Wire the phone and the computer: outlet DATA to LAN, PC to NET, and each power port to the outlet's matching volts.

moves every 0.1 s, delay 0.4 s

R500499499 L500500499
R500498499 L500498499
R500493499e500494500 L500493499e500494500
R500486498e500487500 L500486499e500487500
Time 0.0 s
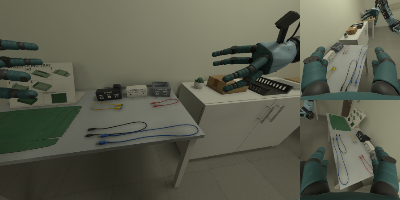C532 R556520331414540531518468593112t519434631i519566631m481566631r481434631e621562276 L439513306579523557551527419112t519566631i519434631m481434631r481566631e385573255 E486532

R500478498e500479500 L500478498e500479500
R500471498e501470498 L500471498e500473501
R499466499e502463495 L499466498e500468502
R499467499e502464496 L499467499e500468502
R500469499e501467497 L500469499e500470501
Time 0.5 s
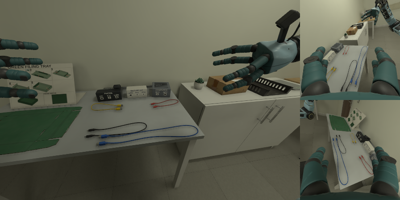C532 R557520330414540531518468593112t519434631i519566631m481566631r481434631e621562276 L439512306579523557551527418112t519566631i519434631m481434631r481566631e385573255 E486532

R500471499e501470499 L500471499e500472500
R500471499e500471499 L500471499e500472500
R500471499e500471500 L500471498e500472500
R500472499e500473501 L500473498e500473500
R500474499e500475501 L500474498e500475500
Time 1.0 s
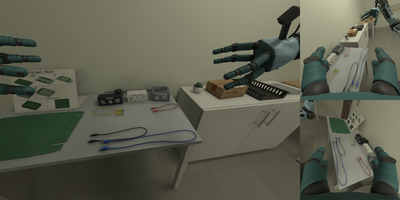C532 R557519331414541531518468593112t519434631i519566631m481566631r481434631e621559275 L439511306579523557551527418112t519566631i519434631m481434631r481566631e385571255 E486532

R500475499e500477501 L500476499e500476500
R500476498e500477500 L500476499e500477500
R500476498e500476500 L499476499e501477500
R499474498e500474500 L499474499e501475500
R499471498e500472500 L500471499e500472500
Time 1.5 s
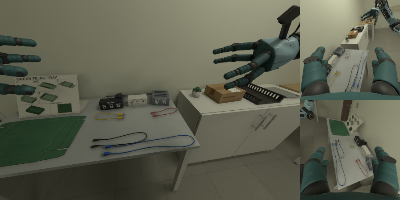C532 R557518331414540531518468593112t519434631i519566631m481566631r481434631e621559275 L439511306579523557551527418112t519566631i519434631m481434631r481566631e385571255 E486532

R500471499e500472500 L500472499e500472500
R500475499e499478503 L500476498e500476499
R500483499e497486505 L500482498e500483498
hold
hold
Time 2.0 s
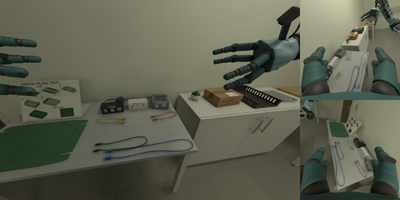C532 R556519330414540531518468593112t519434631i519566631m481566631r481434631e621561275 L439511306579523557551527418112t519566631i519434631m481434631r481566631e385573255 E486532

hold
R500498498
hold
hold
hold
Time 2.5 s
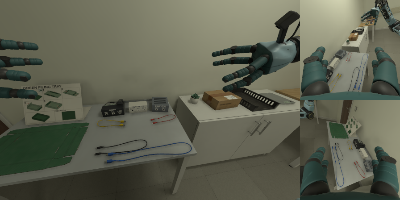C532 R556520331414540531518468593112t519434631i519566631m481566631r481434631e621562276 L439513306579523557551527418112t519566631i519434631m481434631r481566631e385573254 E486532

E503504
E518522
E538547
E553565
E551562
E534541
hold
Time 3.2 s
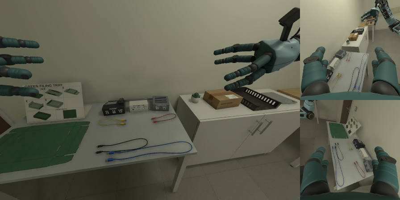C533 R558520330414540532520468593112t519434631i519566631m481566631r481434631e622562274 L440512307580523556550527418112t519566631i519434631m481434631r481566631e385572257 E487533

hold
hold
hold
hold
hold
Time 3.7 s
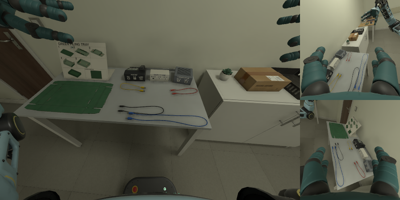C548 R578515318423540550539468586112t519434631i519566631m481566631r481434631e628557250 L458507321590523537531527409112t519566631i519434631m481434631r481566631e393568284 E500548

hold
Re499503505
Re498505509
R498501499t500507500i500493500m500493500r500507500e497507513 L499501499t500493500i500507500m500507500r500493500
R494504500500500498500t500512500i500488500m500488500r500512500e497506512 L498506499497499502500t500488500i500512500m500512500r500488500
R487510502499500496500t500511500i500489500m500489500r500511500e498504508 L498514499494497505500t500488500i500512500m500512500r500488500
R475519504498500493500t500511499i500489499m500489499r500511499e500499500 L496528498488494510500t500489500i500511500m500511500r500489500
R463529506497501489500t500511500i500489500m500489500r500511500e502494495 L495542498482490514500t500489500i500511500m500511500r500489500
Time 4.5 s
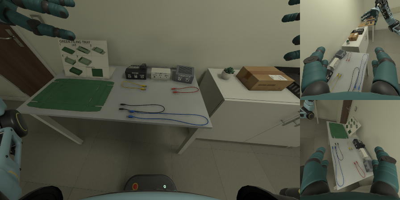C549 R579515317424540550540468586112t519434631i519566631m481566631r481435631e628558251 L459507322590523537530527409112t519566631i519434631m481434631r481566631e394568284 E500549

R452540508496501486500t500511500i500489500m500489500r500511500e503485491 L494555498477486518500t500489500i500511500m500511500r500489500
R445547510496501484500t500512500i500488500m500488500r500512500e502483499 L493564498474482521500t500489500i500511500m500511500r500489500
R443553511495500483500t500512500i500489500m500489500r500511500e497494518 L492569498473479523500t500489500i500511500m500511500r500489500
R443556511496500483500t500512500i500489500m500489500r500511500 L492571498473476524500t500489500i500511500m500511500r500489500
R443558511496500483500t500505500i500488500m500488500r500512500 L493572498475474524500t500488500i500511500m500511500r500489500
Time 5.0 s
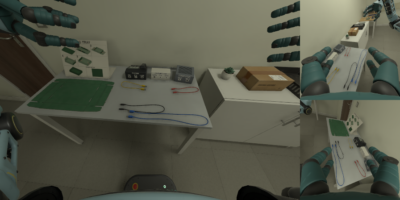C549 R571522319428548550537467587079t519453631i519548631m481548631r481452631e627558252 L458517322584537539535518408079t519547631i519451631m481451631r481549631e390568280 E500549

R443559511496500483500t500505500i500495500m500495500r500505500 L494572498478472524500t500488500i500512500m500512500r500488500e491487489
R443560510496500483500i500495500m500495500r500505500 L493572497481470524500t500492500i500512500m500512500r500488500e494487493
R444561509496500483500t500507499i500492498m500492498r500508498 L493570497484469524500t500494500i500506500m500506500r500494500e497487499
R445562509496500483500t500515496i500477494m500477494r500523494 L493566497487471522500i500506500m500506500r500494500e502490505
R446564509496500484500t500499500i500499500m500499500r500501500e462513548 L495557498491474520500t500494499i500508498m500508498r500492498e504494510
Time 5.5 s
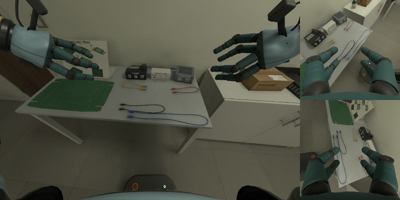C549 R549544324441566546530465589047t519468631i519532631m481532631r481468631e624559264 L455546322555573540559500419046t519529631i519467632m481467632r481533632e384565273 E500549

R448565509496500484500t500495501e460513544 L496543498494480515500t500486495i500520493m500520493r500480493e506494510
R449566509496500485500 L498530498496486511500t500500499i500501500m500501500r500499500e506496510
R450566508496500485500 L499516498498492506500t500505501
R451567508496500486500
R452567508496500486500 Lt500503501i500496501m500496501r500504501
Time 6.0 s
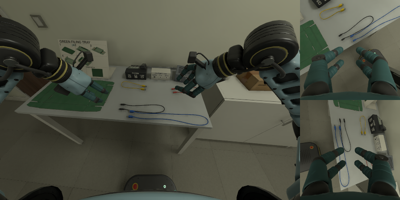C549 R528569329457580542522465591028t519476630i519520630m481520630r481480630e611565284 L452572321514592537584509447023t519519631i519480631m481480631r481520631e384561274 E500549

R454567508497500486500i500501500m500501500r500499500
R458563507497500487500 L500500498
R464556506498500489500
R473543504498500492500
R482529503499500495500
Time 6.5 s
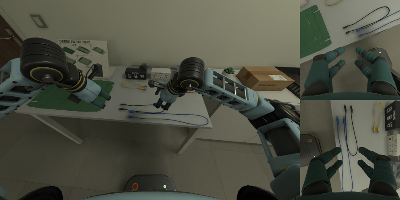C549 R511592332472589537516467593040t519472631i519528631m481528631r481473631e596570295 L451578321504593536588514455025t519521631i519480631m481480631r481520631e385560276 E500549

R490516501
hold
hold
hold
R501500499
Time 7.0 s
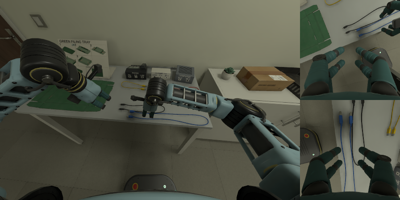C549 R498613335486593533512469594040t519472631i519528631m481528631r481472631e579575301 L451578321504593536588514455025t519521631i519479631m481479631r481521631e386560275 E500549

hold
hold
hold
hold
R502499499 L502499499
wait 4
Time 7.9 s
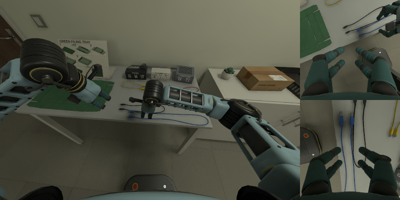C549 R497615335486593533512468594040t519472631i519528631m481528631r481472631e578576301 L451578321504593536588514455025t519521631i519479631m481479631r481521631e385560275 E500549

B503501499
B510502497
B521504495
R500501501 B531506493
B540509491
L500501501 B547510489
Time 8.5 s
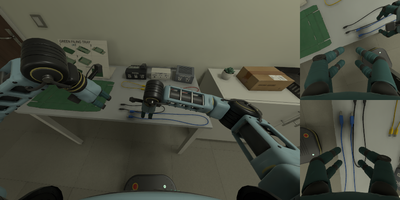C549 R497614335486593533512468594040t519472631i519528631m481528631r481472631e578576301 L451578321504593536588514455025t519521631i519479631m481479631r481521631e386560276 E500549

B552511488
B554511487
B555511487
B553510487
B549509488
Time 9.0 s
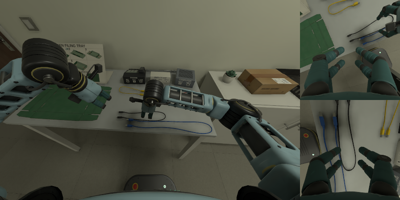C549 R497615335486593533512468594040t519472631i519528631m481528631r481472631e578576304 L451578321504593536588514455025t519521631i519479631m481479631r481521631e385560279 E500549

B543509489
B536508492
B527506494
B516503496
hold
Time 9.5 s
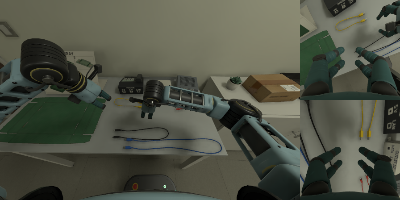C549 R497615335486593533512469594040t519472631i519528631m481528631r481472631e579575300 L451578320504593536588513455025t519521631i519479631m481479631r481521631e386560275 E500549

hold
hold
hold
hold
hold
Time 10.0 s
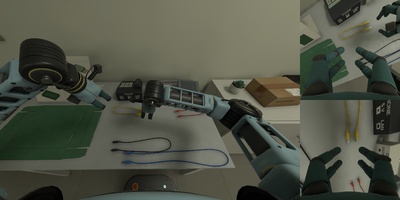C549 R497614334486593533511469594040t519472631i519528631m481528631r481472631e579575299 L451578320504593536588514455025t519521631i519479631m481479631r481521631e386560274 E500549

hold
hold
R500501500499500499500t500505500i500495500m500495500r500505500
R499505502497500497500
R498511506493500493500t500505500i500495500m500495500r500505500
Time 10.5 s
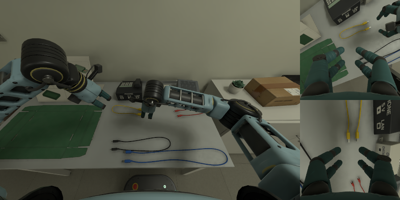C549 R497615335486593533512469594040t519472631i519528631m481528631r481472631e578575300 L451578321504593536588514455025t519521631i519479631m481479631r481521631e386560275 E500549

R496516509489500490500t500501500i500498500m500498500r500502500
R495521511486500486500t500510497i500485495m500485495r500515495
R493524513484500484500t500501500i500498500m500498500r500502500
R493527513483500483500t500512496i500482494m500482494r500518494
R494527512483500484500t500497502i500505502m500505502r500495502
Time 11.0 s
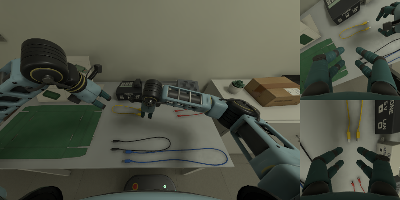C549 R497616336489595530511471595031t519476631i519524631m481524631r481476631e576575301 L451578321504593536588514455025t519521631i519479631m481479631r481521631e385560276 E500549

R495525510486500487500
R497521507490500490500t500494502i500509503m500509503r500491503
R498516504494500494500
R500511502
hold
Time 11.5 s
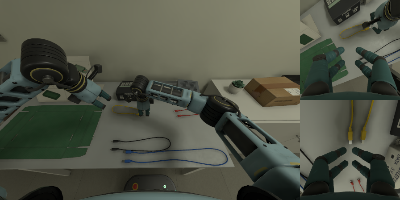C549 R495627341512599506506493600015t519483630i519514629m481514629r481486629e555573303 L451578321504593536588514455025t519521631i519479631m481479631r481521631e386560275 E500549

R501503500500499499500
hold
hold
hold
hold
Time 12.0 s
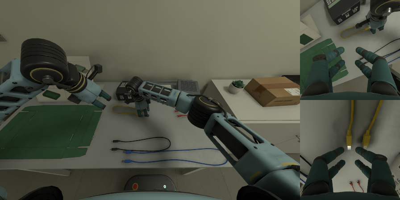C549 R494633342519598499506500600025t519479631i519520631m481520631r481480631e549573303 L451578320504593536588514455025t519521631i519479631m481479631r481521631e386560276 E500549

hold
R501501499
R501502499
R501504499
R501504499
R501504499
R501504499
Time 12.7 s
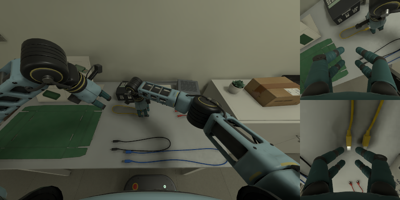C549 R494633343519598499505500600025t519479631i519520631m481520631r481480631e548573302 L451578321504593536588514455025t519521631i519479631m481479631r481521631e386560275 E500549

R501503499
R501503499
R501503498
R501504498
R501504499
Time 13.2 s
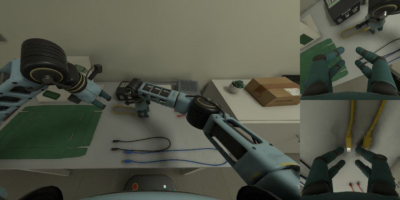C549 R494635343519598499505500600025t519479631i519520631m481520631r481480631e548574302 L451578321504593536588514455025t519521631i519479631m481479631r481521631e386560275 E500549

R501499499
hold
hold
hold
Ri500501500
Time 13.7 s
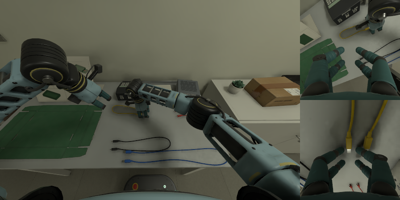C549 R494636343519598499505500600025t519479631i519521631m481520631r481480631e548574302 L451578321504593536588514455025t519521631i519479631m481479631r481521631e386560276 E500549

hold
hold
R500500498500501501500
Rt500505500i500495500m500495500r500505500
hold
R501500499t500505500m500495500r500505500
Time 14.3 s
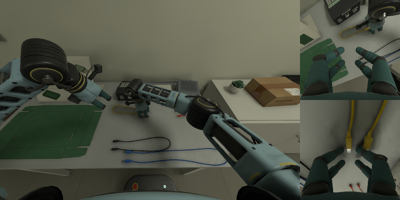C549 R494635343519598499505500600026t519479631i519521631m481520631r481480631e548574302 L451578321504593536588514455025t519521631i519479631m481479631r481521631e386560276 E500549

Rt500505500i500495500m500495500r500505500
Rt500505500i500495500m500495500r500505500
Rt500505500i500495500m500495500r500505500
Rt500505500i500495500m500495500r500505500
Rt500505500i500495500m500495500r500505500
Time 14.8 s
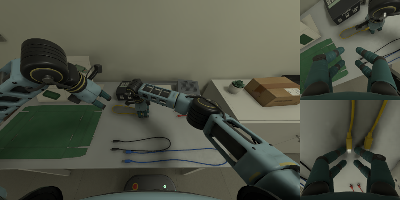C549 R494636342519598499506500600017t519484631i519517631m481516631r481484631e548574302 L451578321504593536588514455025t519521631i519479631m481479631r481521631e386560276 E500549

Rt500499500i500499500m500495500r500505500
Rt500501500i500498500m500497500r500503500
Rt500514493i500479489m500481489r500519489
Rt500527484i500463474m500465473r500535473
Rt500533475i500455458m500458458r500542458
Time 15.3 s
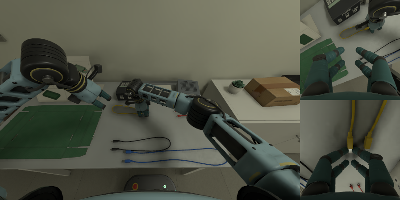C549 R494635342518598499506500600006t519490632i519512632m481508631r481492631e548574302 L451578321504593536588514455025t519521631i519479631m481479631r481521631e386560276 E500549

Rt500530478i500457463m500461463r500539463
Rt500525485i500462472m500466472r500534472
Rt500519490i500468480m500472481r500528481
Rt500514493i500475486m500479487r500521487
hold
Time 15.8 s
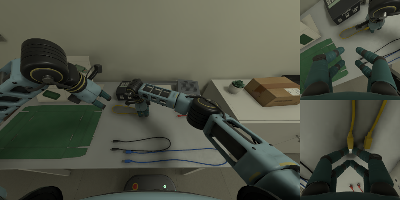C549 R494636342519598499506500600001t519493630i519510630m481505630r481495630e548574302 L451578321504593536588514455025t519521631i519479631m481479631r481521631e386560275 E500549

hold
R501496499
R501492499
R502486499501498501500
R502481499503496502500
R503478500506493505500
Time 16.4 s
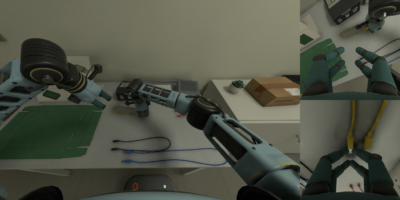C549 R494636342519598499506500600002t519492630i519510631m481505630r481495630e548574302 L451578321504593536588514455025t519521631i519479631m481479631r481521631e386560276 E500549

R504476501509491507500 Lt500506500i500494500m500494500r500506500
R506477503511488509500 L504501501499501499500
R507478505513486510500t500517492i500473484m500476485r500524485 L507503505498501497500
R508480506514485510500 L513507511495503494500
R510482508515485509500t500515493i500475486m500479487r500521487 L518511517492505491500
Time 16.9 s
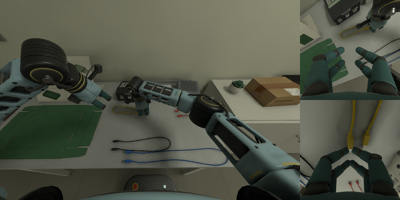C549 R494630343516599503502496600002t519492630i519510631m481505630r481495630e554572304 L451578320504593536588514455026t519521631i519479631m481479631r481521631e386560275 E500549

R512484510516485509500t500519490i500471482m500474482r500526482 L524515523490506488500
R513485512516485508500t500517491i500473484m500476485r500524485 L529518527488507485500
R514485513517485508500m500477485r500523485 L532520530488508483500
R514486513517485507500m500476485r500524485 L533521531488508482500
R515486514518485506500t500515493i500475486m500479487r500521487 L533522532488508482500
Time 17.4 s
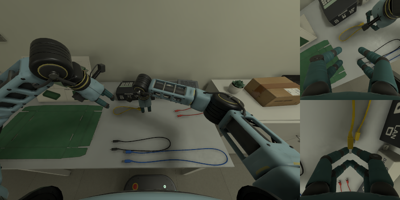C549 R496622346501597523485477596002t519492630i519510631m481505630r481495630e569571304 L455581324511595530587505451037t519527631i519473631m481473631r481527631e388563279 E500549

R515487515518486506500 L533522532488508482500
R515487515519486505500 L533522532488508481500
R515487515519487505500t500515492 L533522532489508481500
R515487515520487504500 L533522531489508480500
R514487514520488504500 L533522531490508481500
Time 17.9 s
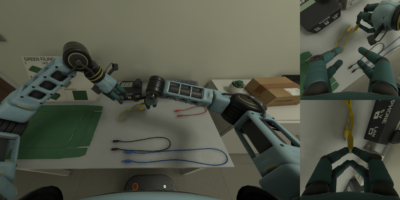C549 R501616352484589544469454583002t519492630i519510631m481505630r481495630e583570301 L468589336535593510580476444037t519527631i519473631m481473631r481527631e397570286 E500549

R513488512519489503500 L531520529491507482500
R511489510516490503500 L527518525492506484500
R508491508513493502500 L520514518494504488500
R505493505509495501500 L514509512496502491500
L508505506
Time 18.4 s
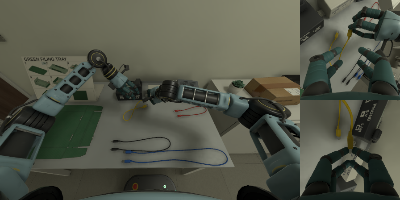C549 R506611359470573561460432562002t518492630i519510631m481505630r481495630e594570295 L481597348558581490563448442037t519527631i519473631m481473631r481527631e410576294 E500549

hold
hold
hold
hold
hold
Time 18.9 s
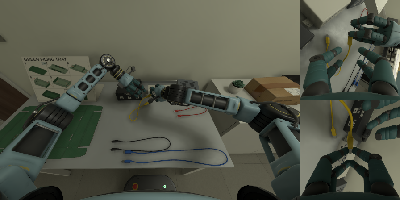C549 R508608361464564568457424548002t518492630i519510631m481505630r481495630e598570293 L487601354567572482552436444037t519527631i519473631m481473631r481527631e417577297 E500549

hold
L499499499
hold
hold
hold
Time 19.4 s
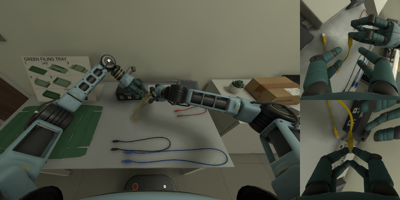C549 R508608362463563568457424548002t518492630i519510631m481505630r481495630e598570293 L488602355568571482552436444037t519527631i519473631m481473631r481527631e417578297 E500549

L502501498
L504503498501501500500
L509508497502501499500
L512511496503501499500
L514513496503501499500
L514513495
L514513496
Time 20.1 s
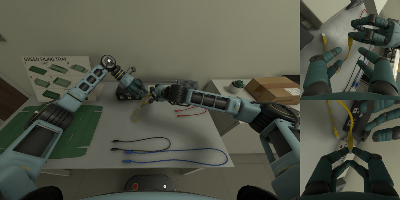C549 R508608362464563568457424548002t518492630i519510631m481505630r481495630e598570293 L489603355568571482552436443037t519527631i519473631m481473631r481527631e418578297 E500549

L512512496i500501500m500501500r500499500
L509509497501500500500t500491498i500514496m500514496r500486496
L506506497t500497500i500503500m500503500r500497500
Lt500488497i500519494m500519494r500481494
L502501498t500502501i500496501m500496501r500504501
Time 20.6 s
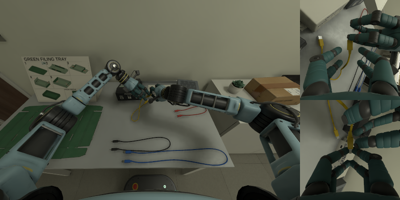C549 R508608362464563568457424548002t518492630i519510631m481505630r481495630e598570293 L494608353568571483551437441037t519527631i519473631m481473631r481527631e420581296 E500549

hold
Lt500499502i500499503m500499503r500501503
Lt500497501i500502502m500502502r500498502
Lt500495500
Lt500495500i500505500m500505500r500495500
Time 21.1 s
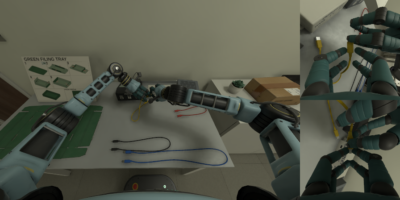C549 R508608362463563568457424548002t518492630i519510631m481505630r481495630e598570293 L496610353568571484551438440024t519521630i519481630m481481630r481519630e420582296 E500549

Lt500495500i500506500m500506500r500494500
Lt500495500i500506500m500506500r500494500
Lt500495500i500503500m500506500r500494500
Lt500500499i500500499m500506500r500494500
Lm500506500r500494500
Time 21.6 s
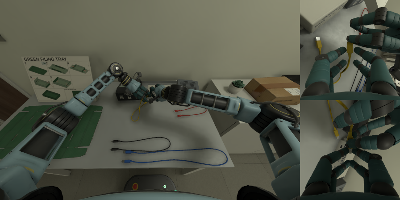C549 R508608362463563568457424548002t518492630i519510631m481505630r481495630e598570293 L496610353568571484551438441015t519516631i519484631m481485631r481515631e420582296 E500549

R499499499 Li500501499m500506500r500494500
Lm500506500r500494500
Lm500507499r500493499
Lt500488495i500520491m500521488r500479488
Lt500475487i500538476m500538470r500462470
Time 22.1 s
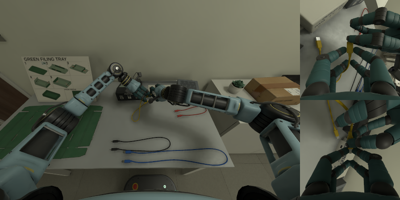C549 R508608362463563568457424548002t518492630i519510631m481505630r481495630e598570293 L496610353568571484551438441013t519515631i519485631m481493632r481507632e420582296 E500549

Lt500467478i500546460m500546452r500454452
hold
Lm500545453r500455453
hold
hold
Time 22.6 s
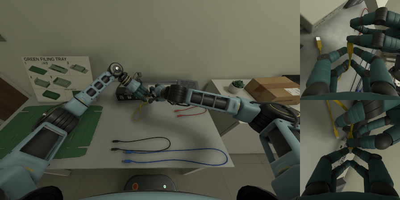C549 R508608362463563568457424548002t518492630i519510631m481505630r481495630e598570293 L496610353568571484551438441007t519512629i519488631m481495632r481504632e420582296 E500549

Rt500507497i500486494m500489494r500511494
Rt500499500i500499500m500499500r500499500
Rt500498500i500502500m500502500r500498500
Rt500496500i500504500m500504500r500496500
R500500499t500490500i500509499m500511500r500490500
Ri500510499m500511500r500489500
Ri500505500m500509501
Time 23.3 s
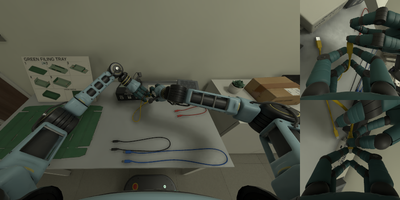C549 R508608362463563568457424548005t518490630i519512631m481506630r481493631e598570293 L496610353568571484551438441007t519511629i519488631m481496632r481504632e420582296 E500549

hold
Rr500498501
Ri500499500m500502500
Rm500501500
Rt500500501
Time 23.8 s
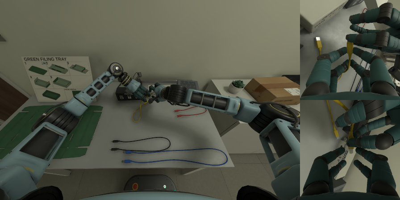C549 R508608362463563568457424548024t519480630i519520631m481519631r481481631e598570293 L496610353568571484551438441007t519511629i519488631m481496632r481504632e420582296 E500549

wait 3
R502496495
R505491490
R509484483
R512480479t500499500i500501500m500502500r500498500
R514482481499500499500 L501500499500499501500
R516487487498501497500m500501500 L501502499500497503500
R524489490495501494500 L503505499501494507500
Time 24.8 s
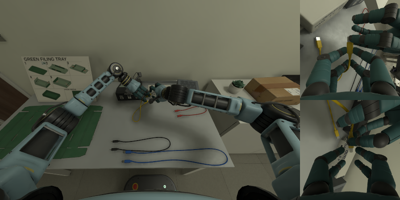C549 R510606359463563568457424548023t518480631i519520631m481519631r481481631e600569292 L496610353568571484551438441007t519511629i519488631m481496632r481504632e420582296 E500549

R534488491492502491500 L505509499501492511500
R546485490489503488500 L507512499502489514500
R554482488487503485500 L509514498502486516500
R560481487486503484500 L510516498503484517500
R561481486485503483500 L511517498504483517500
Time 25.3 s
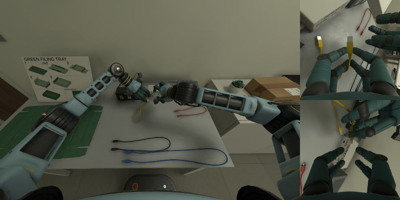C549 R516601354466566567454427550025t518479631i519521631m481521631r481479631e605566289 L496611353566574486555440442007t519511629i519488631m481496632r481504632e420582296 E500549

R557482487486504484500 L511518498505483517500
R550484489488504486500 L511518498505482516500
R537487492491503489500 L510518498506482516500
R526491494493502492500 L510517498507482515500
L509517499507482515500
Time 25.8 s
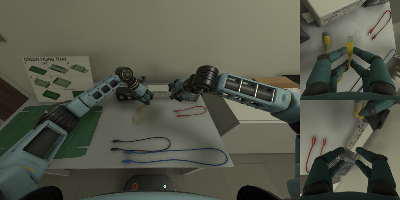C549 R538594350483582555444446563025t518479631i519521631m481521631r481479631e612558282 L499618353549587500577456454007t519511629i519488631m481496632r481504632e421580297 E500549

R507497498 L508516501508481514500
L508515502509481513500
L507514504510481513500
L505512507511482512500
L504511509510484510500
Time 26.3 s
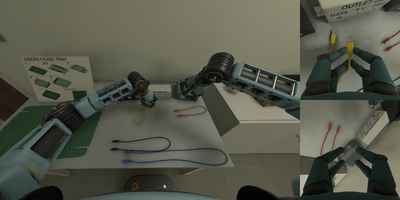C549 R551591347495589546441460570025t518479631i519521631m481521631r481479631e615553279 L503626354525595518595480475007t519511629i519488631m481496632r481504632e427580299 E500549

L503509511509487508500
L502508511507490506500
L500506510
L499504508
hold
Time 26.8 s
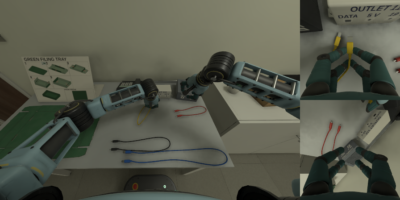C549 R551591347496589546441461570025t518479631i519521631m481521631r481479631e615553279 L505631357505594534600497496007t519511629i519488631m481496632r481504632e436579301 E500549

L499501502
hold
hold
hold
L499500500500500501500
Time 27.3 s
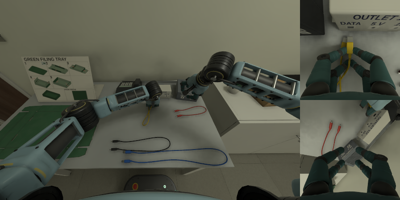C549 R551591347496589546441461570025t518479631i519521631m481521631r481479631e615553279 L505633360499593537600500501007t519511629i519488631m481496632r481504632e439579301 E500549

L499500502500500503500
L499500504500500504500
L500501505500500505500
L500501506500500505500
L500501507500501505500
L499500507500501504500
L499499507
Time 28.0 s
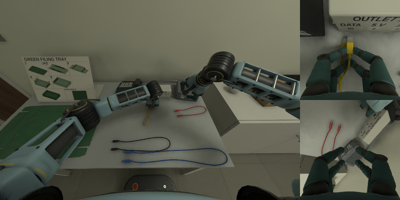C549 R551591347496589546441461570025t518479631i519521631m481521631r481479631e615553279 L505633362497593537600503501007t519511629i519488631m481496632r481504632e442578302 E500549

L499499506
L499499505501500501500
L499499505
L499499504
L499499504
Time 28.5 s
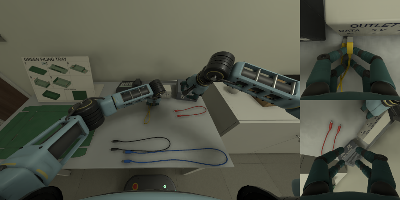C549 R551591347496589546441461570025t518479631i519521631m481521631r481479631e615553279 L505634365492593537600509500007t519511629i519488631m481496632r481504632e446577302 E500549

L499500504
L499500504
L499500504
L499499504
L499499505
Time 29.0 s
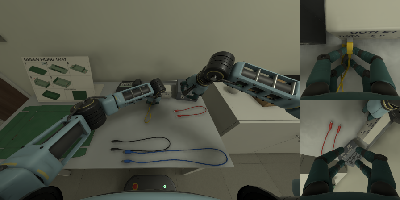C549 R551591347496589546441461570025t518479631i519521631m481521631r481479631e615553279 L505634367491592538600509501007t519511629i519488631m481496632r481504632e447576302 E500549

L499500506
L498500507
L498500508
R499500500 L498500508
L499500508
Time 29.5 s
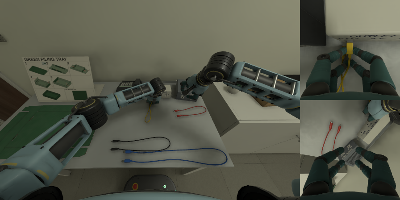C549 R551591347496589546441461570025t518479631i519521631m481521631r481479631e615553279 L505634368491592538600509501007t518511629i519488631m481496632r481504632e449576303 E500549

L499500507
hold
hold
hold
L498500504
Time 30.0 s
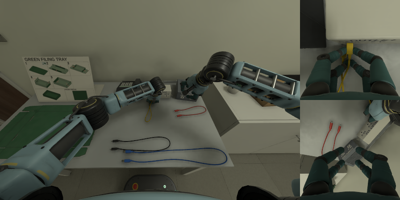C549 R551591348496589546441461570025t518479631i519521631m481521631r481479631e615553280 L505634370491592538600509501007t518511629i519488631m481496632r481504632e450576303 E500549

L498500502
L498501500
L498501498
hold
hold
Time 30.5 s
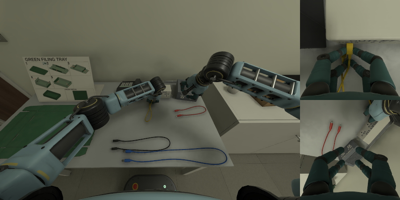C548 R551591348496589546441461570025t518479631i519521631m481521631r481479631e615553280 L506633370491592538600509501007t518511629i519488631m481496632r481504632e450576303 E500549

hold
hold
L498500499
hold
L499500498
hold
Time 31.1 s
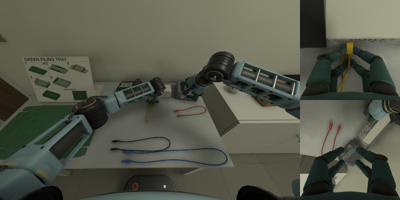C549 R551591347496589546441461570025t518479631i519521631m481521631r481479631e615553279 L505633369491592538600509501007t519511629i519488631m481496632r481504632e449576302 E500549

hold
L499499498t500476486i500538473m500538468r500462468
L500498498t500491496i500515493m500515492r500485492
L500496498t500501500i500499500m500499500r500501500
L500494497t500503500i500497500m500497500r500503500
L500494497t500504500i500496500m500495500r500505500
Lt500509501i500493500m500487499r500513499
Lt500507502m500489499
Lt500502501i500498500r500508499
Lt500498501i500501500
hold
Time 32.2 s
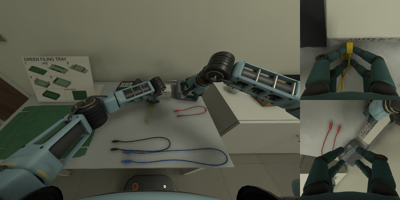C549 R551591347496589546441461570025t518479631i519521631m481521631r481479631e615553279 L506632368491592538600509500016t519516629i519483631m481491632r481509632e449575302 E500549

hold
hold
L498499499
Lt500501500
hold
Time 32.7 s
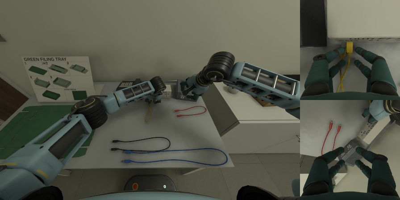C549 R551591347496589546441461570025t518479631i519521631m481521631r481479631e615553279 L506632368491592538600509501022t519519631i519481631m481481631r481519631e449575302 E500549

hold
L499499499498500498500t500505500i500495500m500495500r500505500
L498498498496500495500
L498497498491501491500
L497496497487501488500
L497496497484502485500r500501500
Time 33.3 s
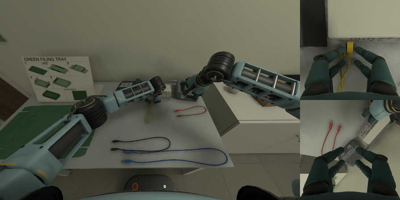C549 R551591347496589546441461570025t518479631i519521631m481521631r481479631e615553279 L505632368491592538600509500022t519520631i519481631m481481631r481519631e448575303 E500549

L497495497483502483500
L498496497483502483500
L498496497484501483500
L498499497487501486500
L498502498490501490500
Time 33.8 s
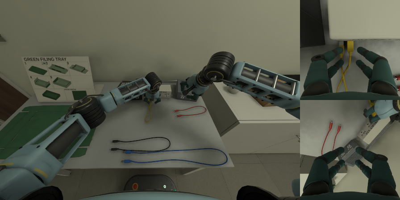C549 R551591347496589546441461570025t518479631i519521631m481521631r481479631e615553279 L505631368502597526600498499032t519524631i519476631m481476631r481524631e446575303 E500549

L498504498
L499504499
L499502499499500499500
L499501499
hold
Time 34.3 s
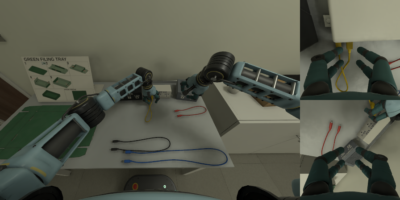C549 R551591347496589546441461570025t518479631i519521631m481521631r481479631e615553279 L505631367522597506597478500032t519524631i519476631m481476631r481524631e445575303 E500549

hold
hold
Lm500499500
L499500498
hold
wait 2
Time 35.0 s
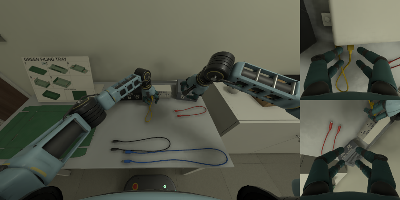C549 R551591347496589546441461570025t518479631i519521631m481521631r481479631e615553279 L505632367524597503597476500032t519524631i519476631m481476631r481524631e446576303 E500549

L499500498
L499500496
L499500493
L498500488
L497500484i500499500
L496500480
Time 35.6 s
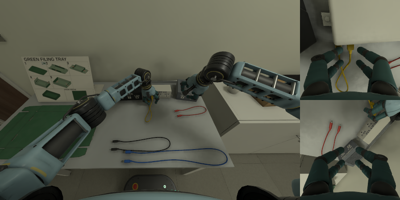C549 R551591347496589546441461570025t518479631i519521631m481521631r481479631e615553279 L505632366524597503597476500032t519524631i519476631m481476631r481524631e446576302 E500549

L495500477
L493500475
L491500475
L488500475
L486500476
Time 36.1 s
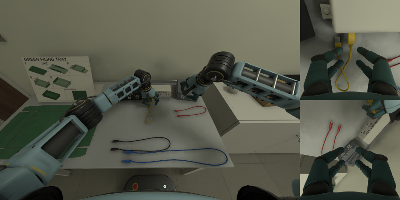C549 R551591347496589546441461570025t518479631i519521631m481521631r481479631e615553279 L505632361524597504597476500031t519524631i519476631m481476631r481524631e439579301 E500549

L485501478i500498501
L485500481
L487500485
L490501489
L493501493m500500499
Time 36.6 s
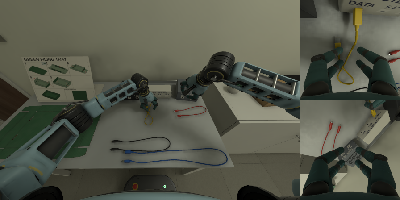C549 R551591347496589546441461570025t518479631i519521631m481521631r481479631e615553279 L501632353524597504597476500031t519524631i519476631m481476631r481524631e431582299 E500549

Li500497500
hold
Lm500499500
hold
Lm500499501
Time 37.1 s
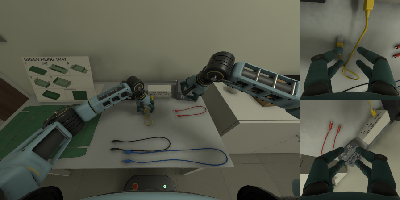C549 R551591347496589546441461570025t518479631i519521631m481521631r481479631e616553279 L497632348524597504597476500031t519524631i519477631m481476631r481524631e424584297 E500549

hold
Li500497501m500499501
hold
hold
R498500497500503501500 L500497500
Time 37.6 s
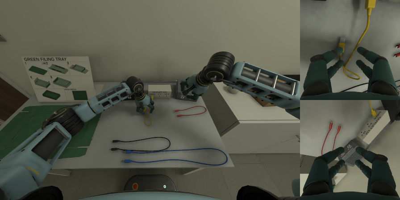C549 R551591347496589546441461570025t518479631i519521631m481521631r481479631e615553279 L497632347524597503597476500032t519524631i519476631m481476631r481524631e424584297 E500549

R496500495499506503500 L500493500t500504500i500493501m500495500r500504500
R493500491498513507500 L499485498504501500500i500493501m500494500
R489500488498519511500 L497477495508501501500i500496500m500496500r500504500
R486500484497526515500 L493470488515502503500i500500499m500499500
R484500481496530517500 L489466482520503505500i500502500
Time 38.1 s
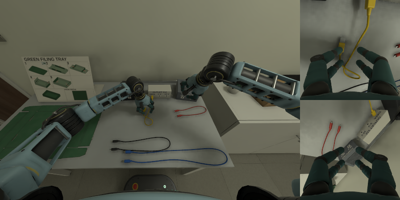C549 R551591347496589546443460572025t518479631i519521631m481521631r481479631e615553279 L497632347524597503597476500035t519525631i519473631m481475631r481525631e424583297 E500549

R483501479495533518500 L486468478523504506500i500502500
R482501478495534519500 L485472477523504506500
R482501478495535519500 L488479480519503504500
R482501478494535519500 L492485485514502503500
R482501478494535519500 L495491491
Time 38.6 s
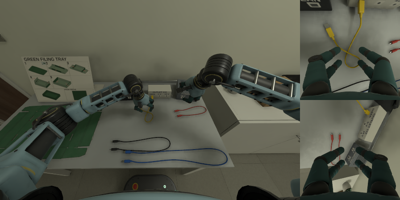C549 R546591342494590544472456586025t518479631i519521631m481521631r481479631e615554280 L494622344521596519598480494041t519528631i519471631m481471631r481528631e419581296 E500549

R483502478494536519500
R483502478493536518500
R483501478493536518500
R482501478493536517500
R483501479493535517500
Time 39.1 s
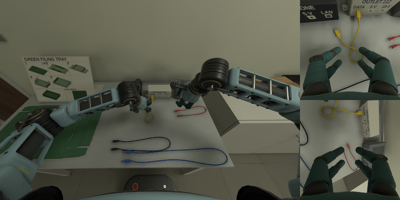C549 R539592334491591541526463589025t518479631i519521631m481521631r481479631e614556282 L491615339517591538598487487040t519528631i519472631m481471631r481528631e410579293 E500549

R484501480493533516500
R485501482494529514500
R489501486495523510500
R492500490497516507500
R495500494498509504500
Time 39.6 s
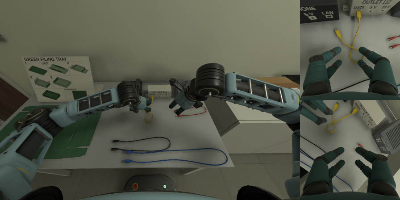C549 R533592325488592538572482567025t518479631i519521631m481521631r481479631e611558284 L491615339517591539598487487040t519528631i519472631m481471631r481528631e410579293 E500549

hold
hold
R500499499
R500499499
hold
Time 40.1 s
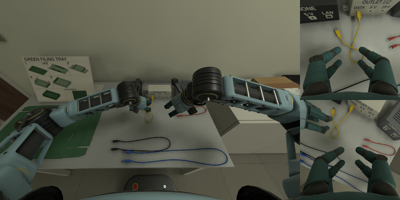C549 R529593321487592536588495547025t518479631i519521631m481521631r481479631e609559286 L491615339517591539598487487040t519528631i519472631m481471631r481528631e410579293 E500549

B501500500
B508500501
B520501502
B530502504
B531502504
B522501503
hold
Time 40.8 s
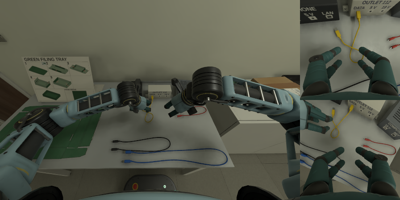C548 R529592321487592536588495547025t518479631i519521631m481521631r481479631e609559289 L490615339517590539598487487040t519528631i519472631m481471631r481528631e410579296 E500549

hold
hold
L500500499
hold
hold
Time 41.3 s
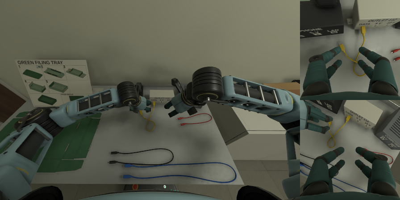C549 R529593320487593535588495547025t518479631i519521631m481521631r481479631e609559284 L491615337517591538598487487040t519528631i519472631m481471631r481528631e410578291 E500549

hold
hold
hold
hold
hold
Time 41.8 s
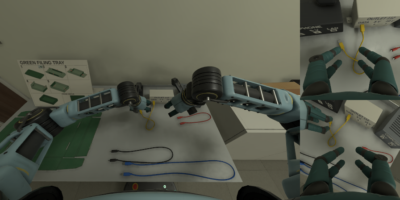C549 R529593321487593535588495547025t518479631i519521631m481521631r481479631e609559286 L491615339517591538598487487040t519528631i519472631m481471631r481528631e410579292 E500549

L499502502499499501500t500495500i500505500m500505500r500495500
L497506506497497502500
L495512513494493504500t500495500i500505500m500505500r500495500
L493518521491490505500t500495500i500505500m500505500r500495500
L491522526489488506500t500497499i500504499m500504499r500496499
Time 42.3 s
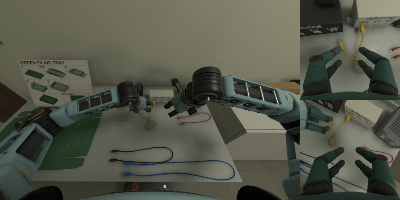C549 R529593321487593535588495547025t518479631i519521631m481521631r481479631e609559286 L491615339517591539598487487040t519528631i519472631m481471631r481528631e410579293 E500549

L490525528488487507500t500489497i500517495m500516495r500483495
L490526527488487507500t500496499i500507498m500507498r500493498
L491526524490488506500t500489496i500516494m500516494r500484494
L493524519493492505500t500505502i500493503m500494503r500507503
L495523513496495503500m500492503r500508503
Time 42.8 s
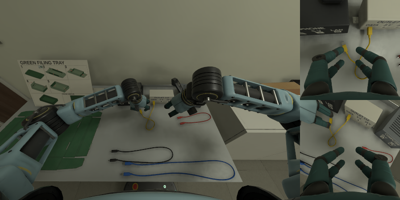C549 R529593321487593536588495547025t518479631i519521631m481521631r481479631e609559286 L488621346508595530600492499024t519520631i519479631m481479631r481521631e416579296 E500549

L497520508
L498518504i500495501
L498513502
L499509500
Lr500501500
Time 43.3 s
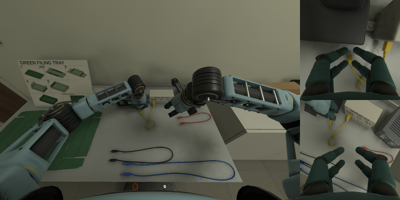C549 R529593321487593536588495547025t518479631i519521631m481521631r481479631e609559286 L485630353498598519599500511015t519517630i519485630m481485630r481515630e423579298 E500549

hold
Lt500494500i500505500m500504500r500496500
hold
Lt500494500i500505500m500504500
Lt500494500i500505500m500505500r500496500
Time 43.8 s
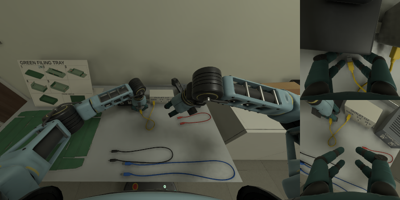C549 R529593321487593536588495547025t518479631i519521631m481521631r481479631e609559286 L485636355498598519599500512023t519520631i519481631m481481631r481519631e425581298 E500549

Lt500494500i500505500r500496500
Lt500494500i500505500m500505500r500495500
Lt500494500i500505500m500505500r500495500
Li500505500m500501500r500499500
Li500505500r500501500
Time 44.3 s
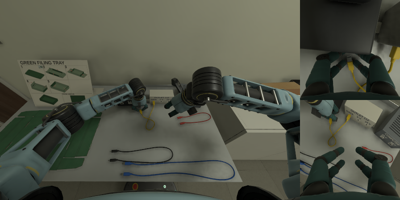C549 R529593321487593536588495547025t518479631i519521631m481521631r481479631e609559286 L485636355498598519599500512008t519511631i519487631m481484631r481515631e425581298 E500549

Lt500497498i500504498m500506498r500494498
Lt500495497i500506496m500508497r500492497
Lt500496498i500504497m500507498r500493498
Li500504498r500494498
hold
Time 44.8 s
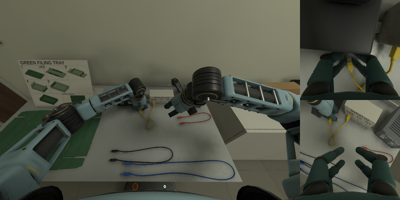C549 R529593321487593536588495547025t518479631i519521631m481521631r481479631e609559286 L485635355498598519599500512000t519505632i519492632m481485631r481514631e425581299 E500549

hold
R499500500499500502500t500489500i500511500m500511500r500489500 L499498499
R497501500498500504500t500486500i500514500m500514500r500486500 L499495499
R495503501496500509500 L499489499502499498500t500498498
R493504501494500513500 L499483498503498495500t500498499i500504498
R491506502492500517500 L499480497506497491500
R490508503491500520500 L499480496508495488500
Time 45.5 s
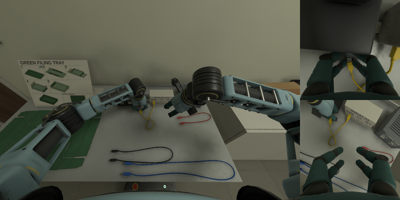C549 R529593321485593535588497547041t518471632i519528631m481528631r481471632e609559286 L485635355498598519599500512000t519504631i519492631m481486631r481513631e425581298 E500549

R489508504490500522500 L498482496510494484500
R488509504490500523500 L498485495510494482500
R488508504489500523500 L498486494511494480500
R488509504489500523500 L497487492511493480500i500503499
R489509504489500523500 L497488491511493479500
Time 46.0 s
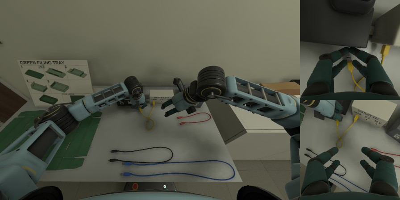C549 R525595322465590525586521546053t518465631i519534631m481534631r481465631e613563281 L485629354508596527598487517000t519505631i519492630m481486631r481513631e417581296 E500549

R489509505489500522500 L497488489510494479500
R488509504488500522500 L498489489510494479500
R488509505488500522500 L498489488510495479500
R488510504488499523500 L498490488509495478500
R488510504488499523500 L498490487509495478500
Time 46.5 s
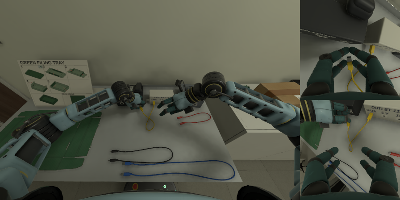C549 R520599323441580513576550541053t518465631i519535631m481534631r481465631e616567276 L484624352528587541590462521000t519505631i519492631m481486631r481513631e407583289 E500549

R488510504488499522500 L498490486509495478500
R488510505488499522500 L498490486509496477500
R488510505488499522500 L498491486508496477500
R488510504488499522500 L498491486508497477500
R488511504487499522500 L498491485508497477500
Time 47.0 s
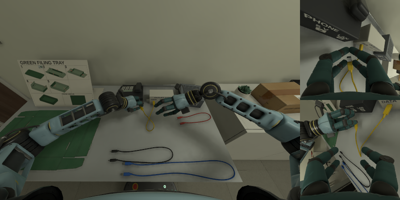C549 R515602325418557499554579530053t518465631i519535631m481534631r481465631e615576273 L484619348549568555571433520000t519505631i519492631m481486631r481513631e395587274 E500549

R488511504487498522500 L499491485508498477500
R487511504487498522500 L499491485508498477500
R487510504488497521500 L499491486507499477500e501518464
R487510503489498520500 L499492486507499477500e505521464
R489508502490498517500 L498492487507499477500e508521466
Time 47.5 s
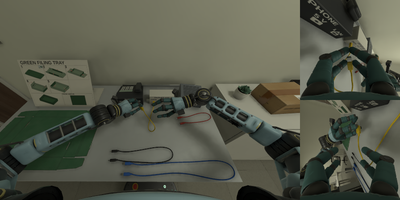C549 R510605327406532490530594517053t518465631i519535631m481534631r481465631e611584273 L484615344562546563549414515000t519505631i519492631m481486631r481513631e389588264 E500549

R492507501492498513500 L498492489507499479500e508518471
R494504501495499509500 L498493491506499481500e507514478
R497502500497499505500 L498494493505500486500
L499496495503500490500
hold
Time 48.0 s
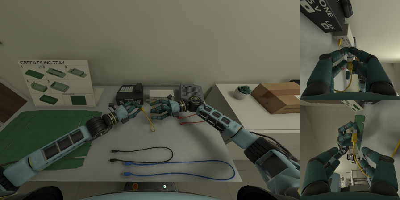C549 R505609329401504484504600502053t518465631i519535631m481534631r481465631e601596273 L484611339572519567520402507000t519505631i519492631m481486631r481513631e389595250 E500549

R500500499 L500499498501500497500t500498499
hold
hold
hold
hold
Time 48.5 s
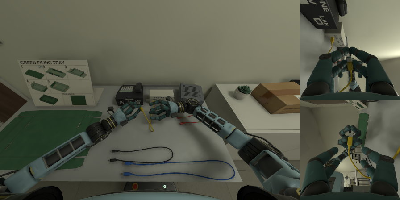C549 R504609329402497482497600498053t518465631i519535631m481534631r481465631e598599274 L483609337573504568503400502000t519505631i519492631m481486631r481513631e391598244 E500549

hold
hold
L502499499
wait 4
R497499499498500500500
R494498498496500500500
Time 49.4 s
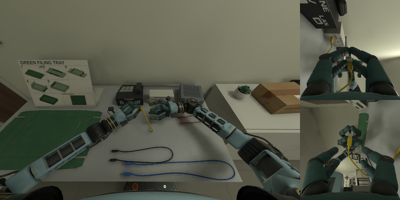C549 R504610329402497482498600498053t518465631i519535631m481534631r481465631e598599274 L484609337573503568503400502000t519505631i519492631m481486631r481513631e391598244 E500549

R489497496493501499500
R485497495491501498500
R482497494491501498500
R481497494493500499500
R482498495
R484498496498500500500i500499500m500499500r500501500
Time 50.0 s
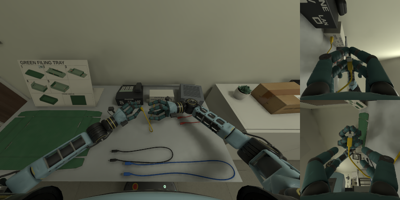C549 R502609328402497483498600493053t518465631i519535631m481534631r481465631e597599274 L484609337573503568503400502000t519505631i519492631m481486631r481513631e391599244 E500549

R487499497t500509498i500487498m500487498r500513498
R491499497t500503500i500497500m500497500r500503500
Rt500512497i500482496m500482496r500518496
Rt500498501i500504501m500504501r500497501
Rr500495501
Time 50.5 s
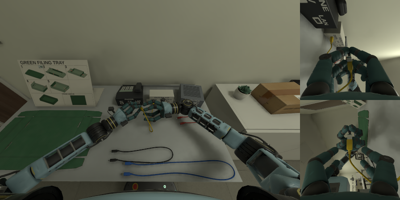C549 R495608327401497483499599486052t518466631i519534631m481534631r481466631e595600275 L484609337573503568503400502000t519505631i519492631m481486631r481513631e391599244 E500549

Rt500503501i500498501m500498501r500502501
Rt500505500i500496500m500496500r500505500
Rt500505500i500495500m500495500
Rt500505500i500496500m500495500r500505500
Rt500505500i500496500m500495500r500505500 Lt500499499
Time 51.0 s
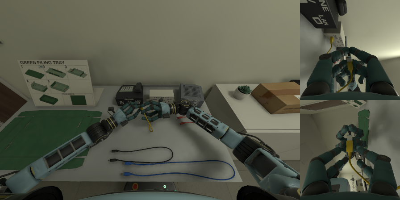C549 R493608327401497484499599485040t519471631i519527631m481527631r481473631e594600276 L484609337573503568503400502000t519505631i519492631m481486631r481513631e391599244 E500549

Rt500505500i500496500m500495500r500505500
Rt500505500i500496500m500495500r500505500
Rt500505500i500496500m500495500r500505500
Rt500505500i500496500m500495500r500505500 Lt500498499
Rt500505500i500496500m500495500r500505500
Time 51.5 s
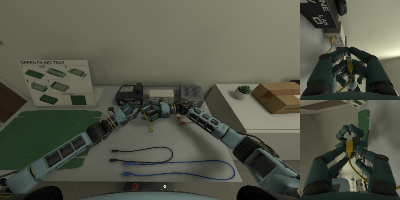C549 R493608327401497484499599485025t519479631i519521631m481520631r481480631e594600276 L484609337573503568503400502000t519505630i519492631m481486631r481513631e391599244 E500549

Rt500505500i500496500m500495500r500505500
Ri500496500m500495500r500505500 Lm500506498
Rt500500499i500501500m500495500r500505500
Ri500501500m500495500r500505500
Rm500495500r500505500
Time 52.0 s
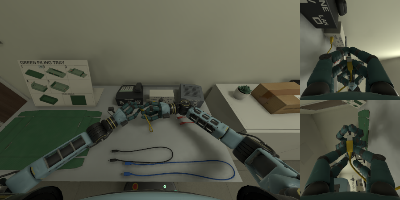C549 R493608327401497484499599486014t518486631i519516631m481514631r481486631e594600276 L484609337573503568503400502000t519505630i519492631m481486631r481513631e391599244 E500549

Rm500495500r500505500
Rt500500501m500495500r500506500
Rt500499500m500494499r500506499
Rt500501499i500498499m500496498r500504498
Rt500515493i500478490m500476486r500524486
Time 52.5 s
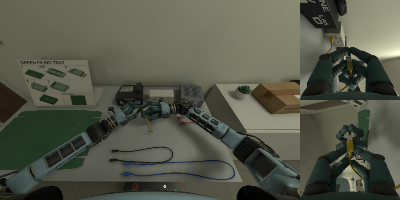C549 R493608327401497484499599486014t518486631i519516631m481508631r481493631e594600276 L484609337573503568503400502000t519505630i519492631m481486631r481513631e391599244 E500549

Rt500527485i500461475m500461469r500539468
Rt500533478i500455462m500454454r500546453
hold
hold
Lt500499500i500502499m500505499r500496499
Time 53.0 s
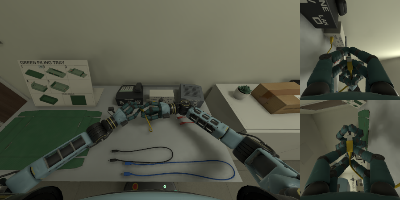C549 R493608327401497484499599486009t518488630i519513630m481506632r481495632e594600276 L484609337573503568503400502000t519505630i519492631m481486631r481513631e391599244 E500549

Lt500506501i500496500m500501499r500500499
Lt500513501i500490501m500496500r500505500
Lt500514501i500488501m500495500r500506500
Lt500509500m500495500r500506500
Li500496500m500497500r500503500
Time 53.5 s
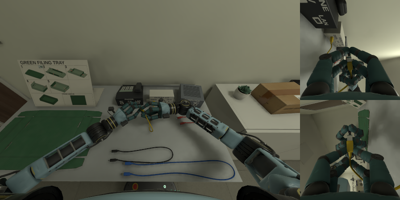C549 R493608327401497484499599486007t518489629i519512630m481505631r481496631e594600276 L484609337573503568503400502000t519506631i519492630m481486631r481513631e391599244 E500549

Lm500499500
hold
hold
hold
L496500495
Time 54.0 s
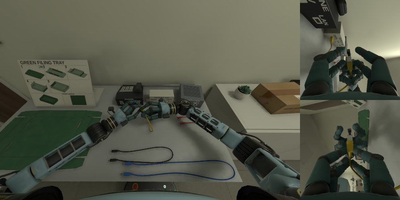C549 R493608327401497484499599485007t518489629i519512630m481505631r481496631e594600276 L484609337573503568503400502023t519520631i519480631m481480631r481519631e391599244 E500549

L491499490
L483499483
L479498479t500495500i500506500m500506500r500495500
R500500500501500498500 L483498485497500500500
R499502501502501496500 L490497496493499499500t500495500m500506500r500495500
R498504502503502491500 L498496511486498497500t500495500i500506500m500506500r500495500
R497506503504502487500 L501494523479496496500t500495500i500506500m500506500r500495500e501501521
R496507504506503482500 L503492532472495495500t500495500i500506500m500506500r500495500e507507529
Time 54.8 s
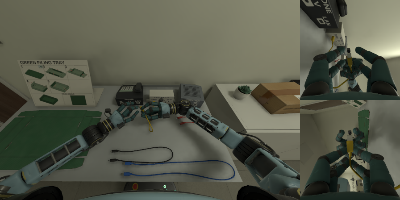C549 R493608327401497484499599486007t518489629i519512630m481505631r481496631e594600276 L478609332573504568503400502018t519517631i519483631m481483631r481517631e387594238 E500549

R494509504507503479500 L504489538467493494500t500495500i500506500m500506500r500495500e514513535
R494510505508504477500 L506486542464492493500t500495500i500505500m500506500r500495500
R494511505508504477500 L506484545463489493500t500495500i500504500r500495500
R493510505509504477500 L506483546464487494500t500496498i500507497m500507497r500494498
R493510505509504477500 L506483547464485494500t500491496i500514494m500513494r500488495e537508560
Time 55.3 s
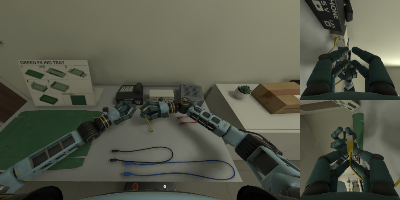C549 R492610328402510486511599489007t518489629i519512630m481505631r481496631e596597278 L477608337571514569499402522004t519510631i519490631m481490631r481511631e387593243 E500549

R493511504509504477500 L505483547465483495500t500495498i500508497m500507497r500494497e536497564
R493511504509504476500 L505483547466481496500e538488565
R492511504509504476500 L505484546467480497500
R492511505509504476500 L505485545468478497500t500496498i500506497m500505497
R492511505509504477500 L505488542469476497500t500497498r500495498
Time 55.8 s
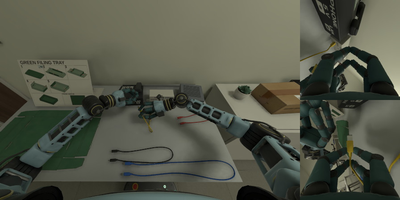C549 R489616330410543494544590499007t518489629i519512630m481505631r481496631e598585286 L479603357563544564482428567000t519506631i519495632m481495631r481507631e400599267 E500549

R493511505509505477500 L505491539470474498500
R493511505509505477500 L505495536472473499500
R492510505509505476500e471478521 L505498533473472500500
R492510506510504476500 L504503528475470502500
R493510507510504476500 L503507524476469502500t500497499m500505498
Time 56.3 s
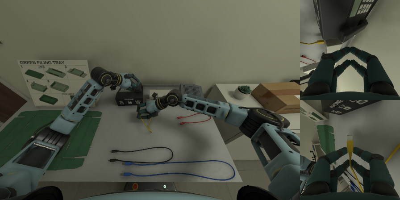C549 R486622332428569505570572506007t518489629i519512630m481505631r481496631e592575295 L481598375549568555457464583000t519506631i519494632m481495631r481507631e416591289 E500549

R493510507510504477500 L502513518478470503500i500505498
R494509507510505477500 L502517513481472503500r500496498
R494508508510505477500 L501520508485477504500
R494508509510505477500 L500520505490482503500
R495508510509504478500 L500516502494489502500
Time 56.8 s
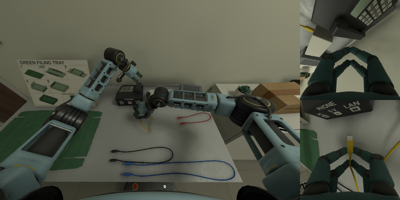C549 R484627335454587518589545509007t518489629i519512630m481505631r481496631e580568302 L482599387530586542427493568000t519507631i519494631m481495631r481507631e434577301 E500549

R496508511509504479500 L500512500t500498499m500504498
R497507512507503483500 L500507499i500504498
R497507511506502487500
R498505510504501492500
R499504507
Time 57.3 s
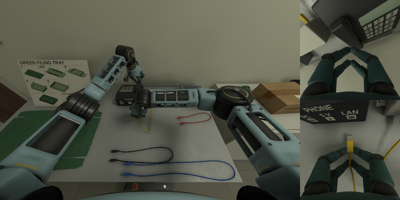C549 R482631339483594531599515507007t518489629i519512630m481505631r481496631e563564306 L482606391517593532412500547000t519507631i519494631m481495631r481507631e443571304 E500549

hold
Li500504498
R501500500
Lr500497498
hold
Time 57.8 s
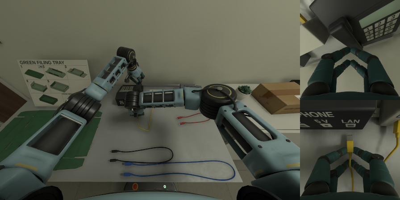C549 R482633344498593537600500505007t518489629i519512630m481505631r481496631e555563305 L482607391517593532411500546000t519507631i519494631m481494631r481507631e443571304 E500549

hold
L501502498
L501506499
L502511499
L501513499
L501513499
L500512498i500503498
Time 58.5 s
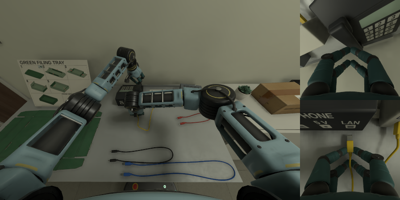C549 R482633344498593537600500505007t518489629i519512630m481505631r481496631e555564305 L482608391517593532411500546000t519507631i519494631m481495631r481508630e443571304 E500549

L500512498t500498498i500503498
L499514498
Lt500498499m500503498
L498513498i500500501
R499500501 Lt500491496i500509496m500512493r500487494
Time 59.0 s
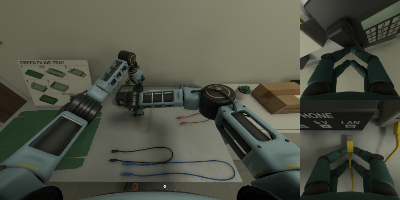C549 R482633344498593537600500505007t518489629i519512630m481505631r481496631e555564306 L483612391517593532411500546000t519508631i519496629m481495631r481508630e444573304 E500549

L497513499t500478487i500526482m500530478r500469479
Lt500467476i500538464m500542460r500458461
L498513498t500467475i500539462m500543457r500457458
Lt500467476i500539463m500542458r500458459
Lt500501502i500495505m500499502r500499502
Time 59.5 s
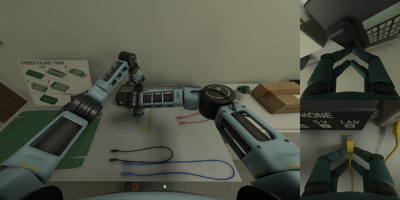C549 R482633345498593537600500505007t518489629i519512630m481505631r481496631e554564306 L483612392517593532411500546000t518508630i519498627m481496630r481506630e444573304 E500549

L498512498499500500500t501500502
Lt501499501i500496504
Lt501496500
Lt501491496i500505498m500515492r500485492
R500500501501501498500 Lt501478487i500523484m500533476r500467476
R499501503502501496500 Lt501468477i500536468m500544458r500456458
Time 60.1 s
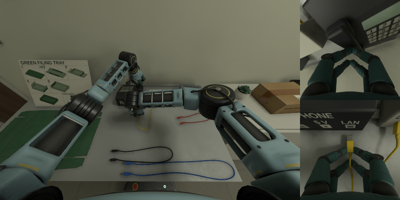C549 R482633345498593537600500505007t518489629i519512630m481505631r481496631e554564306 L483612392517593532411500546000t518510631i519499627m481493632r481507632e444572305 E500549

R499502505503502494500 Lt501467475i500537465m500545455r500455455
R499502506503502494500 L499512497
R499502507503503494500 Lt502468477
R499501507503503494500 L500513497
R499501507
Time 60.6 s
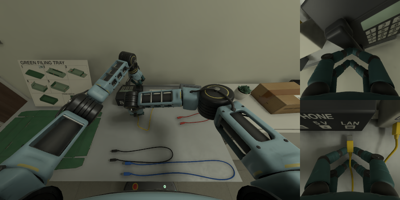C549 R482634345501592539600497504007t518489629i519512630m481505631r481496631e553564306 L483613392516593532411499546000t517508630i519500626m481496631r481505631e444572304 E500549

R499501507
R500501507
R500500507
R500500506
R500500506
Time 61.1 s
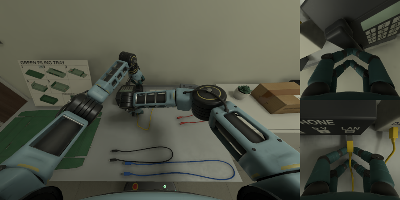C549 R482634348509590542600490501007t518489629i519512630m481505631r481496631e548564305 L483613392516593533411499546000t517508630i519500626m481496631r481505631e444572304 E500549

R500500505
R500500506
R500500507 L500513498
R500501508 Li500535467
R501501509 L500514498
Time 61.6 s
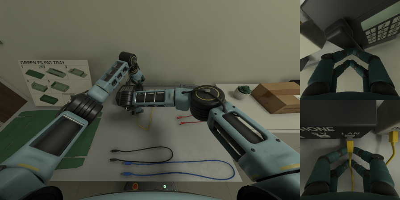C549 R481634350509590542599490501007t518489629i519512630m481505631r481496631e547564305 L483613392516593533411499546000t517508630i519500626m481496631r481505631e444572305 E500549

R501501511
R501501512
R500501501500500500500
hold
hold
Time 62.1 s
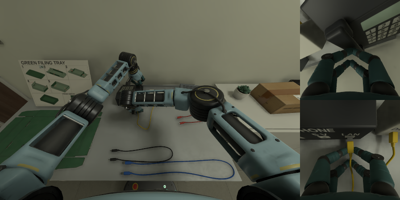C548 R481634351509590542599490501007t518490629i519513630m481505631r481496631e546564306 L482613393516593533412499547000t517508630i519501626m481496631r481505631e444572305 E500549

hold
hold
hold
hold
R501500499500500499500 L500516499
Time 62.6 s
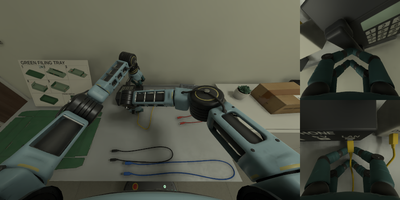C549 R481634351509590542600490501007t519490628i519513630m481505631r481496631e546564305 L483613392516593532411499546000t517508630i519501626m481496631r481505631e444572305 E500549

L500517499
L500518498
R501501499500500500500
L500519498
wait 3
R501501500
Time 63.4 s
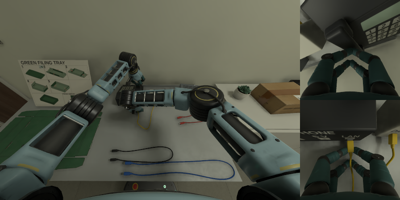C548 R481634352509590542599489501007t519490628i519513630m481505631r481496631e546564305 L483613392516593533411499546000t517508630i519501626m481496631r481505631e445572305 E500549

R501501501
R501501502
R501501504
R501501505
R501501507
R501501508
R501501509
R501501510
R501501511 L500520499
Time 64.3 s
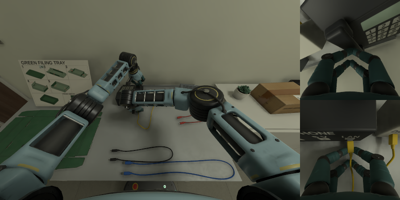C548 R481634353509590542599490501007t518490628i519513630m481505631r481496631e546564306 L483613393516593533412498547000t516508630i519501626m481496631r481505631e445572305 E500549

R501501512
R501501512
R502501512
R502501513
R502502515
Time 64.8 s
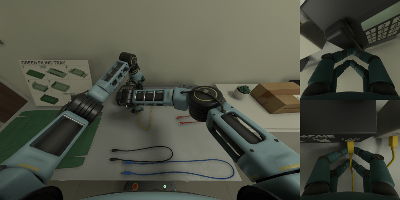C548 R481634354509590542599490501007t518490628i519513630m481505631r481496631e545564306 L483613393516593533412498547000t516508630i519501625m481496631r481505631e445572306 E500549

R502502516 L500521499
R502502516
R501502502500500500500
Li500534468
R501502502
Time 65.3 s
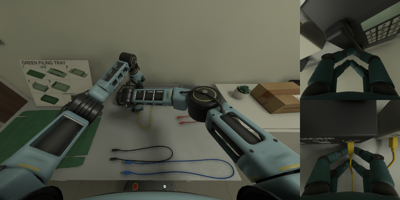C548 R481634355509590542599490501007t517490628i519513630m481505631r481496631e544565306 L483613393516593534412498547000t516509630i519501625m481496631r481505631e445572306 E500549

hold
hold
hold
R502501503
R502501502
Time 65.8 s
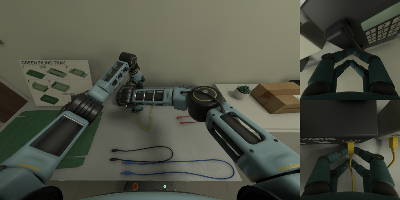C548 R481634355509590542599490501007t518490628i519513630m481505631r481496631e545564306 L483613393516593533412498547000t516508630i519501625m481496631r481505631e445572306 E500549

R502501501
R502501500
hold
R502501499
hold
L500520499
hold
Lt503500501i500492506m500500501r500499500
Lt503498501i500494506
Lm500501500r500499500
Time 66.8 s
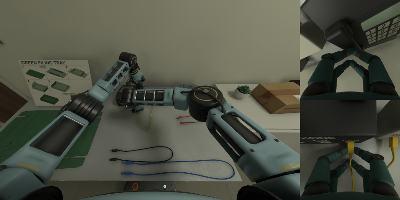C548 R481634354509590542599490502007t518490628i519513630m481505631r481496631e546564306 L483613392516593533411499546000t516508630i519501625m481496631r481505631e445572305 E500549

hold
R501501500t500518491i501471483m500470479r500530479
R501501502t500502500i500497499m500497499r500503499 Li500494505
R501500502t500498500i500502500m500502500r500498500 L499515499t503493497i500500501m500514493r500486493
R501498502t500496500i500504500m500504500r500496500 L499504499t503480489i500518488m500532478r500468478
R501497501t500493500i500506500m500510499r500490499 L500497499t503469479i500531472m500544459r500456459
Rt500491501i500506500m500511499r500487499 L500495498t503467476i500534467m500545454r500455454
Rt500492501i500501500r500490499
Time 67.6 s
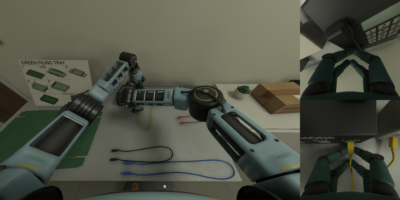C548 R481634354509590542599490502010t518489629i519515631m481506632r481495632e545564306 L483613392516593533412499547000t516511631i519502626m481494632r481507632e445572305 E500549

Rt500499502 Li500533469m500544455
Rt500502501i500499500
hold
hold
R501499499 L500499499
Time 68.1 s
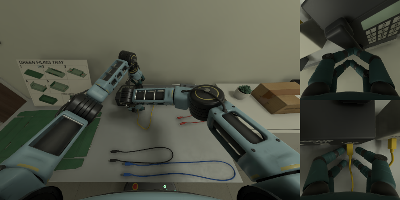C549 R481633353509590542599490501026t518478630i519520631m481518631r481482631e546563304 L483612391516594531411500546000t518510630i519503625m481496631r481505631e444572303 E500549

R500496497 L500495498t500468477i500532469r500456455
R500493494 L500491498500501500500t500471480i500529473m500541460r500459460
R500487490500502501500 L500485497501504502500t500480487i500518484m500531474r500469474
R501481486500504503500t500494500i500507500m500507500r500493500 L500480497502508503500t501498497i500495500m500504493r500495493
R505475481500509506500t500491500i500509500m500509500r500490500 L500477496503516506500t501513502i500476506m500483500r500517500
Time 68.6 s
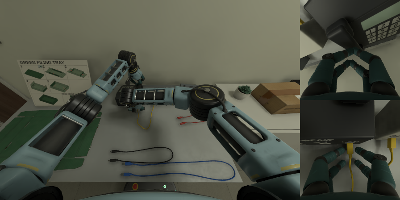C549 R481633353509590542599490501022t518481631i519519631m481519631r481481631e546563304 L483612391517593532411500546000t518510630i519503625m481496631r481505631e444572303 E500549

R510472478500515509500m500508500 L500476494504523508500t501515502i500474506m500480501r500520501
R519474477499522513500 L500478491506530511500t500512502i500480504r500517502
R529477477498528517500r500498500 L500480488507534512500t500504501i500491502m500491501
R541483478498532519500 L499484484507537513500m500498500r500502500
R552489479497533520500 L499486481507538514500t500499500
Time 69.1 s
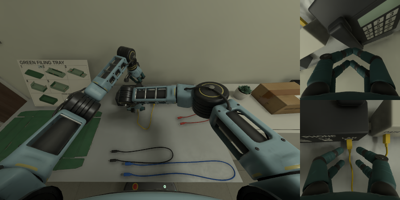C549 R482627349508591542600492497032t518476631i519524631m481524631r481476631e549560305 L483606390517593532415497553000t518512629i519496626m481493629r481507629e443570304 E500549

R561494481496534519500 L498488477507538514500t500498499i500501500m500501500r500499500
R568498483496534519500 L498490474506538514500
R572501484495534518500 L498491471506538514500i500501500m500501500r500499500
R574503484495533517500 L497493469506538514500i500501500m500501500r500499500e479508494
R574504485494533517500 L497495467506538514500r500499500
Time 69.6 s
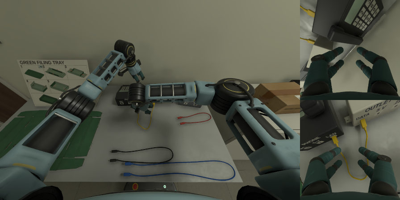C549 R495619340501592538590516459040t518472631i519528631m481528631r481472631e572559305 L482598385516593533453478585030t518523632i519477631m481477631r481523631e436570304 E500549

R573504485494532516500 L496496465506538514500r500499500
R567503485494530515500 L496496463506538514500t500499500i500501500m500501500r500499500
R558502487495527513500 L495497461506538514500
R543501489495521510500 L495498460506538514500
R529500492497515507500 L495499459506538514500
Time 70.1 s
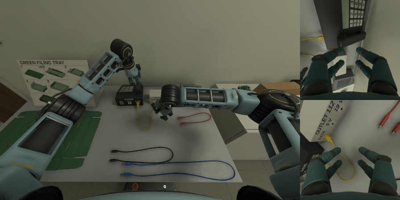C549 R522619334493594534557531424040t518472631i519528631m481528631r481472631e602562292 L481595374515593534506465594027t518522631i519478631m481478631r481522631e426573301 E500549

R516500495 L495500458505538514500
R507500498499504501500 L495500458505538514500
L495500457505538514500
L494500457506538515500
R500499499 L494500456506538515500
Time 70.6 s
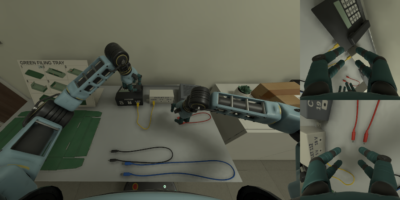C549 R541620330488594531526533409040t518472631i519528631m481528631r481472631e616562278 L479594360515593535558463573025t518521631i519479631m481479631r481521631e415574297 E500549

L495500457506538515500
L495499457505538515500e482498489
L495499459505538515500
L496498460505538515500
L496498462505537514500
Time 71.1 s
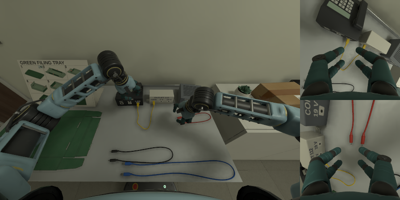C549 R543620330489595530524532408040t518472631i519528631m481528631r481472631e616562277 L477594343514592536592474531025t518521631i519479631m481479631r481521631e406573292 E500549

L496497465505535513500
L496497469504531512500
L497497477503524509500
L498498484502516507500
L499499491501509504500
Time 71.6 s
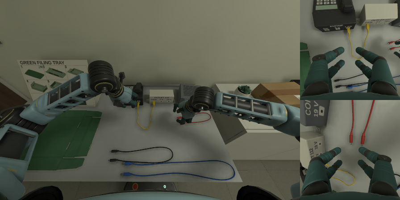C549 R543620330489595530524532408040t518472631i519528631m481528631r481472631e616562277 L476593327514592536598494479025t518521631i519479631m481479631r481521631e400571289 E500549

hold
hold
hold
hold
R499502500498500500500t500505500i500495500m500495500r500505500
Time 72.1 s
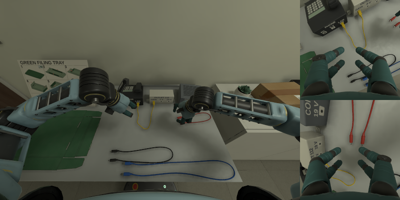C549 R543620330489595530524532408040t518472631i519528631m481528631r481472631e616562277 L475593320513592536588505454025t518521631i519479631m481479631r481521631e398570288 E500549

R499506502494500500500
R498512506489500500500m500495500r500505500
R497517510484500500500m500498500r500502500
R497521512480500500500t500509498i500486496m500486496r500514496
R497523512479500501500t500503500i500497500m500498500r500503500
R497523509482500501500t500512496i500482493m500481493r500519493
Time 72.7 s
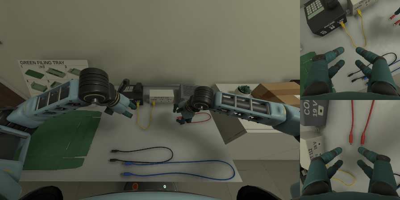C549 R543621330489596527524529407032t518476631i519524631m481524631r481475631e615563279 L475593320513592536588506453025t518521631i519479631m481479631r481521631e398570288 E500549

R497522506487500501500t500498501i500504502m500504502r500496502
R498520503492500500500e488505510
R499518501
R500514500m500505501
R500510500
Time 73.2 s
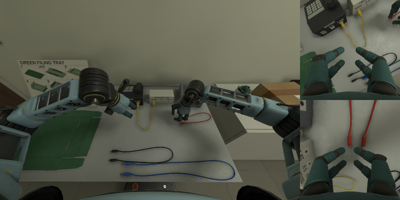C549 R542629334488599504524507403016t518483630i519515629m481515629r481485629e609565285 L475593320513593536588506453025t518521631i519479631m481479631r481521631e398570287 E500549

R500506499r500499500
hold
R500502499
Rt501499500i500501500
hold
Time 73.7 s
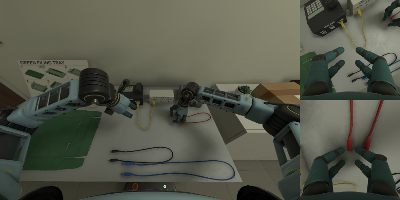C549 R541636335488599497524499403024t518480631i519520631m481521631r481480631e605567288 L475593320513592536588505453025t518521631i519479631m481479631r481521631e398570287 E500549

Rt501499501
Rt500503501i500496501m500495500r500505500
Rt500504501
Rt500505500i500495500m500495500r500505500
Rt500506500i500494500m500495500r500505500
Rt500506500i500494500m500495500r500505500
Rt500506500i500494500m500495500r500505500
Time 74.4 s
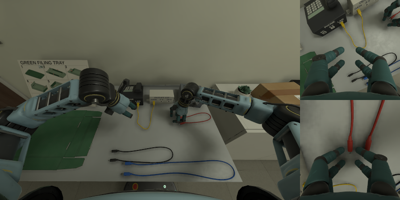C549 R541636335489599497524500403022t519481631i519519631m481518631r481482631e605567288 L475593320513592536588505453025t518521631i519479631m481479631r481521631e398570288 E500549

Rt500506500i500494500m500495500r500505500
Rt500506500i500493500m500495500r500505500
Ri500493499m500495500r500505500
Rt500500499i500498499m500495500r500505500
Rt500504498i500493497m500497498r500503498
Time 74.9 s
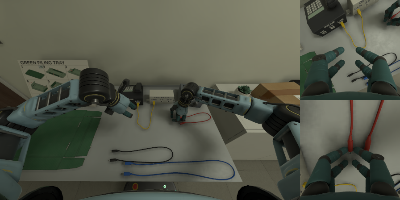C549 R541636335489599497524500403010t519489631i519515632m481511631r481489631e605567289 L475593320513592536588505453025t518521631i519479631m481479631r481521631e398570288 E500549

Rt500508497i500488495m500493496r500507496
Rt500511496i500483494m500489494r500512494
R500502499r500511494
Rt500509496i500484494
hold
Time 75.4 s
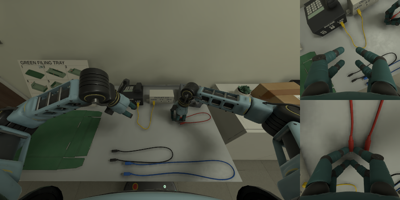C549 R541636335489599497524499403007t519492631i519515631m481506630r481494631e605567289 L475593320513592536588505453025t518521631i519479631m481479631r481521631e398570288 E500549

hold
R500499499
R500495499500501501500
R500489499500503502500
R500482500500505503500
R500479500498510505500
R500479500497514506500
R499481501496517508500
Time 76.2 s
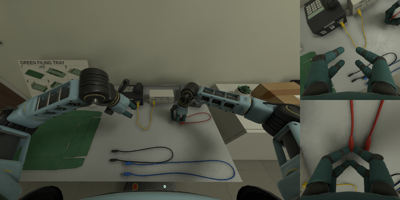C549 R541635335488599497523499403005t519493631i519514631m481506630r481494630e605567288 L475593320513593536588505453025t518521631i519479631m481479631r481521631e398570287 E500549

R498483502495519509500
R498485503494521509500
R497487505493521509500
R496488505493521509500
R495488506492521509500 Lt500506500i500494500m500495500r500505500
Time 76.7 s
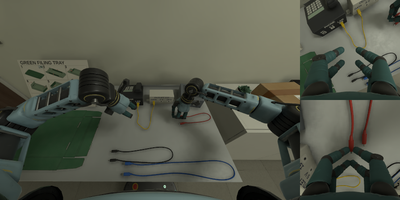C549 R541629335482598496510498401005t519493631i519514631m481506630r481494630e608566286 L475593320513592536588505453025t518521631i519479631m481479631r481521631e398570287 E500549

R495488507492521509500 L503500500500499498500
R495488507491521510500 L507501501500497497500
R494488508491521510500 L514502503501493494500
R493489508490520510500 L522503504501490491500
R493489509489520509500 L529505506501487488500
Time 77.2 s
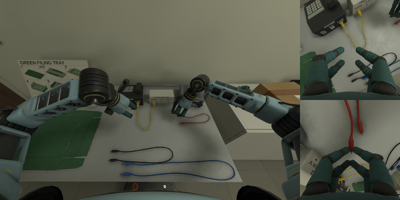C549 R539623338467594494480487403005t519493631i519514631m481506630r481494630e609566285 L475593320513593536588505453031t518524631i519477631m481477631r481523631e398570287 E500549

R493490509489519509500 L534506507501485485500
R493489510488519509500 L536506508501483483500
R492489510488519509500 L537507508501483483500
R492490510487519509500 L538506508500483482500
R492490510487518509500 L538507509500483482500
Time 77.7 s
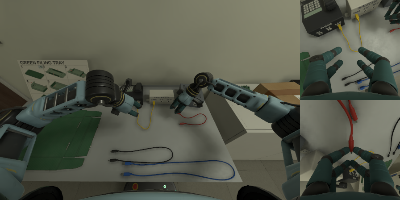C549 R536618341454588493457471415005t519493631i519514631m481506630r481494630e609566285 L482594322518591538593496464037t518527631i519473631m481474631r481526631e403573291 E500549

R492490510486518509500 L539507509499483481500
R492490510486518509500 L538507509499484481500
R492490510485517508500 L538507508499484481500
R491489509485517508500 L538506508498484481500
R491489509484516509500 L538507508498484481500
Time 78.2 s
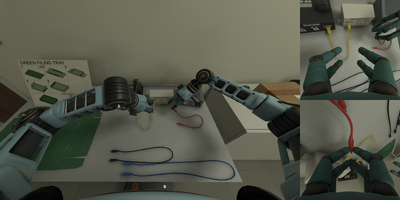C549 R533614345441581492442452434005t519493631i519514631m481506630r481494630e607567286 L497597326529585543596474486037t518527631i519473631m481474631r481526631e412580294 E500549

R492489509484516509500 L538506509497485481500
R493490508485514508500 L535506508497486482500
R494491506487512507500 L531505507498488484500e522519495
R496493505490509505500 L523504505498491487500
R497495503493507504500 L516503503499494491500
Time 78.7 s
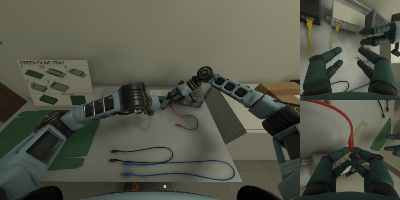C549 R530611349432573491437435458005t519492631i519514631m481506630r481494630e606568287 L511599329539579548588453505037t518527631i519473631m481474631r481526631e420585294 E500549

R498497501496504502500
hold
hold
hold
hold
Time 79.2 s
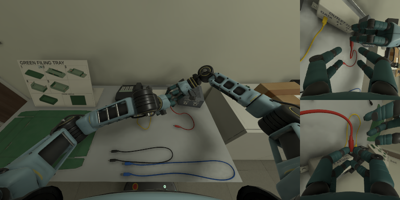C549 R528607352424564491438424481005t519492631i519514631m481506630r481494630e604569288 L523601332546572552575437521037t518527631i519473631m481474631r481526631e429592293 E500549

R499499499
hold
R498499499
hold
hold
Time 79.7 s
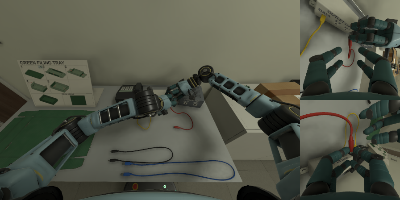C549 R528607352423564491438423482005t519492631i519514631m481506630r481494630e604569288 L524601333547571552574436521037t518527631i519473631m481474631r481526631e429592293 E500549

hold
hold
hold
hold
hold
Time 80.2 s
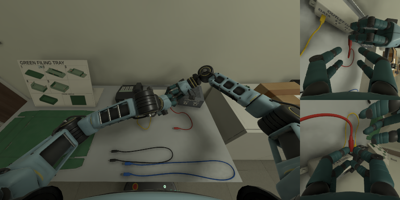C549 R528607352423564491438423482005t519492631i519514631m481506630r481494630e604569288 L524601333547571552574436521037t518527631i519473631m481474631r481526631e429592293 E500549

hold
hold
hold
hold
hold
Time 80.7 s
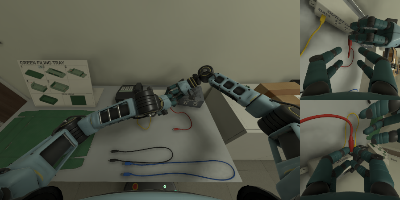C549 R527607352423564491438423482005t519492631i519514631m481506630r481494630e604569288 L524601333547571552574436521037t518527631i519473631m481474631r481526631e429592293 E500549

hold
hold
hold
hold
hold
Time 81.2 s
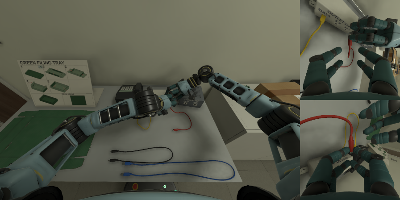C549 R527607352423564491438423482005t519492631i519514631m481506630r481494630e604569288 L524601333547571552574436521037t518527631i519473631m481474631r481526631e429592293 E500549

hold
hold
L500501500
L501503502501499500500
L504507504501498500500
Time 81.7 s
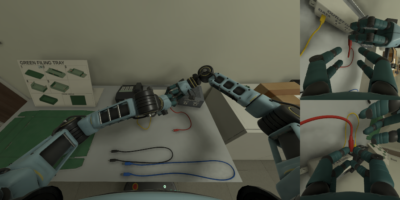C549 R527607352423564491438423482005t519492631i519514631m481506630r481494630e604569288 L524601333547571552574436521037t518527631i519473631m481474631r481526631e429592293 E500549

L507511506501498500500
L509513508501498500500
L509513509
L507512509
L506510507t500497500i500503500m500502500r500497500
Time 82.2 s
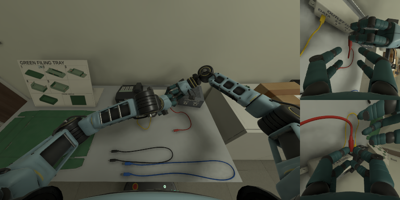C549 R527607352423564491438423482005t519492631i519514631m481506630r481494630e604569288 L525603334546571553574436521037t518527631i519473631m481474631r481526631e430593293 E500549

L504508505t500496499i500506499m500506499r500494499
L503505503t500498500i500503500m500502500r500498500
L501503502t500494499i500509498m500509498r500491498
Lt500500501i500500501m500501500r500499500
Li500498501m500498501r500502501
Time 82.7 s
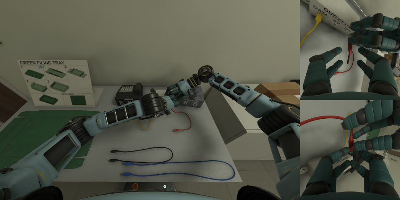C549 R527607352423564491438423482005t519492631i519514631m481506630r481494630e604569288 L528608337545571554574436522035t518525631i519474631m481475631r481525631e433593293 E500549

Lt500496500i500502501m500502501r500498501
Lt500495500
Lt500495500i500505500
Lt500495500i500505500m500504500r500496500
Lt500495500i500505500m500504500r500496500
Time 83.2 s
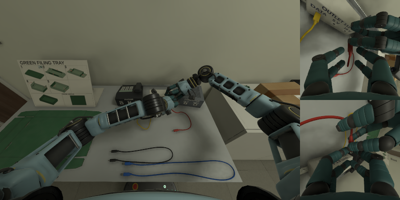C549 R527607352423564491438423482005t519492631i519514631m481506630r481494630e604569288 L529609338545571554574436522028t518523631i519479631m481479630r481521630e433594292 E500549

Lt500495500i500505500m500504500r500496500
Lt500495500i500505500m500504500r500496500
Lt500495500i500505500m500504500r500496500
Lt500501500i500499500m500504500r500496500
Lt500501499i500500499m500504500r500496500
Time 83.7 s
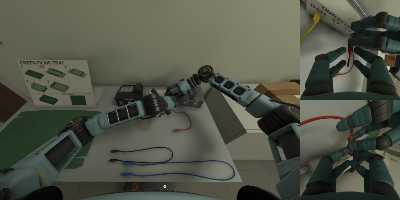C549 R527607352423564491438423482005t519492631i519514631m481506630r481494630e604569288 L529609338545571554574436522014t518515631i519484631m481484631r481516631e433594292 E500549

Lm500504500r500496500
Lm500504500r500496500
Lm500504500r500496500
Li500499500m500505500r500496500
Lm500505500r500495500
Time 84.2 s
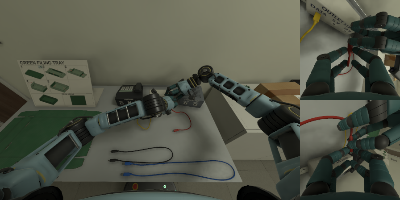C549 R527607352423564491438423482005t519492631i519514631m481506630r481494630e604569288 L529609338545571554574436522011t518513631i519486631m481489631r481511631e433594292 E500549

Lm500500499r500495500
Lt500501500m500499499r500494499
Lt500497499i500505499m500508497r500493497
Lt500490496i500515494m500519491r500485491
Lt500485493i500523489m500527485r500478485
Lt500484493i500523488m500528484r500475484
Lt500485493m500527484
hold
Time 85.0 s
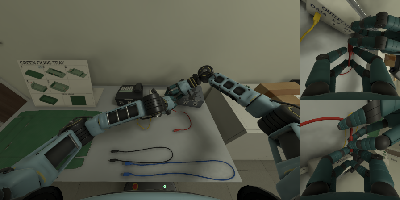C549 R527607352423564491438423482005t519492631i519514631m481506630r481494630e604569288 L529609338545571554574436522011t518514631i519486631m481491632r481504632e433594292 E500549

hold
Rt500504498i500492497m500495498r500505498
Rt499500500i500499500m500501500r500501500
Rt500498500i500502500m500502500r500498500
Rt500496500i500504500m500504500r500496500
Rt500489499i500510499m500510500r500489500
Rm500510500r500489500
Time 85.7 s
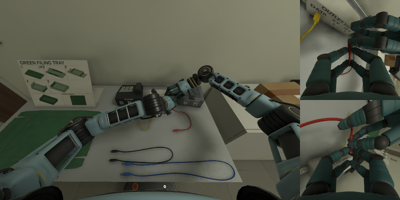C549 R527607352423564491438423482006t519492631i519514632m481506630r481494630e604569288 L529609338545571554574436522006t518511630i519489630m481494631r481504631e433594292 E500549

Rt500493500i500503500m500508501r500491501
Ri500497500
hold
Rm500502500
Rr500499500
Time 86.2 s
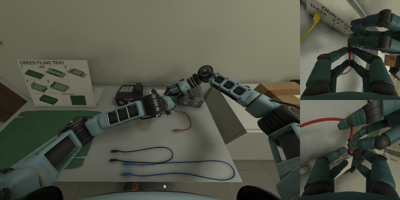C549 R527607352423564491438423482026t518481631i519524631m481516631r481484630e604569288 L529609338545571554574436522006t518511630i519489630m481494631r481504631e433594292 E500549

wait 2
R504495499 Lt500478488i500532478m500536473r500466473
R509491500 Lt500473483i500539469m500542463r500460463
R517484501 Lt500472482i500539468m500543462r500459462
R522480501t500499500i500501500m500501500r500499500 Li500539468
R521480501 L499501499500500502500
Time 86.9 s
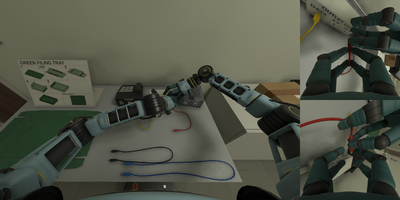C549 R527607352423564491438423482023t518480631i519520631m481520631r481481631e604569288 L529609338545571554574436522006t518511630i519489630m481494631r481504631e433594292 E500549

R516483501 L498503500500501504500
R515482501 L496508501500502507500
R516479501 L494513502499503511500
R518475501 L492518502499505515500
R518474501 L491521502498507518500
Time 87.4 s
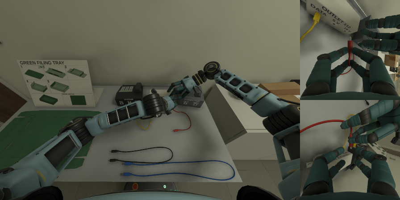C549 R534601353423564491438423482025t518479631i519520631m481520631r481480631e606567287 L529609338545571554574437522004t518510629i519490630m481495631r481504631e433593293 E500549

R515478501 L490524503498507520500
R511484500 L489525503497508521500
L489525503496508521500
R502495499 L490524504496509521500
L491523506495509521500
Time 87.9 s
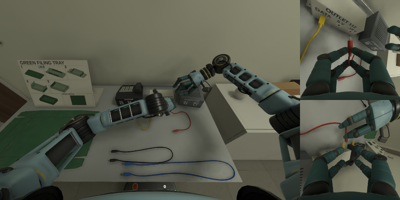C549 R541594354423564491438423482025t518479631i519521631m481521631r481480631e608564286 L527615339536578552584449519004t518510629i519490630m481495631r481504631e435591294 E500549

L492521508495509521500
L494520511495508519500
L495517513496508517500
L497514514497506513500
L497510514497505510500
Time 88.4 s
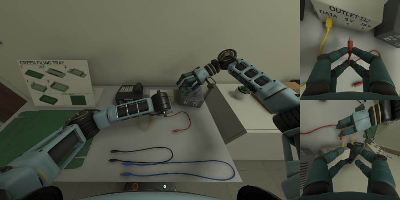C549 R544590354423564491438423482025t518479631i519521631m481521631r481480631e608562286 L522626341516589544597478509004t518510629i519490630m481495631r481504631e441586298 E500549

L498507512
L499504508
L499502504
hold
L499500500
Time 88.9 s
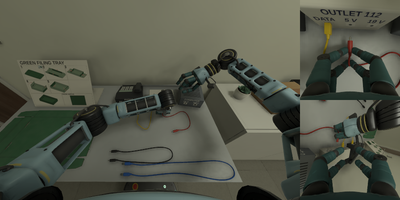C549 R544590354423564491438423482025t518479631i519521631m481521631r481480631e608562286 L521632346501593538600499501004t518510629i519490630m481495631r481504631e448583299 E500549

hold
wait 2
L499499500
L499499502
L499499505
L499499506501500500500
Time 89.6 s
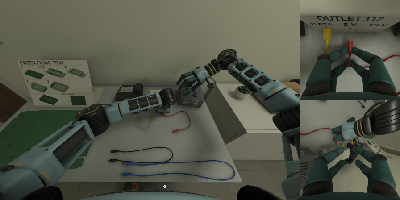C549 R544590354423564491438423482025t518479631i519521631m481521631r481480631e608562286 L521633348500593537600500500004t518510629i519490630m481495631r481504631e449583299 E500549

L499499507
L498500507
L499499507
L499499506
L499499506
L499499505
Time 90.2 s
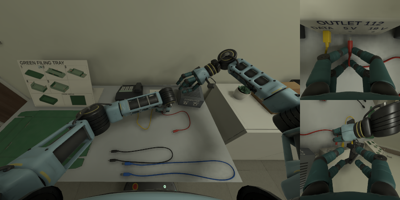C549 R544590354423564491438423482025t518479631i519521631m481521631r481480631e608562286 L520633351500593538600500500004t518510629i519490630m481495631r481504631e450582300 E500549

L499499504
L499499504
L499500505
L499500506
L499500508
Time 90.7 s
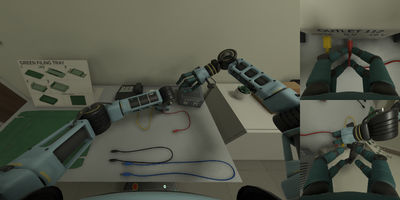C549 R544590354423564491438423482025t518479631i519521631m481521631r481480631e608562286 L520633353500593538600500500004t518510629i519490630m481495631r481504631e451581300 E500549

L499500508
L498500508
L498500508
L498501509
L499501500
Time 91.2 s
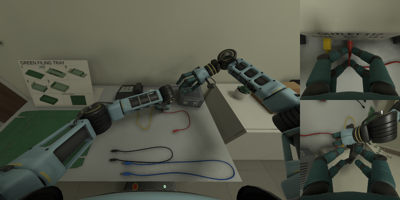C549 R544590354423564491438423482025t518479631i519521631m481521631r481480631e608563287 L521633355500593538600500500004t518510629i519489630m481495631r481504631e452581301 E500549

L499500497
hold
hold
hold
hold
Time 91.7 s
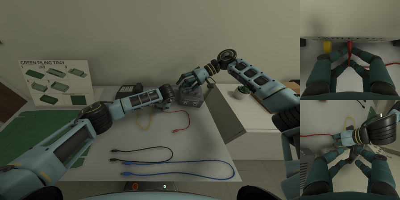C549 R544590355423564491438423482025t518479631i519521631m481521631r481480631e608563287 L521633356500593538600500500004t518510629i519489630m481495631r481504631e452580301 E500549

hold
L499500498
hold
L499500497
hold
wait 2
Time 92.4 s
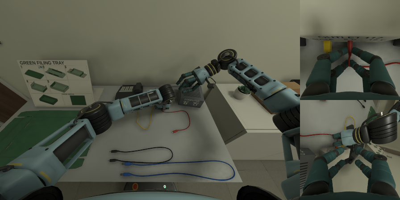C549 R544590354423564491438423482025t518479631i519521631m481521631r481480631e608562286 L520633355500592538600500500004t518510629i519490630m481495631r481504631e452580300 E500549

L499499499
hold
hold
hold
hold
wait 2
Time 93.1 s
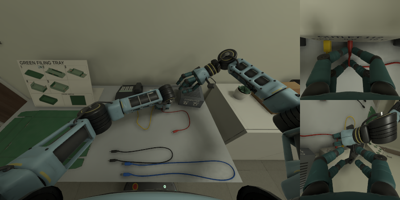C549 R543590354423564491438423482025t518479631i519521631m481521631r481480631e608562286 L520633355500593538600500500004t518510629i519490630m481495631r481504631e452580300 E500549

hold
Lt500474483i500539469m500541463r500460463
L499500498t500482490i500529481m500530477r500471477
Lt500498498i500508495m500506494r500496494
Lt500508502i500493501m500488500r500514500
L499500498t500509502i500491502m500485501r500516501
Lt500508503i500490502m500487502r500513502
Lt500504501i500494501m500494501r500506501
Lt500501500i500499500
L499499499t500499499
L499497498
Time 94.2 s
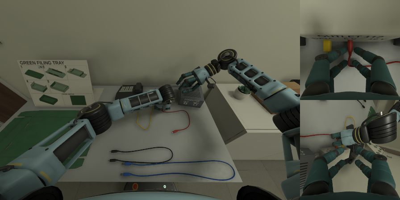C549 R544590354423564491438423482025t518479631i519521631m481521631r481480631e608562286 L520633355500593538600500500018t519518631i519483631m481484631r481516631e452581300 E500549

L499495497
hold
hold
hold
hold
R498498499503498499500 L499496497
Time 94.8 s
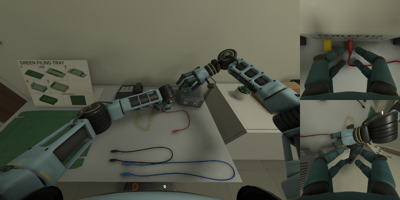C549 R543590354423564491438423482025t518479631i519521631m481521631r481480631e608562286 L520633354500593538600500500022t519519631i519481631m481481631r481519631e451580300 E500549

R498497499506496499500 L499492495
R497495498512492498500 L499485490500502500500
R496493498518488497500 L499480485499505501500t500506500i500494500m500494500r500507500
R494490499524484496500 L500475479499511502500t500509500i500491500m500490500r500510500
R494489499529480495500 L500472474498517503500
R493488499531478494500 L501474468497524504500
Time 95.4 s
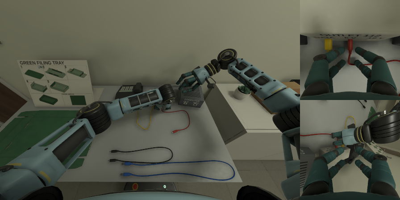C549 R543590354424564491438424478025t518479631i519521631m481521631r481480631e608562286 L520631354500593538600500500022t519519631i519481631m481481631r481519631e450580300 E500549

R493487499532476493500 L502479463497530505500r500502500
R493487499531476492500 L503485458497534505500
R493488499531475492500 L504491454497537505500
R493488499530475491500 L505496451498538505500
R493487499530474491500 L506500449499538504500e489504498
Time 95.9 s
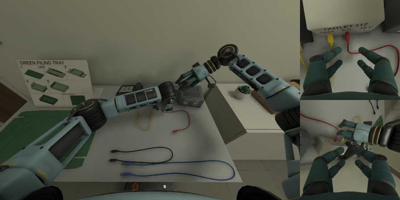C549 R542587354429570496443439445025t518479631i519521631m481521631r481480631e609561286 L521623346504593536599502484039t519528631i519472631m481472631r481528631e446578302 E500549

R493487499529474490500 L507502447500538503500
R493488499529473489500 L507503447500537503500
R493488499528473489500 L506502451500535502500
R493488499527472488500 L505501458501530502500
R493488499526472487500 L503501468501523501500
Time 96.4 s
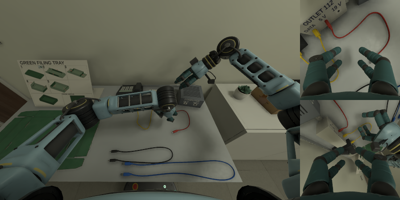C549 R540582354437577505464476410025t518479631i519521631m481521631r481480631e609559286 L523619329513594530580508440040t519528631i519472631m481471631r481528631e440577302 E500549

R493488499526472487500 L502500478500516501500
R493487500526472486500 L501500487500509500500
R493488499525471486500 L500500493500505500500
R493488499524471485500
R493488499523470484500
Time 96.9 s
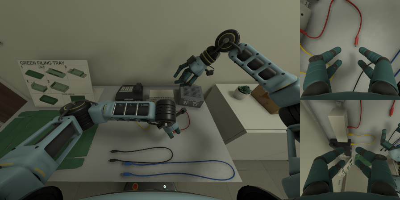C549 R537578355447584514504519402025t518479631i519521631m481521631r481480631e608556287 L526620310523595523544511411040t519528631i519472631m481471631r481528631e438577302 E500549

R493488499522470483500 L499499499
R493488499522470483500
R493488499521470483500
R493488499520470482500
R492488499519470481500
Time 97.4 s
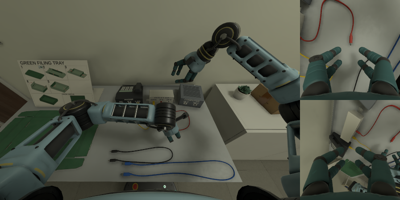C549 R535573355457587523546544423025t518479631i519521631m481521631r481480631e606553289 L526620308524595522538511408040t519528631i519472631m481471631r481528631e438577302 E500549

R492488499519470480500
R493488499518470480500
R493488499518470479500
R493488499517470479500
R493488499516470478500
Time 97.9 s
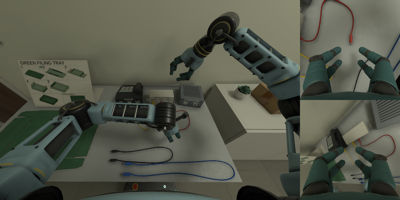C549 R533569355467589532581544462025t518479631i519521631m481521631r481480631e603550291 L526620308524595522538511408040t519528631i519472631m481471631r481528631e438577302 E500549

R493488499515470477500
R493488499514471477500
R493489499512473478500
R494491499511476480500
R495493499508482485500
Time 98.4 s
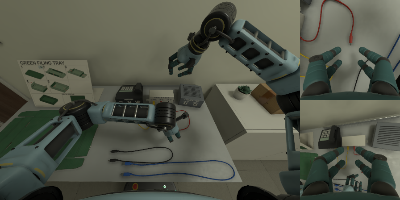C549 R531565356476588540597525504025t518479631i519521631m481521631r481480631e601547293 L526620308524595522538511408040t519528631i519472631m481471631r481528631e438577302 E500549

R497495499506488490500
R498497499503493494500
hold
hold
hold
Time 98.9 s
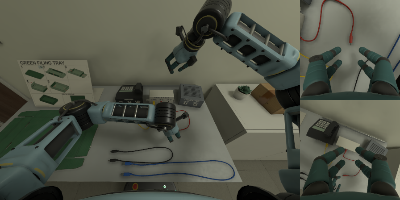C549 R529561356486586549591492541025t518479631i519521631m481521631r481480631e598543294 L526620308524595522538511408040t519528631i519472631m481471631r481528631e438577302 E500549

hold
L500501500498500502500t500496500i500505500m500506500r500495500
L502504501497500504500
L504508503494500509500t500496500i500505500m500506500r500495500
L506512504491499513500t500496500i500504500m500504500r500496500
L508515505488499516500t500493498i500512496m500512496r500488496
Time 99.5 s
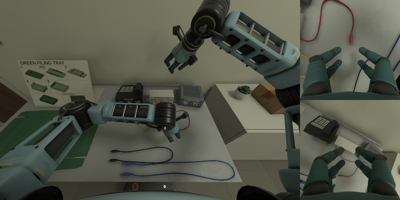C549 R529560356487586549589488545025t518479631i519521631m481521631r481480631e598542294 L526620308524595522538511408040t519528631i519472631m481471631r481528631e438577302 E500549

L509517506487499517500t500498500i500502500m500502500r500498500
L509518506487500517500t500490497i500516494m500516494r500484494
L508518505487500516500t500501501i500497501m500496501r500503501
L506518504490500513500i500495502r500505502
L504518502493500510500t500505502
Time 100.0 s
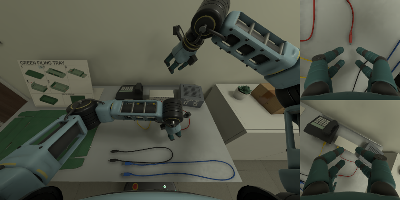C549 R529560356487586549589488545025t518479631i519521631m481521631r481480631e598542294 L528625309509599511538507408022t519520630i519482630m481482630r481518630e449576302 E500549

L502517501
L500516500
L500513499
L500510499500500500500
hold
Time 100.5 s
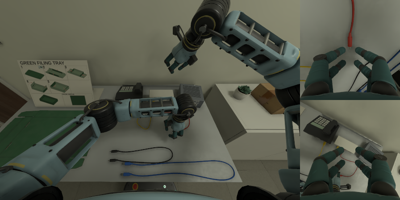C549 R529560356487586549589488545025t518479631i519521631m481521631r481480631e598542294 L531631311491600497537500407023t519520631i519481631m481481630r481519631e460576300 E500549

hold
L499502499
hold
hold
R499499499
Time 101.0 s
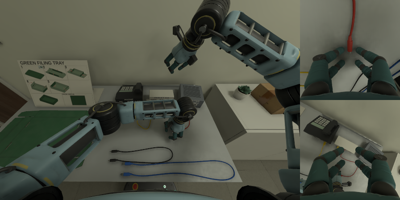C549 R529560356487586549589488545025t518479631i519521631m481521631r481480631e598542295 L531636311489599495537500407025t519521631i519479631m481480631r481521631e462577299 E500549

L499501499t500496500i500505500m500504500r500494500
hold
Lt500495500r500494500
L499501499t500495500i500505500m500504501r500494500
Lt500495500i500505500m500504501r500494500
Lt500495500i500505500m500504500r500494500
Lt500495500i500506500m500506500r500494500
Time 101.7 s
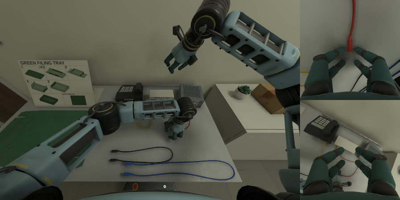C549 R529560356487586549589488545025t518479631i519521631m481521631r481480631e598542295 L531636311489599496537500407020t519517631i519481631m481482631r481516631e462577299 E500549

Lt500495500m500506500r500494500
Lt500495500i500506500m500505500
Lt500501500i500502500m500506500
Lt500498499i500504498m500502499r500497499
Lt500495497i500509496m500507496r500493496
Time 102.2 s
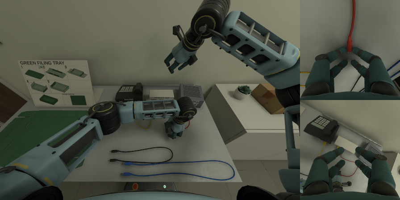C549 R529560356487586549589488545025t518479631i519521631m481521631r481480631e598542295 L531636311489599496537500407011t519511631i519484631m481487631r481509631e462577299 E500549

Lt500491496i500514494m500511494r500488493
Lt500491496i500515494m500512494r500487493
hold
Li500514495
hold
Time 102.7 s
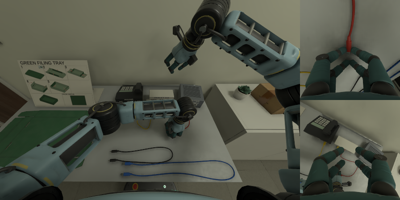C549 R529560356487586549589488545025t518479631i519521631m481521631r481480631e598542294 L531636311489599496537500407007t519508631i519485631m481492631r481505631e462577299 E500549

hold
L499497499
L499493499
L498486499501502498500
L497480500502505497500
L496476501503509495500e486495506
Re500496499 L494474502505513493500
L491475504507516491500
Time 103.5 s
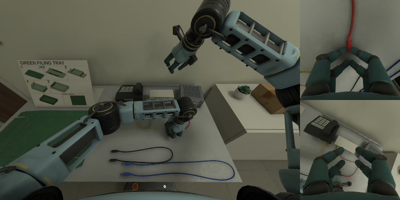C549 R529560356487586549589488545025t518479631i519521631m481521631r481480631e598542294 L531636311489599495537500407005t519507630i519486631m481493630r481504630e462577299 E500549

L488477506508518490500
L485479509509520490500
L482481511510520490500
L480484513510520491500
L477485516511520491500
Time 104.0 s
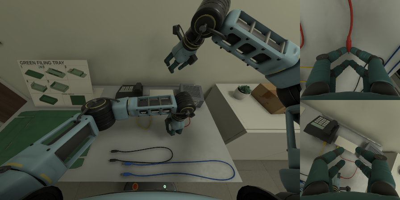C549 R529560356487586550589488545025t518479631i519521631m481521631r481480631e598541294 L529626312497600503523503403005t519507630i519486631m481493630r481504630e454574302 E500549

L474487518512520492500
Rt500494500i500506500m500506500r500494500 L472488519513520492500
R497500498499500501500 L471489521513520493500
R495501496498499503500 L469490522514519493500
R490504494495499506500 L468491523514519493500
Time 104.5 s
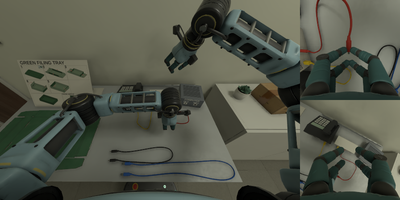C549 R529560356487586549589488545025t518479631i519521631m481521631r481480631e598541294 L523619318513598515497515401005t519507630i519486631m481493630r481504630e438571304 E500549

R486507492493498509500 L467492524515519494500
R481511489490498512500 L466492525516518495500
R478515487488497515500 L466492525516518495500
R475521486486497517500 L466493525517517495500
R474526485486496518500 L466493525518517496500
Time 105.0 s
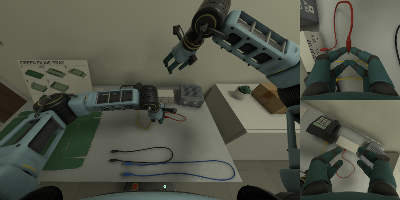C549 R527561355483587547589493546037t518473631i519526631m481526631r481474631e598542294 L512615327528592527474535410005t519507630i519486631m481493630r481504630e419569300 E500549

R474531485486496518500 L466493525518516496500
R474536485486496518500 L466492525519516497500
R474541485485497518500 L468492524519516497500
R474546485485497518500 L469492523519515498500
R475550485486497518500 L472492521518513498500
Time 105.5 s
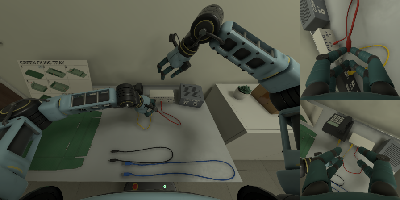C549 R518568350463588531585519548037t518473631i519526631m481527631r481474631e598550295 L499612338542582538457555428005t519507630i519486631m481493630r481504630e402568291 E500549

R476552485487496517500 L476492518517511498500
R479550487488497515500 L482494513513508499500
R482544489490497513500 L488495508509506499500
R487534491492498510500 L493497504
R491524493
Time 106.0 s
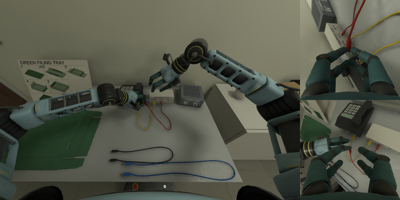C549 R507586344442580512575548545037t518473631i519526631m481527631r481474631e599563294 L487609347554570547448572454005t519507630i519486631m481493630r481504630e391566282 E500549

R495513496497500504500
R498506498499500502500 L500499499501500500500
hold
hold
hold
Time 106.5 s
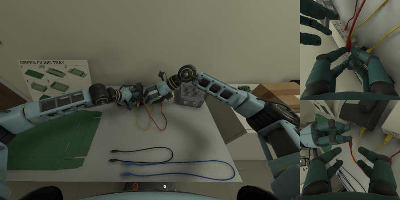C549 R501600341431572501566563541037t518473631i519526631m481527631r481474631e598572292 L483607350558564550446576465005t519507630i519486631m481493630r481504630e389566279 E500549

hold
hold
R501499499 L501500499
R502500499 L502500499
hold
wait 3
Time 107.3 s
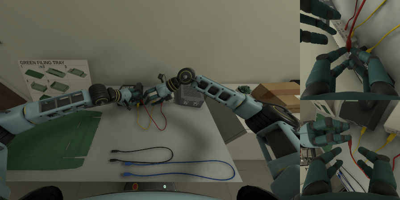C549 R501601340429571500565564541037t518473631i519526631m481527631r481474631e598573292 L483607351558564551446577466005t519507630i519486631m481493630r481504630e389566279 E500549

R498501499
R496504499501499500500
R493508498502498501500
R490512498503498502500
R488514498
R487514498502499501500
R488513499
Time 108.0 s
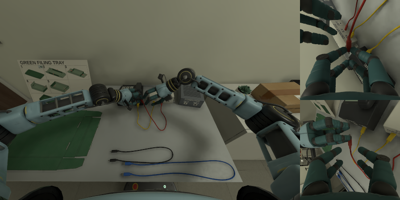C549 R500602340429571500565564541037t518473631i519526631m481527631r481474631e598573292 L484607351558564551446577466005t519507630i519486631m481493630r481504630e389566279 E500549

R489511499t500501500i500499500m500499500r500501500
R491508499t500505499i500492498m500492498r500508498
R494505499t500503500i500497500m500497500r500503500
R497503499t500506499i500490498m500490498r500510498
Rt500500501i500501501m500501501r500498501
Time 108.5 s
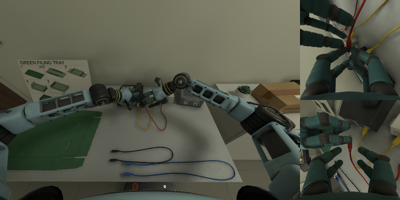C549 R495607340428570501563564544037t518473631i519526631m481527631r481474631e595576293 L484607351558564551446577466005t519507630i519486631m481493630r481504630e389566279 E500549

Rt500499500
Rt500504501i500497501m500497501r500503501
Rt500505500i500495500r500505500
Rt500505500i500494500
Rt500506500i500494500m500495500r500505500
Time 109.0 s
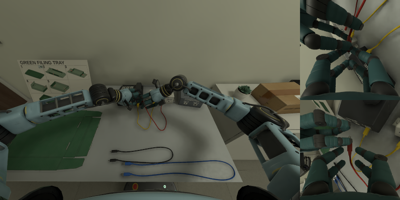C549 R493609340428570501563564544026t518478631i519520631m481520631r481479631e594577293 L484607351558564551446577466005t519507630i519486631m481493630r481504630e389566279 E500549

Rt500505500i500495500m500495500r500505500
Rt500505500i500494500m500495500r500505500
Rt500506500i500494500m500495500r500505500
Rt500501500i500499500m500495500r500505500
Rm500495500r500505500
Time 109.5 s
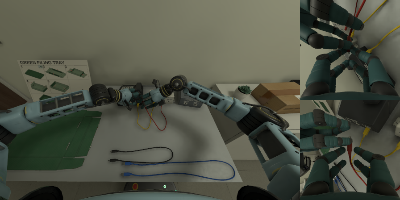C549 R493609340428570501563564544016t518483631i519516631m481516631r481483631e594577293 L484607351558564551446577466005t519507630i519486631m481493630r481504630e389566279 E500549

Rm500494500r500505500
Rm500494500r500505500
Rm500494499r500506499
Rm500493499r500507499
Rr500507499
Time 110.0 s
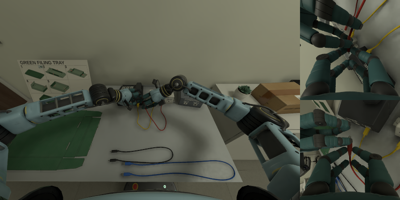C549 R493609340428570501563564544010t518487632i519513632m481509631r481491631e594577293 L484607351558564551446577466005t518507630i519486631m481493630r481504630e389566279 E500549

Rt500504499i500494498m500493497r500507497
Rt500511496i500484493m500483491r500517491
Rt500517492i500475487m500474484r500525485
Rt500518491i500473485m500471482r500528483
Rr500527483
Rm500473483
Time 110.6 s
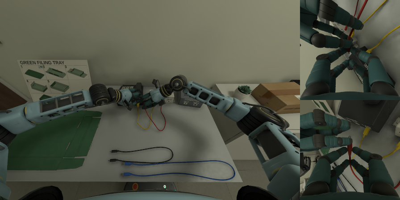C549 R493609340428570501563564544008t518487632i519512632m481507633r481493633e594577293 L484607351558564551446577466005t518507630i519486631m481493630r481504630e389566279 E500549

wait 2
Lt500496498i500508497m500506497r500494497
Lt500500501i500501500m500499500r500499500
Lt500502500i500498500m500498500r500502500
Lt500504500i500496500m500496500r500504500
R500499499 Lt500510500i500491500m500490500r500513500
Lt500510500i500491499r500513500
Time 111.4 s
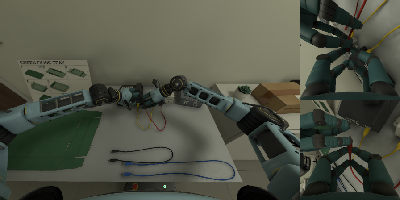C549 R493610340428570501563564544006t518489631i519511631m481505632r481494632e594577293 L484607351558564551446577466007t518508631i519485631m481492631r481505631e389566279 E500549

Li500496499
Lt500503500i500503500
Li500504500
Lm500499500
hold
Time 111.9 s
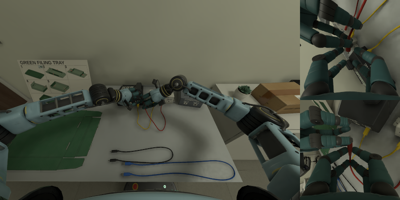C549 R493609340428570501563564544005t518489631i519511631m481505632r481494632e594577293 L484607351558564551446577466026t518519631i519476631m481482631r481517631e389566279 E500549

hold
Rt500524486i500463474m500463471r500536472 L497496496
Rt500530481i500457465m500457461r500542462 L493491493
Rt500530480i500456464m500457460r500542461 L487484487
Rr500542461 L483480484t500496500i500505500m500505500r500496500
L485484488498498499500
L490491495495496498500t500496500i500505500m500505500r500496500
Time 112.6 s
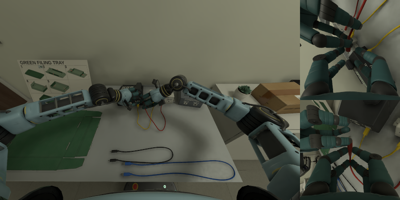C549 R493609340428570501563564544005t518490630i519511631m481505632r481495631e593577293 L483607350558564551446577466023t518520631i519480631m481481631r481519631e389566279 E500549

L494496503490492496500t500496500i500505500m500505500r500496500
L495499510486487494500t500496500i500505500m500505500r500496500
L495500515482483491500t500496500i500505500m500505500r500496500
L494501518478479490500t500496500i500505500m500505500r500496500
R499501499500501499500 L493500520476476489500t500496500i500505500m500505500r500496500
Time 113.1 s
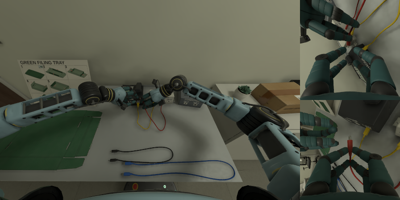C549 R493609340428570501563564544004t518490630i519511631m481505631r481495631e594577294 L478602347557565550449576460013t518515631i519485631m481486631r481515631e385562274 E500549

R496503499500502497500 L492499521476475489500t500496500i500505500m500505500r500496500
R491506498501504493500 L491499522476474490500t500495500i500505500m500504500r500496500
R486510496501506490500 L491499523477473490500t500496500r500496500
R480514494501508486500 L491498523477473490500t500499499i500502499m500502499r500499499
R475517493502510483500 L491497523477472491500t500496498i500507497m500507497r500494498
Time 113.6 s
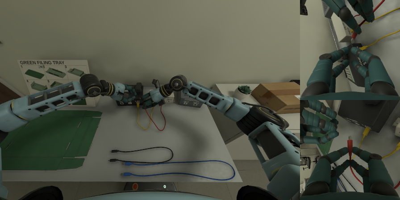C549 R493610340429570501564563544004t518490630i519511631m481505631r481495631e593577294 L475602354553571546474565429000t518508631i519493631m481493631r481509631e388563278 E500549

R473519492503512482500 L490498523478472491500
R472519492504513481500 L491498523478471492500
R471519492505514482500 L491498523479471492500
R471519493505514482500 L492498522479470493500
R473519494506514482500 L492499521480470493500
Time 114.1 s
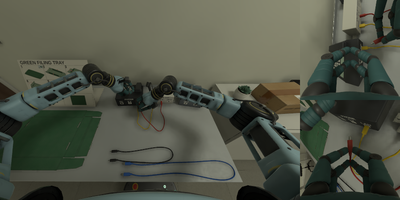C549 R486615339441581508577552538004t518490630i519511631m481505631r481495631e587575297 L471602362548578540507542410000t518507631i519494631m481495631r481508631e392563283 E500549

R475519496506514482500 L492500521480470494500
R477518499507514483500 L493501520481469494500t500497499r500495498
R480517503508514484500 L493502519481469495500
R484516507508513485500 L494503517482468495500i500505498m500505498
R488515511508512486500 L495504516482468495500
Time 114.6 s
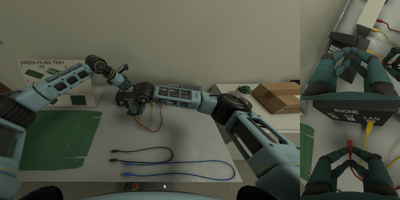C549 R475624337469592523594526523004t518490630i519511631m481505631r481495631e566571304 L467602372541585533550509414000t518507631i519494631m481495631r481507631e401561291 E500549

R492512513506510489500 L496506514483468496500
R495510513505507492500 L496507512483467497500r500496498
R498507511503504495500 L497509511484467497500
R499505508 L497510509484467498500t500497499
R500502504501501499500 L498513506486469498500
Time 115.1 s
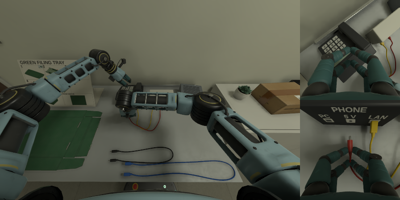C549 R469631340493593535600505508004t518490630i519511631m481505631r481495631e547570303 L465604379535590527581485444000t518507631i519494631m481495631r481507631e409560297 E500549

L499515504487471499500t500498499
L500516502490477499500
L501516501493483500500
L501513500496490500500i500504498m500504498
L501510499r500496498
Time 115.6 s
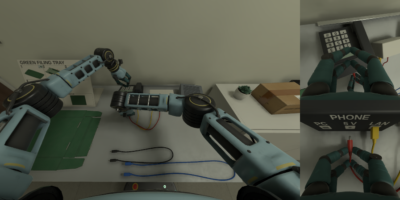C549 R468633344498593537600500504004t518490630i519511631m481505631r481495631e542570302 L463609383528594520596475487000t518507631i519494631m481495631r481508631e418559301 E500549

hold
hold
hold
hold
L501500498
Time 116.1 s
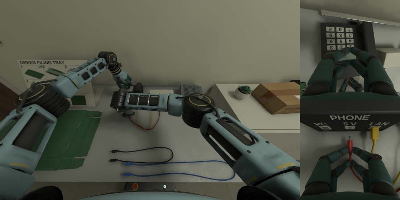C549 R468633344499593537600500504004t518490630i519511631m481505631r481495631e542570302 L463614384525595518596474504000t518507631i519494631m481495631r481508631e421561302 E500549

L501504498r500497498
L501507498
L501509498
L501509499
L501509499
L501508499
L501507498t500498499
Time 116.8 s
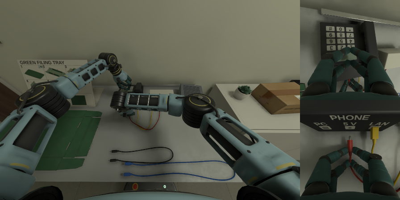C549 R468633344498593537600500504004t518490630i519511631m481505631r481495631e542570302 L463615384525595518596474504000t518507631i519494631m481495631r481508630e421562302 E500549

Lm500502499
L502506498
L502506498
L502506499i500503498
L502506499m500499501r500495498
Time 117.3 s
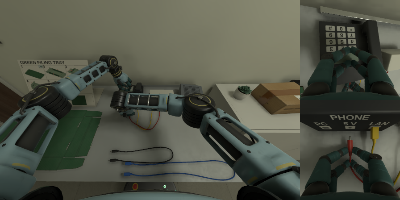C549 R468633344499593538600500504004t518490630i519511631m481505631r481495631e542570302 L463618384525595518596474504000t518507631i519494631m481497629r481509631e421563303 E500549

hold
Lt500499499r500495498
hold
Lm500497502
L502505499t500498499r500495498
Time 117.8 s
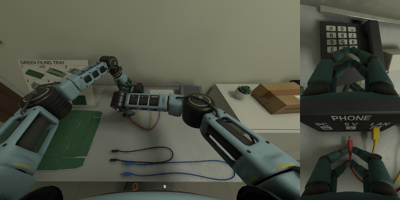C549 R468633344498593537600500504004t518490630i519511631m481505631r481495631e542570302 L463619384525595518596474504000t518507631i519494631m481499627r481511631e421563303 E500549

hold
R501500501
R501499503499501500500 L502506499
R502499505498501500500 L502507499r500496498
R502499506497501500500
R502499507497501500500 Lm500496502r500496499
R501499507 L501507499
R501499508498501500500 L501508499i500504498
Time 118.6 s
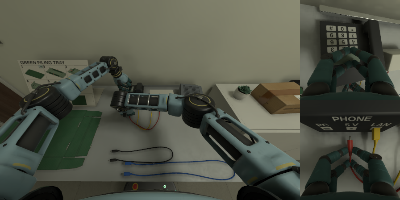C549 R468633345499593537600500504004t518490630i519511631m481505631r481495631e541570302 L463619384526595518596473504000t518507630i519494631m481500627r481511631e421563303 E500549

R501500508
R501500507 Lm500495502
R501500506
R500500505
R500500506
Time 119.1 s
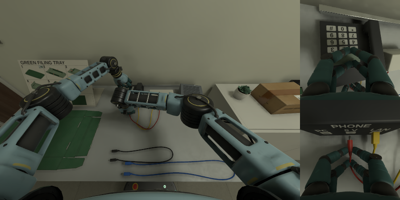C549 R468633347499594534600500502004t518490630i519511631m481505631r481495631e540570302 L463619384526595518596473504000t518507630i519494630m481500626r481512630e421563303 E500549

R500500506
R500500507
R500500507
R501500508
R501499508 Li500503499r500497500
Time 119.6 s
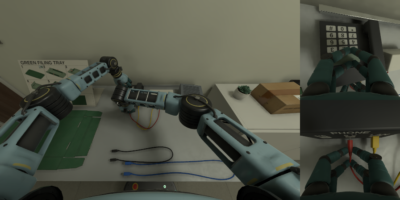C549 R468633350499594533600500502004t518490630i519511631m481505631r481495631e538570302 L463619384526595518596473504000t518507630i519494630m481499626r481511630e421563303 E500549

R501499509
R500500509
R500500508
R501500508
R500500500500500500500
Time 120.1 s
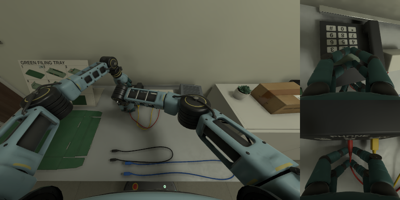C549 R468633352499594533600500502004t518490630i519511631m481505631r481495631e537569301 L463619385526595518596473504000t518507630i519494630m481499626r481511630e422563303 E500549

R501500500
Lm500495502
hold
hold
R501500501 Lm500496503r500498500
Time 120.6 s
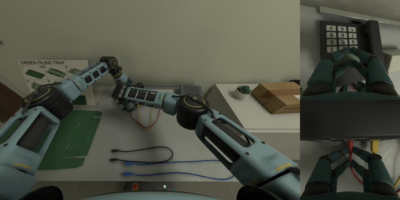C549 R468633352499594533600500502004t518491630i519511631m481505631r481495631e536569301 L463619385526595519596473504000t518507630i519494631m481499626r481511630e422563303 E500549

Lm500496503
R502500500501500500500
L501509498
R502500498
Li500504498r500498500
R501500497 Lm500495503
hold
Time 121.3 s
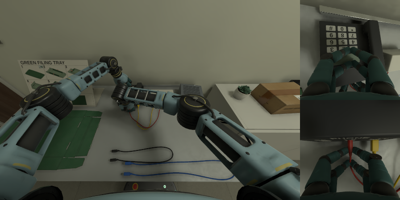C549 R468633352500594533600500502004t518490630i519511631m481505631r481495631e537569301 L463619384526595518596473504000t518507630i519494631m481499626r481511630e422563303 E500549

hold
L501508499
Lr500498500
hold
hold
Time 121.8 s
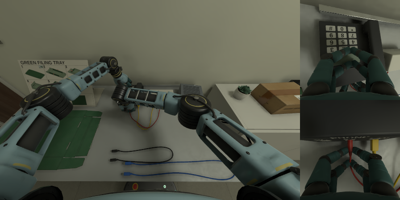C549 R468633351500594534600500502004t519490630i519511631m481505631r481495631e537569301 L463619384526595517596473504000t518507630i519494630m481499626r481511629e422563303 E500549

Rt500528482i500457465m500458462r500541463
R500499500t500519489i500467478m500469476r500530477
R500497499t500503498i500490494m500494494r500505494 L501503499
R500495498t500492501i500506499m500513499r500488499 L502498499
Rt500491501i500508500m500515500r500485500
Rt500491501i500509500m500515500r500485501 L502498499
Rt500496501i500505500m500508501r500493501
Ri500502500m500502500
Rt500501500i500499500r500501500
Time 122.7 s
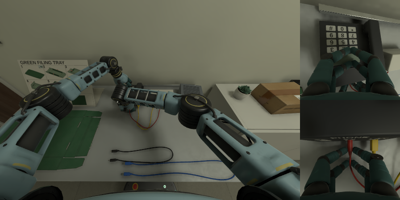C549 R468632350500594533600500502015t519484630i519515631m481513630r481487630e538569301 L463619383526595517596473504000t518507630i519494630m481498626r481511630e421563302 E500549

Lr500498499
R501499499m500499500 L500499499m500498501
R501497498 L500496499r500497499
R502493495 L501492498500501501500
R503485491499498501500 L501485497501504501500m500499501
R505477487498496503500t500494500i500507500m500506500r500494500 L501478495501507503500t500499500i500503499
R511468485495492506500t500493500i500508500m500507500r500493500 L501473491502514505500t500505500i500496500m500494502r500505501
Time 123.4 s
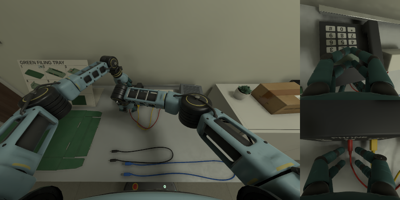C549 R468632350500594533600500502022t519481631i519519631m481520631r481480631e538569301 L463618383525595518596474504000t518507630i519494630m481496628r481510630e421563302 E500549

R520462484493488509500t500494500 L501471485503520507500t500516501i500483501m500482503r500516502
R534458486490483513500 L501474475504527510500t500522501i500476501m500475502r500522502
R546458489488479515500 L501480464504531511500
R558460493488477517500 L501488453504534512500r500510500
R566463498489478518500 L500495443503535512500m500496500r500503500
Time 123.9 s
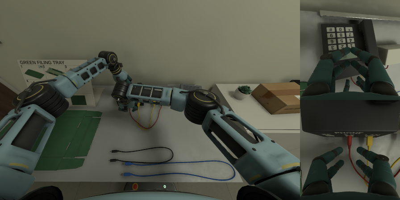C549 R471623346493595530600505509035t519474631i519525631m481525631r481475631e547566304 L463610381523596517597478491007t518513631i519490631m481489630r481514630e419559302 E500549

R571467502491479518500 L500501435502536512500t500500499i500499500
R574470504492480518500 L499506429501536511500m500501500r500499500
R576472506494481518500 L499509425500535511500t500499500
R577474507494481518500 L499512423499534510500
R576474507495482519500 L499514422499533510500m500501500
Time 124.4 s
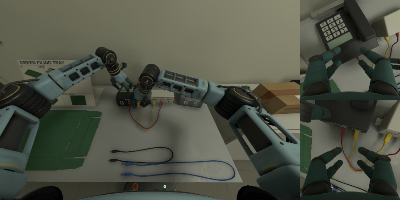C549 R491608343466593510590529533037t519474631i519527631m481526631r481473631e578565303 L463606364514598515586495449044t518530631i519470631m481470631r481530632e407557296 E500549

R574474507496483519500 L499515422498533510500i500501500r500499500
R568476505497484518500 L499514422498533509500t500499500m500501500
R559478504498486517500 L499513423497533509500m500501500
R544483502498489513500 L499511429496531509500
R530488501499493510500 L499509438496528508500e491499491
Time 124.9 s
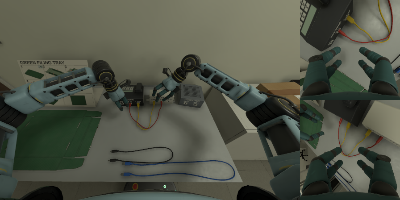C549 R520597345444582492569552550037t519474631i519527631m481526631r481473631e599567293 L462610335506599511554506416042t518529631i519471632m481471631r481530632e395558287 E500549

R517493500 L499506453497522506500
L499504468497516504500
L500502481
hold
R500500500
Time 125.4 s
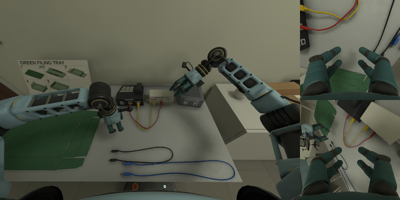C549 R536591347433572482552563557037t519474631i519527631m481526631r481473631e605568289 L461614311499600508519508402041t518529631i519471632m481471631r481529632e390558282 E500549

L500500498
hold
hold
hold
hold
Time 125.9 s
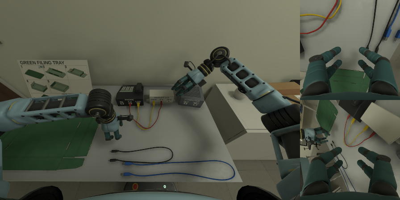C549 R537590347432571482551564558037t519474631i519527631m481526631r481473631e605568288 L461615305497600506508506401041t518529631i519471632m481471631r481529632e389558281 E500549

B496502500
B485506500
B470512500
B458517499
B452520499
B453519500
B462515500
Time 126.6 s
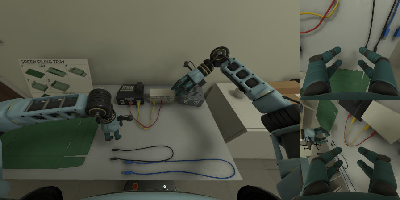C549 R537591346432571481551564557037t519474631i519527631m481526631r481473631e605567288 L461615304497600505508505400041t518529631i519471632m481471631r481529632e389558281 E500549

B476509500
hold
hold
hold
hold
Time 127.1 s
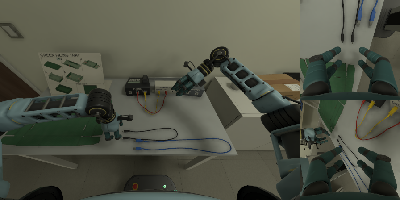C548 R537590348432571482551563558037t519474631i519527631m481526631r481473631e606568291 L462614306497600506508507401041t518529631i519471632m481471631r481529632e390558284 E500549

hold
hold
hold
hold
hold
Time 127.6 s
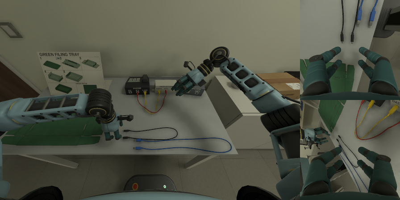C549 R537590347432571482551564558037t519474631i519527631m481526631r481473631e605568288 L461615305497600506508506401041t518529631i519471632m481471631r481529632e389558281 E500549

hold
hold
L500504499500500501500t500494500i500506500m500505500r500494500
L500509499499500502500
L500519500498500503500t500494500i500506500m500505500r500494500
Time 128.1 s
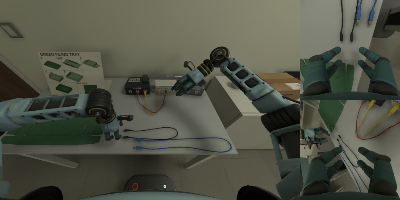C549 R537590347432571482551564558037t519474631i519527631m481526631r481473631e605568288 L461615305497600506508506401041t518529631i519471632m481471631r481529632e389558281 E500549

L500528500496501504500t500499500i500502500m500502500r500498500
L500534500496501505500t500492498i500513496m500512497r500487496
L500536500496501506500t500499500i500502500m500503500r500498500
L500534499497501505500t500493498i500511497m500510497r500489497
L500530499t500502501i500496501m500497501r500503501
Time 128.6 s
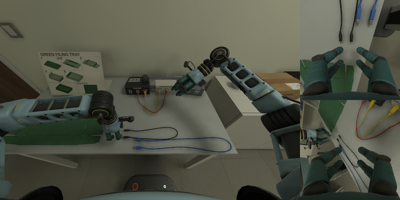C549 R537590347432571482551564558037t519474631i519527631m481526631r481473631e605568288 L461618305495600504508505400029t518522631i519477632m481476631r481523632e390559282 E500549

L500524499499500502500m500497501
L500519499
L500513499t500502500
L500509499
L500505499r500501500
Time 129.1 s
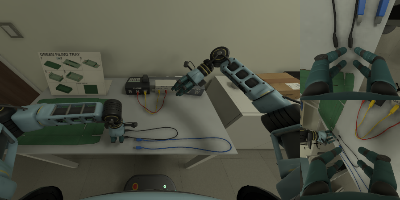C549 R537590347432571482551564558037t519474631i519527631m481526631r481473631e605568288 L461632305488599499507500400021t518519631i519482630m481481630r481518630e395565286 E500549

hold
hold
hold
Lt500496500i500504500m500505500r500495500
hold
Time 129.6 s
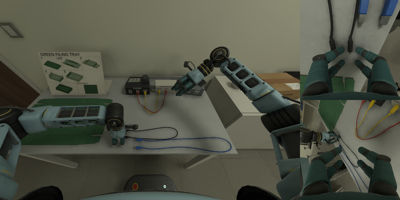C549 R537590347432571482551564558037t519474631i519527631m481526631r481473631e605568288 L461636305488599499507500400025t518521631i519479631m481480631r481520631e395567286 E500549

Li500504500
Lt500496500i500504500m500505500r500495500
Lt500496500i500504500m500505500r500495500
Lt500496500i500504500
Lt500496500i500504500m500505500r500495500
Lt500496500i500504500m500505500r500495500
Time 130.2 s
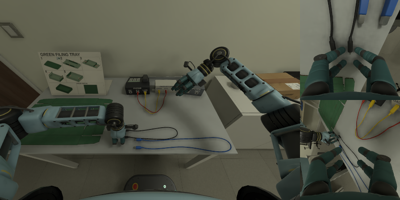C549 R537590347432571482551564558037t519474631i519527631m481526631r481473631e605568288 L461636305488599499507500400019t518518631i519482631m481484631r481516631e395567286 E500549

Lt500496500i500504500r500495500
Lt500495500i500499500m500505500r500495500
Lt500497500m500504500r500496500
Lt500498499i500505498m500504498r500496498
Lt500496498i500512496m500508496r500492496
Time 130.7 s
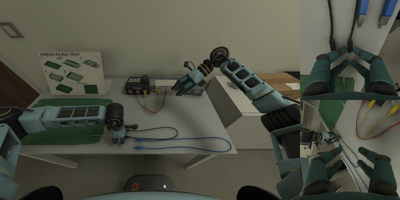C549 R537590347432571482551564558037t519474631i519527631m481526631r481473631e605568288 L461636305488599499507500400010t518513631i519487631m481491631r481509631e395567286 E500549

Lt500493496i500515494m500512493r500488493
Li500512495m500511494r500489494
Lt500492497m500511494r500489494
Li500511496
hold
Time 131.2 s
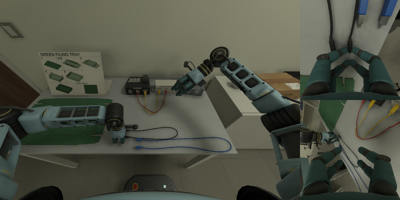C549 R537590347432571482551564558037t519474631i519527631m481526631r481473631e605568288 L461636305488599499507500400006t518511630i519489630m481494630r481506630e395567286 E500549

hold
R497502498 L499497499
R493506497 L499493499
R487513494 L500486500502502499500
R482519491499500500500 L501479501503504497500
R478523489 L503474502506507495500
R477523488 L506471505508509494500
R480519491 L511471510511512492500
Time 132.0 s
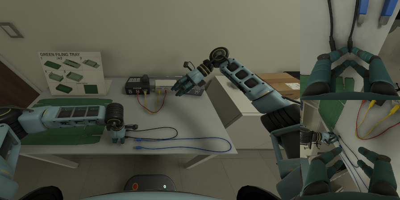C549 R536591346432571482551564558037t519474631i519527631m481526631r481473631e605568288 L461635305488599499507500400006t518510630i519489631m481494630r481506630e395566286 E500549

R486514493 L515473514513514491500
R492508495 L521476519515515490500
L525479522516516491500
L529481525516516491500
R500500499500500499500 L531483527517516492500
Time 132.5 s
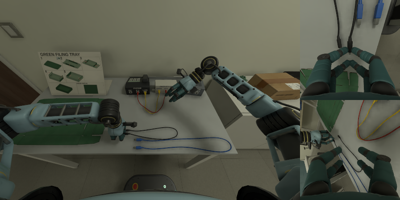C549 R529599343432571481551564557037t519474631i519527631m481526631r481473631e604572288 L463626307495600508498508400006t518510630i519489631m481494630r481506630e392563284 E500549

L534485529517515492500
L537486531518515493500
L539488534518514493500e517500516
L541489536519514494500
L541489536520514494500
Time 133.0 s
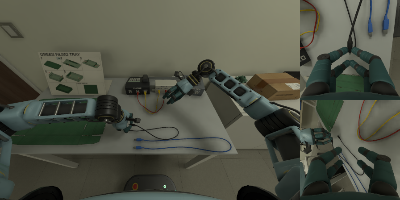C549 R527601342432571481551564557037t519474631i519527631m481526631r481473631e604573288 L473618316510596528480529407006t518510630i519489631m481494630r481506630e393561285 E500549

L541490536520514495500
L540489536521513495500
L539489534520513496500
L535489531519511496500i500513495
L530490526517509497500
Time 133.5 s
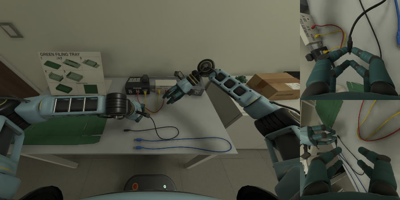C549 R527601342433571481552564557037t519474631i519527631m481526631r481473631e603572288 L490612332527584548465555424006t518510630i519489631m481494630r481506630e401561292 E500549

L522493519513507497500
L515495512510505498500
L508497506
hold
hold
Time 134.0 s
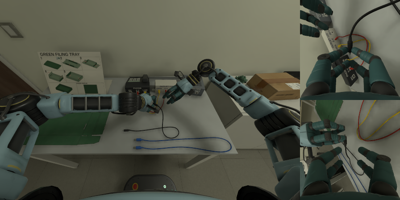C549 R527601342433571481552564557037t519474631i519527631m481526631r481473631e603572288 L505608345539568562458573446005t518511630i519489631m481494630r481506630e409563297 E500549

hold
hold
hold
hold
R499499499 L498500500
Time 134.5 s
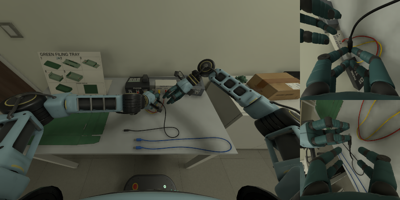C549 R527601342432571481552564557037t519474631i519527631m481526631r481473631e603572288 L508607348542564565457577452005t518511630i519489631m481494630r481506630e410564297 E500549

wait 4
R497502498t500497500i500502500m500503500r500498500
R495504497501500501500
R491508496t500498500r500498500
R488511495502499502500
R486513495
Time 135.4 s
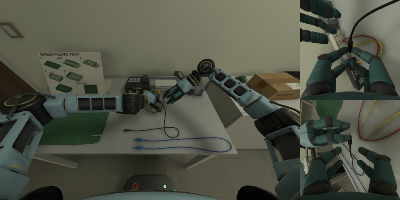C549 R527601342432571481552564557038t519473631i519527631m481527631r481473631e603573288 L507607348542564565457577452005t518511630i519489631m481494630r481506630e410564297 E500549

R485514494
R486513495
R487512495
R491509496t500505499i500493499m500493499r500507499
R493506497t500503500i500498500m500497500r500502500
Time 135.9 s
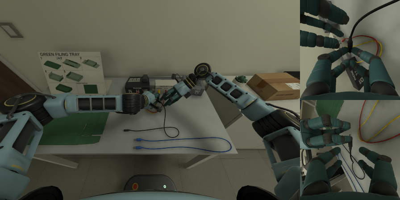C549 R522605341431570482550564558041t519471631i519529631m481529631r481471631e602575288 L507607348542564565457577452005t518511630i519489631m481494630r481506630e410564297 E500549

R496503498t500507498i500490498m500491498r500510498
Rt500500501i500501501m500500501r500499501
Rt500499501
Rt500503501i500497501m500497501r500503501
Rt500505500
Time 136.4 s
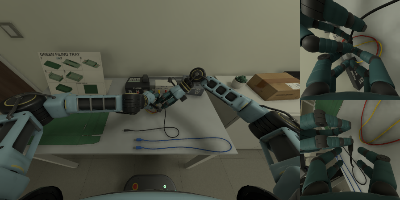C549 R519609340431570482550564559033t519475630i519524630m481525630r481476630e601577288 L507607348542564565457577452005t518511630i519489631m481494630r481506630e410564297 E500549

Rt500506500m500495500
Rt500505500i500495500m500495500r500505500
Rt500505500i500495500m500495500r500505500
Rt500505500i500495500m500495500r500505500
Rt500505500i500495500m500495500r500505500
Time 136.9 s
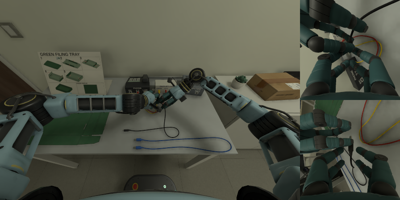C549 R518609340431570482550564559026t519479631i519521631m481521631r481479631e601577288 L507607348542564565457577452005t518511630i519489631m481494630r481506630e410564297 E500549

Rt500505500i500495500m500495500r500505500
Rt500505500i500495500m500495500r500505500
Rt500505500i500500499m500495500r500505500
Rt500500499m500495500r500505500
Rt500499499i500500499m500495500r500505500
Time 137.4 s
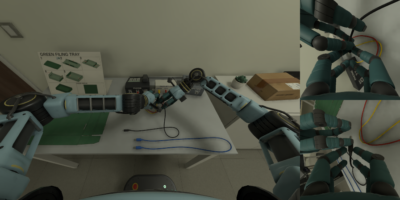C549 R518609340431570482550564559012t519487631i519515631m481514631r481486631e601577288 L507607348542564565457577452005t518511630i519489631m481494630r481506630e410564297 E500549

Rm500495500r500505500
Rm500494500r500506500
Rm500493499r500507499
Rm500492499r500508499
Rt500504499i500494498m500490496r500510496
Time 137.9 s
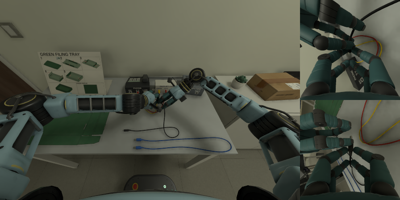C549 R518609340431570482550564559011t519488631i519515631m481509632r481492632e601577288 L507607348542564565457577452005t518511630i519489631m481494630r481506630e410564297 E500549

Rt500510496i500484494m500481490r500519490
Rt500516492i500475488m500472482r500528482
Rt500516492i500475487m500471481r500529481
Rm500472483
Rm500473483r500528482
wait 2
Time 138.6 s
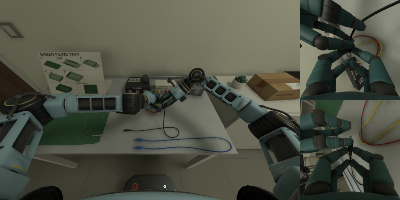C549 R518609340431570482550564559006t519490630i519512630m481506632r481494632e601577288 L507607348542564565457577452005t518511630i519489631m481494630r481506630e410564297 E500549

Lt500497499i500507497m500506498r500494498
Lt501500500i500501500m500501500r500501500
Lt500502500i500498500m500498500r500502500
Lt500504500i500496500m500496500r500504500
Lt500509500i500492500m500489500r500511500
Lt500507500i500491499m500489500
Lt500504500i500495500r500509500
Li500499500
Lm500498500
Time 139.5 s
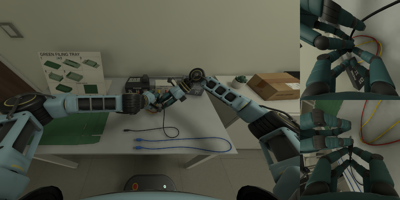C549 R518609340431570482550564559006t519490630i519512630m481506632r481494632e601577288 L507607348542564565457577452010t519513631i519486631m481492631r481508631e410564297 E500549

hold
hold
Rt500523487i500465477m500463471r500538470 L497495495
Rt500528482i500459468m500457461r500544460 L495491490
Rt500528481i500458467m500457460r500544459 L490484484
R500500499 L487480479t500501500i500499500m500498500r500501500
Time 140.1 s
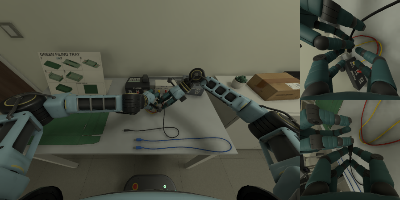C549 R518609340431570482550564559006t519490630i519512630m481506632r481494632e601577288 L507607348542564565457577452023t519520631i519480631m481481631r481519631e410564297 E500549

R501501500501502499500 L488481481498500502500
R503502503501503497500 L491483485495500504500
R508505507501506493500 L492481487489500508500
R513508512501508489500 L491478487484499512500
R517511516502511486500 L490474484480499514500
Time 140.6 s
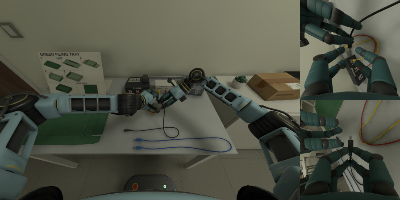C549 R519609340431570482550564558004t519491629i519512630m481505631r481495632e601577288 L504602342542564565457577452024t519520631i519480631m481480631r481520631e406561295 E500549

R521513519503514484500 L491473483479500515500
R523515521504515483500 L492477485482500512500
R524515521504516482500 L495483488487500509500
R524516521505517482500 L497489493
R524516521506518483500 L498494496496500503500
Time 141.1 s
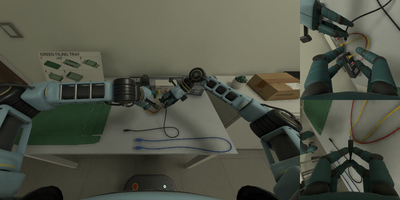C549 R524613345440580491565555553004t519491629i519512630m481505631r481495632e602574288 L500594337531580551448559438025t519521631i519479631m481479631r481520631e408552297 E500549

R524516522507518484500
R523516522507518484500
R521516522508518485500
R519516523509518485500 L500500499
R516516524510518486500
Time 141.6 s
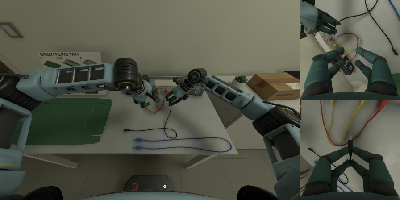C549 R533619353458590506584537540004t519491629i519512630m481505631r481495632e602572289 L499590334524588541444547432025t519521631i519479631m481479631r481520631e410547298 E500549

R514516525510518487500
R510516525510517488500
R507515526510516489500
R504513524509513491500
R502511521507510493500
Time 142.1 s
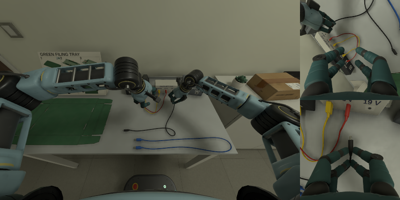C549 R542627364482595525597513518004t519491629i519512630m481505631r481495632e600571291 L499589334524588541443546432025t519521631i519479631m481479631r481520631e411547298 E500549

R501508516505506496500
R500505511
hold
hold
hold
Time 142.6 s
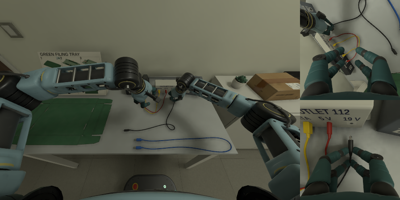C549 R544632374498593536600501502004t519491629i519512630m481505632r481495632e594573295 L499589334524588541443546432025t519521631i519479631m481479631r481520631e411547298 E500549

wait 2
R500500501
R499500503499501499500
R499500506
R499500506
R499500507499500500500
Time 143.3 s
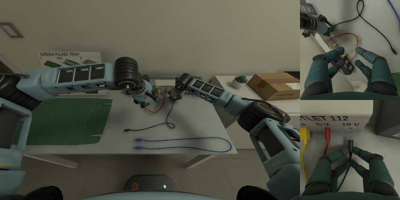C549 R544633376499593537600500501004t519491629i519512630m481505632r481495632e592573295 L499589334524588541443546432025t519521631i519479631m481479631r481520631e411547298 E500549

R499499506499500500500
R500499507
R500499506
R499499505
R500499504
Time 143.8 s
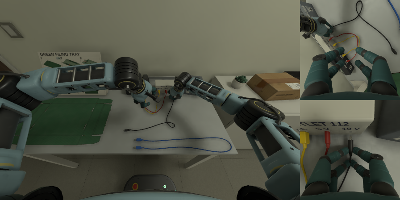C549 R544633378500593536600500500004t519491629i519512630m481505632r481495632e589573297 L499589334524588541443546432025t519521631i519479631m481479631r481520631e411547298 E500549

R500499504
R500499505
R500500506
R500500506
R500500507
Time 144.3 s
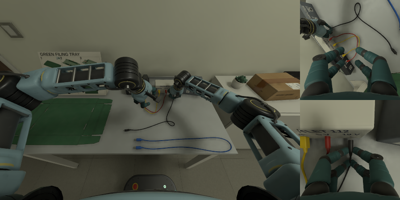C549 R544633381500594535600500500004t518491629i519512630m481505632r481495632e587573298 L499589334524588541443547432025t519521631i519479631m481479631r481520631e411547299 E500549

R500499507
R500499508
R500499509
hold
hold
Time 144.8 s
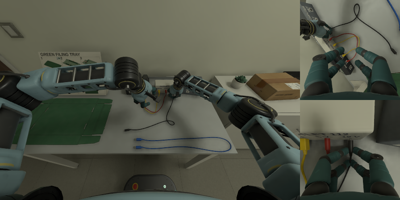C549 R544633383500594535600500500004t518492629i519512630m481505632r481495632e585573300 L499589335524588541443547432025t519521631i519479631m481479631r481520631e411547299 E500549

R500500500500500500500
R500500500
hold
hold
hold
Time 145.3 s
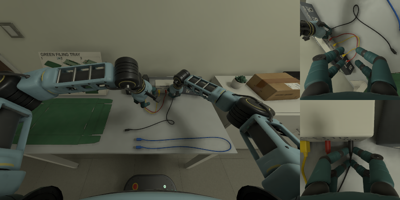C549 R544633384500594535600500500004t518492629i519512630m481505632r481495632e584573300 L499589335524588541443547432025t519521631i519479631m481479631r481520631e411547299 E500549

hold
R499499500
R499499499501500500500
R499499498
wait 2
R500499498
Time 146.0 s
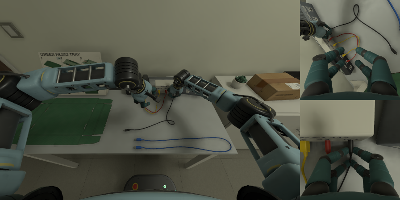C549 R544633383500594535600500500004t518492629i519512630m481505632r481495632e585573300 L499589334524588541443547432025t519521631i519479631m481479631r481520631e411547299 E500549

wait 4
R499499499t500524485i500461471m500461466r500539465
R499499501t500512494i500476486m500478484r500522484
R499497500t500496501i500498498m500504497r500496497
R499495499t500490502i500507501m500514500r500486500
Rt500489502i500507501m500515501r500484500
Ri500507501m500512501r500487501
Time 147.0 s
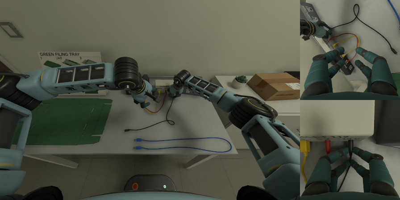C549 R544633382500593536600500500004t519492629i519512630m481505631r481495632e586572299 L499589334524588541443546432025t519521631i519479631m481479631r481520631e411547298 E500549

Rt500497500i500503500m500505500r500495500
Ri500501500m500501500
Rt500501500i500499500m500499500r500501500
hold
hold
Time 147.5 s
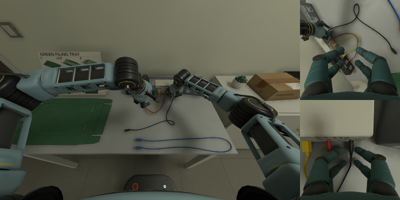C549 R544632382500593536600500500022t519481631i519519631m481519631r481481631e586572299 L499590334524588540443546432025t519521631i519479631m481479631r481520631e411547298 E500549

hold
R500496497 L496502497499498500500t500508500i500492500m500493500r500508500
R500492495 L492506494497495500500
R500484490499499501500 L483513489494490499500
R500476485498497503500t500494500i500506500m500506500r500494500 L475520484492485499500m500497500
R498465478496494507500t500493500i500507500m500507500r500493500 L466527479489479499500
R495456472495491511500t500494500 L459533474487474499500
R492449466493488515500 L454537472486471499500
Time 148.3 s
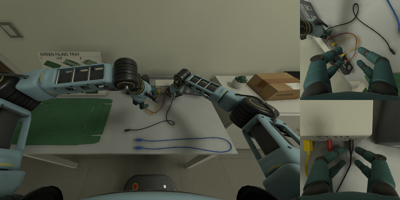C549 R544630381500593536600500500022t519481631i519519631m481519631r481480631e587571298 L496591333522589539447545428039t519528631i519473631m481473631r481527631e409548298 E500549

R488444462492485518500m500502500 L451539470485469500500
R483442459492483520500 L451539470486469501500
R480442458492482522500 L452538470487469502500
R477443457493482522500 L457535473488472503500
R476443457494483522500 L463530477490475503500
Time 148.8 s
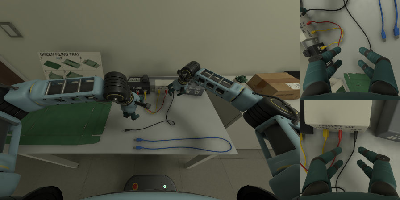C549 R542614371483594529598514511036t519474631i519526631m481526631r481474631e597567294 L481604324513595530475532409041t519528631i519471631m481472631r481528631e399553291 E500549

R475443456495484523500 L472522483493481502500
R475445457495484523500 L481515487495487502500
R477449460496485521500 L489508492
R480455465497487519500
R485466473498490515500
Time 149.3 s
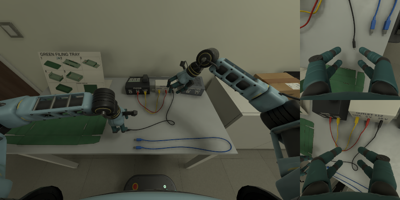C549 R532592355452587514585543530036t519474631i519526631m481527631r481474631e605565289 L464617314501598518510517402041t519528631i519471631m481472631r481528631e390558282 E500549

R490476481498493511500
R494486489
hold
hold
R499499498500500501500
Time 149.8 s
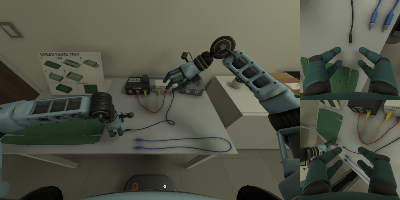C549 R524575342432573502567562541036t519474631i519526631m481527631r481473631e607565287 L461619312499599515516515402041t519528631i519471631m481472631r481528631e389559281 E500549

hold
hold
R500499499 L500504500498499501500t500496500i500505500m500504500r500496500
L500510502496499503500
L500520504491498506500t500496500i500505500m500504500r500495500
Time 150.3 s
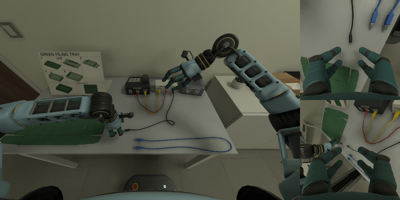C549 R524574341430571500565564541036t519474631i519526631m481527631r481473631e608565287 L461619312499599515516515402041t519528631i519471631m481472631r481528631e389559281 E500549

L501527506488498508500t500496500i500505500m500504500r500496500
L501530506488498508500t500499500i500502500m500501500r500499500
L501530505490499507500t500492498i500514496m500513497r500487497
L500525503t500498500i500501500m500502500r500498500
L500521500497500502500t500490497i500516494m500516495r500484495
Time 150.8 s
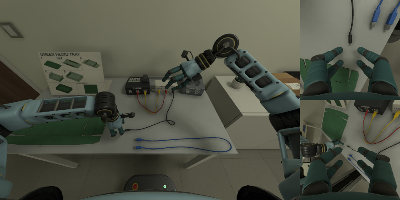C549 R524574341430571500565564541036t519474631i519526631m481527631r481473631e608565287 L461624313494600507517508402030t519524631i519477631m481476631r481524631e393561285 E500549

L500515499t500502501i500495501m500496501r500503501
L500511499
Li500491503
hold
Lr500502501
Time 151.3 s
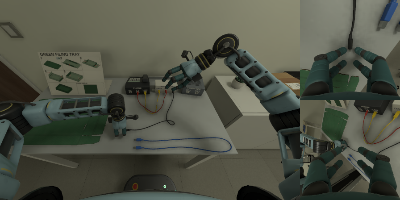C549 R524574341430571500565564541036t519474631i519526631m481527631r481473631e608565287 L461634314488599498518500402012t519516629i519488628m481487628r481513628e398565289 E500549

hold
Lt500501501
Li500498501
Lt500497501i500503501m500504501r500495500
Lt500496501
Lt500495500i500505500m500504500r500495500
Lt500494500i500506500m500505500r500495500
Lt500493500i500506500m500506500r500495500
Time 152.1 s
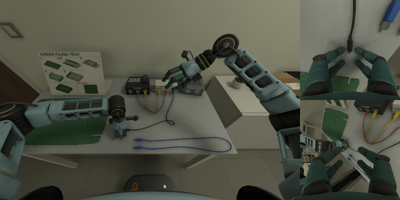C549 R524574341430571500565564541036t519474631i519526631m481527631r481473631e607565287 L462636315488599498518500402023t518520631i519480631m481480631r481520631e398566289 E500549

Li500505500r500495500
Lt500493500i500506500m500505500r500495500
Lt500493499i500506500m500505500r500495500
Lt500498499i500501500m500505500r500495500
Li500500499m500505500r500495500
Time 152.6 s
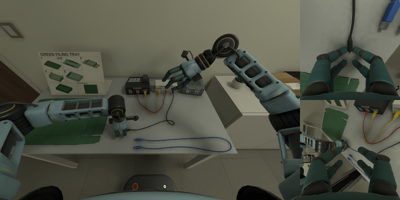C549 R524574341429571500565564541036t519474631i519526631m481527631r481473631e607565287 L462635314489599498517500402010t518514632i519488631m481487631r481512631e398566289 E500549

Lt500495498i500505498m500502499r500498499
Lt500492498i500509497m500506497r500494497
Lt500488496i500514494m500510494r500490494
Li500516493m500512494r500488494
hold
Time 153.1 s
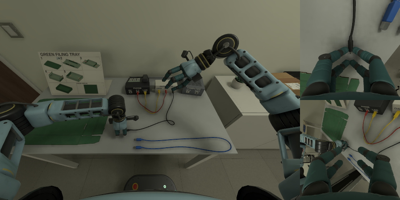C549 R524574341429571500565564541036t519474631i519526631m481527631r481473631e607565287 L462635315489599498517500402007t518513632i519489631m481492632r481507631e398566289 E500549

Lr500490495
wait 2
R497503499 L499498500
R493506499 L499494500
R486513499 L499486500501502499500e496490499
R480519498 L500478500502505497500
R476523498 L502472501505510494500
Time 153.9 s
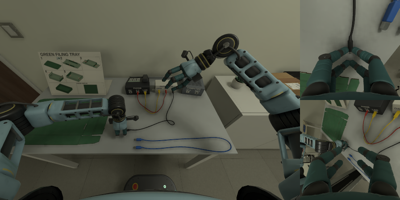C549 R524574341429571500565564541036t519474631i519526631m481527631r481473631e607565287 L462635315489599498517500402005t518511632i519489631m481494630r481505630e398566289 E500549

R475525498 L504469503507514491500
R479521498 L506469506508517490500
R484515498 L508470509509519489500
L511472512511520489500
R496504499 L514473515512520488500
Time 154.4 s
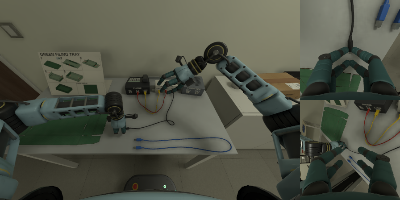C549 R516581341430571500565564541036t519474631i519526631m481527631r481473631e605568288 L462628315494600503509503400005t518511632i519489631m481494630r481505630e395561287 E500549

L517474517513520489500
L519474520514520489500
L521475522515520490500
R500499499 L523476524515520491500
L524477525516520491500
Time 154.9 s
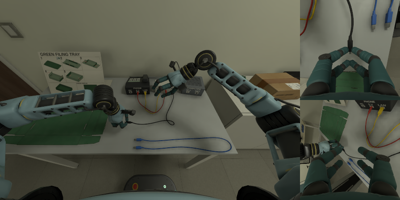C549 R512585340430571500565564541036t519474631i519526631m481527631r481473631e603570289 L467617321511598516485518403005t518511632i519489631m481494630r481505630e390558282 E500549

L525477526517519492500
L526477527518518492500
L526477527518518493500
L526478527519518493500
L526478527519517494500
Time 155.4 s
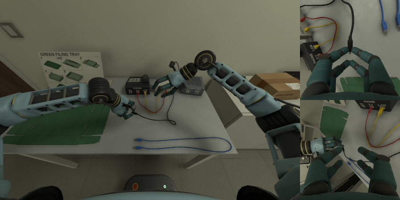C549 R512585340430571500565564541036t519474631i519526631m481527631r481473631e603570289 L476607331530591530463540416005t518511632i519489631m481494630r481505630e390557283 E500549

L526478527520516494500
L525478526521516494500
L522479523520514495500
L519481519518512496500
L514485514514509497500
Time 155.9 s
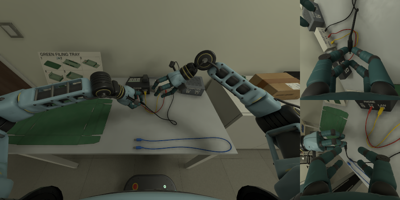C549 R512585340430571500565564541036t519474631i519526631m481527631r481473631e603570289 L487598342546578542450562439005t518511632i519489631m481494630r481505630e393557285 E500549

L510490509510506498500
L505494505
L503497502503502499500
hold
L500499499
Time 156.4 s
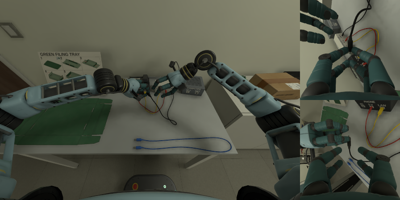C549 R512585340430571500565564541036t519474631i519526631m481527631r481473631e603570289 L494591350557566550446575463005t518511632i519489631m481494630r481505630e395558287 E500549

hold
hold
B500500499
B504498492
B511494478
B518490463
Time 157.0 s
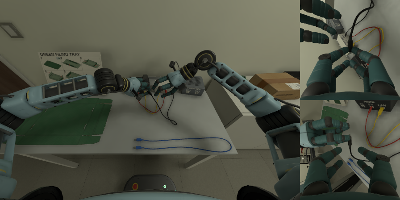C549 R512585340430571500565564541036t519474631i519526631m481527631r481473631e603570289 L495591351558564551445577466005t518511632i519489631m481494630r481505630e395558288 E500549

B524486449
B529483439
B533481432
B534480429
B534480429
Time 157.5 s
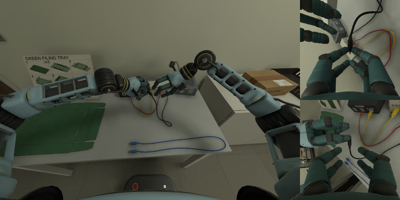C549 R513585341430571500565564541036t519474631i519526631m481527631r481473631e604570290 L495591351558564551446577466005t518511632i519489631m481494630r481505630e396558288 E500549

B532482433
B528484441
B522487453
B516491467
B509495482
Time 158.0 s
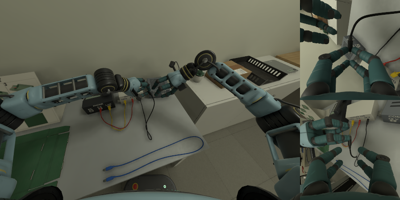C549 R512585340430571500565564541036t519474631i519526631m481527631r481473631e600570289 L495591350558564550445576466005t518511632i519489631m481494630r481505630e393558283 E500549

hold
hold
hold
hold
hold
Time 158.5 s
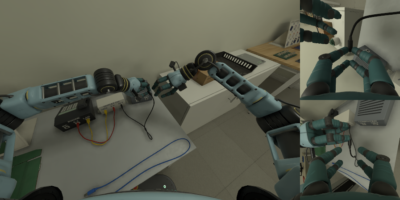C549 R512585340429571500565564541036t519474631i519526631m481527631r481473631e603570288 L495591350558564551445576466005t518511632i519489631m481494630r481505630e394558287 E500549

L501500500
hold
hold
hold
hold
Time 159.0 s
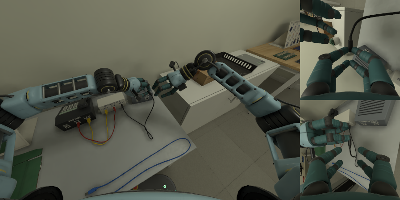C549 R512585340430571500565564541036t519474631i519526631m481527631r481473631e603570289 L495591351558564551445576466005t518511632i519489631m481494630r481505630e395558287 E500549

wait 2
R499500499t500491500i500510500m500509500r500491500
R498502498
R495504498r500492500
R493506498t500497500
R492508498501500501500m500502500
R491509498
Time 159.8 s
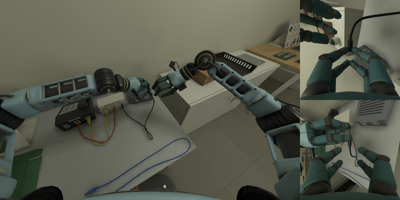C549 R512585340430571500565564541040t519472631i519528631m481528631r481472631e603570289 L495591351558564551446577466005t518511632i519489631m481494630r481505630e395558288 E500549

R490510497
R489511497
R488512498
R488511499i500499500m500499500r500501500
R489509499t500505499i500492499m500492499r500508499
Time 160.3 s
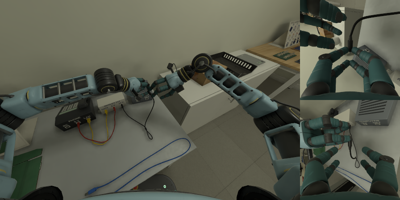C549 R510588340429571501564564542055t519464631i519536631m481535631r481465631e602571289 L495591351558564551446577466005t518511632i519489631m481494630r481505630e395558288 E500549

R492507499t500503500i500497500m500497500r500503500
Rt500507499i500490499m500490499r500510499
R498502499t500499500i500501500m500502500r500498500
hold
Rt500504501i500496501m500496501r500504501
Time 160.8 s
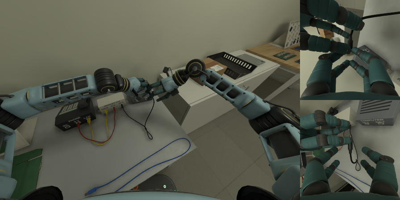C549 R505592340429570501564564542049t519467631i519532631m481532631r481468631e600573291 L495591351558564551446577466005t518511632i519489631m481494630r481505630e395558288 E500549

Rt500505500i500495500m500496500r500504500
Rt500505500m500495500r500504500
Rt500505500i500495500m500495500r500505500
Rt500505500i500495500
Rt500505500i500495500m500495500r500504500
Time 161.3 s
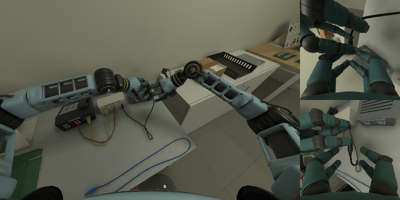C549 R504593340429570501564564542042t519470631i519529631m481529631r481471631e599574291 L495591351558564551446577466005t518511632i519489631m481494630r481505630e395558288 E500549

Rt500505500i500495500m500495500r500504500
Rt500505500i500495500m500495500r500505500
Rt500505500i500495500m500495500
Rt500505500i500495500m500495500r500504500
Rt500505500i500495500m500495500r500504500
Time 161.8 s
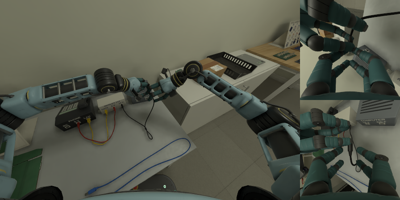C549 R504593340429570501564564542028t519478631i519522631m481523631r481477631e599574291 L495591351558564551446577466005t518511632i519489631m481494630r481505630e395558288 E500549

Rt500505500i500495500m500495500r500504500
Rt500505500i500495500m500495500r500504500
Rt500505500i500495500m500495500r500504500
Rt500499500i500500499m500495500r500504500
Ri500500499m500495500r500504500
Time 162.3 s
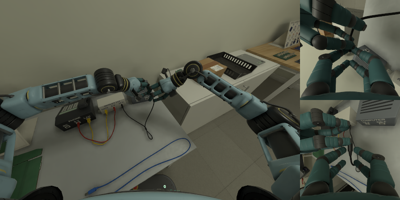C549 R504593340429570501564564542014t519485631i519515631m481516631r481482631e599574291 L495591351558564551446577466005t518511632i519489631m481494630r481505630e395558288 E500549

Rm500495500r500504500
Rm500495500r500504500
Rt500501500m500495500r500504500
Rm500494500r500505500
Rm500493499
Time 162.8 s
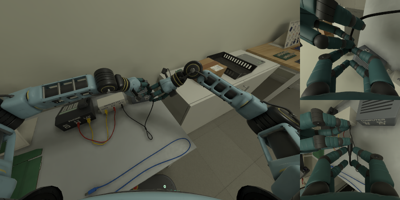C549 R504593340429570501564564542010t519487631i519513631m481510631r481488631e599574291 L495591351558564551446577466005t518511632i519489631m481494630r481505630e395558288 E500549

Rr500506499
Rm500496498r500508499
Rt500505498i500495498m500490495r500508496
Rt500511496i500485494m500480490r500518491
Rt500516492i500476488m500472483r500525484
Rt500517492i500476487m500471482r500527483
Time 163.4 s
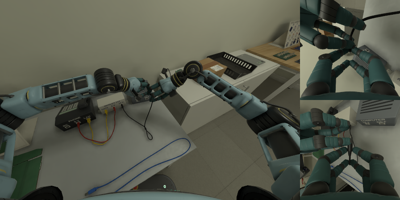C549 R504593340429570501564564542010t519487631i519513631m481506633r481491633e599574291 L495591351558564551446577466005t518511632i519489631m481494630r481505630e395558288 E500549

Rt500516492
hold
hold
Rr500526484 Lt500495498i500508497m500505498r500495498
Lt500501500i500501500m500501500r500501500
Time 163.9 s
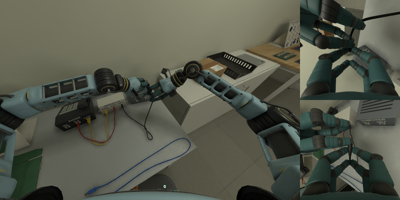C549 R504593340429570501564564542006t519489630i519511630m481505632r481492632e599574291 L495591351558564551446577466005t518511632i519489631m481494630r481505630e395558288 E500549

Lt500502500i500498500m500498500r500502500
Lt500504500i500496500m500496500r500504500
Lt500509499i500490499m500489500r500511500
Lt500507499m500489500r500511500
Li500495499
hold
Li500501500r500502500
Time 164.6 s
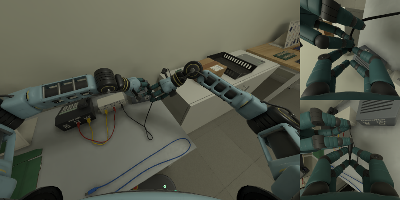C549 R504593340429570501564564542006t519489630i519511630m481505632r481492632e599574291 L495591351558564551446577466010t518513632i519487632m481492630r481508630e395558288 E500549

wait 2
Rt500523486i500466477m500462470r500536473 L497496496
Rt500529481i500459468m500456460r500542463 L493492492
Ri500459467m500456459r500543462 L486485487
L482480484t500496500i500505500m500504500r500496500
L485484488498498499500
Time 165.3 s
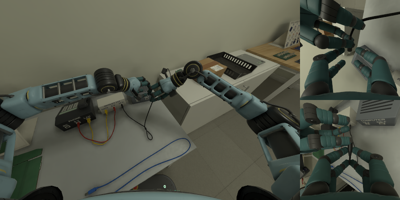C549 R504593340429570501564564542006t519490630i519511630m481505632r481492631e599574291 L495591351558564551446577466024t518520631i519480631m481481631r481519631e395558288 E500549

L490491496495495498500t500496501i500505500
L494499505490490495500t500496501i500505500m500504501r500496501
L494504513486485493500t500495500i500505500r500496500
L493506518481480490500t500494499i500505500m500504500r500496500
R500500499 L492507522479476489500t500494500i500505500m500505500r500495500
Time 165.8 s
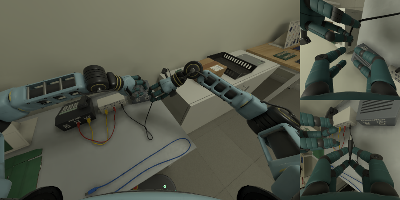C549 R504593340429570501564564542005t519490630i519511630m481503632r481494631e599574291 L490585347558564551446577465017t518517631i519484631m481484631r481516631e391556283 E500549

R499502499501501499500 L491507524477473488500t500495500i500505500m500505500r500495500
R497506499501501497500 L491507526477471488500t500495500i500505500m500505500r500495500
R493514500503502493500 L490506527477471488500t500496500i500504500m500505500r500495500
R489521500504504489500 L490506528478470488500t500497498i500505498m500505498r500496498
R484530499505506486500 L489506528478470488500t500493497i500510495m500509496r500491496
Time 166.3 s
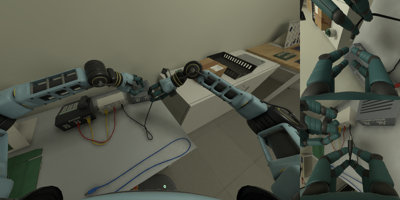C549 R504593340429570501564564542005t519490630i519511630m481503632r481494631e599574291 L487587353554569549466571438002t518509631i519491631m481489631r481510631e392557285 E500549

R481537498506507483500 L489506528479469488500t500495498i500507497m500506498r500495498
R479541497507507481500 L490506527480469489500m500505498
R479543498508508480500 L490506528480468489500
R479543499509508480500 L490506527481467489500
R479542501510508480500 L490506527482467490500t500497498
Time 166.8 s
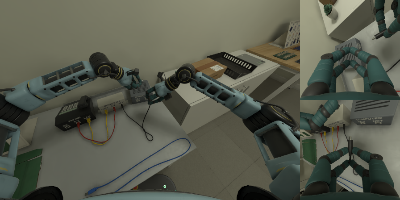C549 R500603340440580508575552541005t519490630i519511630m481503632r481494631e595573294 L483590365546576546511546412000t518506631i519494631m481494631r481506631e399558291 E500549

R479540504510508480500 L490507526482467490500i500506497
R480537508510509481500 L491507525483467490500m500504498
R482532513509508482500 L492508524484466490500i500505498
R484528517509507484500 L492509523484465491500i500505498r500496498
R488522518507506487500 L493510521485465491500t500497499
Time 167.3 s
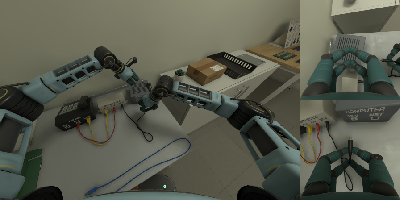C549 R492620341465591522590526536005t519490630i519511630m481503632r481494631e582574300 L478593376538582542555517418000t518506631i519494631m481494631r481506631e406558296 E500549

R491517517506504491500 L494511519485465492500
R495511513504503494500 L494512517486465492500
R497506509 L495513515487464492500t500497499i500504498
L496515513488464492500
L497517511488464493500
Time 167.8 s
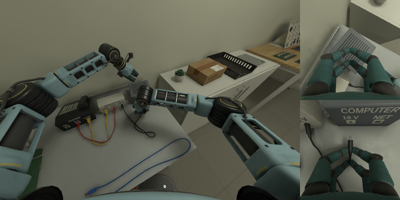C549 R486631347487593534596503529005t519490630i519511630m481503632r481494631e566575303 L475597385530587539587492451000t518506631i519494631m481494631r481506631e416557301 E500549

L498519508489465494500t500498499m500504498
L499520505490467494500
L499520503493473495500
L500518501495480497500
L500515500r500497498
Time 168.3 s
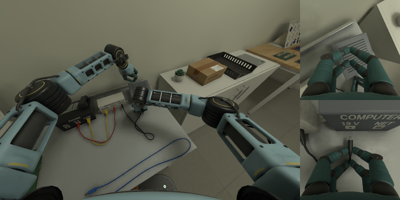C549 R485633350490593536596500528005t519490630i519511630m481503632r481494631e562575303 L473604391521591535597478499000t518506631i519493631m481494631r481506631e425558304 E500549

L500511499499494499500
hold
hold
hold
hold
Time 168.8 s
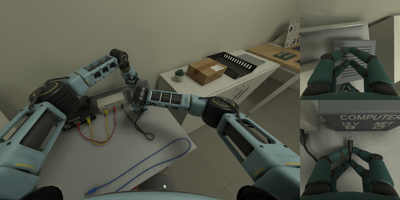C549 R485633350490593536596500528005t519490630i519511630m481503632r481494631e562575303 L473611392516593533593474526000t518506631i519494631m481494631r481507630e429560305 E500549

Lm500503499
hold
L501499498
R501500499 Lm500503498
hold
L501499498i500503498
R501499499 Lt500498499
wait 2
L501502498
L501506498
L501510498
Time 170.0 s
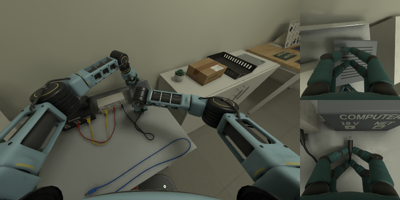C549 R486633350490593536596500528005t519490630i519511630m481503632r481494631e563575303 L473612392516593534593474527000t518506631i519493631m481493630r481507630e429560305 E500549

L501510499
L500510499
L500509499
L500508498
L501508498
L501508498
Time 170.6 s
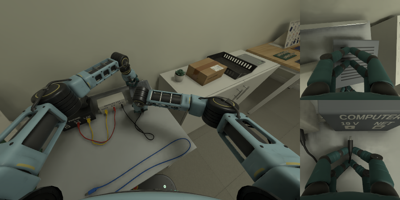C549 R486633350490593536596500528005t519490630i519511630m481503632r481494631e563575303 L473614392517593534593474527000t518506631i519493631m481493630r481507630e429562304 E500549

L502508499
L502508499r500495498
L502509499m500499502
L502510499m500498502
Lr500495498
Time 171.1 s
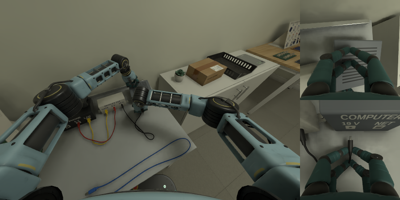C549 R486633350490593536596500528005t519490630i519511630m481503632r481494631e563575303 L472616392517593534593474527000t518506631i519493631m481497627r481509631e430563305 E500549

hold
Lm500497502
Lr500495499
hold
Lm500496502
hold
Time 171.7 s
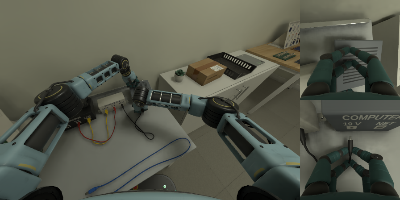C549 R486633351490593536596500528005t519490630i519511630m481503632r481494631e562575304 L473617393517593534592473527000t518506631i519493631m481499627r481510630e430563305 E500549

L500511499
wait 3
Lr500496499
Lm500495502
L499510500
L499511500t500499499m500495503
hold
hold
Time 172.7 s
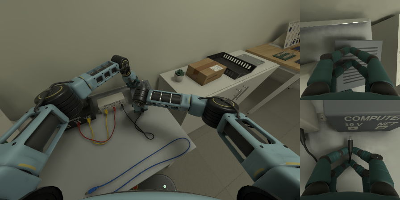C549 R486633351490593536596500528005t519490630i519511630m481503632r481494631e562575304 L473617393518592534592472527000t518506631i519493631m481499626r481511630e430563306 E500549

hold
R500501502 Lm500494503
R501501504499499500500 L498511500
R501501506498499500500 L498512500t500498499
R501501508498499500500
R501501509498499500500
R500501509
R499500508
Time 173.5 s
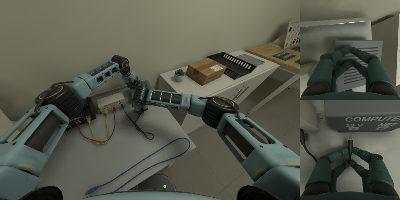C548 R486633351490593536596500528005t519490630i519511630m481503632r481494631e562575304 L473617393518592534592472527000t518507630i519493630m481499626r481512630e430563306 E500549

R498500508
R498500507
R498500507
R498500506
R498500506
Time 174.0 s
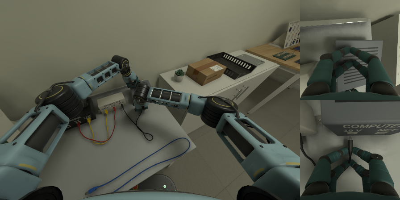C548 R486633354489594534596501529005t519490630i519511630m481503632r481494631e561575304 L473617393518592534592472527000t518507630i519493630m481499626r481512630e430563306 E500549

R498501507 Lm500494503
R497501507 Lr500492499
R497501508 Li500504499m500495504r500491499
R497500508 Lm500496503r500489498
R498500509
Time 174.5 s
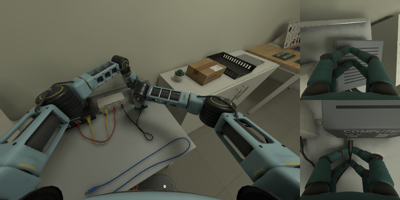C548 R486633356489594534596501529004t518490629i519511630m481503632r481494631e559574305 L473617393518592534592472527000t518507630i519493630m481499626r481514630e430563306 E500549

R498500509 Lm500496503
R500501500 Lm500497503r500488498
R500501500
hold
Lm500497502
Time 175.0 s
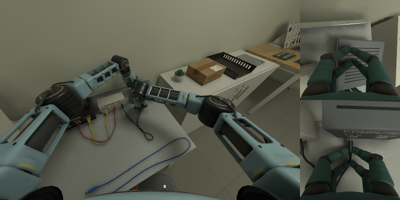C548 R485633357489594533596501529004t518491629i519511630m481503632r481494631e558574305 L473617394518592535592471528000t518507630i519494631m481500626r481515631e430563306 E500549

L499513498499501503500r500487497
hold
hold
Lm500498502
R499501502 L499512498
R500501502
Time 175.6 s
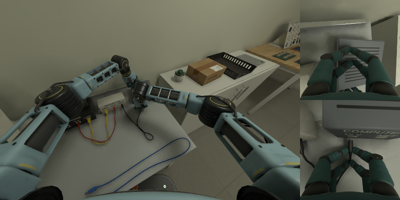C548 R485633357489594534596501529004t518491629i519511630m481503632r481494631e559574304 L473617393518592534592471527000t518507630i519494631m481500627r481515632e430563306 E500549

R500501501 Li500503498
hold
R499500499
R500499499
R501500500
R502500499
R502501499
R501501500
R500501501
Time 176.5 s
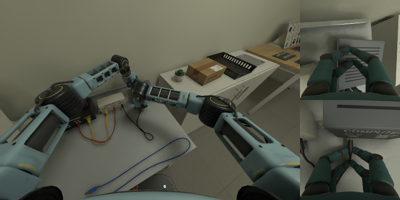C549 R485633357489593534596500529004t519491629i519511630m481503632r481494631e559574304 L473617393518592534592472527000t518507630i519494630m481501627r481515632e430563306 E500549

R500501502
R499500503
R499500503
R499500503
R499500503
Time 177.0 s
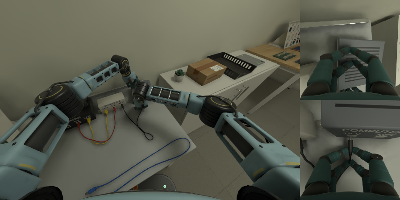C549 R486633357489594534596501529004t519491629i519511630m481503632r481494631e560574304 L473617393518592534592472527000t518507630i519494630m481501627r481515632e430563305 E500549

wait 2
R499501501
R500501501
R500502502
hold
R499501503
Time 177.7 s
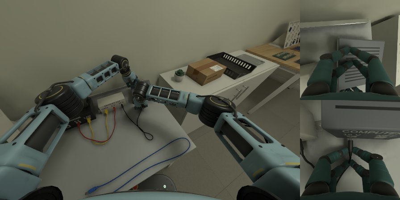C548 R485633357489594534596501529004t519491629i519511630m481503632r481494631e559574305 L473617393518592534592472527000t518507630i519494630m481501627r481515632e430563306 E500549

hold
hold
R498501501
hold
R499501502
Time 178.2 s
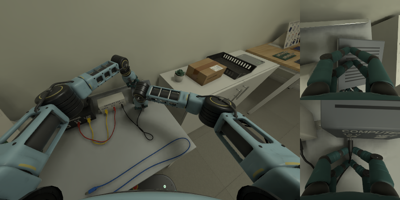C548 R485633357489594534596501529004t519491629i519511630m481503632r481494631e559574305 L473617393518592534592472527000t518507630i519494630m481501627r481515632e430563306 E500549

hold
R499501503
hold
R498501502
R497500501
R496500500
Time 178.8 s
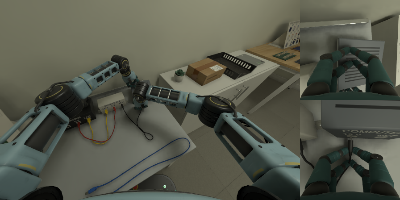C548 R485633357489594534596501529004t519491629i519511630m481503632r481494631e559574304 L473617393518592534592472527000t518507630i519494630m481501627r481515632e430563306 E500549

R497500500
R498499499
R498499500
R499498499
R500498500
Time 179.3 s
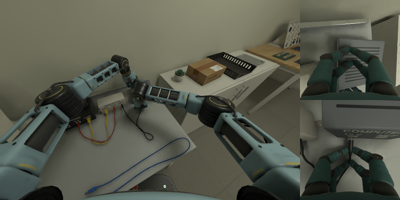C548 R485633357489594534596500529004t519491629i519512630m481503632r481494631e558574304 L473617393518592534592472527000t518507630i519494630m481501627r481515632e430563306 E500549

R500499501
R501500502
R500501503
hold
R499500503
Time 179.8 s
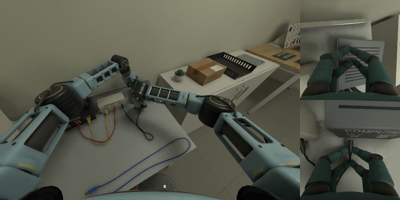C549 R485633356489594534596501529004t519491629i519511630m481503632r481494631e559574304 L473617393518592534592472527000t518507630i519494630m481501627r481515632e430563305 E500549

R500501503
R501501503
R503500502
hold
R502501501
R502501500
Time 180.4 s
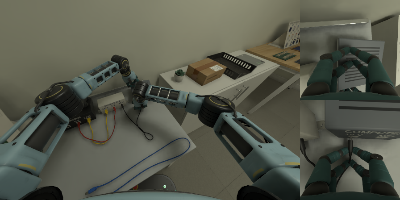C548 R485633357489594534596501529004t519491629i519511630m481503632r481494631e559574305 L473617393518592534592472527000t518507630i519494630m481501627r481515632e430563306 E500549

R502501501
hold
R500501502
hold
hold
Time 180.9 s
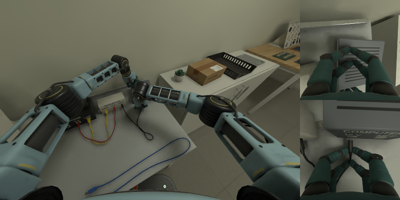C549 R486633357489594534596501529004t518491629i519511630m481503632r481494631e559574304 L473617393518592534592472527000t518507630i519494630m481501627r481515632e430563306 E500549

R499500502
hold
hold
R500502501
hold
R501502500 Li500504499
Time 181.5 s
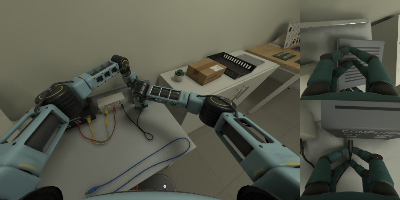C549 R486633357489594534596501529004t518491629i519511630m481503632r481494631e559574305 L473617393518592534592472527000t518507630i519494630m481501627r481515632e430563306 E500549

R501502499
R500502500
R500502501
R499501502
R499501503
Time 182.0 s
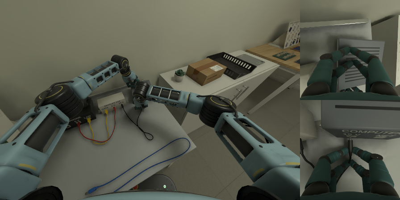C549 R486633357489593534596501529004t519491629i519511630m481503632r481494631e560574304 L473617393518592534592472527000t518507630i519494630m481501627r481515632e430563306 E500549

R499501503
R499500504
hold
R498500504
R498500504
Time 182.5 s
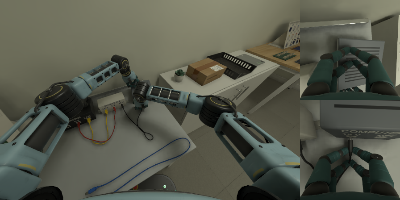C549 R486634357489594534596501529004t519491629i519511630m481503632r481494631e559574304 L473617393518592534592472527000t518507630i519494631m481501627r481515632e430563306 E500549

R498500504
R499500504
R499500504500501500500
R499500504
R499500504500502500500
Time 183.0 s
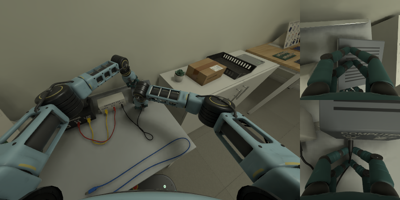C549 R486633358489594534596501529004t519491629i519512630m481503632r481494631e558574304 L473617393518592534592472527000t518507630i519494631m481501627r481515632e430563306 E500549

R499501504500502500500
R499501503501502500500
R500501503501502500500
hold
R500501501500500500500
hold
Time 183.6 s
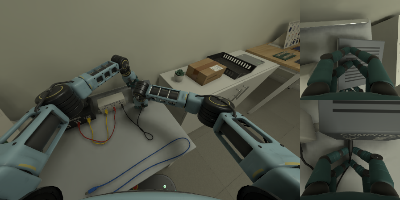C548 R486633359490594534596501527004t518491629i519511630m481503632r481494631e558574305 L473617393518592534592472527000t518507630i519494631m481501627r481515632e430563306 E500549

hold
Li500503499
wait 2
R499500502 Li500503498
R499500503
R499500504
R498500506
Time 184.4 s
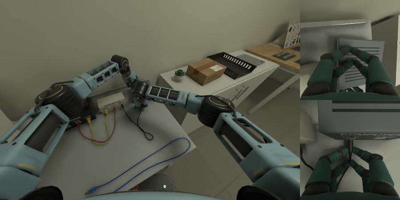C549 R485633358490593534597501526004t519491629i519511630m481503632r481494631e558574304 L473617393518592534592472527000t518507630i519494630m481501627r481515632e430563306 E500549

R498501507
R498501508
R498501508
R498500508
R498500508
hold
R500501501500500500500
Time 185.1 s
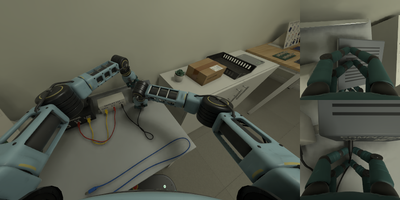C548 R485634360490594534597501526004t518491629i519511630m481503632r481494631e557574305 L473617393518592534592472527000t518507630i519493630m481501627r481515632e430563306 E500549

hold
hold
hold
hold
hold
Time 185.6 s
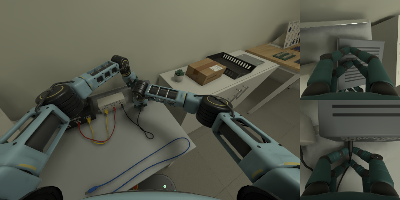C548 R485633360490594534597501526004t518491629i519512630m481503632r481494631e557574305 L473617393518592534592472527000t518507630i519493630m481501627r481515632e430563306 E500549

hold
R500500501
R500500500
hold
R501501499
R501501498
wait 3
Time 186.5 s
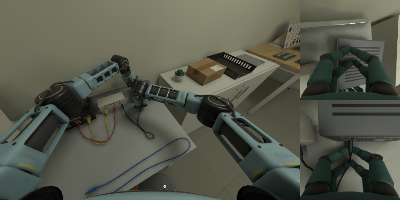C549 R485633359490594534597501526004t519491629i519511630m481503632r481494631e557574304 L473617393518592534592472527000t518507630i519493630m481501627r481515632e430563306 E500549

R500500499
R500500500t500522487i500465475m500464469r500535472 L500511498
R500498500t500507496i500484491m500487489r500514490 L500504499
R500496499t500493501i500503499m500510498r500492499 L501497499i500504499
Rt500491502i500508501m500516500r500487501 L501496499
Rt500491502i500509501m500517501r500486501 L500496499
Rm500511501r500491501 Lr500490497
Rt500498500i500502500m500503500r500497500
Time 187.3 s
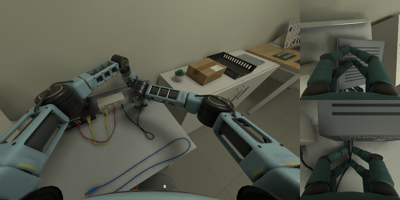C549 R485633359490594534597501526008t519488629i519512630m481506630r481492630e558573304 L473616393518593533592472527000t518507630i519493630m481500628r481514632e430563305 E500549

hold
Rt500501500i500499500
hold
Lr500494497
L501500498m500502499
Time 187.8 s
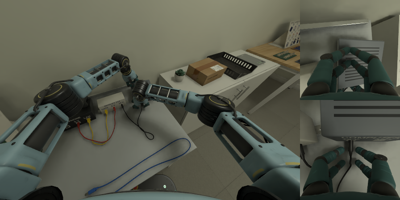C549 R485632358490594534597501526023t519481631i519520631m481520631r481480631e558573303 L473615392516593533593474527000t518507630i519494631m481496630r481508632e430562305 E500549

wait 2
R501497497
R502493495500499500500 Lr500495498
R504485491499498501500 Li500503498m500502499
R507477487498497503500t500494500i500506500m500506500r500494500
R512467484495494506500t500493500i500507500m500507500r500493500 L501497499
R519459482492490509500 L501493498
R529453483488485514500 L501484494500502501500r500496498
R538450484485482518500 L502475488500505503500i500503499m500502500
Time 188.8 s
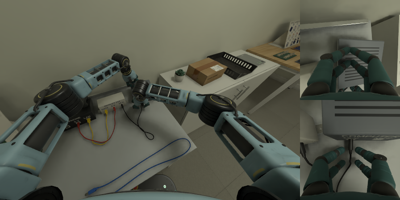C549 R486630356490594533596501527023t519481631i519519631m481520631r481480631e561572304 L473615392516593533593474527000t518507630i519494630m481495630r481508631e430562305 E500549

R547450488484480521500i500501500 L504467476499511505500t500505500i500496500m500495500r500502499
R554452492485479523500 L507463465498516508500t500516501i500484501m500484501r500514500
R558453496486479524500 L510464452497520510500t500523501i500477501m500478501r500521500
R560455497487479525500 L514467442496523511500i500480501m500481501
R556459498489482524500 L517475435495524511500i500488500
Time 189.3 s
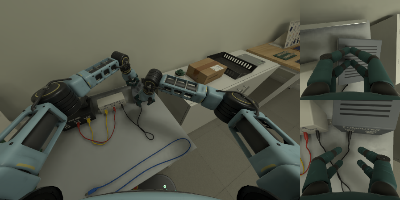C549 R493616350474594520591517539036t519474631i519526631m481526631r481474631e575569303 L473612391516593533593475525000t518507630i519493630m481495630r481508631e429560304 E500549

R549465498491484522500 L520482431495525511500t500503500i500496500
R536473498493488517500 L522489428495524510500t501500500
R525481498495491513500 L524494427494524510500t500499500
R514489499 L526500427494523509500t500499500
L527504428494523508500
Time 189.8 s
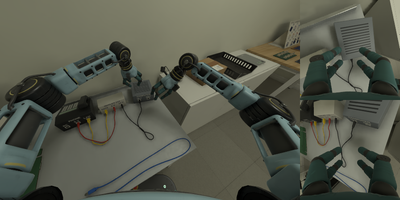C549 R516596348442581490565553555036t519474631i519527631m481527631r481473631e596569294 L478598371511596526599489498043t518530631i519471631m481472631r481528631e418554302 E500549

R502497499 L529507428494522507500t500499500i500501500m500501500
L530510428494522507500
L531513429493522507500
L532515430493523507500
L533518431493524506500
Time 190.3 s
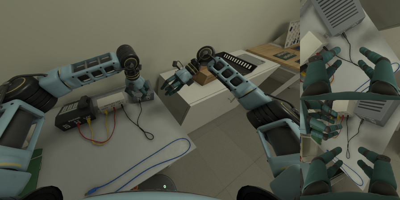C549 R524590348433571480551564557036t519474631i519527631m481527631r481473631e597569293 L488597343506598518595500467043t518529631i519470631m481471631r481529631e416553301 E500549

L534520432493524506500
L535522434492525506500
L536523437491526505500
L534523445491526505500
L530521453492524504500
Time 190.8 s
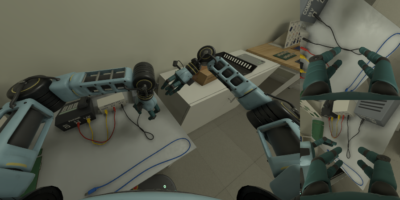C549 R524590348432571480551564557036t519474631i519527631m481527631r481473631e597569293 L500602316501600509580505440041t518529631i519471631m481472631r481529631e426555304 E500549

L523517465494519503500
L515512476495513501500
L508507486497508500500
hold
L501501497
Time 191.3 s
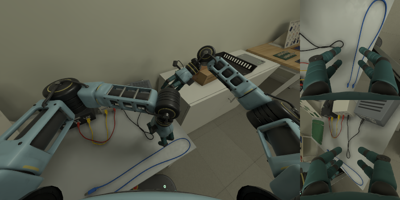C549 R524590348432571480551564557036t519474631i519527631m481527631r481473631e597569294 L512611296495600500558503418041t518529631i519471631m481472631r481529631e440558306 E500549

hold
hold
hold
hold
hold
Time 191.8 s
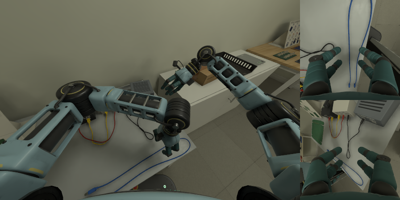C549 R524590348432571480551564557036t519474631i519527631m481527631r481473631e597569294 L517614290493600496547500412041t518529631i519471631m481472631r481529631e445560306 E500549

L498499500
R498500499 L497499500
hold
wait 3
B499502500
B496508500
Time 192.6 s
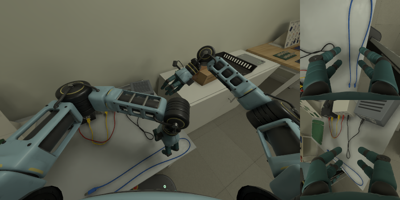C549 R524590348432571480551564557036t519474631i519527631m481527631r481473631e597569294 L516614290493600496547500412041t518529631i519471631m481472631r481529631e445560306 E500549

B491518500
B485528499
B481536499
B477543499
B474549500
B471554499
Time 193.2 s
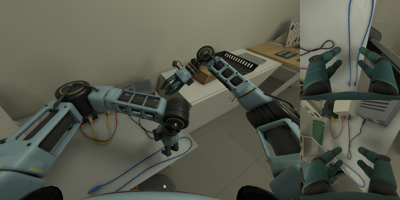C549 R523590347432571480550565557036t519474631i519527631m481527631r481473631e597569294 L515614289493600496547500412041t518529631i519471631m481472631r481529631e444560306 E500549

B470558499
B469560499
B468561499
B469560499
B470557499
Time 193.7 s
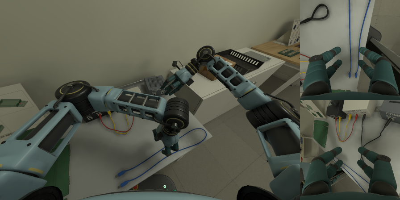C549 R523590348432571480551564557036t519474631i519527631m481527631r481473631e596569293 L516614290493600496547500412041t518529631i519471631m481472631r481529631e444560306 E500549

B472553500
B475547500
B479541499
B483533499
B487525500
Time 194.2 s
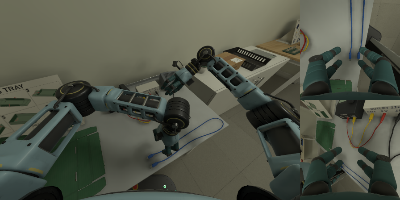C549 R524590348433571480551564557036t519474631i519527631m481527631r481473631e597569294 L516614290494600496547500412041t518529631i519471631m481472631r481529631e445560306 E500549

B492515500
B496506500
hold
hold
hold
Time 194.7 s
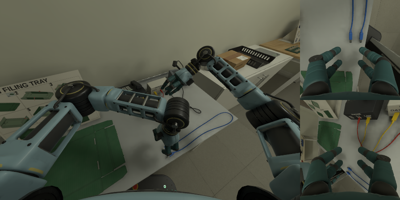C549 R524590348433571480551564557036t519474631i519527631m481527631r481473631e598569294 L517614290494600496547500412041t518529631i519471631m481472631r481529631e446560307 E500549

hold
hold
L499504499500500501500t500495500i500505500m500505500r500495500
L499509499499500502500
L499519499498500503500t500495500i500506500m500505500r500495500
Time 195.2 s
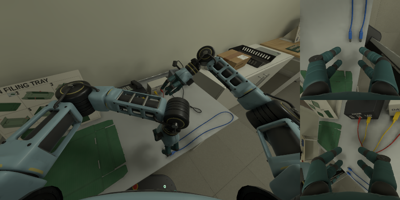C549 R524590348432571480551564557036t519474631i519527631m481527631r481473631e597569294 L516614290493600496547500412041t518529631i519471631m481472631r481529631e445560306 E500549

L499528498497499505500t500496500i500505500m500504500r500495500
L499534498497499506500t500495499i500508498m500508498r500493499
L498537497497499506500t500485495i500522491m500523491r500478492
L498534498498499505500t500495499i500507498m500507498r500494498
L498529498t500504502i500495502m500494502r500505502
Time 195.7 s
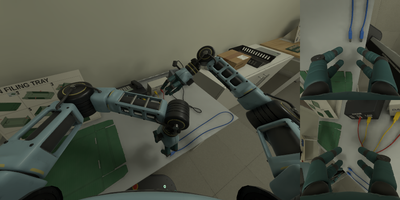C549 R524590348432571480551564557036t519474631i519527631m481527631r481473631e597569294 L516617290491599495547500412031t518523631i519476631m481477631r481524631e446561306 E500549

L499523499499500502500t500508503
L499519499
L499514499i500496501r500503501
L499510499
hold
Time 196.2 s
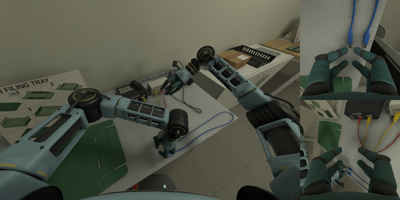C549 R524590348432571480551564557036t519474631i519527631m481527631r481473631e597569294 L516631289484598491548500412020t518519631i519483630m481483630r481518630e450568304 E500549

hold
hold
Lt500495500i500505500m500505500r500495500
hold
Lt500494500i500505500m500505500r500495500
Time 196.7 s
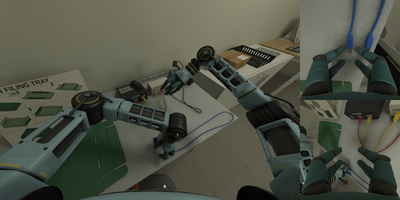C549 R524590348432571480551564557036t519474631i519527631m481527631r481473631e597569294 L516635289483598491548500412025t518521631i519480631m481479631r481520631e450569304 E500549

Lt500494500i500505500m500505500r500495500
Lt500494500i500505500m500505500r500495500
Lt500494500i500505500m500505500r500495500
Lt500494500i500505500m500505500r500495500
Lt500494500i500505500m500505500r500495500
Lt500500499i500500499m500505500r500495500
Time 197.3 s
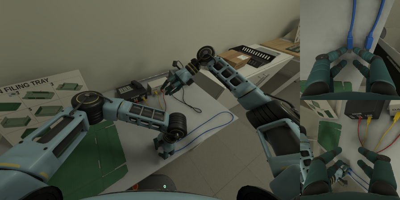C549 R524590348432571480551564557036t519474631i519527631m481527631r481473631e597569294 L516635289483598491548500412012t518514631i519486631m481485631r481514631e450569304 E500549

Li500500499m500505500r500495500
Lt500491496i500512495m500509496r500491496
Lt500477488i500531482m500527482r500472481
Lt500467479i500544465m500540464r500460464
Lt500466475i500547457m500542458r500458458
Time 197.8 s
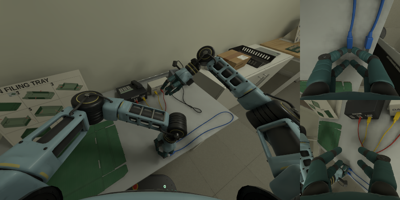C549 R524590348432571480551564557036t519474631i519527631m481527631r481473631e597569294 L516635289483598491548500412006t518510631i519488631m481493631r481507631e450569304 E500549

Lt500469478i500545461m500539463r500460463
Lt500474484i500540470m500534472r500466472
Lt500479488i500534478m500528480r500472479
Lt500484492i500527485m500521487r500479486
hold
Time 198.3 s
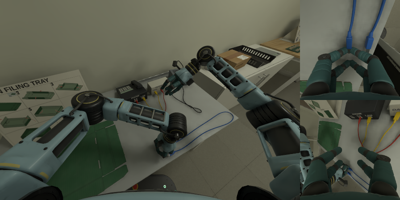C549 R524590348432571480551564557036t519474631i519527631m481527631r481473631e597569294 L516635289483598491548500412001t518506630i519489631m481495630r481504630e450569304 E500549

Lr500478486
hold
L499498499
L499495499
L499489499501501499500
L499482500502503498500
L498477501504507496500
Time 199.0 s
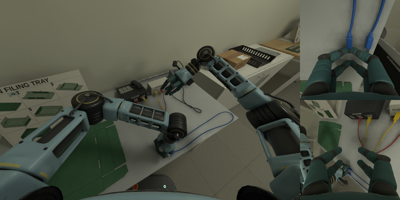C549 R524590348432571480551564557036t519474631i519527631m481527631r481473631e597569294 L516635289483598491548500412002t518507631i519489631m481495630r481505630e450569304 E500549

L496474503507511495500
L495474507509514493500
L494475511511516492500
L492477515512518492500
L490479519513519493500
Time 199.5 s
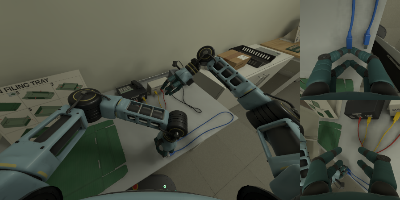C549 R524590348432571480551564557036t519474631i519527631m481527631r481473631e597569294 L515629290486599496543502410002t518507631i519489631m481495630r481505630e448566305 E500549

L489482523514519493500
L487484527514519494500
L486486531515519494500
L485487534515519495500
L484489536516519496500
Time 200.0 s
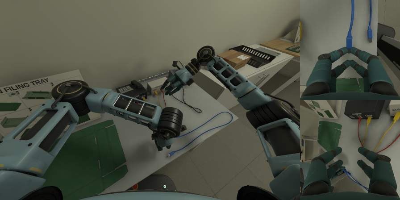C549 R524590348432571480551564557036t519474631i519527631m481527631r481473631e597569294 L513620297498599513521514403002t518507631i519489631m481495630r481505630e440558306 E500549

L483490538516519497500
L483491540517518498500
L482491542518518498500
L482491543518517498500
L481492543518517499500
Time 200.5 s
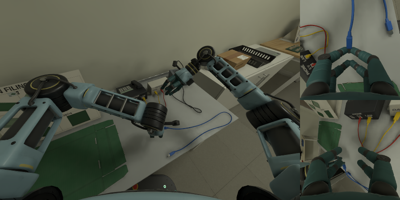C549 R524590348432571480551564557036t519474631i519527631m481527631r481473631e597569294 L508615311511594532498533406002t518507631i519489631m481495630r481505630e427553305 E500549

R498501498 L481492543519516500500t500482491i500531482m500523485r500475484
R496504497 L482492543520516500500t500483491i500530483r500476485
R491509495 L482491542520516501500t500480490i500533480m500526483r500473482
R485515493 L483491541520515502500t500477487i500537475m500530478r500469478
R480521492 L484491538519514502500t501474483i500540469m500534473r500465472
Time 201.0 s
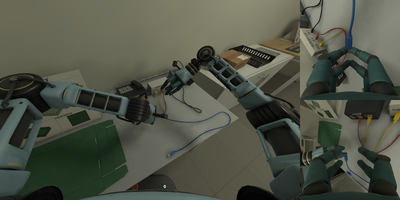C549 R524590348432571480551564557036t519474631i519527631m481527631r481473631e597569294 L501612328522584550477554419002t518507631i519489631m481495630r481505630e414550300 E500549

R477524490 L485491534518512502500t501477486i500536475m500530478r500469477
R479522491 L488492526515510502500t500474484i500540470m500533473r500466473
R484517492 L491494519511507501500t500479488i500534477m500528480r500471480
R489511494 L495496511507504501500t500484492i500528484m500521487r500478486
hold
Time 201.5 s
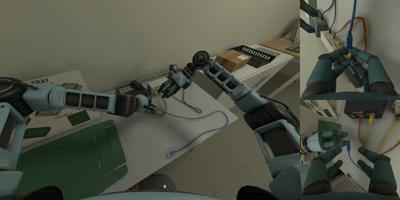C549 R518596346433571480551564557036t519474631i519527631m481527631r481473631e596572293 L495608345532570564462572442001t519507631i519490631m481495630r481505630e405550295 E500549

L499499501502501500500
hold
hold
L500499499
hold
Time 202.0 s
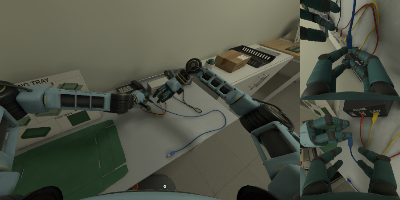C549 R514601344433571480551564557036t519474631i519527631m481527631r481473631e595575293 L493607350536563569457576452002t519507631i519490631m481495630r481505630e403551294 E500549

hold
hold
R501499500 L501499499
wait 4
R499502498 L500499499
R496504497501500500500
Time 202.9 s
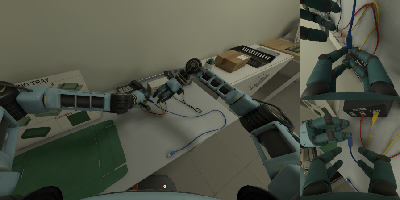C549 R514601344432571480551564557036t519474631i519527631m481527631r481473631e595575293 L493607350536563569457577452002t519507631i519490631m481495630r481505630e402551294 E500549

R492508497502500501500
R488511496502499501500
R486513496502499502500
R485513495
R486512495
R488511495t500501500
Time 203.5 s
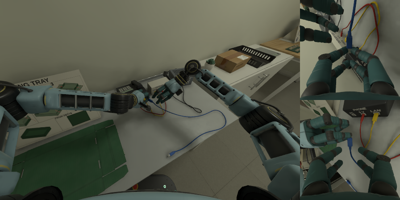C549 R512603343432571481550564558036t519474631i519527631m481527631r481473631e594576293 L493607350536563569457577452002t519507631i519490631m481495630r481505630e402551294 E500549

R491509496501500500500t500508498i500488497m500488497r500511497
R494506498t500502500i500497500m500497500r500503500
R496503498t500511497i500484496m500484496r500516496
Rt500498500i500503501m500503501r500497501
Rt500497500
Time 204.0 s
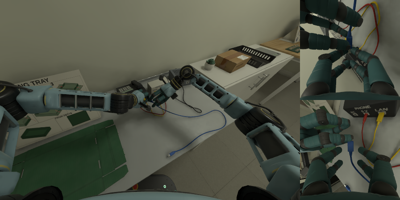C549 R507608342431570481549564559032t519476631i519525631m481525631r481475630e592579293 L493607350536563569457577452002t519507631i519490631m481495630r481505630e403551294 E500549

R500500499t500501502i500499502m500499502r500500502
Rt500502501i500497501m500497501r500502501
Rt500504501
Rt500505500i500495500m500495500r500504500
Rt500505500i500495500m500495500r500504500
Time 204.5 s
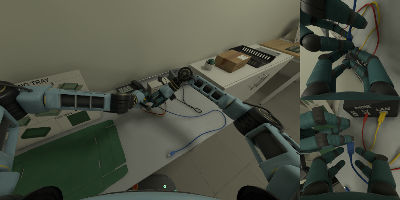C549 R506609342432570481549563560027t519478630i519521630m481521630r481479630e592579293 L493607350536563569457577452002t519507631i519490631m481495630r481505630e403551294 E500549

Rt500506500i500495500m500495500r500504500
Rt500505500i500498500m500495500r500504500
Rt499500500i500501500m500495500r500504500
Rm500495500r500504500
Rt500499499m500495500r500504500
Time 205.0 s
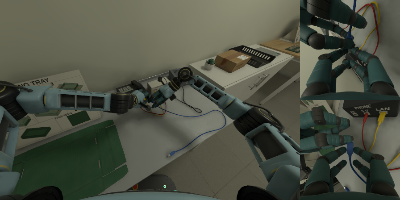C549 R506609342431570481549564560013t519485631i519514631m481514631r481484631e592579293 L493607350536563569457577452002t519507631i519490631m481495630r481505630e403551294 E500549

Rm500495500r500504500
Ri500499500m500495500r500504500
Rm500495500r500504500
Rm500494500r500505500
Rr500505500
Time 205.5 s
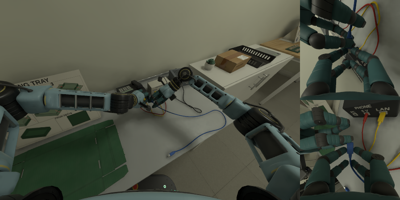C549 R506609342431570481549564560014t519486631i519515631m481506631r481490631e592579293 L493607350536563569457577452002t519507631i519490631m481495630r481505630e403551294 E500549

Rr500506499
Rr500508499
Rt500506498i500489496m500486493r500513494
Rt500520491i500469483m500467477r500532479
Rt500530481i500456465m500454456r500544459
Rt500533478i500454460m500452450r500546453 Lt500484492i501529483
Rt500532478m500453450
Rt500531479
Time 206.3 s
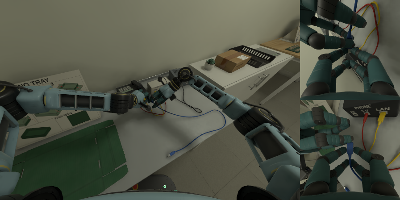C549 R506609342431570481549564560012t519486631i519514631m481505633r481493633e592579293 L493607350536563569457577452002t519507631i519490631m481495630r481505630e403551294 E500549

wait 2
Lt500492497i501515493m500511494r500488494
Lt500501500i500501500m500499500r500499500
Lt500502500i500498500m500498500r500502500
Lt500504500i500496500m500497500r500504500
Lt500510500i500490499m500491500r500511500
Lt500510500i500489499m500490501r500511501
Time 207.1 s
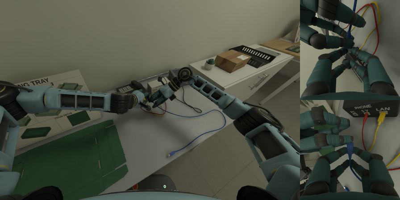C549 R506609342432570481549563560007t519489629i519512631m481504633r481495632e592579293 L494607350536563569457577452002t519508631i519489631m481495630r481505630e403551294 E500549

Li500495500m500491501r500509501
Li500500499r500505500
Li500502500m500497500r500503500
hold
hold
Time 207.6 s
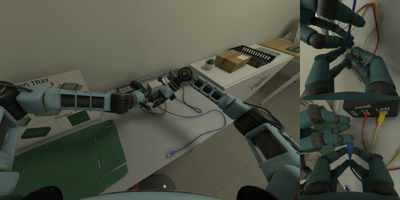C549 R506609342431570481549564560007t519489629i519512631m481504633r481495632e592579293 L493607350536563569457577452023t519518631i519479631m481485631r481516631e403551294 E500549

Lm500499500
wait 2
L498496495
L496492490
L492485483
L489481479t500495500i500505500m500505500r500495500
L489484484498498498500
L491490493496496496500t500495500i500505500m500505500r500495500
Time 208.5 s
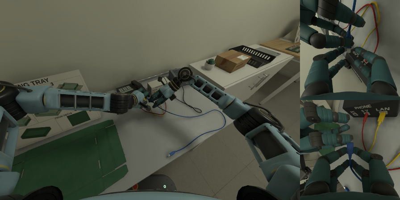C549 R506609342431570481549564560007t519489629i519512631m481504633r481495632e592579293 L493606349536563569457577452024t519520631i519480631m481480631r481519631e402550293 E500549

L490496503492492492500t500495500i500505500m500505500r500495500
L487499511488487489500t500495500i500505500m500505500r500495500
L483500517483483485500t500495500i500505500m500505500r500495500
L480499521480479482500t500495500i500505500m500505500r500495500
R497501498501500499500 L477498524479477481500t500495500i500505500m500505500r500495500
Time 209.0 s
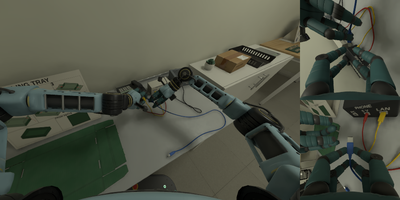C549 R506609342431570481549564560007t519489629i519512631m481504633r481495632e592579293 L489601345536564568462576448012t519514631i519486631m481486631r481514631e397548289 E500549

R494503498502501497500 L476497525478475481500t500495500i500505500m500505500r500495500
R488507497504503494500 L475497526478474481500t500499499i500502499m500502499r500498499
R482511496506505490500 L475496527478473482500t500490495i500515493m500515493r500485493
R474516493508507487500 L474496527479473483500t500485492i500522488m500522488r500478488
R468520491510508485500 L474496527479472484500t500483491i500525485m500525485r500475485
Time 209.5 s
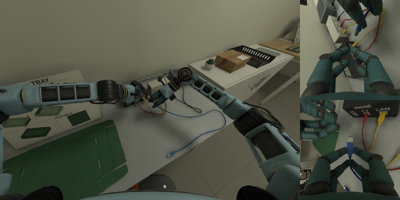C549 R506609342432571482549563560007t519489629i519512631m481504633r481495632e592579293 L482601352534572561492567426000t519507631i519492631m481492631r481508631e395549287 E500549

R465522490511509483500 L475496526479472484500t500490495i500516492m500516492r500484492
R463523490513510483500 L475497526479471485500t500497499i500505498m500505498r500495498
R463523491513511483500 L477498525479470486500t500499499i500503498m500502498r500497498e511497509
R464522493514511484500 L478500524479470487500i500503498r500497498
R466522496514511484500 L479501523480470488500m500503498
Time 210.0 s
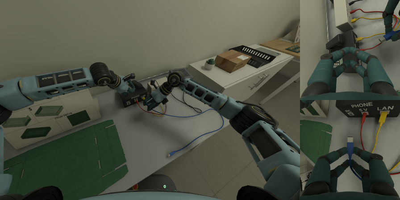C549 R496616340445583495564547561007t519489629i519512631m481504633r481495632e587578296 L471600364532581549539535415000t519504630i519494631m481495630r481505631e395549288 E500549

R468521500514510484500 L481503521480469489500t500498499
R471520505514510485500 L482505519480469490500
R475518510513509487500 L484507517480468491500
R480515512511507490500 L487510514480468492500
R485512513508505493500 L490513512481468493500
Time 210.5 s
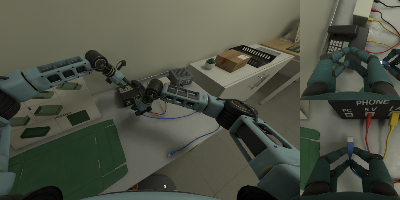C549 R484624338464592515579522557007t519489629i519512631m481504633r481495632e576576301 L463599373530588538571505430000t519506630i519493631m481493630r481506630e399548291 E500549

R491508510 L493516509482469494500
R495505507502502498500 L495519507484472495500
R498503504 L497520504487477497500t500499499
L498519502491483498500r500497498
R501500500 L499515500494489499500
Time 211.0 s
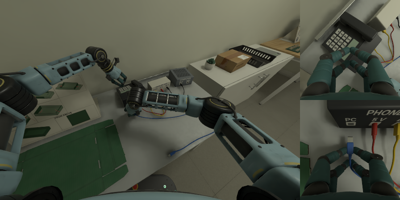C549 R475631343480593531587502550007t519489629i519512631m481504633r481495632e560575303 L457603379528593525593480469000t519506630i519493630m481493630r481506630e407549296 E500549

L500511499i500503499
Lr500497499
hold
hold
hold
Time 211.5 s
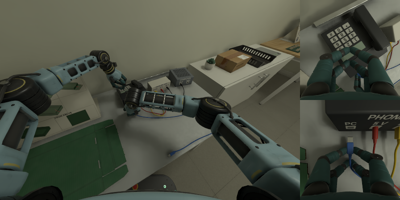C549 R474632345482593532587500549007t519489629i519512631m481504633r481495632e556575303 L456611380526595517596474498000t519506630i519493630m481493630r481506630e413552299 E500549

hold
Lt500498500
hold
R502499499 L502499498
hold
Lt500498499
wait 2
L501502498
L501507498
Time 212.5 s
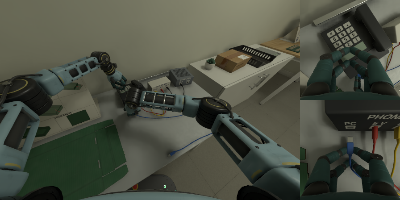C549 R474632345482593532587500549007t519489629i519512631m481504633r481495632e557575303 L456612380526595517596474499000t519506631i519493631m481493630r481507630e413553300 E500549

L501511498
L501512498
L501510498
L501509498t500498499
L501508498
L501508498r500496499
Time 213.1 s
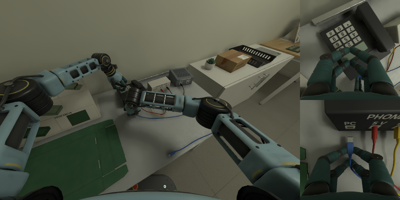C549 R474632345482593532587500549007t519489629i519512631m481504633r481495632e557575303 L456615380526595517596474499000t519506630i519493631m481493630r481507630e413554300 E500549

L501510499
L501511499
L501513499
Lr500496499
L501514499
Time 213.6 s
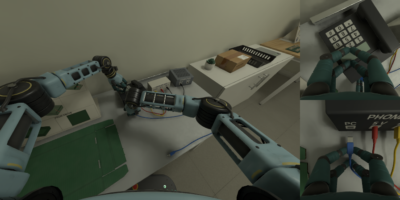C549 R474632345482593532587500549007t519489629i519512631m481504633r481495632e557575303 L456617381526595517596474499000t519506630i519493631m481494629r481507630e413555300 E500549

Lm500501500r500496499
hold
R500500501
hold
hold
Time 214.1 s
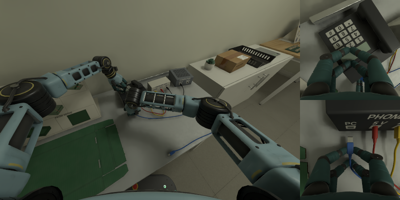C549 R474632345482593533587500549007t519489629i519512631m481504633r481495632e556575304 L456617381527595517596473499000t519506630i519493631m481495629r481508630e414556301 E500549

R500500501501500499500
R500501502502500498500 L502514499
R499501504503499495500
R498501506504499494500
R497501507505499493500
R497502508505499493500
R497502508505499494500
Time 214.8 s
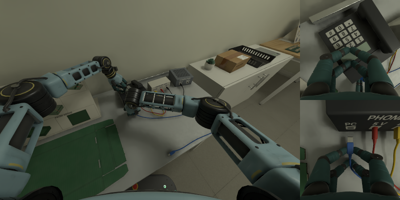C548 R474632346484593534587498549007t519489629i519512631m481504633r481495632e555575304 L456617381527595516596473499000t519506630i519493631m481495628r481508629e414556301 E500549

R498502508
R497501507502500497500
R498500507 Lr500496499
R497500506
R498500506 Lm500500501r500496500
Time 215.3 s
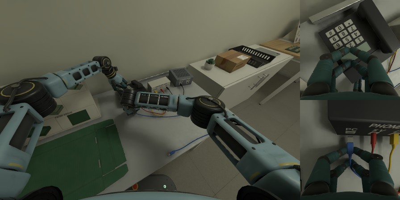C548 R473633349491591539586487550007t519489629i519512631m481504633r481495632e550573304 L456617381527595516596473499000t519506630i519493631m481495628r481508629e414556302 E500549

R498500505 L502514499
R498500505
R498500505
R497500506
R497500507 Lr500496500
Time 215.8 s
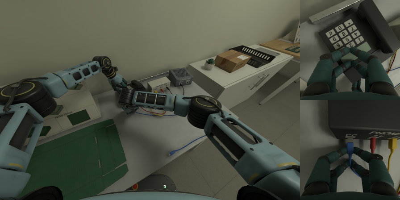C548 R472633351493591540586485550007t519489629i519512631m481504633r481495632e548573304 L456617381527595516596473499000t519506630i519493631m481496628r481509629e414556301 E500549

R496500509 L502515499
R496500510
R496501508
R496500508
R496500509
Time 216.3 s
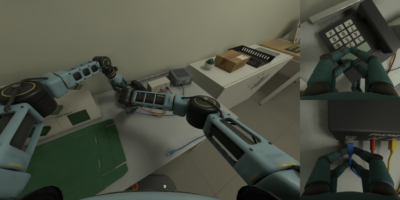C548 R471633353493591540586485550007t518489629i519512631m481504633r481495632e545573304 L455617382527595517596473499000t519506630i519493631m481495628r481508629e414556302 E500549

R496500509
R496500509
R496500509
R495501511 Lm500500501
R494501512 L502516499
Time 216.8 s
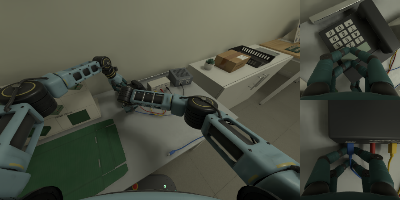C548 R470633354493591540586485549007t518489629i519512631m481504633r481495632e544573303 L455617382527595517596473499000t519506630i519493631m481495628r481508629e414556302 E500549

R500501502500500500500 Lm500500501
Lm500500501r500497500
hold
L501516499
hold
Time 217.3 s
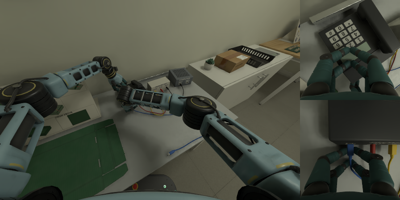C548 R469633355493591540586485549007t518489629i519512631m481504633r481495632e542572304 L455617382526595517596473499000t519506630i519493631m481495628r481508629e414556303 E500549

hold
R500501502500499500500
R500500502501499500500
R501500501
R501500500
R502500499
hold
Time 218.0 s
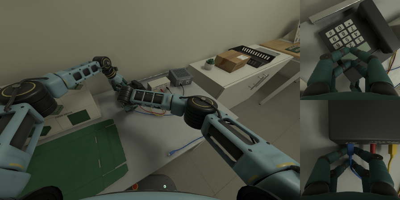C548 R470633354492591540585485550007t518489629i519512631m481504633r481495632e544572303 L455617382527595516596473499000t519506630i519493631m481495628r481508629e414556302 E500549

R502500498
hold
hold
L502514499
hold
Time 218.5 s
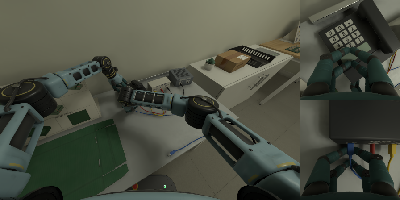C548 R471633354492591541585485550007t519489629i519512631m481504633r481495632e545572303 L456618381527595516596472499000t519506630i519493631m481496627r481509629e415556302 E500549

hold
R501500500t500527483i500457464m500456456r500542460
R500500501t500514493i500472483m500474480r500525482 L502512499
R500498500t500498501i500496498m500504496r500497497 L502504499
R501496499t500492502i500506500m500515498r500487499 L502496499
Rt500492502i500507500m500514500 L501494499
Rt500493502i500507500m500511501 L501494499
Rt500498501i500503500r500495501
Lr500497499
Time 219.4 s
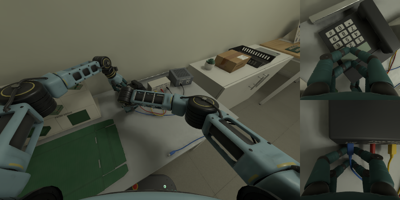C549 R470633353492591541585485550010t519487630i519514631m481506631r481493630e545572303 L456617381527595516596473499000t519506630i519493631m481495628r481508629e414556301 E500549

Ri500499500
R501500499
Lm500502499r500497499
hold
hold
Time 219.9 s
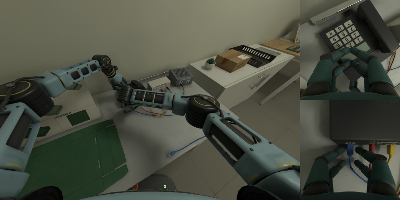C549 R471632352492591541585485550023t519480632i519520631m481518631r481482631e546572302 L456616380526595517596474499000t519506630i519493631m481493630r481507630e413555300 E500549

R500500498
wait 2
R501500499 Lr500497499
hold
Lm500503499
Lr500496499
R501498498
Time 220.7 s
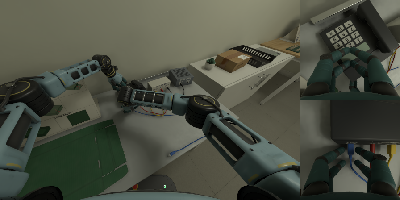C549 R470632352492591541585485550022t519481632i519519631m481519631r481481631e546572302 L456616380526595517596474499000t519506630i519493631m481494629r481507630e413555300 E500549

R502495496
R504488492499500501500
R507478487497499503500 Lm500503499
R514467484494497506500t500493500i500508500m500508500r500492500 L501498499
R522456482490495510500 L501494499
R532448483486493514500i500506500 L502488497501502501500t500501500i500501499m500501500r500499499
R543443487483491517500 L503479495501504503500t500510501i500491500m500491501r500509501
R551441493482490519500 L507473488501510505500t500520501i500480501m500480501r500520501
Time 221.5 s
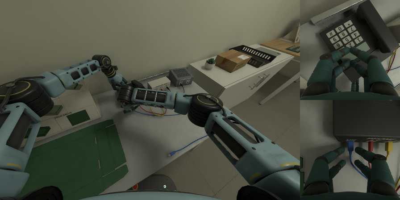C549 R472626349490592538585488551025t519479632i519520631m481520631r481480631e550570303 L456616380526595517596474499000t519506630i519493631m481493630r481506630e413555300 E500549

R557442498482490519500 L512470478500516508500t500521501i500478501m500478501r500522501
R561443502483491519500 L519472466500521510500t500514500i500485500r500516500
R564445505484491519500 L526478453500524511500m500493500
R565446506484491519500 L531486443499525511500r500503500
R565446507485491519500 L534494435499525510500
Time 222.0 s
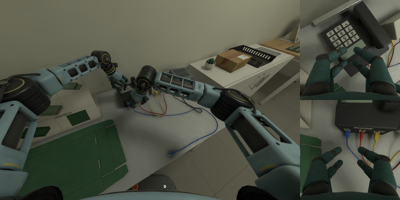C549 R487606344466593516578518559036t519474632i519526631m481527631r481473631e574567304 L457608377523596516597478491029t519523632i519478632m481478631r481522632e412551299 E500549

R562449506486492519500 L536500431498523509500
R556453505487493518500 L538505429498522508500t500499500i500501500m500501500r500499500e500492499
R546461503489494515500 L538507428497520508500
R534470502492495512500 L538509428497519507500
R522481501495496508500 L537511428496519507500
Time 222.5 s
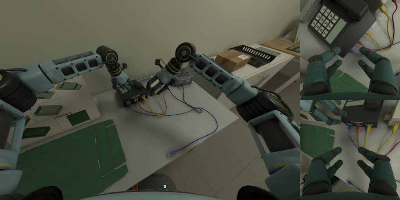C549 R508587346446584495565546561036t519474632i519526631m481527631r481473631e589565299 L467603359514598511592491463043t519530631i519471631m481471631r481530631e408546297 E500549

R511490500497498504500 L537511428496519506500
L537511428496518506500
R501498499 L538511428496518506500e530497514
L538511428496519506500e536496515
L538510428495519505500
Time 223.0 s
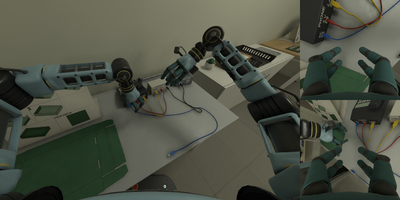C549 R524573348432571481551564558036t519474632i519526631m481527631r481473631e595563296 L483606329505600505578499438041t519529631i519471631m481472631r481529631e410543297 E500549

L536509431495519505500
L532507438495517505500
L526505449496514504500
L519503463497510502500
L512502476498507501500
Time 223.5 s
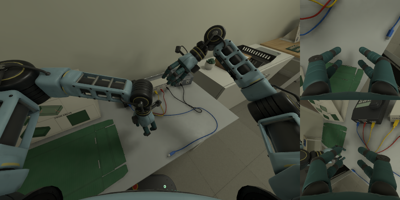C549 R524573348432571480550564558036t519474632i519526631m481527631r481473631e595563296 L496610305498600501562501422041t519529631i519472631m481472631r481529631e420542302 E500549

hold
hold
L500500497
hold
hold
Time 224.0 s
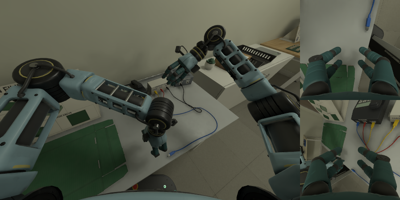C549 R524573348432571480550564558036t519474632i519526631m481527631r481473631e595563296 L505612288493600497548501412041t519529631i519472631m481472631r481529631e435543305 E500549

hold
hold
hold
R498499499 L498500499
hold
L498500499
L498500499
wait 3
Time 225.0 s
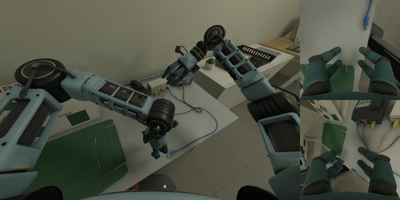C549 R524573348432571480550564558036t519474632i519526631m481527631r481473631e595563296 L505612287493600497548500412041t519529631i519472631m481472631r481529631e436543305 E500549

B499496500
B495484500
B491470500
B489461500
B489463500
B492474500
R494500500
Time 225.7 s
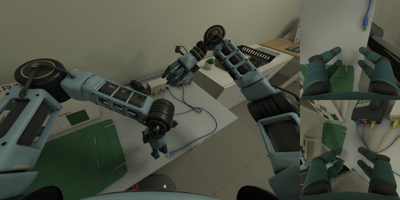C549 R524573348433571480551564558036t519474632i519526631m481527631r481473631e597563296 L506612287494600496548500412041t519529631i519472631m481472631r481529631e437543305 E500549

hold
hold
hold
hold
hold
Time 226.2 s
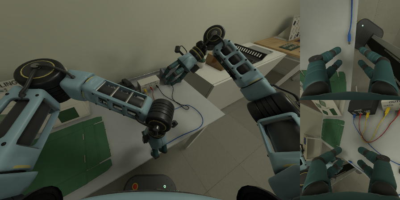C549 R522573348432571480550564558036t519474632i519526631m481527631r481473631e592563298 L503612288493600497548501412041t519529631i519472631m481472631r481529631e432543306 E500549

hold
hold
hold
hold
hold
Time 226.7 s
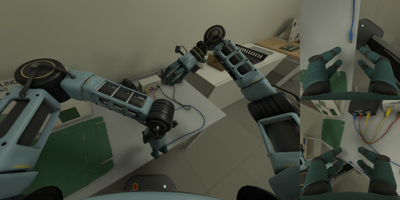C549 R523573348432571480550564558036t519474632i519526631m481527631r481473631e594563297 L505612287493600497548500412041t519529631i519472631m481472631r481529631e435543306 E500549

L499504498500500501500t500491500i500508500m500509500r500491500
L498509498499500502500t500495499i500506499m500507499r500493499
L497519497498500503500t500484494i500524492m500524491r500475491
L496528497497500505500t500495500i500505500m500505500r500494500
L496535496497500506500i500502501
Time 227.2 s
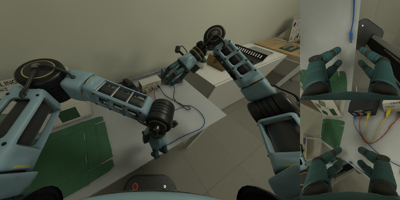C549 R523573348432571480550564558036t519474632i519526631m481527631r481473631e595563296 L505612287493600497548500412040t519528631i519472631m481472631r481529631e435543305 E500549

L496538496497499506500t500500501i500501501m500501501r500499501
L496535496497499505500t500484493i500524489m500524489r500476488
L496531497498500504500t500494498i500507498m500508497r500492497
L497525497t500504502i500492503m500492503r500508503
L499520498
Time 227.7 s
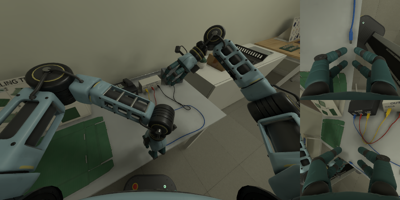C549 R524573348432571480550564558036t519474632i519526631m481527631r481473631e595563296 L504620287488599494548500412016t519517630i519485629m481485629r481515630e438547306 E500549

L499514499
L499509499
L499505499
hold
Lr500501500
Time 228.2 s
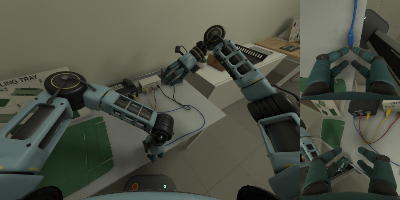C549 R523573348432571480550564558036t519474632i519526631m481527631r481473631e595563296 L503633286483598491548500412014t519516630i519485630m481485630r481514630e442554307 E500549

Lt500496500i500504500m500505500r500495500
hold
hold
Lt500496500i500504500m500505500r500495500
Lt500496500i500504500m500505500r500495500
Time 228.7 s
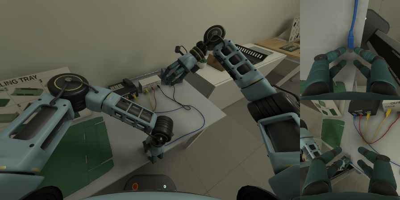C549 R524573348432571480550564558036t519474632i519526631m481527631r481473631e595563296 L503634286483598491548500412017t519516631i519483631m481484631r481516631e442554307 E500549

Lt500496500i500504500r500495500
Lt500496500i500504500m500505500r500495500
Lt500501500i500501500m500503500r500497500
Lt500488494i500520490m500519490r500481490
Lt500476484i500537474m500535473r500465473
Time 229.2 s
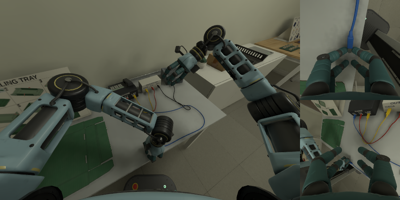C549 R523573348432571480550564558036t519474632i519526631m481527631r481473631e595563296 L503634286483598491548500412006t519510631i519488631m481491631r481508631e442554307 E500549

Lt500468477i500544460m500542458r500458458
Lt500471480i500542464m500540463r500460462
Lt500477486i500537473m500534472r500466472
Lt500482491i500530481m500527481r500472480
Lt500487494i500523487m500521487r500479487
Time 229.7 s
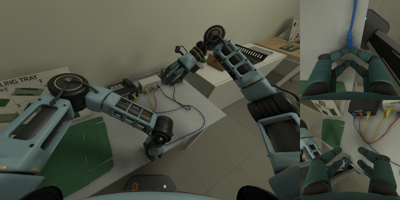C549 R524573348432571480550564558036t519474632i519526631m481527631r481473631e595563296 L503634286483598491548500412001t519508629i519490630m481495630r481505630e442554306 E500549

hold
hold
L499496499
L499492499
L499485500501502499500
L499479501503504497500
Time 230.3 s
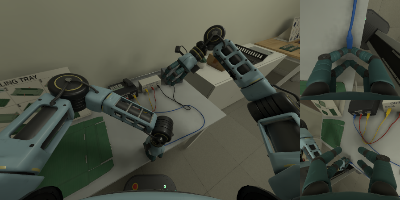C549 R524573348432571480550564558036t519474632i519526631m481527631r481473631e595563296 L503634286483598491548500412002t519508630i519490630m481495630r481505630e442554307 E500549

L498474503506509495500
L498472505508512494500
L497472509510516493500
L496472514511517492500
L495474519512519492500
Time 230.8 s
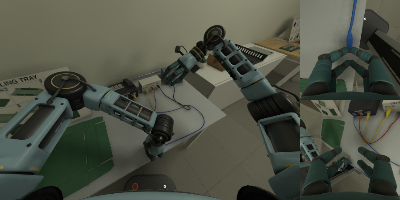C549 R523573348432571480550564558036t519474632i519526631m481527631r481473631e595563296 L503631286484598492546500411002t519508630i519490630m481495630r481505630e441552306 E500549

L494475523513519493500
L494476527514519493500
L494477531515519494500
L493477534515519495500
L492478537516519496500
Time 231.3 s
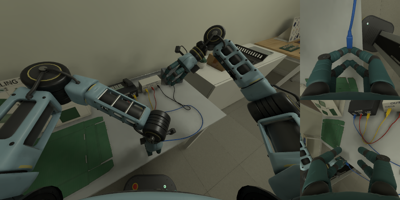C549 R524573348432571480550564558036t519474632i519526631m481527631r481473631e595563296 L502619292495599509526510404002t519508630i519490630m481495630r481505630e433543305 E500549

L492478540516519496500
L492479542517518497500e472489488
L492479544518518497500e473490487
L491480545518517498500
L491480546518517499500
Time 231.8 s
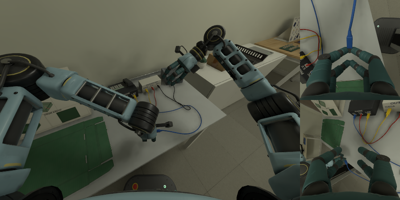C549 R524573348432571480550564558036t519474632i519526631m481527631r481473631e595563296 L500611303506596526504526404002t519508630i519490630m481495630r481505630e424538302 E500549

R499500499 L491480546519517499500t499483491i500528482m500526482r500474482
R497502498 L491480546519516500500t499485492i500526484m500524484r500476484
R494506496 L491480545520516501500
R488512494 L491480544520515501500t500481490i500530480m500528480r500472480
R482518492 L492480542520515502500t501478487i500534475m500532475r500468475
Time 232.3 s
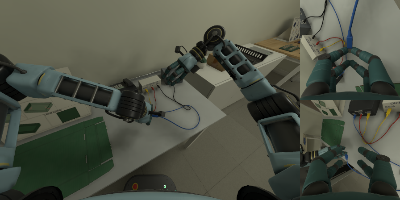C549 R524573348432571480550564558036t519474632i519526631m481527631r481473631e595563296 L497603321519588544483547414002t519508630i519490630m481495630r481505630e414535298 E500549

R478522490500501500500 L492481538519513502500t501475485i500538471m500535471r500464470
R478524490 L493483533517511502500t500473482i500541466m500538466r500462465
R482520491 L495486524513508501500t500470479i500543460m500541460r500459459
R487514493 L497490516509506501500t500472481i500542464m500539464r500461463
R492508496 Lt500477486i500537472m500534472r500466472
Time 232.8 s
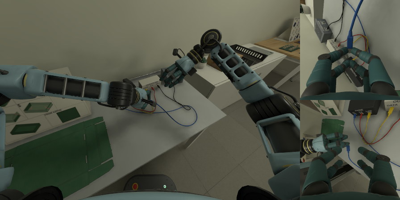C549 R520577346432571480550564558036t519474632i519526631m481527631r481473631e595566296 L494595341531573561464569437001t519508629i519490630m481495630r481505630e405535292 E500549

Lt500482490i500530480m500528480r500472480
L500499500502500500500t500487494i500523487m500521487r500479487
hold
hold
R500499498 L500499499
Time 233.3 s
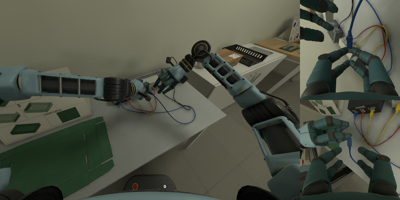C549 R514584344432571481551564557036t519474632i519526631m481527631r481473631e594569296 L493590350536564568457576451001t519508629i519490630m481495630r481504630e402536291 E500549

hold
hold
hold
B502498499
B507492497
B514484493
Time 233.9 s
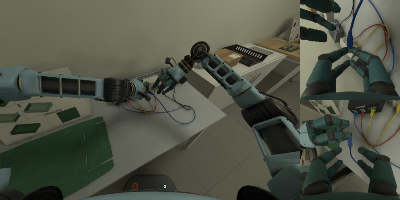C549 R514584344432571481551564557036t519474632i519526631m481527631r481473631e594569296 L493590350535563569457577452002t519508630i519490630m481495630r481505630e402536291 E500549

B521475490
B527467486
B533460484
B537455481
B540452480
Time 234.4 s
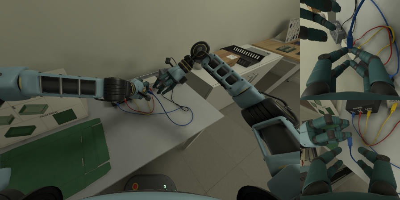C549 R514584344432571481551564557036t519474632i519526631m481527631r481473631e595569297 L494590351536563569457577452002t519508630i519490630m481495630r481505630e404536292 E500549

B542450479
B543449479
B542449479
B540452480
B536456482
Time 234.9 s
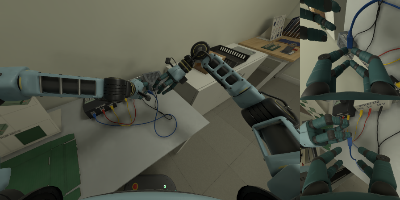C549 R514584344432571481551564557036t519474632i519526631m481527631r481473631e594569296 L493590350536563569457577452002t519508630i519490630m481495630r481505630e403536291 E500549

B532461484
B527468487
R498499498 B521476490
B513484493
B506493496
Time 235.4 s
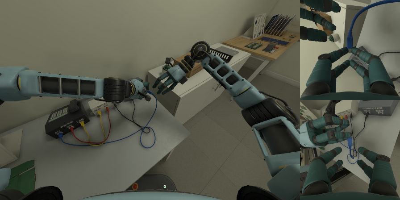C549 R513584343432571481551564557036t519474632i519526631m481527631r481473631e594569295 L493590350535563569457576452002t519508630i519490630m481495630r481505630e402536290 E500549

hold
hold
hold
hold
hold
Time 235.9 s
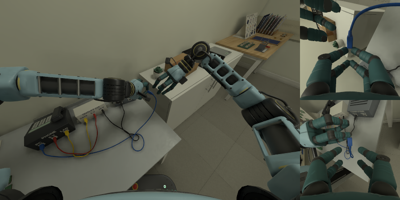C549 R513584343432571481551564557036t519474632i519526631m481527631r481473631e593569295 L492590350535563569457576452002t519508630i519490630m481495630r481505630e401536290 E500549

hold
hold
hold
hold
hold
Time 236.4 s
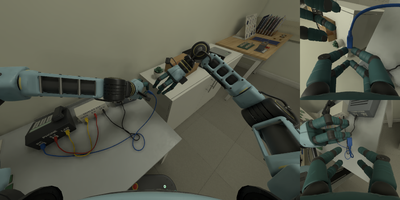C549 R514584344432571481551564557036t519474632i519526631m481527631r481473631e594569295 L493590350535563569457577452002t519508630i519490630m481495630r481505630e402536291 E500549

R499501499499500501500t500495500i500505500m500504500r500496500
R496504498499499502500
R493508497497498504500m500504500r500496500
R490512497497498505500
R488514497497498505500
R487515496497498504500
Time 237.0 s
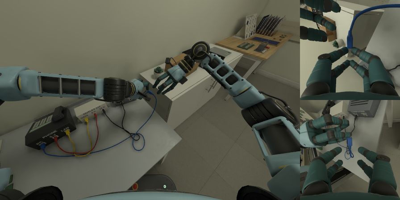C549 R513584344432571480551565557041t519471632i519528631m481528631r481472631e594570296 L493590350535563569457577452002t519508630i519490630m481495630r481505630e402536291 E500549

R487513495498499503500
R488511495t500501500i500499500m500499500r500501500
R490509495t500508498i500488498m500488498r500512498
R493506496t500503500i500497500m500497500r500503500
Rt500511497i500484496m500484496r500516496
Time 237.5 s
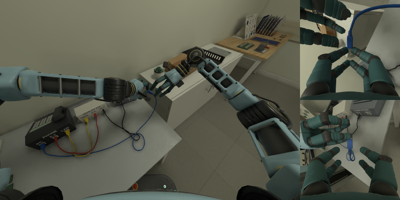C549 R510589343429566476546569556046t519469632i519531631m481531631r481469631e592573296 L493590350535563569457577452002t519508630i519490630m481495630r481505630e402536291 E500549

R498501498t500498501i500503501m500503501r500497501
hold
Rt500503501i500499501m500499501r500502501
Rt500505500i500496500m500496500r500504500
Rt500506500i500495500m500495500r500505500
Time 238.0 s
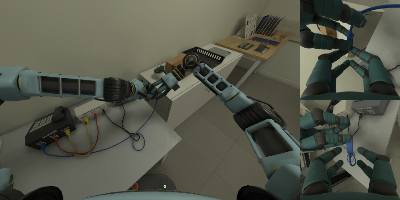C549 R506592342428565475544571555027t519477630i519521630m481521630r481479630e591575296 L493590350535563569457577452002t519508630i519490630m481495630r481505630e402536291 E500549

Rt500505500i500496500m500496500r500505500
Rt500505500i500496500m500496500
Rt500506500i500496500m500496500r500505500
Rt500505500i500496500m500496500r500505500
Rt500505500i500496500m500496500r500505500
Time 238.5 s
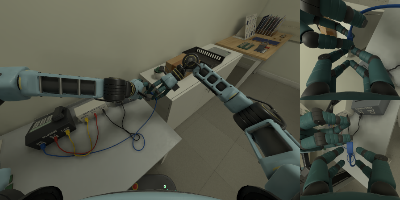C549 R506592341428565475544571555026t519479631i519521631m481521631r481479631e591575296 L493590350535563569457577452002t519508630i519490630m481495630r481505630e402536291 E500549

Rt500506500i500496500m500496500r500505500
Rt500501500i500498500m500496500r500505500
Ri500501500m500496500r500505500
Rm500496500r500505500
Rm500501500r500505500
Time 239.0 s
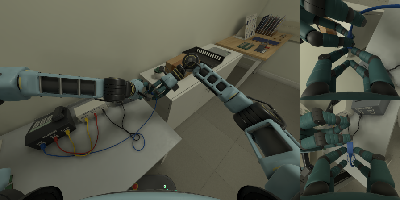C549 R506592341428565475544571555012t519487632i519515631m481515631r481487631e591575296 L493590350535563569457577452002t519508630i519490630m481495630r481505630e402536291 E500549

Rr500505500
Ri500499500r500505500
Rr500505500
Rt500508497i500489496m500490496r500509495
Rt500521489i500470484m500470483r500527481
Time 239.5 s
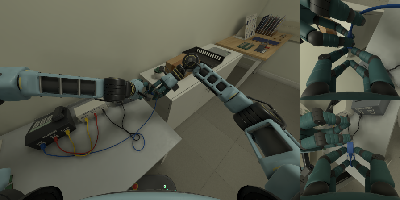C549 R506592341428565475544571555013t519487632i519516631m481511631r481494631e591575296 L493590350535563569457577452002t519508630i519490630m481495630r481505630e402536291 E500549

Rt500531479i500456467m500457466r500539463
Rt500533477i500454461m500456461r500540458 Li500524486
hold
hold
Lt500493497i500513494m500511494r500489494
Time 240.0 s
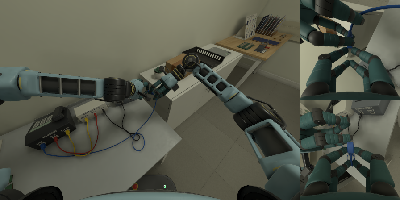C549 R506592341428565475544571555009t519489631i519514631m481511630r481499630e591575296 L493590350535563569457577452002t519508630i519490630m481495630r481505630e402536291 E500549

Lt499500500i500499500m500499500r500499500
Lt500502500i500498500m500498500r500502500
Lt500504500i500497500m500496500r500504500
Lt500510500i500492499m500490500r500511500
Lt500509501i500491500m500490501r500511501
Li500495500m500491501r500509501
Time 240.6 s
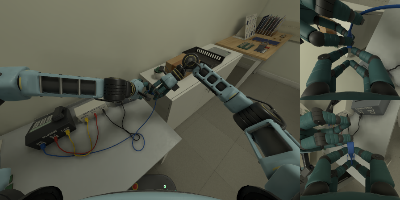C549 R506592341428565475544571555007t519491630i519514631m481509630r481500629e590575296 L493590350535563569457577452005t519509630i519488631m481493630r481506630e402536291 E500549

Lr500505500
Lr500503500
hold
hold
L498496495
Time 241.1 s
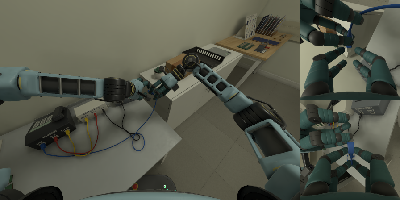C549 R506592341428565475544571555007t519491629i519514631m481509630r481500629e591575296 L493590350535563569457577452023t519519631i519480631m481483631r481517631e402536291 E500549

L496491490
L492485483
L489481479t500496500i500504500m500505500r500495500
L489485484499498498500
L492491493497496496500t500495500i500504500m500505500r500495500
L492499504493491493500t500495500i500504500m500505500r500495500
L490503513489486489500t500495500i500504500m500505500r500495500
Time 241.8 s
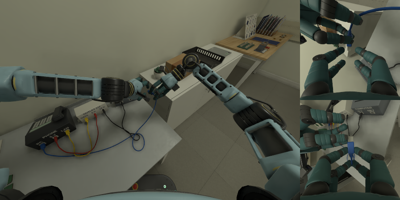C549 R506592341428565475544571555007t519491629i519514631m481509630r481500629e591575296 L491587347536563569457577452023t519519631i519480631m481481631r481519631e399535288 E500549

L486506519486482485500t500495500i500504500m500505500r500495500
R500500499 L483507523484478482500t500495500i500504500m500505500r500495500
R498502499501500499500 L481507526483476480500t500495500i500504500m500505500r500495500
R495506499502501497500 L480507528483474480500t500495500i500504500m500505500r500495500
R490512500504503493500 L480507529483473480500i500504500m500504500r500496500
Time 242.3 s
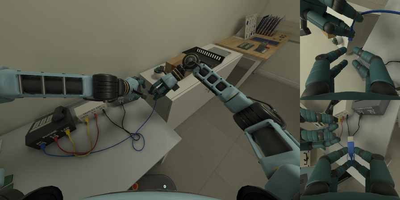C549 R506592342428565475544571555007t519491629i519514631m481509630r481500629e590575296 L488585347534565567469576442009t519511631i519486631m481489631r481512631e397535286 E500549

R484518500505505490500 L479506530483473481500i500504501
R479525500507507487500 L479506530484472481500i500505500
R474530499509509484500 L478506531484472482500t500496498i500505498m500507497r500493497e507504507
R472534498511510483500 L479506530484471482500t500493496i500509495m500512494r500488494
R470536498512510483500 L479506530485471483500t500496498i500504497m500507497r500493497
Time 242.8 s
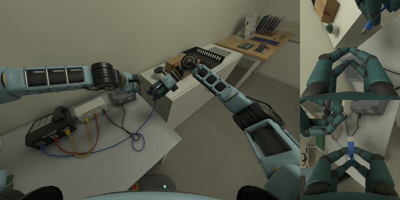C549 R505594342429567477547568556007t519491629i519514631m481509630r481500629e590575296 L481588357531571563506564424000t519505631i519491631m481493632r481507632e396539287 E500549

R470536498512511483500 L479506530485470483500t500496499i500505498m500507497
R469536498512511483500 L480506530485470484500i500505498
R470535500513511483500 L480507529486469484500t500497499i500505498
R471534502513511484500 L481507527486469485500i500505498m500506497r500494497
R473532506514511484500 L482509525487468485500
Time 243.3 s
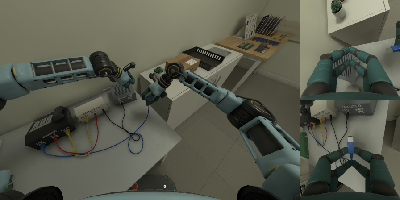C549 R494608342445583495567548556007t519491629i519514631m481509630r481500629e583574299 L472591370526579556554536424000t519504631i519492631m481494632r481506632e399541290 E500549

R474531510514512485500 L484509524487468486500
R476528514514511486500 L485510523487468486500
R479525517513510488500 L486511521488468487500i500504498
R483520518511508490500 L487513519488467487500r500495498
R487516517508506493500 L489514517488467488500m500505498
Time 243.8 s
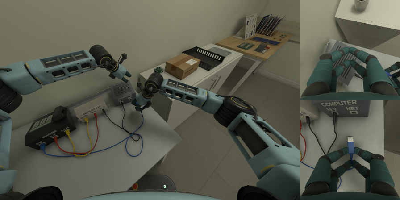C549 R483622344466593516583522551007t519491629i519514631m481509630r481500629e569574303 L464594381521584550586508450000t519504631i519492631m481494632r481506631e405544294 E500549

R491510514505504495500 L491515514489466489500m500505497
R495506509 L493517511489466489500r500495497
R498503505 L495518509490468490500t500498498
L497520506491471491500t500498499
R501500500 L498520503493477494500m500505498r500496498
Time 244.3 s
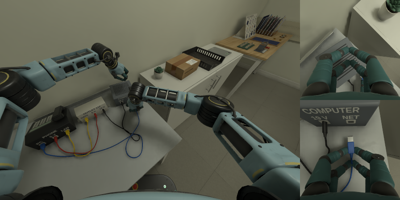C549 R476630350482593532590503543007t519491629i519514631m481509630r481500629e557573303 L459599389517589543598487488000t519504631i519491631m481494631r481506631e411546298 E500549

L499518501495483496500t500498499
L500515500497489498500
L501510499m500504498
hold
hold
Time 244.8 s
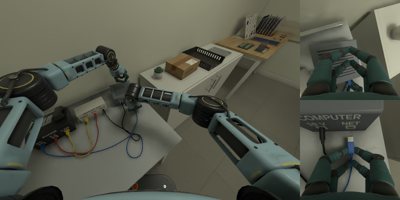C549 R475632353485593534591500541007t519491629i519514631m481509630r481500629e553573303 L456607393513592536592475531000t519504631i519492631m481494631r481506631e419550302 E500549

hold
Lr500496498
Lt500498499
hold
Li500503498
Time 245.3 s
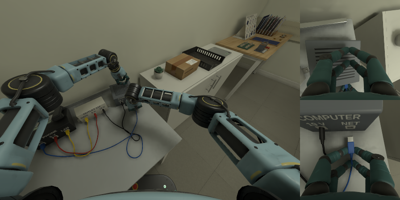C549 R475632353485593534591500541007t519491629i519514631m481509630r481500629e553573303 L456611393511593535588474540000t519505630i519492631m481494631r481506631e421552303 E500549

hold
hold
R502499499 L502499498
hold
Lr500497498
Lm500503498
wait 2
L501501498
L501506498500499500500
L500510498
L500512498
L500512498501499500500
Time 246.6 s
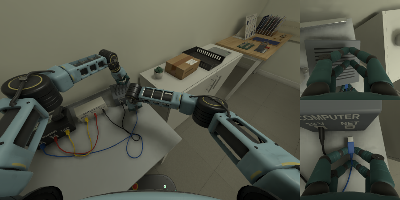C549 R475632353485593534591500541007t519491629i519514631m481509630r481500629e553573303 L456611393511593535588474540000t519504630i519491630m481494630r481507630e421552303 E500549

L501510498
L501510498
L502511499
L503512499
L503513499
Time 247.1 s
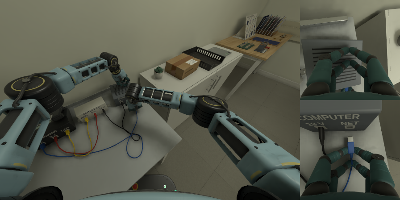C549 R475632353485593534591500541007t519491629i519514631m481509630r481500629e553573303 L456615393511593536588474541000t519504630i519491630m481494630r481507630e421553303 E500549

L504514499m500499502r500495498
L504515499
hold
Lm500498502r500495499
hold
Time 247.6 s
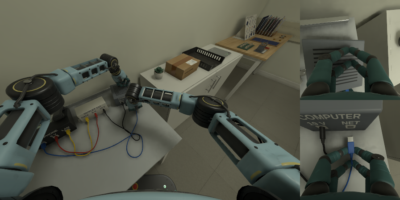C549 R475632354485593534591500541007t519491629i519514631m481509630r481500629e553574304 L456616394511593536587474541000t519504630i519491630m481497627r481509630e421554304 E500549

hold
Lm500498502r500496499
hold
Lm500498503
R500500502501501500500 L504515501m500497503r500497500
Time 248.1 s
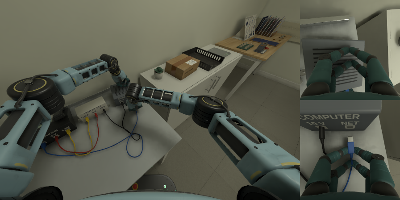C548 R475632354485593534591500541007t519491629i519514631m481509630r481500629e553574305 L456616394512593536587473541000t519504630i519491630m481497626r481509630e421555304 E500549

R499501504501502498500 L504516501
R498502506502502496500
R497502507502502495500 Lm500497503r500498500
R496502507502502495500
R496502508502502496500
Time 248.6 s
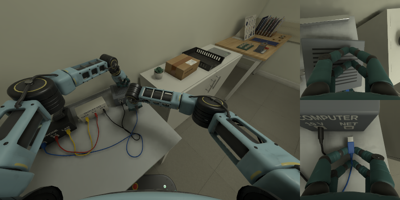C548 R475632354485593534591500541007t519491629i519514631m481509630r481500629e553574305 L456616394512593536587473541000t519504630i519491630m481497626r481509629e421555305 E500549

R496502509501502497500 L504516503m500496503
R497501509 Lr500499501
R498501509 Li500504499
R498501508 L504517503
R498501507
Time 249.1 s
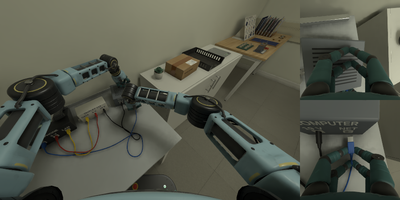C548 R474633357492592537592493538007t519491629i519514631m481509630r481500629e546572304 L456616394512593535587473541000t519504630i519491630m481497625r481508629e421555305 E500549

R498501508
R498501509
R498502509
R498502510
R498501510
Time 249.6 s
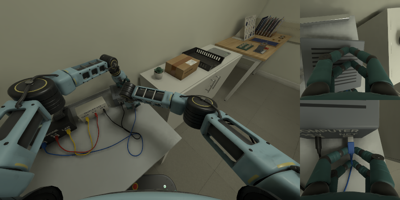C548 R473633359493592538592492537007t519491629i519514631m481509630r481500629e543572304 L455616394512593535587473541000t519504630i519491631m481496625r481508628e421555305 E500549

R498501511
R498501511 L506517500499500501500
R497502511
R497502512 L505518500
R498502512
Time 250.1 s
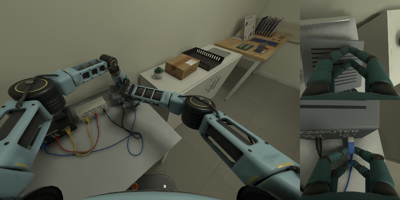C548 R472633360494592538593492537007t519491629i519514631m481509630r481500629e542572303 L455616395512592536587473541000t519504630i519491631m481496625r481507628e422555305 E500549

R498501512
R497501512 L505518500
R497502512
R500503503499500500500 L504519501
R500503503500500500500
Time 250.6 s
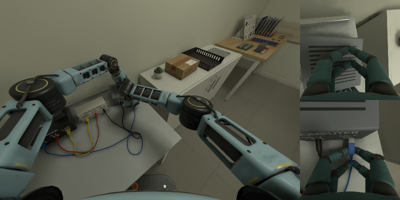C548 R471633362493592538593492537007t518492629i519515631m481509630r481500629e538571303 L455616395512592536587473541000t519504630i519491631m481496625r481508628e421555305 E500549

hold
R501502503
hold
hold
Li500503498
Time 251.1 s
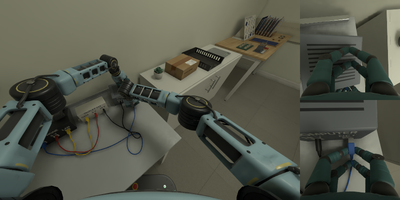C548 R470632362493592538593492537007t518492629i519515631m481509630r481500629e538571303 L455616395512592536587473541000t519504630i519491631m481497625r481509628e421555305 E500549

hold
Lt500499499
L507519501
R501502504
R501502505 L507518501i500503499
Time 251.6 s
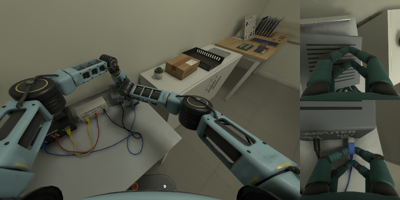C548 R471632362494592538593491537007t518492629i519515631m481509630r481500629e539571303 L455616394512593536587473541000t519504630i519491630m481496625r481508628e422555305 E500549

R501502506
R500502508
R500502509 L508518501t500498500
R500502510
R499503510
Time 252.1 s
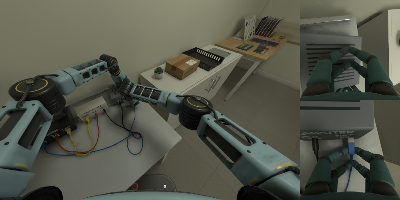C548 R471632362494592538593491537007t518492629i519515631m481509630r481500629e539571303 L455616394512593535587473541000t519505630i519491630m481495625r481507628e422555305 E500549

R499503510500500500500 Lt500498499i500504499
R499503510
R499503511
R499502511
R499502512
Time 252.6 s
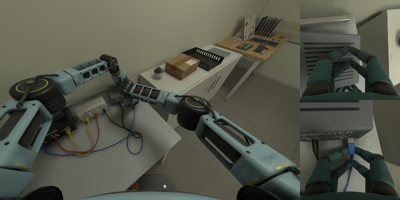C548 R470632364493592538593491537007t518492629i519515631m481509630r481500629e537571302 L455616395512593536587473541000t519505631i519491630m481496625r481507628e422555305 E500549

R499502512
R499503512
R499503512
R499503513
R499503513
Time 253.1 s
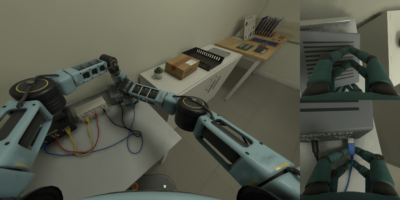C548 R470633365493592538592491537007t518492628i519515631m481509630r481500629e534571301 L454616395511592536587473541000t519505630i519492630m481496625r481508628e422555305 E500549

R499503513 L508519500
R501503504 L508520500
R503503500
hold
hold
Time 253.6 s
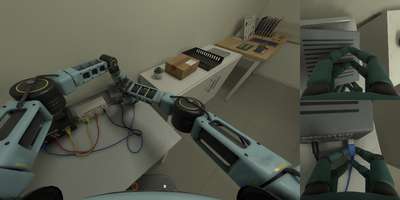C548 R469633367493592538593491537007t517492628i519515631m481509630r481500629e530570300 L454616395511592537587473541000t519505630i519492630m481495625r481508629e422555306 E500549

hold
hold
hold
L509519502
Lm500500504
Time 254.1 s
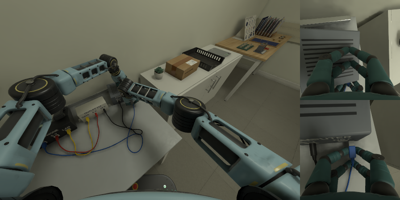C548 R470633367494592538592491537007t519493628i519516631m481509629r481500629e533570300 L455616394512593535587473541000t519505630i519492630m481494625r481507628e422555305 E500549

R502501503 L509518503
hold
R501501505 L509518503
R501502506 Lr500500501
R500502506
R500502507
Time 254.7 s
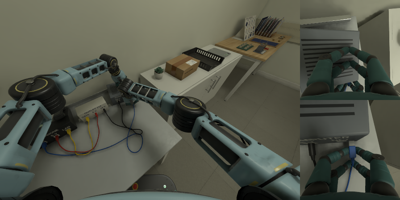C548 R470633367494592538592491537007t519493628i519516631m481509629r481500629e534570301 L455616394511593535587474541000t519505630i519492630m481493625r481507628e422555305 E500549

R500502508 L510518502
R500502508t500528481i500452460
R500501507
hold
hold
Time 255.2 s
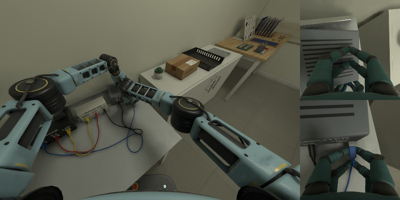C548 R469633368494592538592491537007t518493628i519516631m481509629r481500629e532570300 L454616394511593535587474541000t519505630i519492630m481493625r481506628e422555305 E500549

hold
Lr500499501
Lm500501503
hold
Li500503499m500502503
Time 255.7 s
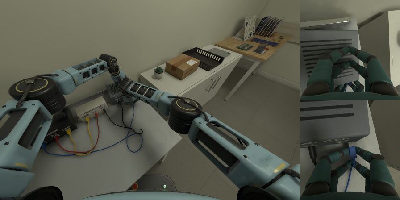C548 R469633368494592538593491537007t518493628i519516631m481509629r481500629e530570298 L454616395511593536587474541000t519505630i519492630m481493625r481506628e423555305 E500549

hold
L513518499
hold
hold
hold
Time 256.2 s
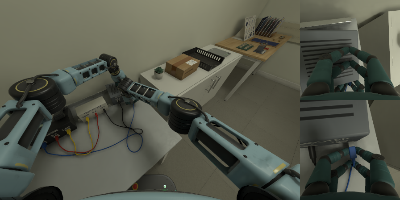C548 R469633368494592538593491537007t518493628i519516631m481509629r481500629e530570298 L454616395511593536588474541000t519505630i519491631m481493625r481506629e423555305 E500549

R501501503
hold
hold
L513518498m500503503
hold
hold
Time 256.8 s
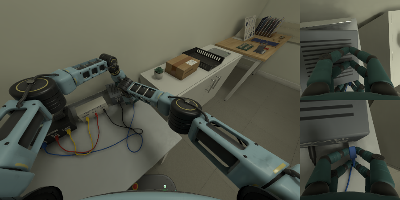C548 R469633368494592538593491537007t518493628i519516631m481509630r481500629e530570298 L454616395510593536588475541000t519505630i519491631m481493625r481506629e423555305 E500549

Lr500499500
hold
hold
hold
hold
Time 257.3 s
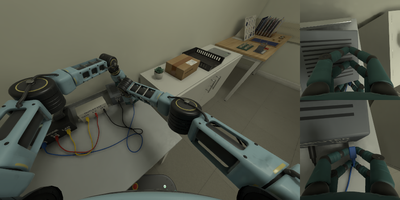C548 R469633368494592538593491537007t518493628i519516631m481509630r481500629e529570298 L454616395510593536588475541000t519505630i519491631m481493626r481506629e423555305 E500549

hold
Lm500503503
hold
Lr500498500
hold
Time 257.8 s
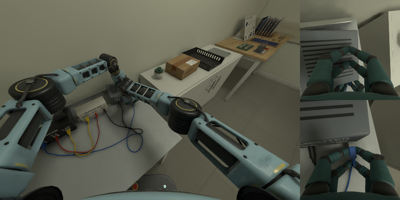C548 R469633368494592538593491537007t518493628i519516631m481509630r481500629e529570298 L454616395510593536588475541000t519505630i519491631m481493626r481506629e423555305 E500549

hold
hold
hold
hold
hold
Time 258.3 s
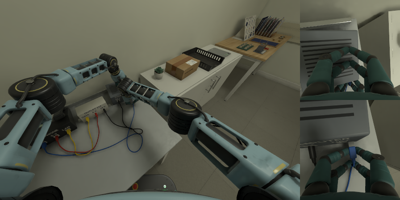C548 R469633368494592538593491537007t518493628i519516631m481509630r481500629e529570298 L454616395510593536588475541000t519505630i519491631m481493626r481506629e423555305 E500549

L513518499m500504503r500498500
hold
hold
hold
Li500504498
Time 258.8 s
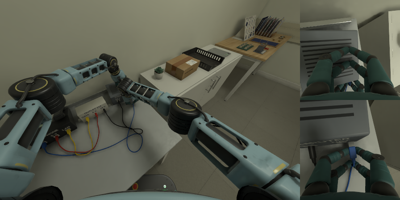C548 R469633368494592538593491537007t518493628i519516631m481509630r481500629e529570298 L454616395510593536588475541000t519505630i519491631m481493626r481506629e423555305 E500549

hold
hold
hold
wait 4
Li500503499
hold
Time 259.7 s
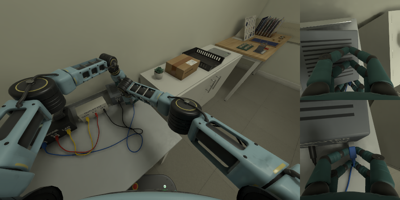C548 R469633368494592538593491537007t518493628i519516631m481509630r481500629e529569298 L454615395510593536588475541000t519505630i519491630m481493626r481506630e423555305 E500549

hold
hold
hold
hold
hold
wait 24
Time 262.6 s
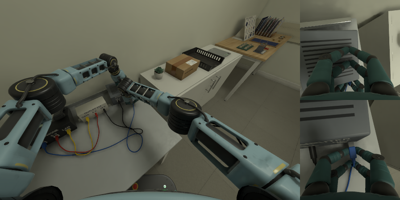C548 R469633368494592538592491537007t518493628i519516631m481509630r481500629e529569298 L454615395510593535588475541000t519505630i519491630m481493626r481506630e423555305 E500549

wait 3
R503501502
R504500499
R506500495
R508499491
R509499489
R509499488 L512517501
R508500489 L511517502
R507501492
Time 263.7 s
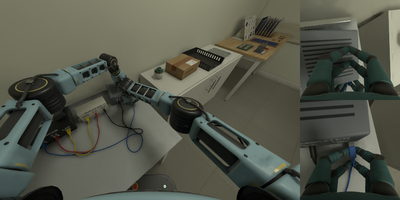C548 R470633367494592538592491537007t518493628i519516631m481509630r481500629e534570300 L455616394511593535588475541000t519505630i519491630m481493626r481506630e423555305 E500549

R506501496
hold
hold
Lr500497499
hold
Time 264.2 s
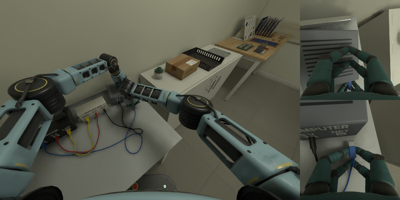C548 R472632363494592538592491537007t518493628i519516631m481509630r481500629e540571303 L455615394511593535588475541000t519505630i519491630m481493626r481506630e423555305 E500549

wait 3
R502503503
R502504505
hold
hold
Lm500504502
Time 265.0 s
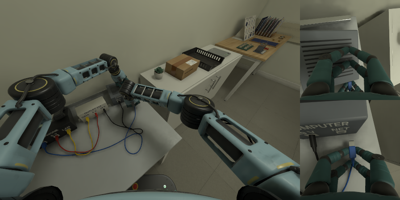C548 R472632362494592538592491537007t518493628i519516631m481509630r481500629e541571303 L455616394511593534588475541000t519505630i519491630m481493626r481506630e422555305 E500549

hold
hold
hold
hold
hold
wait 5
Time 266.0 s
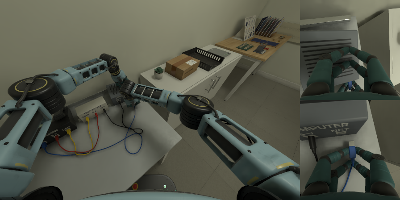C548 R472632363494592538592491537007t518493628i519516631m481509629r481500629e541571303 L455616394511593534588475541000t519505630i519491630m481493626r481506630e422555305 E500549

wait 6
Lr500496499
hold
hold
Lm500505502
hold
hold
Li500504498
hold
Li500504499
hold
hold
hold
hold
hold
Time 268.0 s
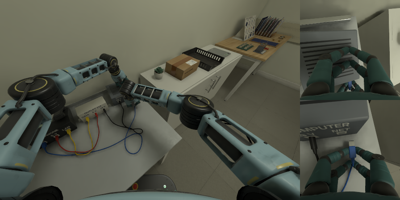C548 R472632363494592538592491537007t518493628i519516631m481509629r481500629e541571303 L455616394511593534588475541000t519505630i519492631m481493627r481506630e422555305 E500549

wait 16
Li500503498
hold
hold
hold
hold
hold
hold
hold
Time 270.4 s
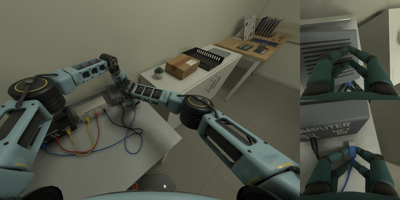C548 R472632363494592538592491537007t518493628i519516631m481509630r481500629e541571303 L455616394511593534588474541000t519505630i519491630m481493627r481506630e422555305 E500549

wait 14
Lr500495499
hold
Lm500505502
hold
hold
hold
hold
hold
hold
hold
hold
hold
hold
hold
hold
hold
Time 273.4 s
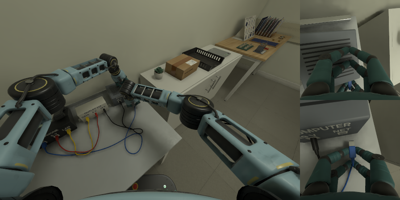C548 R472632363494592538592491537007t518493628i519516631m481509629r481500629e541571303 L455615394511593534588475541000t519505630i519491630m481493627r481506630e422555305 E500549

hold
hold
hold
hold
hold
Lr500496499
hold
hold
Li500504499
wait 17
Li500503499
hold
hold
hold
hold
hold
hold
hold
hold
hold
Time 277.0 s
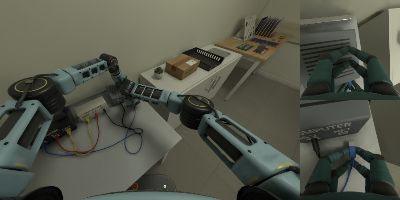C548 R472632363494592538592491537007t518493628i519516631m481509629r481500629e541571303 L455615394511593534588475541000t519505630i519491631m481493627r481506630e422555305 E500549

hold
hold
hold
Lm500505502
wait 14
Lr500497498
hold
hold
Lm500504502r500496499
hold
hold
hold
hold
hold
hold
hold
hold
hold
hold
hold
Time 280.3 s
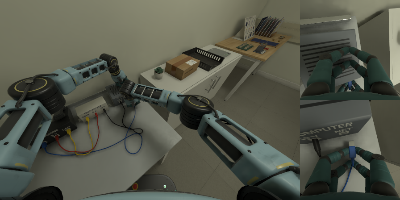C548 R472632363494592538592491537007t518493628i519516631m481509630r481500629e541571303 L455615394511593534587475541000t519505630i519492630m481494627r481507630e422555305 E500549

hold
hold
hold
hold
hold
hold
hold
hold
hold
hold
Li500504499
hold
hold
Li500504498
hold
hold
hold
hold
Li500503499
Lm500503502
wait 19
Lr500497499
hold
hold
hold
hold
hold
hold
hold
hold
R503502501
R503502498500499500500
R505502494500497500500
R505502490500496500500
R507502488499495500500
R507503487499495501500
R507503490499496500500
R506503492499497500500
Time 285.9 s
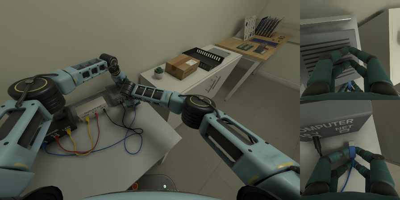C548 R473632361493592538592491539007t518493628i519516631m481509630r481500629e542571304 L455615394511593534587475541000t519505630i519492631m481494627r481507630e422555305 E500549

hold
hold
hold
hold
hold
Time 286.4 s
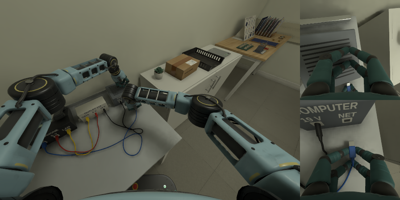C548 R475632356491592538589491544007t518493628i519516631m481509630r481500629e549572305 L455615394511593534588475541000t519505630i519492631m481494627r481507630e422555305 E500549

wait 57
Lm500502502
hold
hold
Lm500503502
Lt500499499
hold
hold
hold
hold
hold
Lt500498500
hold
hold
hold
Lt500498499
hold
hold
Lt500498499
hold
hold
hold
hold
hold
hold
hold
hold
hold
hold
hold
hold
hold
hold
hold
hold
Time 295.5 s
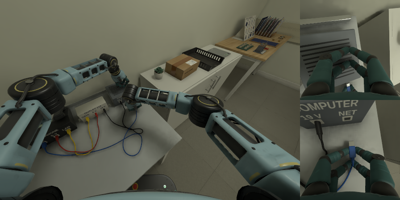C548 R475633356491592537589491544007t518493628i519516631m481509630r481500629e550572305 L455615394511593534587475541000t519505630i519492631m481494627r481506630e422555305 E500549

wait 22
Lr500497499
hold
hold
hold
hold
hold
hold
hold
hold
hold
hold
hold
hold
hold
hold
hold
hold
hold
hold
hold
hold
Lm500504502
hold
hold
hold
hold
hold
hold
hold
hold
hold
hold
hold
hold
hold
hold
hold
hold
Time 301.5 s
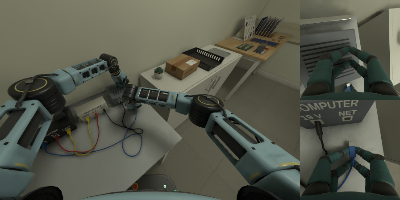C548 R475633356491592538589491544007t518493628i519516631m481509630r481500629e550572305 L455615394511593534587475541000t519505630i519491630m481494627r481506630e422555305 E500549

hold
hold
hold
hold
hold
hold
hold
hold
hold
hold
hold
hold
hold
Lr500496499
hold
hold
hold
Li500502498
hold
hold
Li500503499
hold
hold
hold
hold
hold
hold
hold
hold
Li500504499
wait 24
L508517503
L507517502
L506517501
L505517500
R501501502
hold
hold
hold
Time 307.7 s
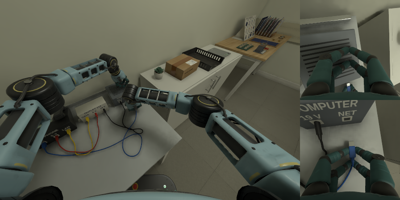C548 R475633356491592537589491544007t518493628i519516631m481509630r481500629e549572305 L455615393511593535588474541000t519505630i519492630m481494627r481506630e421554305 E500549

hold
hold
hold
hold
hold
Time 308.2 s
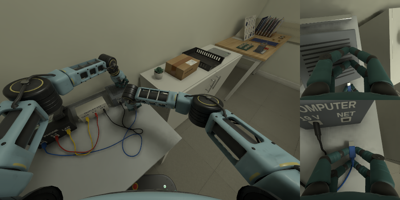C548 R475632356491592537589491544007t518493628i519516631m481509630r481500629e549572305 L454615393511593535587474541000t519505630i519492630m481494627r481507630e420554304 E500549

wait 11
R501502504500499501500
R500503506501498501500
R498503509503497502500
R496503512505496502500
R493503516507495503500
R493504517508495503500 Li500503499
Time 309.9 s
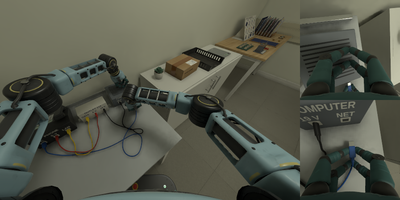C548 R475632356490592538589491544007t518493628i519516631m481509629r481500629e550572305 L454615393511593535588474541000t519505630i519492630m481494627r481507630e420554305 E500549

R493504517508495504500
R494505515507495503500
R496505512505496503500
hold
R500503506
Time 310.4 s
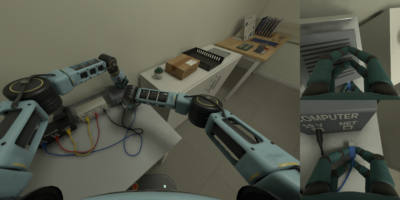C548 R472633360485589544587490549007t518493628i519516631m481509629r481500629e549573305 L454615393511593535588474541000t519505630i519491631m481494627r481507630e420554305 E500549

hold
R501503504
L509518504
hold
R501503503500500500500
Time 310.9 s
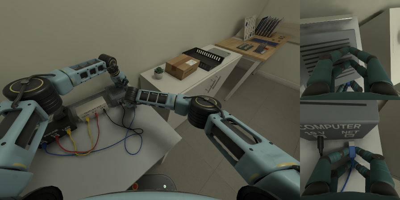C548 R470634363481585548585489552007t518493628i519516631m481509630r481500629e549573305 L454615393511593535588474541000t519505630i519491631m481494627r481507630e420554305 E500549

hold
Lr500496499
hold
L508518505
hold
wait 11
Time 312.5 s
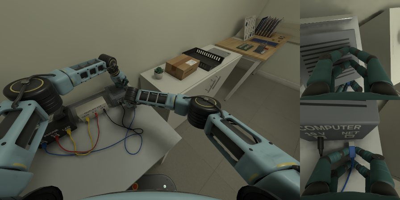C548 R470634364481585549585489552007t518493628i519516631m481509630r481500629e548573305 L454615393511593535588474541000t519505630i519492630m481494627r481507630e420554305 E500549

hold
hold
hold
hold
hold
Li500504499
hold
hold
Lt500498499
Lr500497499
hold
hold
hold
hold
hold
Li500503498
hold
hold
hold
hold
hold
hold
hold
hold
hold
hold
hold
Lm500503502
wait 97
R500503504
R499503504
R497503505
R496503506500501500500
R496503506
R498503507
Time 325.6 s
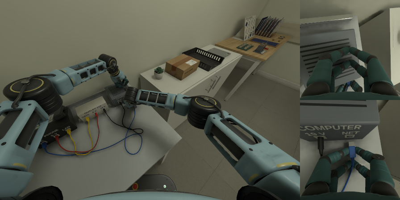C548 R470634364481585549585489552007t518493628i519516631m481509630r481500629e548573305 L454615393511593535588475541000t519505630i519492630m481494627r481506630e420554305 E500549

R498503507
R499503507
R499503507
R499503507
R499502507
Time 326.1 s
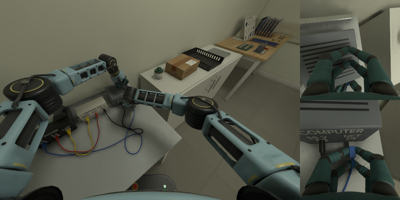C548 R468634365482585549585489551007t518493628i519516631m481509630r481500629e545573304 L454615393511593535588474541000t519505630i519492630m481494627r481506630e420554305 E500549

R502502503
hold
hold
hold
hold
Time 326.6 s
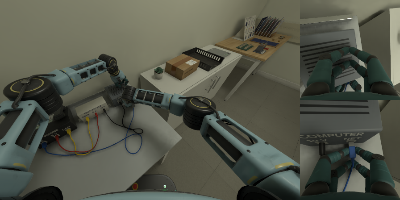C548 R467634366482585549585489551007t518493628i519516631m481509630r481500629e543573304 L454615393511593535588475541000t519505630i519492630m481494627r481506630e420554305 E500549

hold
hold
hold
hold
L509518504
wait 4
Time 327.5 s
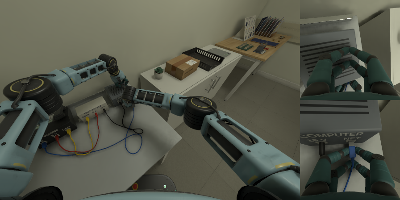C548 R468634365482585549585489551007t518493628i519516631m481509630r481500629e544573304 L454615393511593535588475541000t519505630i519492630m481494627r481506630e420554305 E500549

hold
hold
hold
hold
hold
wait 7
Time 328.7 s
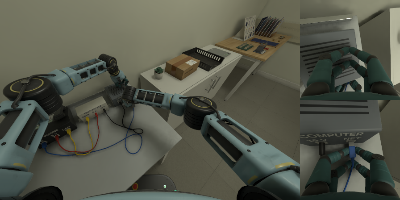C548 R468634365482585549585489551007t518493628i519516631m481509630r481500629e544573304 L454615393511593535588474541000t519505630i519492630m481494627r481506630e420554305 E500549

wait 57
R501502504
R501502505
R500502505
R500502506
R499502506
R499503506
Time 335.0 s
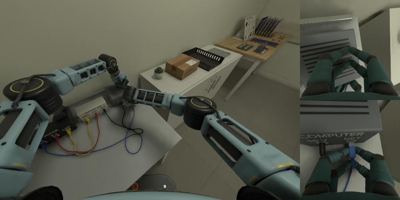C548 R468634366482585549585489551007t518493628i519516631m481509630r481500629e544573304 L454615393511593535588474541000t519505630i519492630m481494627r481506630e420554305 E500549

R499503506
R500503506
R500503506
R500503506
hold
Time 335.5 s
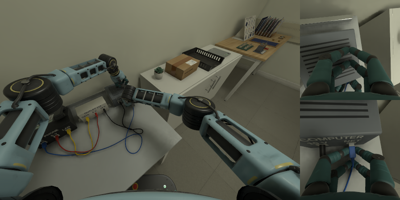C548 R467633367482585549585489551007t518493628i519516631m481509630r481500629e543573303 L454615393511593535588474541000t519505630i519492630m481494627r481506630e420554305 E500549

hold
hold
hold
hold
hold
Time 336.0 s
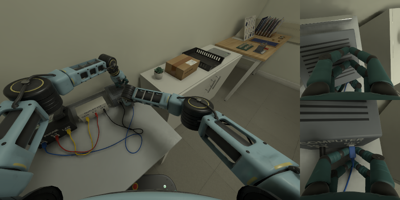C548 R466633368482585550585489551007t518493628i519516631m481509630r481500629e541573303 L454615393511593535588474541000t519505630i519492630m481494627r481506630e420554305 E500549

hold
R501503503
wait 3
R501503503
hold
R500503504
R499503505
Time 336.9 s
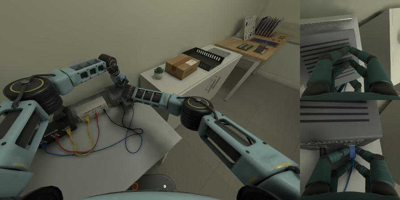C548 R466633368482585550585489551007t518493628i519516631m481509630r481500629e541573303 L454615393511593535587474541000t519505630i519492630m481494627r481507630e420554305 E500549

R499503507
R498503508
R497503509
R497503509
R497503509
R496503510
R501503504499500500500
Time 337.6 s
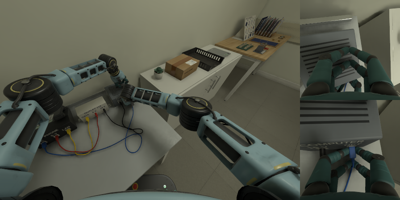C548 R465633369482585549586489550007t518493628i519516631m481509630r481500629e539573303 L454615393511593535588474541000t519505630i519492630m481494627r481506630e420555305 E500549

L509519503
hold
hold
hold
hold
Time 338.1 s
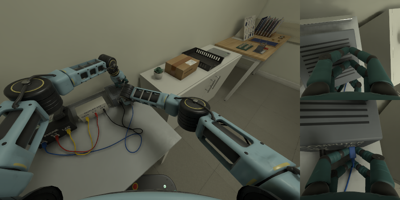C548 R465633369483585549586489550007t518493628i519516631m481509630r481500629e538572302 L454615393511593535588474541000t519505630i519492630m481494627r481507630e420555305 E500549

hold
R500503504499499500500
R501503503
R502503502
R503503501
R503503500
R503503499
hold
R503503500
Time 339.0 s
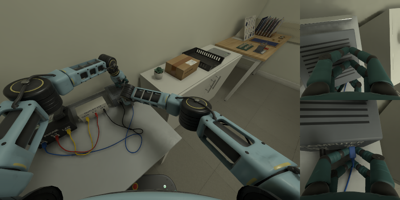C548 R466633368482585549586489550007t518493628i519516631m481509630r481500629e540572303 L454616393511593535587474541000t519505630i519492630m481494627r481507630e420554305 E500549

L508517503
hold
hold
R502503502t500527482i500453461m500458463r500538462
R501502503t500517490i500463476m500469478r500526478 L508515503i500503499
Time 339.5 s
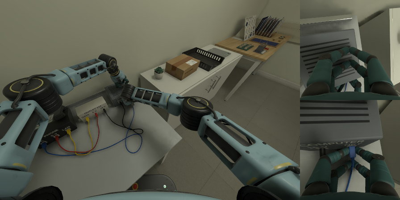C548 R466633368482585549585489551007t519493628i519516631m481509630r481500629e541572303 L454616393511593534587474541000t519505630i519492630m481494627r481507630e420554304 E500549

R501501502t500497500i500488494m500495496r500497497 L508505503
R502499501t500484503i500507499m500514501r500477502 L507495503m500503502
Rt500482503i500510500m500516502r500474502 L507493503
R501498499500499501500t500482503i500511500r500478502 Lr500497499
Rt500485502i500506500r500483501 Lm500509498r500497499
Rt500489501i500502500r500487501 Lm500511497
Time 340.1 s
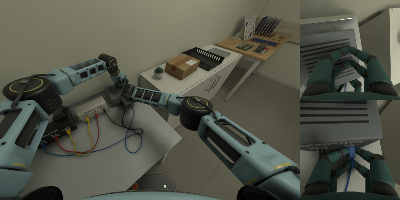C548 R466633368482585549586489551009t519490628i519516631m481509629r481496628e540572302 L454615392511593534588475541000t519505630i519491630m481493628r481507630e420554304 E500549

Rr500490501 Lm500512497r500498500
R500501499t501496501r500493502 Lr500498500
Rt501499501i500499500
Rt501501501r500496502 Lm500512496r500498499
Rt500502500 Lr500498499
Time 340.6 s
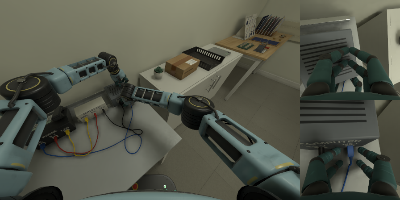C549 R466632367481585549585489551040t518470631i519526631m481524631r481473630e541572301 L455613392510593535588475541000t519505630i519491630m481488632r481503629e419553302 E500549

Rt500503500r500497502
R501501499t500503500r500497502 L503499500m500512496
R502498497t500503499 L503496500r500497499
R504494493t500503499r500498501 L503490499501501500500
R507486488 L502483498501502501500
R512477481500501499500t500490500i500511500m500512500r500490499 L501475495502505502500t500501500i500501499m500505497r500499499
R519469476499501499500t500483500i500518500m500518500r500485499 L502470492502509503500t500515503i500487502m500490500r500514502
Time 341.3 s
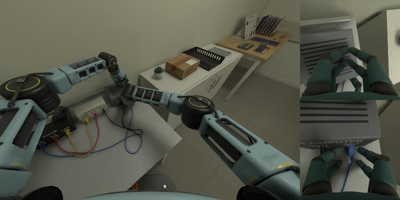C549 R466632366481586548585490552036t519473632i519525631m481525631r481473632e542572301 L455613392511593535587474541000t519505630i519491630m481492632r481503630e419553302 E500549

R527465473498501499500r500487499 L504468489503513505500t500532502i500471502m500471500r500532502
R536463472497501499500i500510500r500493499 L506470484504516507500t500536500i500466500m500465499r500537500
R545462473497502499500 L508473479505519508500i500475499
R551464474497502499500m500502500 L510478472505520508500t500511498r500514498
R555467476497502498500 L512481467504521508500i500495499
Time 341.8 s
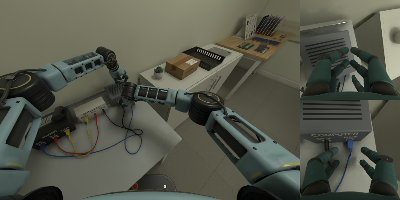C549 R471624359482586548585489551062t519460631i519538631m481538631r481460632e551568304 L455604390511592536591476533022t519519633i519481632m481483632r481516633e416548301 E500549

R558469477497501498500 L513484462504521509500m500498500
R559471479497501498500 L514487458504521509500
R560472480497501498500 L515489455505520509500t500499500i500501500
R560473481497501499500 L516491453504520509500m500501500
R560474481497502499500 L517492452504520509500
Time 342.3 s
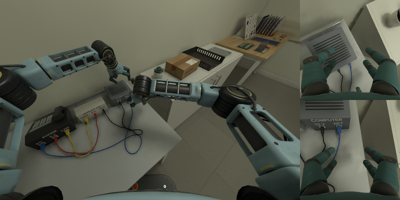C549 R487611351483587546586490549069t519458631i519542631m481542631r481457631e568563305 L458596382511591540598484509071t519544631i519457631m481457631r481543631e409544297 E500549

R560474482497502498500 L517493452504520509500e486492487
R560474482497502498500 L516492453504520510500e489489488
R557474482497501498500 L514492456504519509500
R552475483497501499500 L513492461503517509500
R543479485 L510493468503514507500
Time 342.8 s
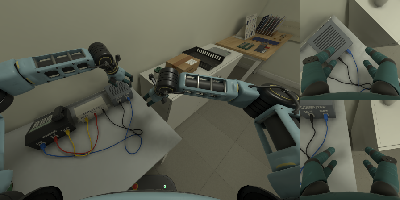C549 R510601343485589544587491549069t519458631i519542631m481542631r481457631e590558300 L464592365511590543598497482070t519543631i519457631m481457631r481543631e401541291 E500549

R531485489498501499500 L508495477502511505500
R520490492 L505497485501507503500
hold
hold
hold
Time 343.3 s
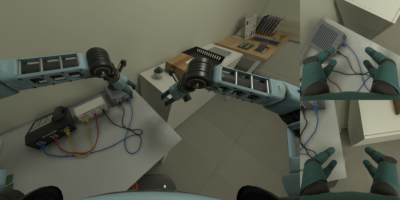C549 R531591337487590541588491548069t519457631i519542631m481542631r481457631e609554287 L469589349511588546590511458070t519543631i519457631m481457631r481543631e396537287 E500549

R501499499
hold
hold
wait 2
R499499498
R499498496 L499500499
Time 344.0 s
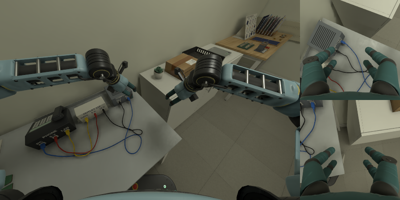C549 R534590336488591540588491547069t519457631i519542631m481542631r481457631e610553285 L470588347511588546589512455070t519543631i519457631m481457631r481543631e396537286 E500549

R499497496
hold
hold
hold
hold
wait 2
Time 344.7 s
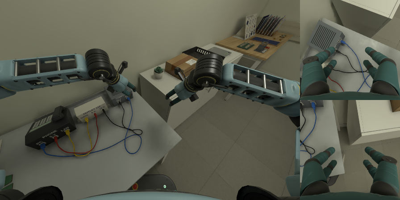C549 R534589335488591540588491547069t519457631i519542631m481542631r481457631e610553285 L470588347511588546589512455070t519543631i519457631m481457631r481543631e396537286 E500549

hold
hold
hold
hold
hold
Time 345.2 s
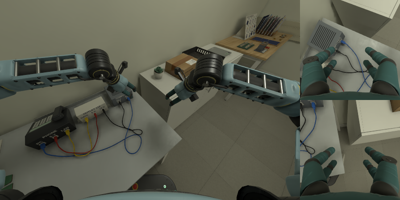C549 R534589335488591540588491547069t519457631i519542631m481542631r481457631e610553285 L470588347511588546589512455070t519543631i519457631m481457631r481543631e396537286 E500549

hold
hold
hold
hold
hold
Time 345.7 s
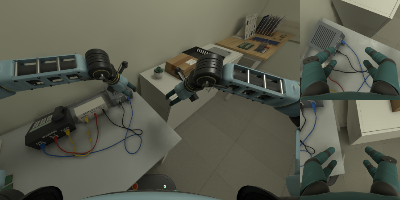C549 R534589335488591540588491547069t519457631i519542631m481542631r481457631e610553285 L470588347511588546589512455070t519543631i519457631m481457631r481543631e396537286 E500549

done
